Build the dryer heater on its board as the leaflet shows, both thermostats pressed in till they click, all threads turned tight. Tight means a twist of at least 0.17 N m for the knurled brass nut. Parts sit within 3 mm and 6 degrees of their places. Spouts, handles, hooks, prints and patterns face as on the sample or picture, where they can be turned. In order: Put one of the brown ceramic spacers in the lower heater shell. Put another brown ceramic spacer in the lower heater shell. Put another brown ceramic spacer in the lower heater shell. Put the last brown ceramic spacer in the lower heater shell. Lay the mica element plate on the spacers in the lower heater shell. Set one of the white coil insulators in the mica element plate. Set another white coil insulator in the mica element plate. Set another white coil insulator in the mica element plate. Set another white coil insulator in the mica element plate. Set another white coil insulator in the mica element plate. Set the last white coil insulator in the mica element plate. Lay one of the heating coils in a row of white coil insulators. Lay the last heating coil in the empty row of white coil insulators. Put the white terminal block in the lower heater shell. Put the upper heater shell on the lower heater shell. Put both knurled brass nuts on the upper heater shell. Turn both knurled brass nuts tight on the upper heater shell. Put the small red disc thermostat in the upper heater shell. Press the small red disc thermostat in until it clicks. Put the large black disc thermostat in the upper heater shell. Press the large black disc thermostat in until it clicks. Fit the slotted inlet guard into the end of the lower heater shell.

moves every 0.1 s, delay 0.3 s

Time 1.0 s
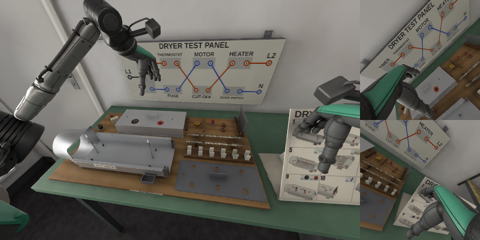C539 R575563302500600499531501595096t515488623i521606624m504606625r487607622l472604602e623552224 L474550361500600500469500405096t515512623i521394624m504394625r488393622l472396602e407549299 E518531

hold
R500501500 L500501500
Re500496496 Le498496497
Re499491493 Le497492494
Re499487490 Le496488492
Re499486489 Le496488491
R499500499e498486490 Le496488492
Re499487492 L500500500e496488493
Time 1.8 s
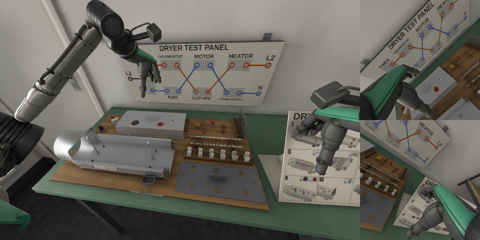C538 R576567303500600499531501595096t515488623i521606624m504606625r487607622l472604602e623552223 L474553362500600500469500405096t515512623i521394624m504394625r488393622l472396602e406549299 E518531

R500500500e499490494 L500500500e497491495
Re499495496 Le499495497
hold
hold
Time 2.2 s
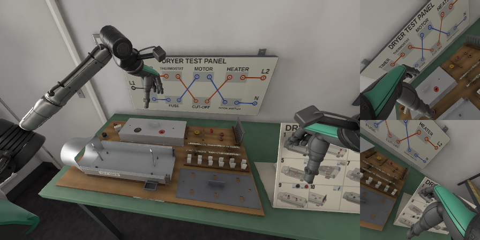C536 R577575306500600499531501595096t515488623i521606624m504606625r487607622l472604602e624555223 L476561365500600500469500405096t515512623i521394624m504394625r488393622l472396602e406553299 E518531

hold
hold
hold
E493507
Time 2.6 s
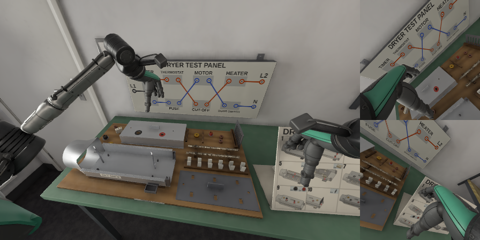C536 R577577307500600499531501595096t515488623i521606624m504606625r487607622l472604602e624556223 L476563366500600499469499405096t515512623i521394624m504394625r488393622l472396602e406554299 E518531

E472527
E446553
E430569
E436563
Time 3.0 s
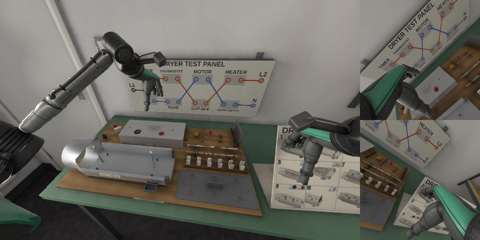C538 R575576309500600499528501596096t515488623i521606624m504606625r487607622l472604602e624555227 L471562365500600500472500404096t515512623i521394624m504394625r488393622l472396602e404553296 E516533

hold
hold
hold
hold
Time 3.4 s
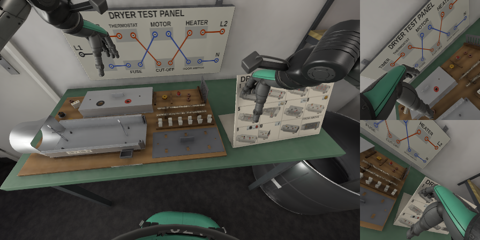C553 R551570328501600499502501600096t515488623i521606624m504606625r487607622l472604602e620549261 L437556355500600500498500400096t515512623i521394624m504394625r488393622l472396602e389547271 E501547

hold
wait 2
R500494500
R500488500
R500482500
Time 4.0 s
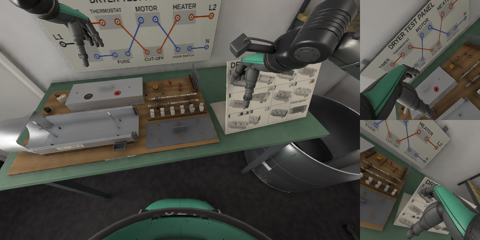C554 R548570329501600499500501600096t515488623i521606624m504606625r487607622l472604602e619549264 L434556354500600500500500400096t515512623i521394624m504394625r488393622l472396602e388547269 E500549

R500479500
R500479500
R500482500
R500489500
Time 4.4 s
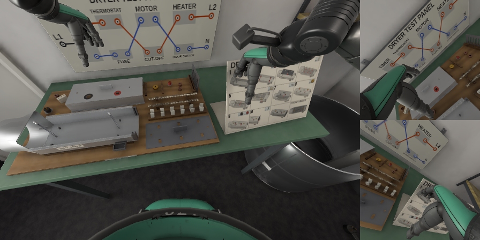C554 R548564329500600499500501600096t515488623i521606624m504606625r487607622l472604602e618548267 L434556354500600500500500400096t515512623i521394624m504394625r488393622l472396602e388547269 E500549

hold
hold
hold
B500503502
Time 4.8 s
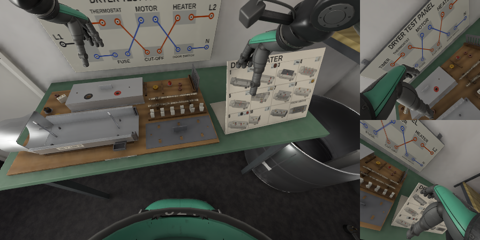C554 R548558329500600499500501600096t515488623i521606624m504606625r487607622l472604602e617546269 L434556354500600500500500400096t515512623i521394624m504394625r488393622l472396602e388547269 E500549

B500513509
B500527518
B499539526
B499546531
B499549533
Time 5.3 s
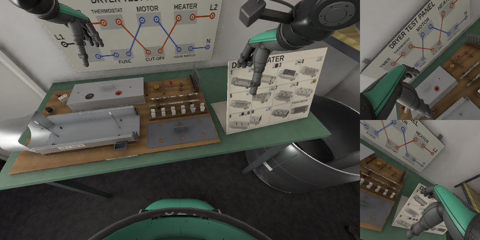C554 R548558329500600499500501600096t515488623i521606624m504606625r487607622l472604602e612546270 L433555354499600500500500400096t515512623i521394624m504394625r488393622l472396602e383547268 E500549

B499546531
B499537526
B499525518
B500512509
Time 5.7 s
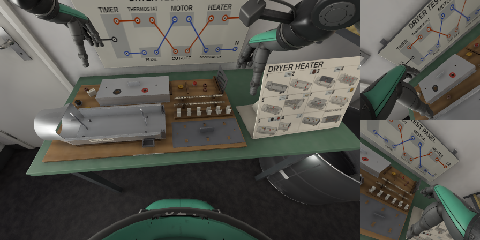C554 R548558329501600499500501600096t515488623i521606624m504606625r487607622l472604602e615546270 L434556354500600500500500400096t515512623i521394624m504394625r488393622l472396602e386547268 E500549

hold
hold
hold
hold
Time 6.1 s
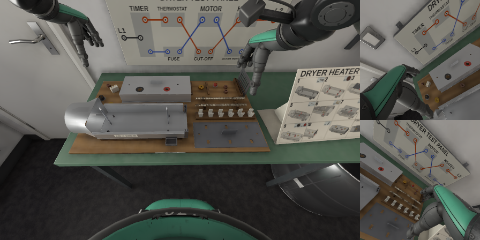C554 R549558329501600499500501600096t515488623i521606624m504606625r487607622l472604602e618546269 L434556354501600500500500400096t515512623i521394624m504394625r488393622l472396602e389547269 E500549

hold
hold
hold
hold
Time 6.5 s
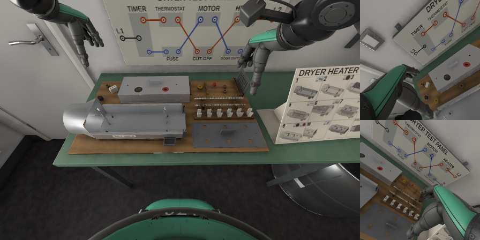C554 R548558329500600499500501600096t515488623i521606624m504606625r487607622l472604602e617546269 L434556354500600500500500400096t515512623i521394624m504394625r488393622l472396602e388547269 E500549

hold
hold
Ri499500500m500496500
Ri497500500m500476497r500484501l500495502
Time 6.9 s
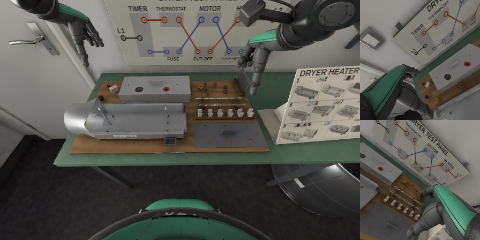C554 R548558329500600499500501600096t515488623i521606624m504606625r487607622l472604602e617546269 L434556354500600500500500400096t515512623i521394624m504394625r488393622l472396602e388547269 E500549

Ri496500500m501449480r500456492l502471507
Ri495500500m502444456r502437465l506442492
Rm502464456r503451448l507441464
Rm501486472r503476456l505465455
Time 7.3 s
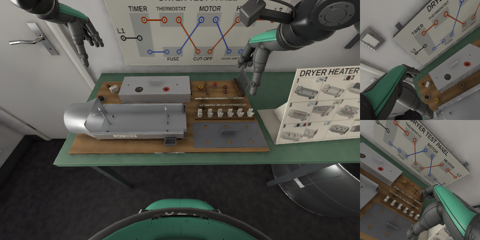C554 R548558329500600499500501600096t515488623i519606624m504592624r487598623l472601604e617546269 L434556354500600500500500400096t515512623i521394624m504394625r488393622l472396602e388547269 E500549

Rr501496478l501492466
Rm500499495l500500485
Rr500501496l500500494
Ri500498501
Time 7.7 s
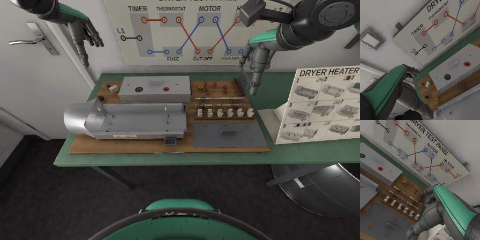C554 R548558329500600499500501600072t515488623i515605624m506544579r490540572l479538569e617546269 L434556354500600500500500400096t515512623i521394624m504394625r488393622l472396602e388547269 E500549

R501503503500502500500t500506502i500488502
R502508509500506500500t500511502i500483502m500500499
R504515518500512499500t500511501
R505523527500517499500t500511500i500490500
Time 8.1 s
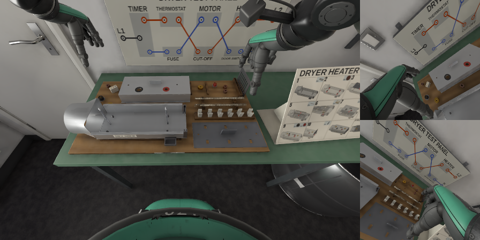C554 R548558330500600499500501600071t515488623i515605624m506544575r490540567l478539560e617547269 L434556354500600500500500400096t515512623i521394624m504394625r488393622l472396602e388547269 E500549

R507530534500522498500t500509499i500490499
R508534538500526498500t500510500i500490500
R508536541500527498500t500512500i500489500
R509537542500528498500t500512500i500488500
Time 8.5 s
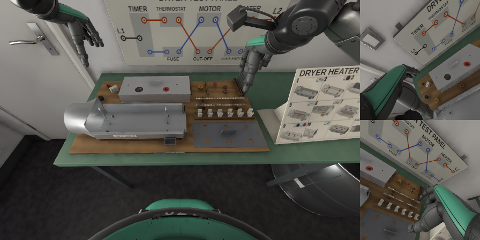C554 R550566338501600498520501598049t515501625i515587626m506544574r490540567l478539560e611551274 L434556354500600500500500400096t515512623i521394624m504394625r488393622l472396602e388547269 E500549

R509537542500528498500t500510500i500493500
R509537542500527498500t500509500i500494500e465507523
R509538541499527498500t500509500e462504523
R509539541499527498500t500504499i500492498r500500499
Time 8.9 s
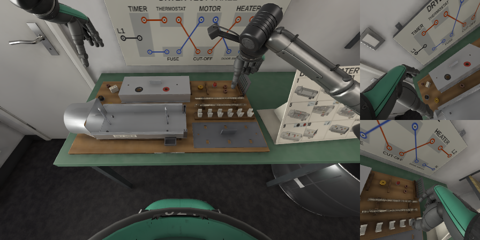C554 R554581356503600496557501582028t515515625i515573626m506544574r490540567l478539560e599557284 L434556354500600500500500400096t515512623i521394624m504394625r488393622l472396602e388547269 E500549

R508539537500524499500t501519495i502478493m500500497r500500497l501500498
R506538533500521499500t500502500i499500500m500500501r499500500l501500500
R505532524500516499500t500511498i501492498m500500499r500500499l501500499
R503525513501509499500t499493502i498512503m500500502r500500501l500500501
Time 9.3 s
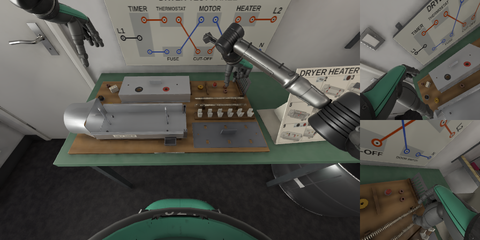C554 R558598373503600492584502554016t515524624i515566625m506544574r490540566l478539560e581558293 L434556354500600500500500400096t515512623i521394624m504394625r488393622l472396602e388547269 E500549

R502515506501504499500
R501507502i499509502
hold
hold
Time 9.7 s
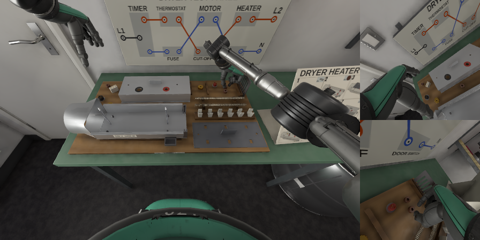C554 R560611381503600491593501536007t515530623i516562624m506544574r490540565l479539559e567557297 L434556354500600500500500400096t515512623i521394624m504394625r488393622l472396602e388547269 E500549

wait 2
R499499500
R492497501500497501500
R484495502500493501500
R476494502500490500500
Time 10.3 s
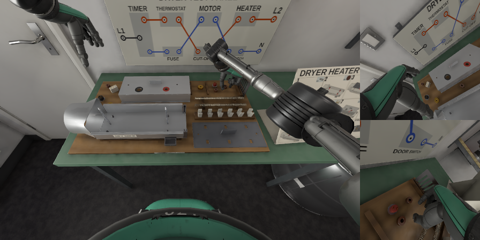C554 R560611382503600491593500536015t515525624i515568625m506544574r490540566l479539559e566557297 L434556354500600500500500400096t515512623i521394624m504394625r488393622l472396602e388547269 E500549

R473495503501489500500
R479500502501492500500
R489506501500496500500
R496506500
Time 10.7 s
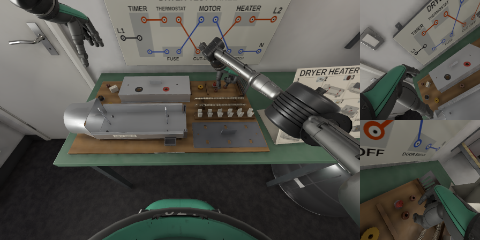C554 R552610382504600491589501546016t515525624i515568625m506544574r490540566l479539559e564557297 L434556354500600500500500400096t515512623i521394624m504394625r488393622l472396602e388547269 E500549

hold
hold
hold
hold
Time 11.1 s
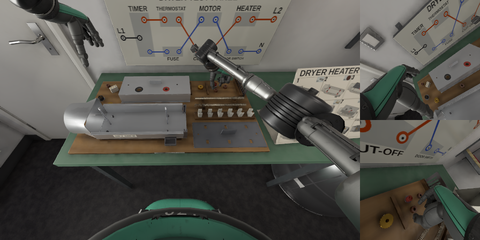C554 R548611383504600492586501550016t515525624i515568625m506544574r490540566l479539559e562558297 L434556354500600500500500400096t515512623i521394624m504394625r488393622l472396602e388547269 E500549

R501505500
R501511500
R501513499
R500510500
R500506500
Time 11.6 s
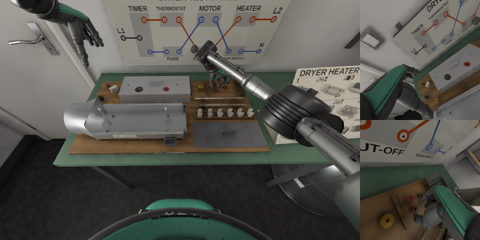C554 R548614383504600492586501550016t515525624i515568625m506544574r490540566l479539559e562558297 L434556354500600500500500400096t515512623i521394624m504394625r488393622l472396602e388547269 E500549

hold
hold
hold
hold
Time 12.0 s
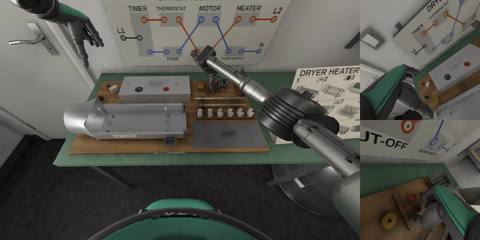C554 R548616383504600492586500550016t515525624i515568625m506544574r490540566l479539559e561559296 L434556354500600500500500400096t515512623i521394624m504394625r488393622l472396602e388547269 E500549

Rt500505500i500496500
hold
Ri500496500
Rt500504500i500495500
Rt500503500
R499500499t500503500i500495500
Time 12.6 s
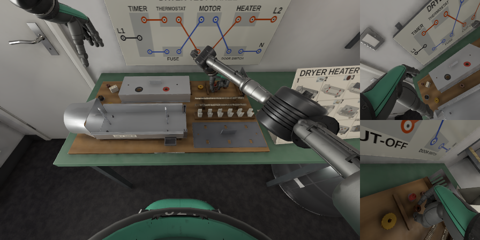C554 R548616383504600492586500550009t515530624i515564625m506544574r490540566l479539559e561559296 L434556354500600500500500400096t515512623i521394624m504394625r488393622l472396602e388547269 E500549

Ri500497499
Rt501507498i501493497m500500497r500500498l500500498
R501500500t501511496i502489496r500500497l501500497
R501499500i502490497m500500497
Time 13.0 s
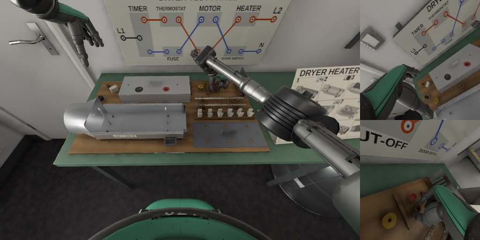C554 R548616383504600492586500550007t515530625i515562626m506544574r490540566l479539559e561559296 L434556354500600500500500400096t515512623i521394624m504394625r488393622l472396602e388547269 E500549

R500494500t501511497i502489497m500500497r500500497l501501497
R499487499m500500497r500500497
R496482495m500500497l500500498e509494501
R491479490m500500497r500500497l500500498
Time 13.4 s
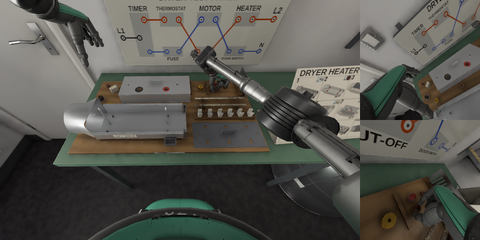C554 R548616383504600492586500550006t515532624i516561625m506544571r490540563l479539556e561559296 L434556354500600500500500400096t515512623i521394624m504394625r488393622l472396602e388547269 E500549

R482476481500501500500
R473474471500503500500m500500497r500501497l500501498
R469475466500503500500
R467477464499503501500m500500497l500501498e501501500
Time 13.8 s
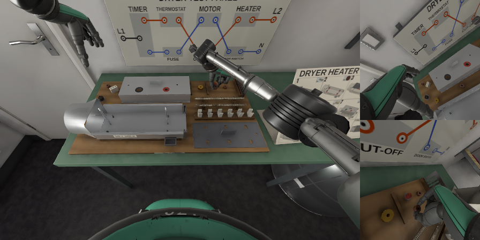C554 R544607378504600492587500550006t515531624i516561625m506544567r490540559l479540554e565558296 L434556354500600500500500400096t515512623i521394624m504394625r488393622l472396602e388547269 E500549

R464479463499503501500m500500497r499501498e504479507
R463481462499503500500e505456514
R466482461498503500500e501448514
R467483460498503500500m500501499r500502499l500501499e493453510
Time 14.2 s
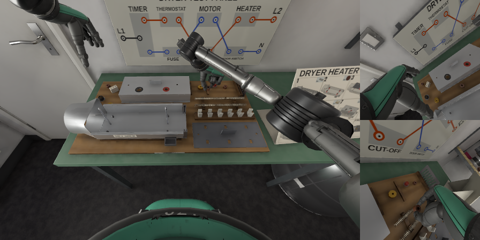C554 R529597364503600493589500546006t515531624i516561625m506544564r490541557l478541552e568556297 L434556354500600500500500400096t515512623i521394624m504394625r488393622l472396602e388547269 E500549

R466481461498503500500e486457507
R465482461498504500500e479462505
R465486461499504500500e475470503
R465489462499503501500e473474501
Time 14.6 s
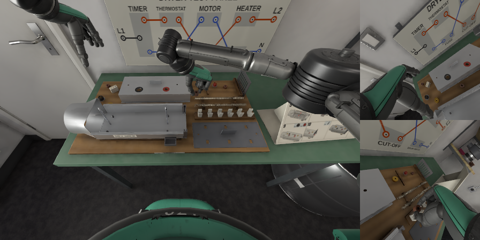C554 R515590347504600493590500543006t515531624i516561625m506545562r490543556l478542551e565536301 L434556354500600500500500400096t515512623i521394624m504394625r488393622l472396602e388547269 E500549

R466498463499503501500e472479499
R469508466499503501500e472493499
R474519472e476507499
R480529479499502500500e482523499
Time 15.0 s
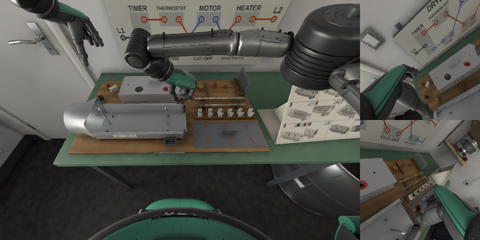C554 R502585333503600492592500539007t515532624i516561625m506545562r490543556l478542550e558527302 L434556354500600500500500400096t515512623i521394624m504394625r488393622l472396602e388547269 E500549

R486537485e488537498
R491541490500501501500e492542497
R496535495e496535496
R499525498
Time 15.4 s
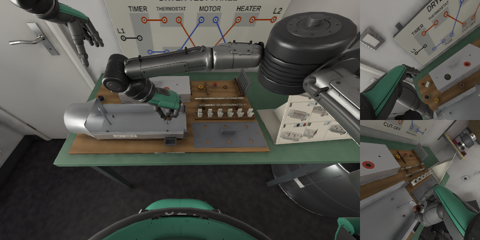C554 R491598321503600492593500536007t515532624i516561625m506545562r490543556l478542550e547534301 L434556354500600500500500400096t515512623i521394624m504394625r488393622l472396602e388547269 E500549

R500512499
hold
hold
hold
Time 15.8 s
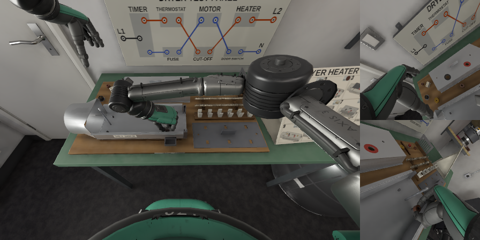C554 R490609320503600492594500535007t515532624i516561625m506545562r490543556l478542550e545544300 L434556354500600500500500400096t515512623i521394624m504394625r488393622l472396602e388547269 E500549

hold
R499503502498500499500
R498506504497500497500
R498508503
R500508501e498509498
R500506500
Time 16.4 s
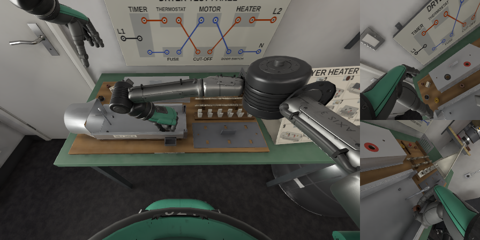C554 R490610321504599490594500535007t515532624i516561625m506545562r490543556l478542550e543545300 L434556354500600500500500400096t515512623i521394624m504394625r488393622l472396602e388547269 E500549

hold
R500500500
hold
hold
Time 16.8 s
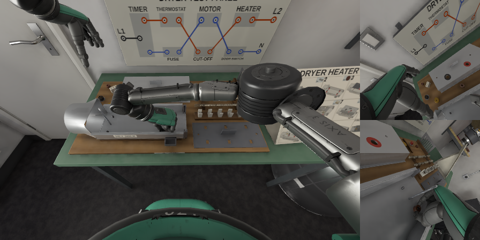C554 R490613321505599489594499535007t515532624i516561625m506545562r490543556l478542550e543547299 L434556354500600500500500400096t515512623i521394624m504394625r488393622l472396602e388547269 E500549

Lm500501500
Li498500500m500515500r500508501l500501501
Li496500500m500547485r500538496l502520507
Rt502511497i501490497 Li495500500m501556465r502563471l505552499
Lm502544453r502555450l507563472
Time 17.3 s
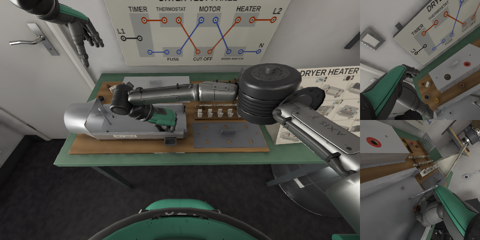C554 R490613321505599489594499535007t515532624i516561625m506545562r490543556l478542550e543547299 L434556354500600500500500400096t515512623i521394624m504397625r488395622l472396602e388547269 E500549

Li498500500m502519463r502529454l505543453
Lr501506474l502516460
Ll500500480
Ll501500497
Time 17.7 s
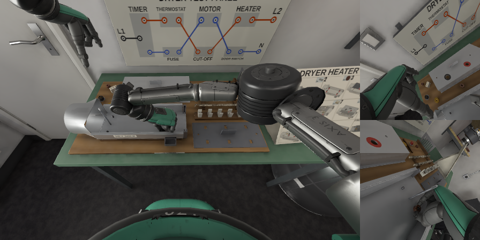C554 R490613321505599489594499535007t515532624i515561625m506545562r490543556l478542550e543547299 L434556354500600500500500400072t515512623i516396624m506455581r490460578l479461580e388547269 E500549

Rt501506499i501495499 L498504503t500495501i499505501m500500499r500500495l501500497
Rt500499500i500499500 L494511507500500501500t500489501i500511501
Ri500501500 L488521514500500502500t500488501i500511501
R500500500t500498500i500501500 L482532521500500503500t500487500i500512500
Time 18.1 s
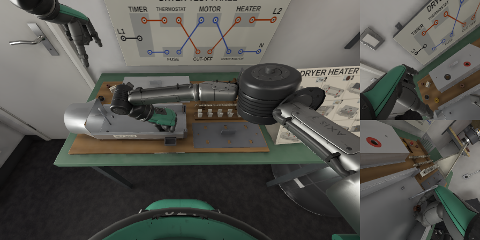C554 R490613321505599489594499535007t515531624i515561625m506545562r490543556l478542550e543547299 L433556355500600500500500400070t515511623i515396624m506456575r490460570l479462562e388547269 E500549

Rt500498500i500502500 L479539526500500504500t500488500i500513500
Rt500497500i500503500 L477543527500499505500t500487500i500513500
Rt500497500i500504500 L476544528501499505500t500486500i500513500
Rm500499504r500498504l500499503 L476544528501500505500t500488500i500512500
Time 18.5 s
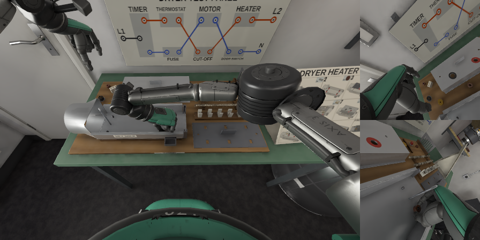C554 R490613321505599489594499535010t515529624i515563626m506545562r490543556l478542550e543547299 L426569363496600499500499400047t515496624i515412625m506456574r490460566l479461559e389550269 E500549

R500497500m500499505 L477544528501500505500t500490500i500511500
R500492500m500499507r500499503 L477545528501500505500t500492500i500505500
R501486500r500498503l501498505e501489503 L478545526501500504500t500499500i500504500
R501483500m500501504r500498504l501499503e501484504 L480545524501499504500t500498500
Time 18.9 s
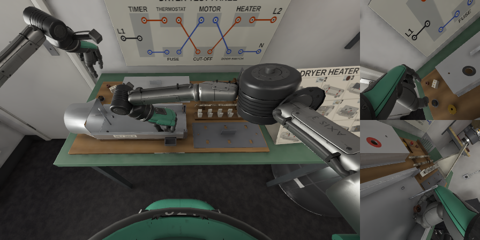C554 R490612321505599489594499535014t515526624i515567626m506544565r490542558l478541553e543547299 L416588375489599499501499400024t515481624i515427625m506456574r490460566l479461559e393555272 E500549

R503482500500498500500m500501503r500498504l500500503e504483504 L485540519501499503500t500497499i500505499
R507480501500495500500m500500502r500500502l500500502e510484504 L491531511501500502500t501483496i502517496m500500498r500499498l500499498
R514477503501488501500m500500502r500500502e520477505 L496518505t500498500i500501500m500501500r500499500l500499500
R522475505502481501500m500500502r500500502e530464505 L499507502501500501500t501489498i501510498m500500498r500499499l500499499
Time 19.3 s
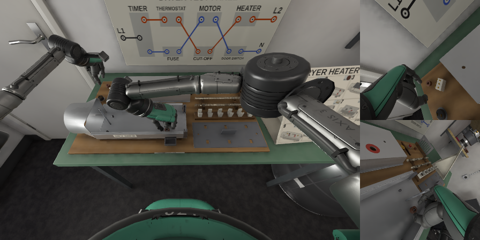C554 R490605321505599490593499536015t515526624i515567626m507544571r490539563l478540556e544541300 L407607384484599498501499400019t515477624i516431625m506456574r490460566l479461559e400559277 E500549

R531473507502475501500r500500502l501500501e540451501 Lt499508502i498490502m500500501r500500501l500500501
R537471507501471502500e551456496
R539470508501468502500m500499501r500501501l500500501e562465489 Le499497500
R540473508501467502500e566475482 L501501499
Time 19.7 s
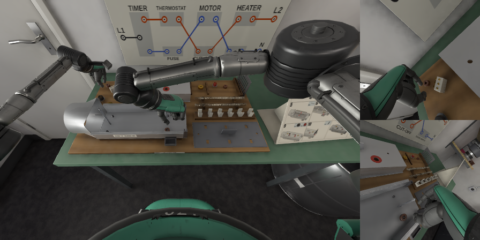C554 R499595324506600494581499559015t515526624i515567626m507544573r490539565l478539558e557526302 L406612386483598499501499400005t516468623i516440624m506457573r490459565l479460559e402561278 E500549

R540472509501468503500e569482474
R539474508501468503500e572494466
R536475508501470503500
R532478508501474502500
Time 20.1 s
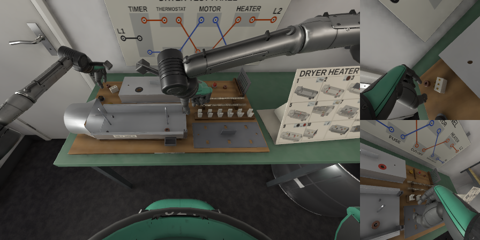C554 R516583328504600498545500590014t515526624i515567626m507543574r490540566l478540559e585515295 L406612386483598500501500400017t515476624i515431625m506456574r490460566l478461559e401560278 E500549

R526483506500480501500
R518488505500485501500
R510493503500491501500
hold
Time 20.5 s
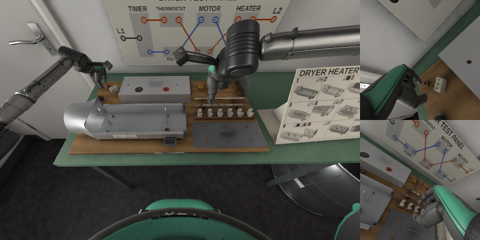C554 R529574331501600499507501600014t515526624i515567626m507543574r490540566l478540559e608515279 L406612386483598500501500400017t515476624i515431625m506456574r490460566l478461559e401560278 E500549

hold
R500500500
hold
hold
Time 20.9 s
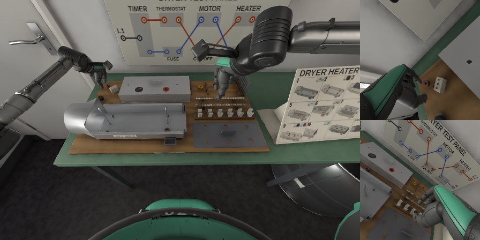C554 R532572332500600499499501600014t515526624i515567626m507543574r490540566l478540559e612516275 L406612386483598500501500400017t515476624i515431625m506456574r490460566l478461559e401560278 E500549

Lt502486500i506486500
Lt502481499
Li505486500
Li502492500
hold
Li500498500
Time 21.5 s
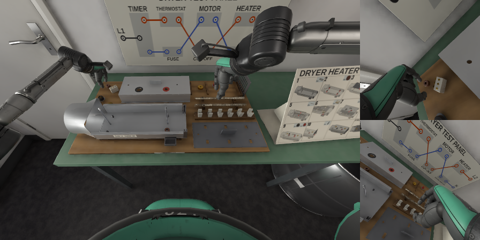C554 R532572332500600499499501600014t515526624i515567626m507543574r490540566l478540559e612516275 L406612386483598500501500400010t516463624i520419625m506456574r490460566l478461559e401560278 E500549

hold
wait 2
L500506499
L501512499
L501514499
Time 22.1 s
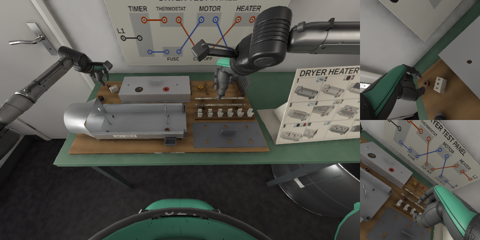C554 R532572332500600499499501600014t515526624i515567626m507543574r490540566l478540559e612516275 L406612386483598500501500400007t517457623i521413625m506456574r490460566l478461559e401560278 E500549

L501511500
L500506500
L500502500
hold
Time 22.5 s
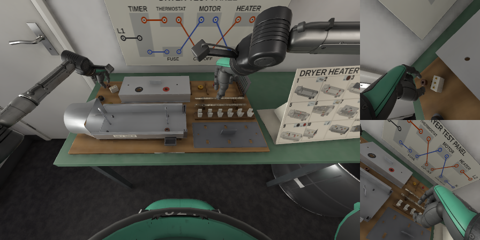C554 R532572332500600499499501600014t515526624i515567626m507543574r490540566l478540559e612516275 L406617385483598499501500400007t517457623i521413625m506456574r490460566l478461559e402562278 E500549

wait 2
Lt502493497i501506500
hold
Lt501493497
Lt501495498i500505500
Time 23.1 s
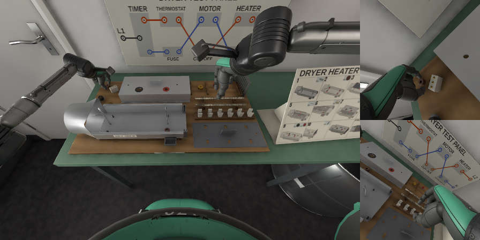C554 R532572332500600499499501600014t515526624i515567626m507543574r490540566l478540559e612516275 L406618386483598500501500400007t517457623i521413625m506456574r490460566l478461559e402562278 E500549

Lt500495498i499505500
Lt500495498i499505500
hold
Lt499494497
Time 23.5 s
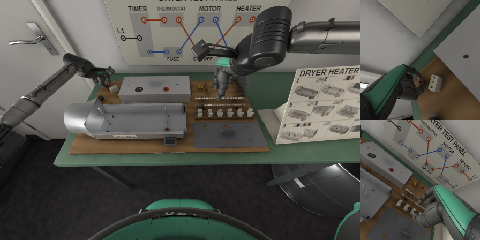C554 R532572332500600499499501600014t515526624i515567626m507543574r490540566l478540559e612516275 L406618386483598500501500400000t518450621i522419626m506456574r490460566l478461559e402562278 E500549

hold
Lt499494497
Lt500494497
hold
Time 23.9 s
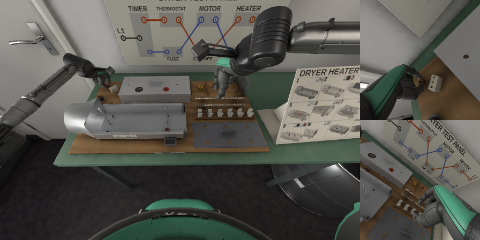C554 R532572332500600499499501600014t515526624i515567626m507543574r490540566l478540559e612516275 L406618386483598500501500400000t517449620i521419626m506456574r490460566l478461559e402562278 E500549

L500499500
L500494500
L500486499
L501477498500499500500
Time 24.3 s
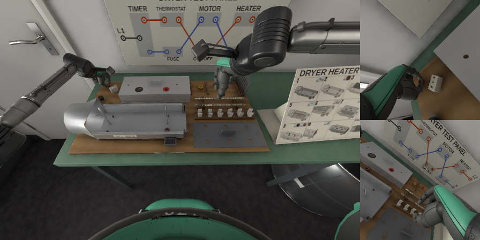C554 R532572332500600499499501600014t515526624i515567626m507543574r490540566l478540559e612516275 L406618386483598500501500400000t516448619i521418626m506456574r490460566l478461559e402562278 E500549

L502469495500498500500
L505462488500494500500
L509459480500490500500
L512460470500485500500
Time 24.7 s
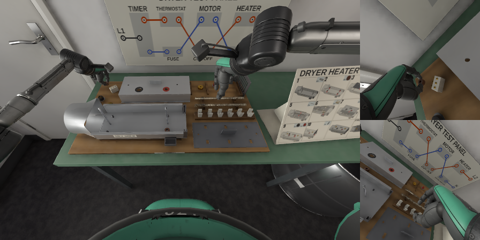C554 R532572332500600499499501600014t515526624i515567626m507543574r490540566l478540559e612516275 L407611385483598500502500400000t516447619i521418626m506456574r490460566l478461559e400560277 E500549

L515465461501480500500
L518472455501477501500e486494487
L520477452501476501500
L520482451500475501500
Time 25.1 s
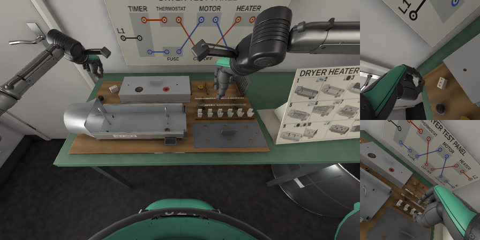C554 R532572332500600499499501600014t515526624i515567626m507543574r490540566l478540559e612516275 L411594375483598498519501402000t516447619i521418626m506456574r490460566l478461559e393557271 E500549

L520487451500475501500
L516491460500479501500
L513494470500484500500
L512495475499487500500e501495504
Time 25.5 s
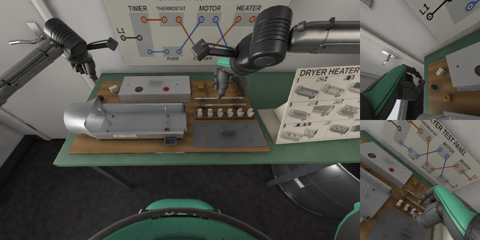C554 R532572332500600499499501600014t515526624i515567626m507543574r490540566l478540559e612516275 L419584355483598494552504415000t516447619i521418626m506456574r490460566l478461559e390557268 E500549

L512495476499488500500e493471506
L512497475499487501500e489450508
L511500472499485500500e492444508
L510501471500484500500e497448507
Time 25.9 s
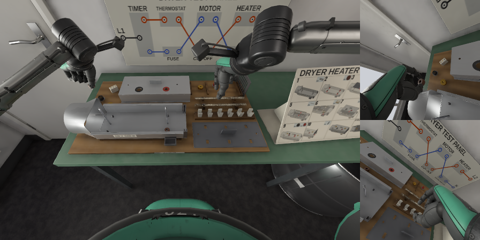C554 R532572332500600499499501600014t515526624i515567626m507543574r490540566l478540559e612516275 L425582341484598492570505429000t516447619i521418626m506456574r490460566l478461559e390553269 E500549

L511504470500484500500e502455507
L512511468499483500500e507465509
L512520468499484501500e510475511
L510530475499487501500e512486513
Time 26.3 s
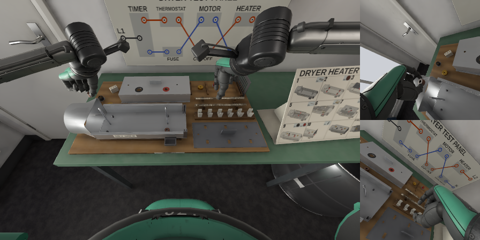C554 R532572332500600499499501600014t515526624i515567626m507543574r490540566l478540559e612516275 L429582330485598489584507446000t516447619i521418626m506456574r490460566l478461559e388531272 E500549

L507537483499491500500e511494512
L503543492499495500500e511502512
L500545497e510511511
L500537499e505513507
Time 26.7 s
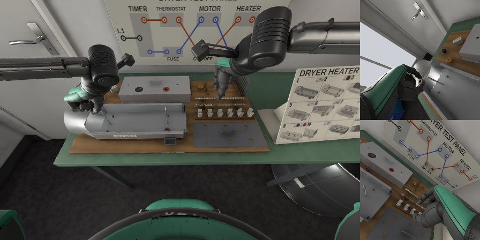C554 R532572332500600499499501600014t515526624i515567626m507543574r490540566l478540559e612516275 L434591318486598486593508464000t516447619i521418626m506456574r490460566l478461559e392524277 E500549

L500524500e503510504
L500511499
hold
hold
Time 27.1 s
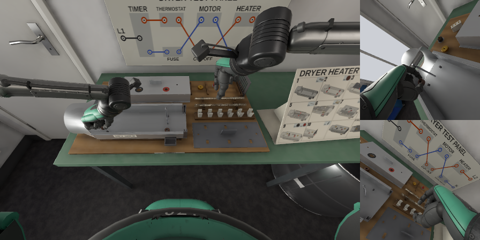C554 R532572332500600499499501600014t515526624i515567626m507543574r490540566l478540559e612516275 L434608316486598485594508467000t516447619i521418626m506456574r490460566l478461559e395529281 E500549

hold
hold
L501502500503500502500
L502504500505500503500
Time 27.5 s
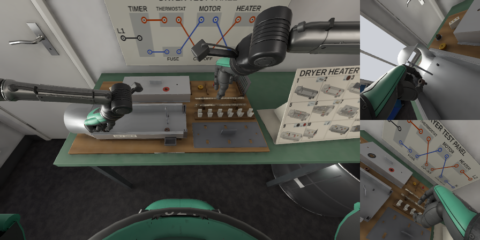C554 R532572332500600499499501600014t515526624i515567626m507543574r490540566l478540559e612516275 L434610316487598485594508467000t516447619i521418626m506456574r490460566l478461559e395529281 E500549

L502506500504500503500
L500507500
L500507500
L500507499
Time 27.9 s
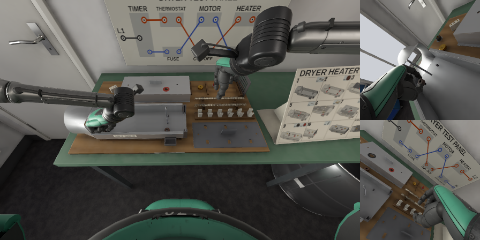C554 R532572332500600499499501600014t515526624i515567626m507543574r490540566l478540559e612516275 L435612316483598490594512467000t516447619i521418626m506456574r490460566l478461559e397530282 E500549

hold
L500501500
hold
hold
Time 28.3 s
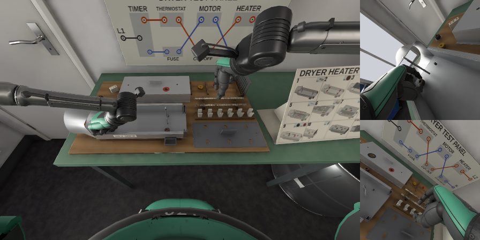C554 R532572332500600499499501600014t515526624i515567626m507543574r490540566l478540559e612516275 L435614316483598490594513467000t516447619i521418626m506456574r490460566l478461559e398532283 E500549

hold
Lt497512505i500494500
hold
Lt497512504
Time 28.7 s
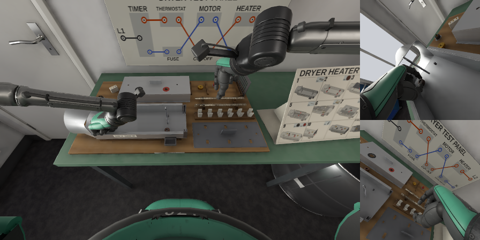C554 R532572332500600499499501600014t515526624i515567626m507543574r490540566l478540559e612516275 L435614316483598490594513467000t516447619i521418626m506456574r490460566l478461559e398532283 E500549

Lt499506502
Li500501500
Lt501502500
Lt500502500
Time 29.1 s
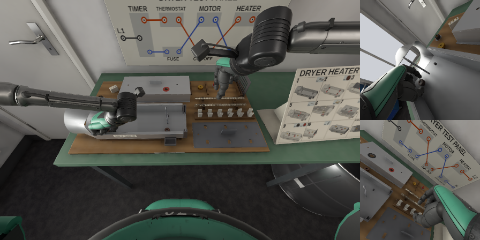C554 R532572332500600499499501600014t515526624i515567626m507543574r490540566l478540559e612516275 L435614316483598490594513467008t513458623i521412626m506456574r490460566l478461559e397532283 E500549

Lt500503500
Lt501500500
Lt501497499
Lt501494498
Lt502493498
R500500501t500499500i499501500 L500499500t501497499
R503504507500499499500 L500494500t500501501
R508509515 L500486500
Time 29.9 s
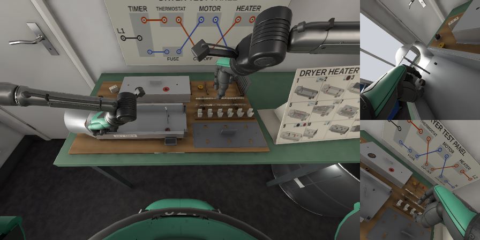C554 R532572332500600499499501600014t515526624i515567626m507543574r490540566l478540559e612516275 L435614316483598490594513467005t514455622i521413626m506456574r490460566l478461559e398532283 E500549

R513515525500498499500 L500477500t499503501
R517519534500497499500 L500468500e496484495
R520523540500496498500 L500460500
R521524542501496498500e496507507 L500457501500501500500e494477491
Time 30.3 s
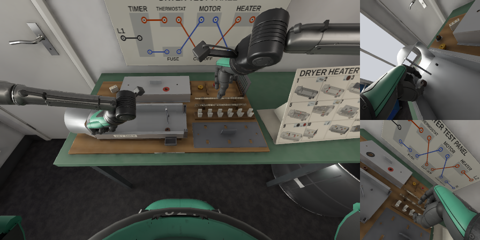C554 R535575336501600499498501600015t515525624i515568626m507543574r490540566l478540559e612518276 L435611316483598490594513467004t514455622i521413626m506456574r490460566l478461559e396530281 E500549

R521525542501496498500e494507508 L502461502500505499500e496474492
R522525542501496499500e492509510 L504467503500510499500e495478490
R522526543501497499500e490511512 L506472506501520498500e490486485
R522526543501497498500e487511514 L508475510501528496500e483491478
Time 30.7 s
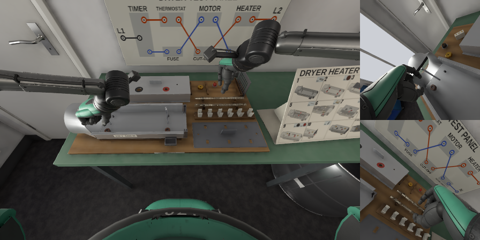C554 R543585353504600499492501600015t515525624i515568626m507543574r490540566l478540559e610522279 L435594317483598491593513466006t514456622i521413626m506456574r490460566l478461559e394520278 E500549

R521526542501496498500 L510479512501533494500e481495473
R520527541501496498500 L510483513501536494500e478504469
R519529538501497498500 L510486513500537494500
R517528534501497498500 L510487513499536494500
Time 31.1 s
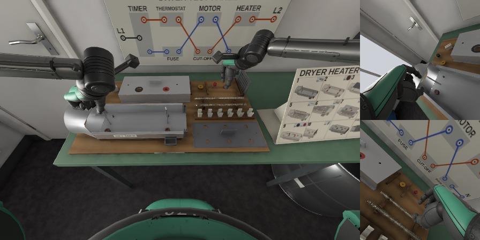C554 R552596372506600499487502599015t515525624i515568626m507543574r490540566l478540559e604527285 L438582320486599497578509438006t514456622i521413626m506456574r490460566l478461559e388515269 E500549

R512524524 L510489514499535494500
R506519514 L510490513498533494500
R502511506 L507492510498526496500
R501503501501500500500 L505494507499518497500
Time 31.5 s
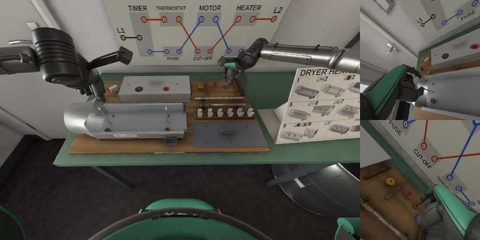C554 R561607387509600500482502598015t515525624i515568626m507543574r490540566l478540559e596534291 L443576326494600501535503407006t514456622i521413626m506456574r490460566l478461559e380519256 E500549

L503497504500509498500
L501499501
hold
hold
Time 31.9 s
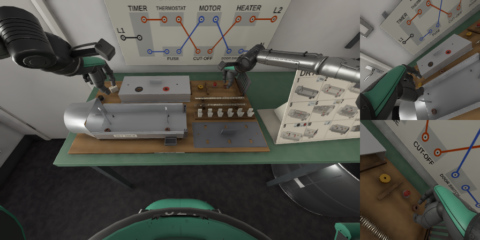C554 R562611389509600500482501598015t515525624i515568626m507543574r490540566l478540559e595536292 L446573330499600500502500400006t514456622i521413626m506456574r490460566l478461559e378521252 E500549

hold
R502504504
R503509507
R502512505
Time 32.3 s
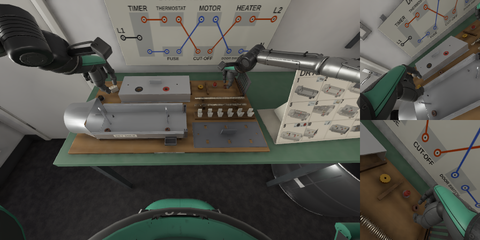C554 R561611389509600501482501598015t515525624i515568626m507543574r490540566l478540559e595536292 L446573330500600500501500400006t514456622i521413626m506456574r490460566l478461559e378521252 E500549

R501512502
R500507500
hold
R500503499i500501500
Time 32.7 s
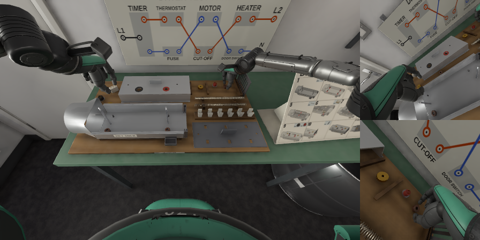C554 R562615391509600501482501598015t515525624i515568626m507543574r490540566l478540559e592539293 L446573330500600500501500400006t514456622i521413626m506456574r490460566l478461559e378521252 E500549

hold
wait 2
R499504498t500503500i500498500
R499505498t500505500i500496500
hold
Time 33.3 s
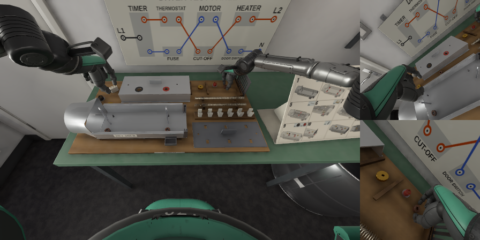C554 R562616392509600501482500598015t515525624i515567625m507543574r490540566l478540559e592539293 L446573330500600500501500400006t514456622i521413626m506456574r490460566l478461559e378522252 E500549

Rt500504500i501495500
Rt500504500i501494500
hold
Rt500504500i501493500
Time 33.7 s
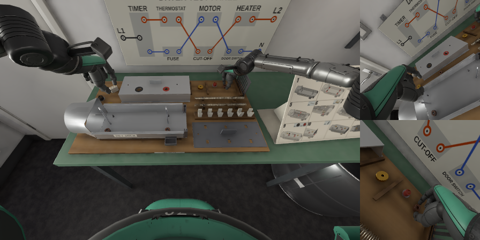C554 R562616392509600502482500598010t515530624i515566626m507543574r490540566l478540559e592540293 L446573330500600500501500400006t514456622i521413626m506456574r490460566l478461559e378522252 E500549

Rt500504500i501492499
Rt500502499i501494498
Rt501505498i502490497m500500499r500500499l501500499
R500499498t501509496i502486495m500500497r500500497l501500497
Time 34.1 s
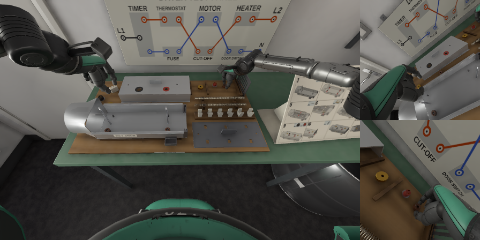C554 R562615392509600502482499598006t515533625i515565627m507543574r490540566l478540559e592539293 L446573330500600500501500400006t514456622i521413626m506456574r490460566l478461559e378522253 E500549

R499492497499499500500t501510497i503485496
R497484497500497500500i502487496m500500497r500500497e505489498
R493479494500494500500t500507498i501493498m500500497r500500497l501500498
R484477488499489500500t500504499i500497499m500500497l500500498
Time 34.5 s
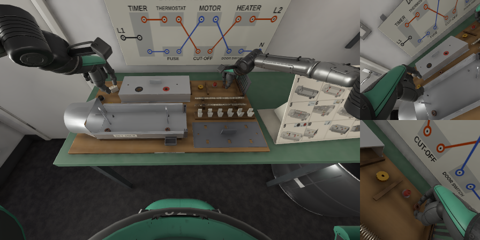C554 R562614391509600501482500598003t515534624i515561625m507543572r490540563l479540557e593539292 L446573330500600500501500400006t514456622i521413626m506456574r490460566l478461559e378521252 E500549

R474479481499483500500m500500497r500500497l500500498
R467481475500477500500m500500497r500501498l500501498
R462483472500473501500t500506499i501494499m500501498
R459485470500471501500t500507498i501493498m500501498l500501499
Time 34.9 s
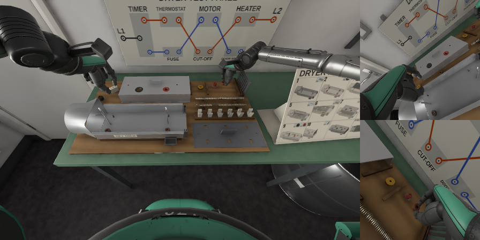C554 R555606387509600502466501594004t515533624i515562625m507544568r490540561l479540555e597534291 L446573330500600500501500400006t514456622i521413626m506456574r490460566l478461559e378522252 E500549

R458487469500471500500t500508498i501492498m500501498r499501498l500501499e503498498
R458489469499470500500t501509497i501491497m500500498l500501498e498499502
R458490469499470501500t501510497i502490497m500500498e496502503
R457491469499470501500i502489497r500501498
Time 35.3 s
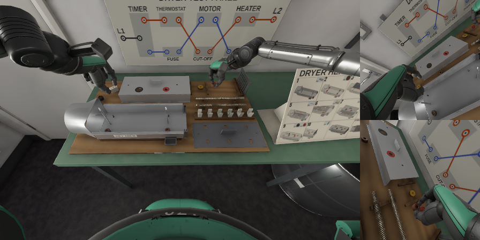C554 R538600374507600506431500573004t515534624i515561625m507545566r490541559l479541553e600533288 L446573330500600500501500400006t514456622i521413626m506456574r490460566l478461559e378522252 E500549

R457490469499470501500m500501498l500500499
R457491468499470501500r500501499
R458493469500471500500
R458497470500471500500e478505512
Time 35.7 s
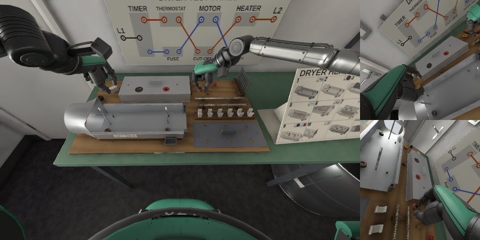C554 R520595361504600508407501535004t515534624i516561626m507545564r490542557l478542551e597534290 L446573330500600500501500400006t514456622i521413626m506456574r490460566l478461559e378522252 E500549

R458501470499471501500t501508497i501491497r500501499e474506513
R463508473499474501500t501505499i500495499m500499501r500501500
R469516477500478500500t501504499i500496499m500499502r500500501l501500501
R477522483500484500500r500499502l501499502
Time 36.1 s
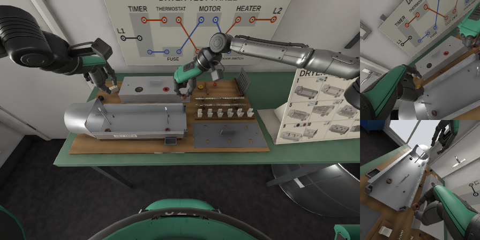C554 R501594348500600509400500492004t515534624i516561626m507546563r490542556l478542551e588537295 L446573330500600500501500400006t514456622i521413626m506456574r490460566l478461559e378522252 E500549

R485526488500489501500m499500502r500499502
R492525494500494501500t500504499m499500502l500499502
R497521497r500500501
R499512499
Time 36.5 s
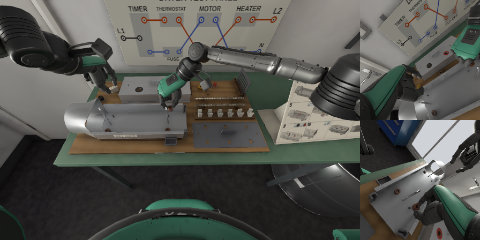C554 R491603340497600508406500467004t516534624i515562626m507544564r490542558l479541552e580543298 L446573330500600500501500400006t514456622i521413626m506456574r490460566l478461559e378522252 E500549

hold
hold
hold
hold
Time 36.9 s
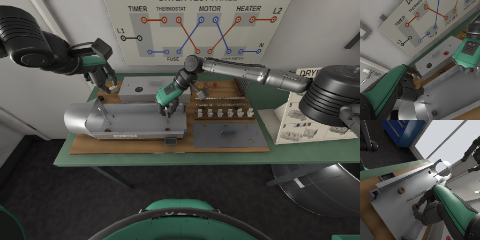C554 R490609340497600508406500465005t516533624i515562626m506544566r490542559l478540554e578546298 L446573330500600500501500400006t514456622i521413626m506456574r490460566l478461559e378522252 E500549

R500499504500500501500
R500498508
R500498506499499501500e496498502
hold
R499499499500500500500
R499499499
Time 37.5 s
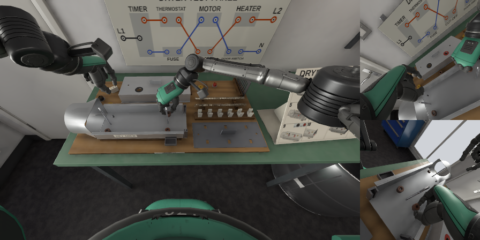C554 R490608342496600508406499465005t516533624i515562626m506544566r490542559l478540554e577546298 L446573330500600500501500400006t514456622i521413626m506456574r490460566l478461559e378522252 E500549

hold
hold
R499503500
R499507500500500499500
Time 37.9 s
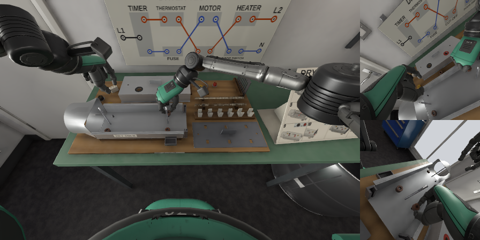C554 R490608342495600507406498465005t516533624i515562626m506544566r490542559l478540554e577546298 L446573330500600500501500400006t514456622i521413626m506456574r490460566l478461559e378521252 E500549

R500509500
R500509500
hold
hold
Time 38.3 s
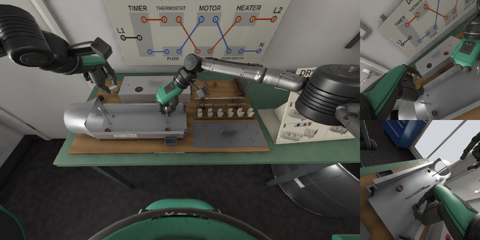C554 R489610342496600507406499465005t516533624i515562626m506544566r490542559l478540554e576547298 L446573330500600500501500400006t514456622i521413626m506456574r490460566l478461559e378521252 E500549

hold
R500500499
hold
hold
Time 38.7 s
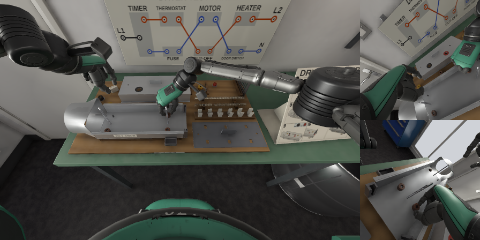C554 R489612342496600507406499465005t516533624i515562626m506544566r490542559l478540554e575548298 L446573330500600500501500400006t514456622i521413626m506456574r490460566l478461559e378521252 E500549

hold
Rt500502499i500498499 L494500504
Rt499500500i500499500 L486500509
Rt500499500i500501500 L475500516
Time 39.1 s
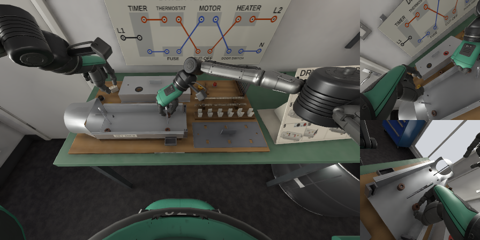C554 R489612341496600507406499465005t516533624i515562626m506544566r490542559l478540554e576548298 L446573330500600500501500400006t514456622i521413626m506456574r490460566l478461559e378521252 E500549

Rt500498500i500502500 L467500522
Rt501498500i500502500 L462500526
Rt500497500i499503500 L460500527500500500500e500499496
Rt500495500i500505500m500500502r500500502l500500502 L459499528
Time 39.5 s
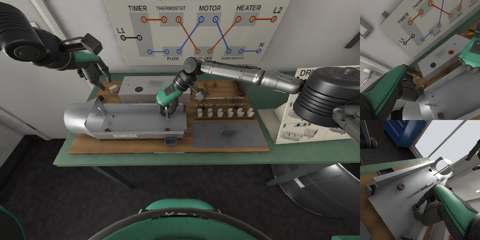C554 R489612341496600507406499465007t515532624i515563626m506544566r490542559l478540554e575548298 L436573336500600500501500400006t514456622i521413626m506456574r490460566l478461559e377523250 E500549

R500499500m500501503r500498503l501498503 L459499528
R500495500m500499506r500498504l501498503 L461501526
R500488500t500498500m500499505r500498504l501499503 L464500524
R501480500 L472499519
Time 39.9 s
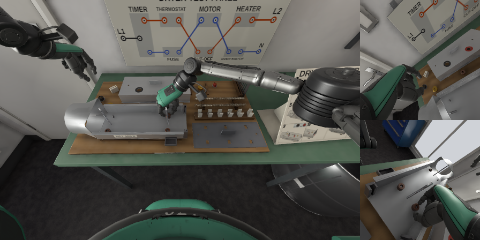C554 R489612342496600507406499465014t515527624i515568626m506545568r490542560l478540555e575548298 L419573349500600499501499400006t514456622i521413626m506456574r490460566l478461559e377524250 E500549

R500474501m500500502r500500502 L482499512
R497470502501501501500i500499499m500500502r500500502l500500501 L492499506
R494471505501502501500l500500501e499485503
R487477511502503502500l500500501
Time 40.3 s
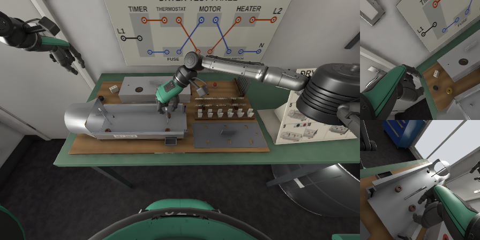C554 R489605342496600508406499465015t515526624i515569626m506543572r490540564l479539558e577545298 L407573357500600499501499400006t514456622i521413626m506456574r490460566l478461559e378523252 E500549

R479484517504505504500r500501501
R472493523505507505500
R467501527506508506500
R469511525507507506500
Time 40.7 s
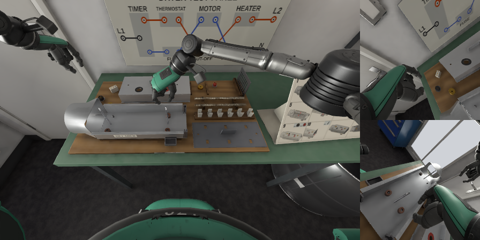C554 R484594346493599511405497469015t515526624i516568625m506543574r490540566l479539559e574540300 L406573357500600500501500400006t514456622i521413626m506456574r490460566l478461559e378523252 E500549

R475519520506506505500
R482528514505505503500e480514499
R488533510503504502500e483515498
R494531505502502502500e488515497
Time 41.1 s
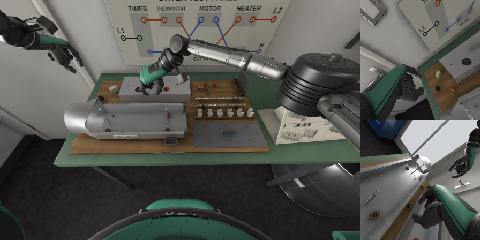C554 R471598357487597520403492479015t515526624i516568625m506543574r490540566l479539559e562544301 L406573357500600500501500400006t514456622i521413626m506456574r490460566l478461559e378523252 E500549

R498524501
R500512501
L500500499
hold
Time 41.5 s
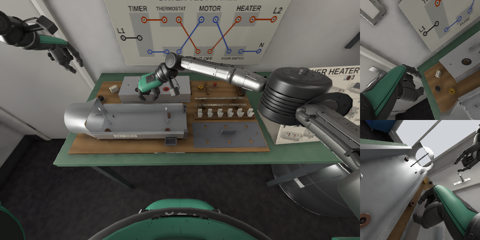C554 R468611360486596523402490482015t515526624i516568625m506543574r490540566l479539559e557550299 L406573357500600500501500400006t514456622i521413626m506456574r490460566l478461559e378523252 E500549

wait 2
Rt499502501i501504500
Rt499504501i501505501
Ri501505501
Rt500506500i501505501
Rt501507499i502504500
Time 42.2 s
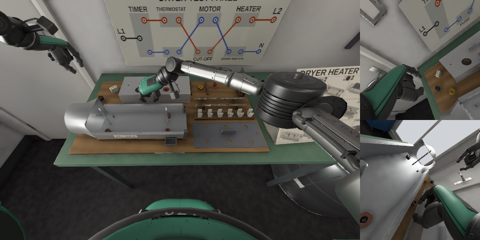C554 R468612360486596524402490482015t515526625i516570625m506543574r490540566l479539559e556551299 L406574357500600500501500400006t514456622i521413626m506456574r490460566l478461559e378523252 E500549

Rt502507499
Rt502507499i502504500
Rt501507499i502504500
Rt501507499i502504500
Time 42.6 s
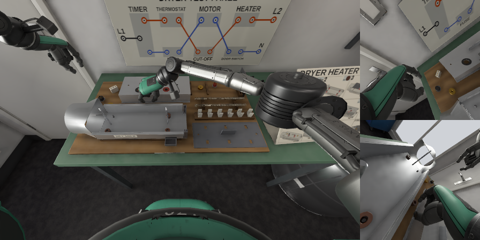C554 R468612360486596524402490482011t515533625i518576626m506543574r490540566l479539559e556551299 L406574357500600500501500400006t514456622i521413626m506456574r490460566l478461559e378523252 E500549

Ri502504500
Ri501504500
Ri500504500
R499500499i500504500
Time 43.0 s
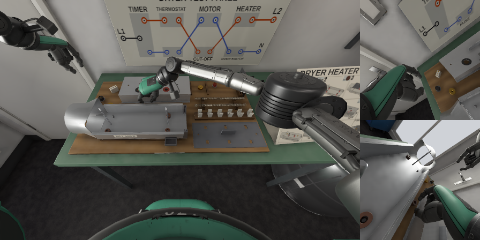C554 R468612360486596524402490482005t517541623i520580626m506543574r490540566l479539559e556551299 L406574357500600500501500400006t514456622i521413626m506456574r490460566l478461559e378523252 E500549

R498505499i500504500
R497510498
R498512499501500500500
R500510500
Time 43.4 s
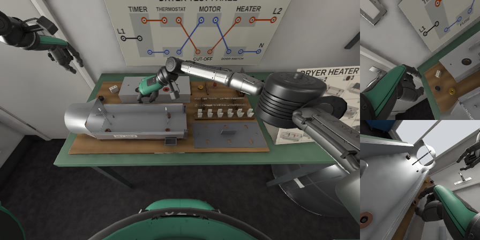C554 R467612360486596524402490482006t517543623i521585626m506543574r490540566l479539559e556552299 L406574357500600500501500400006t514456622i521413626m506456574r490460566l478461559e378523252 E500549

R501506500
R500502500
Rt500502499
Rt499502499
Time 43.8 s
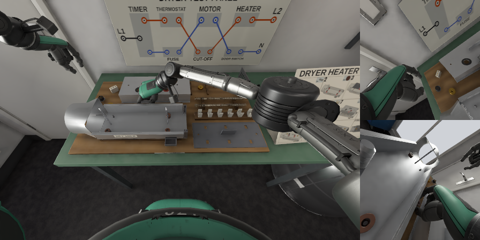C554 R467617360486596524402490482007t517543623i521587626m506543574r490540566l479539559e555554298 L406574357500600500501500400006t514456622i521413626m506456574r490460566l478461559e378523252 E500549

hold
Rt499502499
Rt499502499
Rt499501499
Rt502507497i500495500
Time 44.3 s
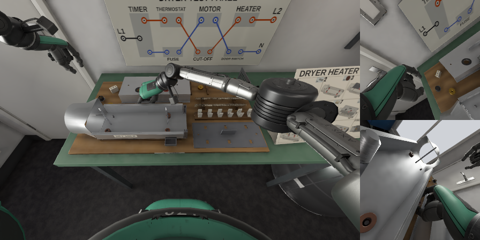C554 R467617360486596524402490482004t516546622i521587626m506543574r490540566l479539559e555554298 L406574357500600500501500400006t514456622i521413626m506456574r490460566l478461559e378523252 E500549

Rt503506498i500494500
hold
Ri501494500
Rt501504499
Rt500505498
hold
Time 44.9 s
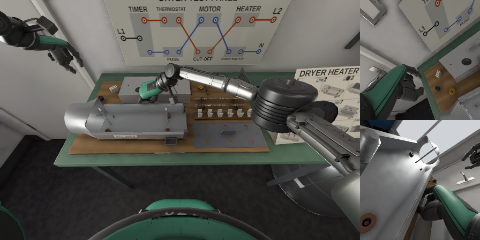C554 R467617360486596524402490482000t518551620i521583626m506543574r490540566l479539559e554554298 L406574357500600500501500400006t514456622i521413626m506456574r490460566l478461559e378523252 E500549

hold
Rt499504498
hold
hold
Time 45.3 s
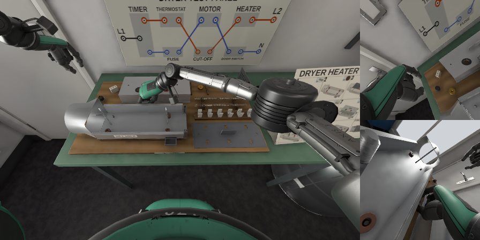C554 R467617360486596524402490482000t518552620i522582626m506543574r490540566l479539559e555554298 L406574357500600500501500400006t514456622i521413626m506456574r490460566l478461559e378523252 E500549

R500494500
R500487500
R499477499
R496469498500499500500
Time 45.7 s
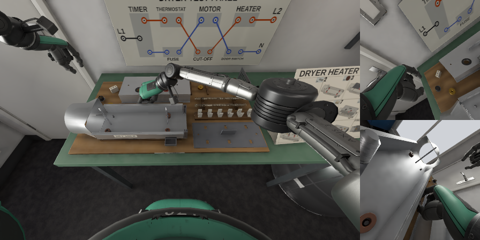C554 R467617360486596524402490482000t516552620i522582626m506543574r490540566l479539559e555554299 L406574357500600500501500400006t514456622i521413626m506456574r490460566l478461559e378523252 E500549

R488462494499498501500e501480505
R479461488499497501500
R469465483500495502500
R461471479500494503500
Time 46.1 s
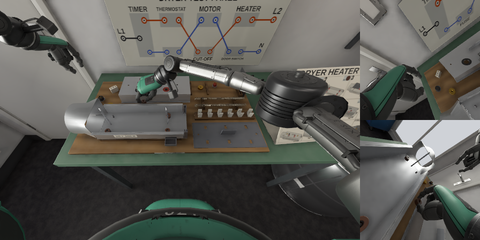C554 R465606359485596524402490481000t516552620i522582626m506543574r490540566l479539559e556547300 L406573357500600500501500400006t514456622i521413626m506456574r490460566l478461559e378524252 E500549

R457479476499493503500
R456485475499493503500e469496497
R462493478499494503500e471497496
R471501484500495503500
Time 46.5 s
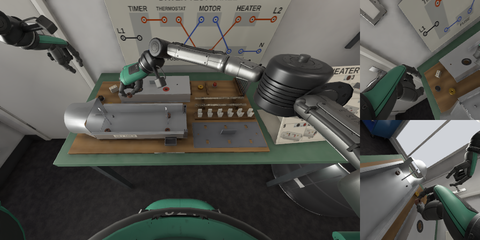C554 R451592351480595522404487474000t516552620i522582626m506543574r490540566l479539559e548543301 L406573357500600500501500400006t514456622i521413626m506456574r490460566l478461559e378523252 E500549

R483511491500497502500
R493521496
R499532499
R500539500
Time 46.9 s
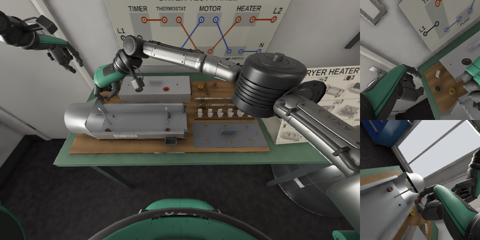C554 R437590343476595520407483466000t516552620i522582626m506543574r490540566l479539559e540542299 L406573357500600500501500400006t514456622i521413626m506456574r490460566l478461559e378523252 E500549

R500536500
R500526499
R501513500
R500504500
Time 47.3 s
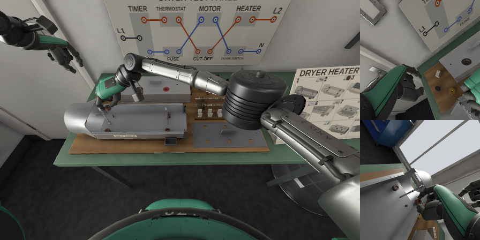C554 R435605342475595519408482465000t516552620i522582626m506543574r490540566l479539559e534552295 L406573357500600500501500400006t514456622i521413626m506456574r490460566l478461559e378523252 E500549

hold
hold
hold
hold
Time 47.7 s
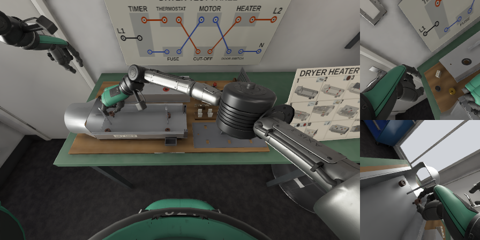C554 R435610342475595519408482465000t516552620i522582626m506543574r490540566l479539559e533554294 L406573357500600500501500400006t514456622i521413626m506456574r490460566l478461559e378523252 E500549

hold
R500498500
hold
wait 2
R501501500498500498500
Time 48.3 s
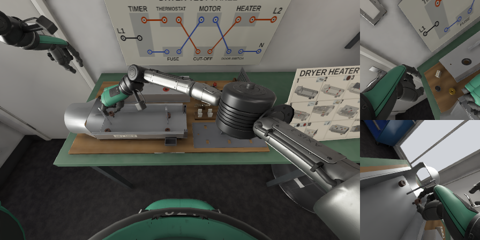C554 R435610342475595519408483465000t516552620i522582626m506543574r490540566l479539559e533554294 L406573357500600500501500400006t514456622i521413626m506456574r490460566l478461559e378523252 E500549

R501502500496500497500
R500504500497500498500
R500506500
R501507500
R501506500
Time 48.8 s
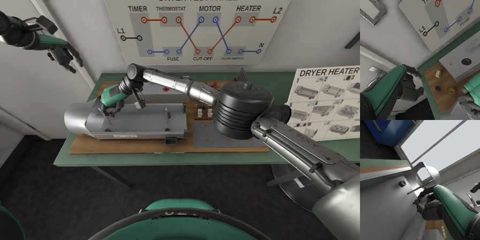C554 R435610342477596516407484466000t516552620i522582626m506543574r490540566l479539559e530553293 L406573357500600500501500400006t514456622i521413626m506456574r490460566l478461559e378523252 E500549

R500504500
R500501500
hold
hold
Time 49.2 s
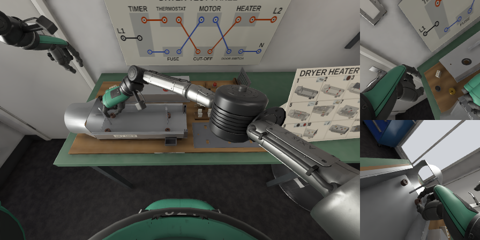C554 R435613342477596516407484466000t516552619i522582626m506543574r490540566l479539559e529554292 L406573357500600500501500400006t514456622i521413626m506456574r490460566l478461559e378523252 E500549

hold
Rt497489504i500504500
Rt497488505i500506500
Rt497488504
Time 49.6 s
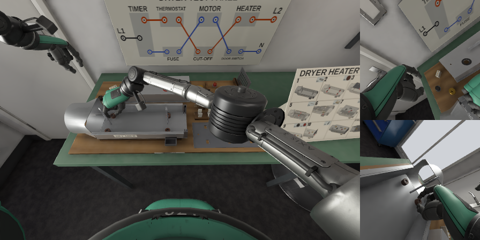C554 R435614342477596516407484466000t516552619i522582626m506543574r490540566l479539559e529554292 L406573357500600500501500400006t514456622i521413626m506456574r490460566l478461559e378523252 E500549

Ri500502500
Ri500499500
Rt501497501i500498500
Rt502501500i500498500
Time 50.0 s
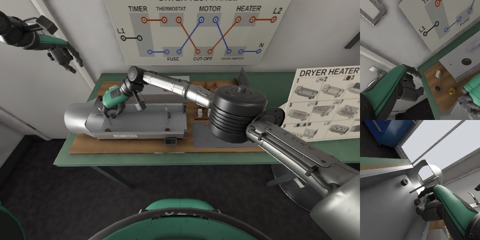C554 R435613342477596516407484466007t514544623i522588626m506543574r490540566l479539559e529554293 L406573357500600500501500400006t514456622i521413626m506456574r490460566l478461559e378523252 E500549

Rt502504499
Rt502505499
Rt502505499
Rt502503499
Rt501498500
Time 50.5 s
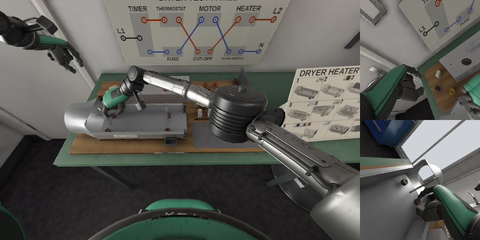C554 R435613342477596516407484466004t514546622i522586626m506543574r490540566l479539559e529554293 L406573357500600500501500400006t514456622i521413626m506456574r490460566l478461559e378523252 E500549

Rt500495501
Rt499496501 Lt500506502i500497500m500500504
Rt499496501 Lt500523505i501491501m499495523
Rt499496501 Lt500542503i502485499m498472544
Rt499496501 Lt501548499i502485498m499446545
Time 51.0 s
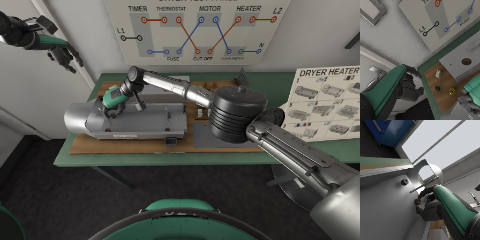C554 R435613342477596516407484466003t516546622i522586626m506543574r490540566l479539559e529554293 L406573357500600500501500400007t514457623i521413626m506457575r490460566l478461559e378523252 E500549

Rt499497501 Lt501537496i502490498m499447528
Rt499499501 Lm502461508
Rt499501500 Lm502482500
Rt500502500
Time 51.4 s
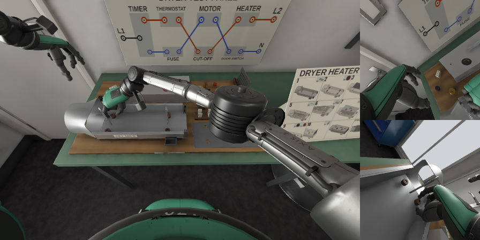C554 R435613342477596516407484466005t515545622i522586626m506543574r490540566l479539559e529554293 L406573357500600500501500400086t514505625i523396625m504411625r490460566l478461559e378523252 E500549

Rt500502500
R500499499t500502499 Lt500498501i500503501m500503500
R500494499 Lt500492501i500508501m500509500
R500487500t500499500 Lt500489501i500511501m500512500
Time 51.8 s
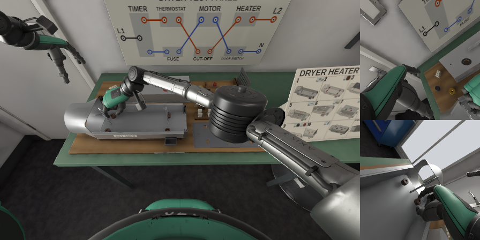C554 R435613342477596516407484466003t514546622i522586626m506543574r490540566l479539559e529554293 L406573357500600500501500400096t515512623i524394624m506394625r490460566l478461559e378523252 E500549

R500477500t500497501i499501500e506487508 Lt500486501i500512500m500512500
R500469500499500500500i499501499e508482509 Li500511500m500512500
R501462500 Li500511500m500512500
R502460500t500498501 Lt500497498i500511500m500512500
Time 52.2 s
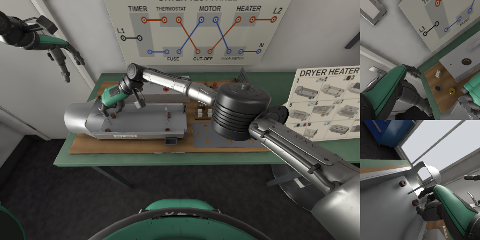C554 R435608342477596516407484466003t514547622i522586626m506543574r490540566l479539559e531552294 L406573357500600500501500400082t515502625i524406626m506405625r490460566l478461559e378523252 E500549

R510464501500501500500 Lt500493499i500511500m500512500
R520471502499502499500 L502500499t500489500i500511500m500512500
R534477505499504498500 L509501497t500489500i500512500m500512500
R546481506498506498500e548484509 L519501495t500489500i500513500m500512500
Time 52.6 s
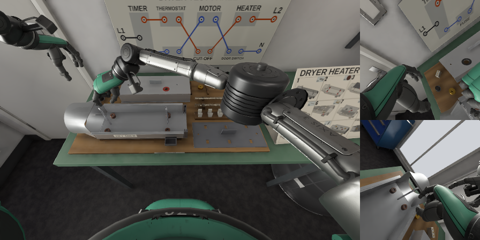C554 R437592342478596516407484467006t514544623i521586625m506543574r490540566l479539559e537544298 L406573357500600500501500400059t515494624i524420626m506420625r490460566l478461559e378523252 E500549

R554486507498507498500 L533502492t500490500i500506500m500505500
R556489507498508498500 L545504488500499500500t500490500i500506500m500505500e504494507
R556493507497508497500 L551505486t500489500m500503500e505492510
R556494507497508497500 L553504486501499500500t500499499i500504499m500503499e507491514
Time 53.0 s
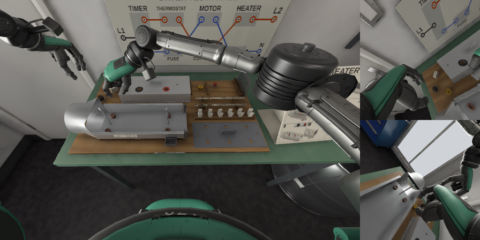C554 R455583345481597516404486475007t514543623i521587625m506543574r490540566l479539559e557538302 L414574355500600500501500400032t515481624i524434626m506433625r490460566l478461559e378523253 E500549

R557495508497507497500 L553505485t501495499i499505499m500505499r500500498l501500498
R557495508497507497500 L554505485501499500500t500497500i500501500m500501500r500500501l501500500
R556495508497508497500e539494486 L554506486t500495500i500501500m500501500r500500499
R556495508497508497500e536493485 L554505486t500493498i500502499m500502499r500500498l500500499e518489529
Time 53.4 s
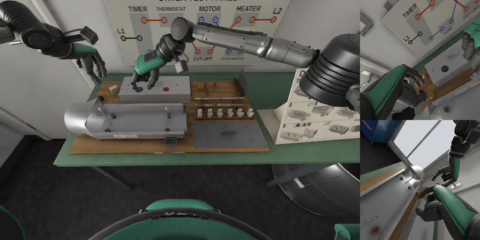C554 R479581348487598514402489487007t514543623i521587625m506543574r490540566l479539559e577535299 L436576349500600501503501400021t515474624i524438625m506437625r490460566l478461559e381520259 E500549

R556495508497507498500e533494483 L554505485500499500500t500501500i500499500m500499500r500500501l500500501e524488529
R556495508497507498500 L554504485t500501501r500500501e527490532
R556495508497508497500 L553506485501499499500i500497501m500498501e531493532
R556494508497508497500 L553505486e534493531
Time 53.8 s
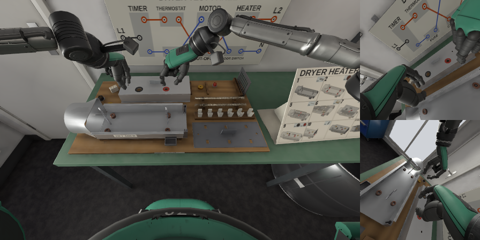C554 R503578351491599512400491498007t514543623i521587625m506543574r490540566l479539559e593532293 L459579343499600502504502400012t515467623i523440625m506439624r490460564l479461558e389516271 E500549

R556495508497508498500 L553506485500499500500e540494532
R556495508497507498500 L554505486500499500500e543494530
R556495508497507498500 L554504486501499500500
R557495508497508498500 L553506485
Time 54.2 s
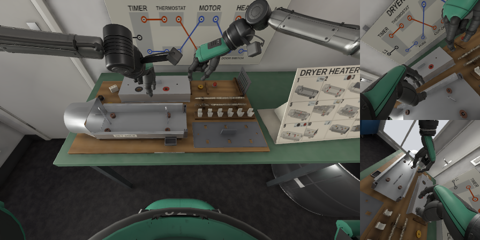C554 R528576355495600509401494511007t514543623i521587625m506543574r490540566l479539559e605531284 L482581337500600502506502400018t515470625i523437626m506437625r490460566l479461560e404513285 E500549

R556494508497508498500 L553505485
R556495508497508498500 L553505485501499500500e552501517
R554495508497507498500 L553505485e553501512
R550495507497507498500 L554506485e555505508
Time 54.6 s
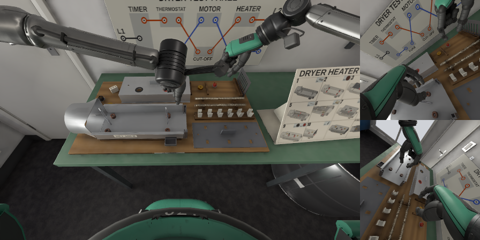C554 R552574358498600505403497522007t514543623i521587625m506543574r490540566l479539559e612531278 L505584331499600503507503400018t515470625i523437626m506437625r490460566l479461560e424513296 E500549

R539496505498506498500 L553510486e553511505
R527497504499504499500 L551515486501499499500e549522503
R513500502 L546523487e543540502
R503498501500500499500 L542527489e538548498
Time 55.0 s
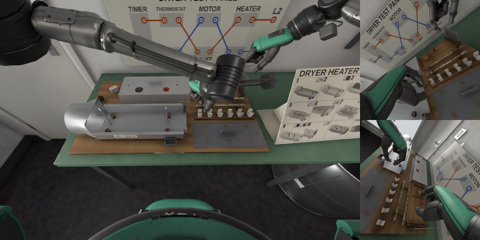C554 R573572361500600501405499532007t514543623i521587625m506543574r490540566l479539559e614530275 L528587325499600504508504400018t515470625i523437626m506437625r490460566l479461560e448515300 E500549

R499499500 L532534491501500500500e528553495
L521538494e519552492
L511534497e509544492
L503525499e502531494
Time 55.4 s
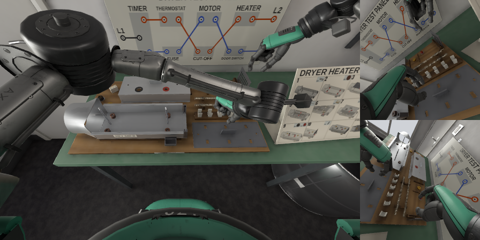C554 R577572361501600501406500533007t514543623i521587625m506543574r490540566l479539559e614530274 L547598319499600505509505400018t515470625i523437626m506437625r490460566l479461560e465534299 E500549

L499514500
L499505500
hold
hold
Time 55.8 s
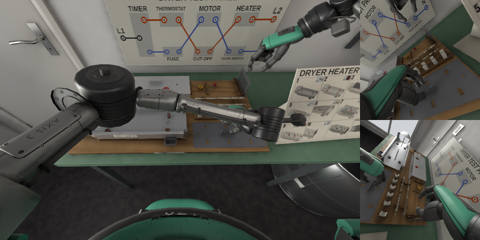C554 R577572361501600500406501533007t514543623i521587625m506543574r490540566l479539559e615530274 L550609319499600505509505401018t515470625i523437626m506437625r490460566l479461560e467548296 E500549

hold
hold
L499499501500499500500
L500500500
L501505498500500500500
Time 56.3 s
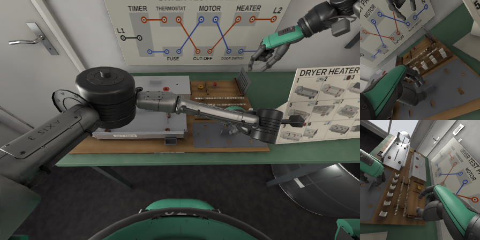C554 R577572361501600500406501533007t514543623i521587625m506543574r490540566l479539559e615530274 L550609318499600505509505401018t515470625i523437626m506437625r490460566l479461560e467548296 E500549

L501510497e500513496
L500512498e499515496
L499511499e499512496
L499506500e499507498
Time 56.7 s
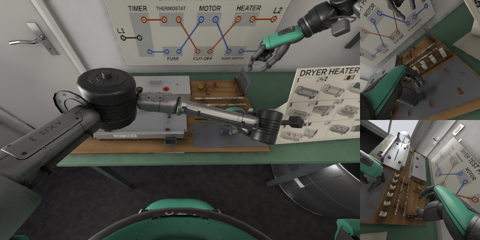C554 R577572361501600500406501533007t514543623i521587625m506543574r490540566l479539559e614530274 L550611318499600505509505401018t515470625i523437626m506437625r490460566l479461560e468550296 E500549

L500501500
hold
hold
hold
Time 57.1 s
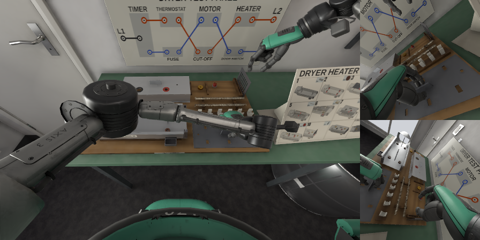C554 R577572361501600500406501533007t514543623i521587625m506543574r490540566l479539559e615530274 L550615318499600505509505401018t515470625i523437626m506437625r490460566l479461560e467554295 E500549

Lt500493500i500505500m500505500
L500501499e499507498
Li500506500m500505500e499510497
L500500500t500494500i500506500m500505500
Lt500495500i500506500m501500500e499507497
Lt500494500i500506500m500499500
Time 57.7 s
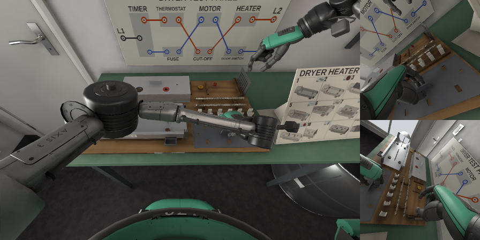C554 R577572361501600500406501533007t514543623i521587625m506543574r490540566l479539559e615530274 L550615318499600505509505401008t515464625i523441626m506441625r490460566l479461560e467556294 E500549

Lt500497499i500502499m500502499e499509497
Lt501493496i499504497m499505498r500500498l500500498
Lt501491496i498505497m500506498r500500497e499509497
L500500500t501490496i498507497m500506498l501500497
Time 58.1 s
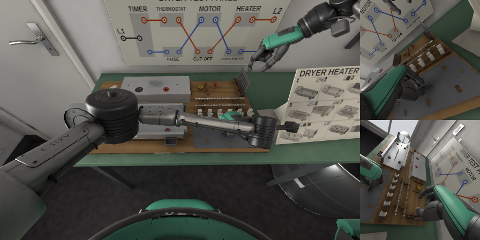C554 R577572361501600501406501533007t514543623i521587625m506543574r490540566l479539559e615530274 L550615318499600505509505401002t515460625i524445627m507442626r490460566l479461560e467559293 E500549

Li499506498m500505499r500500497e499508496
Lr500500497l501499498
Ll501500498
L500499500r500500497l500500498
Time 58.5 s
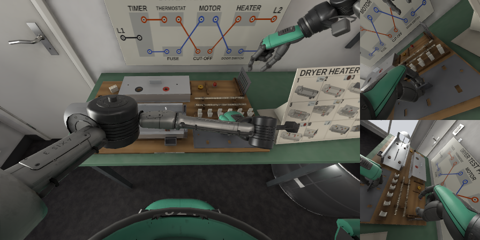C554 R577572361501600500406501533007t514543623i521587625m506543574r490540566l479539559e615530274 L550615318499600505509505401000t515460624i523446625m507444625r490460563l479461557e466562292 E500549

L500493500
L499486501r500499497l500500498
L499477501
L498468500r500499498l500499498e499486506
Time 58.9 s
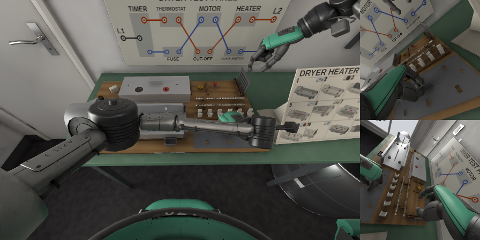C554 R577572361501600500406501533007t514543623i521587625m506543574r490540566l479539559e615530274 L550615318499600505509505401000t515460624i524446625m507445625r490460560l479460555e466562292 E500549

L495458500e496479510
L490450502m499504498r500499498l500499498e492466515
L482450503e483455517
L473452504e475449516
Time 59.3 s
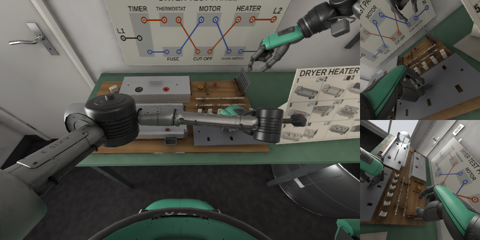C554 R577572361501600500406501533007t514543623i521587625m506543574r490540566l479539559e614530274 L549604318499600505509505401000t515460624i524446625m507445626r490459558l479460553e465556294 E500549

L462461504t501490497r499499499l500499499e464458512
L454470505e457467507
L449480506e448474503
L446489506e446484498
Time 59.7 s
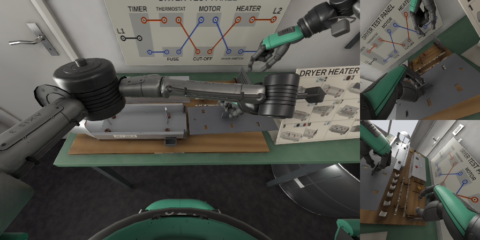C554 R577572361501600500406500533007t514543623i521587625m506543574r490540566l479539559e614530274 L540583319500600506509506401000t515460624i524446625m506445625r490458556l478459551e454538301 E500549

L444495506e444495493
L444497507e443499488
L444500506e444500483
L444500506e444500477
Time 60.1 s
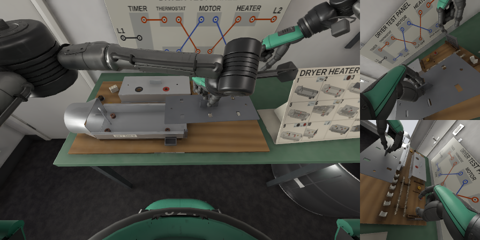C554 R577572361501600500406501533007t514543623i521587625m506543574r490540566l479539559e615530274 L518576322500600506509506401000t515460624i524446625m506445625r490458556l478458551e432530300 E500549

L444499506e447500472
L444500506e449500467
L445502506e452506463
L446503507
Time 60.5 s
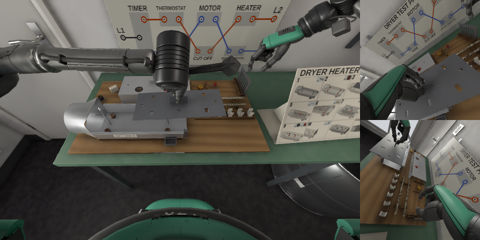C554 R577572361501600501406501533007t514543623i521587625m506543574r490540566l479539559e615530274 L494576325500600505509505401000t515460624i524446625m506445625r490458556l478458551e408531290 E500549

L450506506
L456509504
L470511503m500505498r500499500
L485512501
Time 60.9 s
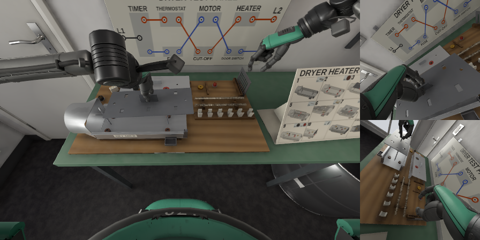C554 R577572361501600500406501533007t514543623i521587625m506543574r490540566l479539559e615530274 L471577327500600505509505401000t515460624i524446625m506445625r490458556l478458551e389533273 E500549

L495507501
L499502500
hold
hold
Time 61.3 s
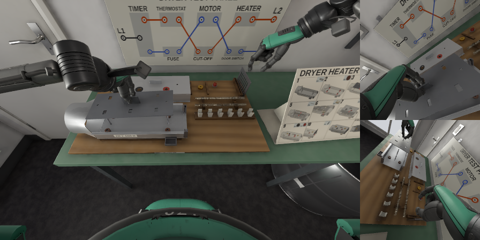C554 R577571361501600500406501533007t514543623i521587625m506543574r490540566l479539559e615530274 L460582328499600505509505401000t515460624i524446625m506445625r490457556l478458550e383534265 E500549

hold
hold
L501502500500501503500
L501506499500502505500
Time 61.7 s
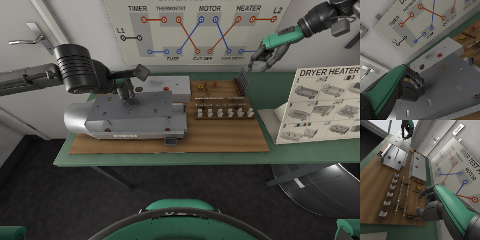C554 R577572361501600500406501533007t514543623i521587625m506543574r490540566l479539559e615530274 L460582328499600505509505401000t515460624i524446625m506445625r490457556l478458550e383534265 E500549

L501507499
L500506499
L500505499
L500505499
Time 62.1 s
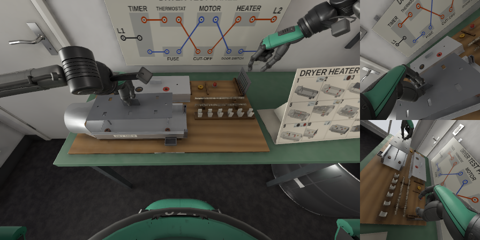C554 R577572361501600500406501533007t514543623i521587625m506543574r490540566l479539559e615530274 L460584328495600505507505400000t515460624i524446625m506445625r490457556l478458550e384535267 E500549

L500503500
hold
hold
hold
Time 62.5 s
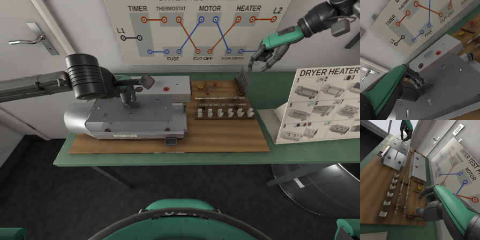C554 R577572361501600500406501533007t514543623i521587625m506543574r490540566l479539559e615530274 L460587328495600505507505400000t515460624i524446625m506445625r490457556l478458550e384536267 E500549

hold
hold
L500507499
L500515499
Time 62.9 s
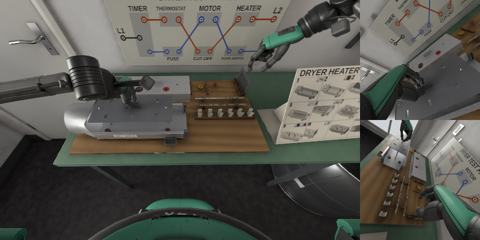C554 R577572361501600500406501533007t514543623i521587625m506543574r490540566l479539559e615530274 L460587328495600505507505400000t515460624i524446625m506445626r490457556l478458550e384536267 E500549

L500520500e501504501
L500523500e501504501
L500524500
L500524499
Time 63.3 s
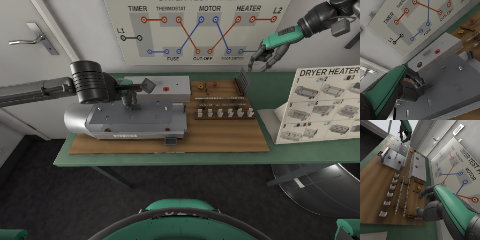C554 R577572361501600500406501533007t514543623i521587625m506543574r490540566l479539559e615530274 L460591328495600505507505400000t515460624i524446625m506445626r490457556l478458550e385538267 E500549

L500522499
L500519500
L499514500
L500510500
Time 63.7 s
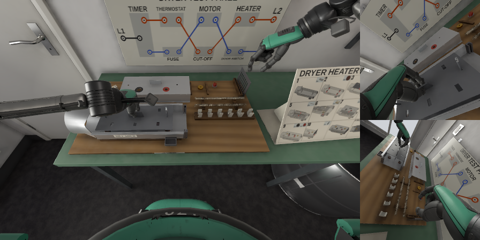C554 R577572361501600500406501533007t514543623i521587625m506543574r490540566l479539559e615530274 L460602328495600505507505400000t515460624i524446625m506445626r490457556l478458550e385541267 E500549

hold
L500501499
hold
hold
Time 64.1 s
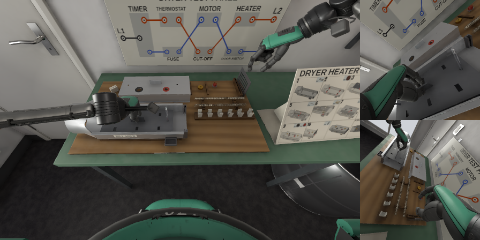C554 R577572361501600500406501533007t514543623i521587625m506543574r490540566l479539559e615530274 L460608328495600505507505400000t515460624i524446625m506445626r490457556l478458550e386543268 E500549

R493505497499498500500t501486501i494496500 L500500500t501493498i499504499m500504498
R486512492499495501500t501485501i494490500 Lt500498499i500501499m500501499
R476521487498492501500i495487500 Lt500501500i500499500m500499500
R468527482497490501500i498488500e498507503 Lt500501500i500498500m500498500
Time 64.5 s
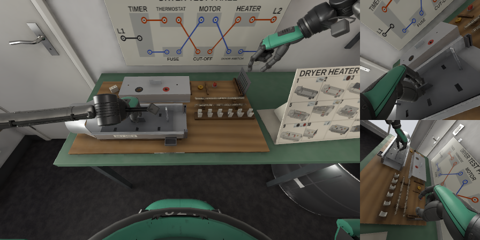C554 R577572361501600500406501533007t514543623i521586625m506543574r490540566l479539559e614530275 L460608328495600505507506400000t515460624i524446625m506445626r490457556l478458550e386543267 E500549

R462532479497487501500i500488500e496507505 Lt500502500i500498500m500498500
R461534479497487501500t500502500i500499500r500500499 Lt500502500i500497500m500497500
R461535479497487501500t501506499i501496499m500500498r500500498l500500499 Lt500505500i500495500m500495500r500501501l500501501
R463536480497488501500t500499500i500497500m500500501r499500500l500500501 L500499500m500496500r500501502l501503503
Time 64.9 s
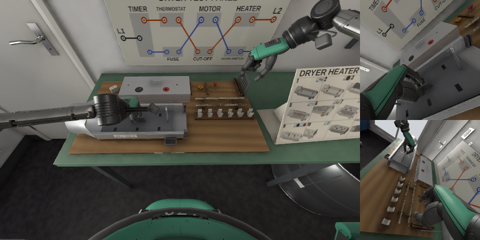C554 R565582355500600497402501520014t515529624i515573625m506543574r490540566l479539559e614533276 L460608328495600505507506400003t515462625i524445625m506443625r490457556l478458550e386543268 E500549

R471535484498490500500t500500499i500496500m500500501l500500501 L500494500m500498500r500502506l500501504
R480532489499493500500t500503499i500494499m500500499r500500499l500501499 L500487500r500501504l501502504
R489527493499496500500t500498501i500498500m500501500r501500500l501500500 L499477500r500503504l501501505
R497521497t500500501i500498500e496506503 L496469500500501500500r500502504l501501504
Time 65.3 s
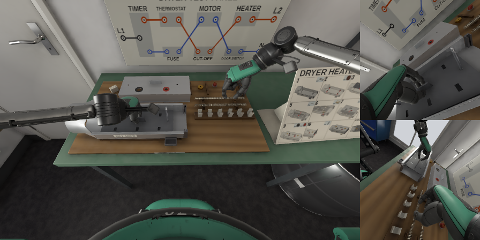C554 R549597346500600493400501502009t516531624i516568625m506543574r490540566l479539559e610539280 L460608328495600505507505400012t515466625i524440625m506439625r490458557l478460552e386543267 E500549

R500511500t499496501i499501501m500500501r500500501l500500501e498501501 L489460501499502499500l500500503e490481487
R500503500 L481454502497502498500l500500502e487478480
Rt500498500 L476452503497503498500r500499501
L475456502496503497500r500499501
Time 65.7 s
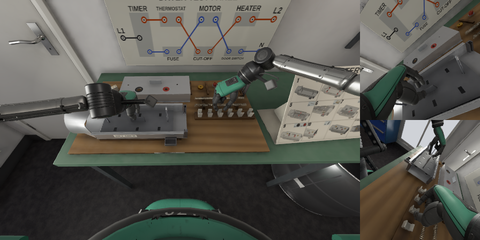C554 R545608344501600491400501497009t515530624i516565625m506544574r491540566l479539559e607542281 L458597328495600505506505400013t515467625i524439625m506439625r490461563l479461558e383538264 E500549

L480465502497502498500r500499501
L487476502498502499500r500499501
L494488501
Lr500500501
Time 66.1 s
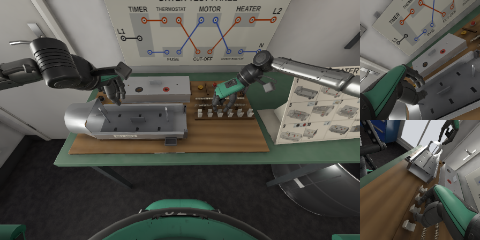C554 R545609344501600492400501497011t515528624i515566626m506544574r490540566l478539560e607542281 L449578329499600501503501400013t515467625i524439625m506439625r490460565l478461559e378531255 E500549

hold
hold
hold
R501504500500499501500
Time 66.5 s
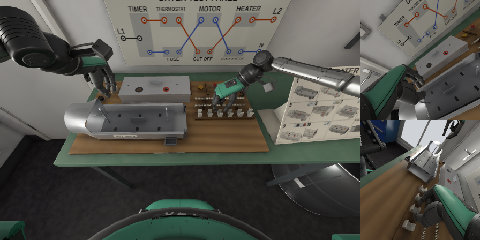C554 R545609344501600492400501497011t515528624i515566626m506544574r490540566l478539560e607542281 L446573330500600499501499400013t515467625i524439625m506439625r490460566l478461559e378531253 E500549

R501509499500498501500 L500500500
R501512499
R501511500500499500500
R500506500
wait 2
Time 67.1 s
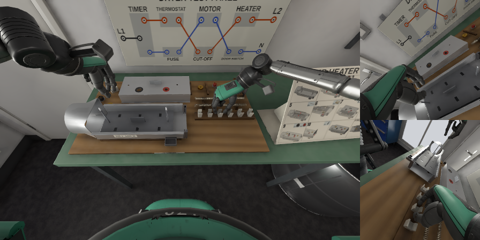C554 R546613344501600492400500495011t515528624i515566626m506544574r490540566l478539560e606545281 L446573330500600499501499400013t515467625i524439625m506439625r490460566l478461559e378531253 E500549

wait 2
R500500499t500505500i501494500
R500501499
Ri501494500
Rt500504500i500494500
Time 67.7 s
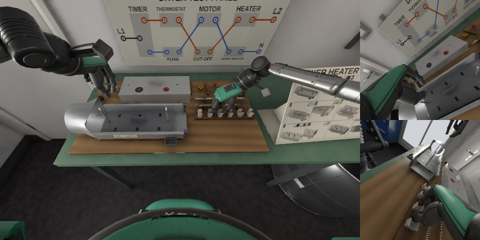C554 R546614344501600492400500494011t515528624i515566626m506544574r490540566l478539560e606545281 L446573330500600499501499400013t515467625i524439625m506439625r490460566l478461559e378531253 E500549

Rt500504500i501494500
Rt500503499i500495498
Rt501509497i502490496m500500498r500500498l501500498
Rt501514495i502486494m500500497r500500497
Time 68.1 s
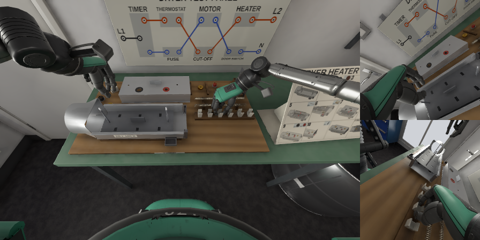C554 R546614344500600492400500494004t515533625i516560626m506544574r490540566l478539560e606545281 L446573330500600499501499400013t515467625i524439625m506439625r490460566l478461559e378531253 E500549

Rl501500497
R500499500t501514496i502485495m500500497r500500497
R500494500m500500497r500500497l501500497
R500488501m500500497
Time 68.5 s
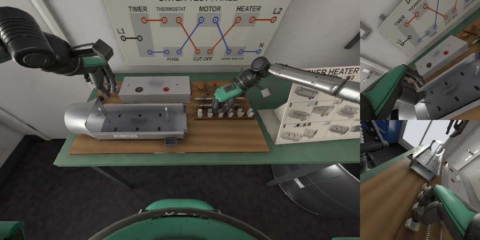C554 R546614344501600492400500494002t515534624i516559625m506544572r490540564l479539558e606545281 L446573330500600499501499400013t515467625i524439625m506439625r490460566l478461559e378531253 E500549

R499483501t501514495m500500497r500500497l500500498
R497481500m500500497l500500498
R491477499
R483473499m500500497r500501497l500501498e498488504
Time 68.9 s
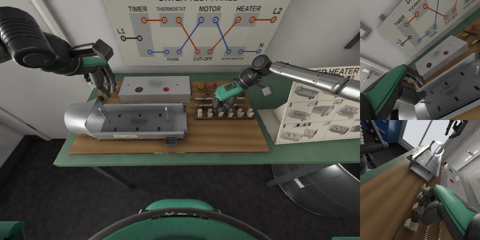C554 R546611344501600492400500495003t515534624i516559626m506544569r490540561l479539555e607544281 L446573330500600499501499400013t515467625i524439625m506439625r490460566l478461559e378531253 E500549

R470472499e493487509
R459475498500501500500e488491512
R452481496m500501498r499501499l500501499e483493515
R449485496500501500500e479493517
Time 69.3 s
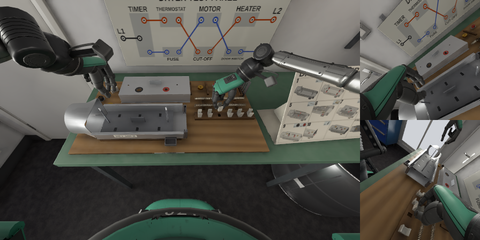C554 R540600344501600492400500495003t515534624i516559626m507544565r490541558l479540553e606539283 L446573330499600499501499400013t515467625i524439625m506439625r490460566l478461559e378531253 E500549

R448491496e476496518
R447494496500501500500r500501499l500501499e473498518
R447496497e470498517
R448499497e467499516
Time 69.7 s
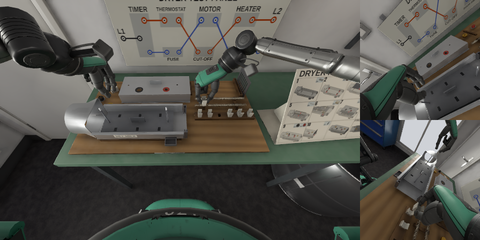C554 R519593342501600491400501496003t515534624i516559626m507545563r490542557l478541552e597536290 L446573330500600499501499400013t515467625i524439625m506439625r490460566l478461559e378531253 E500549

R449505496500501501500e467502514
R453512496e467505512
R463518497
R474522498501501500500
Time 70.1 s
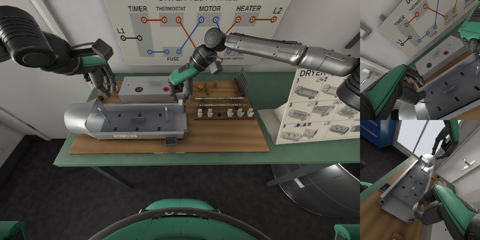C554 R497592341501600491400501497003t515534624i516559626m507545563r490542556l478542551e583536297 L446573330499600499501499400013t515467625i524439625m506439625r490460566l478461559e378531253 E500549

R485523499
R494520499
R499512499
hold
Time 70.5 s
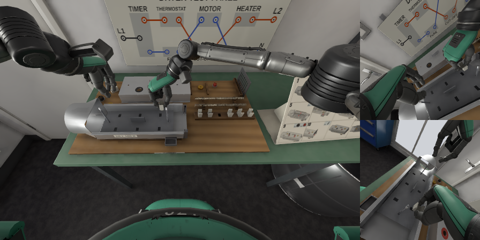C554 R482600340502600491400501498003t515534624i516559626m507545563r490542556l478542551e573540300 L446573330500600499501499400013t515467625i524439625m506439625r490460566l478461559e378531253 E500549

hold
hold
hold
R500503500499501501500
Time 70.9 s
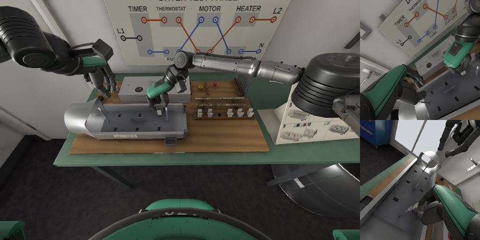C554 R481605340501600492400501498003t515534624i516559626m507545563r490542556l478542551e572542300 L446573330500600499501499400013t515467625i524439625m506439625r490460566l478461559e378531253 E500549

R500507500499502501500
R500510500
R500510500
hold
hold
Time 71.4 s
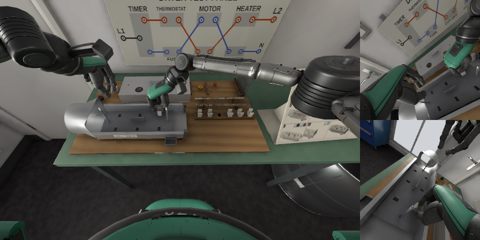C554 R481607340500600491400500500003t515534624i516559626m507545563r490542556l478542551e572544299 L446573330500600499501499400013t515467625i524439625m506439625r490460566l478461559e378531253 E500549

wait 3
R500500500t501507498i501493498 Lt500505500i500495500m500496500
Rt500500501i500499500
Rt500499500i500501500 Lm500496500
Rt500499500i500502500
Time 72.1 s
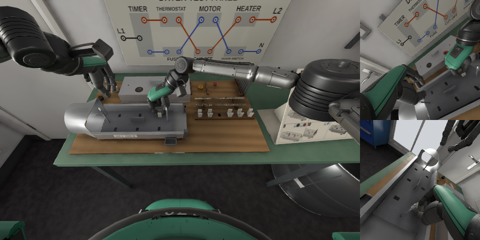C554 R481609340500600491400500500003t515534624i516559626m507545563r490542556l478542551e572545299 L446573330500600499501499400014t515468625i524439625m506438625r490460566l478461559e378531253 E500549

Rt500498499i500502499
Rt500497500i499503500
Rt500496500i499504500
R500499499t500498500i499504500m500500502r500499502l500499501
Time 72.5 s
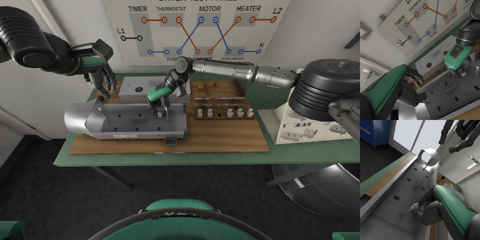C554 R481609340500600491400500500007t515531624i516561626m507545563r490542556l478542551e572545299 L446573330500600499501499400022t515472625i524434625m506435625r490460566l478461559e378531253 E500549

R500494499i499504500
R501488500i500502500m500500503r500498503
R500481500m500499506r500498503l501497503e502487502
R501477500i500499500r500499506l501498505
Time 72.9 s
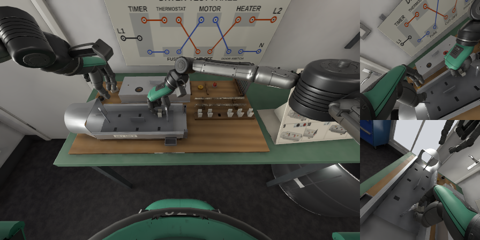C554 R481608340500600491400500500012t514528624i515565626m507545564r490541557l478541551e572544299 L446573330500600499501499400022t515472625i524434625m506434625r490460566l478461559e378531253 E500549

R507477500m500500504l501499503
R515479499500501500500m500500502l501500502 L501500500
R528481498500503500500m499500502r500500502l500500502 L508501501500504500500
R540481497501504500500r500500502 L516503502500508500500
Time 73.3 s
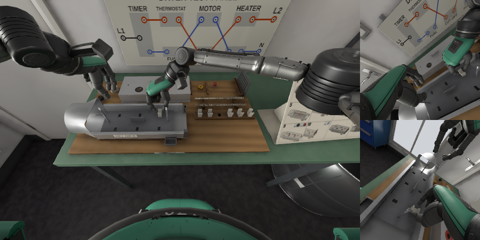C554 R482599339500600491400500500011t515529624i515566626m507544570r490540563l478539556e574539300 L446573330500600499501499400022t515472625i524434625m506434625r490460566l478461559e378531253 E500549

R549482497501505500500m500500502r500500502l500500502e544487482 L528506503500514500500
R552484497501505500500m500500502l501500502e543487479 L538509504500519500500
R552486496501505499500m500500502 L546511506500524500500e514501528
R552487496501505499500m500500502 L551511507500527499500
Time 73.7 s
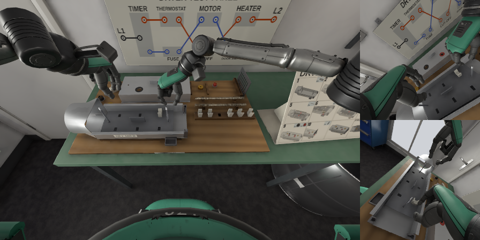C554 R498591338499600493400500506011t515529624i515565626m506544572r490540565l478539558e590535295 L453575331500600499489499401022t515472625i524434625m506434625r490460566l478461559e379531257 E500549

R553487497501506499500l500500501 L554511507500528499500
R553489496501506499500 L555513506500528499500
R553488496501505500500 L554512507501528499500
R553487496501505500500e527496467 L554512507501528499500e533505533
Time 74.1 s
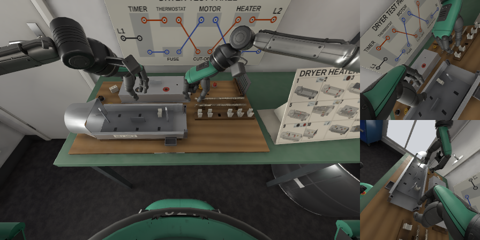C554 R521585337499600495401500514011t515529624i515565626m506544574r490540566l479539559e607532283 L474580333500600499453499412022t515472625i524434625m506434625r490460566l478461559e387533271 E500549

R552487497501505499500e522495469 L554512507500528500500
R552487497501505499500e520496468 L554512507500528500500
R553488497501505499500 L553514507501527499500
R552489496501505499500 L553517506501527499500
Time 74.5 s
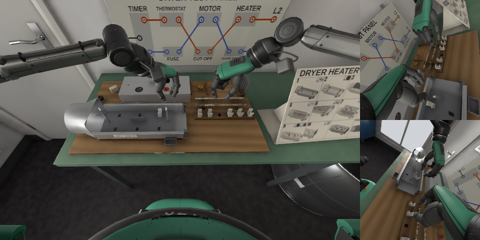C554 R543580335499600498402500522011t515529624i515565626m506544574r490540566l479539560e619530268 L497585336499600499421499438022t515472625i524434625m506434625r490460566l478461559e401535286 E500549

R550488496501505499500 L551520506500526499500
R546489497501505499500 L548525506500525499500
R536491498500504499500 L539529505500521499500
R524494499500502499500 L529531504501515499500
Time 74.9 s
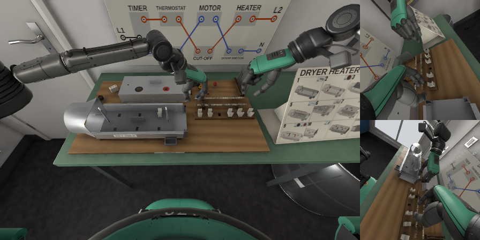C554 R566574334499600500404499529011t515529624i515565626m506544574r490540566l479539560e626530255 L520592339499600499403499474022t515472625i524434625m506434625r490460566l478461559e421541296 E500549

R511497499500501499500 L516528503501509499500e524513500
L507522501
L501512500500501500500
R500500500
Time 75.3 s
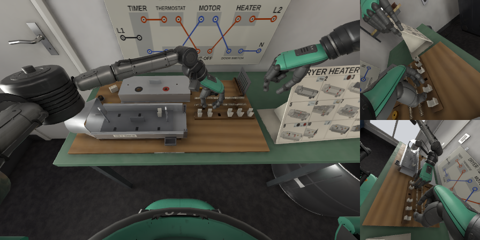C554 R577572333500600500406500533011t515529624i515565626m506544574r490540566l479539560e627530249 L533605341500600499400500498022t515472625i524434625m506434625r490460566l478461559e438549299 E500549

L500500500
hold
hold
hold
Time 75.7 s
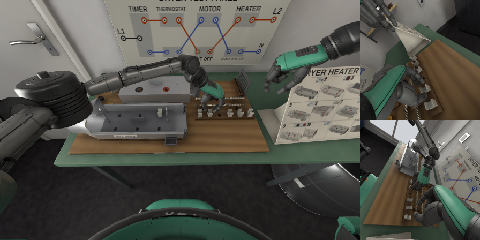C554 R577572333500600500406500533011t515529624i515565626m506544574r490540566l479539560e628530250 L534608341500600499400500499022t515472625i524434625m506434625r490460566l478461559e439551299 E500549

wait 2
L501507501
L501513501501500500500
L501515500
L500512500
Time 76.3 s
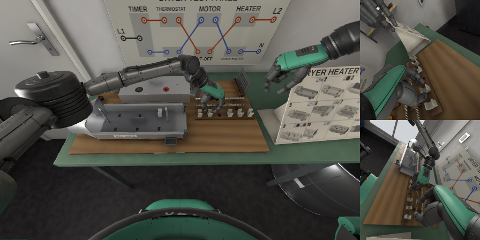C554 R577572333500600500406500533011t515529624i515565626m506544574r490540566l479539560e627530250 L534609341500600499400500499022t515472625i524434625m506434625r490460566l478461559e440551298 E500549

L500508500
hold
hold
hold
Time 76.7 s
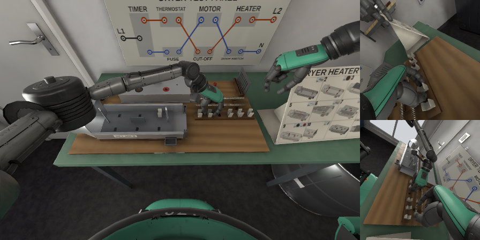C554 R577572333500600500406500533011t515529624i515565626m506544574r490540566l479539560e627530250 L534615341500600500400500499022t515472625i524434625m506434625r490460566l478461559e441554298 E500549

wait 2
Lt500495500i500503500m500503500
Lt500493500i500505500m500505500
L500499500m500505500
Lt500494500i500505500m500505500
Lt500499500i499501500m500501500
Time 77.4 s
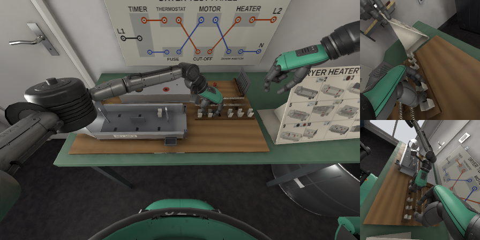C554 R577572333500600500406500533011t515529624i515565626m506544574r490540566l479539560e627530250 L534615341500600500400500499019t515470625i524436625m506436625r490460566l478461559e441554298 E500549

Lt501493498i499503499m500503499r500500499
Lt501488496i499505498m499505497r500500497l501499498
Lt502484494i499507497m499507496
Lt501486495r500500497l501499497
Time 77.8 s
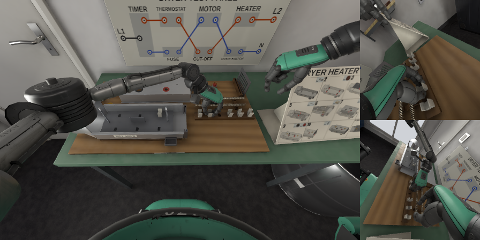C554 R577572333500600500406500533011t515529624i515565626m506544574r490540566l479539560e627530250 L534615342500600500400500499013t515467625i524439626m507439626r490460566l478461559e441554298 E500549

L500499500t501485495i499508498m500508497r500500497
L500494500r500500497l500500498
L499488500r500500497l500500498
L498483500
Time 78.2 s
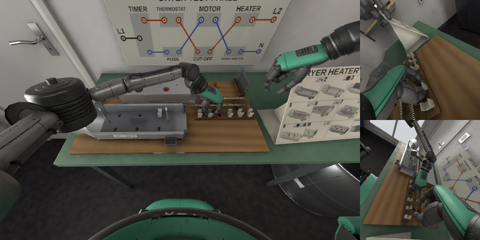C554 R577572333500600500406500533011t515529624i515565626m506544574r490540566l479539560e627530250 L534615342500600500400500499010t515465624i524439625m506439625r490460563l479460557e441554298 E500549

L497481499r500499497l500499498
L492474499e488486503
L484468499e481483502
L471469498r500499498l500499498e470485498
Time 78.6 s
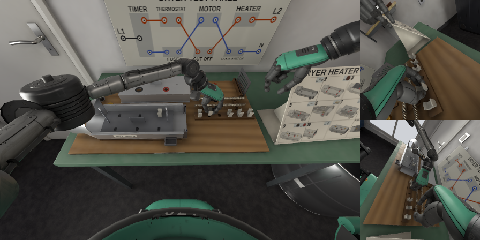C554 R577572333500600500406500533011t515529624i515565626m506544574r490540566l479539560e627530250 L533609342500600500400500499010t515465624i524440626m507440625r490460560l479460554e439551298 E500549

L459473498e462488494
L450480497e457493489
L445487497r499499499e455496484
L443494497e456498480
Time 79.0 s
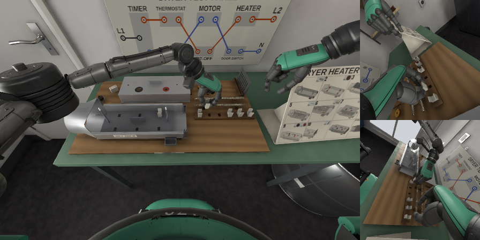C554 R577572333500600500406500533011t515529624i515565626m506544574r490540566l479539560e627530249 L524597341500600501400500498010t515465624i524440626m507440625r490459557l478459552e427545298 E500549

L442498497e459499478
L442500497e462500476
L442501497e464499474
L442501497e467498473
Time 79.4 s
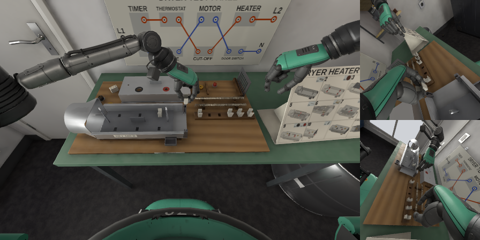C554 R577572333500600500406500533011t515529624i515565626m506544574r490540566l479539560e628530249 L501592340500600501400500498010t515465624i524440626m507440625r490458556l478459551e408543289 E500549

L442500497e471497473
L442501497e474497473
L442503497e477497473
L443507497e481498476
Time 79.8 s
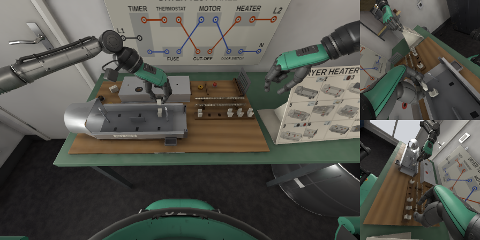C554 R577572333500600500406500533011t515529624i515565626m506544574r490540566l479539560e628530249 L476592339500600501400500498010t515465624i524440626m507440625r490458556l478458551e394543278 E500549

L446511498
L454518498
L464522498
L479524499
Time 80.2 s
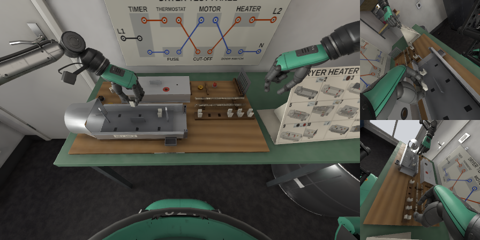C554 R577572333500600500406500533011t515529624i515565626m506544574r490540566l479539560e628530250 L452594337500600501400500499010t515465624i524440626m507440625r490458556l478458551e385542267 E500549

L490521500500499500500
R500500500 L497513500
hold
hold
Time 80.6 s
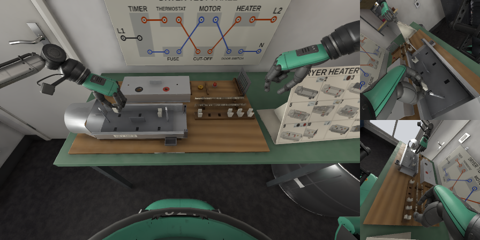C554 R577572333500600500406500533011t515529624i515565626m506544574r490540566l479539560e628530250 L439604337500600500400500498010t515465624i524440626m507440625r490458556l478458551e383544263 E500549

hold
hold
L501503500500500501500
L500507500499500502500
L500510500
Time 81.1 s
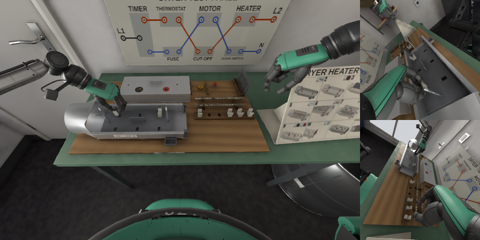C554 R577572333500600500406500533011t515529624i515565626m506544574r490540566l479539560e628530250 L438606337500600500400500498010t515465624i524440626m507440625r490458556l478458551e383544263 E500549

L500509500
L499506500
hold
L500500499
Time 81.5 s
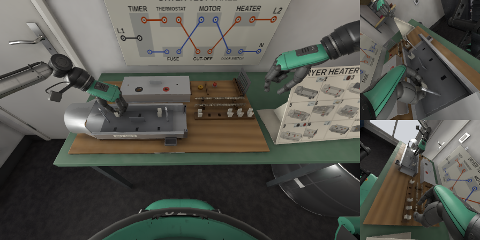C554 R577572333500600500406500533011t515529624i515565626m506544574r490540566l479539560e627530250 L438609337499600499400499498010t515465624i524440626m507440625r490458556l478458551e384546264 E500549

hold
hold
Lt502489497i499506498m499506498
Lt501496499i499502499m500502499
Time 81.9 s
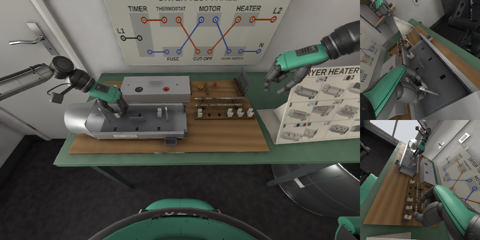C554 R577572333500600500406500533011t515529624i515565626m506544574r490540566l479539560e627530250 L438610337499600499400499498010t515465624i524440626m507440625r490458556l478458551e384546264 E500549

Lt500501500i500499500m500499500
Lt500501500i500498500m500498500
Lt500501500i500498500m500498500
Lt500502500i500497500m500497500
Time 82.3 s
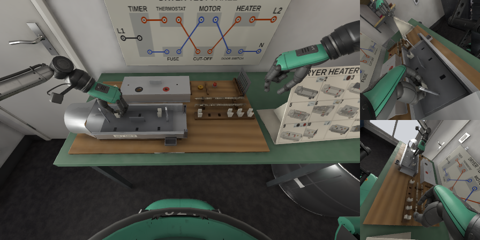C554 R577572333500600500406500533011t515529624i515565626m506544574r490540566l479539560e627530250 L438610337499600499400499498012t515466625i524439625m506439625r490458556l478458551e384546264 E500549

Lt500504500i500496500m500496500
L500499500t500504500i500497500m500497500r500500501l500500501
L500493500m500499500r500500503
L500487500r500501503l501502505
L500480500r500502507l500501503
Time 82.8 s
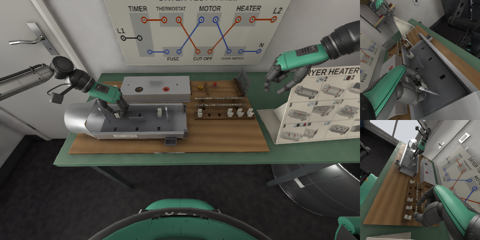C554 R577572333500600500406500533011t515529624i515565626m506544574r490540566l479539560e627530250 L438610336499600499400499498021t514470625i524435625m506434625r490458556l478458551e384546264 E500549

L502476500i500501500
L509478500l501502503e499491501
L518483501r500500502l501502503
L533487502500500500500r500500502l501501504
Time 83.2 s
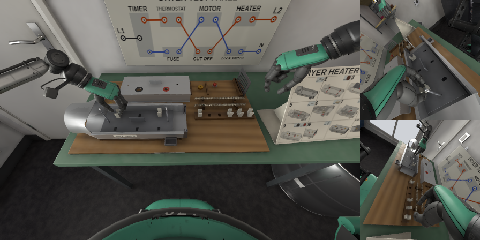C554 R577572333500600500406500533011t515529624i515565626m506544574r490540566l479539560e628530250 L438602337499600500400499498022t514471625i524434625m506435625r490460563l478460555e383544263 E500549

L546491502l500500502
L554493503
L556495503e519502525
L557498503501499499500e521501525
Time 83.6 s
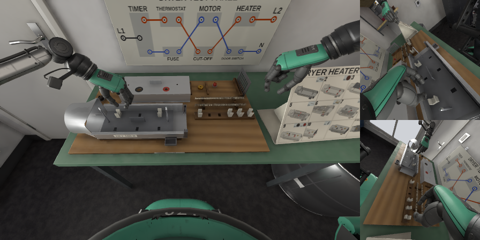C554 R577572333500600500406500533011t515529624i515565626m506544574r490540566l479539560e628530250 L451596337499600499400498498021t514471625i524435625m506435625r490460566l479461559e386543268 E500549

L557499503e524502525
L557499502e528503526
L557499502e531503526
L557500503e534503525
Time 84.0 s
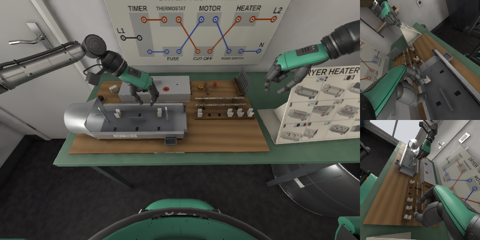C554 R577572333500600500406500533011t515529624i515565626m506544574r490540566l479539560e628530250 L476595339499600500400499497021t514471625i524435625m506435625r490460566l478462559e396544279 E500549

L556502503500499499500e536503523
L556505503e539503521
L554509502e540504518
L546515502
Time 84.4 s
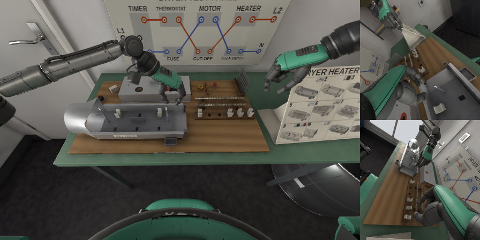C554 R577572333500600500406500533011t515529624i515565626m506544574r490540566l479539560e627530250 L500595340499600499400499496021t514471625i524435625m506435625r490460566l478462559e410545290 E500549

L536520502
L522522502
L509521501
L502512500
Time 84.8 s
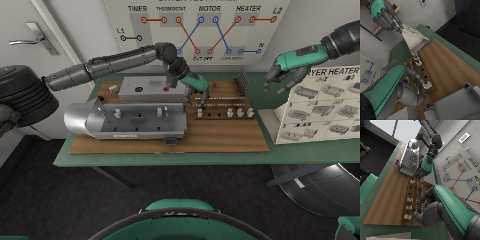C554 R577572333500600500406500533011t515529624i515565626m506544574r490540566l479539560e627530250 L520601341499600499400499496021t514471625i524435625m506435625r490460566l478462559e426548297 E500549

L500504499
hold
hold
hold
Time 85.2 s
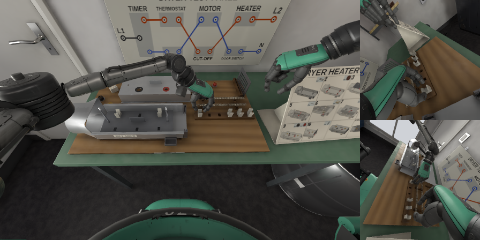C554 R577572333500600500406500533011t515529624i515565626m506544574r490540566l479539560e628530250 L523607341500600500400500496021t514471625i524435625m506435625r490460566l478462559e430550297 E500549

L499504500i500499500
L499508500501501500500
L500512501
L500513501500501500500
L500512500
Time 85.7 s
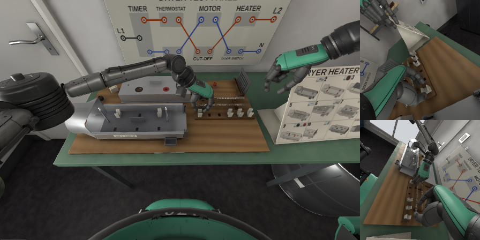C554 R577572333500600500406500533011t515529624i515565626m506544574r490540566l479539560e627530250 L523608341500600500400500496021t514471625i524435625m506435625r490460566l478462559e429551297 E500549

L500510499
hold
hold
hold
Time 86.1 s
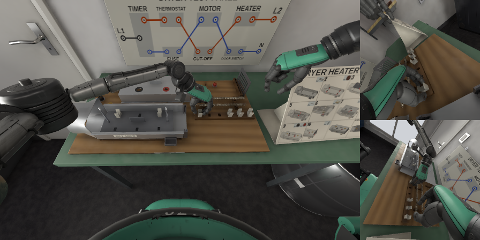C554 R577572333500600500406500533011t515529624i515565626m506544574r490540566l479539560e627530250 L523614341500600500400500497022t514471625i524434625m506435625r490460566l478462559e431554296 E500549

L500500500
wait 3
Lt501494500i500505500m500505500
hold
Lt501494500i500505500m500505500
Lt500495500i499506500
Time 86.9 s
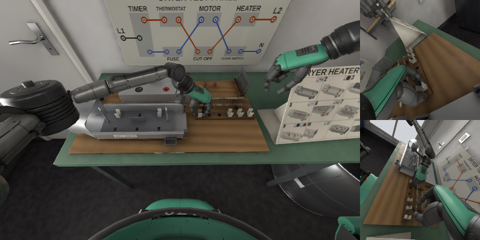C554 R577572333500600500406500533011t515529624i515565626m506544574r490540566l479539560e627530250 L523615341500600500400500497022t514471625i524434625m506435625r490460566l478462559e431554296 E500549

Lt500496499i499502499m500502499
Lt501491497i499504498m500505498r500499498l501499499
Lt502486494i499506497m499507496r500500497l501499497
Lt502485495i499507498
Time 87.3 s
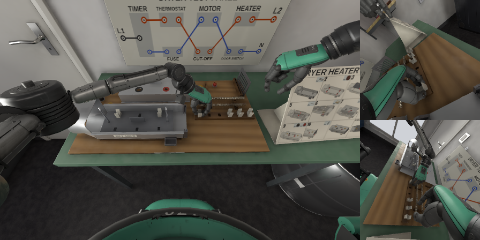C554 R577572333500600500406500533011t515529624i515565626m506544574r490540566l479539560e627530250 L523615341500600500400500497012t515466625i524439626m506439626r490460566l478462559e431554296 E500549

Lt501486495i499508498m499508497r500500497
L500498500r500500497l501500498
L500494500l500499498
L500488500r500500497l500500498
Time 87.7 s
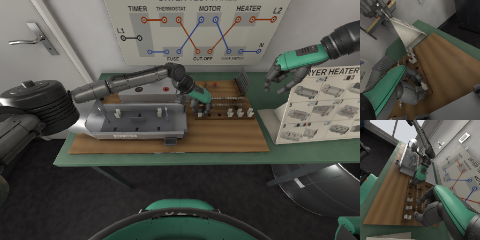C554 R577572333500600500406500533011t515529624i515565626m506544574r490540566l479539560e627530250 L523615341500600500400500497010t515465624i524439625m506439625r490460563l479461556e431554296 E500549

L499484500l500500498e496490502
L498482500e495488502
L494477499m500507497r500499497l500499498
L487471499
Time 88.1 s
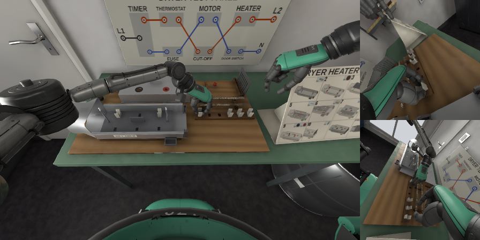C554 R577572333500600500406500533011t515529624i515565626m506544574r490540566l479539560e627530250 L523611341500600500400500497010t515465624i524440625m506440625r490460560l479460554e430552296 E500549

L477470498
L466472498
L456478497r500499499l500499499
L450484497e461492483
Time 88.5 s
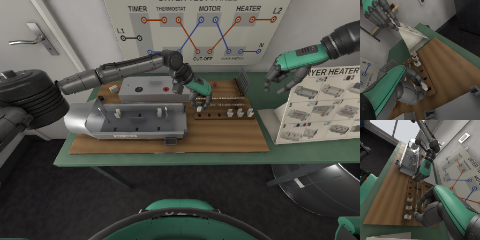C554 R577572333500600500406500533011t515529624i515565626m506544574r490540566l479539560e627530250 L519601341500600501400500497010t515465624i524440625m506440625r490459557l478459552e423547296 E500549

L447491496e461494480
L446496496500501500500r500498499e463496477
L445501496e466499475
L446503497e470499474
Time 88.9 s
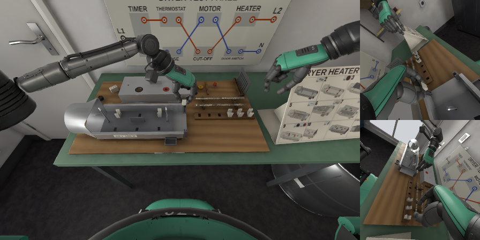C554 R577572333500600500406500533011t515529624i515565626m506544574r490540566l479539560e628530250 L500592340500600501400500497010t515465624i524440625m506440625r490458556l478458551e407544289 E500549

L447508496e474500475
L449513497e477501476
L458519497e483504480
L469522498e490505486
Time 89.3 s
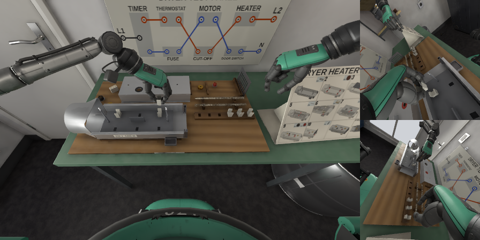C554 R577572333500600500406500533011t515529624i515565626m506544574r490540566l479539560e628530250 L477593338500600501400500498010t515465624i524440625m506440625r490457556l478458551e394544278 E500549

L482522499e496505493
L492520500
L498512500
hold
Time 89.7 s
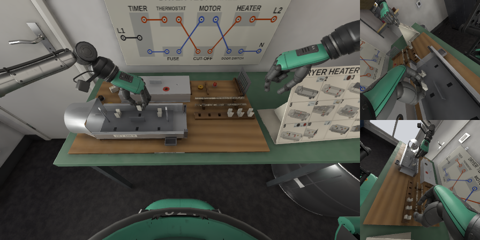C554 R577572333500600500406500533011t515529624i515565626m506544574r490540566l479539560e628530250 L460601337500600501400500498010t515465624i524440625m506440625r490457556l478458551e389545271 E500549

hold
hold
L500499500500501500500
hold
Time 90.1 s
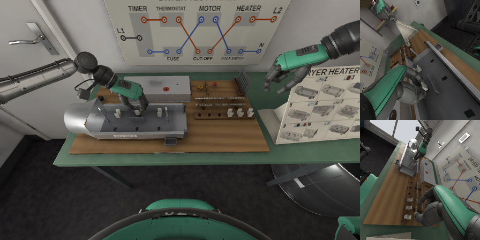C554 R577572333500600500406500533011t515529624i515565626m506544574r490540566l479539560e628530250 L459606337500600501400500498010t515465624i524440625m506440625r490457556l478458551e389546271 E500549

L500500500
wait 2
L500503499
L500507499501501500500
L500510499
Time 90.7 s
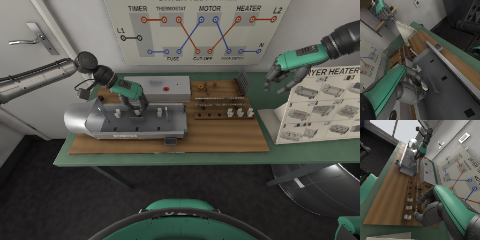C554 R577572333500600500406500533011t515529624i515565626m506544574r490540566l479539560e628530250 L459606337500600501400500499010t515465624i524440625m506440625r490457556l478458551e389546271 E500549

L500509500
L500506500
hold
hold
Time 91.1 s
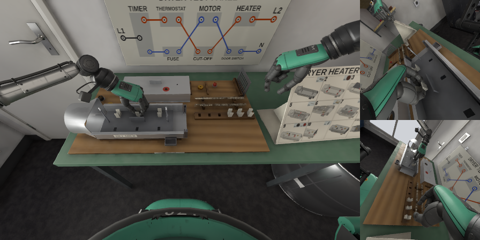C554 R577572333500600500406500533011t515529624i515565626m506544574r490540566l479539560e628530250 L459609337500600501400500500010t515465624i524440625m506440625r490457556l478458551e389548271 E500549

hold
hold
R499502500500506500500 Lt501493498i499504499m500504498
R498504501501513500500 Lt499500500i500501500m500501500
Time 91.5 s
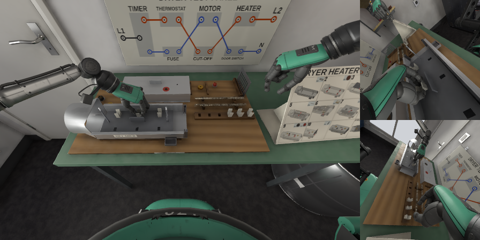C554 R577572333500600500406500533011t515529624i515565626m506544574r490540566l479539560e628530250 L459610337500600502400500500010t515465624i524440625m506440625r490457556l478458551e389548271 E500549

R498507502501521500500 Lt500501500i500499500m500499500
R497509503501528500500 Lt500501500i500498500m500498500
R496511504501532500500 Lt500502500i500497500m500497500
R494512504501533499500 Lt500502500i500497500m500497500
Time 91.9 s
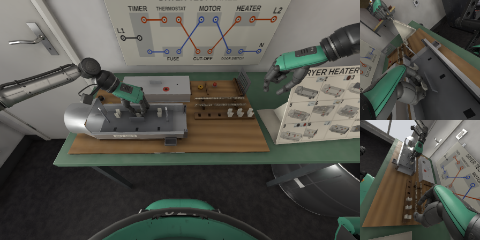C554 R577573333501600501411500545011t515529624i515565626m506544574r490540566l479539560e628530246 L459610337500600501400500500012t515466624i524439626m506439626r490457556l478458551e389548271 E500549

R494512504501534499500 Lt500503500i500497500m500497500
R495512504501535499500 L500499500t500503500r500502504l501502504
R495512504501535499500 L500494500l500501503
R495512504501535499500 L500488500r500502507l501502506
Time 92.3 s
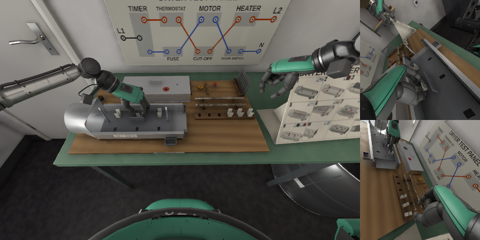C554 R575579335502600500441501581011t515529624i515565626m506544574r490540566l479539560e629531243 L459610337500600502400500500017t515469624i524436626m506436626r490457556l478458551e389548271 E500549

R495512504501535499500e495497522 L500481500
R495513504500535499500e492497528 L499477500r500500502l500500503
R495512505500535499500 L495476502500499500500r500500502l500500502
R495514504500534499500 L488477505499498500500r500500502l500500502
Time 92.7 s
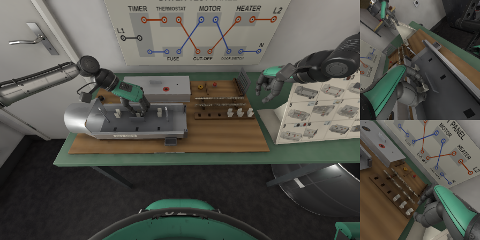C554 R573584337504600500489501599011t515529624i515565626m506544574r490540566l479539560e628531248 L459606337500600502400500500021t514471624i524435626m506434626r490459561l478460556e389546271 E500549

R495513505500534498500 L476477509499496500500
R495513505499535499500 L465476513500493500500r500500502
R495513504499535499500 L459477516500492500500e493488492
R495515504499535499500 L456478517500492500500r500501501e494488493
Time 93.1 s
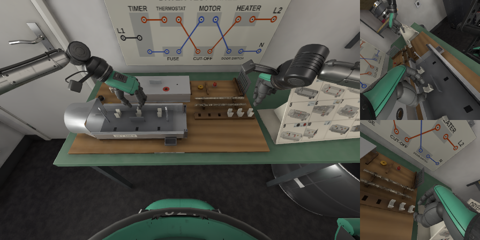C554 R571590339505600498539500592011t515529624i515565626m506544574r490540566l479539560e622532262 L456596338500600501400500498021t514471624i524435626m506434626r490459564l478461559e387543269 E500549

R495517505499535499500 L455479517499491500500
R496519505498534499500 L454481517499491500500
R496520505499531499500 L454480518500491500500
R496522504499527499500e477512520 L454481517500491501500
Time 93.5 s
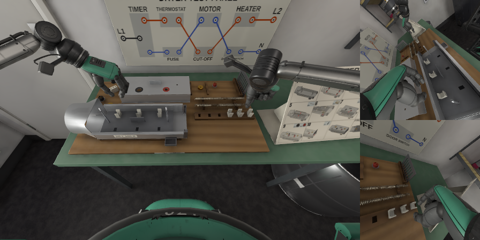C554 R569596341504600494580500560011t515529624i515565626m506544574r490540566l479539560e612536277 L438587345500600501401500486021t514471624i524435626m506434626r490460566l478461559e384539266 E500549

R498521502499519500500e483510513 L457482516500492501500
R499517501500510500500e491507506 L461484515499492500500
R500510500 L470487512500494500500
L480491507500496501500
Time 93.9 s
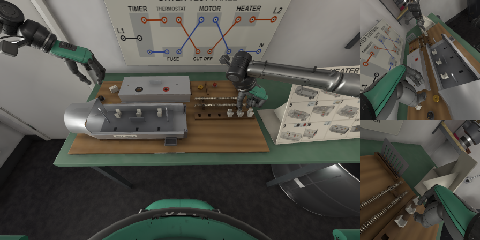C554 R567605342502600491598500521011t515529624i515565626m506544574r490540566l479539560e603541285 L418578353500600501404500472021t514471624i524435626m506434626r490460566l478461559e385537267 E500549

L490495503
L497498501
hold
hold
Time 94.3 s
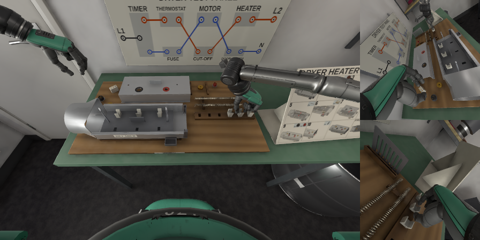C554 R567609342502600491599500516011t515529624i515565626m506544574r490540566l479539560e602542286 L406574357500600500406500465021t514471624i524435626m506434626r490460566l478461559e386535270 E500549

hold
R501501501500503500500
R501504501500506500500
R501506501
R501507500500502500500
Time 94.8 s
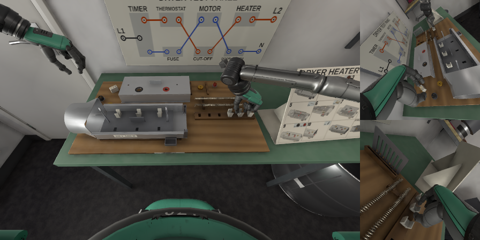C554 R567609342501600491599500516011t515529624i515565626m506544574r490540566l479539560e601542286 L406574357500600500406500465021t514471624i524435626m506434626r490460566l478461559e386535270 E500549

R501508500
R500508500
R500505500
hold
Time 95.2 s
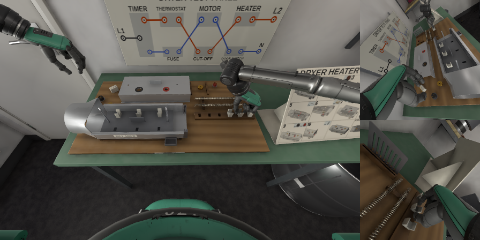C554 R567612343501600491599500510011t515529624i515565626m506544574r490540566l479539560e600544287 L406574357500600500406500465021t514471624i524435626m506434626r490460566l478461559e386535270 E500549

hold
hold
hold
R500500499t501504500i501494500
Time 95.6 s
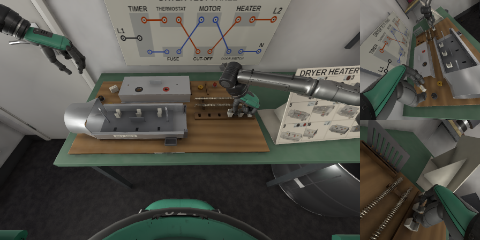C554 R567614343501600491599500510011t515529624i515565626m506544574r490540566l479539560e600544287 L406574357500600500406500465021t514471624i524435626m506434626r490460566l478461559e386535270 E500549

hold
Ri501494500
R500501500t500504500i501493499
Ri500498499
Rt500501500i500496499
Rt500507498i501491497m500500498r500500498l500501499
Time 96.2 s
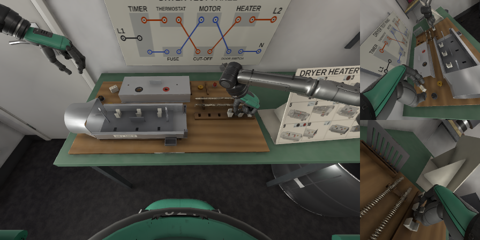C554 R568614343501600491599500510005t515532624i516560626m506544574r490540566l479539560e600544287 L406574357500600500406500465021t514471624i524435626m506434626r490460566l478461559e386535270 E500549

Rt501512496i502485495m500500497r500500497l501500497
Rt502513495i503484494
R500499500t502513496i503484495m500500497r500500497l501500497
R499494500m500500497r500500497l501500497
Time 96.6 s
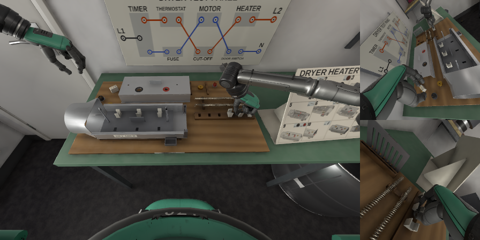C554 R568614343501600491599500510003t515533624i516559626m506544573r490540564l479539559e600544287 L406574357500600500406500465021t514471624i524435626m506434626r490460566l478461559e386535270 E500549

R499487500t501513496m500500497
R496479499m500500497r500500497l500500498
R490474498e498484504
R479471495500501500500m500500497r500501497l500500498e490474511
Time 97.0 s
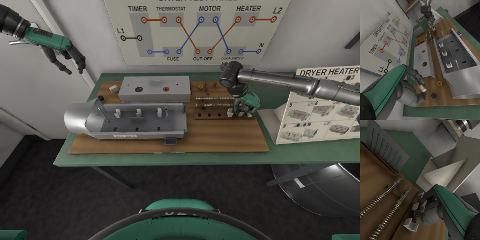C554 R567611343501600491599500510003t516534624i517558626m507544569r490540561l480539555e600544287 L406574357500600500406500465021t514471624i524435626m506434626r490460566l478461559e386535270 E500549

R467470492e483469515
R458473489499502500500m500500497l500501498e474469518
R453477488e468469518
R451481487m500500497r499501499e462468517
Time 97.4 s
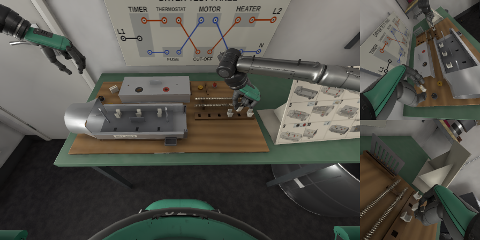C554 R559599341501600491600500509003t515534624i517558626m507544566r490540558l479539553e597534290 L406574357500600500406500465021t514471624i524435626m506434626r490460566l478461559e386535270 E500549

R449484487499502500500e457470515
R449486487m500501498l500501499e455470511
R449487487500502500500r500501499e451472508
R449487487e452478505
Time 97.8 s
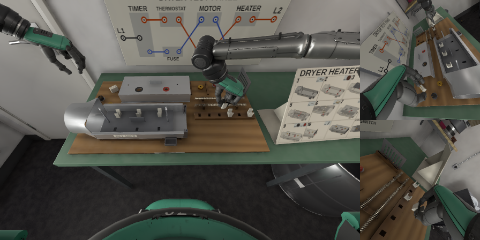C554 R538591335501600491600500507003t515534624i517558626m507544563r490541557l479540552e582521297 L406574357500600500406500465021t514471624i524435626m506434626r490460566l478461559e386535270 E500549

R448487488500502500500e455491504
R448489487e457497501
R448493487e455502500
R449497489500501500500e457514500
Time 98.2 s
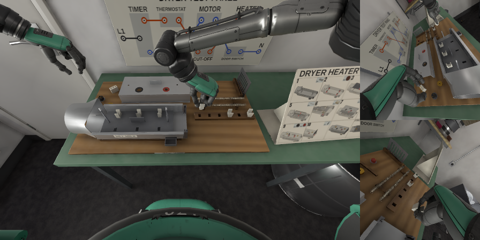C554 R515586330501600492600499504003t515534624i517558626m507545562r490542556l478541551e561512300 L406574357500600500406500465021t514471624i524435626m506434626r490460566l478461559e386535270 E500549

R451505488500502501500e463529501
R458515489500502501500e468537500
R467524492e471534497
R476534494e477536496
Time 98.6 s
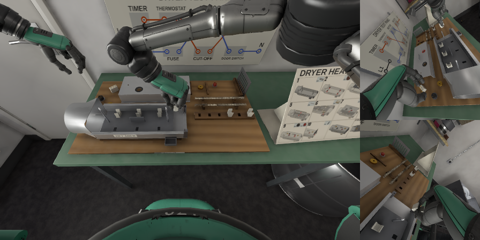C554 R493584324501600491600499502003t515534624i517558626m507545562r490542556l478541551e543518299 L406574357500600500406500465021t514471624i524435626m506434626r490460566l478461559e386535270 E500549

R484537496501500501500e485535496
R492534497e491530497
R497525499e497522497
R500513500t503513496r500501500l500501500
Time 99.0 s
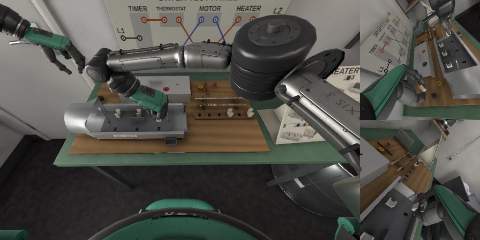C554 R482597322501600491600499501003t515534624i517558626m507545562r490542556l478541551e532533298 L406574357500600500406500465021t514471624i524435626m506434626r490460566l478461559e386535270 E500549

hold
hold
hold
hold
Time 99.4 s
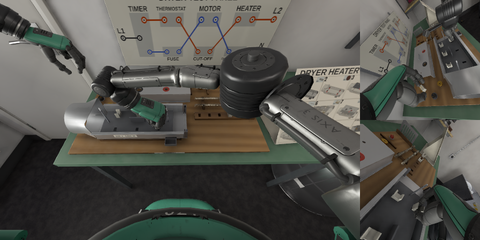C554 R481605322501600491600499501003t516533624i517558626m507545562r490542556l478542551e531539297 L406574357500600500406500465021t514471624i524435626m506434626r490460566l478461559e386535270 E500549

R501503499499500500500
R502507498
R502510499499499500500
R501509500e500509499
R500505500
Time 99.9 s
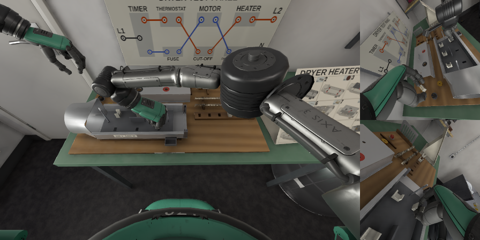C554 R481606321501600490600500501003t516533624i517558626m507545562r490543556l478542551e532540297 L406574357500600500406500465021t514471624i524435626m506434626r490460566l478461559e386535270 E500549

hold
hold
hold
hold
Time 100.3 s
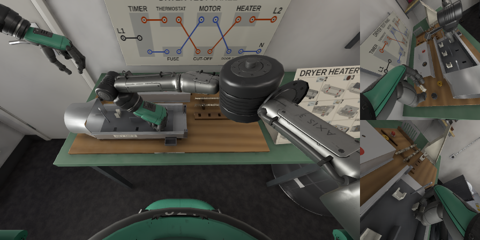C554 R482608321501599490600499502003t516533624i517558626m507545562r490543556l478542551e532542297 L406574357500600500406500465021t514471624i524435626m506434626r490460566l478461559e386535270 E500549

Rt500507498i500493497 Lt501501500
Rt500499500i500499500
Ri500501500
Rt500499500i500502500
Rt500499500i500503500
Rt500498500i500503500
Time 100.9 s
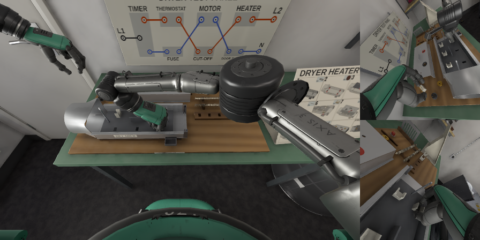C554 R482608321501599490600499502005t516532624i516558626m507545562r490543556l478542551e532542297 L406574357500600500406500465022t515472624i524435626m506434626r490460566l478461559e386535270 E500549

Rt500495500i499507500m500499504r500499502l501498502
Ri499508500r500498506l500499503
R500495500t499499500i498507500m500499508r500499505l501498506
R500488500m500500505r500499503l500499504 L502500500
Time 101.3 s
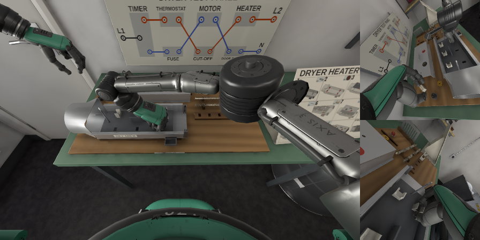C554 R482608321501599490600499502008t516530624i516560626m507545562r490543556l478542551e532542297 L406574357500600500406500465022t515472624i524435626m506434626r490460566l478461559e386535270 E500549

R501480500t499502500i499499500r500500502e502483503 L509501499
R502474500i500497500m500500502r500500502l500500502e504474503 L518503498500501500500
R507468502500498500500m500500502r500500502e507471505 L531505496500502500500
R515465505500495500500r500500502e516469506 L543507495500503500500e499501498
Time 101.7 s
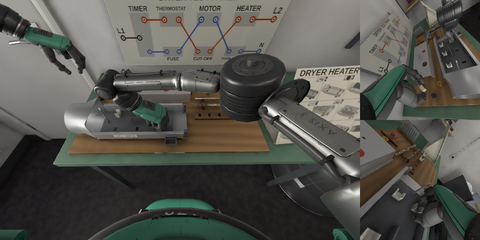C554 R482605321501599490600499502014t515528624i515568626m507544570r490541562l478540556e532539297 L407574357500600500406500465022t515472624i524435626m506434626r490460566l478461559e386535270 E500549

R526465508500490500500m499500502r500500502l501500501e528469507 L550509494500503500500
R535466511500486500500m499500502r500500502e538469506 L553508495500504500500
R541471513501484500500l500500501e542464502 L554509494500504500500
R545476514501483500500m500500502r500499501l500499501e542456496 L553509494500503499500e504502504
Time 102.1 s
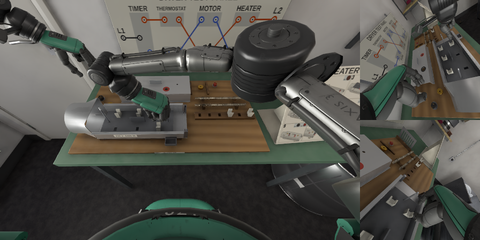C554 R486591323501600491600500508011t515528624i515566626m507544571r490541564l478540558e540526300 L421577356499600500405499468022t515472624i524435626m506434626r490460566l478461559e386536269 E500549

R547479515500482500500e545461492 L553508494501503499500e509505511
R547481515500482500500e550477491 L552509494500504500500e513508514
R547481515501481500500e554488489 L553509495500504500500e515506516
R548484515501481500500 L554510495500503500500e516505517
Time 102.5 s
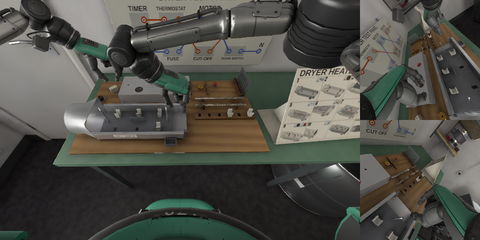C554 R504579328502600492595500531011t515528624i515566626m506543574r490540566l478539559e559509299 L444580353500600500404500473022t515472624i524435626m506434626r490460566l478461559e389537273 E500549

R549484516501481500500 L553509495500503500500e518506517
R548482516501481500500 L553508494500504499500e521504518
R548483515501481501500 L552509494500504499500
R548483515501481501500 L552509494501503500500
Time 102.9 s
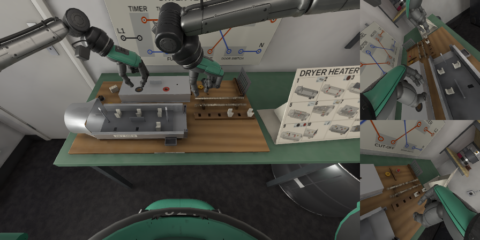C554 R525572335504600494582500557011t515528624i515566626m506543574r490540566l479539559e582505292 L467584351499600500402499478022t515472624i524435626m506434626r490460566l478461559e396540281 E500549

R549484516501482500500 L553510494501503500500
R548483517501482500500 L553509494500504499500e530503518
R548483517501481501500 L552509495500504499500
R548482516501481501500e533513464 L552509495501503500500
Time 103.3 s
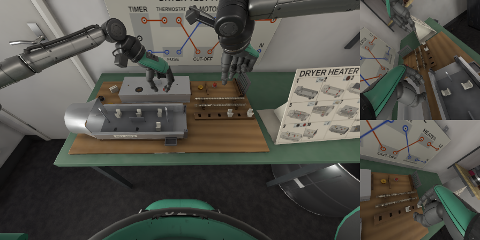C554 R546565342503600496563501578011t515528624i515566626m506543574r490540566l479539559e604506280 L490589349499600500401499483022t515472624i524435626m506434626r490460566l478461559e408542289 E500549

R549483516501481501500e527512466 L553509494501503500500
R549484516501481501500 L552509494500503500500
R550485517500481501500 L552509494500503499500
R549488517500481500500 L552510494500503499500
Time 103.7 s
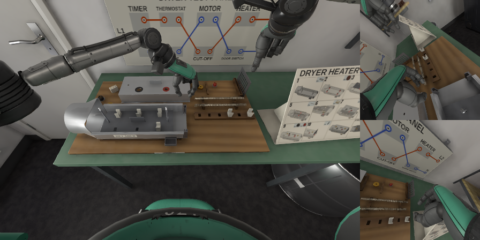C554 R567557349502600498539501592011t515528624i515566626m506543574r490540566l479539559e618511265 L513593346500600500401500489022t515472624i524435626m506434626r490460566l478461559e423543297 E500549

R544491515501483500500 L552512495501503500500e547503504
R536496512501486500500 L551514495501504500500e549502501
R525502508501490500500 L546516495
R514506504500494500500 L539519495500502499500
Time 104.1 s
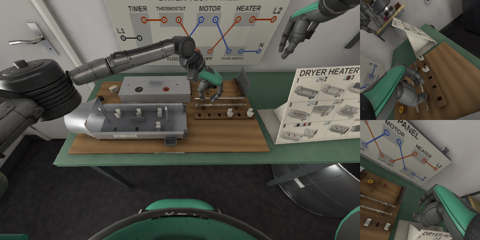C554 R588552357501600499512501599011t515528624i515566626m506543574r490540566l479539559e623516257 L535597344500600499400500493022t515472624i524435626m506434626r490460566l478461559e443546300 E500549

R505504502 L525519497501502499500
L512516499501501500500
R499500500 L504509500
hold
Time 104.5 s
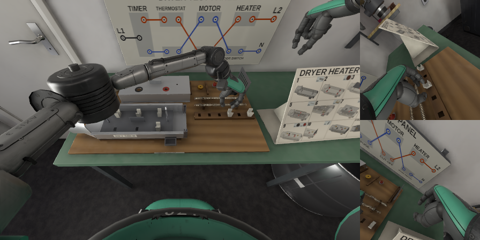C554 R597553360500600500499500600011t515528624i515566626m506543574r490540566l479539559e624518256 L554605342500600499400500498022t515472624i524435626m506434626r490460566l478461559e461549298 E500549

hold
hold
hold
L499507500
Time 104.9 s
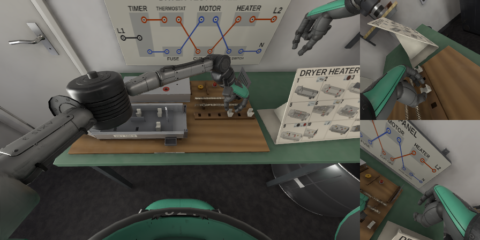C554 R597553360501600500499500600011t515528624i515566626m506543574r490540566l479539559e624518256 L556608342500600500400500498022t515472624i524435626m506434626r490460566l478461559e463550297 E500549

L499514500
L500516499
L500512499
L500507500
L500502500
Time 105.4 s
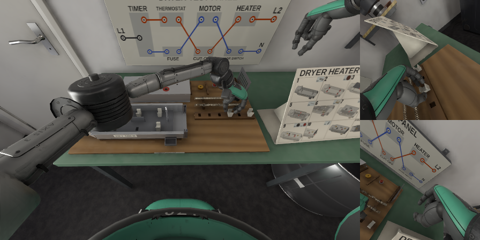C554 R597553360501600500499500600011t515528624i515566626m506543574r490540566l479539559e624518256 L556612342500600500400500498022t515472624i524435626m506434626r490460566l478461559e464552296 E500549

hold
hold
hold
L500499500t500495500i500506500m500506500
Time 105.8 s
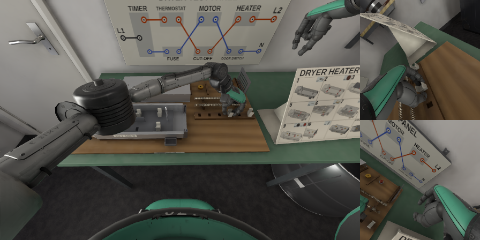C554 R597553360501600500499500600011t515528624i515566626m506543574r490540566l479539559e624518256 L556615342500600500400500498022t515472624i524435626m506434626r490460566l478461559e464553296 E500549

hold
Lt500495500i500506500m500506500
L500499500t500495500i499507500
Lt500499499i499502499m500502499
Lt500494498i499504498m500504498r500500499
Lt501488496i499506497m499506497r500500497l500500497
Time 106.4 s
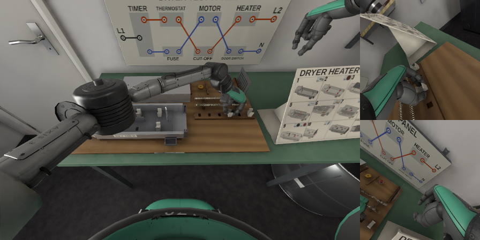C554 R597553360501600500499500600011t515528624i515566626m506543574r490540566l479539559e624518256 L556614342500600500400500498013t515468625i524440626m506439626r490460566l478461559e464553296 E500549

Lt501485495i499507497m499507497l501500497
Lr500500497
Li498508498r500500497l501499498
L499494500l501499498
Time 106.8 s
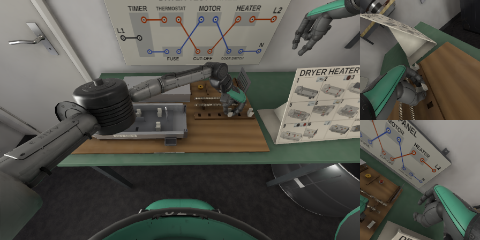C554 R597553360501600500499500600011t515528624i515566626m506543574r490540566l479539559e624518256 L556614342500600500400500498011t515467624i524441625m506440625r490460564l478461558e464553296 E500549

L499488499r500500497l500500498
L499484500i499508497r500500497l500500498
L499483500
L497477499r500499498l500499498e492487505
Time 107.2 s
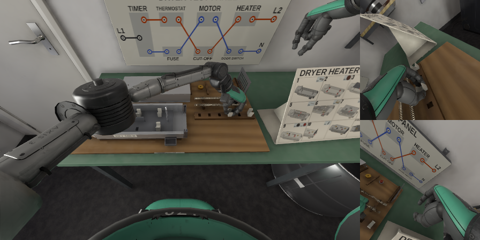C554 R597553360501600500499500600011t515528624i515566626m506543574r490540566l479539559e624518256 L556613342500600500400500498010t515466624i523441626m506440625r491460561l479460555e463552296 E500549

L494470499e487483507
L486461497e477481508
L476457495r499499499l500499499e468481508
L465458494e459482506
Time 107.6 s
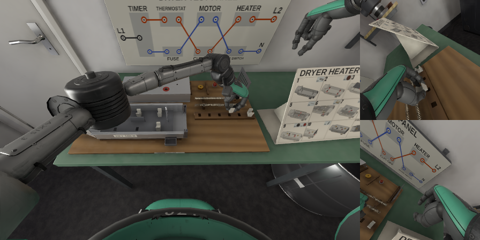C554 R597553360501600500499500600011t515528624i515566626m506543574r490540566l479539559e624518256 L555604342500600501400500498010t515466624i524441625m506440625r491460558l479459553e460547299 E500549

L457465492e452487502
L451475490r500499499e449492498
L448482490e447495493
L445488490e448497489
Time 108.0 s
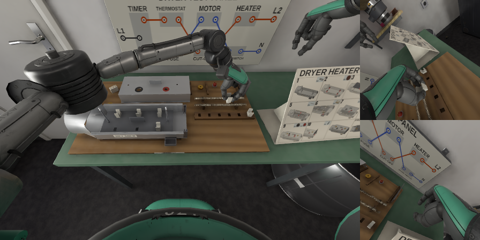C554 R597553360500600500499500600011t515528624i515566626m506543574r490540566l479539559e624518256 L546589340500600501400500498010t515466624i524441625m506440625r490459557l478458552e448541301 E500549

L444492490499501500500e450499485
L444493489e452500481
L444494489e453500477
L444495489e456500474
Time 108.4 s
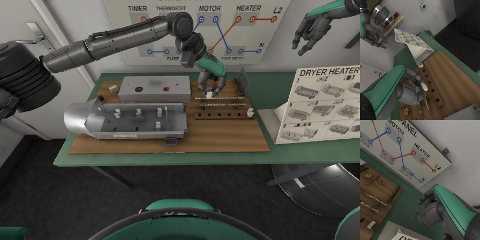C554 R597553360501600500499500600011t515528624i515566626m506543574r490540566l479539559e624518256 L521580335500600501400500498010t515466624i524441625m506440625r490458556l478458551e420538296 E500549

L444494490e459499472
L444494490e461498469
L444495490e464498467
L444495490e468496466
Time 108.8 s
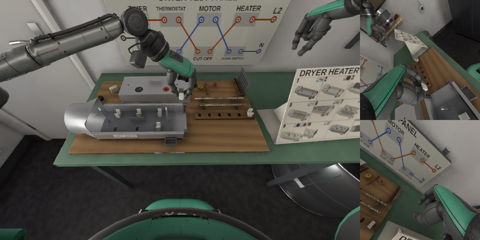C554 R597553360501600500499500600011t515528624i515566626m506543574r490540566l479539559e624518256 L497577331501600501400501498010t515466624i524441625m506440625r490458556l478458551e401538285 E500549

L444495490
L443498489
L444503489
L447512491
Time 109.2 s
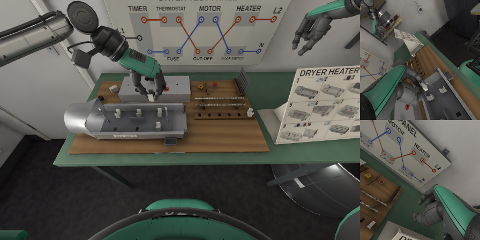C554 R597553360501600500499500600011t515528624i515566626m506543574r490540566l479539559e624518256 L474575326501600501400501498010t515466624i524441625m506440625r490458556l478458551e387536270 E500549

L452521492
L461532493
L470541494
L480547496
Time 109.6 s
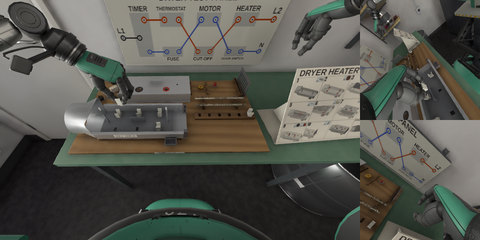C554 R597553360501600500499500600011t515528624i515566626m506543574r490540566l479539559e624518256 L451578322501600501400501499010t515466624i524441625m506440625r490458556l478458551e378536255 E500549

L488547498
L494538499
L498527500
L500514500
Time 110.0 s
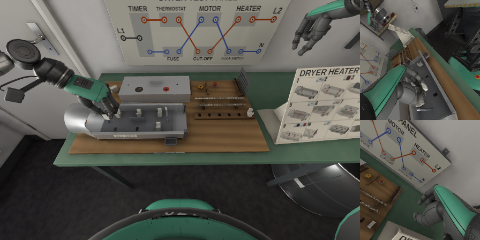C554 R597553360501600500499500600011t515528624i515566626m506543574r490540566l479539559e624518256 L439596320501600500400501499010t515466624i524441625m506440625r490458556l478458551e377539249 E500549

hold
hold
hold
hold
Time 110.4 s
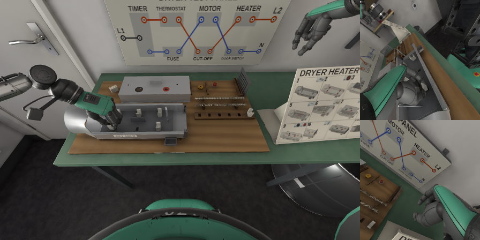C554 R597553360501600500499500600011t515528624i515566626m506543574r490540566l479539559e624518256 L438606320500600500400500499010t515466624i524441625m506440625r490458556l478458551e377541250 E500549

L500499500500501500500
hold
L501501500501500500500
L501505499502500501500
L501508498502500501500
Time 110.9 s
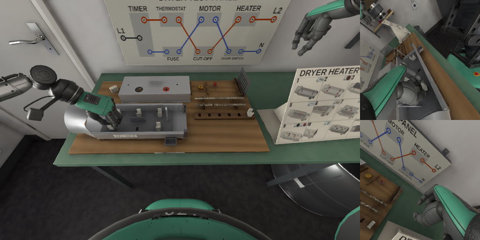C554 R597553360501600500499500600011t515528624i515566626m506543574r490540566l479539559e624518256 L438606320500600500400500499010t515466624i524441625m506440625r490458556l478458551e377541250 E500549

L500509499
L500507500e500498501
L500504500
hold
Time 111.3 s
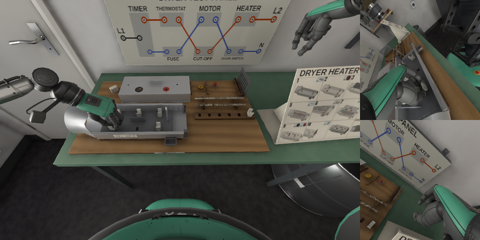C554 R597553360501600500499500600011t515528624i515566626m506543574r490540566l479539559e624518256 L438608319499600502400499499010t515466624i524441625m506440625r490458556l478458551e377541249 E500549

hold
hold
hold
R497500497500506500500 Lt500494499i499504499m500504499
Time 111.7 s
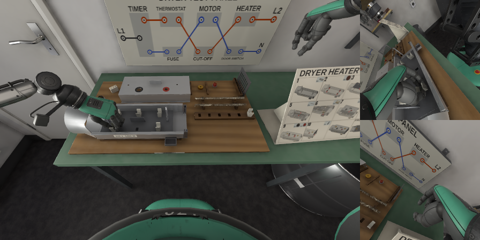C554 R597553360501600500499500600011t515528624i515566626m506543574r490540566l479539559e624518256 L438610319499600502400499499010t515466624i524441625m506440625r490458556l478458551e377540250 E500549

R494501494500514500500 Lt499500500i500501500m500501500
R490503491500523500500 Lt500501500i500499500m500499500
R488504489500530500500e497493504 Lt500501500i500498500m500498500
R486504487501534500500e494490509 Lt500501500i500497500m500497500
R485504487501536500500e490487515 Lt500502500i500497500m500497500
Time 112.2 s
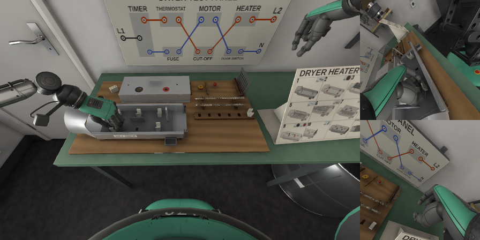C554 R596554358500600499513501599011t515528624i515566626m506543574r490540566l479539559e624518256 L438610319499600502400499499012t515468624i524440626m506440626r490458556l478458551e377540250 E500549

R485506487500537500500e487488520
R485506487499537500500e483486524 L500499500i500497500m500498500r500501502l500501503
R485508487499537500500 L500493500t501501500r500502506
R485509487500537500500 L500486500r500500505l501503504
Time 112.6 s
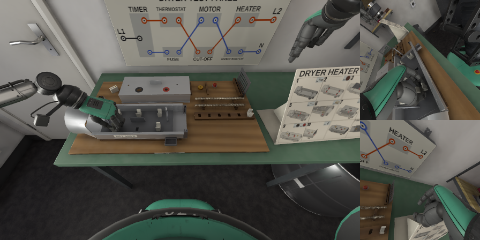C554 R590556353500600500560500580011t515528624i515566626m506543574r490540566l479539559e620513262 L438610320499600502400499499017t514469624i524437626m506437626r490458556l478458551e377541250 E500549

R485514487500536500500 L500477500t500501500r500501503l501501504
R486518487499535500500e479497525 L499469502500499500500t500501500r500500502l500500503
R488525489499530500500 L498460509500497500500r500500502l500500503
R491530492499524500500 L495454516499495500500r500499503
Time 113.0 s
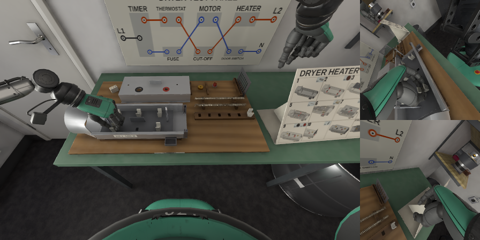C554 R583560347500600501593500537011t515528624i515566626m506543574r490540566l479539559e612510272 L438606319499600503400499499020t515470624i524435626m506435626r490459561l479460555e377539249 E500549

R494537495499515501500 L492456526499493500500r500500502
R497542497500507501500 L489463535499491500500r500500502l500500501
R500549499e497516508 L487472543499489500500
R500554499e495517509 L485480549499487500500
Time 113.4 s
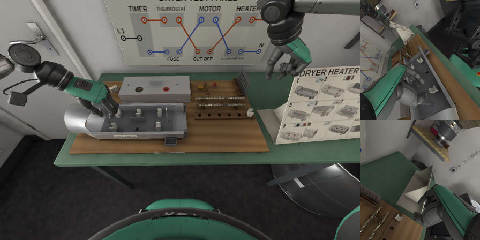C554 R579571343500600500600500497011t515528624i515566626m506543574r490540566l479539559e606513280 L437588325499600502400499494021t515471624i524435626m506435626r490459564l479461558e377537251 E500549

R500555499e495519509 L484485550500487500500e515497530
R499552499e494520509 L485488546500488500500r500501501e516496529
R500540499 L488491536500490500500e514497523
R500527499 L492495524500493500500e510498515
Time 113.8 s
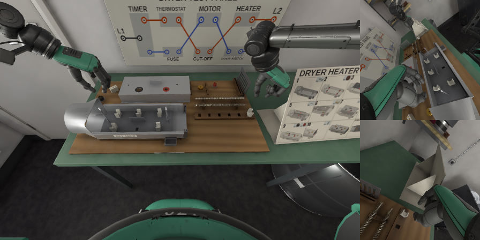C554 R578593343500600500600500494011t515528624i515566626m506543574r490540566l479539559e604521284 L431577344499600500403499477021t515471624i524435626m506435626r490459565l478461559e383536264 E500549

R500513499 L495497512
hold
hold
R500499500
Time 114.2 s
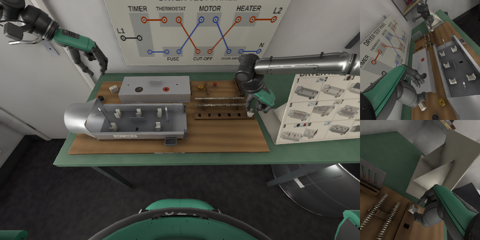C554 R578608343500600500600500494011t515528624i515566626m506543574r490540566l479539559e603526286 L426574357500600499406500465021t515471624i524435626m506435626r490460566l478461559e387535271 E500549

hold
hold
hold
R500502500499503500500
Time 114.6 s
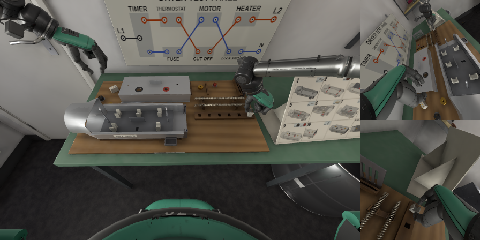C554 R578609343500600500600500494011t515528624i515566626m506543574r490540566l479539559e603526286 L426574357500600500406500465021t515471624i524435626m506435626r490460566l478461559e387535271 E500549

R500504500499506500500
R500506500500505500500
R501507500
R501508500500501500500
R500508500
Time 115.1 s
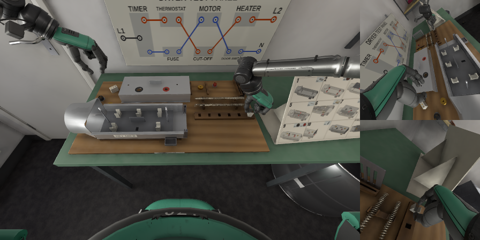C554 R578610343500600499599500489011t515528624i515566626m506543574r490540566l479539559e601527287 L426574357500600500406500465021t515471624i524435626m506435626r490460566l478461559e387535271 E500549

R500505500
hold
hold
hold
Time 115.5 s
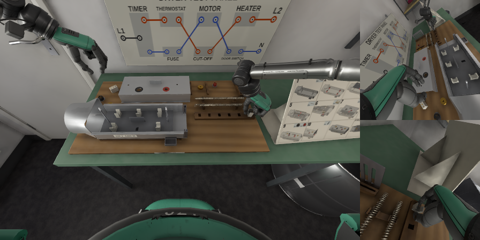C554 R578613343500600499599500487011t515528624i515566626m506543574r490540566l479539559e601529288 L426574357500600500406500465021t515471624i524435626m506435626r490460566l478461559e387535271 E500549

hold
Rt500505500i501494500
hold
Rt500505500i501493500
Rt500505500i501492499
Rt500499500i501492500
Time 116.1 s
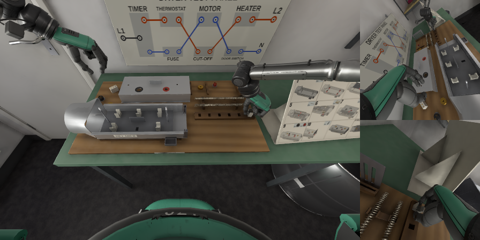C554 R579613343500600499599499487007t515531625i515563626m506543574r490540566l479539559e601529288 L426574357500600500406500465021t515471624i524435626m506435626r490460566l478461559e387535271 E500549

Rt500501499i500496499
Rt501507498i501491497m500500499r500500499
Rt501514496i502488495m500500497r500500497l501500498
Rt502517495i503484494
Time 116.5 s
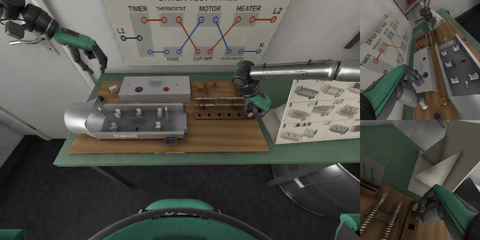C554 R579613343500600499599499487005t515531625i516559627m506544574r490540566l479539559e601529288 L426574358500600500406500465021t515471624i524435626m506435626r490460566l478461559e387535271 E500549

R499500500m500500497r500500497l501501497
R499495500m500500497r500500497l501500497
R499489500m500500497r500500497
R495483499500496500500i502484494m500500497r500500497l500500498
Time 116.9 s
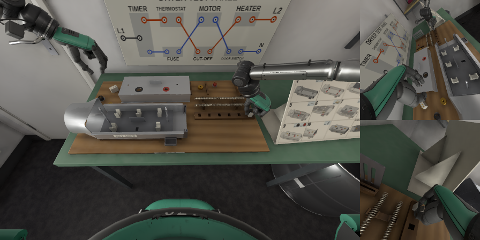C554 R579613343500600499599500487002t515534624i516559626m506544571r490540563l479539557e601529288 L426574357500600500406500465021t515471624i524435626m506435626r490460566l478461559e387535271 E500549

R489479498500491500500m500500497r500500497l500500498
R479478495500483500500e502486497
R469478493500476500500m500500497r500501498l500501498e500484498
R462479492500470500500e498484499
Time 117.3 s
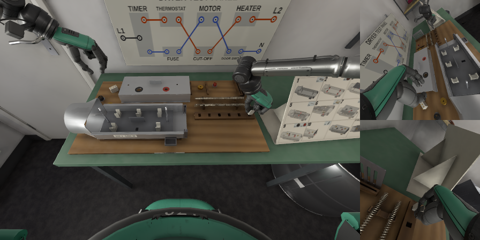C554 R576607343500600499600500494002t515534624i516559626m506544568r490540560l479539554e602526287 L426574357500600500406500465021t515471624i524435626m506435626r490460566l478461559e387535271 E500549

R457481491500466501500e498486499
R455482491500465501500m500501497r499501499l500501499e498486499
R456484491500464500500
R456485492500464500500
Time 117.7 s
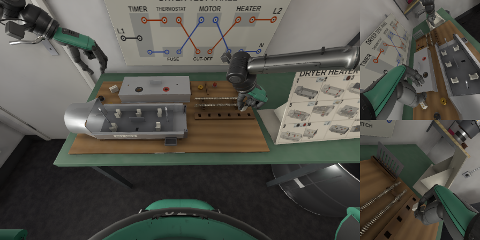C554 R561598340501600500594500535002t515534624i516559626m506544565r491541558l479540553e602519286 L426574358500600500406500465021t515471624i524435626m506435626r490460566l478461559e387535271 E500549

R456486491500465501500r500501499l500501499
R456486491500465501500e496489500
R456486492500464501500e496490500
R456486492500464501500r500502499e494493501
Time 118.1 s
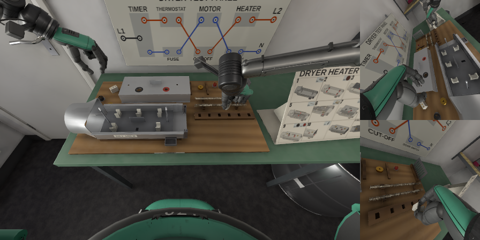C554 R542592336501600500563499578003t515534624i516559626m506545563r490541557l478541552e600515286 L426574358500600500406500465021t515471624i524435626m506435626r490460566l478461559e387535271 E500549

R456486492500465501500e496493501
R457486493500465501500e493494502
R457486493500465501500e494493502
R456486493500465501500
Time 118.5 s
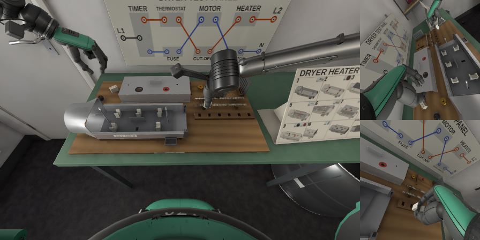C554 R522586332501600500514500599003t515534624i516559626m506545563r490543556l478542551e597511287 L426574357500600500406500465021t515471624i524435626m506435626r490460566l478461559e387535271 E500549

R456485493500465501500
R456486493500464501500
R456486493500464502500e486497507
R456488493500465502500
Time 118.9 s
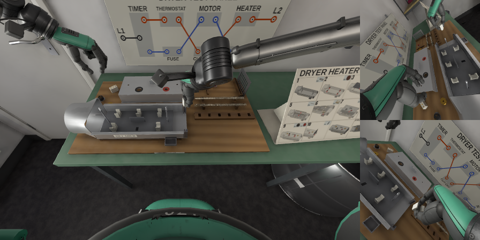C554 R503580329502600501462500593003t515534624i516559626m506545563r490543556l478542551e593509289 L426574357500600500406500465021t515471624i524435626m506435626r490460566l478461559e387535271 E500549

R456489494501465502500
R456495494500465501500
R456502494500466501500
R459511494500469501500
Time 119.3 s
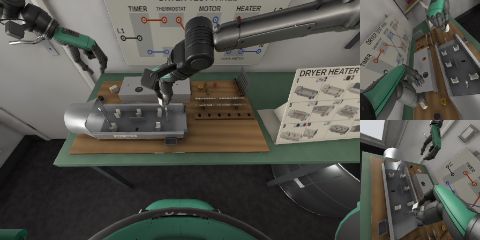C554 R484575326501600502420499560003t515534624i516559626m506545563r490543556l478542551e585509293 L426574358500600500406500465021t515471624i524435626m506435626r490460566l478461559e387535271 E500549

R464519495500473501500
R472529496500478501500
R480537496500483501500e479531507
R488544497500490501500e484529504
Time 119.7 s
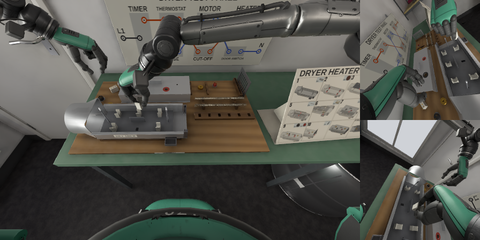C554 R467579323500600502402500518003t515534624i516559626m506545563r490543556l478542551e572519300 L426574357500600500406500465021t515471624i524435626m506435626r490460566l478461559e387535271 E500549

R493545498500495501500e489527502
R497538499500497501500e492521501
R500526499e497514500
R500513500
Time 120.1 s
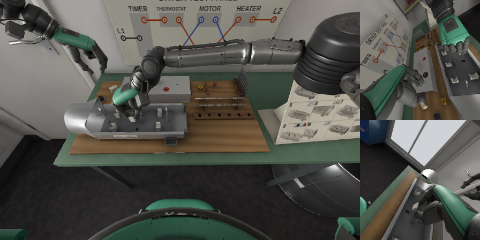C554 R460597322499600501400499500003t515534624i516559626m506545563r490543556l478542551e564532302 L426574358500600500406500465021t515471624i524435626m506435626r490460566l478461559e387535271 E500549

hold
hold
hold
hold
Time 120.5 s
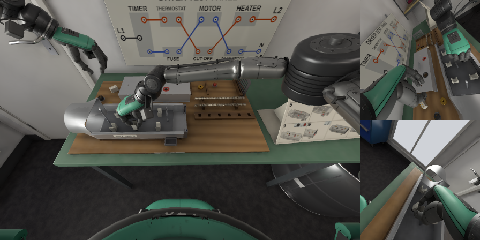C554 R460604322499600501400499499003t515534624i516559626m506545563r490543556l478542551e563536302 L426574357500600500406500465021t515471624i524435626m506435626r490460566l478461559e387535271 E500549

R500502500500503500500
R500504501500504500500
R500506500500503500500
R500507500
R500507499
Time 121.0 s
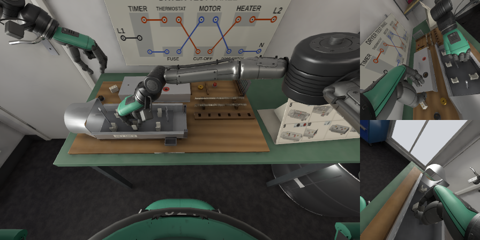C554 R460605322499600501400499502003t515534624i516559626m506545563r490543556l478542551e563536302 L426574357500600500406500465021t515471624i524435626m506435626r490460566l478461559e387535271 E500549

R500507500
hold
hold
hold
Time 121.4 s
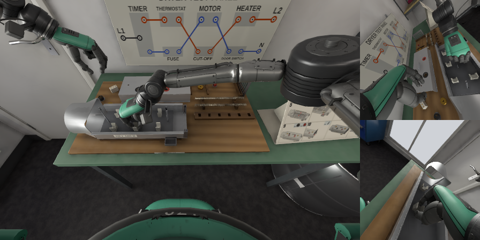C554 R460609322499600501400499503003t515534624i516559626m506545563r490543556l478542551e562537302 L426574357500600500406500465021t515471624i524435626m506435626r490460566l478461559e387535271 E500549

hold
hold
Rt500507498i501492498
Rt499500500i500499500
Rt500499500i500501500
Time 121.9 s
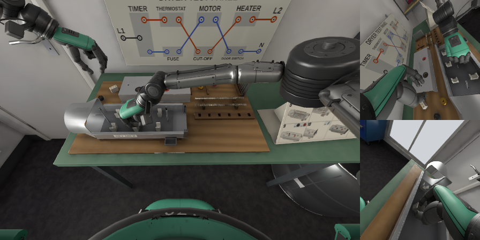C554 R460609322499600501400499503003t515534624i516559626m506545563r490543556l478542551e562537302 L426574357500600500406500465021t515471624i524435626m506435626r490460566l478461559e387535271 E500549

Rt500498500i500501500
Rt501498500i500502500
Rt501498500i500503500
Rt500496500i499507499m500499504r500498504l501498502
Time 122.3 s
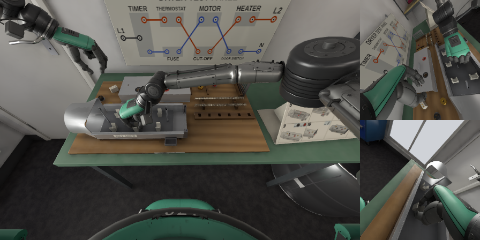C554 R460609322499600501400499503006t514532625i515560626m506545563r490543556l478542551e562537302 L426574357500600500406500465021t515471624i524435626m506435626r490460566l478461559e387535271 E500549

Rt500498500i499505499r500499503l501497503
R500495500i500503499m500499508r500498507l500498505
R500488500m500500505r500500504l500499504
R500479500i500499500m500500504r500500504
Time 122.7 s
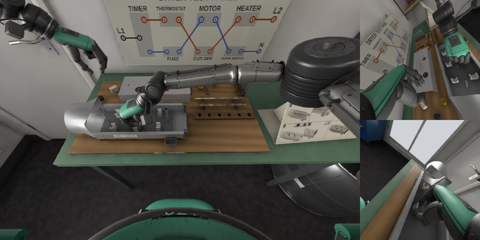C554 R460609322499600501400499503010t515529625i515564626m506544565r490542557l479541552e562537302 L426574357500600500406500465021t515471624i524435626m506435626r490460566l478461559e387535271 E500549

R501472500m500500502r500500502l501500502
R503463501500501499500m500500502r500500502e505477500
R506455502500503499500m500500502l500500502e508473499
R513456505500506500500m500500502r500500502l500500502e514474497
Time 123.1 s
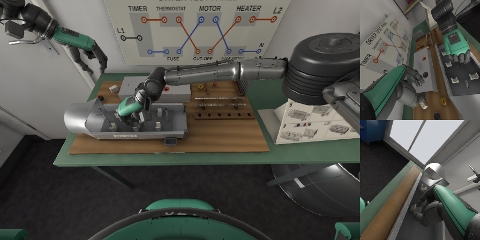C554 R460602322499600502400499503011t515529625i515566625m507544571r490542563l478539557e564534302 L426574357500600500406500465021t515471624i524435626m506435626r490460566l478461559e387535271 E500549

R519462507500509500500m500500502r500499501e519477495
R526470509500512500500e526478492
R533480511499515500500r500499501e529480490
R541491515499518499500
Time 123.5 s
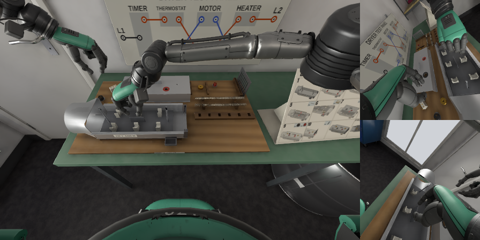C554 R464585324499600502400499510011t515529625i515566625m507544573r490542565l479539559e570522300 L426574357500600500406500465021t515471624i524435626m506435626r490460566l478461559e387535271 E500549

R546499517499521499500
R548507517499523500500
R548513516500523500500e531495484
R547516516500522499500e526497485
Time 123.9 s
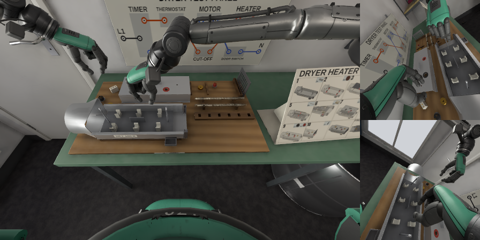C554 R479578329500600501406499533011t515529625i515565625m507544574r490540566l479539559e584516295 L426574358500600500406500465021t515471624i524435626m506435626r490460566l478461559e387535271 E500549

R546516517499522499500e524501486
R547517517499522499500e524505486
R547517517500522500500e522505486
R547517517500522500500
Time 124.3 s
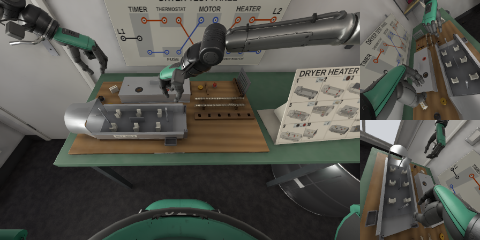C554 R500583337500600501422499563011t515529625i515565625m507544574r490540566l479539559e596515289 L426574358500600500406500465021t515471624i524435626m506435626r490460566l478461559e387535271 E500549

R547516517499522499500
R547517517499523499500
R546518517500523499500
R546520516500522499500e512509490
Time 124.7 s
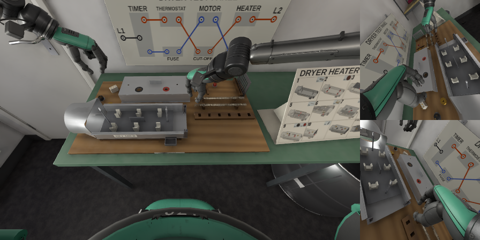C554 R521590344500600501447499585011t515529625i515565625m507544574r490540566l479539559e606518282 L426574357500600500406500465021t515471624i524435626m506435626r490460566l478461559e387535271 E500549

R545521516500521500500e509508492
R540521515500519500500e507509494
R532521512500515499500e503510498
R522519507500510499500e500509501
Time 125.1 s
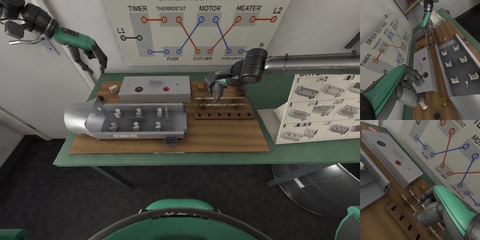C554 R538597350500600500474500597011t515529625i515565625m507544574r490540566l479539559e610522279 L426573357500600500406500465021t515471624i524435626m506435626r490460566l478461559e387535271 E500549

R512516504500506500500e499507502
R504509502e498503502
L500499500
hold
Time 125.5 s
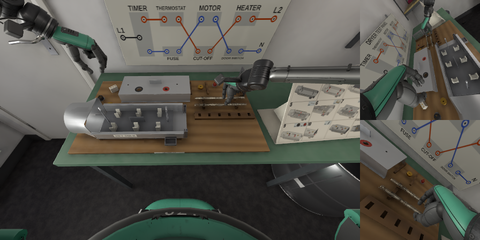C554 R553607356500600499498501600011t515529625i515565625m507544574r490540566l479539559e612526278 L426573357500600500406500465021t515471624i524435626m506435626r490460566l478461559e387535271 E500549

hold
hold
hold
R500505500500500499500
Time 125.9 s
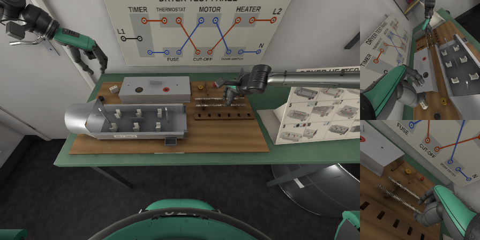C554 R554609356500600500499500600011t515529625i515565625m507544574r490540566l479539559e611527278 L426574358500600500406500465021t515471624i524435626m506435626r490460566l478461559e387535271 E500549

R500511501
R500513501
R500511501
R500507500
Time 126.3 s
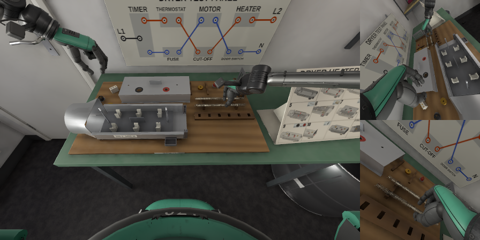C554 R554611356501600500499500600011t515529625i515565625m507544574r490540566l479539559e611528279 L426574358500600500406500465021t515471624i524435626m506435626r490460566l478461559e387535271 E500549

hold
R500499499
hold
hold
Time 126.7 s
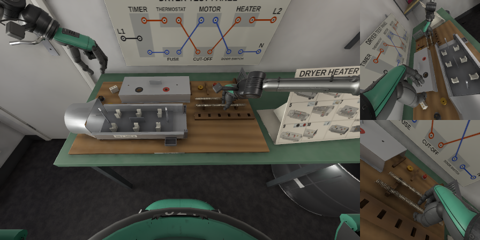C554 R554615357501600500499500600011t515529625i515565625m507544574r490540566l479539559e610530279 L426574358500600500406500465021t515471624i524435626m506435626r490460566l478461559e387535271 E500549

hold
Rt500506500i500495500
R501499501
Ri501495500
Rt500505500i501495500
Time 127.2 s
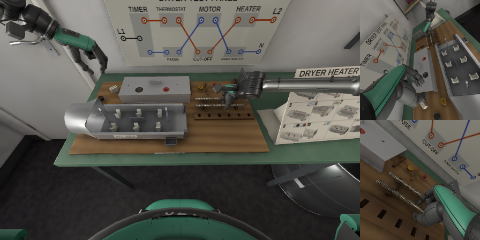C554 R554615357501600500499500600010t515529625i515565625m507544574r490540566l479539559e610530279 L426574358500600500406500465021t515471624i524435626m506435626r490460566l478461559e387535271 E500549

Rt500505500i501495500
Rt500502499i500498499
Rt500506498i500495498m500500499r500500499l500500499
Rt501510496i501491496m500500497r500500497l500500497
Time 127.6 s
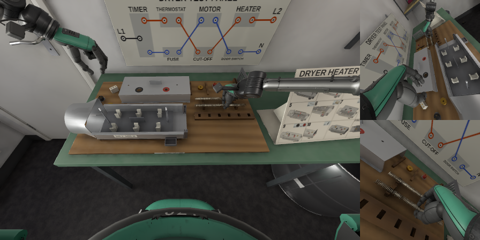C554 R554614357501600500499500600002t515535625i516560626m507544574r490540566l479539559e610529279 L426574358500600500406500465021t515471624i524435626m506435626r490460566l478461559e387535271 E500549

Rt501512496i502489496l501500497
R500499500m500500497r500500497
R499494499i502489497m500500497r500500497l501501497
R499488499m500500497
R498484499m500500497r500500497
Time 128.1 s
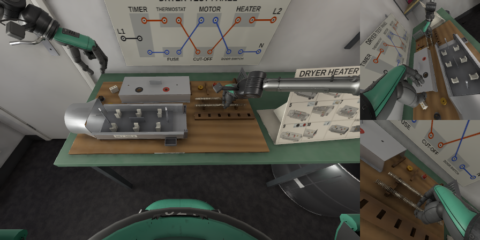C554 R554615357501600500499500600001t515536624i516559625m507544571r490540563l479539557e610529279 L426574358500600500406500465021t515471624i524435626m506435626r490460566l478461559e387535271 E500549

R496481498m500500497r500500497l500500498
R489474496e500488499
R480467492m500500497r500501497l500501498e498486501
R469466488e494485505
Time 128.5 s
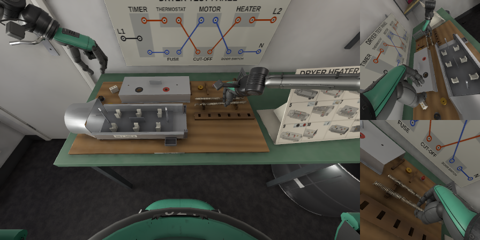C554 R553609357501600500499500600001t515536624i516559626m507544568r491540560l479540554e611527278 L426574358500600500406500465021t515471624i524435626m506435626r490460566l478461559e387535271 E500549

R460469484m500500497r499501498l500501499e487486511
R455473482e480485516
R452478481e477486518
R451483480m500501499r500502499l500501499e473490520
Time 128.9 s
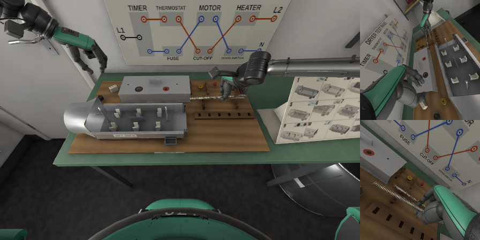C554 R543595352500600500499500600001t515536624i516559626m507544565r491541557l479541552e608520280 L426573357500600500406500465021t515471624i524435626m506435626r490460566l478461559e387535271 E500549

R450484481e470489520
R450485480e466489519
R450485480e465490518
R450485480499499500500e461492517
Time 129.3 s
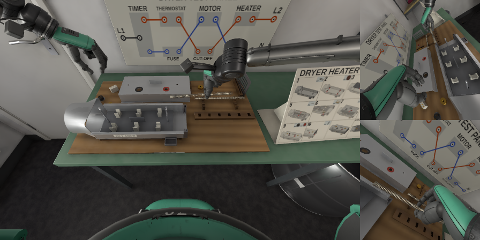C554 R522587344501600500499500600001t515536624i516559626m507545563r490542556l478542551e597516288 L426574357500600500406500465021t515471624i524435626m506435626r490460566l478461559e387535271 E500549

R450485481e459490514
R450487480
R450492480
R450496482
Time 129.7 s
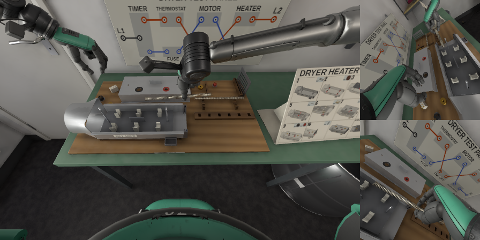C554 R500581336501600499498501600001t515536624i516559626m507545563r490543556l478542551e580512296 L426574358500600500406500465021t515471624i524435626m506435626r490460566l478461559e387535271 E500549

R454507481e454502506
R461517483500500501500
R469526487
R479537491
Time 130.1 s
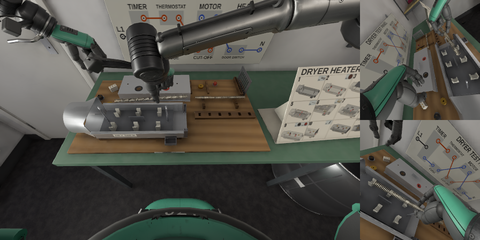C554 R479578327501600499498501600001t515536624i516559626m507545563r490543556l478542551e560510299 L426573357500600500406500465021t515471624i524435626m506435626r490460566l478461559e387535271 E500549

R486541495
R493536497e492532504
R497525498e499531503
R500513499e500517501
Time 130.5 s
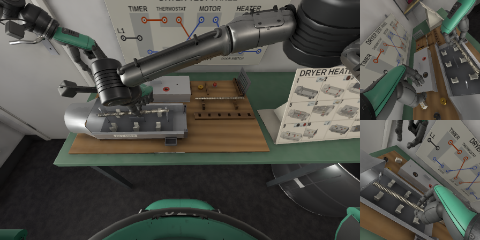C554 R467591322501600499499501600001t515536624i516559626m507545563r490543556l478542551e548519301 L426574357500600500406500465021t515471624i524435626m506435626r490460566l478461559e387535271 E500549

Re501505500
Rt502511497
hold
hold
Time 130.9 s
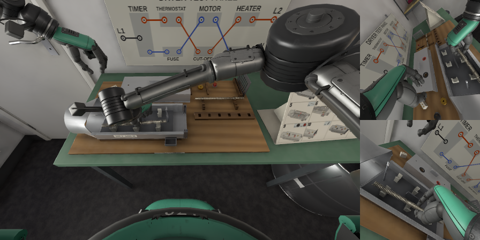C554 R465601322501600499499501600001t515536624i516559626m507545563r490543556l478542551e548528301 L426574358500600500406500465021t515471624i524435626m506435626r490460566l478461559e387535271 E500549

R499502500500502500500
R499505500500504500500e496511500
R499508500500503500500e498515500
R500509500e500515500
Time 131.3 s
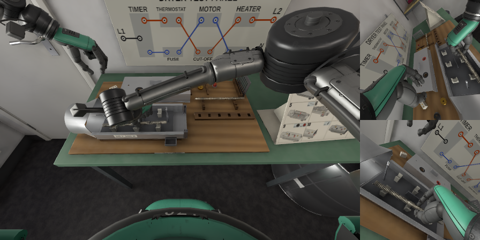C554 R466601322501600499499501600001t515536624i516559626m507545563r490543556l478542551e547528301 L426574358500600500406500465021t515471624i524435626m506435626r490460566l478461559e387535271 E500549

R500508500e501513500
R500508500e502513500
R500505500
hold
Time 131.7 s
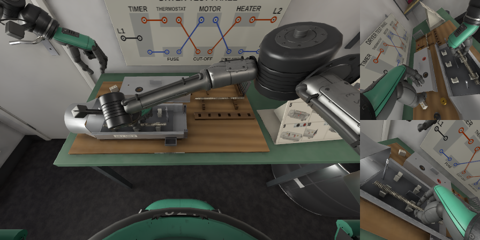C554 R465605322501600499502501600001t515536624i516559626m507545563r490543556l478542551e547535301 L426574357500600500406500465021t515471624i524435626m506435626r490460566l478461559e387535271 E500549

hold
hold
hold
hold
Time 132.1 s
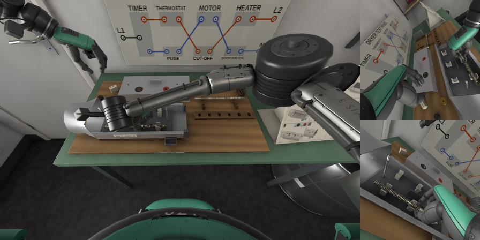C554 R465606322501600499502501600001t515536624i516559626m507545563r490543556l478542551e547536301 L426573357500600500406500465021t515471624i524435626m506435626r490460566l478461559e387535271 E500549

Rt502508497i501491497
Rt500503499i500497499e502507499
Rt500499500i500501500
R500500500t500499500i500502500e502510499
Rt500498500i500502500
Rt500498500i500502500
Rt500496500i499504500
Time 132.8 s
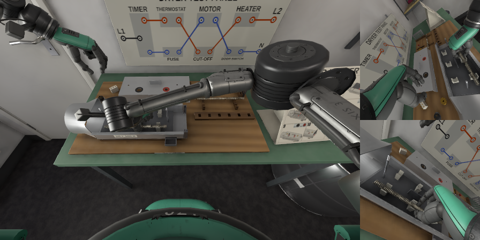C554 R465607322501600499502501600003t515535624i516560626m507545563r490543556l478542551e548540301 L426574358500600500406500465021t515471624i524435626m506435626r490460566l478461559e387535271 E500549

R500498500i499502500m500500502r500499502l500499501
R500494500m500497504r500497503l501497503
R500488500m500500505r500498506l500499504
R501480500m500498506r500499504l500499503
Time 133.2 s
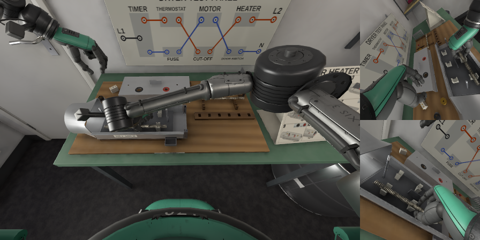C554 R465607322501600499502501600008t515532624i516563626m507545563r490543556l478542551e548540301 L426574358500600500406500465021t515471624i524435626m506435626r490460566l478461559e387535271 E500549

R501472501m499500507r500500503l500499506
R505463503m499500506r500500502
R508456505r500500502e511478502
R515458508r500500502e516478501
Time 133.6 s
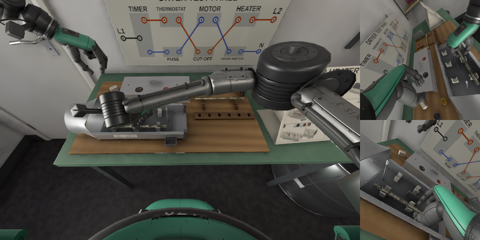C554 R465600322501600499502501600008t515530624i515564626m507543569r490541561l478540555e549537301 L426574358500600500406500465021t515471624i524435626m506435626r490460566l478461559e387535271 E500549

R521465512m500500501r500500502e523482500
R529476517501500500500r500500502
R535486520r500500502
R541496523
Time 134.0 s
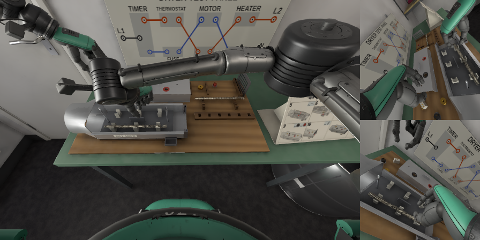C554 R470583324501600499502501600009t515530624i515564626m506543573r490540564l478539559e557529302 L426574358500600500406500465021t515471624i524435626m506435626r490460566l478461559e387535271 E500549

R544505524500499500500
R545512524e541504491
R545515524e538504489
R544517525e536506487
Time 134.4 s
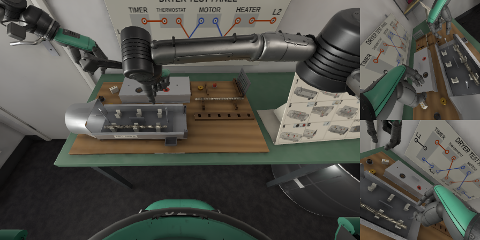C554 R486579334500600500502500600008t515530624i515564626m506543574r490540566l478539559e573528300 L426574358500600500406500465021t515471624i524435626m506435626r490460566l478461559e387535271 E500549

R544517525500499499500
R544518524
R544517524
R544518524
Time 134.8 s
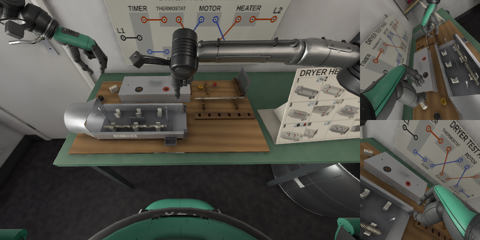C554 R505585344500600499501501600008t515530624i515564626m506543574r490540566l478539559e589530295 L426574358500600500406500465021t515471624i524435626m506435626r490460566l478461559e387535271 E500549

R543519524501500500500e521505486
R542520524
R541521524501499500500
R539524522
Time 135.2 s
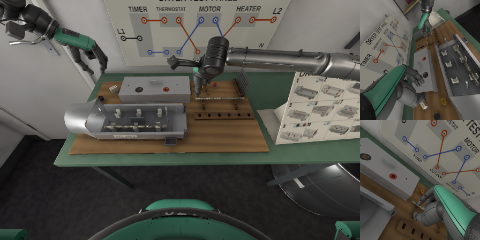C554 R524593355501600499500501600008t515530624i515564626m506543574r490540566l478539559e600534289 L426574358500600500406500465021t515471624i524435626m506435626r490460566l478461559e387535271 E500549

R534525518
R522523511
R511519506
R503510502
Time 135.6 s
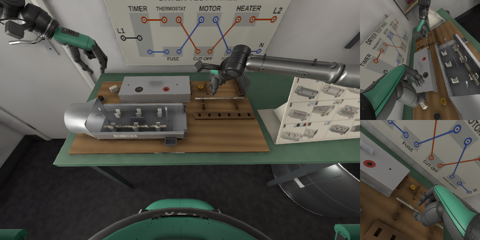C554 R541602365501600500499500600008t515530624i515564626m506543574r490540566l478539559e605538284 L426574357500600500406500465021t515471624i524435626m506435626r490460566l478461559e387535271 E500549

R500503500
hold
hold
hold
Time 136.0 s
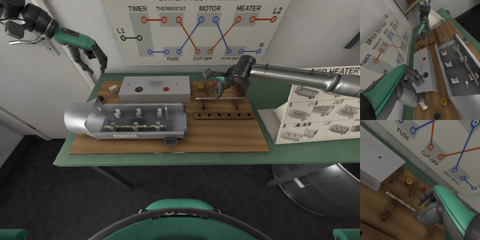C554 R546609367501600500499500600008t515530624i515564626m506543574r490540566l478539559e605540284 L426574357500600500406500465021t515471624i524435626m506435626r490460566l478461559e387535271 E500549

R499506500t500498500i500501500e498499502
R499512500
R500513500
R501511500
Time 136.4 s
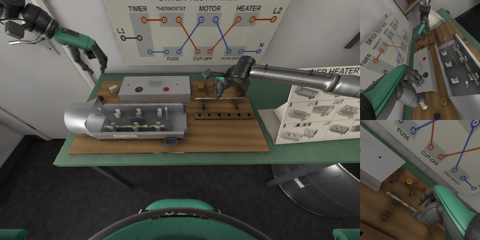C554 R546610367501600500499500600009t515530624i515564626m506543574r490540566l478539559e605540284 L426574357500600500406500465021t515471624i524435626m506435626r490460566l478461559e387535271 E500549

R500506500
hold
hold
hold
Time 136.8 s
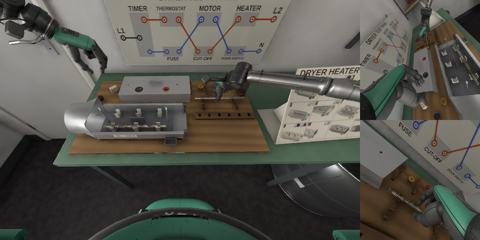C554 R546614367501600500499500600011t515528624i515565626m506543574r490540566l478539559e604541285 L426574357500600500406500465021t515471624i524435626m506435626r490460566l478461559e387535271 E500549

hold
Rt500506500i500494500
R501500499
Ri501493500
Rt500505500i501493500
Rt500501500i500498500
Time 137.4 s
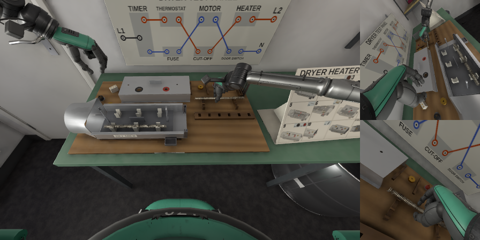C554 R546614367501600500499500600005t515532625i515561626m506543574r490540566l478539559e604541284 L426574357500600500406500465021t515471624i524435626m506435626r490460566l478461559e387535271 E500549

Rt501504499i501494498
Rt501509497i502490496m500500497r500500497l501501498
Rt501512496i502487495
Rt501511496m500500497l501501497
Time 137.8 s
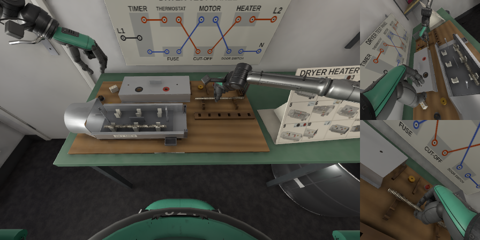C554 R546614367501600500499500600002t515534625i516559626m506543574r490540566l478539559e604541284 L426574357500600500406500465021t515471624i524435626m506435626r490460566l478461559e387535271 E500549

Rt501512496i502487495m500500497r500500497
R499493500m500500497l500500498
R499485500m500500497r500500497l500500498
R500476500
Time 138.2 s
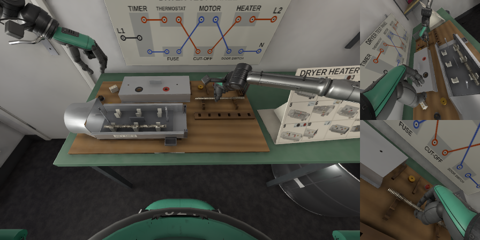C554 R546615367501600500499500600001t515535624i516558626m506544571r490540562l479540556e604541284 L426574357500600500406500465021t515471624i524435626m506435626r490460566l478461559e387535271 E500549

R500469500i502487496m500500497r500500497l500501498
R497464500
R493463498e500483501
R483467495m500500497r500501498l500501498
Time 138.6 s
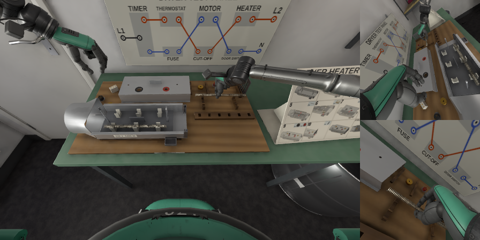C554 R545605367501600501499499600001t515535624i516557626m506544568r490540560l479540554e605538284 L426574357500600500406500465021t515471624i524435626m506435626r490460566l478461559e387535271 E500549

R472473491
R459482487
R451489485m500501498r499501499e477495518
R446495483e470496521
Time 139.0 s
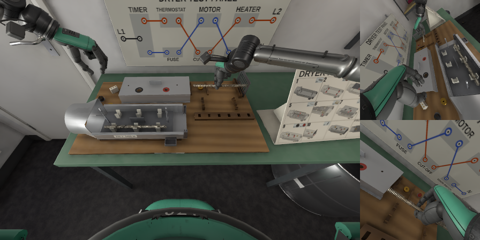C554 R538592365500600500499500600001t515535624i516557626m506544564r490541557l478541552e604533286 L426574358500600500406500465021t515471624i524435626m506435626r490460566l478461559e387535271 E500549

R446500482e467500520
R446502482e464502519
R446504482e460503518
R446506482e458504516
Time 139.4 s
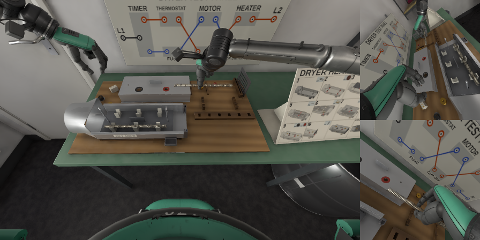C554 R516589358501600500499500600002t515535624i516557626m506545562r490542556l478542551e592531293 L426574357500600500406500465021t515471624i524435626m506435626r490460566l478461559e387535271 E500549

R446505483e457504513
R446505483e456505510
R446504483e454505507
R446505483e452505504
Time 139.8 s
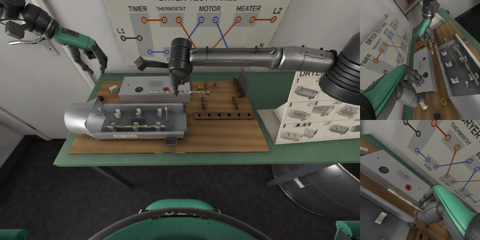C554 R493591350501600500499500600002t515535624i516557626m506545562r490542556l478542551e574533300 L426574357500600500406500465021t515471624i524435626m506435626r490460566l478461559e387535271 E500549

R447507483e452506500
R451511484e455515496
R457512486e461527492
R471514491e474528492
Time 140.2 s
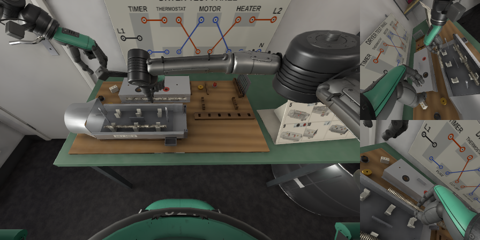C554 R469594343501600500499500600002t515535624i516557626m506545562r490542556l478542551e553535302 L426574357500600500406500465021t515471624i524435626m506435626r490460566l478461559e387535271 E500549

R485513495e486519494
R495508498501500501500e495508498
hold
hold
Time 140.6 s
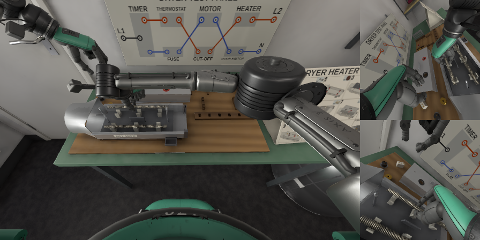C554 R456600339502600500499500600002t515535624i516557626m506545562r490542556l478542551e541545299 L426574357500600500406500465021t515471624i524435626m506435626r490460566l478461559e387535271 E500549

hold
hold
R501504500
R501507501e501509498
R501509501e500512497
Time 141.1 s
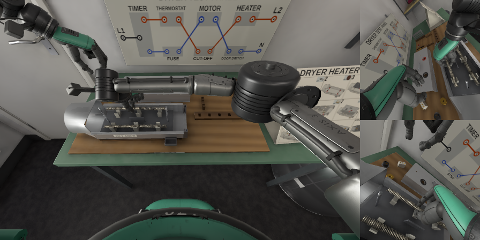C554 R456600339501600501499499600002t515535624i516557626m506545562r490542556l478542551e540545299 L426573357500600500406500465021t515471624i524435626m506435626r490460566l478461559e387535271 E500549

R500508500e500511497
R500508499
R500508499
R500505500
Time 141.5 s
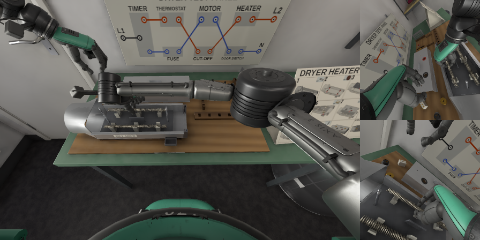C554 R456604339501600501499499600002t515535624i516557626m506545562r490542556l478542551e540549298 L426574357500600500406500465021t515471624i524435626m506435626r490460566l478461559e387535271 E500549

hold
hold
hold
hold
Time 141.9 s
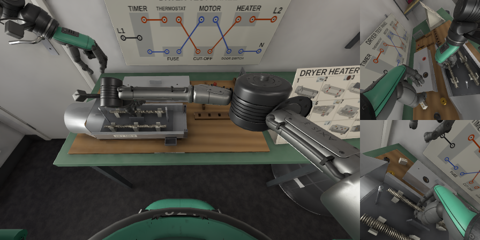C554 R456606339501600501499499600002t515535624i516557626m506545562r490542556l478542551e540551297 L426574357500600500406500465021t515471624i524435626m506435626r490460566l478461559e387535271 E500549

Lt500502500i500498500m500500499
Lt500510502i499488502m500508493
Lt499524502i497474502m499519476
Lt500534500i494467499m500519462
Lt500532497i495472496m500511461
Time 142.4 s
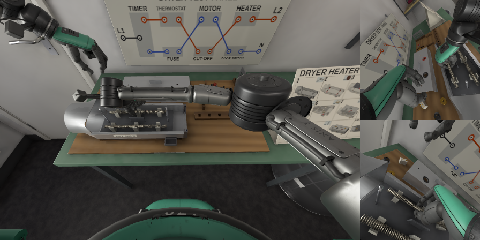C554 R456606339501600501499499600002t515535624i516557626m506545562r490542556l478542551e540551297 L426574357500600500406500465022t515472624i524434626m506436625r490460566l478461559e387535271 E500549

Li494484496m501503473
hold
Lm500501494
hold
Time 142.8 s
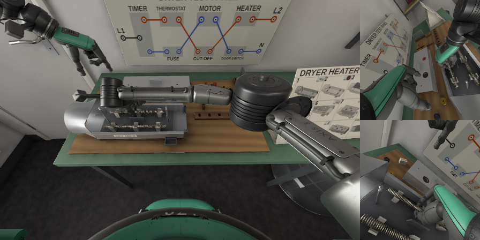C554 R456606339501600501499499600002t515535624i516557626m506545562r490542556l478542551e540551297 L426574357500600500406500465065t515507625i518399625m506456583r490460566l478461559e387535271 E500549

Rt501506499i501493498 L499502503501499500500t500495501i499505501m500500499
Rt499500500i500499500 L498508508502497500500t500489502i499510502
Rt500499500i500501500 L496516515503493501500t500487501i500511501
Rt500499500i500502500 L493523523504490502500t500487500i500513500
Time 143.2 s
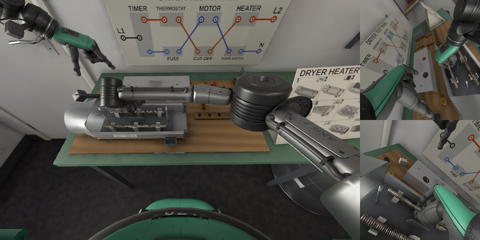C554 R456606339501600501499499600002t515535624i516557626m506545562r490542556l478542551e540551297 L426574358500600500406500465071t515512623i515395624m506457574r490460566l478461559e387535271 E500549

Rt501498499i500502499 L491529529505488503500t500490500i500511500
Rt500498500i499503500 L490534532506487504500t500489500i500512500
Rt500496500i499505500m500499504r500499504l500499501 L489537533506486504500i500507500
Rt500497500l501497503 L490538531506486504500t500494500m500500499r500500499
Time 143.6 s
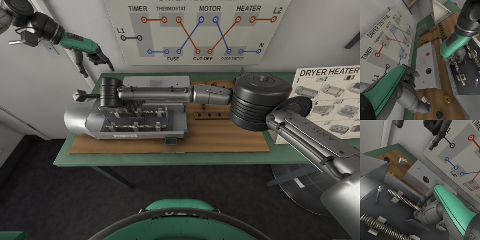C554 R456606339501600501499499600005t515532625i516559626m506545562r490542556l478542551e540551297 L423581366498600504411500454049t515497624i515410625m506456575r490460566l478461559e390538274 E500549

R500496499t500499500i500503499m500499508r501497505l501498505 L493536525505489504500t500500499i500501500
R501491500m500500505r500499505l500499503 L495533516504493503500t500497500i500505500e510509508
R501486500r500500504l500500502 L498529508t500497500
R501482500m500500502r500501504l500500502 L499523503t500496500m500500501r500500501
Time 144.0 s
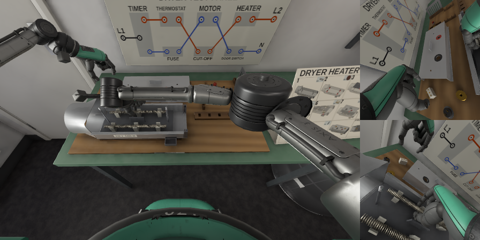C554 R456606339501600501499499600009t515529624i515562626m506544566r490541560l478540553e540551297 L419597379491599511422499438035t515488625i515419625m506456574r490460566l478461559e395544279 E500549

R506481501m500500502r500500502 L500516500t500498500i500502500
R516480504500498500500i500499500m500500502r500500502 L500507500t501493499i501508499m500500499r500499499l501500499
R529481506500497500500m500500502l501500502 Lt501500500i500501500m501500500r500499500l501500500
R542482509500496500500m500500502 Lt500499500i500499500m501500500
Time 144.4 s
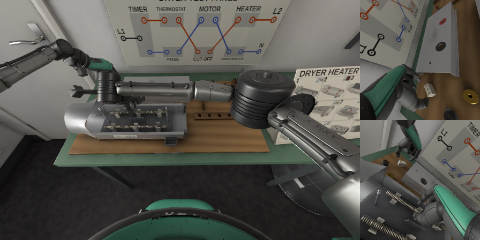C554 R456601339501600501499499600010t515529624i515565625m507544570r490540564l478539556e541549298 L418608382488599512424499435031t515486624i515423625m506456574r490460566l478461559e398547280 E500549

R550483510499495500500m500500502e551491504 Lm500500501r500500501
R553484511499495500500l500500501e554490500
R554486511500495499500e553492495 Li500499500
R553488511500495499500e552494490
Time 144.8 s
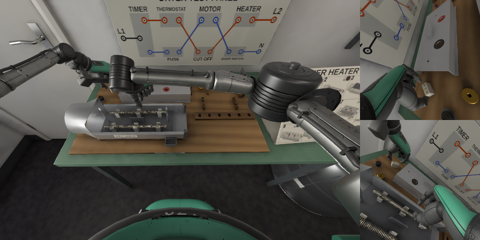C554 R470592342501600501494499600009t515529624i515564625m507543573r490540566l479539559e559545301 L418610382488599513424500435027t515483624i515425625m507456574r490459566l479461559e398548281 E500549

R553488511500494500500e550494486
R554488511499494500500e548493482
R554488511499495499500e544493480
R554488511500495499500e541493478
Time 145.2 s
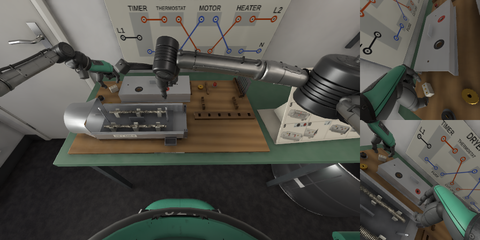C554 R493586347501600501486499599009t515529624i515564625m507543574r490540566l479539560e582542297 L418610382488598513424500435028t515483624i515423625m506456574r490460566l479461559e398547280 E500549

R554489511500495500500e538494476
R554488512500495500500e535494474
R554488512500495500500e531494474
R554488511499495499500e527494475
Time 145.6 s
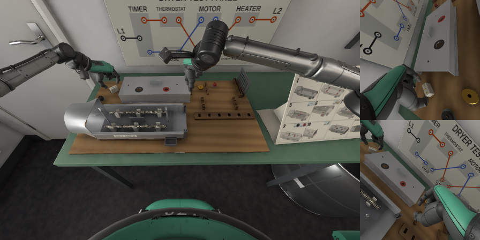C554 R517581352501600500478500598009t515529624i515564625m507543574r490540566l479539560e601539287 L418610382488599513424500435028t515483624i515423625m506456574r490460566l479461559e398548280 E500549

R552489511499495499500e523494476
R550488511500495500500
R543490509500496500500
R532493507500497500500
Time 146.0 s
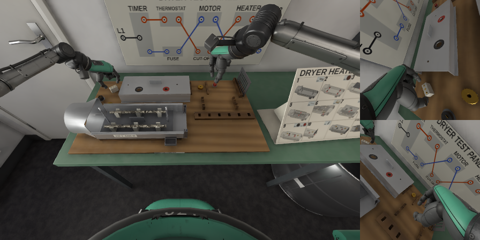C554 R540576356501600500471500596009t515529624i515564625m507543574r490540566l479539560e613536277 L418610382488598513424499435028t515483624i515423625m506456574r490460566l479461559e398547280 E500549

R519496504
hold
R501499500
hold
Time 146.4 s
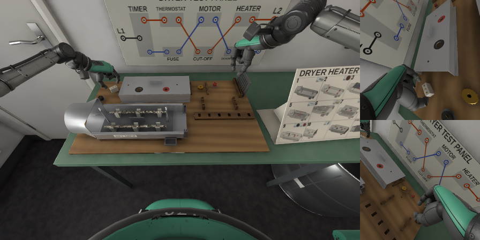C554 R556572360500600500465500594009t515529624i515564625m507543574r490540566l479539560e617536271 L418610382488598513424500435028t515483624i515423625m506456574r490460566l479461559e398548281 E500549

hold
hold
L499504499500499500500
L499509499
L499511499
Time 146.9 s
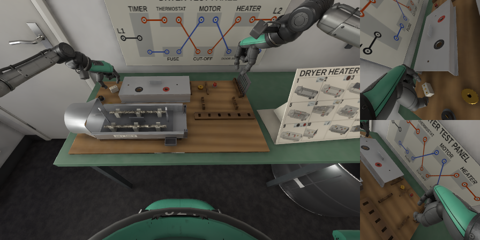C554 R557572360500600500465500594009t515529624i515564625m507543574r490540566l479539560e617536271 L418610382488598513424500435028t515483624i515423625m506456574r490460566l479461559e398548280 E500549

L500510500
R500500500 L500506500
hold
hold
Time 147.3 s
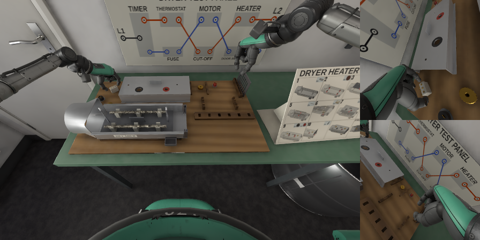C554 R557572360500600500465500594009t515529624i515564625m507543574r490540566l479539560e617536271 L418614382488599513425499434028t515483624i515423625m506456574r490460566l479461559e399549281 E500549

hold
hold
Lt500495500i500505500
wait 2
Lt500496500i500505500
Lt500496500
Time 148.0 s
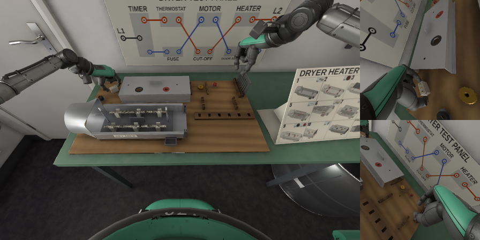C554 R557572360500600500465500594009t515529624i515564625m507543574r490540566l479539560e617536271 L418615382488598513425500434023t515480624i515426625m506456574r490460566l479461559e399550280 E500549

Li500505500
Li500503499
Lt501493498i501508498m500500498r500500498l500500499
Lt501487497i502513497m500500497r500500497l500500497
L500499500t501486497i502513497m500500497
L500493500t501486497i502514497m500500497r500500497
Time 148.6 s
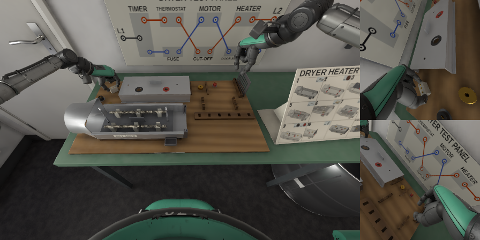C554 R557572360500600500465500594009t515529624i515564625m507543574r490540566l479539560e617536271 L418615382488598513425500434019t515477624i515430625m506456574r490460566l479461559e399550281 E500549

L501487500i501514497m500500497r500500497l501500498
L501483499m500500497l501499498
L502480498500498500500m500500497r500500497l500499498
L505475495500495500500m500500497l500500498
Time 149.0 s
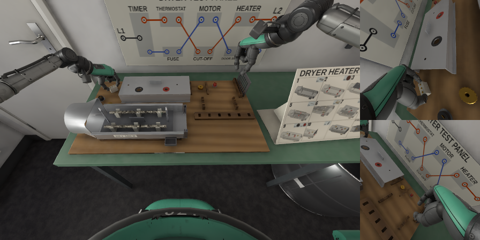C554 R557572360500600500465500594009t515529624i515564625m507543574r490540566l479539560e617536271 L418612382488599513425499434018t515476624i516431625m506456570r491460562l479461556e398549280 E500549

L511471490500491500500m500500497r499500497l500500498e483482487
L519469481500483500500
L526472473500476500500m500500497r500499498l500499498
L532479469499472500500
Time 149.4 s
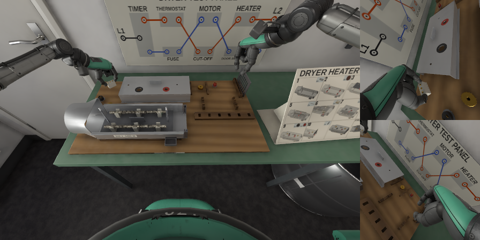C554 R557572360500600500465500594009t515529624i515564625m507543574r490540566l479539560e617536271 L420602380487598512430500429018t515476624i515431625m506456566r491460559l479460553e393543277 E500549

L535485467499470499500e493498490
L537491466500467499500m500499499r499499499l500499499
L538495464500464500500
L540497462500463500500
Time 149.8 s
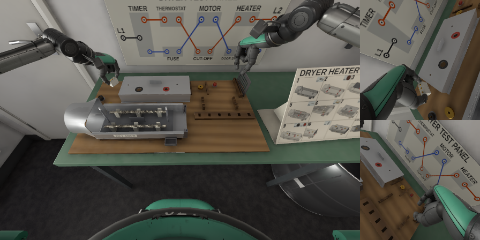C554 R557572360500600500465500594009t515529624i515564625m507543574r490540566l479539560e617536271 L432593367483598506462499408018t515476624i515431625m506456563r491459557l479459552e387538270 E500549

L541498461499463500500r500499499
L541499461499463500500e529502532
L540499461499463500500e535502534
L540498461499463500500e541504534
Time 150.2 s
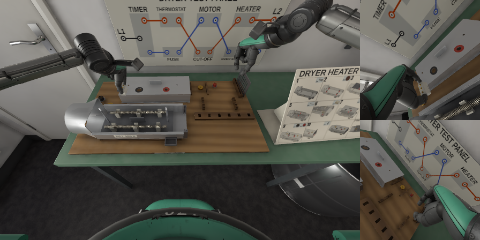C554 R557572360500600500465500594009t515529624i515564625m507543574r490540566l479539560e617536271 L449591351483599498514500401018t515476624i515431625m506455563r490458556l478458551e391541275 E500549

L541499460498463500500e546496534
L541500460498464500500e549472533
L540500461498464500500e552457529
L538501461498463501500e553461522
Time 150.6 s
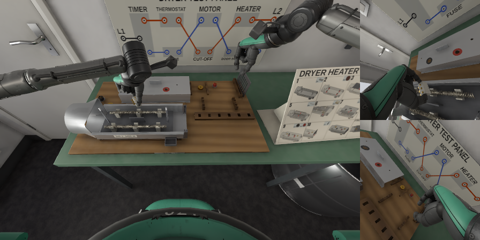C554 R557572360500600500465500594009t515529624i515564625m507543574r490540566l479539560e617536271 L466591334488599490563500423018t515476624i515431625m506455563r490458556l478458551e407540289 E500549

L538503460498463501500e550475515
L536506463498466500500e545486510
L532512467498470499500e537490506
L525517475498478499500e533481502
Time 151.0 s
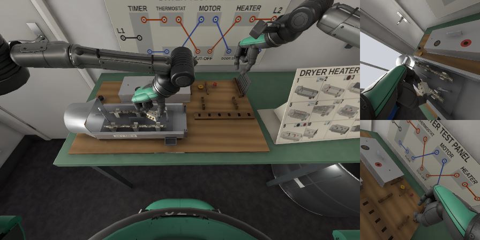C554 R557572360500600500465500594009t515529624i515564625m507543574r490540566l479539560e617536271 L482592317494599485594500466018t515476624i515431625m506455563r490458556l478458551e428526299 E500549

L517519484498486499500e537464497
L509520492498492499500e531471496
L504520497e518494499
Re500497500 L501514499e506505500
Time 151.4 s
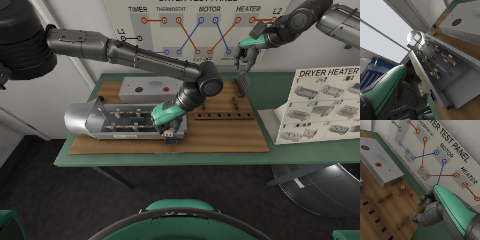C554 R557572360500600500465500594009t515529624i515564625m507543574r490540566l479539560e617536271 L493598307500599484600500498018t515476624i515431625m506455563r490458556l478458551e444516300 E500549

L500506500
L500500500500500500500
hold
hold
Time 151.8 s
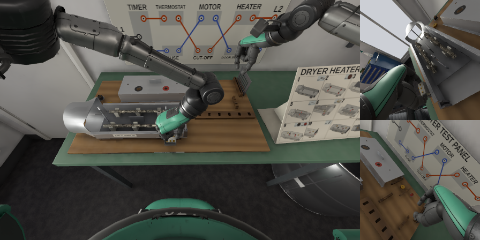C554 R557572360500600500465500594009t515529624i515564625m507543574r490540566l479539560e617535270 L493604306501598483600499501018t515476624i515431625m506455563r490458556l478458551e448515299 E500549

hold
hold
hold
L499504500500499500500
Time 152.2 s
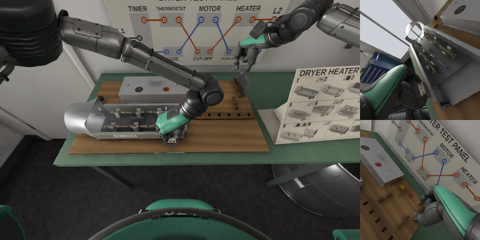C554 R557572360500600500465500594009t515529624i515564625m507543574r490540566l479539560e617535271 L493604306500598483600500501018t515476624i515431625m506455563r490458556l478458551e448515300 E500549

L499508501
L499509501e503501500
L499508500
L500505500
hold
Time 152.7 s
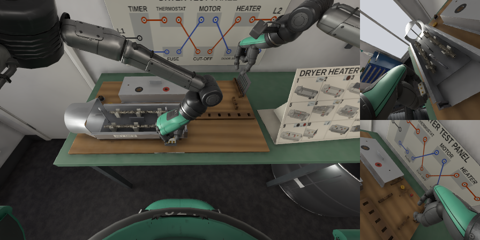C554 R557572360500600500465500594009t515529624i515564625m507543574r490540566l479539560e617535271 L493607306501598482600500502018t515476624i515431625m506455563r490458556l478458551e449516300 E500549

hold
hold
hold
Lt500493499i501507499
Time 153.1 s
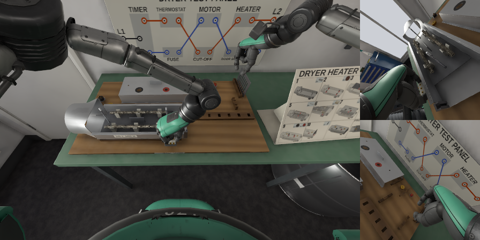C554 R557572360500600500465500594009t515529624i515564625m507543574r490540566l479539560e617535271 L493609307501598483600500502020t515478624i515430626m506455563r490458556l478458551e449517300 E500549

Lt501500500i500501500
Lt500501500i500499500
Lt500502500i500498500
Lt500502500i500498500
Lt500503500i500497500
Lt500503500i500497500
Li500497500m500501505r500500503l500502504
L500495499m500502507r500501504l500501503
L500491499m500501509r500500505l501502506
L500489500m500500506r500500504l500500503
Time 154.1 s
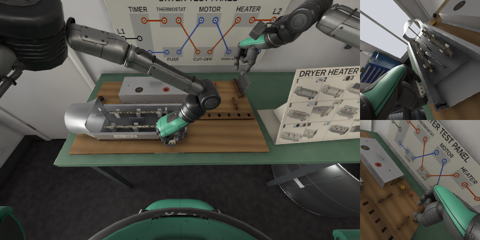C554 R557572360500600500465500594009t515529624i515564625m507543574r490540566l479539560e617535271 L493609307501598483600500502025t515481624i515426626m506455563r490458556l478458551e449517300 E500549

L500489500m500499504r500500504l500500503
L500492500l500500502
Lm500500502r500500502
Lm500500501r500500502
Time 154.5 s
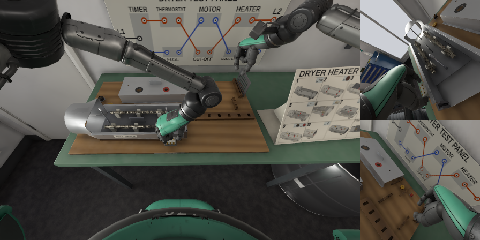C554 R557572360500600500465500594009t515529624i515564625m507543574r490540566l479539560e617535271 L493605307501598483600500502026t515482624i515424626m506457572r490458562l478460556e448515300 E500549

Ll500500501
Lr500501501
Lt500503501i501496501m500500504r500501501
Lt500513501i501486501m499496521l501500501
Lt500523500i505480500m498473543
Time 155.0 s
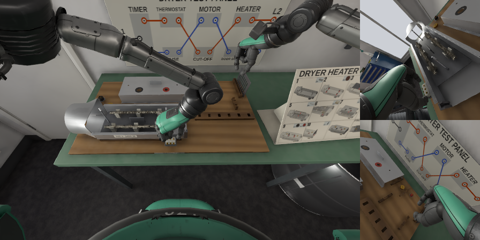C554 R557572360500600500465500594009t515529624i515564625m507543574r490540566l479539560e617535271 L493604307501598483600500502026t515482624i515424626m506457574r490459565l478460559e448514300 E500549

Lt500526498i506476498m499448546l501501501
Lt500519498i506483498m501443530
Lt500510498i505490498m502460509
Lm501482500
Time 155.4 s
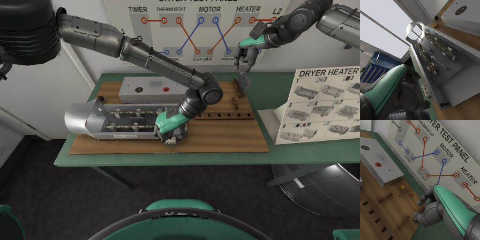C554 R557572360500600500465500594009t515529624i515564625m507543574r490540566l479539560e617535271 L493604307501598483600500502067t515502625i519404626m504435616r490459566l479460559e448514300 E500549

hold
hold
L500491500t500495501i500499500m501500500
L500481501t500489501i500505500m500506499
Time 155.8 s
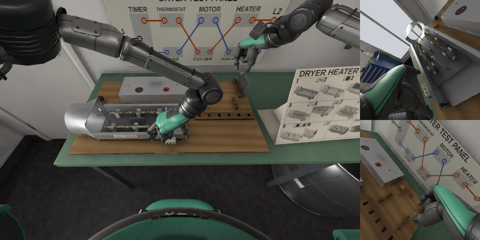C554 R557572360500600500465500594009t515529624i515564625m507543574r490540566l479539560e617535271 L493604307501598483600500502096t515512623i524397625m506395626r490459566l479461560e448514300 E500549

L499470504501502500500t500484501i500511500m500511500
L498462508501505500500t500487500i500511500m500512500
L496462514501509500500t500488500i500511500m500512500e492477492
L494467521501512500500t500487500i500511500m500512500e492480492
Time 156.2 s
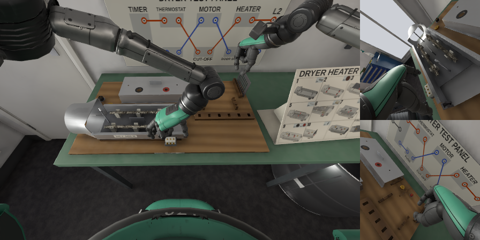C554 R557573360500600500465500594009t515529624i515564625m507543574r490540566l479539560e617535271 L493597307500599483600500501085t515502624i524403626m506400625r490459566l479461560e446510298 E500549

L492475529502517500500t500485500i500511500m500512500e492484493
L490482536502521501500t500487500i500511500m500512500
L488491542503525501500t500490500i500512500m500512500
L487499547504527500500t500492500i500512500m500512500
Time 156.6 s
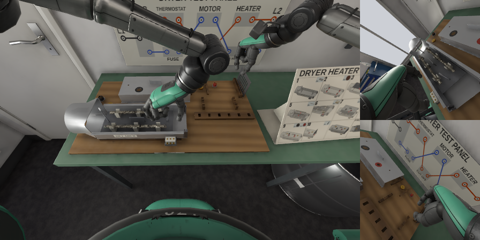C554 R557572360500600500465500594009t515529624i515564625m507543574r490540566l479539560e617535271 L490582316498599485598499483055t515486624i524417626m506415625r490459566l479461560e443502295 E500549

L487506549504528499500t500492500i500512500m500512500
L487511548504529499500t500498500i500506500m500505500e483503499
L486514548504529498500t500497500i500505500m500505500e483504499
L486513548504528498500i500502499m500502499
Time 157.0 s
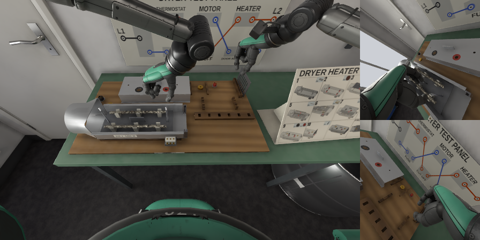C554 R557572360500600500465500594009t515529624i515564625m507543574r490540566l479539560e617535271 L485581336493599491585501447029t515474624i524431626m506430625r490459566l479461560e437501295 E500549

L486514548504528498500t501494499i500504499m500504499r500500499l500500498
L486516548504528497500t500499500i500501500m500501500r500501500l500500499
L486518547503528497500t500495499i500503500m500502500r500500499e475524501
L486519545503527497500t500501500i500499500r500500501l500500501e478527502
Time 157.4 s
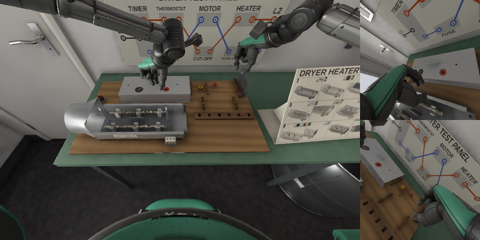C554 R557572360500600500465500594009t515529624i515564625m507543574r490540566l479539560e617535271 L479586357493600498555502417021t515471624i524436625m506434625r490459566l479461560e429504294 E500549

L488520539503523497500i500499500m500501500
L490521532503518497500
L494520520502511498500
L497517510501506499500
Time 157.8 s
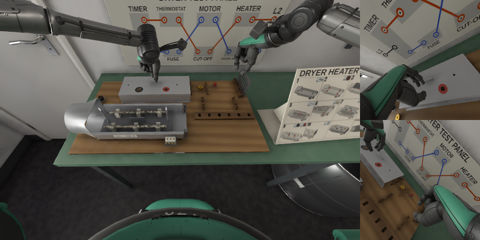C554 R557572360500600500465500594009t515529624i515564625m507543574r490540566l479539560e617535271 L474594376497600503520503402018t515469624i524437625m506436625r490460566l479461559e422515295 E500549

L500510504
hold
hold
hold
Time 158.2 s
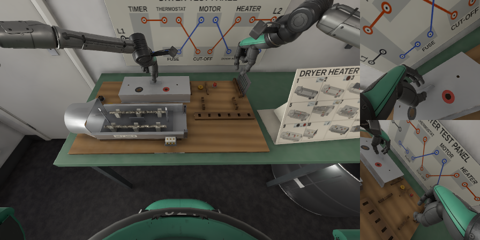C554 R557572360500600500465500594009t515529624i515564625m507543574r490540566l479539560e617535271 L472601382499600504509504400019t515470624i524436625m506436625r490460566l479461560e421520296 E500549

hold
L499505500
L499510500
L500512499
L500510499
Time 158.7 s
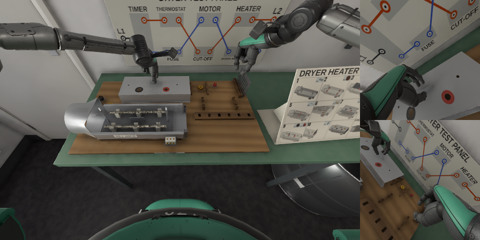C554 R557572360500600500465500594009t515529624i515564625m507543574r490540566l479539560e617535271 L472602382499600505509505401019t515470624i524436625m506436625r490460566l479461560e421521296 E500549

L500506499
L500502500
hold
hold
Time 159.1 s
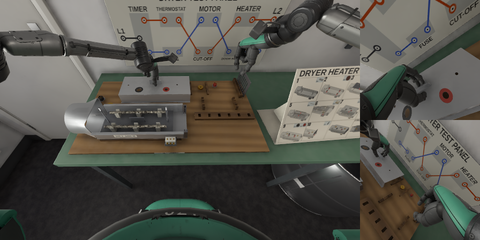C554 R557572360500600500465500594009t515529624i515564625m507543574r490540566l479539560e617535271 L472606382499600505509505401019t515470624i524436625m506436625r490460566l479461560e422523297 E500549

hold
Lt500496500i500504500m500504500
L500499500500501499500
Li500505500m500504500
L500500500500500500500t500497500i500505500m500505500
Lt500497500i500505500
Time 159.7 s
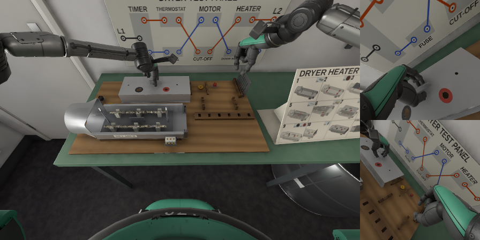C554 R557572360500600500465500594009t515529624i515564625m507543574r490540566l479539560e617535271 L472606382499600505509505401016t515469624i524438625m506438625r490460566l479461560e422523297 E500549

Li500505500m500505500
Lt500497500i500505500m501500500
Lt500497500m500499500
Lt500497501i500500499
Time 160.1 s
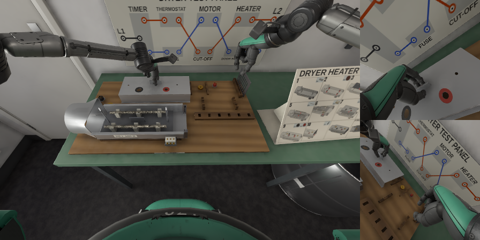C554 R557572360500600500465500594009t515529624i515564625m507543574r490540566l479539560e617535271 L472606382499600505508505400006t515465624i524444626m506443625r490460566l479461560e422523297 E500549

Lt499497500
Lt499496500
Lt500496498i499504499m500503499r500500499
Lt501491497i498507499m500505498r500500497l500499498
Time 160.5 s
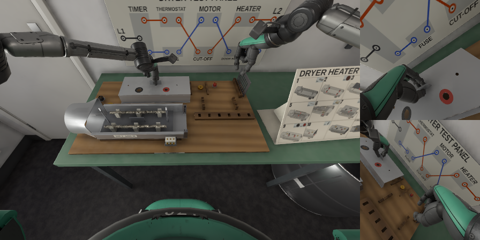C554 R557572360500600500465500594009t515529624i515564625m507543574r490540566l479539560e617535271 L472606382499600505508505400003t515462625i524445625m506442625r490460566l479461560e422523297 E500549

L499498500t502487495i498509498m500507497l501500497
L499493500r500500497l501499497
L500487499t501487495i498509497r500500497l501499497
L500476499r500500497
L500467497t501486495r500500497l500500498
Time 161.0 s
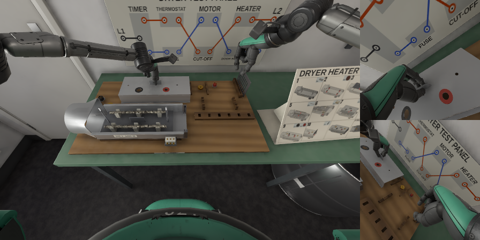C554 R557572360500600500465500594009t515529624i515564625m507543574r490540566l479539560e617535271 L472606382499600505508505400000t515460624i524446626m506444625r490460564l479461557e421523296 E500549

L500455492r500500497l500500498
Re500501500 L498448485e485474488
L497448477t502486495i499507497r500499497l500499498e480473483
L495454468e478474480
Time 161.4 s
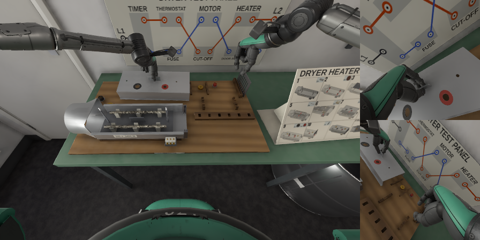C554 R557572360500600500465500594009t515529624i515564625m507543574r490540566l479539560e617535270 L472596381499600505509505400000t514461624i523447626m507445625r490460560l479460555e418517294 E500549

L494462459e475478477
L493469453r499499499l500499498e473482474
L492477449e472488473
L492482447e472492472
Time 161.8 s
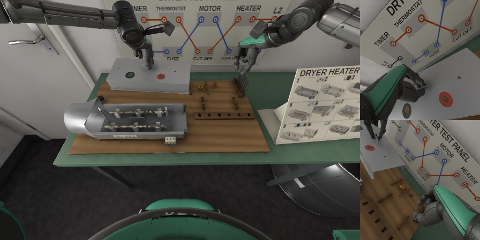C554 R557572360500600500465500594009t515529624i515564625m507543574r490540566l479539560e617535270 L470576370499600505509505401000t514461624i524448625m507444625r490459557l479459552e408506285 E500549

L492487446t503486495r500499499e474495472
L492493447e476500473
L493500454e480504478
L494507465e485505484
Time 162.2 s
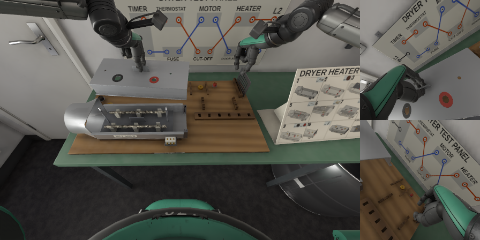C554 R557572360500600500465500594009t515529624i515564625m507543574r490540566l479539560e617535271 L467567349500600506509506401000t514461624i524448625m507444625r490458557l478458551e397503274 E500549

L496512478e492505492
L498514489e498505499
L500509496
hold
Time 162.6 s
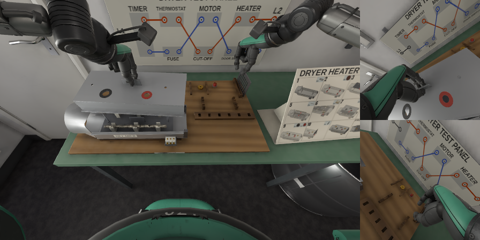C554 R557572360500600500465500594009t515529624i515564625m507543574r490540566l479539560e617535271 L464569331500600505509505401000t515461624i524448625m507445625r490458556l478458551e390505267 E500549

hold
hold
L500498499
hold
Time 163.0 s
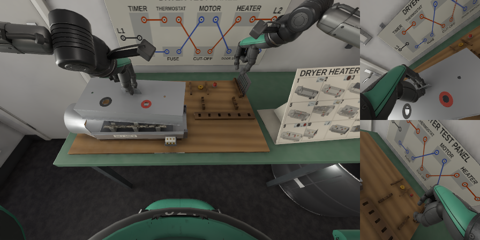C554 R557572360500600500465500594009t515529624i515564625m507543574r490540566l479539560e617535270 L464572330499600505509505400000t515461624i524448625m507445625r490458556l478458551e390506267 E500549

hold
L500500500496496501500
L500503501492492502500
L501507502493493502500
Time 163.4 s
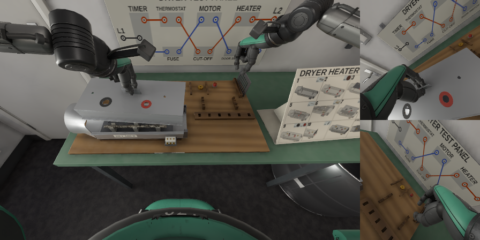C554 R557572360500600500465500594009t515529624i515564625m507543574r490540566l479539560e617535271 L464572330499600505509505400000t515461624i524448625m507444625r490458556l478458551e390506267 E500549

L500510501495496501500
L500515500
L500517499
L500518499e504504506
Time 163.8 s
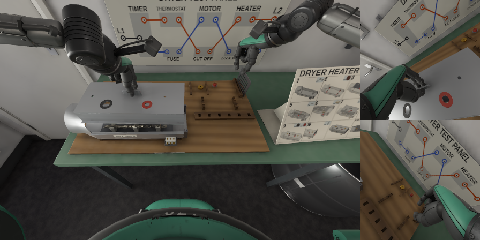C554 R557572360500600500465500594009t515529624i515564625m507543574r490540566l479539560e617535271 L464575330497600496517496402000t515461624i524448625m507444625r490458556l478458551e394505271 E500549

L500515500e504503505
L500508500
hold
L500498499t503486495i497508497m499504499r500499500
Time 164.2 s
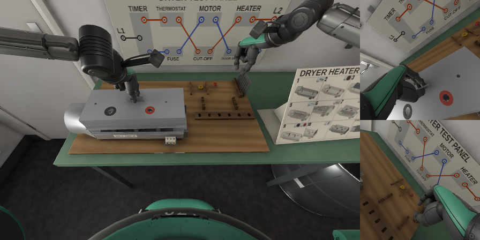C554 R557572360500600500465500594009t515529624i515564625m507543574r490540566l479539560e617535271 L464583330497600494518495402000t515461624i524448625m507445625r490458556l478458551e395507274 E500549

hold
hold
hold
hold
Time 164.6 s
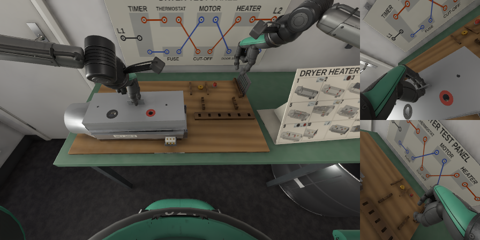C554 R557572360500600500465500594009t515529624i515564625m507543574r490540566l479539560e617535271 L464585330497600494518495402000t515461624i524447626m506444625r490457556l478458551e395507274 E500549

L500497499
hold
hold
hold
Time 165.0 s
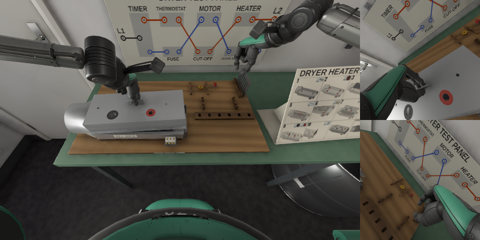C554 R557572360500600500465500594009t515529624i515564625m507543574r490540566l479539560e617535271 L464585330497600494518495402000t515461624i523447626m506445625r490457556l478458551e395507274 E500549

L500499500498502501500
L500501500497505502500
L501503500497504501500
L500504499
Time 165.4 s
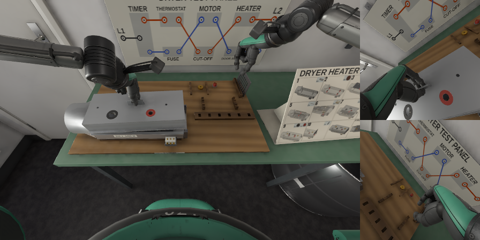C554 R557572360500600500465500594009t515529624i515564625m507543574r490540566l479539560e617535271 L464585330497600494517495402000t515461624i523447626m506445625r490457556l478458551e395507274 E500549

L500504499
L500503499
L500501500
L500499500t502487495i499509496
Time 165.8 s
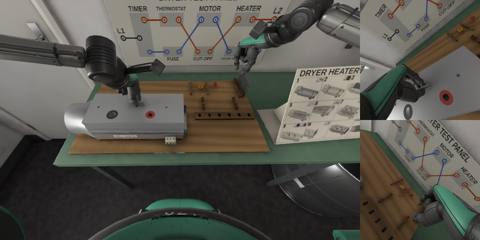C554 R557572360500600500465500594009t515529624i515564625m507543574r490540566l479539560e617535271 L463587330495599491513491401000t515461624i523447626m506445625r490457556l478458551e395508275 E500549

hold
hold
hold
L501499499
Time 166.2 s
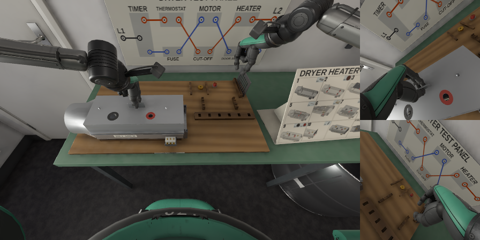C554 R557572360500600500465500594009t515529624i515564625m507543574r490540566l479539560e617535271 L463588330495599491513491401000t515461624i524447626m506445625r490457556l478458551e395508275 E500549

L501501499
L501501498
L501501498
L500500498e497508500
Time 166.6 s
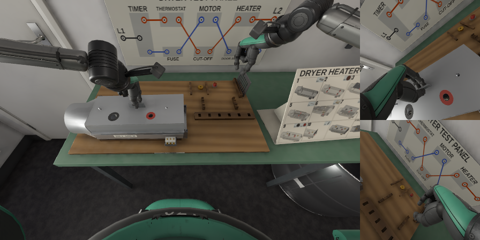C554 R557572360500600500465500594009t515529624i515564625m507543574r490540566l479539560e617535271 L464589330495599491513491401000t515461624i525448625m506445625r490457556l478458551e395509275 E500549

Le497509500
L500499501
L500500503
hold
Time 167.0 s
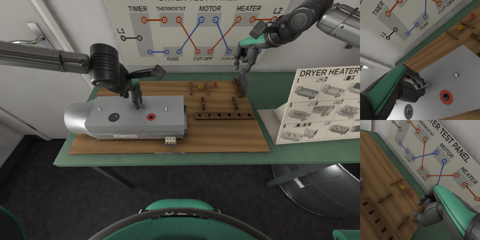C554 R557572360500600500465500594009t515529624i515564625m507543574r490540566l479539560e617535271 L464590329495599491513491401000t515460624i525447625m506444625r490457556l478458551e395511276 E500549

hold
L500500498
L500500497
hold
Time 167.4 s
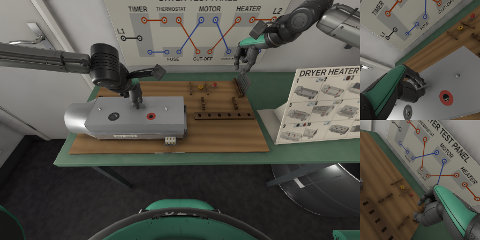C554 R557572360500600500465500594009t515529624i515564625m507543574r490540566l479539560e617535271 L464590330495599491513491401000t515461624i525448625m506445625r490457556l478458551e395511276 E500549

L500500499
hold
hold
hold
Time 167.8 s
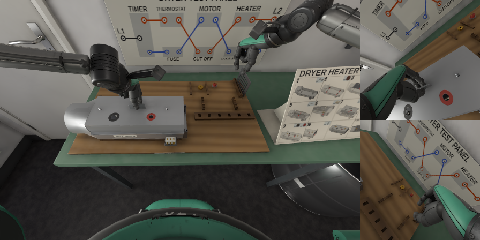C554 R557572360500600500465500594009t515529624i515564625m507543574r490540566l479539560e617535271 L464590330495599491513492401000t515461624i525448625m506445625r490457556l478458551e394511276 E500549

hold
hold
L500499498
L500498497
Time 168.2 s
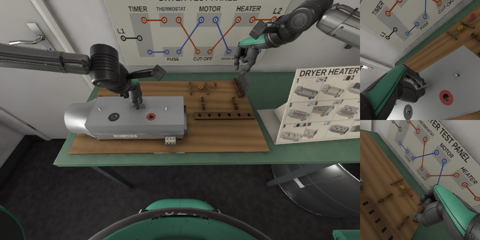C554 R557572360500600500465500594009t515529624i515564625m507543574r490540566l479539560e617535271 L464590330495599491513491401000t515461624i525448625m506445625r490457556l478458551e394511276 E500549

hold
Lt501488496i497510496m500505497
L500499501
L500499503
L500499503
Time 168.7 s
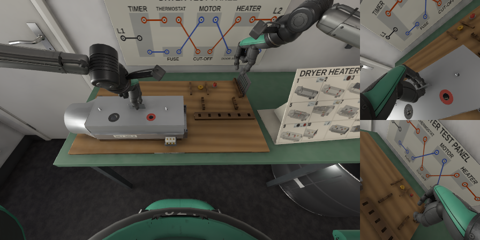C554 R557572360500600500465500594009t515529624i515564625m507543574r490540566l479539560e617535270 L464590329495599491513491401000t515460624i525447625m506444625r490457556l478458551e394511275 E500549

L500499501
L500500498t502486495m500503499
L501499496
L501498497
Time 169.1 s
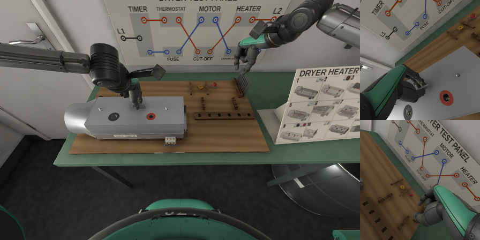C554 R557572360500600500465500594009t515529624i515564625m507543574r490540566l479539560e617535271 L463590330495599490513491401000t515461624i525448625m506445624r490457556l478458551e395512276 E500549

L501498499
hold
L500498500
hold
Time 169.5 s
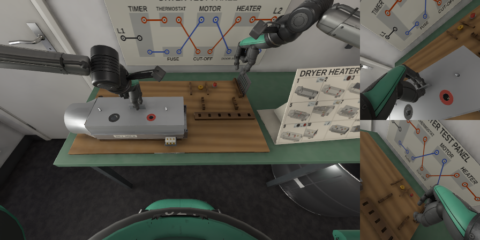C554 R557572360500600500465500594009t515529624i515564625m507543574r490540566l479539560e617535271 L464590330495599491513491401000t515461624i525448625m507445625r490457556l478458551e395512276 E500549

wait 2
L501500500t501494498i498505498m500502499
Lt500499500i500500501m500501500
Lt500501500i500499500m500499500
L500500499t500501500i500498500m500498500
L500500499t500502500i500498499m500497500
Lt500502500i500497500m500497500
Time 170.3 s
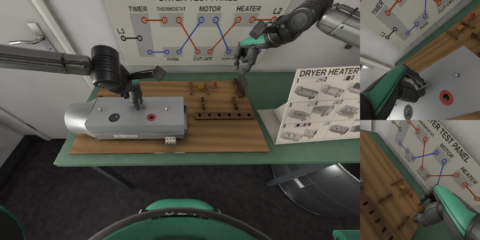C554 R557572360500600500465500594009t515529624i515564625m507543574r490540566l479539560e617535271 L464590330496599491513492401002t515462625i525447626m507444625r490457556l478458551e395512276 E500549

Lt500504500i500493500m500496500r500502503l500501503
L500499500i499494500r500501503
L500494500r500502507l501502506
L500488500r500500504l500501503
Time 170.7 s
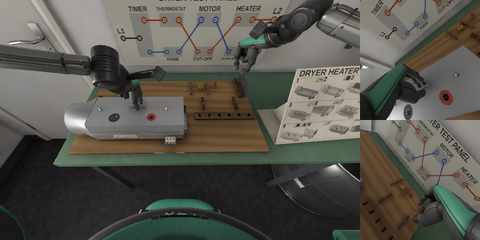C554 R557572360500600500465500594009t515529624i515564625m507543574r490540566l479539560e617535271 L464590330496599491513491401007t515465625i525443626m507441625r490457556l478458551e394512276 E500549

L499482500500501500500r500501503l501502504
L497480501500503500500r500500502l501501503
L492481504501508500500
L487484507501514500500r500500502l500500502
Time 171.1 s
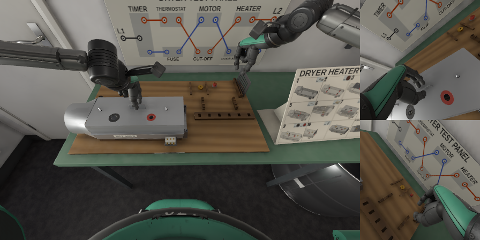C554 R557572360500600500465500594009t515529624i515564625m507543574r490540566l479539560e617535271 L464586330496599491513491401013t515467625i524439625m507439625r490459562l478460556e394511275 E500549

L479490512501523499500r500500502e478508473
L473495516501530499500e476515470
L470500517501534498500r500501501e479518472
L468503517501535498500e485516478
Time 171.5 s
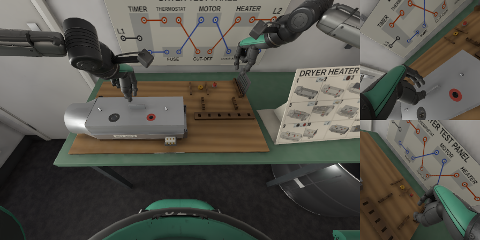C554 R557572360500600500465500594009t515529624i515564625m507543574r490540566l479539560e617535271 L458579333494600493492492401013t515467625i524439625m507439625r490459565l479461559e387512267 E500549

L468505518502534498500
L469507518502534499500e495516496
L469510518501534499500e499515505
L468513518500535498500
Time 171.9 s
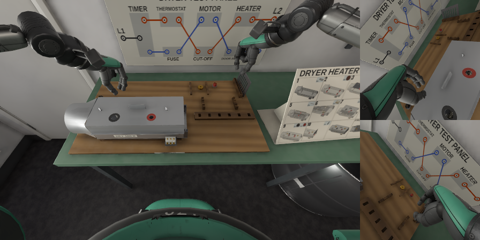C554 R557572360500600500465500594009t515529624i515564625m507543574r490540566l479539560e617535271 L445580341495600497445495417013t515467625i524439625m507439625r490460566l478461559e381518257 E500549

L469518518500535498500
L470522518501535498500
L473529517501532498500
L477536515500527498500
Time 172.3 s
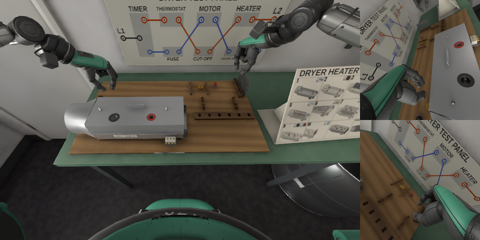C554 R557572360500600500465500594009t515529624i515564625m507543574r490540566l479539560e617535271 L431586349497600499411497454013t515467625i524439625m507439625r490460566l478461559e382524263 E500549

L483541511500520499500
L488541507500513500500e521518524
L493535504501507501500
L497525502501503501500
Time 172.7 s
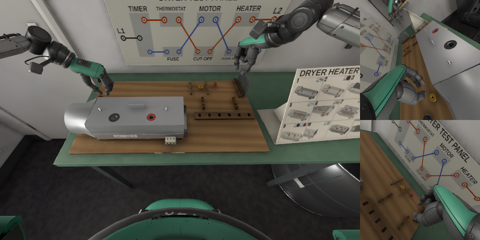C554 R557572360500600500465500594009t515529624i515564625m507543574r490540566l479539560e617535271 L422601355500600500400500492013t515467625i524439625m507439625r490460566l478461559e391533276 E500549

L499514500
hold
hold
hold
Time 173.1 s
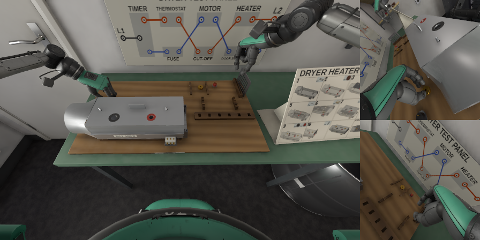C554 R557572360500600500465500594009t515529624i515564625m507543574r490540566l479539560e617535271 L420612356500600500400500499013t515467625i524439625m507439625r490460566l478461559e396538281 E500549

hold
Lt500505500i500496500m500495500
L499500500t500511500i500490500m500490500
L499505500
L499510500
L500512501
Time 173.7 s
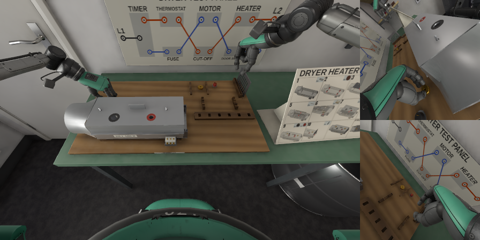C554 R557572360500600500465500594009t515529624i515564625m507543574r490540566l479539560e617535271 L420612356500600500400500499017t515469625i524437625m507437625r490460566l478461559e396538281 E500549

L500510501
L500506500
hold
hold
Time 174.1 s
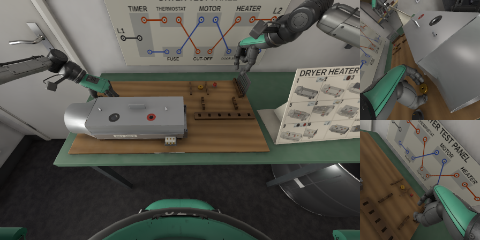C554 R557572360500600500465500594009t515529624i515564625m507543574r490540566l479539560e617535271 L420617356500600500400500499033t515477625i524429625m507429625r490460566l478461559e397540282 E500549

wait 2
Lt500494500i500505500m499505500
hold
Lt500494500i500505500
Lt500495500i500506500m500505500
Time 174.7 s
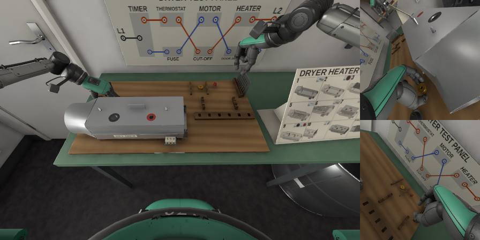C554 R557572360500600500465500594009t515529624i515564625m507543574r490540566l479539560e617535271 L420618356500600500400500499032t515477625i524430625m507430625r490460566l478461559e397541282 E500549

Lt500495500
Lt501500500i499501500m500504500
Lt501496499i499502499m500500499
Lt501492498i499504499m500502499r500500498l500499499
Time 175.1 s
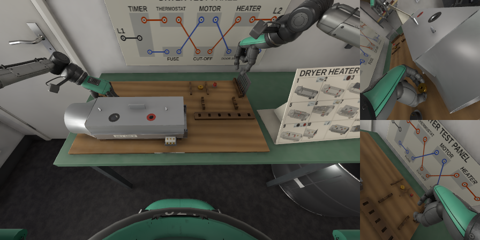C554 R557572360500600500465500594009t515529624i515564625m507543574r490540566l479539560e617535271 L420618356500600500400500499021t514472625i524435626m506436625r490460566l478461559e397541282 E500549

Lt501489497i499506499r500500497l501500497
Lt500490497m500503499l501499497
Li499507498m500504499r500500497
L500499499r500500497l501499498
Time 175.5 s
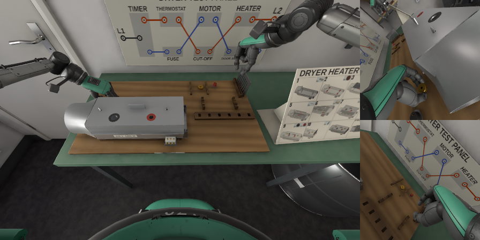C554 R557572360500600500465500594009t515529624i515564625m507543574r490540566l479539560e617535271 L420618356500600500400500499020t515471625i524435626m506436625r490460564l478461558e397541282 E500549

L500494499l500500498
L500488500r500500497l500500498
L500484500
L500483500r500499497l500499498
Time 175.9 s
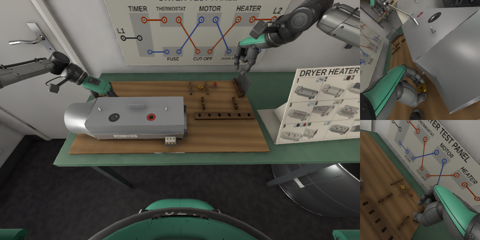C554 R557572360500600500465500594009t515529624i515564625m507543574r490540566l479539560e617535271 L420617356500600500400500499019t514471624i524436626m506437625r490460561l479460555e397540281 E500549

L500480499
L501474498500499500500e493485495
L502464496500498500500r499499498l500499498e489481489
L503455492500496500500e485479485
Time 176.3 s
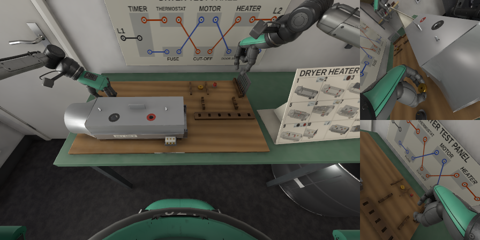C554 R557572360500600500465500594009t515529624i515564625m507543574r490540566l479539560e617535271 L420609356500600500400500499019t514471624i524436626m506437625r490459558l479459553e395537280 E500549

L505452486499493500500e481481477
L507455481499490499500r500498499e479483471
L508465475500488499500e478486467
L510475470500485500500
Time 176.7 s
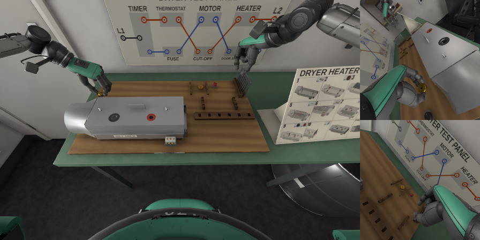C554 R557572360500600500465500594009t515529624i515564625m507543574r490540566l479539560e617535271 L421592353499600500400499492019t514471624i524436626m506437625r490459556l478458551e389529273 E500549

L512485464500481500500
L514493460499479499500
L513501464499482499500
L511508473500486500500
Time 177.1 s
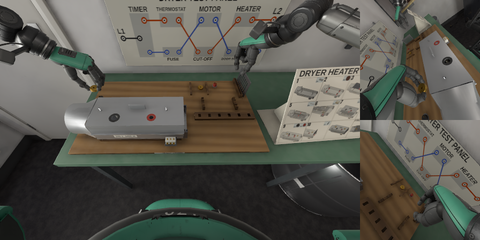C554 R557572360500600500465500594009t515529624i515564625m507543574r490540566l479539560e617535271 L425581340499600501405499470019t514471624i524436626m506437625r490457556l478458551e379525256 E500549

L507513484500491500500
L504514492499496499500
L501510497
hold
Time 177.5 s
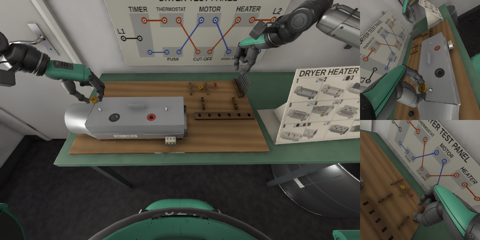C554 R557572360500600500465500594009t515529624i515564625m507543574r490540566l479539560e617535271 L430583329499600501413500450019t514471624i524436626m506437625r490457556l478458551e375529242 E500549

hold
hold
hold
L500504500
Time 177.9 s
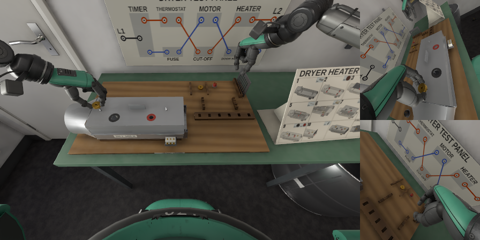C554 R557572360500600500465500594009t515529624i515564625m507543574r490540566l479539560e617535271 L430586328500600500414500449019t514471624i524436626m506437625r490457556l478458551e374530241 E500549

L500508500
L499510500
L499509500
L499508500
hold
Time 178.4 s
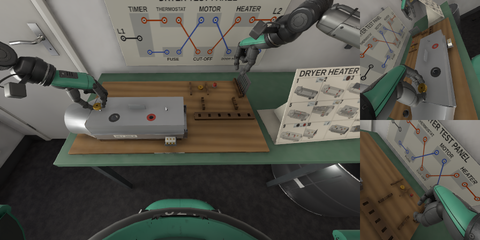C554 R557572360500600500465500594009t515529624i515564625m507543574r490540566l479539560e617535271 L430588328500600500414500449019t514471624i524437625m506437625r490457556l478458551e374530242 E500549

Lt503491499i499505499
L500502499
hold
hold
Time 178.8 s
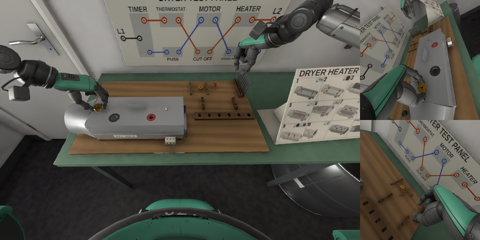C554 R557572360500600500465500594009t515529624i515564625m507543574r490540566l479539560e617535271 L430590328500600500414500449019t514471624i524436626m506437625r490457556l478458551e375530242 E500549

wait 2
Rt500496501i500506502m499500505
Rt500483503i501518503m499504522
Rt500469501i503532501m498526543
Rt500464498i506534498m498549546
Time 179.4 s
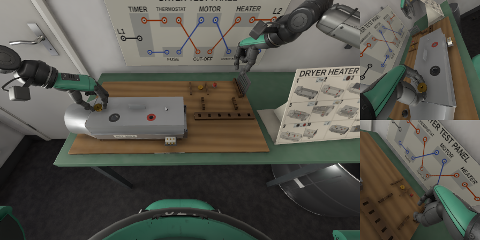C554 R557572360500600500465500594009t515529624i515564625m507543574r490540566l479539560e617535271 L430590328500600500414500449019t515471625i524436626m506437625r490457556l478458551e374530242 E500549

Rt500473496i506525496m498557529
Ri506512497m502537509
Ri503504499m502520500
hold
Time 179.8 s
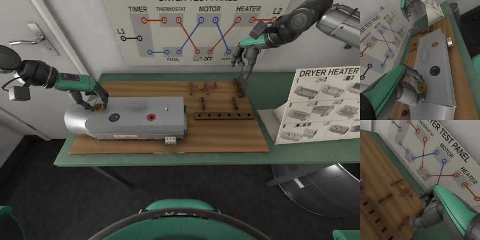C554 R557572360500600500465500594075t515497626i519598626m504576623r490540566l479539560e617535271 L430590328500600500414500449019t515471625i524436626m506437625r490457556l478458551e375530242 E500549

R499501501t500502501i500494501m501497500
R495506505500499500500t500508501i500488501m501489499
R489513511500498500500t500511502i500488501
R482522519500496499500t500513501i500489500m500489500
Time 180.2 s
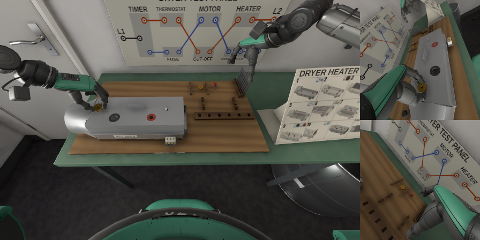C554 R557572360500600500465500594096t515488623i524606624m506605626r490540566l479539560e617535271 L430590328500600500414500449019t515471625i524436626m506437625r490457556l478458551e375530242 E500549

R475529526500495500500i500489500m500487500
R471533529500495500500t500505499i500489500m500488501
R470535530501495500500t500504498i500489500m500488500 Lt501491497m500504498
R470536531501495500500t500508499i500489500m500488500
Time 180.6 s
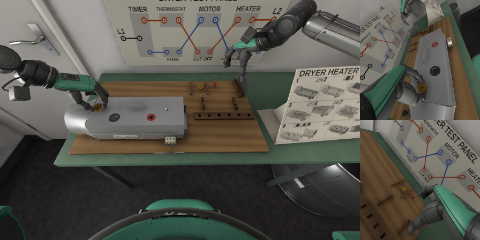C554 R551579367501600500461501592075t515501626i523591626m506591625r490540566l479539560e610539279 L430590328500600500414500449019t515470625i524436626m506437625r490457556l478458551e374530242 E500549

R470538530501495500500t500510500i500489500m500493500
R472538528501495500500t500512500i500495500m500495500e461514521
R476537525501496500500t500511500i500496500m500497500e462513517
R484531517t500501500m500498500e471512511
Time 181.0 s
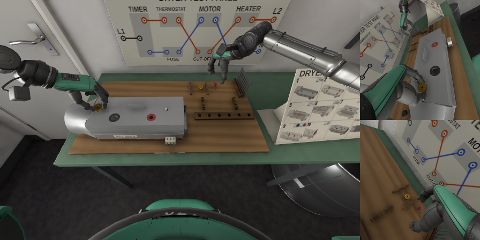C554 R539595380501600499454501589053t515508624i523577626m506576625r490540566l479539560e595546290 L430590328500600500414500449019t514470624i524436626m506437625r490457556l478458551e374530242 E500549

R491524509501499500500t500503499i500496499m500495499r500500499l500500499
R497512504t500503500i500499500m500499500r500501500l501500500
Rt500504500i500499500m500499500r500500499
Rt500507499i500498499m500498499r500500498l500500499
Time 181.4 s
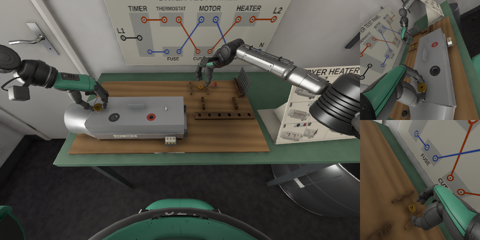C554 R530609388501600499450501587039t515517624i523571626m506572625r490540566l479539560e582551295 L430590328500600500414500449019t514470624i524436626m506437625r490457556l478458551e375530242 E500549

Rt500502500i500501500m500501500r500499500l500500501
Rr500500501l500500501
Rl500500501
hold
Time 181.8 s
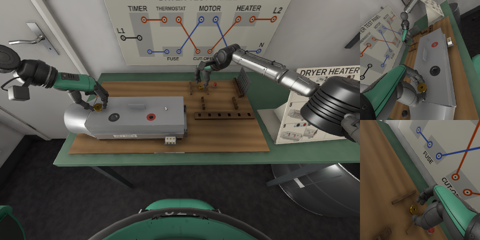C554 R529611389501600500450500586031t515523624i523569625m506569625r490540565l479539559e582551295 L430590328500600500414500449019t514470624i524436626m506437625r490457556l478458551e374530242 E500549

hold
R500505499
R500510498
R500512499
R500509500
R500505500
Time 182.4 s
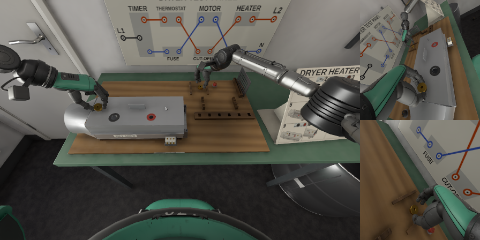C554 R529612389501600500450500587034t515522624i523571625m506571625r490540566l479539560e582552295 L430590328500600500414500449019t514470624i524436626m506437625r490457556l478458551e375530242 E500549

hold
hold
hold
hold
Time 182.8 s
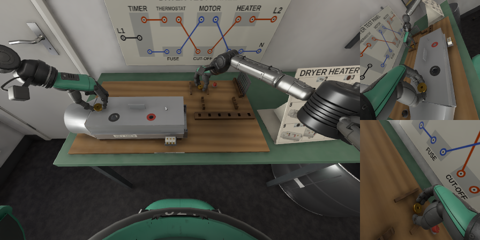C554 R529616389501600500450500586034t515522624i523571625m506571625r490540566l479539560e581553295 L430590328500600500414500449019t514470624i524436626m506437625r490457556l478458551e374530242 E500549

Rt500505500i500495500m500495500
R500500499
Ri500495500m500495500
Rt500504500i500495500m500495500
Rt500504500i500495500m500495500
Ri500497500m500495500
Rt500501500m500499500
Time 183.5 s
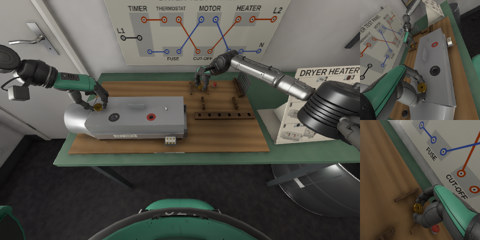C554 R529616388501600500450500587024t515527624i523566625m506566625r490540566l479539560e581553294 L430590328500600500414500449019t514470624i524436626m506437625r490457556l478458551e374530242 E500549

Rt501505499i500497499m500499499r500500499l500500499
Rt501510497i499495498m500497498r500500497l501500497
hold
R500500500i499494499m500496499r500500497
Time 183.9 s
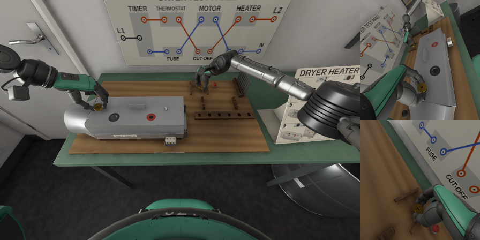C554 R529616388501600500450500587022t515527625i524564626m506563626r490540566l479539560e581553295 L430590328500600500414500449019t514470624i524436626m506437625r490457556l478458551e374530242 E500549

R500499500t501509498r500500497l501500497
R500494500r500500497
R500488500500499500500i499494498r500500497
R499479499500498500500r500500497l500500498
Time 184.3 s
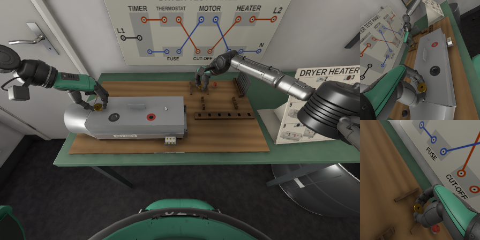C554 R529616388501600500450500587020t515528624i524564626m506563625r490540563l479539557e581553295 L430590328500600500414500449019t514470624i524436626m506437625r490457556l478458551e374530242 E500549

R497473496500495500500
R493468491500488500500r500501497l500500498
R489466484500480500500
R485467479500473500500
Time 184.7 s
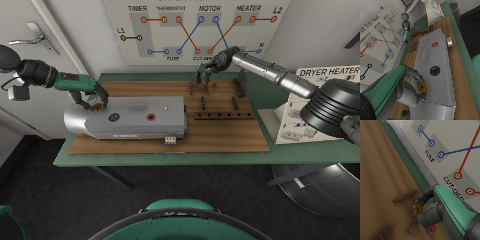C554 R529610388501600500448500585020t515528624i524563626m507563625r491540559l479539554e583551294 L430590328500600500414500449019t514470624i524436626m506437625r490457556l478458551e374530242 E500549

R482472475500468500500r499501499l500501499e502491501
R480477472499466500500
R480481471499465500500
R480484471499465500500r500501499l500501499
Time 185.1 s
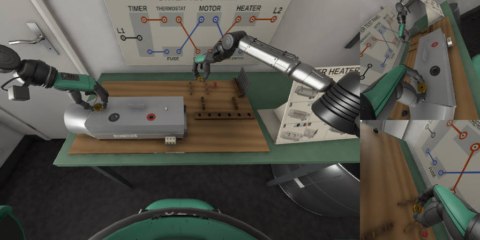C554 R524596381501600501423500564020t515528624i524563626m507563625r491541557l479539552e586547294 L430590328500600500414500449019t514470624i524436626m506437625r490457556l478458551e374530242 E500549

R480486472499465500500
R479487472499465500500
R479488471499465500500
R479488471499465500500
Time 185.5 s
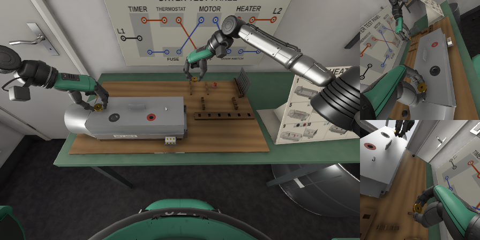C554 R515588369501600501402500518020t515528624i524563626m507563625r490542556l478541551e582546296 L430590328500600500414500449019t514470624i524436626m506437625r490457556l478458551e374530242 E500549

R479488471499464500500e475491508
R480488471499464499500
R480489471499465499500
R480490471499466500500
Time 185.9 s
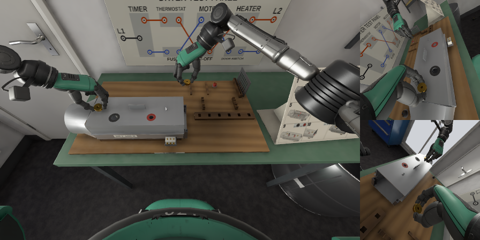C554 R506583356500600501406500467020t515528624i524563626m507563625r490542556l478541551e573544299 L430590328500600500414500449019t514470624i524436626m506437625r490457556l478458551e374530242 E500549

R480492470499466500500
R480496471499466499500e472490502 Lt502492498i500507498
R481500472500467499500e474486502
R484505476500472500500e480488501
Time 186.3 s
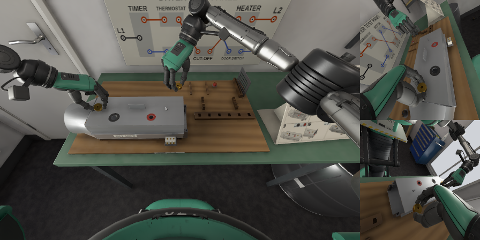C554 R498579344500600501435500424020t515528624i524563626m507563625r490542556l478541551e561541301 L430590328500600500414500449019t514470624i524436626m506437625r490457556l478458551e375530242 E500549

R489510481499478500500e484495500
R494514488499487500500e491503499
R497515494500494500500e495505500
R498510498500498500500
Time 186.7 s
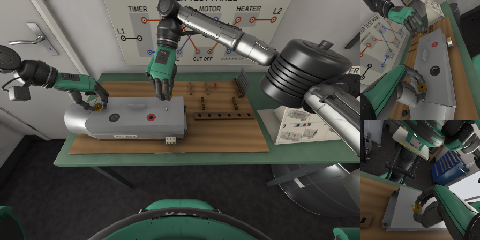C554 R491580333500600501474501403020t515528624i524563626m507563625r490542556l478541551e552537302 L430590328500600500414500449019t514471624i525436626m506437625r490457556l478458551e375530242 E500549

hold
hold
hold
hold
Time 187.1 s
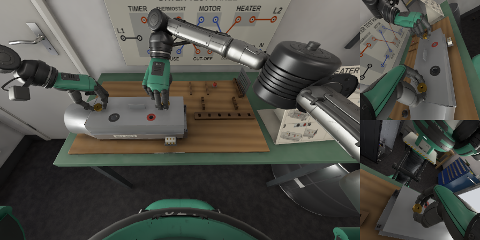C554 R489585330500600500484500401020t515528624i524563626m507563625r490542556l478541551e551538301 L430590328500600500414500449019t514471624i525436625m506437625r490457556l478458551e374530242 E500549

R501503498
R501507497
R501509498
R500509499
R499507500
hold
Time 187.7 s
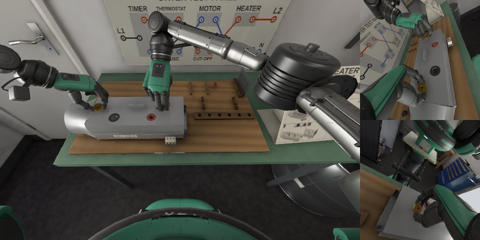C554 R489586330500600500483500401020t515528624i524563625m506562625r490542556l478541551e552540301 L430590328500600500414500449019t514471624i525436625m506437625r490457556l478458551e374530242 E500549

hold
R500500500
hold
hold
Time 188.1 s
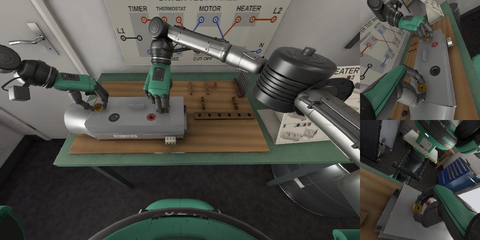C554 R489589330500600500483500401020t515528624i524563625m507563625r490542556l478541551e551540301 L430590328500600500414500449019t514471624i525436625m506437625r490457556l478458551e374530242 E500549

R500500500500515500500t503509498m499496498r500501500l500501500 L500501499499505500500t503489498i498507498m500505498
R501500501500531500500 L500501499499511500500t503488498
R501500501500542501500e545507497 L501501499500516500500
R502500502500549501500t502511497m500496498 L501501499500518500500t503490498
R502500502500552501500i499493498m500495498 L500501499500519500500t503492498i499506498m500503498
R502500501500552501500i499492498e551500487 L500501499500520500500t502493498i499505499m500502499r500500501
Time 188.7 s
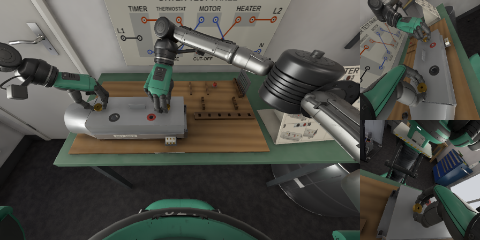C554 R489589330501600500455500411019t515529624i524564626m506562625r490543556l478542551e563543301 L430590328500600500409500458019t515471625i524436626m506437625r490457556l478458551e375530245 E500549

R502500501500552501500t502512497i499490497 L500501499500520500500t501495499i499504499m500501500r500501502l501501501
R502500500500552500500m500494497 L500501499500520500500r500501503l501501502e506494518
R502500500500550500500 L500501499500519500500t501493498m500502499
R502500499500547501500m500494498 L500501500500517500500
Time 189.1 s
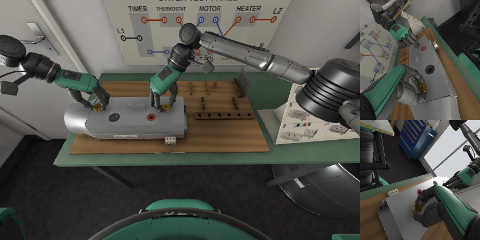C554 R490589331501600500406501466019t515530624i524565626m506562625r490543556l478542551e583543296 L430590328500600500401500485019t515471625i524436625m506437625r490457556l478458551e377529251 E500549

R502500499501546501500 L500501500500517501500
R501500498500545500500t502510497 L500500499500517501500t502492498i499506499m500503499
R501500498500547500500t502510498i498492498 L500500499500517500500t502487497i499508498m500505498r500500499
R500500498500550499500t502508498m500494498 L501500500500518500500t502485496i499510498m500506498r500499498l500499499
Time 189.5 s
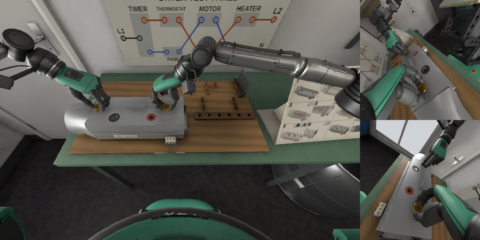C554 R490589331501600500407501537018t515530624i525564626m506563625r490543556l478542551e592538293 L430590328500600500401500512020t515471624i524436626m506437625r490458559l479459553e380527258 E500549

R500500498500552499500m500495498 L501500500500519500500i499509497
R500500499500553499500t502507498i498493498 L500500500500519500500t502487497i499508498m500505498l500499498
R500500499500553499500t502506498m500496498e456505514 L500500500500519500500t502490498i499507498m500503499r500500499
R499500499500553499500t502506499 L500500500500519500500t502491498i499506498
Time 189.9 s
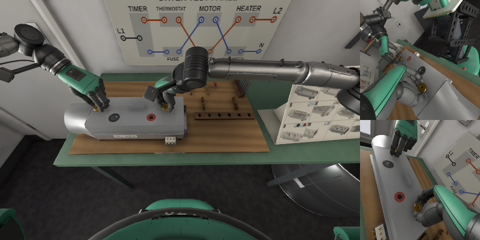C554 R490589331500600499454501589019t515530624i524565626m506563625r490543556l478542551e585539296 L430590328500600500407500537018t515470624i524436626m506437625r490457557l479459552e383527264 E500549

R499500499500552499500t502508498i499492498e450499510 L500500499500519500500t501493498i499505498m500502499e510496515
R499501498500552498500t502513497i499491498m500495498e450482508 L500500499500519501500t501495499i499504499m500501499r500500501l500501501
R499501499499553498500t502515496i498490497m500494498e451470505 L500500500500519501500t501495499r500501502l500501502
R499501499499553498500t502514496e454469500 L500500500500519500500t502492498
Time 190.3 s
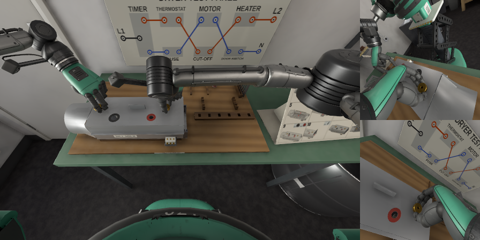C554 R490589330499600499529501596019t515529624i524564625m506562625r490543556l478542551e567541301 L430590328501600500421500562019t515471625i525436626m506437625r490457556l478458551e387526270 E500549

R499501499500550498500t503513497i498491498e460482497 L500500500500518500500t502491498i499506499m500503499
R499501500500544499500t503512497i499492498m500495498e468489496 L500500500500515500500r499499499l501500500
R500501500499532499500t503511498e479491496 L500500500500511500500i499506498l501499499
R500501500499516499500t503509498i499493498m500496499
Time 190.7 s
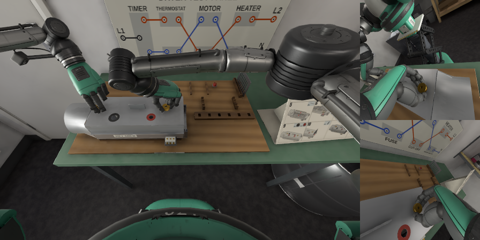C554 R490589330500600500587500549018t514529624i524563625m506562625r490543556l478542551e548530302 L430590328500600500442500582020t515471624i524436626m506437625r490458558l478459553e391525276 E500549

Rt503508498i499494498m500497499 L500500500t501493499m500502500
R500501500500500500500t502506499i499495499m500498500 L500500500500500500500i499505499
Rt502505499i499496499m500499500r500500501l501499501 Lt501491498
Rr500499502l501499502 Lt501493498
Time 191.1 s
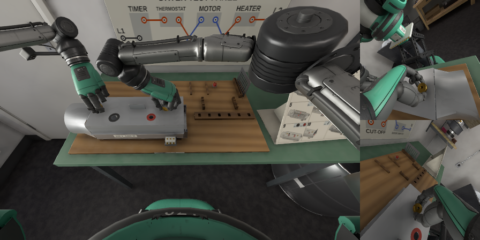C554 R490589330500600500599500513019t515529624i524563626m506562625r490543556l478542551e542528301 L430590328501600500453500588019t515471624i525436626m506437625r490457557l479458552e392525277 E500549

Rt502504499i499496499r500499503l501499503 Lt501495499i499504499m500501499r500501501l500501501
Rt502503499i499497499m500499500r500499503 Lt501496499r500501502l500501502
Rr500499503l500499502 L500501500t501497499i499503499m500500499r500501503
Rt502505499i499496499l500499502 Lr500501503l501501503
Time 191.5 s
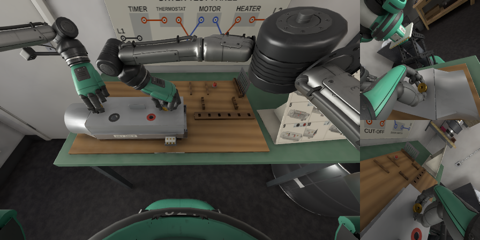C554 R490589330500600500599500513020t515528624i524564626m506562625r490542557l479541552e542528301 L430590328501600500453500588019t515471625i524436626m506437625r490457557l479458552e392525277 E500549

Rt502509499i499494499m500497499l500500501 Lt501496499r500501503
Rt502513497i499492498m500495498r499501498l500501499 Lt501492499i499505499m500502500
Rl501501498 Lt502487497i499508498m499505499r500500499l500500499
Rt502509498i499494498m500497499r500500498
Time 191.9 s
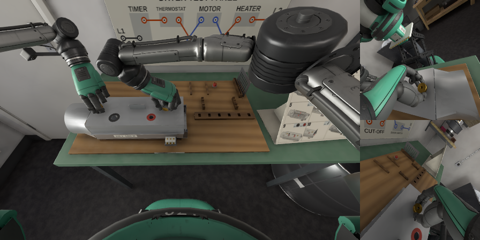C554 R490589330500600500599500513020t515528624i524564626m506562625r490541561l478540555e542528301 L430590328501600500453500588020t515472624i524436626m506436625r490459560l478460555e392525277 E500549

Rt501503500i499498500m500499500r500499501l500499500 Lt501496499i500503499m500501499r500500499l500500499
R500501500500498500500t500499500i500501500m500501500l500499502 L499500500500499500500t500501500i500499500m501499500r500500501l500500501
R500501500499485500500t500498500i500501500m500502500r500500502e507503502 L499500500500486500500t500502500i500498500m501498500
R500501500499470500500t500498500i500502500m500502500l500500501 L499500500500470500500t500503500i500498500m500497500
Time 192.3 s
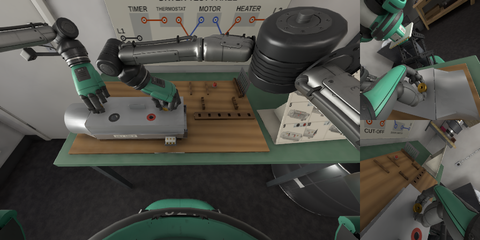C554 R490589330500600500599500513019t515529624i524563626m506562625r490541559l479541553e542528301 L430590328501600500453500588019t515470625i524436626m506437625r490459560l478460555e392525277 E500549

R500501499500457500500t500498500i500502500m500503500 L499499500500457500500t500503500i500497500m500497500
R500499499501449500500t500496500i500506500m500506500e531480501 L499499499500449500500t500504500i500497500m500496500e475501464
R501499499500445500500t500497500i500504500m500506500r500500502l500500502 L499499498500445500500
R501499499500445500500t500499500i500503499m500504500 L500499498500444500500i500498500m500499500
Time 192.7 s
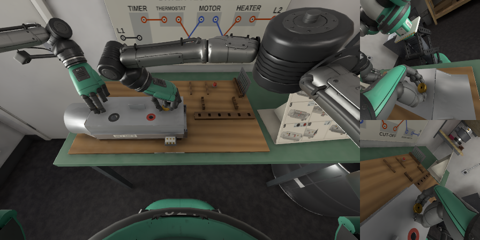C554 R490589330500600499591500541024t515526625i524566626m506564625r490541561l478540555e549526301 L430590328500600500430500571024t514473625i524433626m507434625r490459561l478460556e387526270 E500549

R501499499500445500500m500501500 L500499498501444500500t501500500r500500502l501500501
R502499500500446501500r500500502l501500502 L500499499501445499500i499499500r500501503l501500502
R502499500500449501500r500500502 L501499499501448499500
R501499500500452501500r500500502e541500488 L501499499501452500500r500500502l500500502
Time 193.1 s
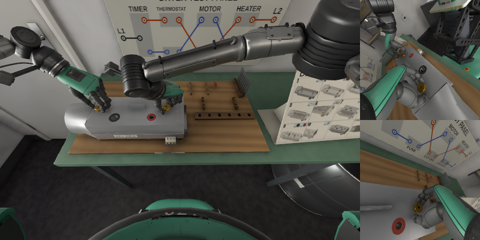C554 R490589330501600500533500594031t514524625i524570626m506570625r490541563l478540557e567520301 L430590328499600499400499499031t514476625i524430626m507431625r490459561l478460556e377528252 E500549

R501499501500455501500i500499500r500500502l500500501 L501499499501455500500i500501500m500499500r500500502
R501499501500457501500r500499501l500499501 L501500499500456499500
R501500502500458501500r500499501e520500491 L501500499500457499500l500501501
R500500502500460501500 L501499500500459500500
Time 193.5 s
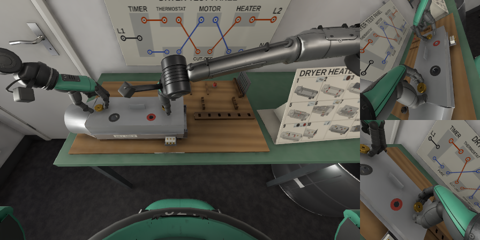C554 R490589330502600500460501592031t514524625i524570625m506570625r490541565l479540559e584520296 L429590328499600500428499431030t515476625i523430626m507431625r490460565l478460558e374532237 E500549

R500500503500462501500 L501499501500461500500
R500500504500462501500 L501500501500461500500
R499500503500461500500e498529504 L500500501500459501500l501500500
R499500502500459500500 L500500500500458501500e507489536
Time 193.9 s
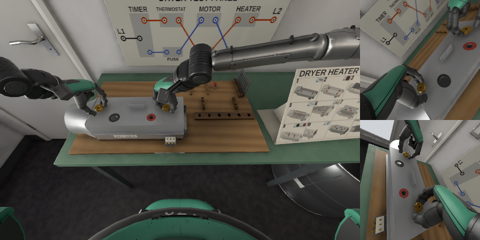C554 R491589330501600501414501551030t514524625i524569625m506570625r490540566l478539560e590521294 L430590327500600499481499402030t515476625i524431626m507430625r490460566l478461559e374532237 E500549

R500500502500455500500 L501500500500455500500
R500499502500450500500 L500499501500450500500
R499500500500446500500 L500501501499446500500e525486555
R498500500500445500500 L500500501499445501500
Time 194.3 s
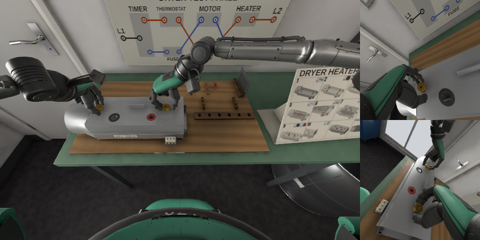C554 R490589331501600500400501495030t514524625i524569625m506570625r490540566l478539560e585533296 L430590327500600500540499408030t515476625i524431626m507430625r490460566l479461559e377528250 E500549

R499500500500445500500e444501510 L501500501498445501500
R499500499500444499500 L501500500498444500500e530496539
R499500498501447499500 L501500500499447500500e527489530
R499500499501454499500 L501500500499454500500e525482523
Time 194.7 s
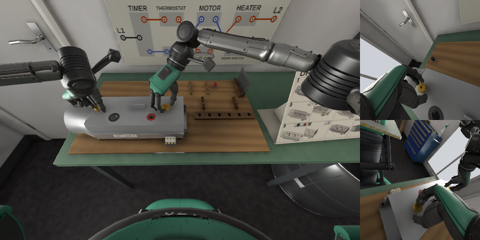C554 R490588331499600500434500425030t514524625i524569625m506570625r490540566l478539560e565537301 L430590327501600500593500463030t515476625i524431626m507430625r490460566l479461559e387524271 E500549

R500499500501467499500 L501499500499467500500e518483514
R501499500501483499500 L501498500499484500500
hold
hold
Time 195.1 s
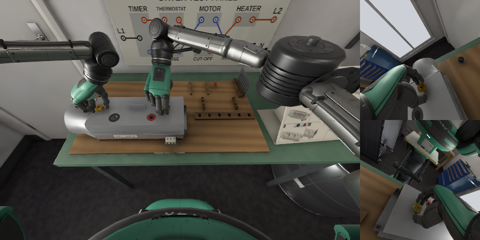C554 R489589330499600499499499400030t514524625i524569625m506570625r490540566l478539560e546536301 L431591328501600500594499534030t515476625i524431626m507430625r490460566l479461559e398518281 E500549

L500500500500500500500
hold
hold
R500500500t501505500i500496500m500495500 Lt500494500i500505500m500505500
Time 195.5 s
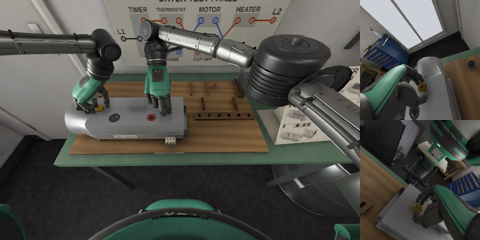C554 R489589330499600500508500400030t514524625i524569625m506570625r490540566l478539560e545536301 L431591328500600499591500542030t515476625i524431626m507430625r490460566l479461559e398518282 E500549

hold
Ri500496500m500495500 Lm500505500
R500500500500503500500t500503499i499500500m500499499 L500500500500503500500t500498499i500503499m500500499
R501500500500516500500t501508498i499498500m500498499r500500498l501501498 L500500500500516500500i500503499m500502500
R501500501501531500500t501509497i499497499m500497498r500500497 L500500499500531500500t500499500i500503499
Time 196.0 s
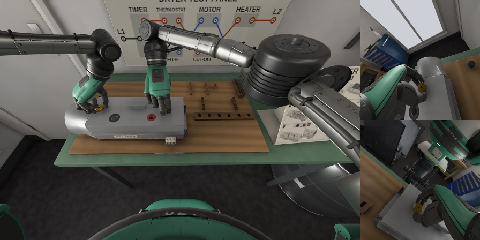C554 R489589330500600500508500400023t515528625i524566625m506565625r490540566l478539560e545536301 L431591328500600499591500542022t515471625i524433626m507434625r490460566l479461559e398518282 E500549

R501500501501544500500t501508498i500497499m500498499l501501497e545504503 L501499499501544500500t500499500m499500500
R501500500500552500500t501508498i500496499m500497499r500500497 L501499499501551500500t501492499i499506499m500502499r500500499l500500499e477496473
R502499500500555501500t501509498i499495499m500496499r500500497l500500498 L501499499500554500500t501486496i499509498m500505498r500500497l500500497
R502499500500556501500t502511497i499494499m500495499l500500498e558498490 L501499499500555500500t501486496m500506498l501500497
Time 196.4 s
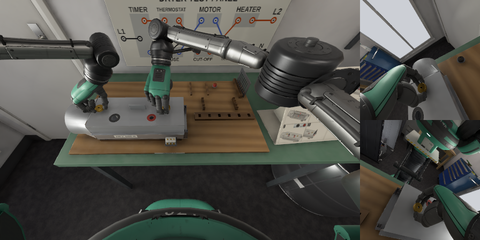C554 R489589331500600501468501405020t515530624i523566625m506565624r490540563l479540557e556537302 L431590328500600499600500502022t515471624i524434626m506435625r490460566l479461559e394517277 E500549

R501500500500556501500t502513496i499493498m500494498r500500497l500500498 L500499498501555500500t501488497r500500497e468519450
R501499500500555501500t502514496i499492498l500501498 L500499498501554500500t502492498i499508498m500504499r500500497l501499498
R501499499500550502500r500501497l500501498e535477487 L500499499500550500500t502495499i498507498m500503499l500500498
R501499498500545501500t502515496i499492498m499493498l500501498 L500499499500545500500t501497499i499506498r500500497l500500498
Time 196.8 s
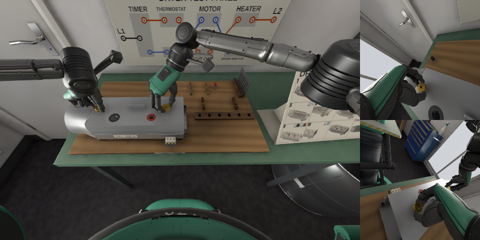C554 R490589331502600501409502458019t515531624i523566625m507564624r490540561l479540555e579536299 L430590327500600499570499429019t514469624i525434626m506435625r490460563l479461556e381521260 E500549

R501500498500541501500r500501498l500501498e510466493 L500499499500542499500t501498500i499505499m500502500r500499498l500499498
R501500498500538501500 L499499499500538499500t501499499l500499500
R501500497499536500500e500485498 L499500499500536499500r500499501
R500500497499537500500t502512497i499493498m500495498r499501499l500500499 L500500499500537499500t501499500i499504499m500501499r500500502l500500502
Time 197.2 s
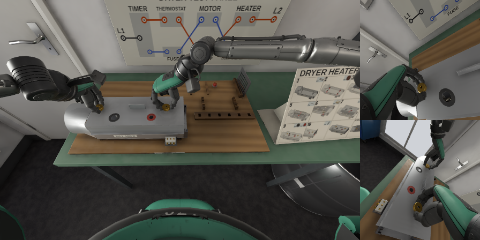C554 R490589331501600501403501526019t515530624i524565625m506563624r490541558l478541552e589524294 L430590327499600499509499400020t514470624i524434626m506434625r490460560l479461554e374529240 E500549

R500500498500541500500t502510497m500496498 L500500499499540499500t501498500i499505499m500502499r500500503l500501502
R500500498500544500500t502509497i499494498 L499500499499542500500t501494499i499506499m500503499r500500501
R499500498500545499500t502508498r500502499 L499500499500544500500m500503499r500499499l501500500
R499500499500546499500t502510497e467498512 L499500500500546499500t501496499m500502499l500499499
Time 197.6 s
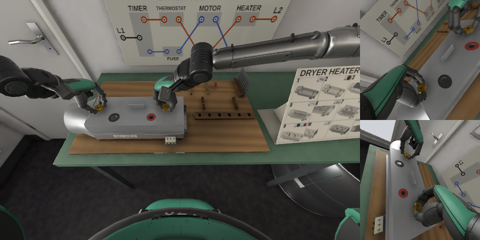C554 R491589331501600500432500573019t515531624i524566625m506564625r490542556l478542551e588519294 L430590327499600499454499411021t515471624i524434626m506435625r490459561l479460555e374532235 E500549

R499500499500548499500t502514497i499491498m500493498 L499500500499548499500t501497499i499505498
R499500499499552499500t502515496e453504512 L500500500499552499500t501498499e511491539
R499500500499555499500 L500500500499554499500t500498500i499504499m500501500r500501501l501501501
R499500500499556499500t502513496i499493498e450512507 L500500501499555500500t501497499i499505499m500502499
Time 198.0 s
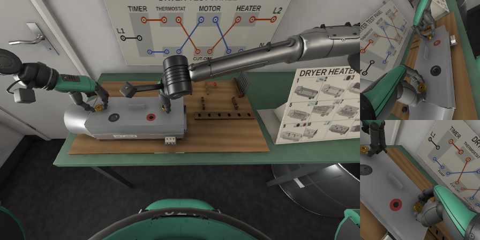C554 R490590330500600501492499600019t515531624i524566625m506564624r490543556l478542551e575520299 L429591328498600501409499459020t515470624i524434626m506435625r490458561l478460555e375528244 E500549

R499500500500557499500t503511497i499495499m500496499 L501499501499556500500t501492498i499507498m500504498
R499501500499556499500t503508498i499497499m500498499e455506499 L501500501499556500500t502489497i499509498m500506498r499499498l500499498
R499500500499553499500t503507498m500499499e461515498 L501500501500552500500r500500497l500500498
R500500500499547499500t503506499i500498500r500499501l501500501e471515497 L501499500500545500500t501488497l500499498
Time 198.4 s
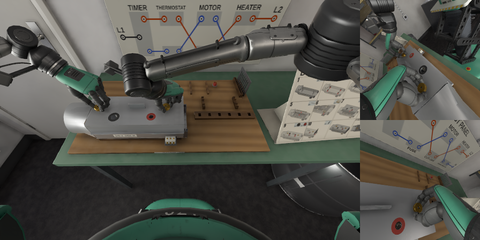C554 R490589330499600501567500574019t514530624i524564625m506563625r490543556l478542551e556524302 L430590328500600501407499538020t515470624i524434626m506435625r490459562l479461556e383525263 E500549

R500501500499535499500i500497499r500499502e479508497 L501499500500533500500t501489498m500504499r500499497l500499498
R500500500499517499500t504510498i500496499m500497499 L500499501500517501500t500491498i499506498m500502499r500499498l500499498
Rt504512497i499495499m500496499r499500500 L500500500t500494498i499506498m500501499
R501500500499501500500i499495499 Lt500495499i499505499
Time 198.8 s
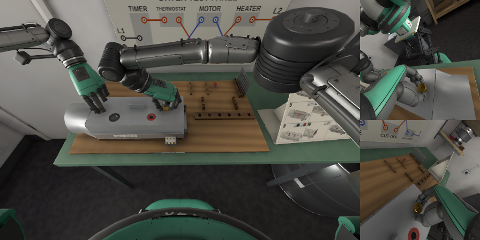C554 R490589330500600501598500517020t514529624i524565625m506564624r490543557l478542551e543528301 L430590328501600501450500587019t516470624i524435626m506436625r490459559l479460553e392524276 E500549

Rt504511497r500501499l500500499 Lt500497499i499504499m500501500r500500501l500500501
Rt504509498i499496499m500497499 Lt500496499m500501500r500500502l501500502
Rt502505499i500498500m500498500 Lt500497500i500502500r500500501l500500501
Rt500501500i500499500m500499500r500499500l500500501 Lt500499500i500501500m500500499r500500499l500500499
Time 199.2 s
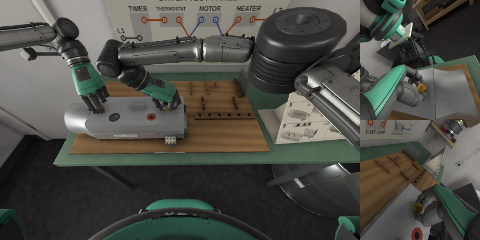C554 R490589330500600501599500513019t514530624i523565625m506563625r489543557l478542552e543528301 L430590328500600501454499589020t515471624i524435626m506436625r490458558l478459552e393524278 E500549

R501501500498493500500t500499500i500501500m500501500 L500500501500493500500t500501500i500499500m500499500
R500501499498478500500t500499500i500502500m500502500e513502502 L500500500500478500500t500502500i500498500m500498500
R500500499499463500500t500498500i500503500m500503500 L499500500500463500500t500502500m500498500
R500500498500453500500t500498500i500503500m500503500e528483502 L499499499500452499500t500503500i500497500m500497500
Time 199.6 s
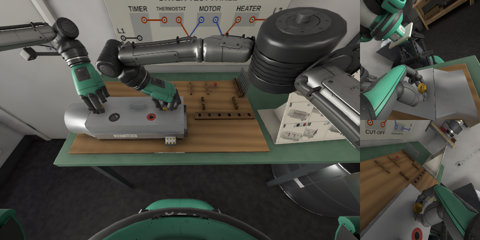C554 R490589330500600501599500517021t514528625i523565626m506564625r490542557l478541552e543528301 L430590328500600501450499587022t515471625i524434626m506435625r490458558l478459552e392524277 E500549

R501499498500447500500t500497500i500503500m500504500 L499499498500447499500t500503500
R501499498499445499500i500502500m500502500r500500501 L499499498500445500500m500498500e474503453
R501499499500445500500t501498500r500499503l501499502 L500499498500445500500i500498499m500499500r500500502l500500502
R502499499500446500500m500501500r500499504l500499503 L501499499501445499500i500499499l501502503
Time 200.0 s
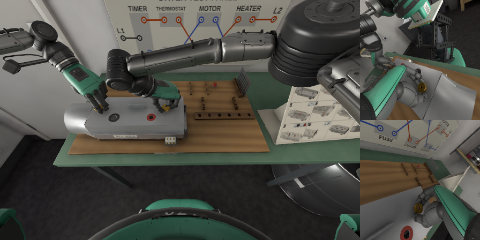C554 R490589330500600500568500573027t514526625i523568626m506567625r490542557l478542552e555523302 L430590328500600500408499539028t515474625i524431626m506432625r490458557l478459552e383526264 E500549

R502499499500448500500l501498505 L501500499501446500500i500500499r500501506l501501505
R501499500500452501500 L501499499501451500500r500500504l500500503
R501500500500455501500r500500502l501499504 L501499499501455500500r499500504l500500503
R501500501499457501500r500500502l500500502e530502489 L501500499500456499500
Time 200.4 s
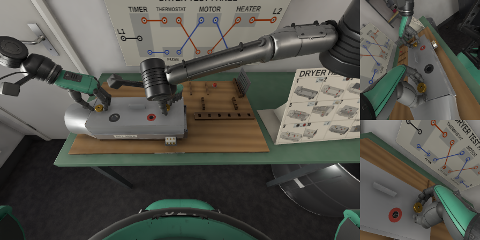C554 R490590330502600500494500600030t515524625i523569626m506569625r490541561l478540555e574520299 L429591328499600499408499460030t515475625i524430625m506431625r491459560l479461555e375529245 E500549

R500500501499458501500r500500502l500500502 L501500499500457499500r500500502l500500502
R500500501499459501500r500500502 L501499499500458500500
R500500502500460501500r500500502 L500499500500459500500l500500501
R500500503500462501500 L500499500501461500500r500501501
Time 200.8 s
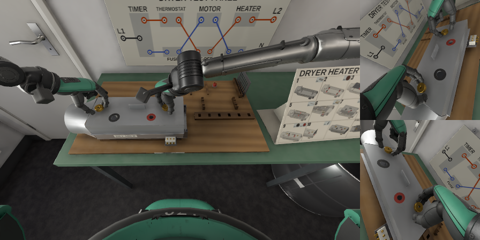C554 R490589330501600501434501575031t515524625i523570626m506570625r490541563l478539559e587520295 L430590327500600499451499413030t515475625i524430625m506431625r490459564l478460558e374532235 E500549

R500499504500463500500r500500502 L501500501501461500500
R499499503500461500500r500499501 L501500501500460500500l501501501e505488532
R499500502500459500500r500499501e488530507 L500500501499459500500
R500500501500455500500 L500499501499455501500
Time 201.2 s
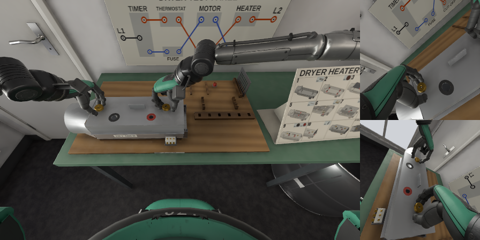C554 R490589331501600501404501527031t515524625i523570626m506570625r490541565l478539559e590524294 L430590327500600500508500400030t515475625i524430625m506431625r490460565l478460559e374531239 E500549

R500501500500449500500 L501501500499449501500e521485554
R499499501500445500500 L501500501499445500500
R498500500500445500500 L500500501499444500500e530490550
R498500499500445499500 L500500501499445500500
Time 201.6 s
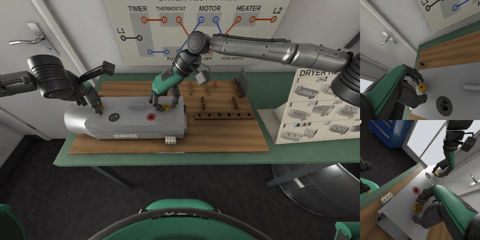C554 R490589331500600501408501461031t515524625i523570626m506570625r490540566l478539559e581535298 L430590327501600500568499427030t515475625i524430625m506431625r490460566l479461560e380525258 E500549

R499500499500445499500e440495505 L501500500498445501500e529494536
R499500499500449499500 L501500500498449500500e528487529
R500499499501456499500 L501500500499457500500e523481520
R501499500501471499500 L501499500499472500500e516485512
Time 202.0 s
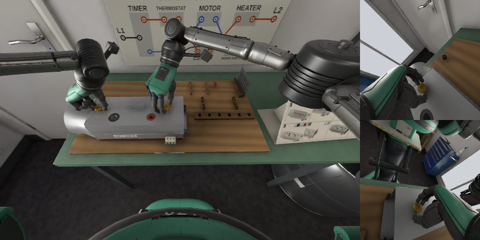C554 R489589330499600500465499406031t515524625i523570626m506570625r490540566l478539559e557537302 L431590328501600500600499499030t515475625i524430625m506431625r490460566l479461560e391523276 E500549

R501500500501488498500 L501499500500488500500
L501499501500497500500
R500499500501500499500 L500500500
Rt500502500i500498500 Lt500498500
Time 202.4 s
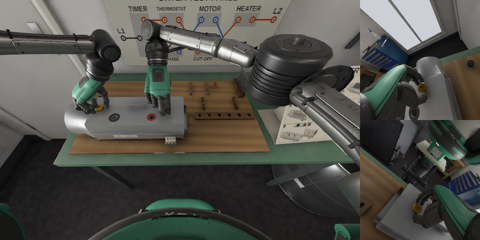C554 R489589330499600499508499400031t515524625i523570626m506570625r490540566l478539559e545535301 L431590328500600500591500542030t515475625i524430625m506431625r490460566l479461560e398517281 E500549

R500500500t500506500i500494500m500496501 Lt500495500i500504500m500504500
hold
Rm500495500 Li500504500m500504500
Rt501504499i500499499m500500499 L500499500500501500500t500498499i500501500m500500499
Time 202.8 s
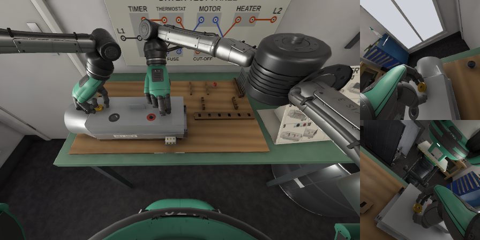C554 R489589330500600500508500400028t515526625i523568626m506569625r490540566l478539559e545535301 L431590328500600500591500542028t515474625i524431625m506431625r490460566l479461560e398517282 E500549

R501500500500511500500t501510497i500496498m500498498r500500498l501500498 L500499500500512500500t501493498i499503499m500502499r500500499l500499498
R501500500500527500500t501513496i499494498m500497498r500500497 L500500499500527500500t501487496i499506498m500505498r500500497l501500497
R501499500500541500500t502514496i499493498m500495498l501500497 L501500499500540500500t502485495i499507498m500507498e486494484
R501499500501550500500t503515495i499492498m500495498r500500497 L501499498501549500500m500506498r500500497l501500497
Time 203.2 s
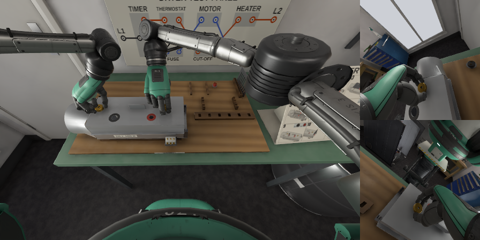C554 R489589330500600500502500400022t515529624i524565625m506566625r490540566l479539559e546536301 L431590328500600499593500536022t515470624i524433625m506434625r490460566l479461560e398517281 E500549

R501499500501554501500r500500497l501500498e559501497 L500499498501554500500t501486496i499507498m500507498r500500497
R501499500500556501500t503515496i498490498m500493498l501500498 L500499498500555500500l500500497
R501499500500556501500r500500497l500500498e555494489 L500499499500555500500i499508498r500500497l500500498e466522452
R501499500501555501500l500500498 L499499499500555500500
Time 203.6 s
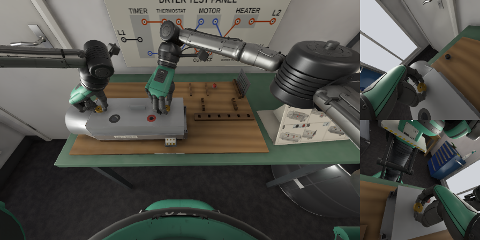C554 R490590331501600501446502416020t514530624i524565625m506565624r490540562l479539556e559538302 L431592328500600499598499478019t516468623i524433625m506435625r490460562l479461556e392517275 E500549

R501499499501551502500t502514496i499491497m500495498r500501497l500500498e537481487 L499499499501550500500r500499497l500499498
R501499499500544502500t502512497i499493498m500497499l500501498e526472489 L499499499501544500500
R501500499500540501500t501510497i499494498m500498499r500501498 L500499500500540500500
R501500498500538500500t502509498i499495499l500501499 L500499500500538499500t500487496r499499498l500499499
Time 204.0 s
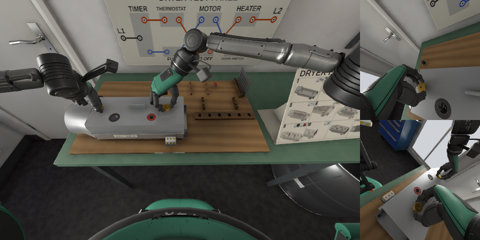C554 R490590331501600501401502489019t515530624i524565626m506564624r490540559l479539553e586532296 L430591327500600499544499410019t515468624i524433625m506435625r491460559l479461554e377525251 E500549

R501499498500536500500t501508498m500498499r499501499l500501499 L499499500500536499500
R500500498499536500500t502510497i499493498m500497499e498494500 L499499499500536500500
R500500498499539500500l500501499e499515503 L500500499500539500500r500498499l500499499
R500499499500542500500t503509498r500501499 L500500500500542500500
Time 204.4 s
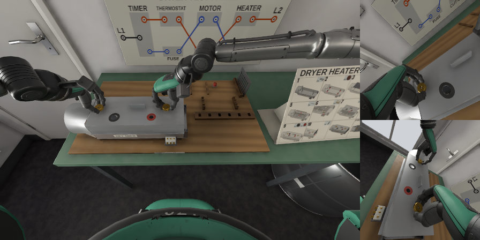C554 R491589331501600501410501545020t515530624i524565626m506565625r490541557l478541552e589520294 L430590327500600499489499401019t515468624i524434625m506435625r490459557l478459552e374531237 E500549

R500499499501545500500t503511497i499492498m500494498 L499500500500544500500
R500499499500546500500t503512497i498491498r500502499 L499499500500545500500
R500499500500547500500 L500499500500546499500
R499500500500550499500e456504513 L500500500500550499500
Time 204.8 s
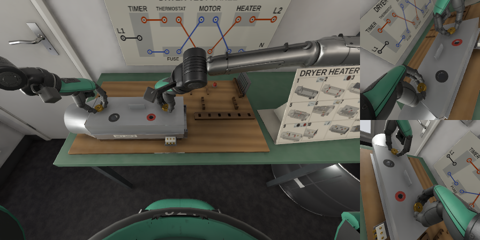C554 R491590331501600500452500587020t514530624i524565625m506565625r490542556l478542551e585524296 L430591327499600499434499425019t514468624i524434625m506435625r490457556l478458551e374531237 E500549

R499500499499554499500t502511497i499492497m500496498e450502511 L501500500500554500500
R499500499499556499500t502510497i499494498m500497499e448503508 L501499500500556500500
R499500500499556499500t502509498i499495498m500498499e449507505 L501499501500556500500
R500501499499556498500t503510497e450498501 L501500501500555500500
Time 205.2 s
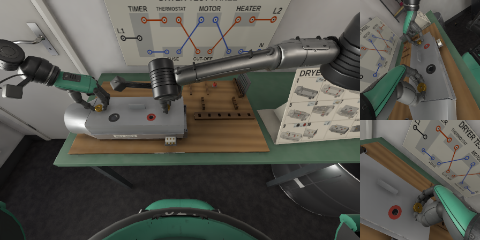C554 R490590330500600500522500598020t515530624i523564626m506564624r490543556l478542551e569526301 L429591328499600500401499487019t514468624i524434625m506435625r490457556l478458551e377527251 E500549

R500500499499555499500t504513497i499494499m500496499e455499498 L502499500500554500500
R500499500499550499500t504516495i499492498m500495498 L501499500500549500500
R500500500499542499500t504517495e474510496 L501499500500541500500
R501500499499526499500t504515496 L501499500500525501500
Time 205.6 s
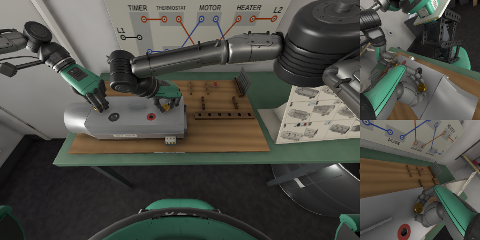C554 R490589330500600501586500551020t514529624i523564625m506564624r490543556l478542551e550525301 L430590328500600501423500563019t514469624i524435625m506435625r490457556l478458551e387524270 E500549

Rt504514496i499493498 L501499500500510501500
R501500499499502500500
Rt504513496i499494498m499496498
Rt503510498i499495499m500497499 Lt501488497i499505499m500505498
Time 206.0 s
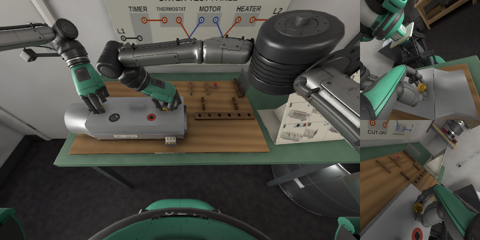C554 R490590330500600501599499514020t514529624i524564625m506564624r490543556l478542551e543529301 L430591329501600500454500589019t515469624i524434625m506436625r490457556l478458551e393524278 E500549

Rt501504499i500498499m500499499 Lt500496499i500502500m500502499
R501500499499499500500t499500500i500501500m501501500 L500499499500498500500t500501500i500499500m500499500
R500500499499486500500t500499500i500501500m500502500 L500499499500486500500t500501500m500499500
R500500499500470500500t500499500i500502500m500502500e515497503 L500500499500470500500t500502500i500498500m500498500
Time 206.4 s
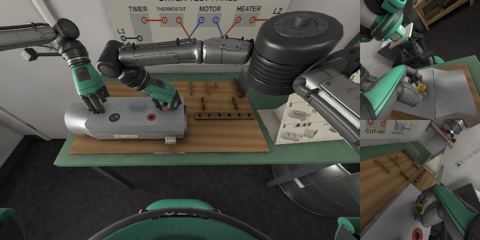C554 R490590330500600500599500513020t515529624i524564625m506564624r490543556l478542551e543529301 L430591329501600500454500589019t515469624i524434625m506435625r490457556l478458551e393524278 E500549

R501500499500457500500t500498500i500502500m500503500e525488503 L499500499500457500500t500502500i500498500m500498500
R501499499500449500500t500497500i500503500 L499499498500449500500t500502500i500497500m500498500
R501499498500446500500m500501500 L499499498500445500500i500499500
R501499498500445500500i500502500m500500501r500498502l500499502 L500499498500444500500t500502500m500499500r500502502l500501502e475504453
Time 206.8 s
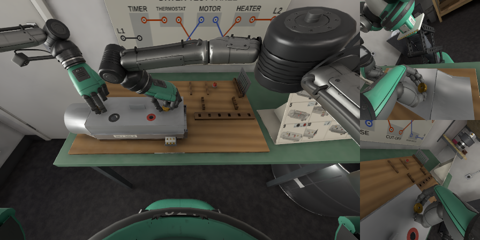C554 R490590330500600500587500550024t515527624i524566625m506567624r490543556l478542551e549526301 L430591328500600500423500564024t515472624i524432625m506433625r490457556l478458551e387524271 E500549

R501499499500445500500m500501501r500499503l500499503 L500500499500445500500t500503500m500499500r500501504l500501503
R502499500500446500500i500501500r500498507l501497504 L500500499501445500500m500499500l501503504
R501499500500449501500r500500505l501499505 L500500498501448500500r500501506l501501505
R501499500500452501500e540499488 L501499498501451500500m500499500l500500503
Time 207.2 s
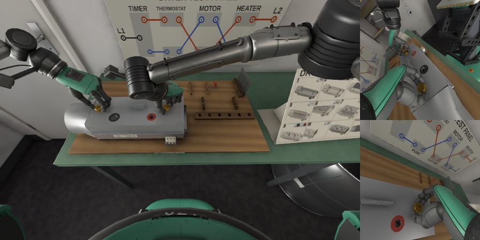C554 R490590330501600500523499597029t515524624i524569625m507568625r490542558l478541552e567520301 L430590328499600499401499489028t515474624i524431625m506432625r490459558l478459552e377527252 E500549

R501500500499454501500r500500502l500500503 L501499499501454500500r500501505l500500503
R500499501499456501500r500500502 L501499499500455500500r500500502
R501500502499457501500l500500502 L501500499500456500500i499499500r500500502l501501502
R500500502500459501500r500500502 L501500500500459500500
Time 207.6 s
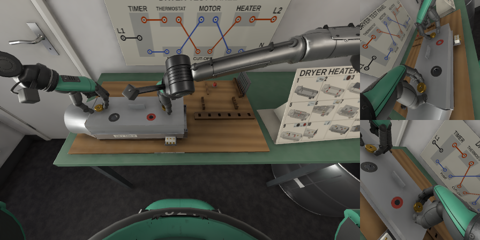C554 R490589330502600500452500588030t515524624i524570625m507569625r490542563l478539557e584520296 L430591327499600500434499425030t515476624i524431625m506431625r490460564l478460557e374531237 E500549

R500500502500462501500r500499501 L500499501501461500500
R500499503500464500500r500499501 L500499501501462500500l500500501
R499499503501462500500e498533504 L500500500500460500500e506489526
R499500502501459500500e492544505 L501500500500459500500
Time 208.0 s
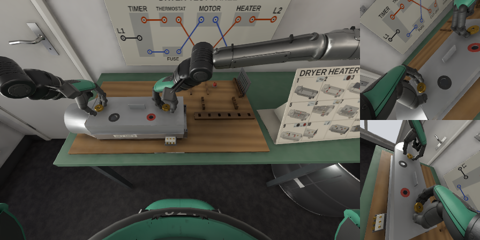C554 R490589331501600500410501544030t515524624i524570625m507569625r490541565l478539559e590522294 L430590327499600499488499401030t515476624i523430625m506430625r490460565l479461559e374532237 E500549

R501501502500455500500 L501499501500455500500
R500500502500450500500 L501500501499450500500
R498500500500446500500 L500501501499446500500e527484556
R498500499500445500500 L500501501499445501500
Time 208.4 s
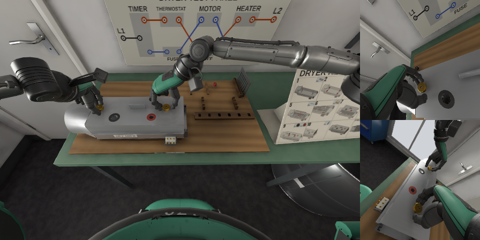C554 R490589331501600501401501486030t515524624i524570625m507569625r490541565l478539559e586536296 L430590327501600500548500412030t515476624i523430625m506430625r490460566l479461560e377527250 E500549

R499500499500445499500e443496511 L500500501499444501500
R499500499500444499500 L501500500498444500500
R499499499501447499500e443489502 L501500500498448500500e527494530
R499500499501454499500 L501500500498455500500e523488522
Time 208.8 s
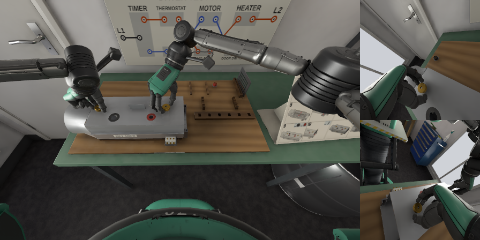C554 R489589330499600500442500419030t515524624i524570625m507569625r490541565l478539559e565539301 L430590328500600501596500473030t515476624i523430625m506430625r490460566l479461560e388522271 E500549

R501499501501466498500 L501498501500466500500e516488513
R501500501501483498500 L501499500500483500500
hold
hold
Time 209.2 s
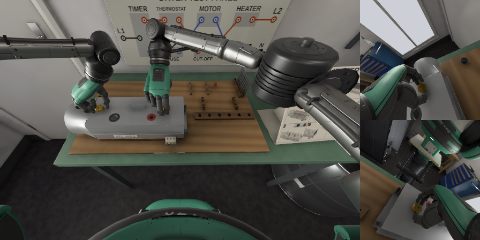C554 R489589330499600499504499400030t515524624i524570625m507569625r490541565l478539559e546536301 L431590328500600500592500538030t515476624i523430625m506430625r490460566l479461560e397519281 E500549

hold
R501500500t500505500i500495500m500495500 Lt500496500i500504500m500504500
hold
Rt500502500i500498500m500498500 Lt500496500i500504500m500504500
R500500500500503500500t501505499i499498499m500498499 L500500499500502500500t500499500i500501500m500499500
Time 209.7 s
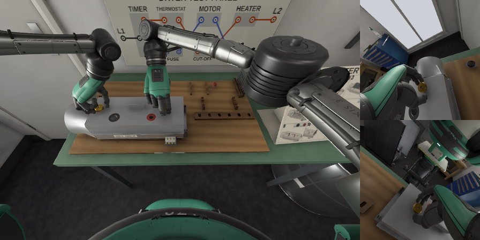C554 R489589330500600500508500400030t515524624i524569625m507569625r490541565l478539559e544536301 L431590328501600500591500542030t515476624i523430625m506430625r490460566l479461560e398518281 E500549

R500500500500516500500t501511497i499495498m499496498r500500498l501500498 L500500500500516500500t501495499i500503499m500502499r500500499l500500499
R500500500500531500500t501515496i499493498m499493498r500500497 L500500500500531500500t501489497i499506498m500504498r500500497l501500497
R501499500501544501500l501501497e546503503 L501499499500544500500t501487496i499506498m500506498e484494482
R501499500501551501500r500500497 L500499498500551500500t501487496i499506498m500506498r500500497
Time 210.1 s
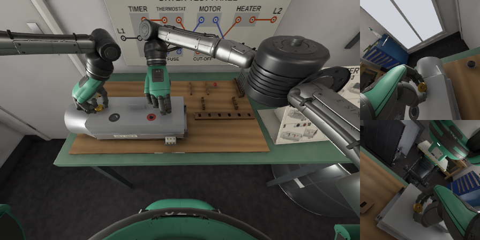C554 R489589330500600500504500400022t515528624i524566625m507566625r490541565l478539559e547537301 L431591328501600500592500538024t515472624i524432626m506433625r490460566l479461560e397518281 E500549

R501499500500555501500t501514496i499492498m500493497r500500497l501500498e558501495 L500499498501554500500r500500497l501499497
R501500501500555501500m500492497l500500498 L500499498501555500500t500487496i499508498m500508497
R501500501500555501500r500500497l500500498e552493487 L499499498500555500500m500508498r500500497
R501499500501555501500l500500498 L499499499500554499500r500500497l500500498e470526445
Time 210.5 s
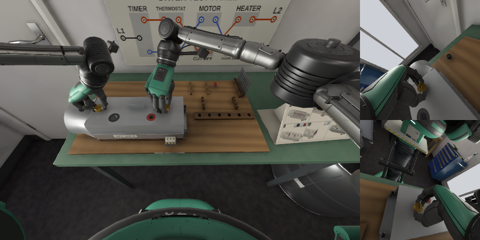C554 R489589331501600501441501419020t515530624i524565625m506565625r490541562l479540556e568538301 L430591327500600499596499473020t516469623i523434625m506434624r490460562l479461557e388517270 E500549

R501499500501550501500e535478487 L499499499501550499500
R501500499500545501500r500501498l500501498e522471490 L499499499501545500500t499488496r500499497l500500498
R501499499500541501500 L499499499501542500500
R501500498500539501500 L499499499500539499500
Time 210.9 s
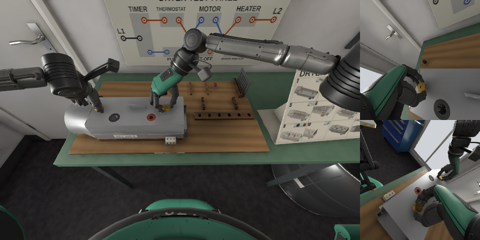C554 R490589331501600501401502487019t515530624i524565625m506564625r490541559l479540554e587532296 L430591327500600498547499412019t516468623i523434625m506434625r490460559l479460554e376526249 E500549

R501500498499537500500m500494498r500501498l500501499e502487498 L499499499500537499500r499499499l500499499
R501500498499538500500 L500500499500538499500
R500500498500542500500t503512496i498493498 L499500500499541499500
R500499499500544500500 L499499500499543499500m500509497r500498499l500499499
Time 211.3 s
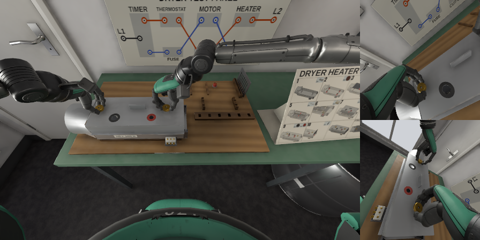C554 R491590331501600501411500545019t514531624i524565625m506565625r490541557l478541552e590522294 L430591327499600499488499401019t515468623i523434625m506434625r491459557l479460552e374532236 E500549

R501499500500546500500 L499500500500544499500
R501500500500547499500t506511497m500492497r499501500e468500512 L499499500500545499500
R501500500500549499500 L499499500499548499500e508491532
R500500499500552499500t508511497i498492498 L500499501499552499500
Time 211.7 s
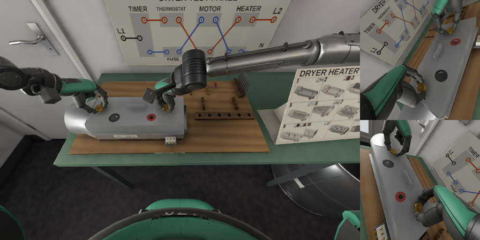C554 R490590330500600500453500588018t512532623i524565625m506565625r490542556l478542551e583523297 L430591327498600500433499426019t515469623i523434625m506434625r490457556l478459551e374531238 E500549

R498500499499555499500e450509510 L501499501500555499500
R497500499499556500500t510511497m500498499 L501499501500556499500i500506499
R497500499500556500500t512510498m500499500e451503502 L501499501500555500500
R496500500500556500500t514508498m500501500e452503499 L501499501500555500500
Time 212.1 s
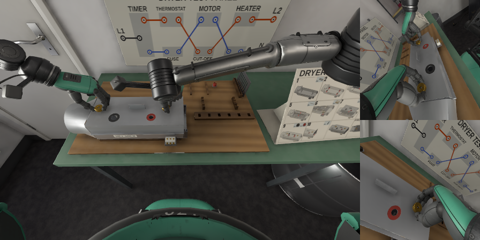C554 R491590330500600500524500597016t510532623i524565625m506562624r490543556l478542551e565525301 L429591328499600500401499490019t515469623i523435625m507435625r490457556l478458551e378527254 E500549

R496499501500552499500t513506499i499494498e462512497 L501499501500552500500
R497499502499546500500t513505500i499496499m500502501e471508496 L501500501499545500500
R498500503499533500500t512503500i499497499e479499496 L501499501499532501500t501485496i499503499m499506497
R498499503500516500500t509504500i499496499m500499500 L501499500500515501500
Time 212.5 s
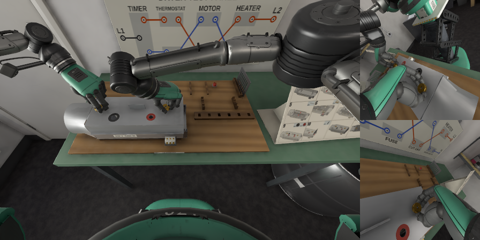C554 R490590329501600501587499549014t507533622i523564625m506561623r490543556l478542551e548528302 L430591328501600501424500565019t515470624i524437625m507436625r490457556l478458551e388525273 E500549

Rt509503500i500497499m500499500
Rt504505500i500497500m500499500r500500501l501499501 L500499500
hold
Rt502503500i500498500m500499500 Lt500493498i500502499m500503498
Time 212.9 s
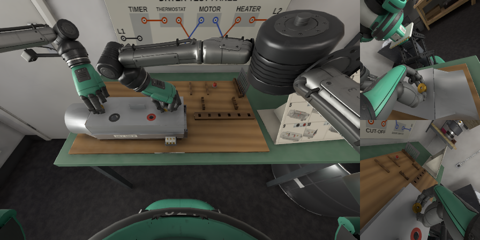C554 R490590329501600500599499513018t510531623i523565625m506563624r490543556l478542551e542528301 L430591328501600500454500589019t515470624i524436625m506436625r490457556l478458551e393525277 E500549

Rt500500499i500500499m500500499r500500499l500501499 Lt500501500i500501500m500501500
R500501501499492501500t501499499i500501499m500501499 L500499500500491501500i500499500m500499500
R500501501499476501500t501498500i500502500m500502500e514502503 L500499500500476501500t500502500i500498500m500498500
R500500500500461501500t501498500i500503500m500503500e524491503 L500500500500462500500t500502500i500497500m500498500
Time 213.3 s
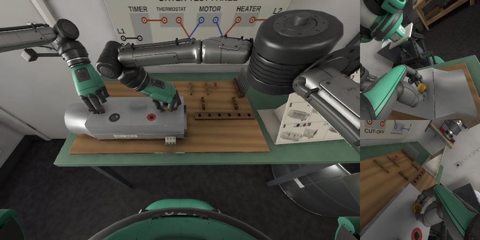C554 R490590330501600500599499513019t508530624i524565625m506563625r490543557l478541552e542528301 L430591328501600500454500589021t515471624i524435625m506435625r490457556l478458551e393525278 E500549

R500500499500452501500t501498500i500504500m500503500 L499500499501452500500m500498500
R501500499499447500500t501497500m500503500 L499499499501446500500
R501500498499445500500i500501500 L499500498500444500500t500502500i500499500r500502504l500501503
R501499499500445500500l500500501 L499500498500444500500i500499500m500499500e477505451
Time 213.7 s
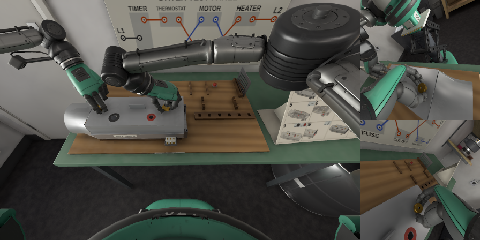C554 R490590330500600501580499560025t509527624i524568625m506566624r490542556l478542551e551525301 L430591328500600500417499555026t515473624i524432625m506433625r490457556l478458551e386526268 E500549

R501499499500445500500r500500501l500499501 L500499499501445500500r500502507l501502506
R501499499500448501500t503499500m500501500r500499502l500498503 L501499499501447499500i500499500
R501499500500452501500t503499501m500501501r500498506l500499503e541499489 L500499499501451499500t500501500r500501505l500500503
R501499501500455501500l500500503 L500500499500455500500r500501503l500500502
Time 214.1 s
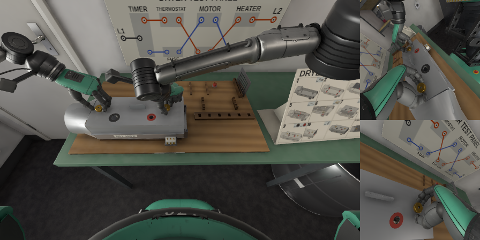C554 R490590330502600500511500599028t510525624i524569625m506568624r490542556l478542552e570520300 L429591328499600499403498477028t515475624i524431625m506431625r490459560l478460554e376528249 E500549

R501499501500457501500l500500502 L501500499500457500500r500500502l500500502
R501500501499458501500t501500500r500500502e523499490 L501499499500457500500r500500501
R500501501499459500500l501500501 L501499499500458500500r500500501
R500500502500461501500l501500501 L501499500500460500500l500500501
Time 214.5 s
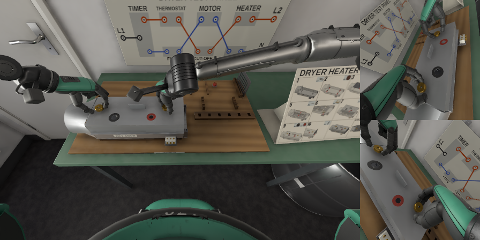C554 R491589330502600501445500584030t513524624i524569625m506569625r490540562l478541555e585520296 L430591327499600499439499420030t515475624i524431625m506431625r490460565l478460558e374532236 E500549

R500499502500463501500 L501500500501462500500
R500499503500463501500l500499501e502526502 L500500501501462500500
R499499503500461500500t501500500r500500501e496542505 L500500501500460500500e507488530
R500500502500458500500i500501500m500501500r500500502l500500501 L501500501499458500500
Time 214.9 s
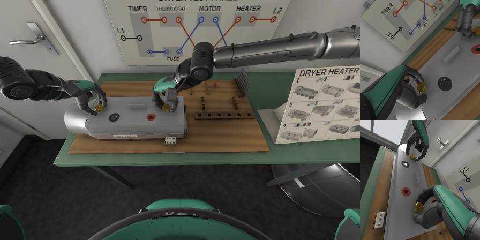C554 R490590331501600501408501540029t513524624i524569625m506569625r490541563l478541556e590522294 L430591327500600499494499400030t515475624i524431625m506430625r490460566l478461559e374532237 E500549

R500501501500453500500l500500502 L501499501499453501500
R499500501500448500500r500500502 L500500500499448501500
R498500500500445500500t501500500 L500500501499445501500
R498500500500445500500 L501500501499444500500e531492550
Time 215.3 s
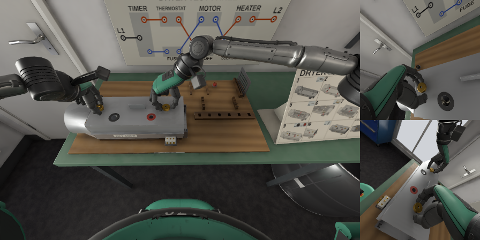C554 R490589331501600501402501478030t514524624i524569625m506569625r490540565l478540557e584536297 L430590327501600499554499416030t515475624i524430625m506431625r490460566l478460559e378526253 E500549

R499500499501445499500l501499501e442493510 L501500501499444500500
R499499499501445499500 L501500500499445500500e529494535
R500500499501450499500 L501502499498451500500e526488527
R500499500501457499500 L501498501499458500500e522482519
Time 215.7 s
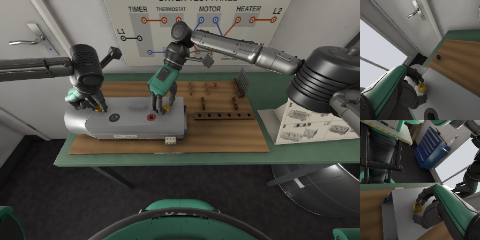C554 R489590331499600500448500414030t515524624i524570625m506570625r490540566l478540559e563539301 L430591328501600500598499482030t515476624i524430625m506431625r490460566l478460559e389524273 E500549

R501500500501473498500 L501498501500473500500e515486511
R500500500501489498500 L501499500500489500500
hold
hold
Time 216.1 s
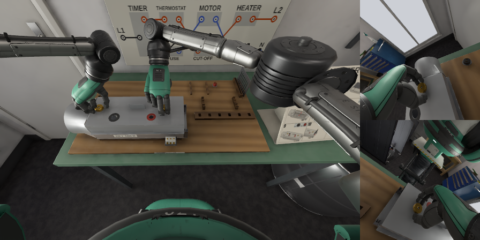C554 R489589330499600499506499400030t515525624i524570625m506570625r490540566l479539560e546536301 L431590328500600500592500540030t515476624i524430625m506431625r490460566l478460559e398517281 E500549

hold
hold
L500499500
R500499500
L500498500
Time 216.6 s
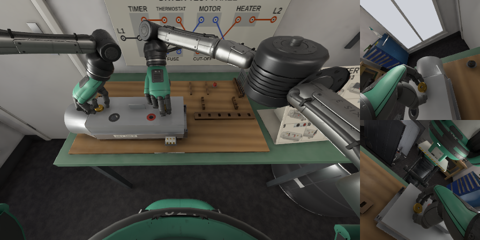C554 R489589330500600500508500400030t515525624i524570625m506570625r490540566l479539560e545536301 L431591328501600499591500542030t515476624i524430625m506431625r490460566l478460559e398518281 E500549

hold
hold
L500500499
hold
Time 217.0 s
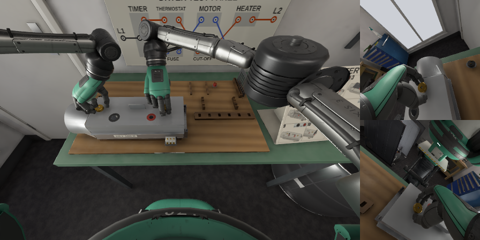C554 R489589330500600500508500400030t515525624i524570625m506570625r490540566l479539560e544536301 L431590328501600500591500542030t515476624i524430625m506431625r490460566l478460559e398517281 E500549

Rt500504500i500497500m500495500 Lt500497500i500504500m500504500
R501500500i500491500 L500500501t500491500
Rt500504500m500495500 Lt500497500i500504500m500504500
Rt500504500i500496500m500495500 Lt500497500
Rt500503499m500498499 L500499500t500498499
Rt502518494i498492497m500492496r500500498l500500498 Lt502482495i498509498m500509497r500500498l501500498
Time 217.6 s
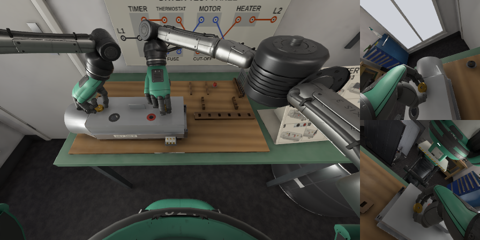C554 R489589330500600500508500400022t515527624i524564625m506565626r490540566l479539560e545536301 L431591328501600499591500542022t515471624i524433625m506434625r490460566l478460559e398517282 E500549

Rt503531488i497485495m499486493r500500497 Lt503469487i498516494m500515493r500500497
Rt502526490i498487495m500487494l501500497 Lt504465484i497519493m499518492l501500497
R500499500500504501500t502525491i498486496r500500497l501501497 L500500500500504500500t504466485r500500497
R500499500500515501500r500500497 L500499499500515500500t502475490i498514496m499514494r500500497l501500498
R500499500500525500500t502526490i497486495m499486494l501501498 L500499499500525500500t502476491i498513496m501513495l500500498
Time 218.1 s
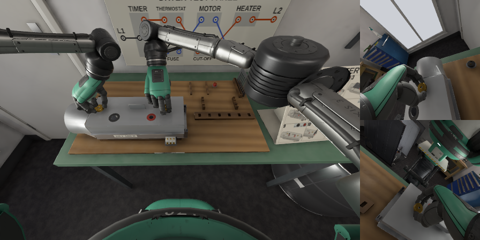C554 R489589330500600500508500400018t516531624i524563625m506564625r490540563l479539557e545536301 L431590328501600499591500542018t515468623i524436625m506435625r490460563l479460557e398517281 E500549

R500499500500533500500t504530487i497485494m498484493r500500497l500500498e532502502 L500500499500533500500r500500497l500500498e489494488
R499499501500536500500t507533485i497483493m498481491l500500498 L500500499500536500500i498513496l500500498
R499499501500534501500t510535484m499480491r500501497l500500498 L500500499500533500500t502474489i498514495m499514494r500499497l500499498
R498499501501526501500t513533485l500501498 L500500499500524500500t502470487i498516494m499516493l500499498
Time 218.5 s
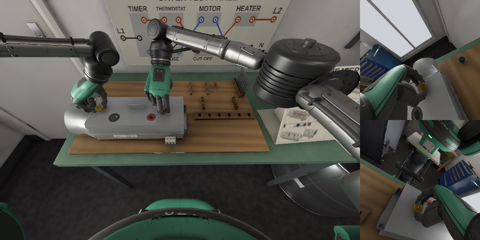C554 R490590330500600500476500403017t511531623i524562625m506565625r490540560l479540554e554537302 L430591328500600499600500510018t516469624i523435625m506435625r490460560l479460555e395516278 E500549

R498498501501514501500r500501498 L500500499500512500500t503467485i497518494m499518492l500499498
Rt515531486i495485494r500501498 Lt503466484i497519493m499519491r499499498
Rt516529487i495486494m500482491l500501499 Ll500499499
Rt516528488i495487495m500482492r500501499
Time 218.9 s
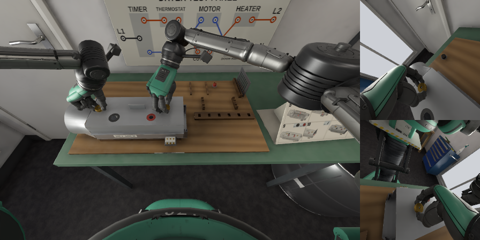C554 R490590331500600500443501418014t508533623i526560624m506564625r490541558l478541552e565539301 L430591328500600499597500474018t516468624i524435625m506435625r491459558l479459552e390516273 E500549

Rt516526490m499483493r499501499 L500500499500504500500r500498499
Rt516525490i495487495 L500500499500514499500
Rt516525490m499484493 L500500499500524499500
Rt516524490m500485493r500501500 L499500499500533499500
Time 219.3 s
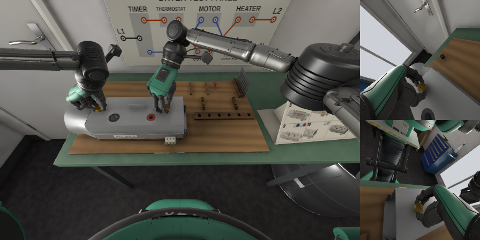C554 R490590331500600500443500418015t509533623i526561625m507565625r490542556l478542551e565539301 L431591328500600499596500471017t516468623i523435625m504436625r490458556l478458551e390516272 E500549

R498499501t516524490i496487495 L499500499500536500500e477516467
L499499499501532500500t502466484
R498499501500501500500t515527489i495485494m499484493 L499499499501524500500
Rt515529488i495484494 L500499499500513500500
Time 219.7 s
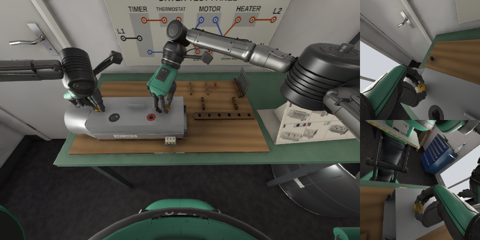C554 R490590331500600500443500418016t512532623i525562625m506564625r490543556l478542551e565539301 L430591328500600499574499433017t516468623i523435625m504436625r490457556l478458551e382520262 E500549

Rt514530487m499483492
Ri496483493
Lt501467484
L499499500500503499500
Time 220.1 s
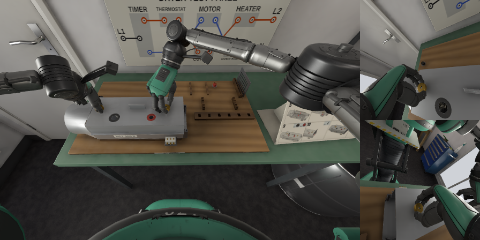C554 R490590331500600500443500418016t514532623i525562625m505564625r490543556l478542551e565539301 L430591327499600499556500417017t516468623i523435625m504435625r490457556l478458551e379523255 E500549

L499500500500514499500
L499500499500525499500t501468485i498518493m501518491
L499499499500532500500t500475491i499513496m501514494l500500499
Rt514530486 L499499499500535500500t501473489i498514495m501516493
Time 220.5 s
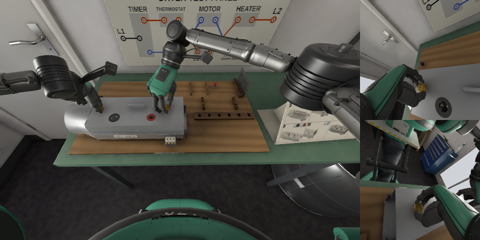C554 R490590331500600500443500418016t514532623i525562625m505564625r490543556l478542551e565539301 L430591327500600499552500415017t515468623i523436625m504435625r490457556l478458551e378524254 E500549

L499500500500533500500t503470487i498516494m500518492
L499500500500525499500t504466484i497517494m499520491
L499499500500513499500t505467485m499519491
Lt504475490i497511496m499515493
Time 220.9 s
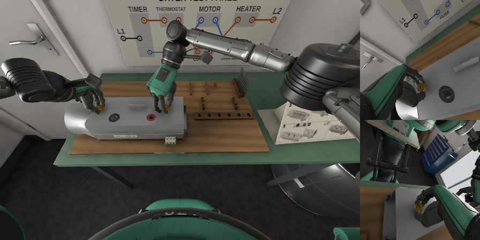C554 R490590331500600500443500418016t514532623i525562625m505564625r490543556l478542551e565539301 L430591327499600499502499400018t512468624i524437625m506435625r490457556l478458550e374530240 E500549

Rt513531486i496482493 Lt504477491i498511496m500515494
Lt504476491
L499499500500504500500
L499500500500514500500
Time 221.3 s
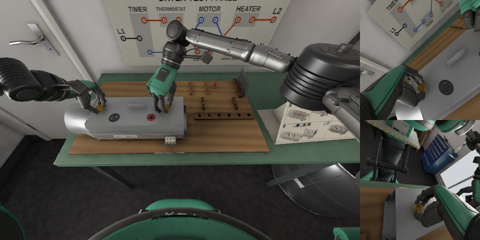C554 R490590331500600500443500418016t515532623i525562625m505564625r490543556l478542551e565539301 L430591327500600500490500400018t512469624i524436625m506435625r490457556l478458550e374531237 E500549

L499500499500525500500
Rt513530487 L499500499500533500500
L499500500500536500500t503474490i498513496
L499500500500533500500t504470487i498515495m500517492l500500501
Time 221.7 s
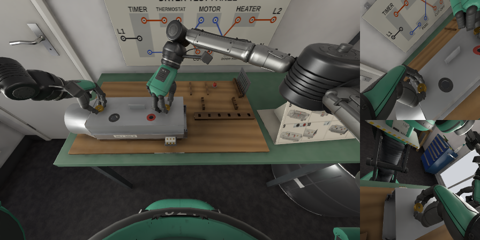C554 R490590331500600500443500418016t515532623i526562625m505564625r490543556l478542551e565539301 L430591327499600500471499404018t514469624i524436625m506435625r490457556l478458550e373532235 E500549

L499500500500525499500t503476491i498512496m500514494
Rt513529487m500485493 L500500500500513499500
Lt502474490i497513496m499514494
Lt502470487i498515495m499515493l501500500
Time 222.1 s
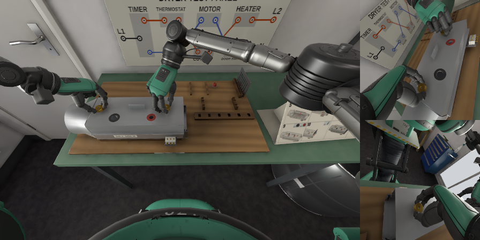C554 R490590331500600500443500418016t515532624i526562625m505563625r490543556l478542551e565539301 L430591328500600500432500427018t515469624i524436625m506435625r490457556l478458551e374531237 E500549

Lt503467485i498517494m499517492
L500500500500505500500t503465483m500518491
L500500500500515500500
L500500500500526500500
L500500500500534500500
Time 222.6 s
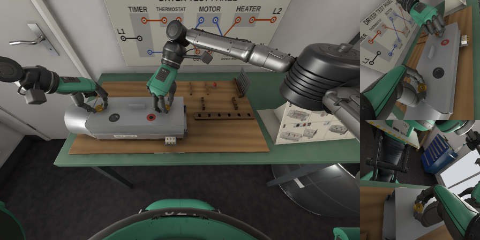C554 R490590331500600500443500418016t516531624i526562625m505563625r490543556l478542551e565539301 L430591328500600500429500430017t516469624i525437625m505436625r490457556l478458551e374531238 E500549

L500500500500536500500e506489528
Rt512529487i494481492m501485493 L501500500500533500500
L501499500500526500500
L501499499500514500500t497466483i496518493m499516492
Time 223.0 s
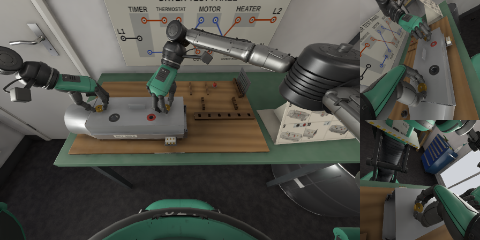C554 R490590331500600500443500418016t516531624i526562625m505563625r490543556l478542551e565539301 L429591328500600500407500463017t518468624i525436625m506436624r490457556l478458551e376528247 E500549

Rt511531486i496481492m500484493
hold
Rt510532485m500483492 Lt495466484i498519493m500515493
R499499501501507500500t507520493i498488496m500490496 L501499499500502500500t498479492i499512496m500509496
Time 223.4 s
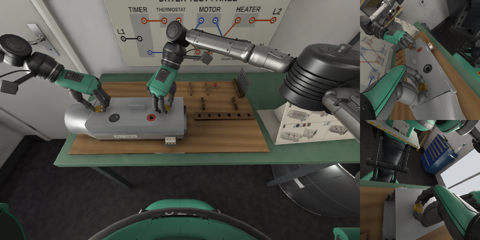C554 R490590330500600500443500418017t517531624i523563625m506563625r490543556l478542551e565539301 L430591328500600500400500491017t521469624i524435625m506438624r490457556l478458551e378527253 E500549

R499499501501520500500t501503499i500498499m500498499e521497498 L501499499500506500500t499496499i500502499m500502499
R500499501501534501500t501500500i499500500m499500500 L501500499500511500500t500499500i500501500m500501500e503497509
R500499502501545501500t502500500i499500500 L501500499500514500500i500501500
R501499501500550501500i499498500m500499500e544490487 L500500499500515501500t495499500i500499500m501498501r500502505l500502504
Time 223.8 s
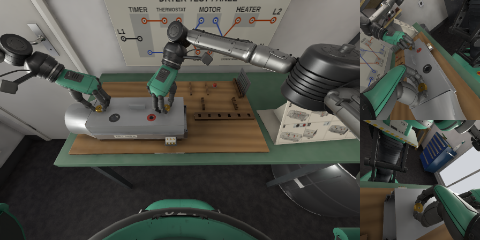C554 R490590331501600500434501425018t515530624i525563625m506564625r490543556l478542551e569538301 L430591328500600500400500495018t521469624i523435625m505438624r490457556l478458551e378526253 E500549

R502500499500551501500t500504499r500497510l501497508 L500500499500515501500t494492499i500503499m501501500r500503509l501503508
R501499499500549501500t499511497i499494498m501495498r500497508l501498507 L500500500500514500500t495486496i500507498m501504498r500502506l501502505
R501499500500544501500t500516496i498490497m500492497r500499503l501499503e519474491 L500500500500512500500t499486496m501506497r500499499l501499500
R501499499500540501500t502517496m500491497r500500497l501501498 L500500500500512500500t499486496m500507497r500500497l501499497
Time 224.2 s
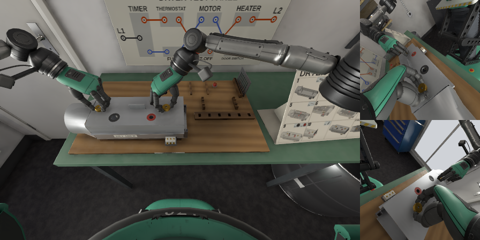C554 R490590331501600501401501485021t516529624i525566626m506565626r490542558l478541552e585534297 L430590328500600500401500516021t519471624i523434625m505437625r490459560l478460554e380525259 E500549

R501499498500539500500t504511498i498494499m499494498r500500497e504485497 L500500499500512500500t499484495i498507498m500507497r500500497
R500499499500540500500t508512497i498494498m499492497r500500497l500500498e501507500 L500500499500512500500i498508498r500499497l500500498
R501499500500542500500t511511497m499492497l500500498 L500500499500512501500m501507497r500499497l500500498
R502500501501547500500t509509498i499497499m500493497r500501497l500500498 L500499499500513501500
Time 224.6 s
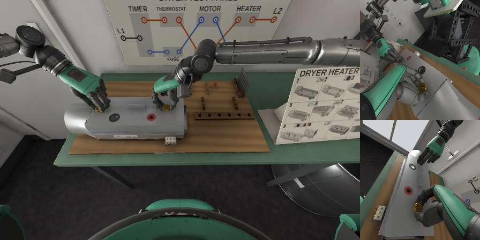C554 R490590331501600500411501545018t508531624i524564625m507566626r490540561l479540555e591525294 L430591328500600501406500533017t521469624i524435625m505438625r490459560l479460554e383524263 E500549

R501499501501551500500t508506499m500494498l500501498 L500499499500515500500t495485495r500499498l500499498
R502499502500553500500t508507499m500491497r500501498l500501498 L500500499499515500500e509495513
R500500500500552500500t507510497i498493498 L500500500500515501500
R500501500500552499500t504510497r500501499l500501499e451499513 L500499500500515501500
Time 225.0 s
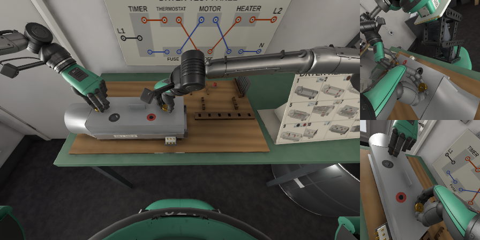C554 R491590330501600500458500591019t512531624i525565626m506566625r490541558l479540553e585529297 L430591328501600501414500551017t523468624i523435625m506438624r490458557l479460552e385524268 E500549

R499500499499552499500t504509498i498494499m500497499e450498510 L500499500500516500500
R498500499499552499500i498494499r500501499e450502506 L500500500500516500500
R497501499499552499500t508511497i498494498e451491502 L500500500500515500500t490486496l500499500
R497501500500552499500t510509498i499495498e451482499 L500500500500515500500
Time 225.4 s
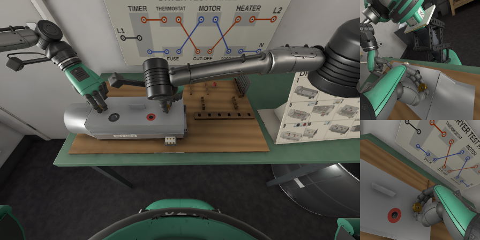C554 R491589330500600500532500595018t512531624i524565625m506563625r490542557l478542551e567529301 L430590328500600500427500569016t525468624i523436625m506438624r490457556l478459551e389523272 E500549

R496501501500551499500t510505499m500501500 L499499500500515500500
R496500503500546500500t510502500i499497499r500500501l501499501 L499500501500514500500t487487496i500507498m500504498
R498500502499537500500r500500502l501499502e478505496 L500500501500512501500t486489496i500506498
R500500501500522500500t510508499i498494499m500497499 L500500501500507501500t485492497i500505498m501503499
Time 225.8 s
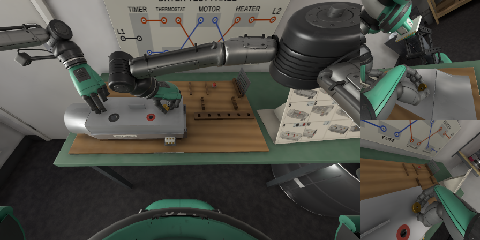C554 R490590330501600501588499547016t510532623i524565625m506562624r490543556l478542551e548527302 L430590329501600500444500583015t527467624i523436625m505439624r490457556l478458551e392522277 E500549

R499500502500509501500t513512497i499492498m500496499r499500500 L500500501500503500500t484493498
Rt513514497i499492498l500501499
Rt512511497i499493498r500501498 Lt484488496i499506498m501505498
Rt511508499i499494499m499500500 Li499506499
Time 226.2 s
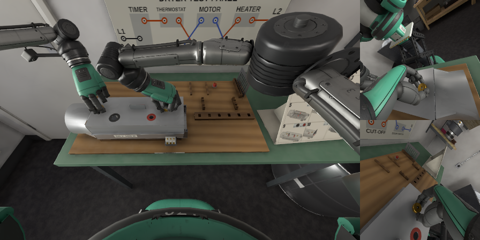C554 R490590330501600500599499513016t509532623i523565625m506561624r490542558l479541553e542529301 L430591329501600500453500588015t527467623i524435625m505438624r490457556l478458551e393523278 E500549

Rt509505499i499496499m500501500 L500500500t483488496
Rt507503500i499497499 Lt493492498i500504499m501504499
Rt502501500i500499500 Lt496497499i500501499m500501499
Rt500501500i500501500 Lt500501500i500499500m500499500
Rt501500500m500501500 Li500498500m500498500
Rt502499500i500502500m500502500 Lt499502500i500498500m500497500
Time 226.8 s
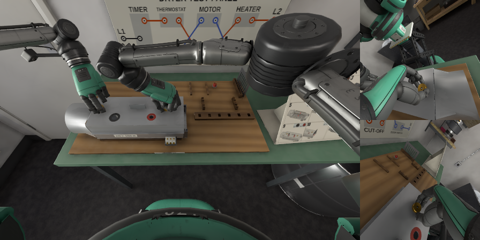C554 R490590330501600500599499513017t509531624i523565626m506561624r490543556l478542552e542529301 L430591329501600500453500588014t527467624i524436625m505439624r490457556l478458551e393523278 E500549

Rt502498500i500503500m500503500 Lt498503500i500497500m500497500
R500500501500497500500t504494500i500505500m500505500r500499502l500499501 L500500501500498500500t498504500i500497500m500496500
R500500500500484500500t506494501i500503500m500505501r500498504l500500503e508500502 L500500500500485500500t498504500i500499500
R500500500499468501500t508494500m500505501r500499504l500498505 L500499499500469500500i500501500
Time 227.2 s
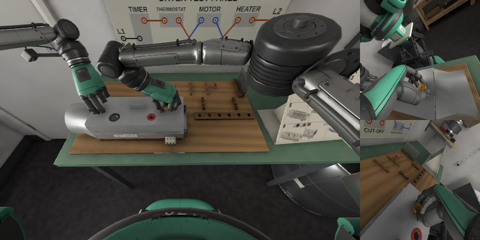C554 R490590330501600500599499513020t507530624i524566626m506563624r490543556l478542552e542529301 L430591329501600500453500588018t528468624i524434625m505436624r490457556l478458551e393523278 E500549

R500500499499456501500t505498501r500499504l500499503e526484503 L499499499500456500500t495503501i500501500m501498501r500501502l501502502e478502471
R500500498500448500500t502500500i500499500r500500504l501497504 L499499499500448500500t492503501i500499501r500502506l500501502
R501500498500445500500l501499503 L499500498500445500500t491503501m501498501r500501504l501502505
R501500499500445500500l501499503 L500499499500445500500i500498500r500501503l500501503e474506451
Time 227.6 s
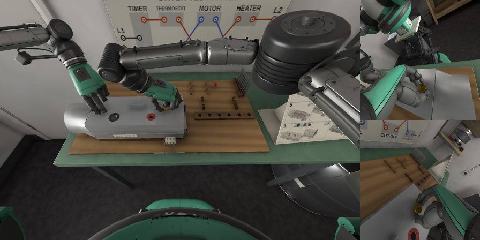C554 R490589330500600500590500543031t514523624i524570626m506568625r490542560l478541555e549526301 L430591328500600500429500570025t526473624i524433625m505433624r490457556l478458551e387523271 E500549

R501500500500446500500r500500502 L500499499501445500500t496501500i500499500r500500502l501502504
R501500500500446500500l500500501 L501499499501445500500
R501499499499449501500 L501500498500448499500r500500502l501501503
R501499500499452501500r500499501 L501500499500452499500r500500502
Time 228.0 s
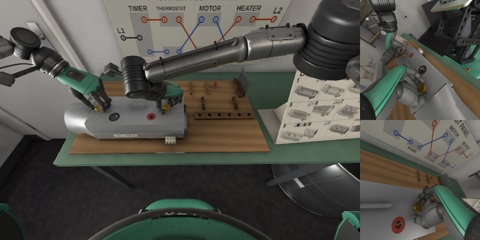C554 R490590330501600500531499595030t515524624i523569626m506569625r490541564l479539559e567520301 L430591328499600500400499497029t517476625i524431625m506431625r490459561l478460556e377526252 E500549

R501500501500455501500i500499499e533500488 L501499499500455500500
R501500500500457501500 L501499499500456500500r499500502l500499501
R501500501499458501500 L501499499501457500500
R500500502499461500500 L500500500501460501500
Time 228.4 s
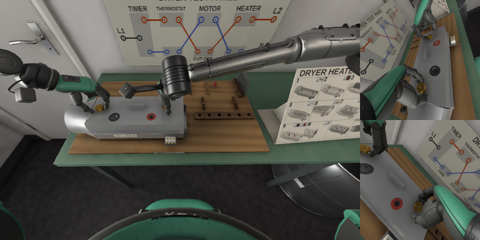C554 R490590330502600500458500591031t515524624i524570626m506570625r490541565l479539559e584520296 L430591328499600499429499430030t516476624i524431625m506431625r490459564l479462559e374531237 E500549

R500500502500463501500 L500499501500462500500r500501501
R499499502500463501500 L500499501500462500500m501501500
R499499503500462501500e498535504 L501499500500460500500
R499499502501459500500e491545506 L501500500500458500500
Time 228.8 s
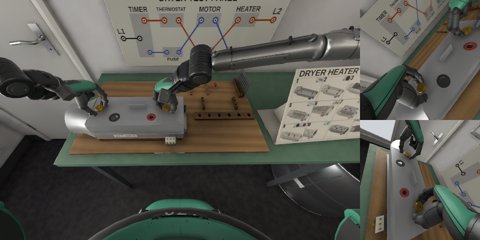C554 R490590331502600501414501551031t515524624i524569625m506570625r490540566l479539559e589521294 L430591327499600499481499402030t516476624i524431625m506430625r490459565l479461559e374531237 E500549

R501501502500455500500 L501500501500455501500e513484545
R500500502500450500500 L501500501499450501500
R499500500500446500500 L500500501499446500500m499500500e527482555
R498500499500445500500 L500501500499445500500e532483552
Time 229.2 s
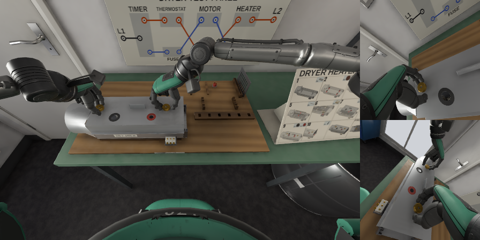C554 R490590331501600501400501494030t515524624i524569625m506570625r490540566l479539559e586536296 L430591327501600500540499408030t516476624i524430625m507430626r490460566l479461559e377527251 E500549

R499500499501445500500 L500500500499445501500
R499500499501444499500e441493507 L500500500498444501500
R499500499501447499500 L501500501498447500500e525499529
R499499500501454499500 L501500500499454500500e523491522
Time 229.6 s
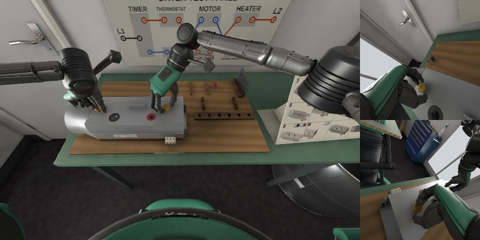C554 R490589331499600500434500425030t515524624i524569625m506570625r490540566l479539559e566540301 L430591328501600500593499463030t516476624i524430625m506430626r490460566l479461559e388521271 E500549

R500499500501467498500 L501499500499467500500
R501499500501483498500 L500498500499484500500e508494506
hold
R501500501
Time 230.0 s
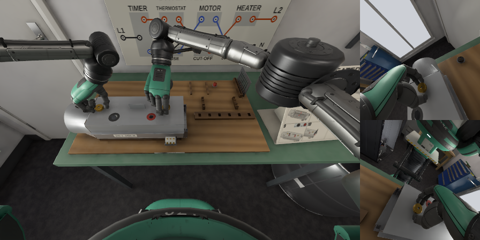C554 R489589330498600499499499400030t515524624i524569625m506570625r490540566l479539559e546536301 L431591328500600500594500534030t516476624i524430625m506430626r490460566l479461559e397519281 E500549

L500501499500500500500
L500500500
hold
hold
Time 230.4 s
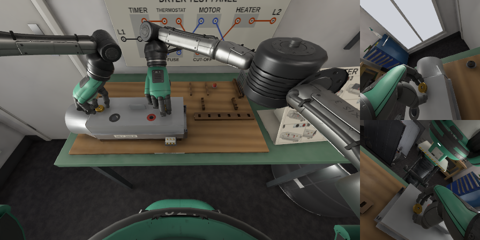C554 R489590331500600500508500400030t515524624i524569625m506570625r490540566l479539559e544537301 L431591328500600499591500542030t516476624i524430625m506430626r490460566l479461559e398519282 E500549

hold
Rt500505500i500497500m500496500 L500500500t499495500i500505500m500506500
R500500501i500491500 L500500501
Ri500494500m500496500 Lt500495500i500506500m500506500
Rt500504500i500499500m500496500 L500500501t500495500i500501500m500501500
Rt500499500i500502500m500496500 Lt500499500i499502500m500502499
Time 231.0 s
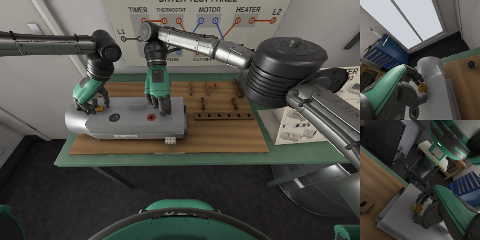C554 R489590331500600500508500400027t515526624i524568625m506568625r490540566l479539559e544536301 L431591328500600499591500542026t515474625i524432626m506433626r490460566l479461559e398519282 E500549

Rm500496500 Lt501486495i498508497m500509496r500500499l500500499
Rt501514496i499492498m500495498r500500499l500500499 Lt503473489i498516495m500516493r500500497l500500497
R500500500500502500500t502526491i498486496m499489495r500500497l501500497 L500500500500502500500t505464482i497521492m499521490
R500500500500511500500t502526491i498486496 L501499500500511500500r500500497l501499497
R500499500500522500500t503525491m499488495r500500497 L500499500500522500500t504465483r500500497l501499498
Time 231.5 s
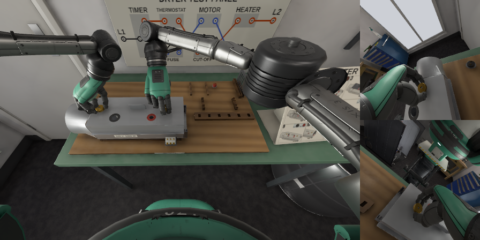C554 R489590331500600500508500400023t515527624i524567625m506564626r490540566l479539559e544536301 L431591329500600499591500542019t515469624i524435626m506435626r490460566l479461559e398519282 E500549

R501499500500532501500t505526489i498486495m500488494r500500497l501501497 L500499500501531500500m501518492l501499498
R500500500501536501500t507530487i497485494m500485493e540502503 L500499500501536500500t501466483i497521492m502517492r500500497l500500498
R500499500500534500500t510533485i497484494m499483492r499500497 L500499500500535500500e486496483
R499499501500529500500t514534484i497484494m498481491r499500497l500500498 L501499500500529500500t495467484m502515493r500499497l500500498
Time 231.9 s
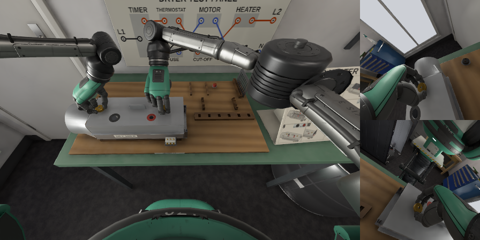C554 R489590331500600500486500401017t511531624i524563625m506563625r491540562l479539556e552538302 L430591328500600499598500521016t519468624i523435625m503438625r490460562l479460555e395518279 E500549

R498499502500517501500t517534484i497486495l500500498 L501499501500517499500t491468485m501513494l500499498
R499499501500507501500t519534485i496485495r500501497 L501499502501507499500t487469486m501511494r500499498l500499498
Rt520532485i496485494m501484492l500501499 Lt486470486i499521492r500499498
Rt520531486m501485493l500501499 Lt485470487m501510495l500499499
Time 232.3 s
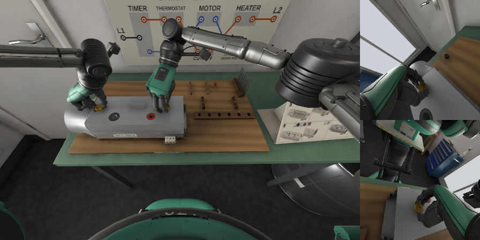C554 R490589331501600501444501417014t505533622i525561624m505563624r490540559l479540553e564538302 L430591328500600499597500477014t527467623i522434626m505441624r490460559l479460553e390517273 E500549

Rt516523492i497488496m501489495 L501499502500501500500t490476491i500516495m501508496
Rt505508498i498496499m499496498 Lt496492498i500506499m500503499r500500501
R500499501t499500500i499501500m499500500r500499501l500499501 Lt504499499i499500500m499500500l500501501
Rt499499500i499502500m499501500 Lt506500499i499499500m499499500
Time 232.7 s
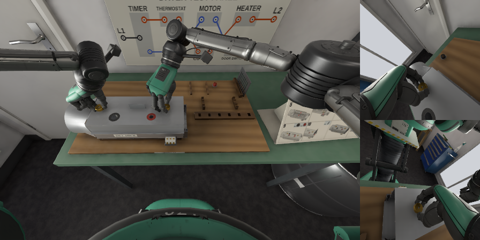C554 R490589331500600500442500418013t506533622i526561625m505562624r490541557l479541552e565538302 L430591327500600499597500474016t524468624i522434626m505441624r490459557l478459551e390517273 E500549

Rt500499500i499502500m499502500 Lt504501499i499499499m500498499
Rt501498500i499502500m500502500 L501499503t503501500i499499500m500497500
R500500501500498500500t502493500i499505500m500506500r500500501l501500501 L501499502500498500500t499505500i500496500m501493500r500501501l501500501
R500500500500489500500t507493501i499506500m501505500r500500503l500500502 L501499502500489500500t494505501i501495500m501492501r500501504l500500503
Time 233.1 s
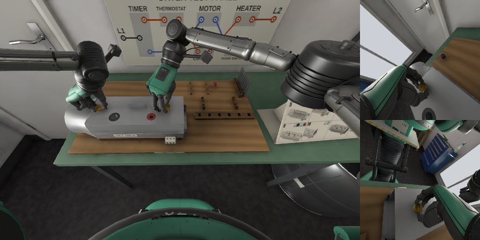C554 R489589331500600500442500419018t504531623i526564625m504564625r490540558l478540552e565538302 L430591328500600499596500474019t525470624i522432626m504439625r490459558l478459552e390517273 E500549

R500500500500478500500t508495501i498506500m502503500r500499504l501499505 L500500501500478500500t492505501i502497500m502492501l500501503
R500500500500468500500t507498501i499502500r500500506 L500500501500469500500t492502501i502501500m502497501e514502517
R499500499500464499500t504500501i499499500r500501504l500500504 L500500501500464500500t495501500i501503500m501500500r500500502l500500502
R499499499500466499500t503500501r500501503l500500502 L500500501500466500500t497500500r500500502l501500502
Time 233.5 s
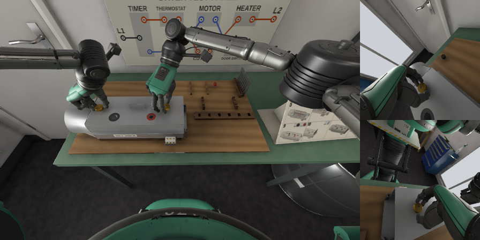C554 R489589331500600501451500413029t508525623i525570625m504569625r490540560l478540554e560538302 L431590328500600499599500484029t523474624i522428626m505431625r490460560l478459554e392517276 E500549

R500500500500472499500r500500502l500500502 L500500500500472500500t498500500r500500502e509502509
R500500500500483500500 L500499500500484500500r500500502l501500502
Rm500501501 L500499500500494500500r500500502
Lr500500502l500500502
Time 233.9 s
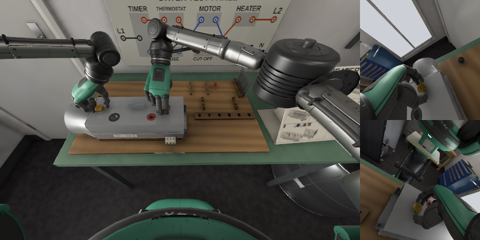C554 R489589331499600500498500400030t514524624i524570625m506569625r490540565l479539559e546537301 L431591329500600499594500533030t516476624i524430626m506430625r490460563l478460557e398519281 E500549

hold
Ll500501501
hold
hold
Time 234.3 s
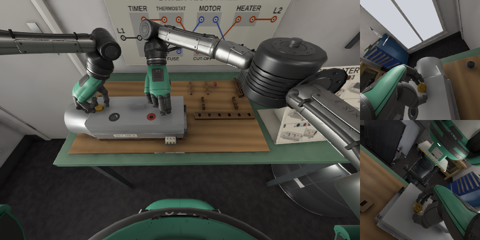C554 R489589331499600500508500400031t515524625i523570625m506570626r490540566l479539560e544537301 L431590329500600500591500542030t515476624i524430626m506430625r490460566l478460559e398519282 E500549

Rt500505500i500496500m500494500 Lt500495500i500506500m500505500
hold
Rt500505500i500496500m500494500 Lt500495500i500506500m500505500
Rt500505500i500496500m500495500 Lt500496500i500502500m500500499
R501499500t500502500i501500500m500498499 L501500500t500496500i500501499
Rt501514496i499494498m500493497r500501499l500500499 Lt501487496i499509497m500508497r500500499l500500499
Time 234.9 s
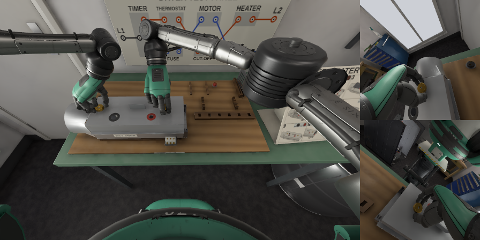C554 R489589331499600500508500400023t515528625i524567625m506565626r490540566l479539560e544537301 L430590329500600499591500542023t515472624i524434626m506433626r490460566l479461559e398519282 E500549

Rt503528488i498487495m500487493r500500497l501500497 Lt502474490i498517495m499515495r500500497l501500497
R500500500500502499500t505537482i497481493m499481491 L501500499500502500500t503472488i497518494m499517494
R501499499500511500500r500500497e510497502 L501499499500512500500t502475490i497515495m499514495r500500497
R501499499501522500500t505535483i497481493m499481491r500500497l501500497 L501499499500523500500t502474489i497516494m500515494r500500497l501499498
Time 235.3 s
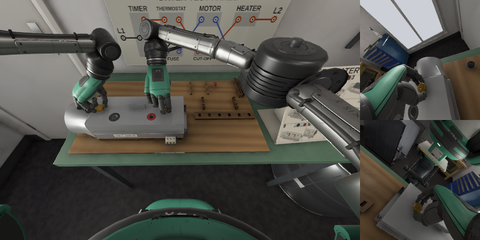C554 R489589331499600500508500400019t515530624i524566625m506564626r490540565l479539559e545537301 L431591329500600500591500542019t516469624i524435625m506434625r490460565l478461559e398519282 E500549

R501499499501531500500 L501499499500531500500t502472488i498517494m500515494l501500498
R500499499500536501500t509535483r500500497 L501499499500535500500t500470486i498519493m500515493r500500497l500500498
R500499500500535501500t512534484i498485495r499500497l500500498e537503500 L501499500501534500500t498467484i497521492m500516493r500500497l500500498e486496483
R499499501500529501500t515532486i498487496m498481491 L501499500501529499500t495466483i496522491l500500498
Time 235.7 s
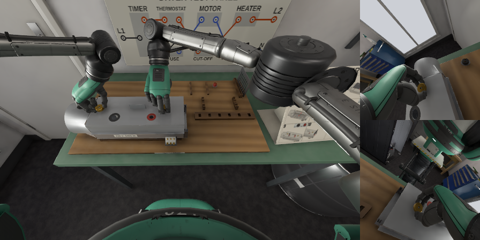C554 R489589331501600501486501401016t511532624i524564624m506563625r491540561l479539556e552537302 L431591328500600499598500520017t519468624i523436626m506436625r490460561l479460556e395518279 E500549

R499499501500517501500t518530488i498490497m497481492r499501498l500501498 L501499501500518499500t492467484i496523491r500499498l500499498
R499498502500507501500t521527489i497492497m497484493r500501498 Lt489469485m500512494l500499498
Rt522525491i497494498m498485494l500501499 Lt487470486m500511495r499499498
Rt520522492m500489495r500501499l500501499 Lt486471487i498522492m500510496r499499499l500499499
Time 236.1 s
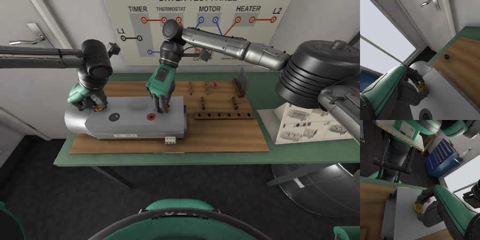C554 R490590331500600500445501417014t504533623i525560624m508565625r490540558l479539553e565538302 L430591328500600499597500477014t527466623i523435626m505440624r491460559l479460553e390517273 E500549

Rt519520493m500490496 L502499501501501500500t484472487i498521492m501509496
Rt518519494r500502499l500501499 Lt483473488i498520493r500498499l500499499
Rm500491496l500501499 Lt482475488m501508496
R502499500t517518494 Lt482475489i499519493
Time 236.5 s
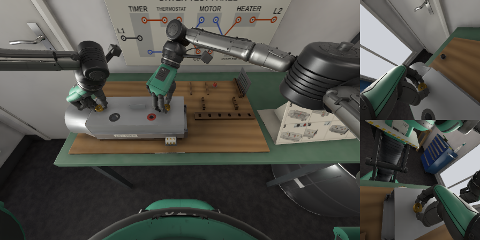C554 R490590331500600500443500418015t507533623i525564625m505562625r490541557l479540552e565538301 L430591328500600499597500475014t526467623i523435626m505440624r490459557l478459551e390517273 E500549

Lt483476490i499518494m501508497
Rt518520493i497489496 Lt484475489m501509496
Rt519523491i497488495m500489495
Rt520525490i496486495m500488494 Lt486476489i497513495
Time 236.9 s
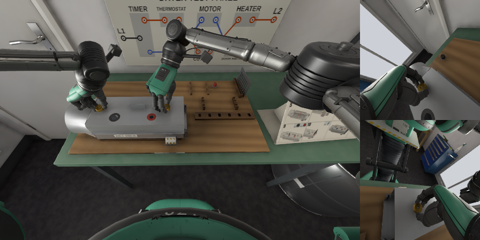C554 R490590331500600500443500418016t508532623i525564625m505562625r490542556l478542551e565538301 L431591328500600499597500475015t523467624i524435626m505438624r490457556l478458551e390517273 E500549

Rt511513497i498493498m500494498 Lt494488496i498507498m501506498
Rt500499500i500500501m500500501 Lt500501500i500501500m500501500
Ri500501500m500501500 Li500499500m500499500
Rt501498500i500502500m500501500 Lt499502500i500499500m500498500
Rt502498500i500502500m500502499 Lt498502500i500499500m500498500
Rt501497500i500503500m500502499 Lt498503500i500499500m500498500
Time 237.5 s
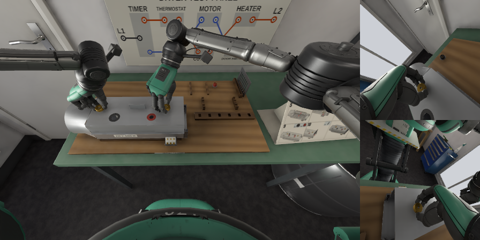C554 R490589331500600500443500418017t506532623i525564625m505563626r490543556l478542551e565538301 L431591328500600499597500474017t523468624i526436626m505436625r490457556l478458551e390517273 E500549

Rt504491500i499508500m501507499r500500503l500499503 Lt496509500i499493499m500493499r500500503l500501503
Rt505493501i498508500m501508500r500499504 Lt495508501i499493499m501492500r500501504
R500496499t506495501i499504500r500498507l501498506 L500496500t495506501i498493499r500502507l501502506
R500491499i499499500m501501500l500499503 L500491500t496502500i499498500m501499500l500501503
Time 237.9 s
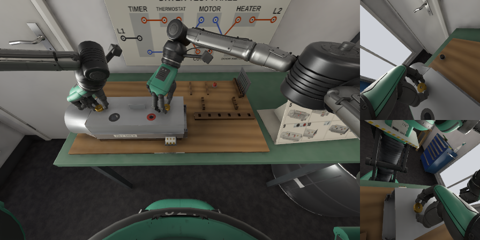C554 R490589331500600500442500419023t507529623i525568625m505566625r490543556l478542551e565538301 L431591328500600499596500474022t522471624i526434626m505433625r490457556l478458551e390517273 E500549

R500486500t503500500r499500504 L500485500500501500500i499501500m500502500r500500504
R501482501500501500500r500500502l500500502 L499482501500502500500r500500502l500500502
R504480505500505500500t501500500r500500502 L499481506500508500500t499500500r500500502
R510482511500510500500e511489499 L498481512500516500500e495493490
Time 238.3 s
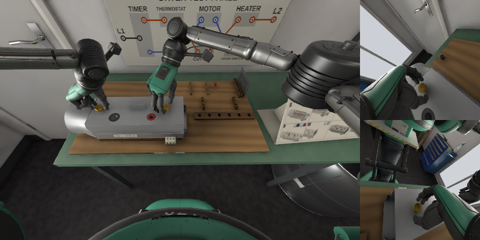C554 R490587331500600500442500419035t513522624i524573625m506573625r490541563l478540556e565537301 L431588328500600499596500473036t516478624i524427625m506427625r490459563l478460556e390516272 E500549

R517488518500516500500r500500502l501500502e518491498 L497483518500523500500r500500502l500500502e491495488
R524495525500523500500e524496496 L497486523500530500500r500501501e490499485
R530501531500528500500e528500493 L497490526500534500500e490503482
R533506535500532500500e529501492 L496492527501534500500l501500501
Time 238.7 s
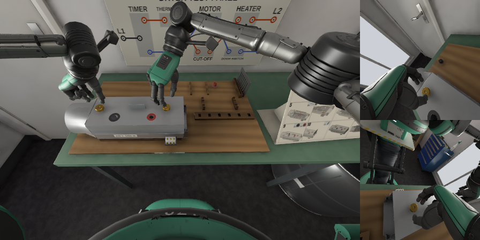C554 R493579334500600501434500425034t515522624i523572625m507572625r490541565l478540558e570533301 L430580332500600499591500458034t515478624i524428625m506428625r490459565l478460558e387514268 E500549

R534511537500534500500 L495493527501534500500
R535513537501534500500 L495494527501535499500
R535514536501533500500 L495495526501534499500
R535515536501533500500e520502491 L496495524501532500500
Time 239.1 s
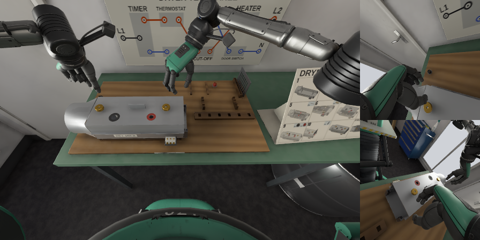C554 R506580348500600500408500460034t515522624i523572625m507572625r490541566l479539559e582534298 L428576343500600499560499420034t515478624i524428625m506428625r490460566l479460559e383516262 E500549

R535516536501533500500e516500493 L497495521501526500500
R534516536501534500500e513500493 L498497516501519499500
R534516535501534500500 L499498509501512499500
R535517535501533500500 L499499503
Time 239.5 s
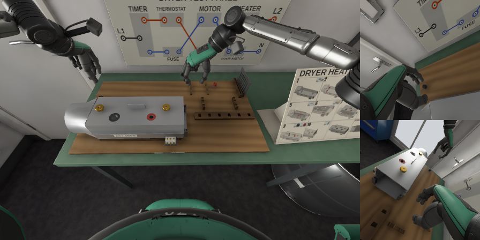C554 R521587364500600500400500509034t515522624i523572625m507572625r490541566l479539559e590535294 L427574354499600499516499401034t515478624i524428625m506428625r490460566l479460560e382518259 E500549

R533520535500532500500 L499500500500501500500
R532522534500532500500
R528524530501529499500e492502505
R522525525501523499500
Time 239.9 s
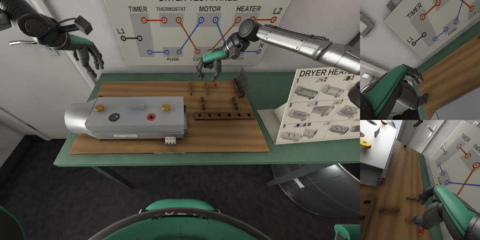C554 R536594380500600500417500556034t515522624i523572625m507572625r490541566l479539559e592537293 L426574357500600500501500400034t515478624i524428625m506428625r490460566l479460560e382518260 E500549

R515523518501516499500
R508521509501509499500
R503516503
R500507501501501500500
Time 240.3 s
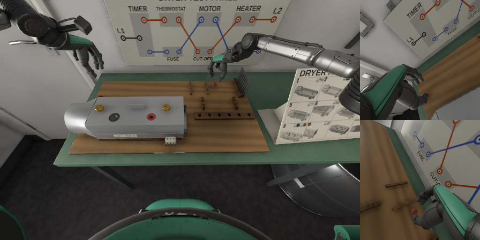C554 R547604392500600500445500583034t515522624i523572625m507572625r490541566l479540559e588539295 L426573357500600500501500400034t515478624i524428625m506428625r490460566l479460560e382518260 E500549

hold
hold
hold
hold
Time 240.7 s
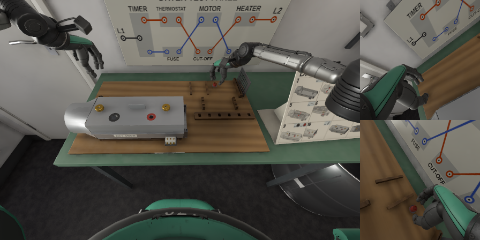C554 R549609393500600501450499586034t515522624i523572625m507572625r490541566l479540559e587541295 L426573357500600500501500400034t515478624i524428625m506428625r490460566l479460560e382518260 E500549

hold
hold
R499500500 L501500499
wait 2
R500500499 L499500500
hold
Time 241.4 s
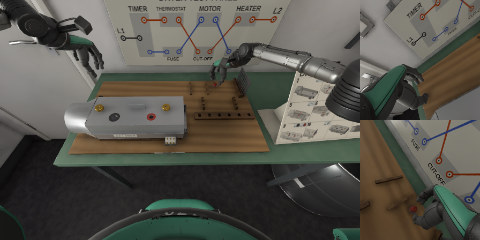C554 R549609393500600501449499586034t515522624i523572625m507572625r490541566l479539559e586541295 L426574357500600500501500400034t515478624i524428625m506428625r490460566l479460560e382518260 E500549

R500501500t500502500i500497500m500498500 L500500500
R500504500499502500500t500504500i500495500m500496500
R499508500499503500500m500496500
R499511500500503500500t501504500i500499500m500499500r500500499
R500511499t500501500i500499500m500499500r500499500
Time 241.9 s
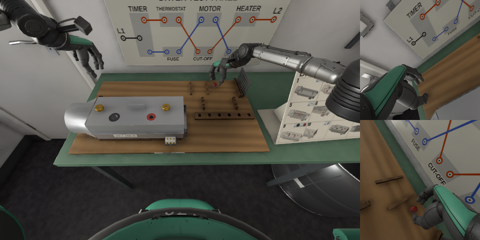C554 R549610393500600501450499586032t515523624i523570625m507571625r490541566l479540559e586541295 L426574357500600500501500400034t515478624i524428625m506428625r490460566l479460560e382518260 E500549

R500507499t500501500i500498500m500499500
R500502500t500505499i500496499m500496499r500500498l500500499
Rt500501500i500499500m499500500r499500500l500499500
Rt500499500i500501500m500500501r500501500
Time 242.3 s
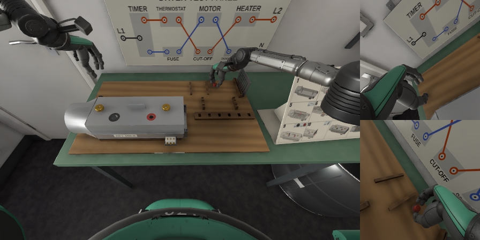C554 R549614393501600500453500588026t515527624i523567625m507568625r490540566l479539559e585543295 L426574357500600500501500400034t515478624i524428625m506428625r490460566l479460560e382518260 E500549

Rm500501501r500500501l500500501
hold
hold
R500499500t500504500i500496500m500494499
hold
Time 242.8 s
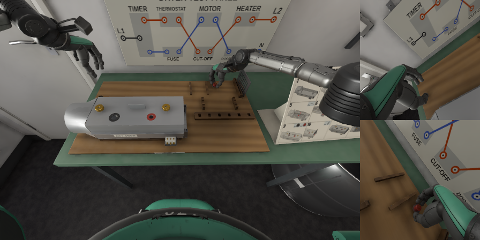C554 R548614393500600500453500588025t515527624i523566625m506567626r490540566l479539560e585543295 L426574357500600500501500400034t515478624i524428625m506428625r490460566l479460560e382518260 E500549

R500499501i500495500m500495500
Rt500503500i500495500m500496500
Rt500503500i500495500m500496500
Ri500495500m500495500
Rt500499500i500500499m500496500
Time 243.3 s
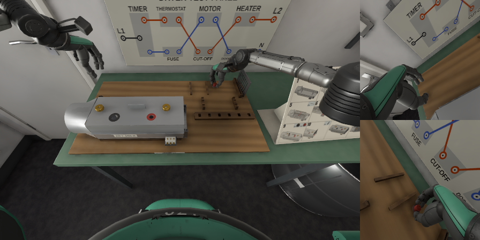C554 R548614394500600500453500588016t515531624i523562625m506561625r490540566l479539560e585543296 L426574357500600500501500400034t515478624i524428625m506428625r490460566l479460560e382518260 E500549

Rt500501500i500498500m500500499
Rt501507498i499497499m500499499r500500499l500500499
Rt501509498i499496499r500500497l501500497
Rt501506499
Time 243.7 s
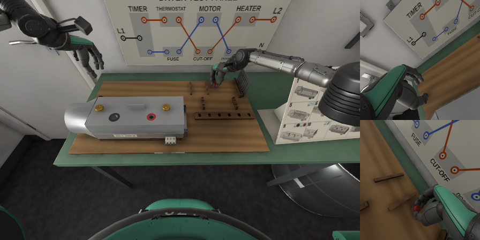C554 R548614394500600501453500588013t515530624i524559625m506557625r490540566l479539560e585543296 L426574357500600500501500400034t515478624i524428625m506428625r490460566l479460560e382518260 E500549

R500498499t501506499m500498499r500500497
R500494499r500500497l500500498
R500489499l500500498
R499485499500499500500r500500497l500500498
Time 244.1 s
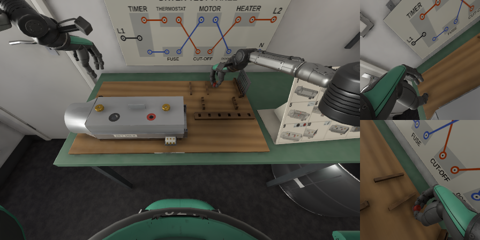C554 R548614394500600500453500588012t515532624i524559625m506558625r490540563l479539557e585543296 L426574357500600500501500400034t515478624i524428625m506428625r490460566l479460560e382518260 E500549

R498481497r500500497l500501498e506486499
R493473492500497500500t500507498i500496499l500501498
R487467486500495500500r500501498
R478466478500492500500l500501498
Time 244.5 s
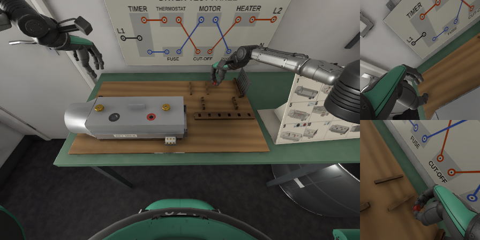C554 R548609393500600501452500588011t515532624i524559625m507558625r490540560l479539555e587540295 L426574357500600500501500400034t515478624i524428625m506428625r490460566l479460560e382518260 E500549

R471468471499490500500t501507498i499495498m499497499r500501499
R466473466499488500500t501508498m499496499r500501498
R464477464499487500500i498494498m500495498l500501499e509484494
R463481462499486500500t501509498r499501499e506487496
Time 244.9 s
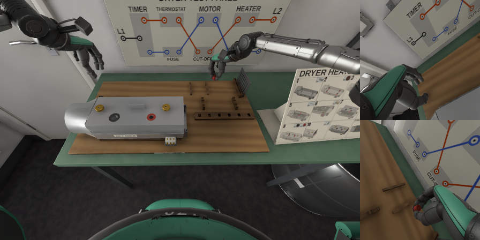C554 R541596386501600501444500583011t515533624i524559626m507558625r490541558l478541552e594531292 L426574357500600500501500400034t515478624i524428625m506428625r490460566l479460560e382518260 E500549

R462484461499486500500m500496499r499501499e503489497
R461485462500486501500e500490499
R461485462500486501500
R462487461499486500500
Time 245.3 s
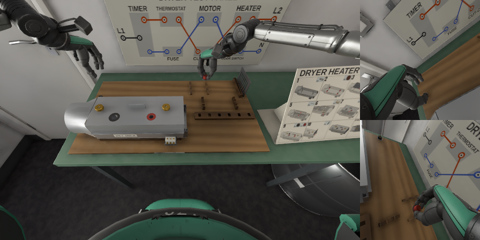C554 R526587370501600500430501571011t515532624i523559625m507557625r490542557l478542551e597525290 L426574357500600500501500400034t515478624i524428625m506428625r490460566l479460560e382518260 E500549

R462485462499486500500t502508497m500497498r500501500
R462485462499486500500t502509497
R462486462500486501500t501508498
R462488462500486501500m500498499e486494507
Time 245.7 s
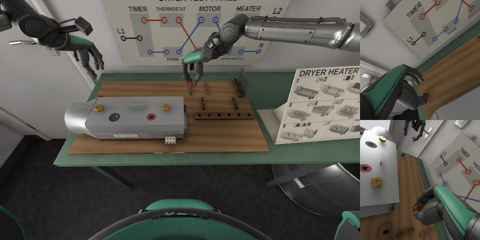C554 R509581354501600501417500555010t515533624i523559625m506557625r490542556l478542551e595522291 L426574357500600500501500400034t515478624i524428625m506428625r490460566l479460560e382518260 E500549

R461491462499486500500e483493508
R463498463499486500500e481497509
R466505466500487500500e480500509
R474514473500490501500e483505508
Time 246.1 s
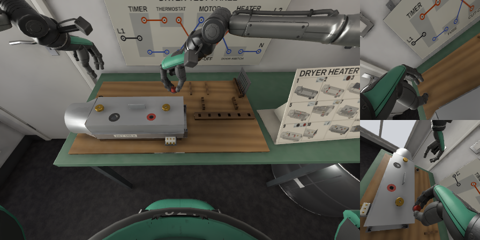C554 R492576337501600501407500536011t515532624i523559625m506557625r490543556l478542551e589519294 L426574357500600500501500400034t515478624i524428625m506428625r490460566l479460560e382518260 E500549

R482520481499494501500
R491523489499497501500t501509497m500497499
R496520496500498500500
R499513498
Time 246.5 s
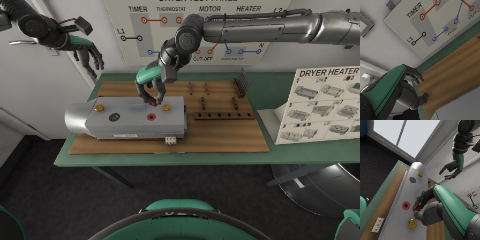C554 R479580325501600501402501520011t515532624i523559625m506558625r490543556l478542551e582521297 L426574357500600500501500400034t515478624i524428625m506428625r490460566l479460560e382518260 E500549

hold
hold
R500499500
hold
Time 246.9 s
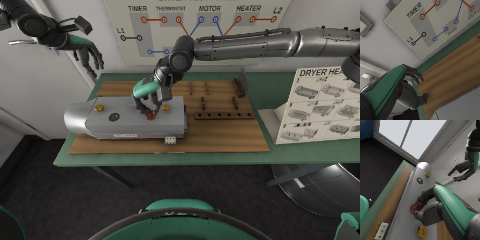C554 R477587322501600500402501518010t515533624i523559625m506558625r490543556l478542551e581524298 L426574357500600500501500400034t515478624i524428625m506428625r490460566l479460560e382518260 E500549

hold
R499502500501503499500
R498504500502504498500
R498505500501503499500
R499505500
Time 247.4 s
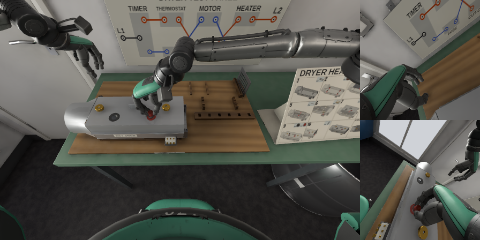C554 R477587323501600501402501520010t515533624i523559625m506558625r490543556l478542551e581523298 L426574357500600500501500400034t515478624i524428625m506428625r490460566l479460560e382518260 E500549

R500504500
hold
hold
hold
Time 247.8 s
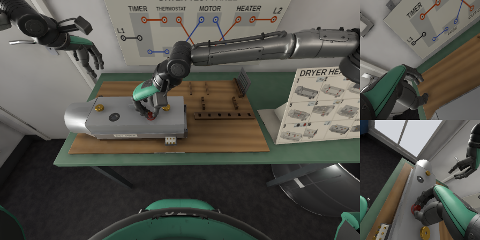C554 R477589323502600502403502522011t515533624i523559625m506558625r490543556l478542551e580523298 L426574357500600500501500400034t515478624i524428625m506428625r490460566l479460560e382518260 E500549

hold
R500502500500501500500t502515495i499491497m500494497
R500504500500502500500t503523492i498487496m499490496
R500506499t503523491i498487495
R500508499t503524491m499491496e499498500
R501510499e497500501
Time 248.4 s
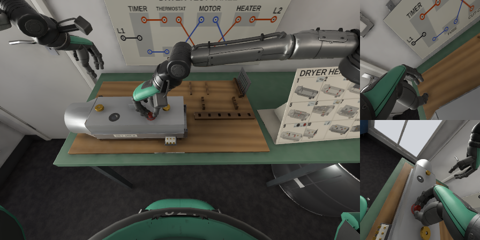C554 R477589323502600502403502523010t515533624i524558625m506557624r490543556l478542551e579523298 L426574357500600500501500400034t515478624i524428625m506428625r490460566l479460560e382518260 E500549

R501512499t504524491i498489496
hold
hold
hold
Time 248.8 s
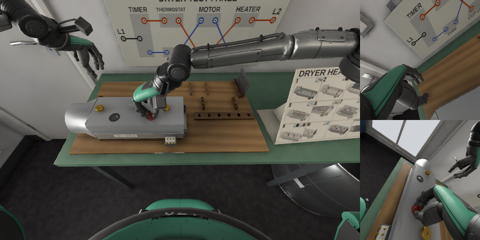C554 R476590323501600503403501524008t514532624i524556625m505556624r490543556l478542551e579523299 L426574357500600500501500400034t515478624i524428625m506428625r490460566l479460560e381519260 E500549

R501506499
R501501499
R500499500
R500497500500500499500m500490495
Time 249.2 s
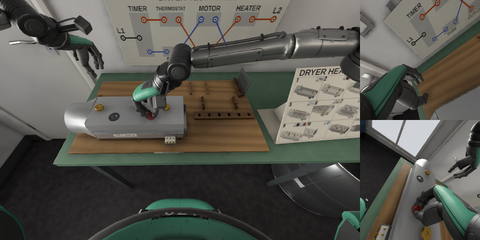C554 R476590323501600503403501524008t514533624i524556625m506556624r490543556l478542551e579522299 L426573357500600500501500400034t515478624i524428625m506428625r490460566l479460560e381518260 E500549

R500497499
hold
Rt503519493i497489496m500492496r500500499
Rt502515495i497491497m500493497
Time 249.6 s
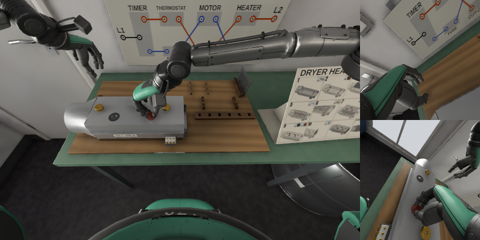C554 R477589323503600502403502524008t514534624i525557625m506556624r490543556l478542551e579522298 L426573357500600500501500400034t515478624i524428625m506428625r490460566l479460560e382518259 E500549

hold
hold
R500501499
R500502500
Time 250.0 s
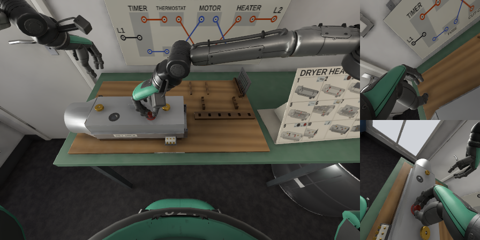C554 R477589323503600502403502524009t514533624i525558626m507557625r490543556l478542551e579522298 L426573357500600500501500400034t515478624i524428625m506428625r490460566l479460560e382518259 E500549

R500502500
hold
hold
Rt501508498i499495498m500496498
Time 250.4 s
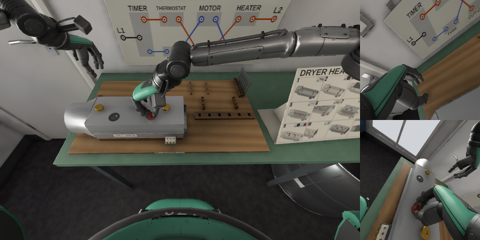C554 R477589323503600502403502524009t514533624i524558626m507557625r490543556l478542551e579522298 L426573357500600500501500400034t515478624i524428625m506428625r490460566l479460560e382518259 E500549

Rt500501500i500500501m500499500
Rt500499500i500501500m500501500
Rt500499500i500502500m500502500
Rt500499499i500503499m500503500
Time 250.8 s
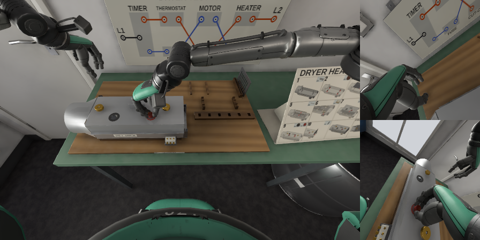C554 R477589323503600502403502524010t514532624i525558626m507557625r490543556l478542551e579522298 L426573357500600500501500400034t515478624i524428625m506428625r490460566l479460560e382518259 E500549

Rt500498500i500503500m500504500
Rt501493500i499509500m500510501r500499504l501498502
Rt501494501i499507500m500511501l500499503
R501499500499500501500t501497500m500507500r500498507l501498506
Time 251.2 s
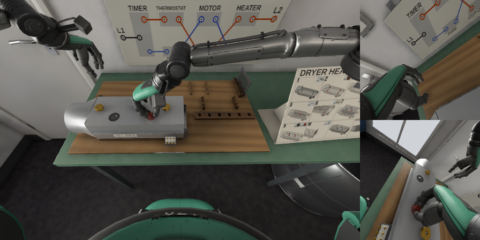C554 R477589323503600502403502524015t514530624i525561626m507559625r490543556l478542551e579522298 L426573357500600500501500400034t515478624i524428625m506428625r490460566l479460560e382518259 E500549

R502498500499500503500t500501500m500501500l500500504
R502498501r500500504
Rt500501500r500500502l500500502
Rr500500502
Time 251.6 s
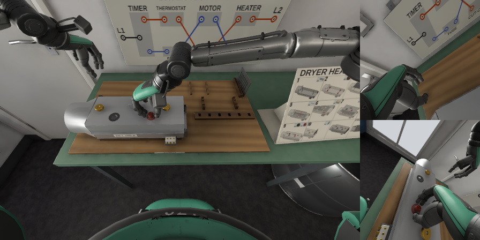C554 R477589323501600501403501524028t515525624i524568626m507569625r490541562l478540556e580523298 L426573357500600500501500400034t515478624i524428625m506428625r490460566l479460560e382518260 E500549

hold
Rr500500502l500500501
Rr500499501
hold
Rl501499501
Rt500503500i500497500m500497500
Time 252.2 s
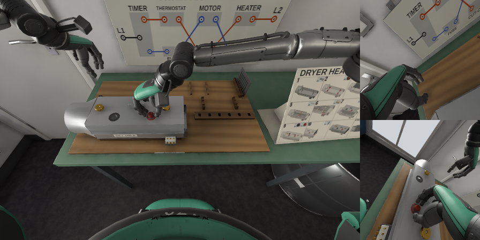C554 R477589323500600501403500524026t515526624i524568626m507567625r490540566l478540559e581523298 L426573357500600500501500400034t515478624i524428625m506428625r490460566l479460560e382518259 E500549

Rt500505500i500494500m500495500
Rm500495500
Rt500504500i500494500m500495500
Rt500504500i500494500m500495500
Rt500504500i500494500m500495500
Rt500499500i500499500m500494500
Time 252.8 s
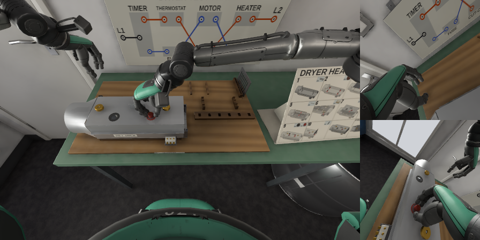C554 R477589323500600501403500524017t515531624i524562626m507563625r490540566l479539560e581523298 L426573357500600500501500400034t515478624i524428625m506428625r490460566l479460560e382518259 E500549

Rm500494500
Rt501506499i499495499m500498499
Rt501510498i499493498r500500498l500500498
Rt501511497m499499498r500500497l501500497
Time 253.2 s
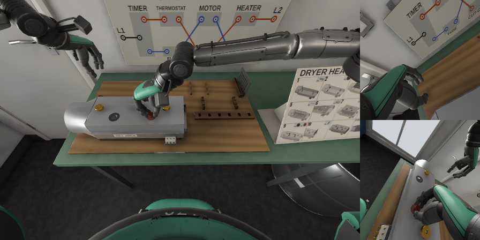C554 R477589323500600501403500524013t514531625i524560626m507558626r490540566l479539560e581523298 L426573357500600500501500400034t515478624i524428625m506428625r490460566l479460560e382518260 E500549

Rt501508498
Rm499497498r500500497l501500497
R500495500500499500500r500500497
R500491500500498500500m500497499l500500498
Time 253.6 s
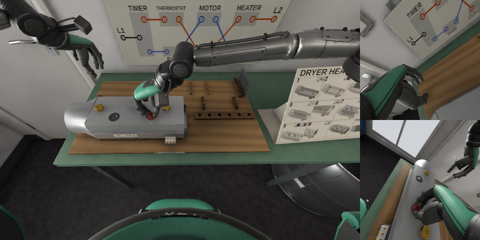C554 R477589323500600501403500524010t514533624i524559626m506558626r490540564l479539557e581523298 L426573357500600500501500400034t515478624i524428625m506428625r490460566l479460560e382518260 E500549

R500493500t501508498r500501497l500501498
R500497499
Rl500501498
Rr500501498
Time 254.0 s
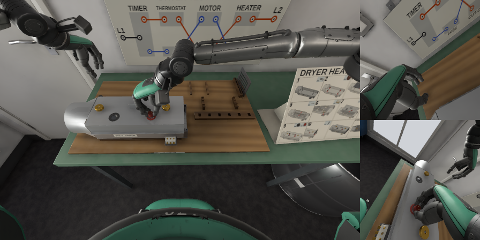C554 R477587323500600501403500522010t514533625i524559626m506557625r490539561l479539555e581523298 L426573357500600500501500400034t515478624i524428625m506428625r490460566l479460560e382518259 E500549

Rl500501499
hold
Rr499501499
hold
R500500500500501500500
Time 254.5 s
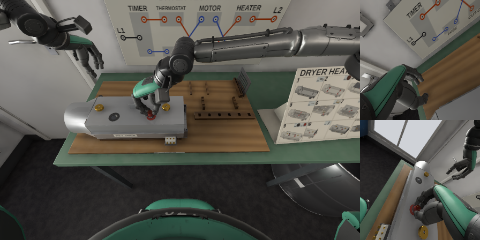C554 R477586323500600501403500522010t514533625i524559626m506557625r490541557l478541552e581522298 L426573357500600500501500400034t515478624i524428625m506428625r490460566l479460560e382518260 E500549

R500500500500505500500
R500500499500510499500
R500500499500515499500e496486499
R500499500500517499500
R500499499500518499500
R500501499500518498500
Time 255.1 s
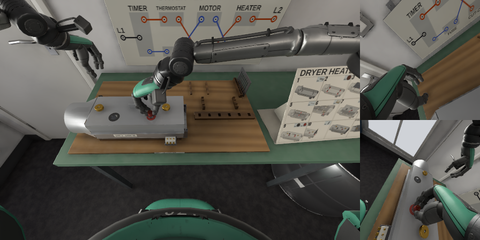C554 R477587323501600501405501532010t514533625i524559626m506557625r490542557l478541552e580519297 L426573357500600500501500400034t515478624i524428625m506428625r490460566l479460560e382518259 E500549

R500500499500518499500e491492501
R500499500500518499500
R500500500500518499500
R499499500500518499500
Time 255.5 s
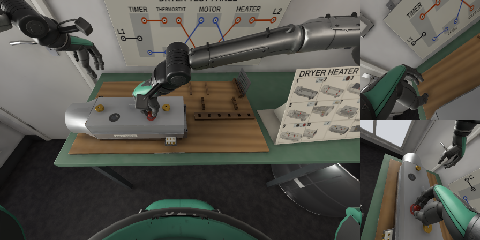C554 R477587323503600501417502556010t514533625i524559626m506557625r490542557l478541552e577516298 L426574357500600500501500400034t515478624i524428625m506428625r490460566l479460560e382519260 E500549

R500500500500516499500
R500500499500513499500e490494501
R500500500500508499500
hold
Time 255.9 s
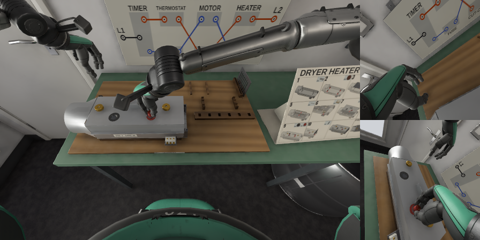C554 R477586323504600500435503576010t514533625i524559626m506557625r490542557l478541552e573514298 L426573357500600500501500400034t515478624i524428625m506428625r490460566l479460560e382518260 E500549

hold
Rt502508498i498493498m500498499r500501500
hold
hold
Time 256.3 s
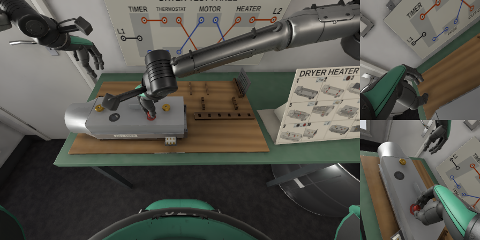C554 R477587323505600500443503582010t514533625i524559626m506557625r490542557l478541552e571513299 L426574357500600500501500400034t515478624i524428625m506428625r490460566l479460560e382518260 E500549

R500499499500495500500
R500499499500490500500
R500499500500486499500
R500500500500484499500
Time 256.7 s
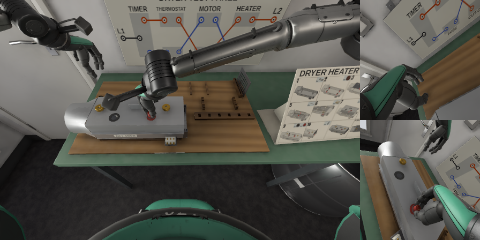C554 R477587323505600500442503582010t514533625i524559626m506557625r490542557l478541552e572513298 L426574357500600500501500400034t515478624i524428625m506428625r490460566l479460560e382518260 E500549

R500499500500483500500t502509497r500500499l500500499
R500499500500483500500
R500499500501484499500r500501499
R500500500501484499500i499492497
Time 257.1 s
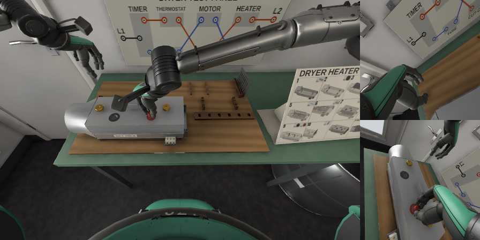C554 R477587323506600501426504567010t514533625i524559626m506557625r490542557l478541552e575514298 L426574357500600500501500400034t515478624i524428625m506428625r490460566l479460560e382518260 E500549

R500500500500485499500
R500499500500488500500t502510498r500500499
R500499500500493500500
hold
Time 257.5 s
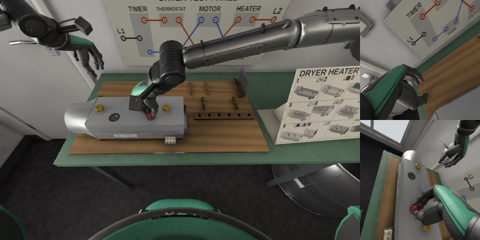C554 R477587323507600503412505547010t514533624i524558626m506557625r490543556l478541551e577516298 L426574357500600500501500400034t515478624i524428625m506428625r490460566l479460560e382518260 E500549

Rt502510497m500497499
hold
hold
R500500500500504500500e496495500
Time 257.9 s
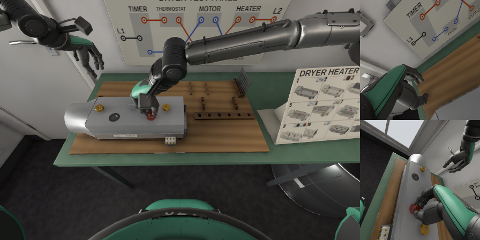C554 R477587323507600503408506539010t514533625i525558626m506557625r490543556l478541551e577517298 L426574357500600500501500400034t515478624i524428625m506428625r490460566l479460560e382518260 E500549

R500500500500509500500 Le501498501
R500500500500513500500
R500498500500514500500
R500500499500515499500
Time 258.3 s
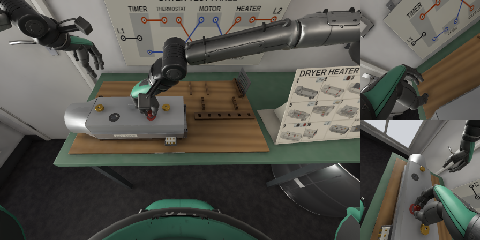C554 R477586323507600503410505543010t514533624i525558626m506557625r490543556l478541551e576514298 L426573357500600500501500400034t515478624i524428625m506428625r490460566l479460560e382518259 E500549

R500499500500515499500
R500500500500513500500
R500500500500510500500
R500500500500506500500
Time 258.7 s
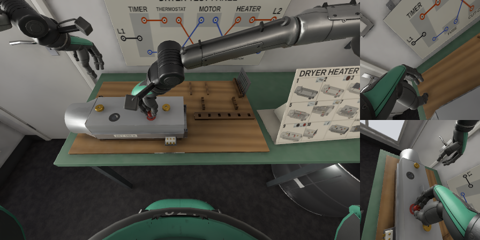C554 R477586323508600501421506561010t514533624i525558626m506557625r490543556l478541551e574513298 L426574357500600500501500400034t515478624i524428625m506428625r490460566l479460560e382518260 E500549

hold
hold
hold
hold
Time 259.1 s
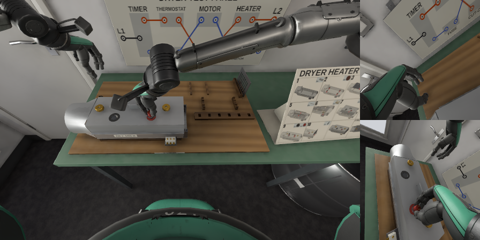C554 R477586323508600500430505571010t514533624i525558626m506557625r490543556l478541551e572513298 L426574357500600500501500400034t515478624i524428625m506428625r490460566l479460560e382518260 E500549

R500502499
R500505499
R500506499
R500505500
R500503500
hold
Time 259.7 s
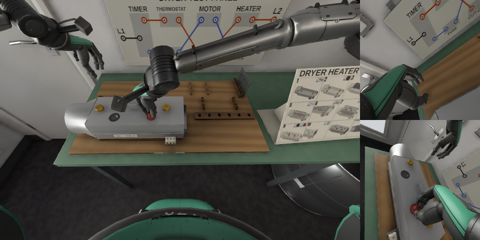C554 R477588323508600500430506571010t514533624i525558626m506557625r490543556l478541551e572514299 L426574357500600500501500400034t515478624i524428625m506428625r490460566l479460560e382518260 E500549

hold
hold
hold
R500501500500495500500t504516494i497489496m500495497r500500501
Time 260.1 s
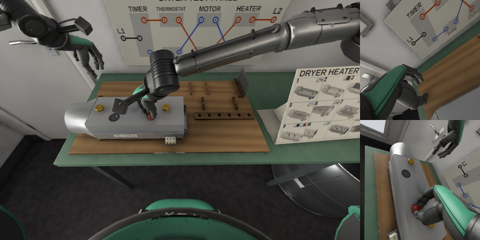C554 R477589323508600500430505571010t514533624i525558626m506557625r490543556l478541551e572514299 L426574357500600500501500400034t515478624i524428625m506428625r490460566l479460560e382518260 E500549

R500503500500490500500t505524491i496485495m500491496e503498499
R500504500500491500500t505525490i496485494
R501505499500494500500r500500499
R501508499
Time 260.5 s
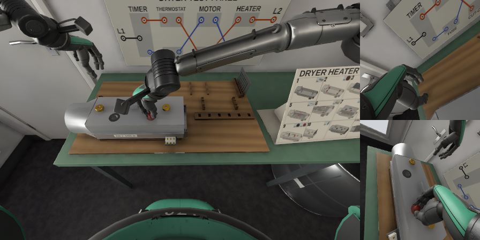C554 R477589323508600501425505566009t514533624i524558626m506556625r490543557l478541551e573514298 L426574357500600500501500400034t515478624i524428625m506428625r490460566l479460560e382518260 E500549

R500511499
R501513499
R501515499t503525491i498487495m499491495l500501500
hold
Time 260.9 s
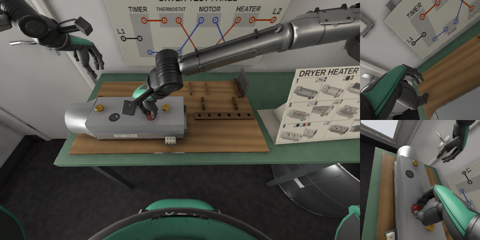C554 R477590324507600502421504562009t514533624i523557626m506556624r490543556l478541551e573514299 L426574357500600500501500400034t515478624i524428625m506428625r490460566l479460560e382518260 E500549

hold
hold
R502510498
R502506498
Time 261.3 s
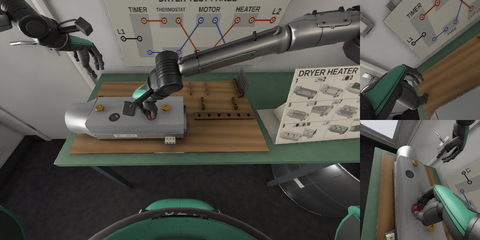C554 R476590324507600503421503562009t514532624i523556625m506554624r490543556l478542551e573515299 L426574357500600500501500400034t515478624i524428625m506428625r490460566l479460560e381518260 E500549

R501503499
R501500499
R501498499
R500497499
R500497500t503520493i497487495m500491496r500501500
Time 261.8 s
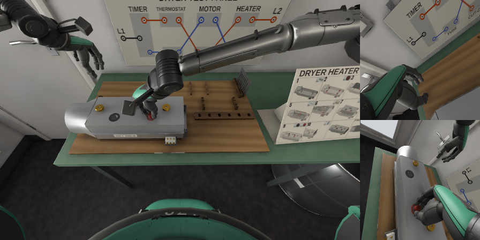C554 R477590323507600502422505562009t514533624i524557626m506555624r490543556l478542551e574514298 L426574357500600500501500400034t515478624i524428625m506428625r490460566l479460560e382518260 E500549

Rt503522492i497486495m500490495
Rt503524491i497485494
hold
R500497499
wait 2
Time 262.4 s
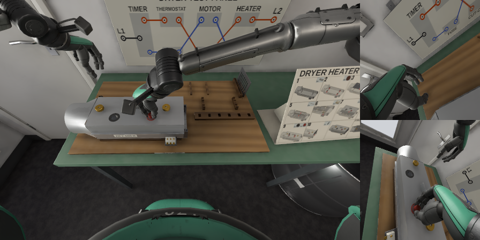C554 R477589323508600501422505562008t514534624i524558626m506556625r490543556l478542551e574514298 L426574357500600500501500400034t515478624i524428625m506428625r490460566l479460560e382518259 E500549

Rt501512496i498493497m500495497 L497504500500504500500i500499500
Rt500501500i500500501m500499500 L494510502500509500500t501491499i499504500m500504499r500499499l500500499
Rt500499500i500501500m500501500 L488519504500514500500t500498500i500501500m500502500r500499500l500501500
Rt500499500i500501500m500502500 L484526506500520500500t500492499i500504500m500504499r500500499l500500499
Rt500498499i500502499m500502499 L479533509500526500500t499503501i500500501m500499501r500500501l500500501
Rt500498499i500502499m500502499 L476537511500530500500
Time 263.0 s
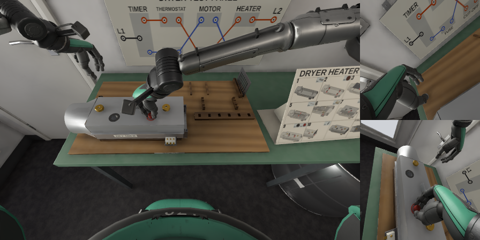C554 R477589323508600502421505562012t514532625i525560627m506557626r490543556l478542551e574514298 L423578358500600499489499401027t516473624i523430625m506431625r490460565l479461559e381520259 E500549

Rt501495500i499506500m500507500r500498503l501498502 L474541512500531500500i500499500
R500500500t501497500i499505500r500499503l500499503 L475541511501530500500t500502500
R500495500i499503500m500504501r500498506l501498505 L480539509502527500500
R501489500t500501500m500501500r500499504l500499503 L484534507501521500500
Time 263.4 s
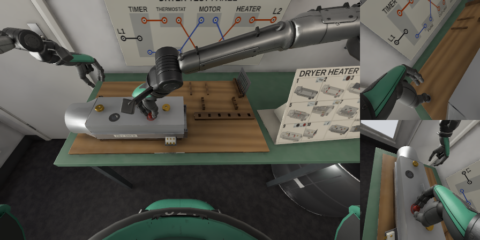C554 R477589323508600502421505562017t514529624i525562626m506561625r490543556l478542551e574514298 L414594363499600498450498413030t515475625i523430626m506430626r490460566l479461560e383527264 E500549

R502484500l500500502 L490527504501513500500
R504482500r500500502l500500502 L495519502501507500500
R512481502r500500502 L498510501
R523481504
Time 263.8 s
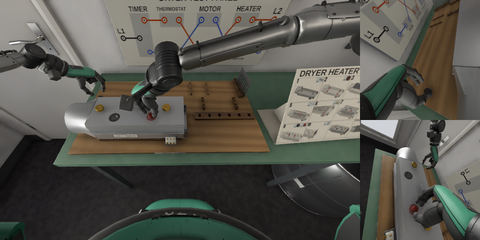C554 R477585323508600501421505562022t515528624i524565626m506565625r490541562l478540556e575512297 L407609366500600499426500433031t515476624i524430625m506430626r490460566l479461560e388536272 E500549

R536484506500500501500r500500502l501500502e537496485
R547487508500500502500e545499479
R552491509499500502500e547502475
R553494509499500502500r500499501l500499501
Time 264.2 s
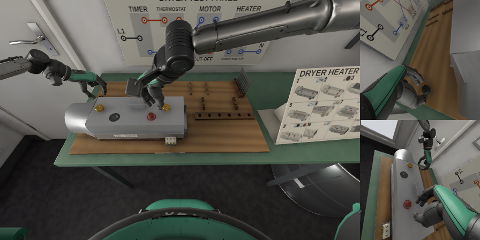C554 R487577325507600502421505562022t515529624i524565626m506565625r490541564l478540558e585510293 L406612366500600500424500435031t515476624i524430625m506430626r490460566l479461560e390538273 E500549

R553496510499500502500
R553497509
R551496509500500501500
R547496509500500501500e527509470
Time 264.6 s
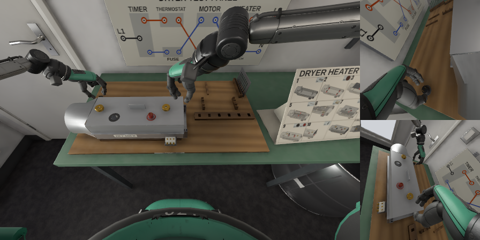C554 R509574329503600501421502561022t515529624i524565626m506565625r490540566l479539560e605513282 L406612366500600500424500435031t515476624i524430625m506430626r490460566l479461560e389538273 E500549

R536497507500500501500
R524498505
R512499502
R504500501499500500500
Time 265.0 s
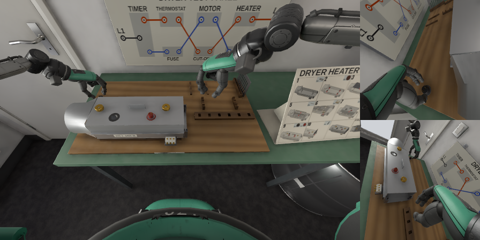C554 R529572332501600501421500561022t515529624i524565626m506565625r490540566l478539560e617517269 L406611366500600500424500435031t515476624i524430625m506430626r490460566l479461560e389538273 E500549

hold
hold
hold
L500501500500506500500
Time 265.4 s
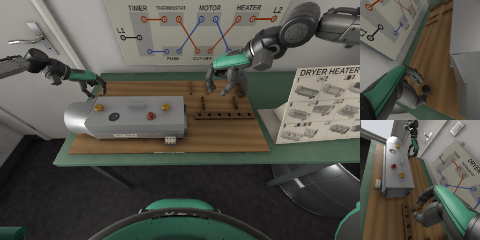C554 R532572332500600500421500561022t515529624i524565626m506565625r490540566l478539560e618518267 L406611366500600500424500434031t515476624i524430625m506430626r490460566l479461560e389538273 E500549

L500503500500512500500
L500505500500512500500
L500506500500510500500
L500509500
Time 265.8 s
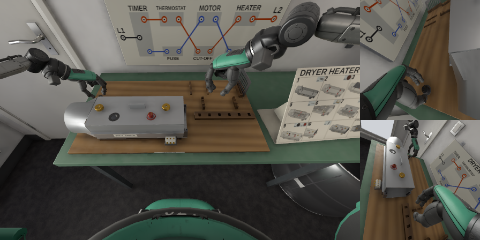C554 R532572333501600500421500561022t515529624i524565626m506565625r490540566l478539560e618518268 L406612366500600500419500441031t515476624i524430625m506430626r490460566l479461560e391539275 E500549

R500499499 L500510500
hold
L499502499
hold
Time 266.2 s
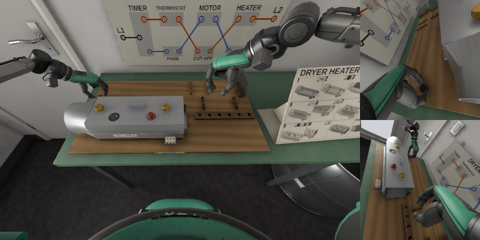C554 R532572332501600500421500561022t515529624i524565626m506565625r490540566l478539560e618518267 L406615366500600500414500449031t515476624i524430625m506430626r490460566l479461560e394542278 E500549

L500500500
R500500500
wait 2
L500499500t500495500i500505500m500506500
L500498500500501500500
Lt500495500m500506500
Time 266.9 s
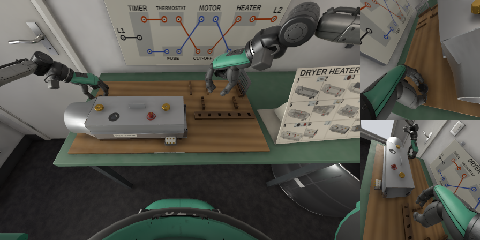C554 R532572332500600500421500561022t515529624i524565626m506565625r490540566l478539560e618518267 L406616366500600500414500449031t515476624i524430625m506430626r490460566l479461560e394542278 E500549

Lt500495500i500505500m500506500
Lt500496500i500505500m500506500
L500500500t500501500i500505500m500506500
Lt500496499i500501500m500502499r500500499l500500499
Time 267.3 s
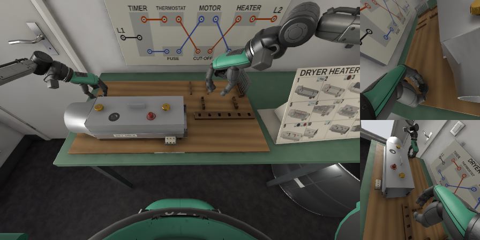C554 R532572332500600500421500561022t515529624i524565626m506565625r490540566l478539560e618518267 L406616366500600500414500449020t515471624i524435625m506437626r490460566l479461560e394542278 E500549

Lt501491498i499502499m500502498r500500497l500500498
Lt501488497m500502498l501500497
Lt501488497i499504499m500505498r500500497
Li499505498r500500497l501499497
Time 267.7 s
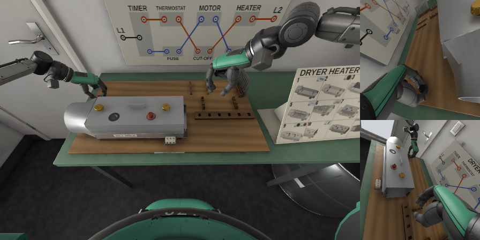C554 R532572332500600500421500561022t515529624i524565626m506565625r490540566l478539560e618518267 L406616366500600500414500449018t515471625i524437626m506439626r490460565l479461559e394542278 E500549

L501499500m500506498
L500495500r500500497l500500498
L500488500r500500497l500500498
L501479499500499500500
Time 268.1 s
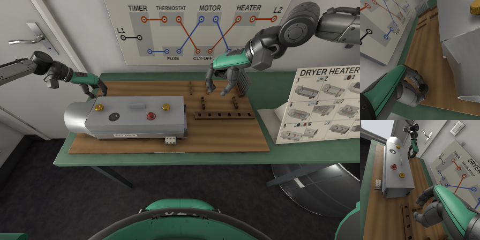C554 R532572332500600500421500561022t515529624i524565626m506565625r490540566l478539560e618518267 L406616366500600500414500449016t515469624i523437625m506439626r490460562l479460556e394542278 E500549

L501472497r500499497l500499498e491483492
L504462494500498500500
L508454489500497500500l500499498
L515454482500495500500r499499498l500499498
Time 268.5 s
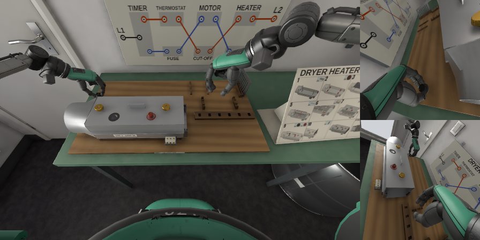C554 R532572332500600500421500561022t515529624i524565626m506565625r490540566l478539560e618518267 L406608366500600500414500449016t515469624i523437625m506439626r491459559l479460554e392538276 E500549

L520457476500492500500
L525464470500490500500
L529471465499489499500
L532479462499488499500
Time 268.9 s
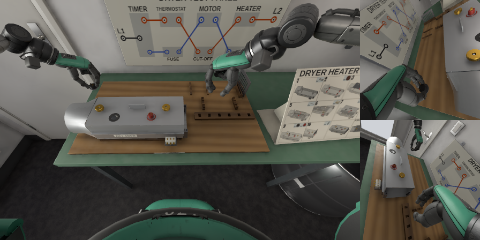C554 R532572333500600500421500561022t515529624i524565626m506565625r490540566l478539560e618518267 L412589359499600500419499442016t515469624i523437625m506439626r490458556l478458551e383530265 E500549

L534485460500487499500
L535490458499487499500
L535494458499487499500
L534499459499487500500
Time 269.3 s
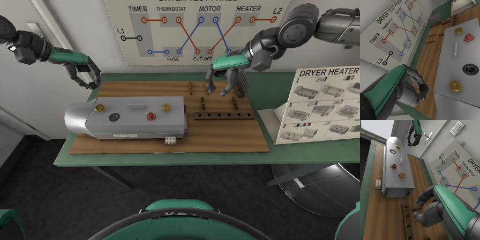C554 R532572333500600500421500561022t515529624i524565626m506565625r490540566l478539560e618518268 L425579343499600501430500428016t515469624i523437625m506439626r490458556l478458551e376528249 E500549

L532505462499488500500
L525512469499490499500
L518518478500493499500
L510520488
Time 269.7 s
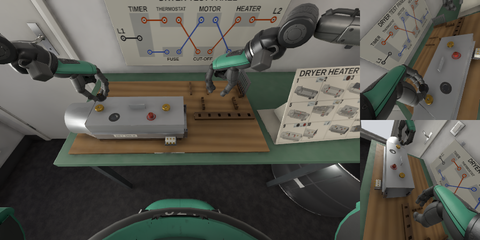C554 R532572333500600500421500561022t515529624i524565626m506565625r490540566l478539560e618518268 L439579326499600500445500416016t515469624i523437625m506439626r490458556l478458551e374530239 E500549

L505519495499499500500
L502511498
L500504499
hold
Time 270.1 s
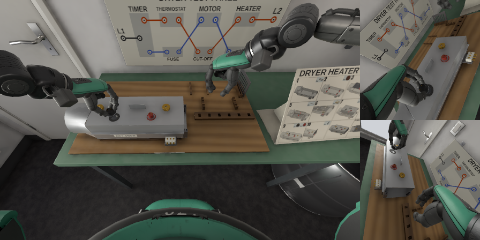C554 R532572333501600500421500561022t515529624i524565626m506565625r490540566l478539560e618518268 L444587320500600500451500413016t515469624i523437625m506439626r490458556l478458551e374532237 E500549

hold
hold
hold
hold
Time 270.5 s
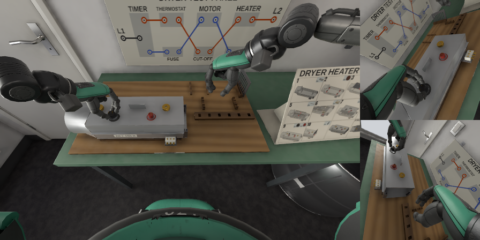C554 R532572333500600500421500561022t515529624i524565626m506565625r490540566l478539560e618518268 L444588320500600500451500413016t515469624i523437625m506439626r490458556l478458551e374532237 E500549

L500502501500499501500
L500504502
L500506501499499501500t499490497i500505499r500499500
L500506500
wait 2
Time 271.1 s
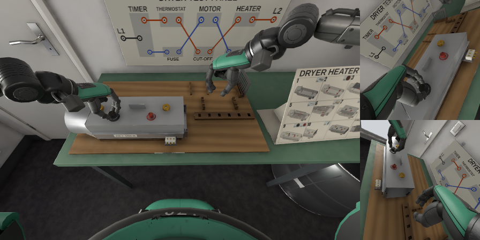C554 R532572333500600500421500561022t515529624i524565626m506565625r490540566l478539560e618518268 L444589320499600499452499412016t515469624i524437625m506439626r490458556l478458551e374532238 E500549

L500500500
hold
hold
L500502500t502484495i499507498m500509496
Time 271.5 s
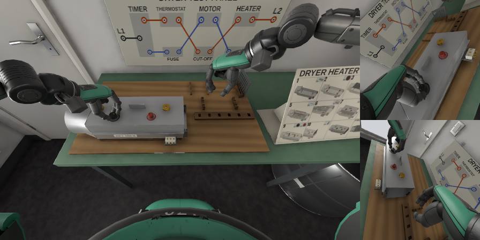C554 R532572333500600500421500561022t515529624i524565626m506565625r490540566l478539560e618518268 L444590320498600499452498412016t514469624i524437625m506439626r490457556l478458551e374532239 E500549

L500505500500499500500t503476491i498511496m499512494
L500506500t503475491
L500508500
L500510500
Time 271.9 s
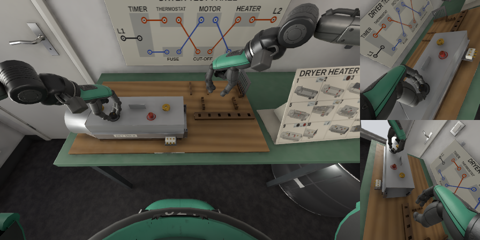C554 R532572333500600500421500561022t515529624i524565626m506565625r490540566l478539560e618518268 L444591320499600499453499412015t514469624i524438625m506440625r490457556l478458551e374532239 E500549

L499511500i498510497
L499511500
hold
hold
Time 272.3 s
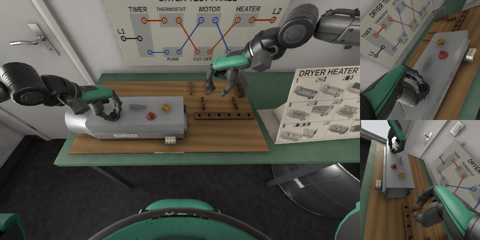C554 R532572333500600500421500561022t515529624i524565626m506565625r490540566l478539560e618519268 L444591321499600500453500412014t513469624i524439625m505440624r490457556l478458551e374532240 E500549

L499506500
L499501499
L499499500
L499497500
hold
L500498500i498512496m501512495
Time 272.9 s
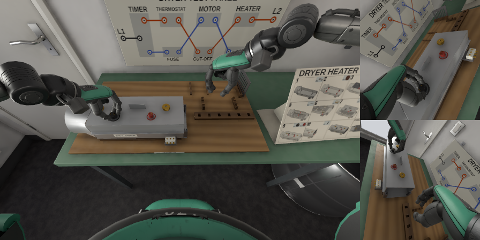C554 R532572333500600500421500561022t515529624i524565626m506565625r490540566l478539560e618518268 L444590320499600499453498412015t514469624i524438625m505440625r490457556l478458551e374532239 E500549

hold
hold
hold
L500501500
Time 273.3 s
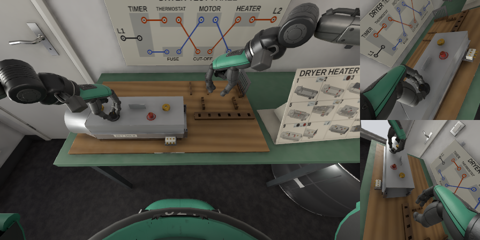C554 R532572333500600500421500561022t515529624i524565626m506565625r490540566l478539560e618518268 L444590320499600499453498412015t514468624i524438625m506440625r490457556l478458551e374532239 E500549

L500502500
L500502500
hold
hold
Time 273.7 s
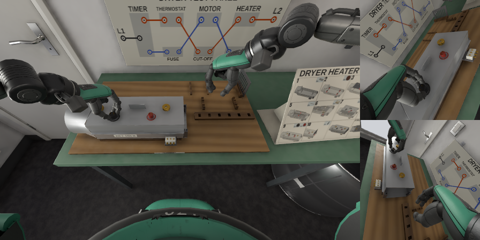C554 R532572333500600500421500561022t515529624i524565626m506565625r490540566l478539560e618518268 L444590320498600499453498412015t514469624i524438625m507439625r490457556l478458551e374532239 E500549

Lt501488496i499506498m499507497
Lt500499500i500501500m500501500
Lt500501500i500499500m500499500
Lt500501500i500498500m500498500
Lt500501500i500497500m500497500
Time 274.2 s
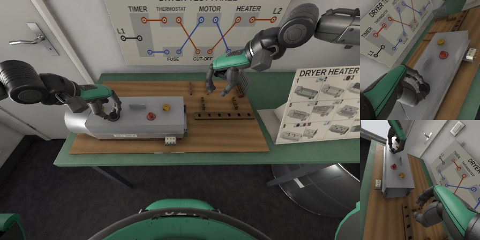C554 R532572333500600500421500561022t515529624i524565626m506565625r490540566l478539560e618518268 L444590320498600499453498412015t514469624i524438625m506439625r490457556l478458551e374532239 E500549

Lt500502500i500497500m500497500
Lt500507500i500493500m500491500r500500503l500502502
Lt501506500i499495500m500493500r500501504l501503503
L500499499501500499500t501504500r500502507l501502506
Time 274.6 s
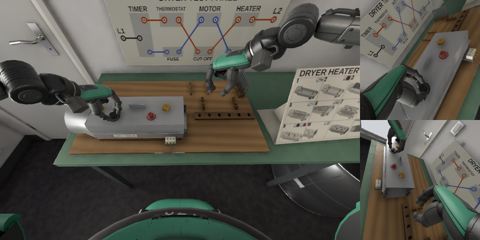C554 R532572333500600500421500561022t515529624i524565626m506565625r490540566l478539560e618518268 L444590320498600499453498412020t514471624i524435625m507437625r490457556l478458551e374532239 E500549

L500499498l500500504
Lr500500504l500500503
Lr500500502l500500502
L500499500r500500502l501501502
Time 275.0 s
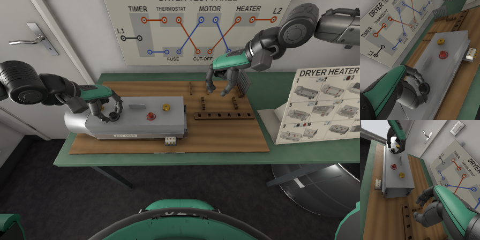C554 R532572333500600500421500561022t515529624i524565626m506565625r490540566l478539560e618518267 L444590320499600500453499412032t515477624i524430625m507429626r490459561l479461555e374532238 E500549

Ll500500502
Lr500500502
Ll500500501
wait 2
Lt500495500i500505500m500506500
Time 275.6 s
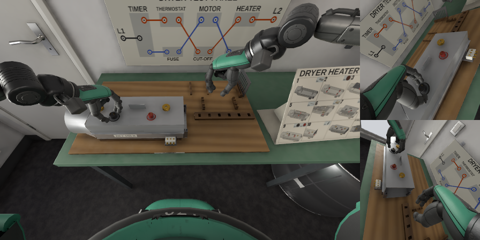C554 R532572333500600500421500561022t515529624i524565626m506565625r490540566l478539560e618518268 L444590320499600500453499412033t515477624i523430625m507429626r490459566l478461560e374532238 E500549

hold
Lt500495500i500505500m500506500
Lt500495500i500505500m500506500
Lt500496500i500505500m500506500
Lt500496500i500503500m500506500
Lt500499500m500502499
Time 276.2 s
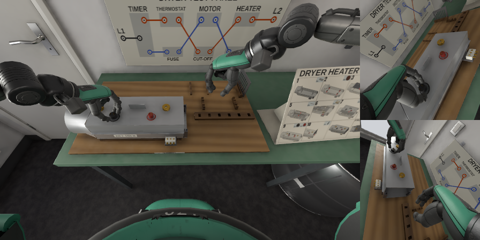C554 R532572333500600500421500561022t515529624i524565626m506565625r490540566l478539560e618518268 L444590320499600500453499412022t515472624i523435625m507436626r490459566l478461560e374532238 E500549

Lt500494498i500503499m499503498r500500498l501500499
Lt501490497i499505498m499505497r500500497l501500497
hold
Li499506499m500506498r500500497
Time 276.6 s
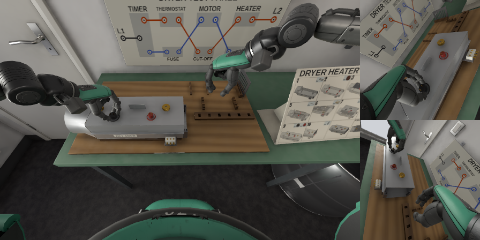C554 R532572333500600500421500561022t515529624i524565626m506565625r490540566l478539560e618518267 L444590320499600500453499412018t515471625i524437626m507438626r490459566l479461560e374532238 E500549

L500499500t500492498i499505499m500505498r500500497l501499497
L500495500500501500500t500494499
L500491499r500500497
L500493499i500504499m500504499r500500497l500499498
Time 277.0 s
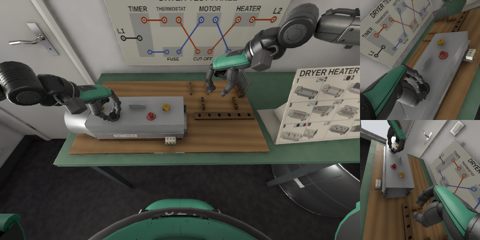C554 R532572333500600500421500561022t515529624i524565626m506565625r490540566l478539560e618518267 L444590320499600500453499412017t515469624i524437626m506439626r490459562l479461556e374532238 E500549

Lt500492498r500499498
L500499500
hold
hold
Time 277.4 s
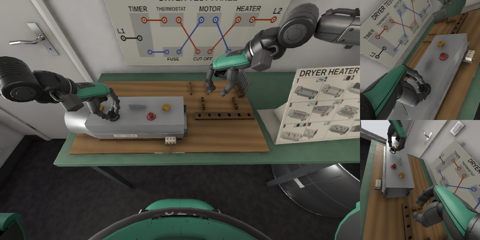C554 R532572333500600500421500561022t515529624i524565626m506565625r490540566l478539560e618518268 L444588320499600500452499412017t515470625i524438626m506439626r490459559l479460553e374532237 E500549

hold
L501501501500496501500
L501503501500492502500
L501506501500493502500
L500507500
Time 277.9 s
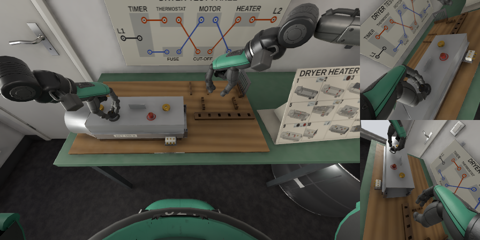C554 R532572333500600500421500561022t515529624i524565626m506565625r490540566l478539560e618518268 L444588320499600500453499412017t515470625i524438626m506439626r490459559l479459553e374532238 E500549

hold
L500501500
hold
hold
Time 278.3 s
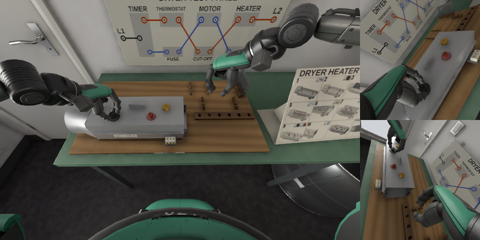C554 R532572333500600500421500561022t515529624i524565626m506565625r490540566l478539560e618518267 L445590320497600499460498408017t515470624i524438626m506439626r490459559l479459553e374532239 E500549

hold
L500503500500502500500t502488496i499506498m500506497r499499499
L500505500500504500500t503482494i498509497m500509496l500499499
L499507500t503481494i498509497r500499498
L500510499t503479493i498510497m499509496r500499498l500499499
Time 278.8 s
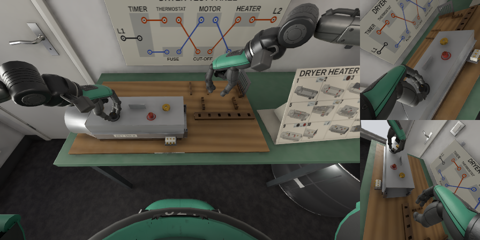C554 R532572333500600500421500561022t515529624i524565626m506565625r490540566l478539560e618518268 L445590320497600500459498409017t515470624i524438626m506439626r490459559l479459553e374532240 E500549

L500512499499500500500t503476492i498511497m499510496l500500499
L499514499t502476491i498511496m499511495
L499514499l500500499
hold
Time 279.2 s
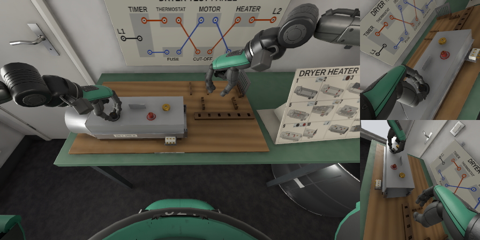C554 R532572333500600500421500561022t515529624i524565626m506565625r490540566l478539560e618519268 L445591321497600501457499410015t515470624i524439625m506440625r490457557l478458552e374532240 E500549

Lr500500499
hold
hold
L499507499
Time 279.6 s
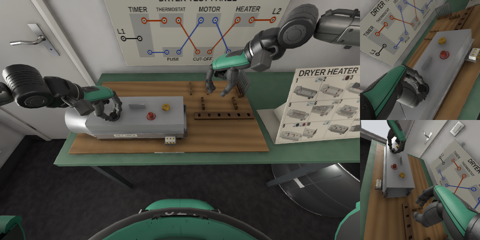C554 R532572333500600500421500561022t515529624i524565626m506565625r490540566l478539560e618519268 L445592321497600501457500410015t514470624i523440624m506441624r490457556l478458551e374532240 E500549

L499502499
L499499500
L499497500
hold
L500498500
hold
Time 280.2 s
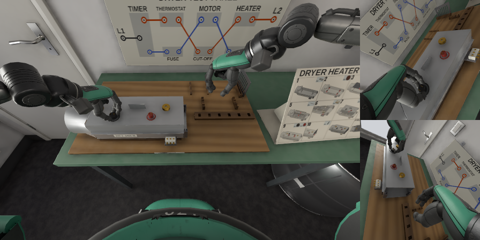C554 R532572332500600500421500561022t515529624i524565626m506565625r490540566l478539560e618518267 L445591320497600499457498410015t515470624i523439625m506440625r490457556l478458551e374532239 E500549

L500498500
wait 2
Rt500499500i500502500
Rt500490502i499512502m499493496
Rt500476502i497526502m499479476
Rt500465500i495533500m500478459
Rt501468497i493528496m501487460
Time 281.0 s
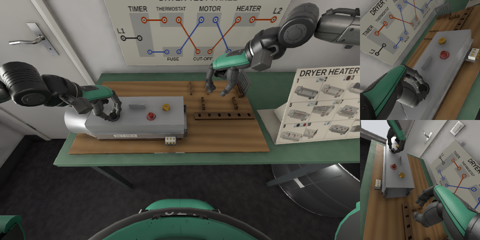C554 R532572333500600500421500561024t515527625i523568626m506564624r490540566l478539560e618518267 L445591320497600499457498410015t515469624i523439625m506440625r490457556l478458551e374532239 E500549

Rm501499474
Rm500501488
Rt500497499m500500495
Ri499501500m500500497
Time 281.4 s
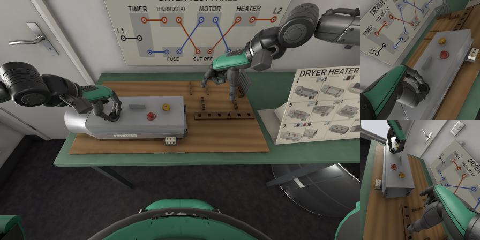C554 R532572333500600500421500561068t515490624i517603625m506543580r490540566l478539560e618518267 L445591320497600499457498410015t515469624i523439625m506440625r490457556l478458551e374532239 E500549

hold
hold
R503501503500505500500t500508501i500497501 Lt501483495i499508497m500509496
R507502508500510501500t500514501i500493501 Lt500495499i500502499m500503499
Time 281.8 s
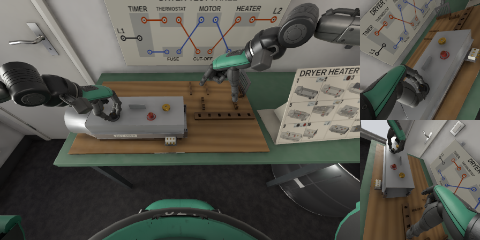C554 R532572333500600500421500561072t516488623i515606624m506544574r490540566l478539560e618518267 L445591320497600499457498410015t515469624i523439625m506440625r490457556l478458551e374532239 E500549

R513502514500518501500t500516501i500488501 Lt500501500i500499500m500499500
R518504518500524501500t500513500i500489500 Lt500501500i500499500m500498500
R520505522500529502500t499513500 Lt500501500i499498500m500498500
R522505525500532503500t499514500i500493499e498498502 Lt500502500i500498500m500498500
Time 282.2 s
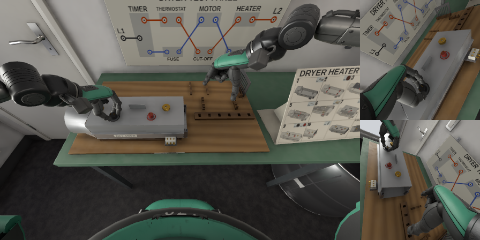C554 R535573336500600500431500572055t516500624i515597626m506544574r490540566l478539560e619519267 L445591320497600499457498410017t515471624i524437625m506439625r490457556l478458551e374532239 E500549

R523506526500534502500t500514500i500489500e496495505 Lt500503500i500496500m500497500
R522506525500534502500t500512500i500488500 L500499500i500498500
R522506525501534502500t500509500i500488500 L500494500t500501500i500498500m500496500r500502503l500501501
R522505525501534502500t500508500i500488500 L500488500r500502506l501502505
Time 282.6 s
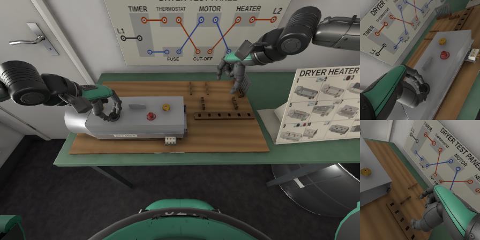C554 R543575345496600500465499594037t515514624i515587625m506544574r490540566l478539560e619519267 L445590320497600499457498410021t515473624i524435625m506437625r490457556l478458551e374532239 E500549

R523505525501534502500t500507500i500488500 L500482500i500499500r500501505l500501504
R522506525502534502500t500501500i500496500e485496518 L500479503500499500500r500501503l500501503
R522506525502534501500t501510498i501489498m500500498r500500498l501500498 L502475512500496499500r500500502l501502503
R521505525502534501500t500502500i500497500m500500501r500500501l501500500 L503473521500493498500r500500502l501502503
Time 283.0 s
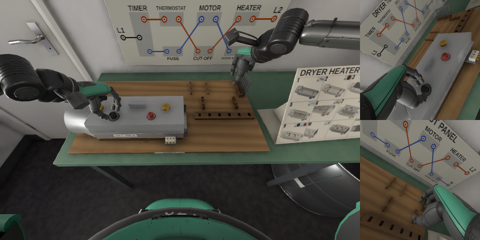C554 R554577357493600504521498598016t515526624i515570626m506544574r490540566l478539560e614518273 L445585320497600500457498410026t515474624i524433625m506433625r490459561l478460554e374531239 E500549

R521507525502534501500t501507498i501491498m500500499r500500499l500500499 L503478522500492498500r500500502
R521507526502534500500t500497501i499501501m500500501r500500501l500500501 L503484518500494499500r500500502l500500502
R522507525502534500500e472503524 L502492510r500500502
R521507525503534500500m500500501e469505524 L500497503500499500500r500500502
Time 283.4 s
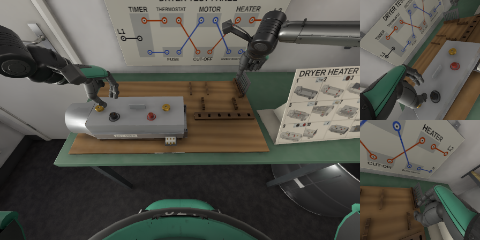C554 R563580368494599510566496575007t515531624i516563625m506544574r490540566l479539559e607518282 L446576327499600499464499407027t515474624i524432625m506433625r490459563l479462558e375529245 E500549

R521508525503533499500e465508524 Lr500500502l500499501e499497500
R521511525503532499500 L500500499
R518512523503529499500
R515515519502524499500
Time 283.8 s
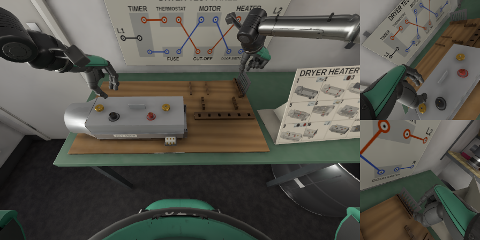C554 R573583379500599515594495534010t515529624i515564626m506544574r490540566l479539559e593520292 L446573330499600499467499406027t515474624i524432625m506433625r490460565l479462559e376528248 E500549

R510515512501516499500
R505513506501508499500
R503507502
hold
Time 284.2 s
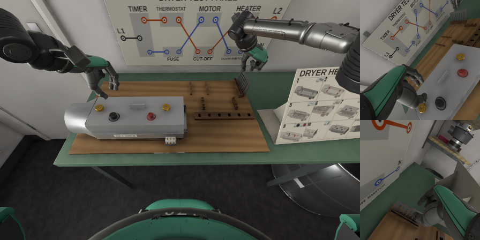C554 R579589387506598516600494499010t515529624i515564626m506544574r490540566l479539560e577529299 L446573330499600499467499406027t515474624i524432625m506433625r490460566l478461559e376527248 E500549

R501500500500500500500
R500500500
hold
hold
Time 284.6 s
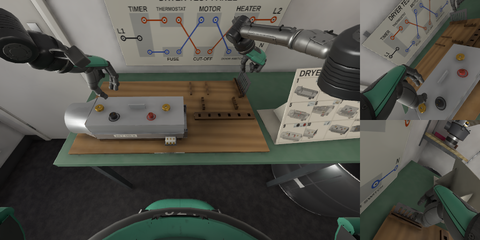C554 R580591388507598517600493497010t515529624i515564626m506544574r490540566l479539560e575531300 L446573330499600499467499406027t515474624i524432625m506433625r490460566l478461559e376528248 E500549

hold
R500505499500501500500
R500510499500502500500
R500513499
R500512500
R500507500
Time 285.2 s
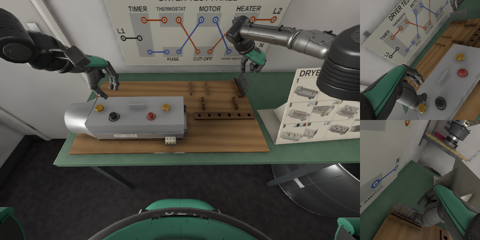C554 R580593387508598516600493496010t515529624i515564626m506544574r490540566l479539560e575532300 L446573330500600499467499406027t515474624i524432625m506433625r490460566l478461559e376528248 E500549

hold
hold
hold
hold
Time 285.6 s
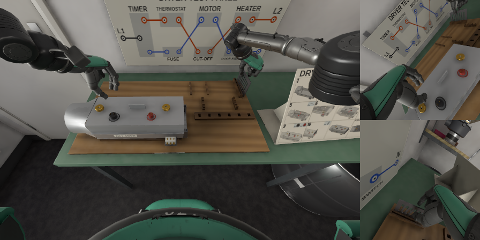C554 R580597387508598517600493495010t515529624i515564626m506544574r490540566l479539560e574534300 L446573330500600499467499406027t515474624i524432625m506433625r490460566l478461559e376528248 E500549

Rt500506500i501494500
hold
Ri501494500
Rt500505500i501494500
Rt499504500i500494500
Rt499504500i500494500
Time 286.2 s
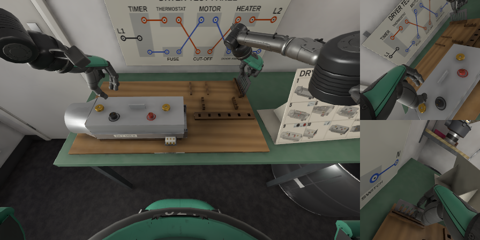C554 R580597387508598516600493495002t515534624i516559626m506544574r490540566l479539560e574534300 L446573330500600499467499406027t515474624i524432625m506433625r490460566l478461559e376528248 E500549

Rt500505500i500495499
Rt500505500
Rt501504499i501495499
Rt501507497i502491497m500500498r500500498l500501498
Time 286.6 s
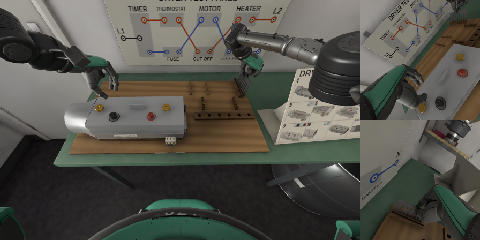C554 R580597387508598516600493495000t515538625i516553626m506544574r490540566l479539560e574534300 L446573330500600499467499406027t515474624i524432625m506433625r490460566l478461559e376527248 E500549

Rt501509496i502487496m500500497r500500497l501500497
Rm500500497
Rt501511496m500500497r500500497l501500497
R500498500m500500497r500500497
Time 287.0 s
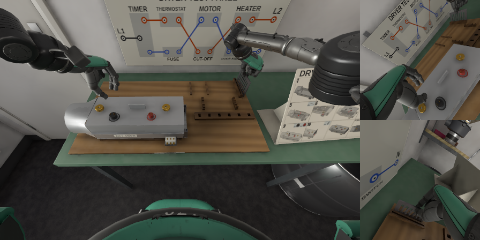C554 R580597387508598516600493495000t515539624i517552626m506544573r490540564l479539558e574534300 L446573330500600499467499406027t515474624i524432625m506433625r490460566l478461559e376528248 E500549

R500493500m500500497l500500498
R500487500m500500497r500500497l500500498
R501481500
R500478499500499500500m500500497r500501497l500501498
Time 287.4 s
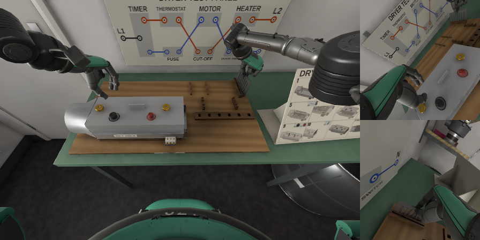C554 R580596387508598516600493495000t515538624i517551626m506544569r491540561l479539555e574533300 L446573330500600499467499406027t515474624i524432625m506433625r490460566l478461559e376527248 E500549

R495479496500494500500e514481495
R491484492500488500500m500500497l500501498
R487487487500482501500r499501499
R483490483500477501500
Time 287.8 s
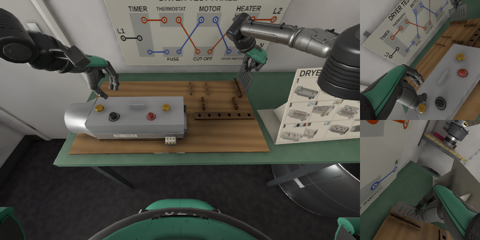C554 R579588387507598517600493499000t515538624i517551626m506544566r491541558l479540553e578528299 L446573330500600499467499406027t515474624i524432625m506433625r490460566l478461559e376528248 E500549

R480492482500474501500m500501498r499501499l500501499
R479494481500473500500
R479494482500473500500e526489482
R480495482499473501500r500502499
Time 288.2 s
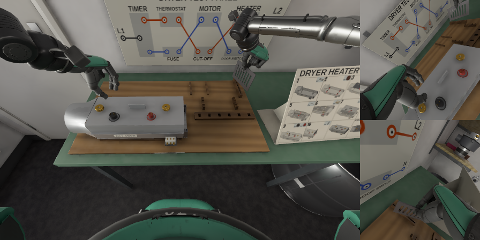C554 R572583381501598518595493530000t515538624i517551626m506544564r490541557l478541551e592521293 L446573330500600499467499406027t515474624i524432625m506433625r490460566l478461559e376528248 E500549

R480496483499474501500
R480496483500474500500
R480496483500473500500
R480496484500473501500
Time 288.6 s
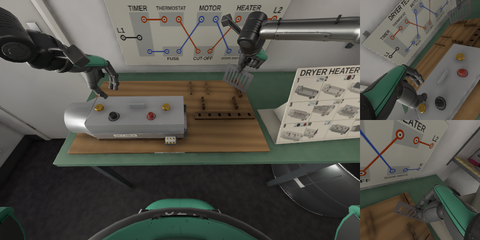C554 R564581373494598517576493565000t515538624i517551626m506545562r490543556l478542551e602518285 L446573330500600499467499406027t515474624i524432625m506433625r490460566l478461559e376527248 E500549

R480496484500474501500e516499485
R481496484500474501500e514499486
R481496484500474501500e511499485
R480498484500473500500
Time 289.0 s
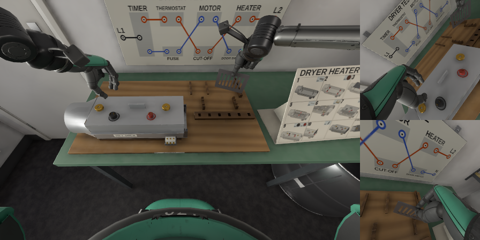C554 R555580366488598514545493589000t515538624i517551626m506545562r490543556l478542551e610518278 L446573330500600499467499406027t515474624i524432625m506433625r490460566l478461559e376527248 E500549

R480497484500473500500
R480496484500474501500
R480496485500474501500
R480496485500474500500
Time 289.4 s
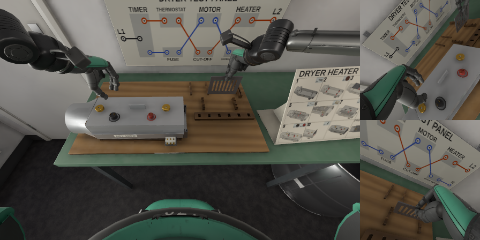C554 R546580359484598508507493600000t515538624i517551626m506545562r490543556l478542551e614519274 L446574330500600499467499406027t515474624i524432625m506433625r490460566l478461559e376528248 E500549

R480496484500474500500
R480497484500473500500t503512496
R480497484499473500500
R480497485499473500500e496500507
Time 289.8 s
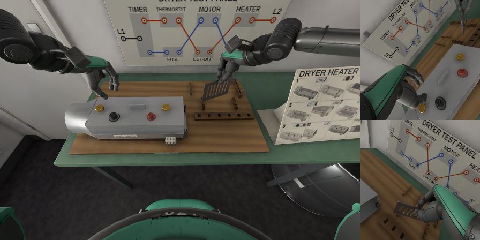C554 R537578353482598502469493595000t515538624i517551626m506545562r490543556l478542551e616520272 L446574330500600499467499406027t515474624i524432625m506433625r490460566l478461559e376528248 E500549

R479497484500473500500
R479497484500474500500
R479498484500474500500
R479499484500473501500
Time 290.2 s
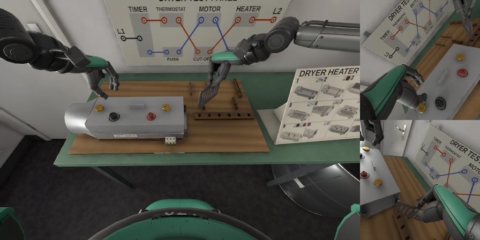C554 R528576345483598494434493575000t515538624i517551626m506545562r490543556l478542551e614520274 L446573330499600499467499406027t515474624i524432625m506433625r490460566l478461559e376528248 E500549

R479500484500473501500
R479501484500473500500
R479503485500475500500e483505517
R481505486500477500500
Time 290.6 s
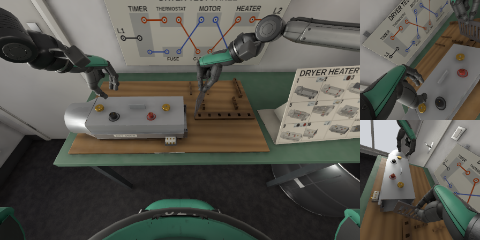C554 R519576338486598488410493544000t515538624i517551626m506545562r490543556l478542551e610524279 L446573330499600499467499406027t515474624i524432625m506433625r490460566l478461559e376527248 E500549

R487508490500483500500
R493510494500491500500
R497507497500496500500
hold
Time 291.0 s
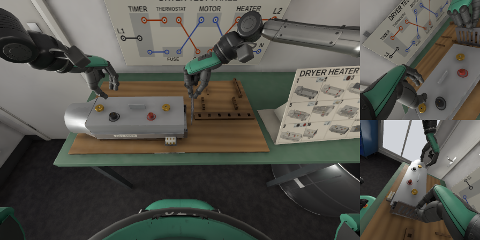C554 R511578332491598484401493512000t515538624i517551626m506545562r490543556l478542551e603527286 L446573330500600499467499406027t515474624i524432625m506433625r490460566l478461559e376527248 E500549

hold
hold
hold
R496500499502502500500
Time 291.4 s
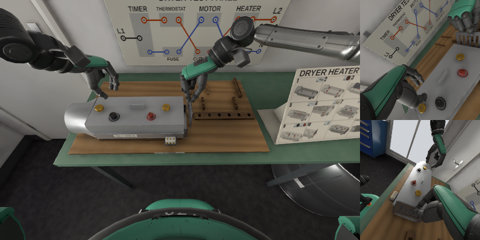C554 R510580332492598484401493508000t515538624i517551626m506545562r490543556l478542551e602528287 L446573330500600499467499406027t515474624i524432625m506433625r490460566l478461559e376528248 E500549

R493501497504504499500
R492501496505503499500
R494501497504501500500
R497502497504500501500
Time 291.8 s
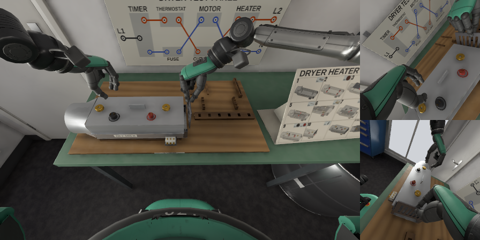C554 R509581331492599487401494511000t515538624i517551626m506545562r490543556l478542551e602527286 L446573330500600499467499406027t515474624i524432625m506433625r490460566l478461559e376528248 E500549

R499503497504500501500
R500504497503500500500
R500504498
R500503497
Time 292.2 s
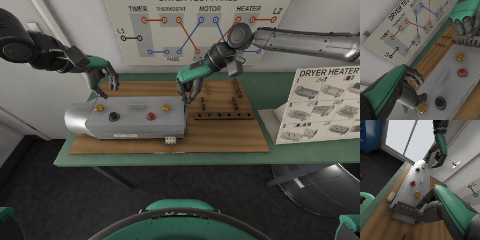C554 R507582330492599493401493512000t515538624i517551626m506545562r490543556l478542551e603527286 L446573330500600499467499406027t515474624i524432625m506433625r490460566l478461559e376528248 E500549

R500502496
R500502499498500500500t502512496i502491497
R500503503495500500500
R500506506494500500500
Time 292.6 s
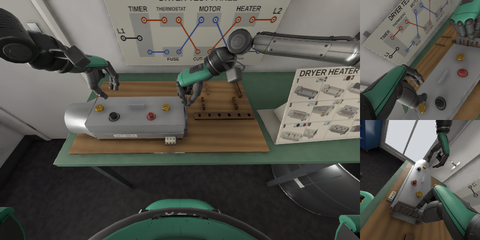C554 R507583329492600494401493511000t515538624i517551626m506545562r490543556l478542551e604528285 L446573330500600499467499406027t515474624i524432625m506433625r490460566l478461559e376528248 E500549

R500507507494500500500e491502507
R500505505
hold
hold
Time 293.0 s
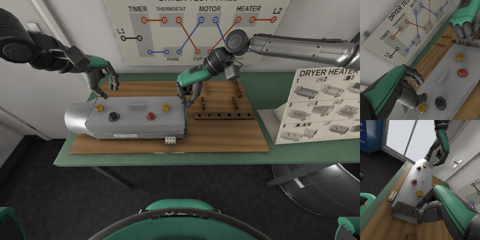C554 R507586331492599486401494512000t515539624i518551626m506545562r490543556l478542551e601529287 L446573330499600499467499406027t515474624i524432625m506433625r490460566l478461559e376527248 E500549

R501499499
hold
hold
hold
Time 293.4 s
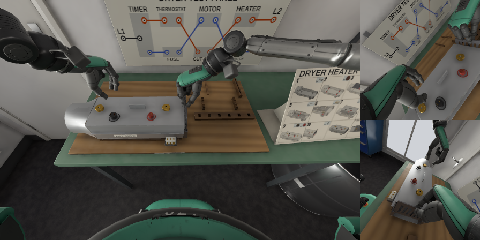C554 R507586332492599486401494512000t515539624i518551626m506545562r490543556l478542551e601529288 L446574330500600499467499406027t515474624i524432625m506433625r490460566l478461559e376528248 E500549

R500504500
R501509500
R501510500
R502509500
R502507499
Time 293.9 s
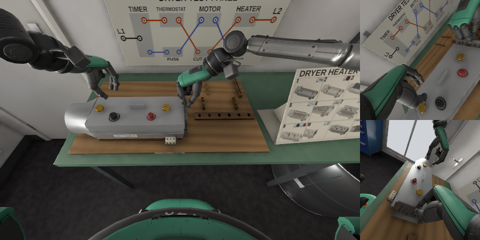C554 R507588332492599486401494512000t515539624i518551626m506545562r490543556l478542551e601530288 L446574330500600499467499406027t515474624i524432625m506433625r490460566l478461559e376528248 E500549

R501506500
R501505500
hold
hold
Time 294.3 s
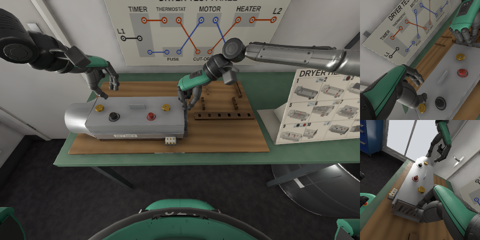C554 R508591332491599486401493512000t515539624i518551626m506545562r490543556l478542551e601531288 L446574330500600499467499406027t515474624i524432625m506433625r490460566l478461559e376528248 E500549

Rt502510497i500493498
Rt501503499i500498499
Rt500499500i500501500
R501505500t500499500i500502501
Rt500499500i500503501
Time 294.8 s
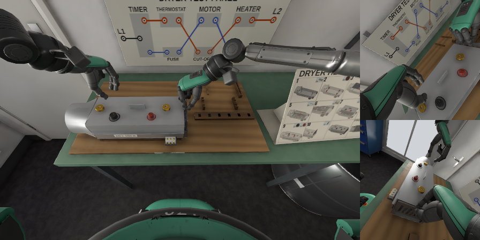C554 R508591332491599486401493512000t516538625i517551625m506545562r490543556l478542551e601532288 L446574330500600499467499406027t515474624i524432625m506433625r490460566l478461559e376528248 E500549

Rt500499500i500504501
Rt500495499i499510500m500499502r500499501l500499501
R501504500t500490499i497521500m500499506r500499502
R501500499t500487499i497526497m500498507r500498506l501498505
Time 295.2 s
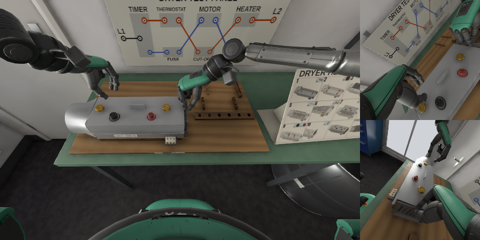C554 R508591332491599486401493512000t515535625i518551626m506545562r490543556l478542551e601532288 L446574330500600499467499406027t515474624i524432625m506433625r490460566l478461559e376528248 E500549

R501493500t500492500i497527497m500499504r500499504l501499504
R504483500500501499500t500497500i498517497m500498504r500498507
R509476500502503499500i500499501m500501505r500499505l500501503
R521474500504506497500i500491503m500501505l500500503e518483484
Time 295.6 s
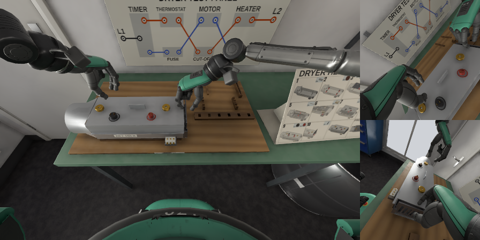C554 R508590332492599486401493512020t515524624i515574623m506543569r490541560l479540555e601531287 L446574330500600499467499406027t515474624i524432625m506433625r490460566l478461559e376528248 E500549

R533474501506509496500i501490503r500500502e524482477
R540476501507510495500e527484471
R541480501506510495500i500497500l500500501e525488470
R532485501505508496500
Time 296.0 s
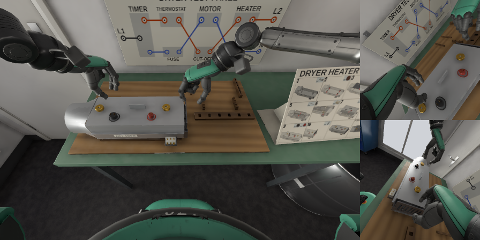C554 R517579332494600492402496520019t515524624i515572625m506543574r490540565l478540558e608525281 L446573330500600499467499406027t515474624i524432625m506433625r490460566l478461559e376527248 E500549

R521492500503506497500
R510496500501503498500
R503498501
Rl501499501
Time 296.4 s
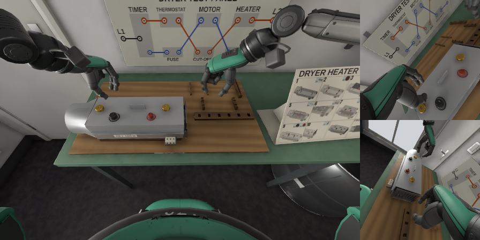C554 R531573333499600500405499532018t515524624i515570625m506543574r490540566l478540559e616522271 L446574330500600499467499406027t515474624i524432625m506433625r490460566l478461559e376528248 E500549

hold
hold
hold
hold
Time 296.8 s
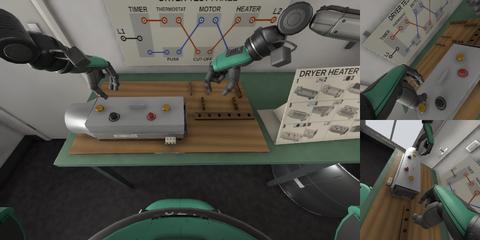C554 R532572333500600500406500533018t515524624i515570625m506543574r490540566l479539560e617522270 L446574330500600499467499406027t515474624i524432625m506433625r490460566l478461559e376528248 E500549

hold
hold
hold
hold
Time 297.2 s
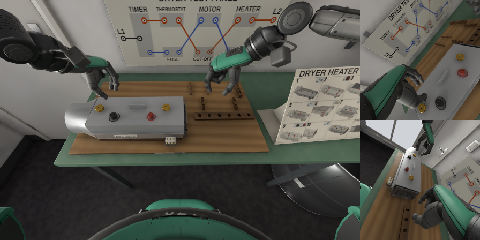C554 R532572333500600500406500533018t515524624i515570625m506543574r490540566l479539560e617522271 L446574330500600499467499406027t515474624i524432625m506433625r490460566l478461559e376528248 E500549

hold
hold
hold
hold
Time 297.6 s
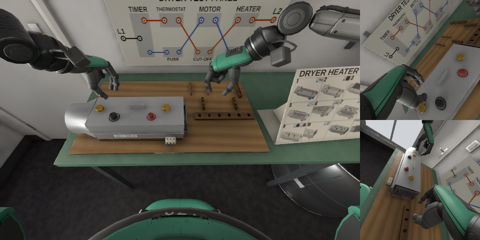C554 R532572333500600500406500533018t515524624i515570625m506543574r490540566l479539560e617522271 L446574330500600499467499406027t515474624i524432625m506433625r490460566l478461559e376528248 E500549

done
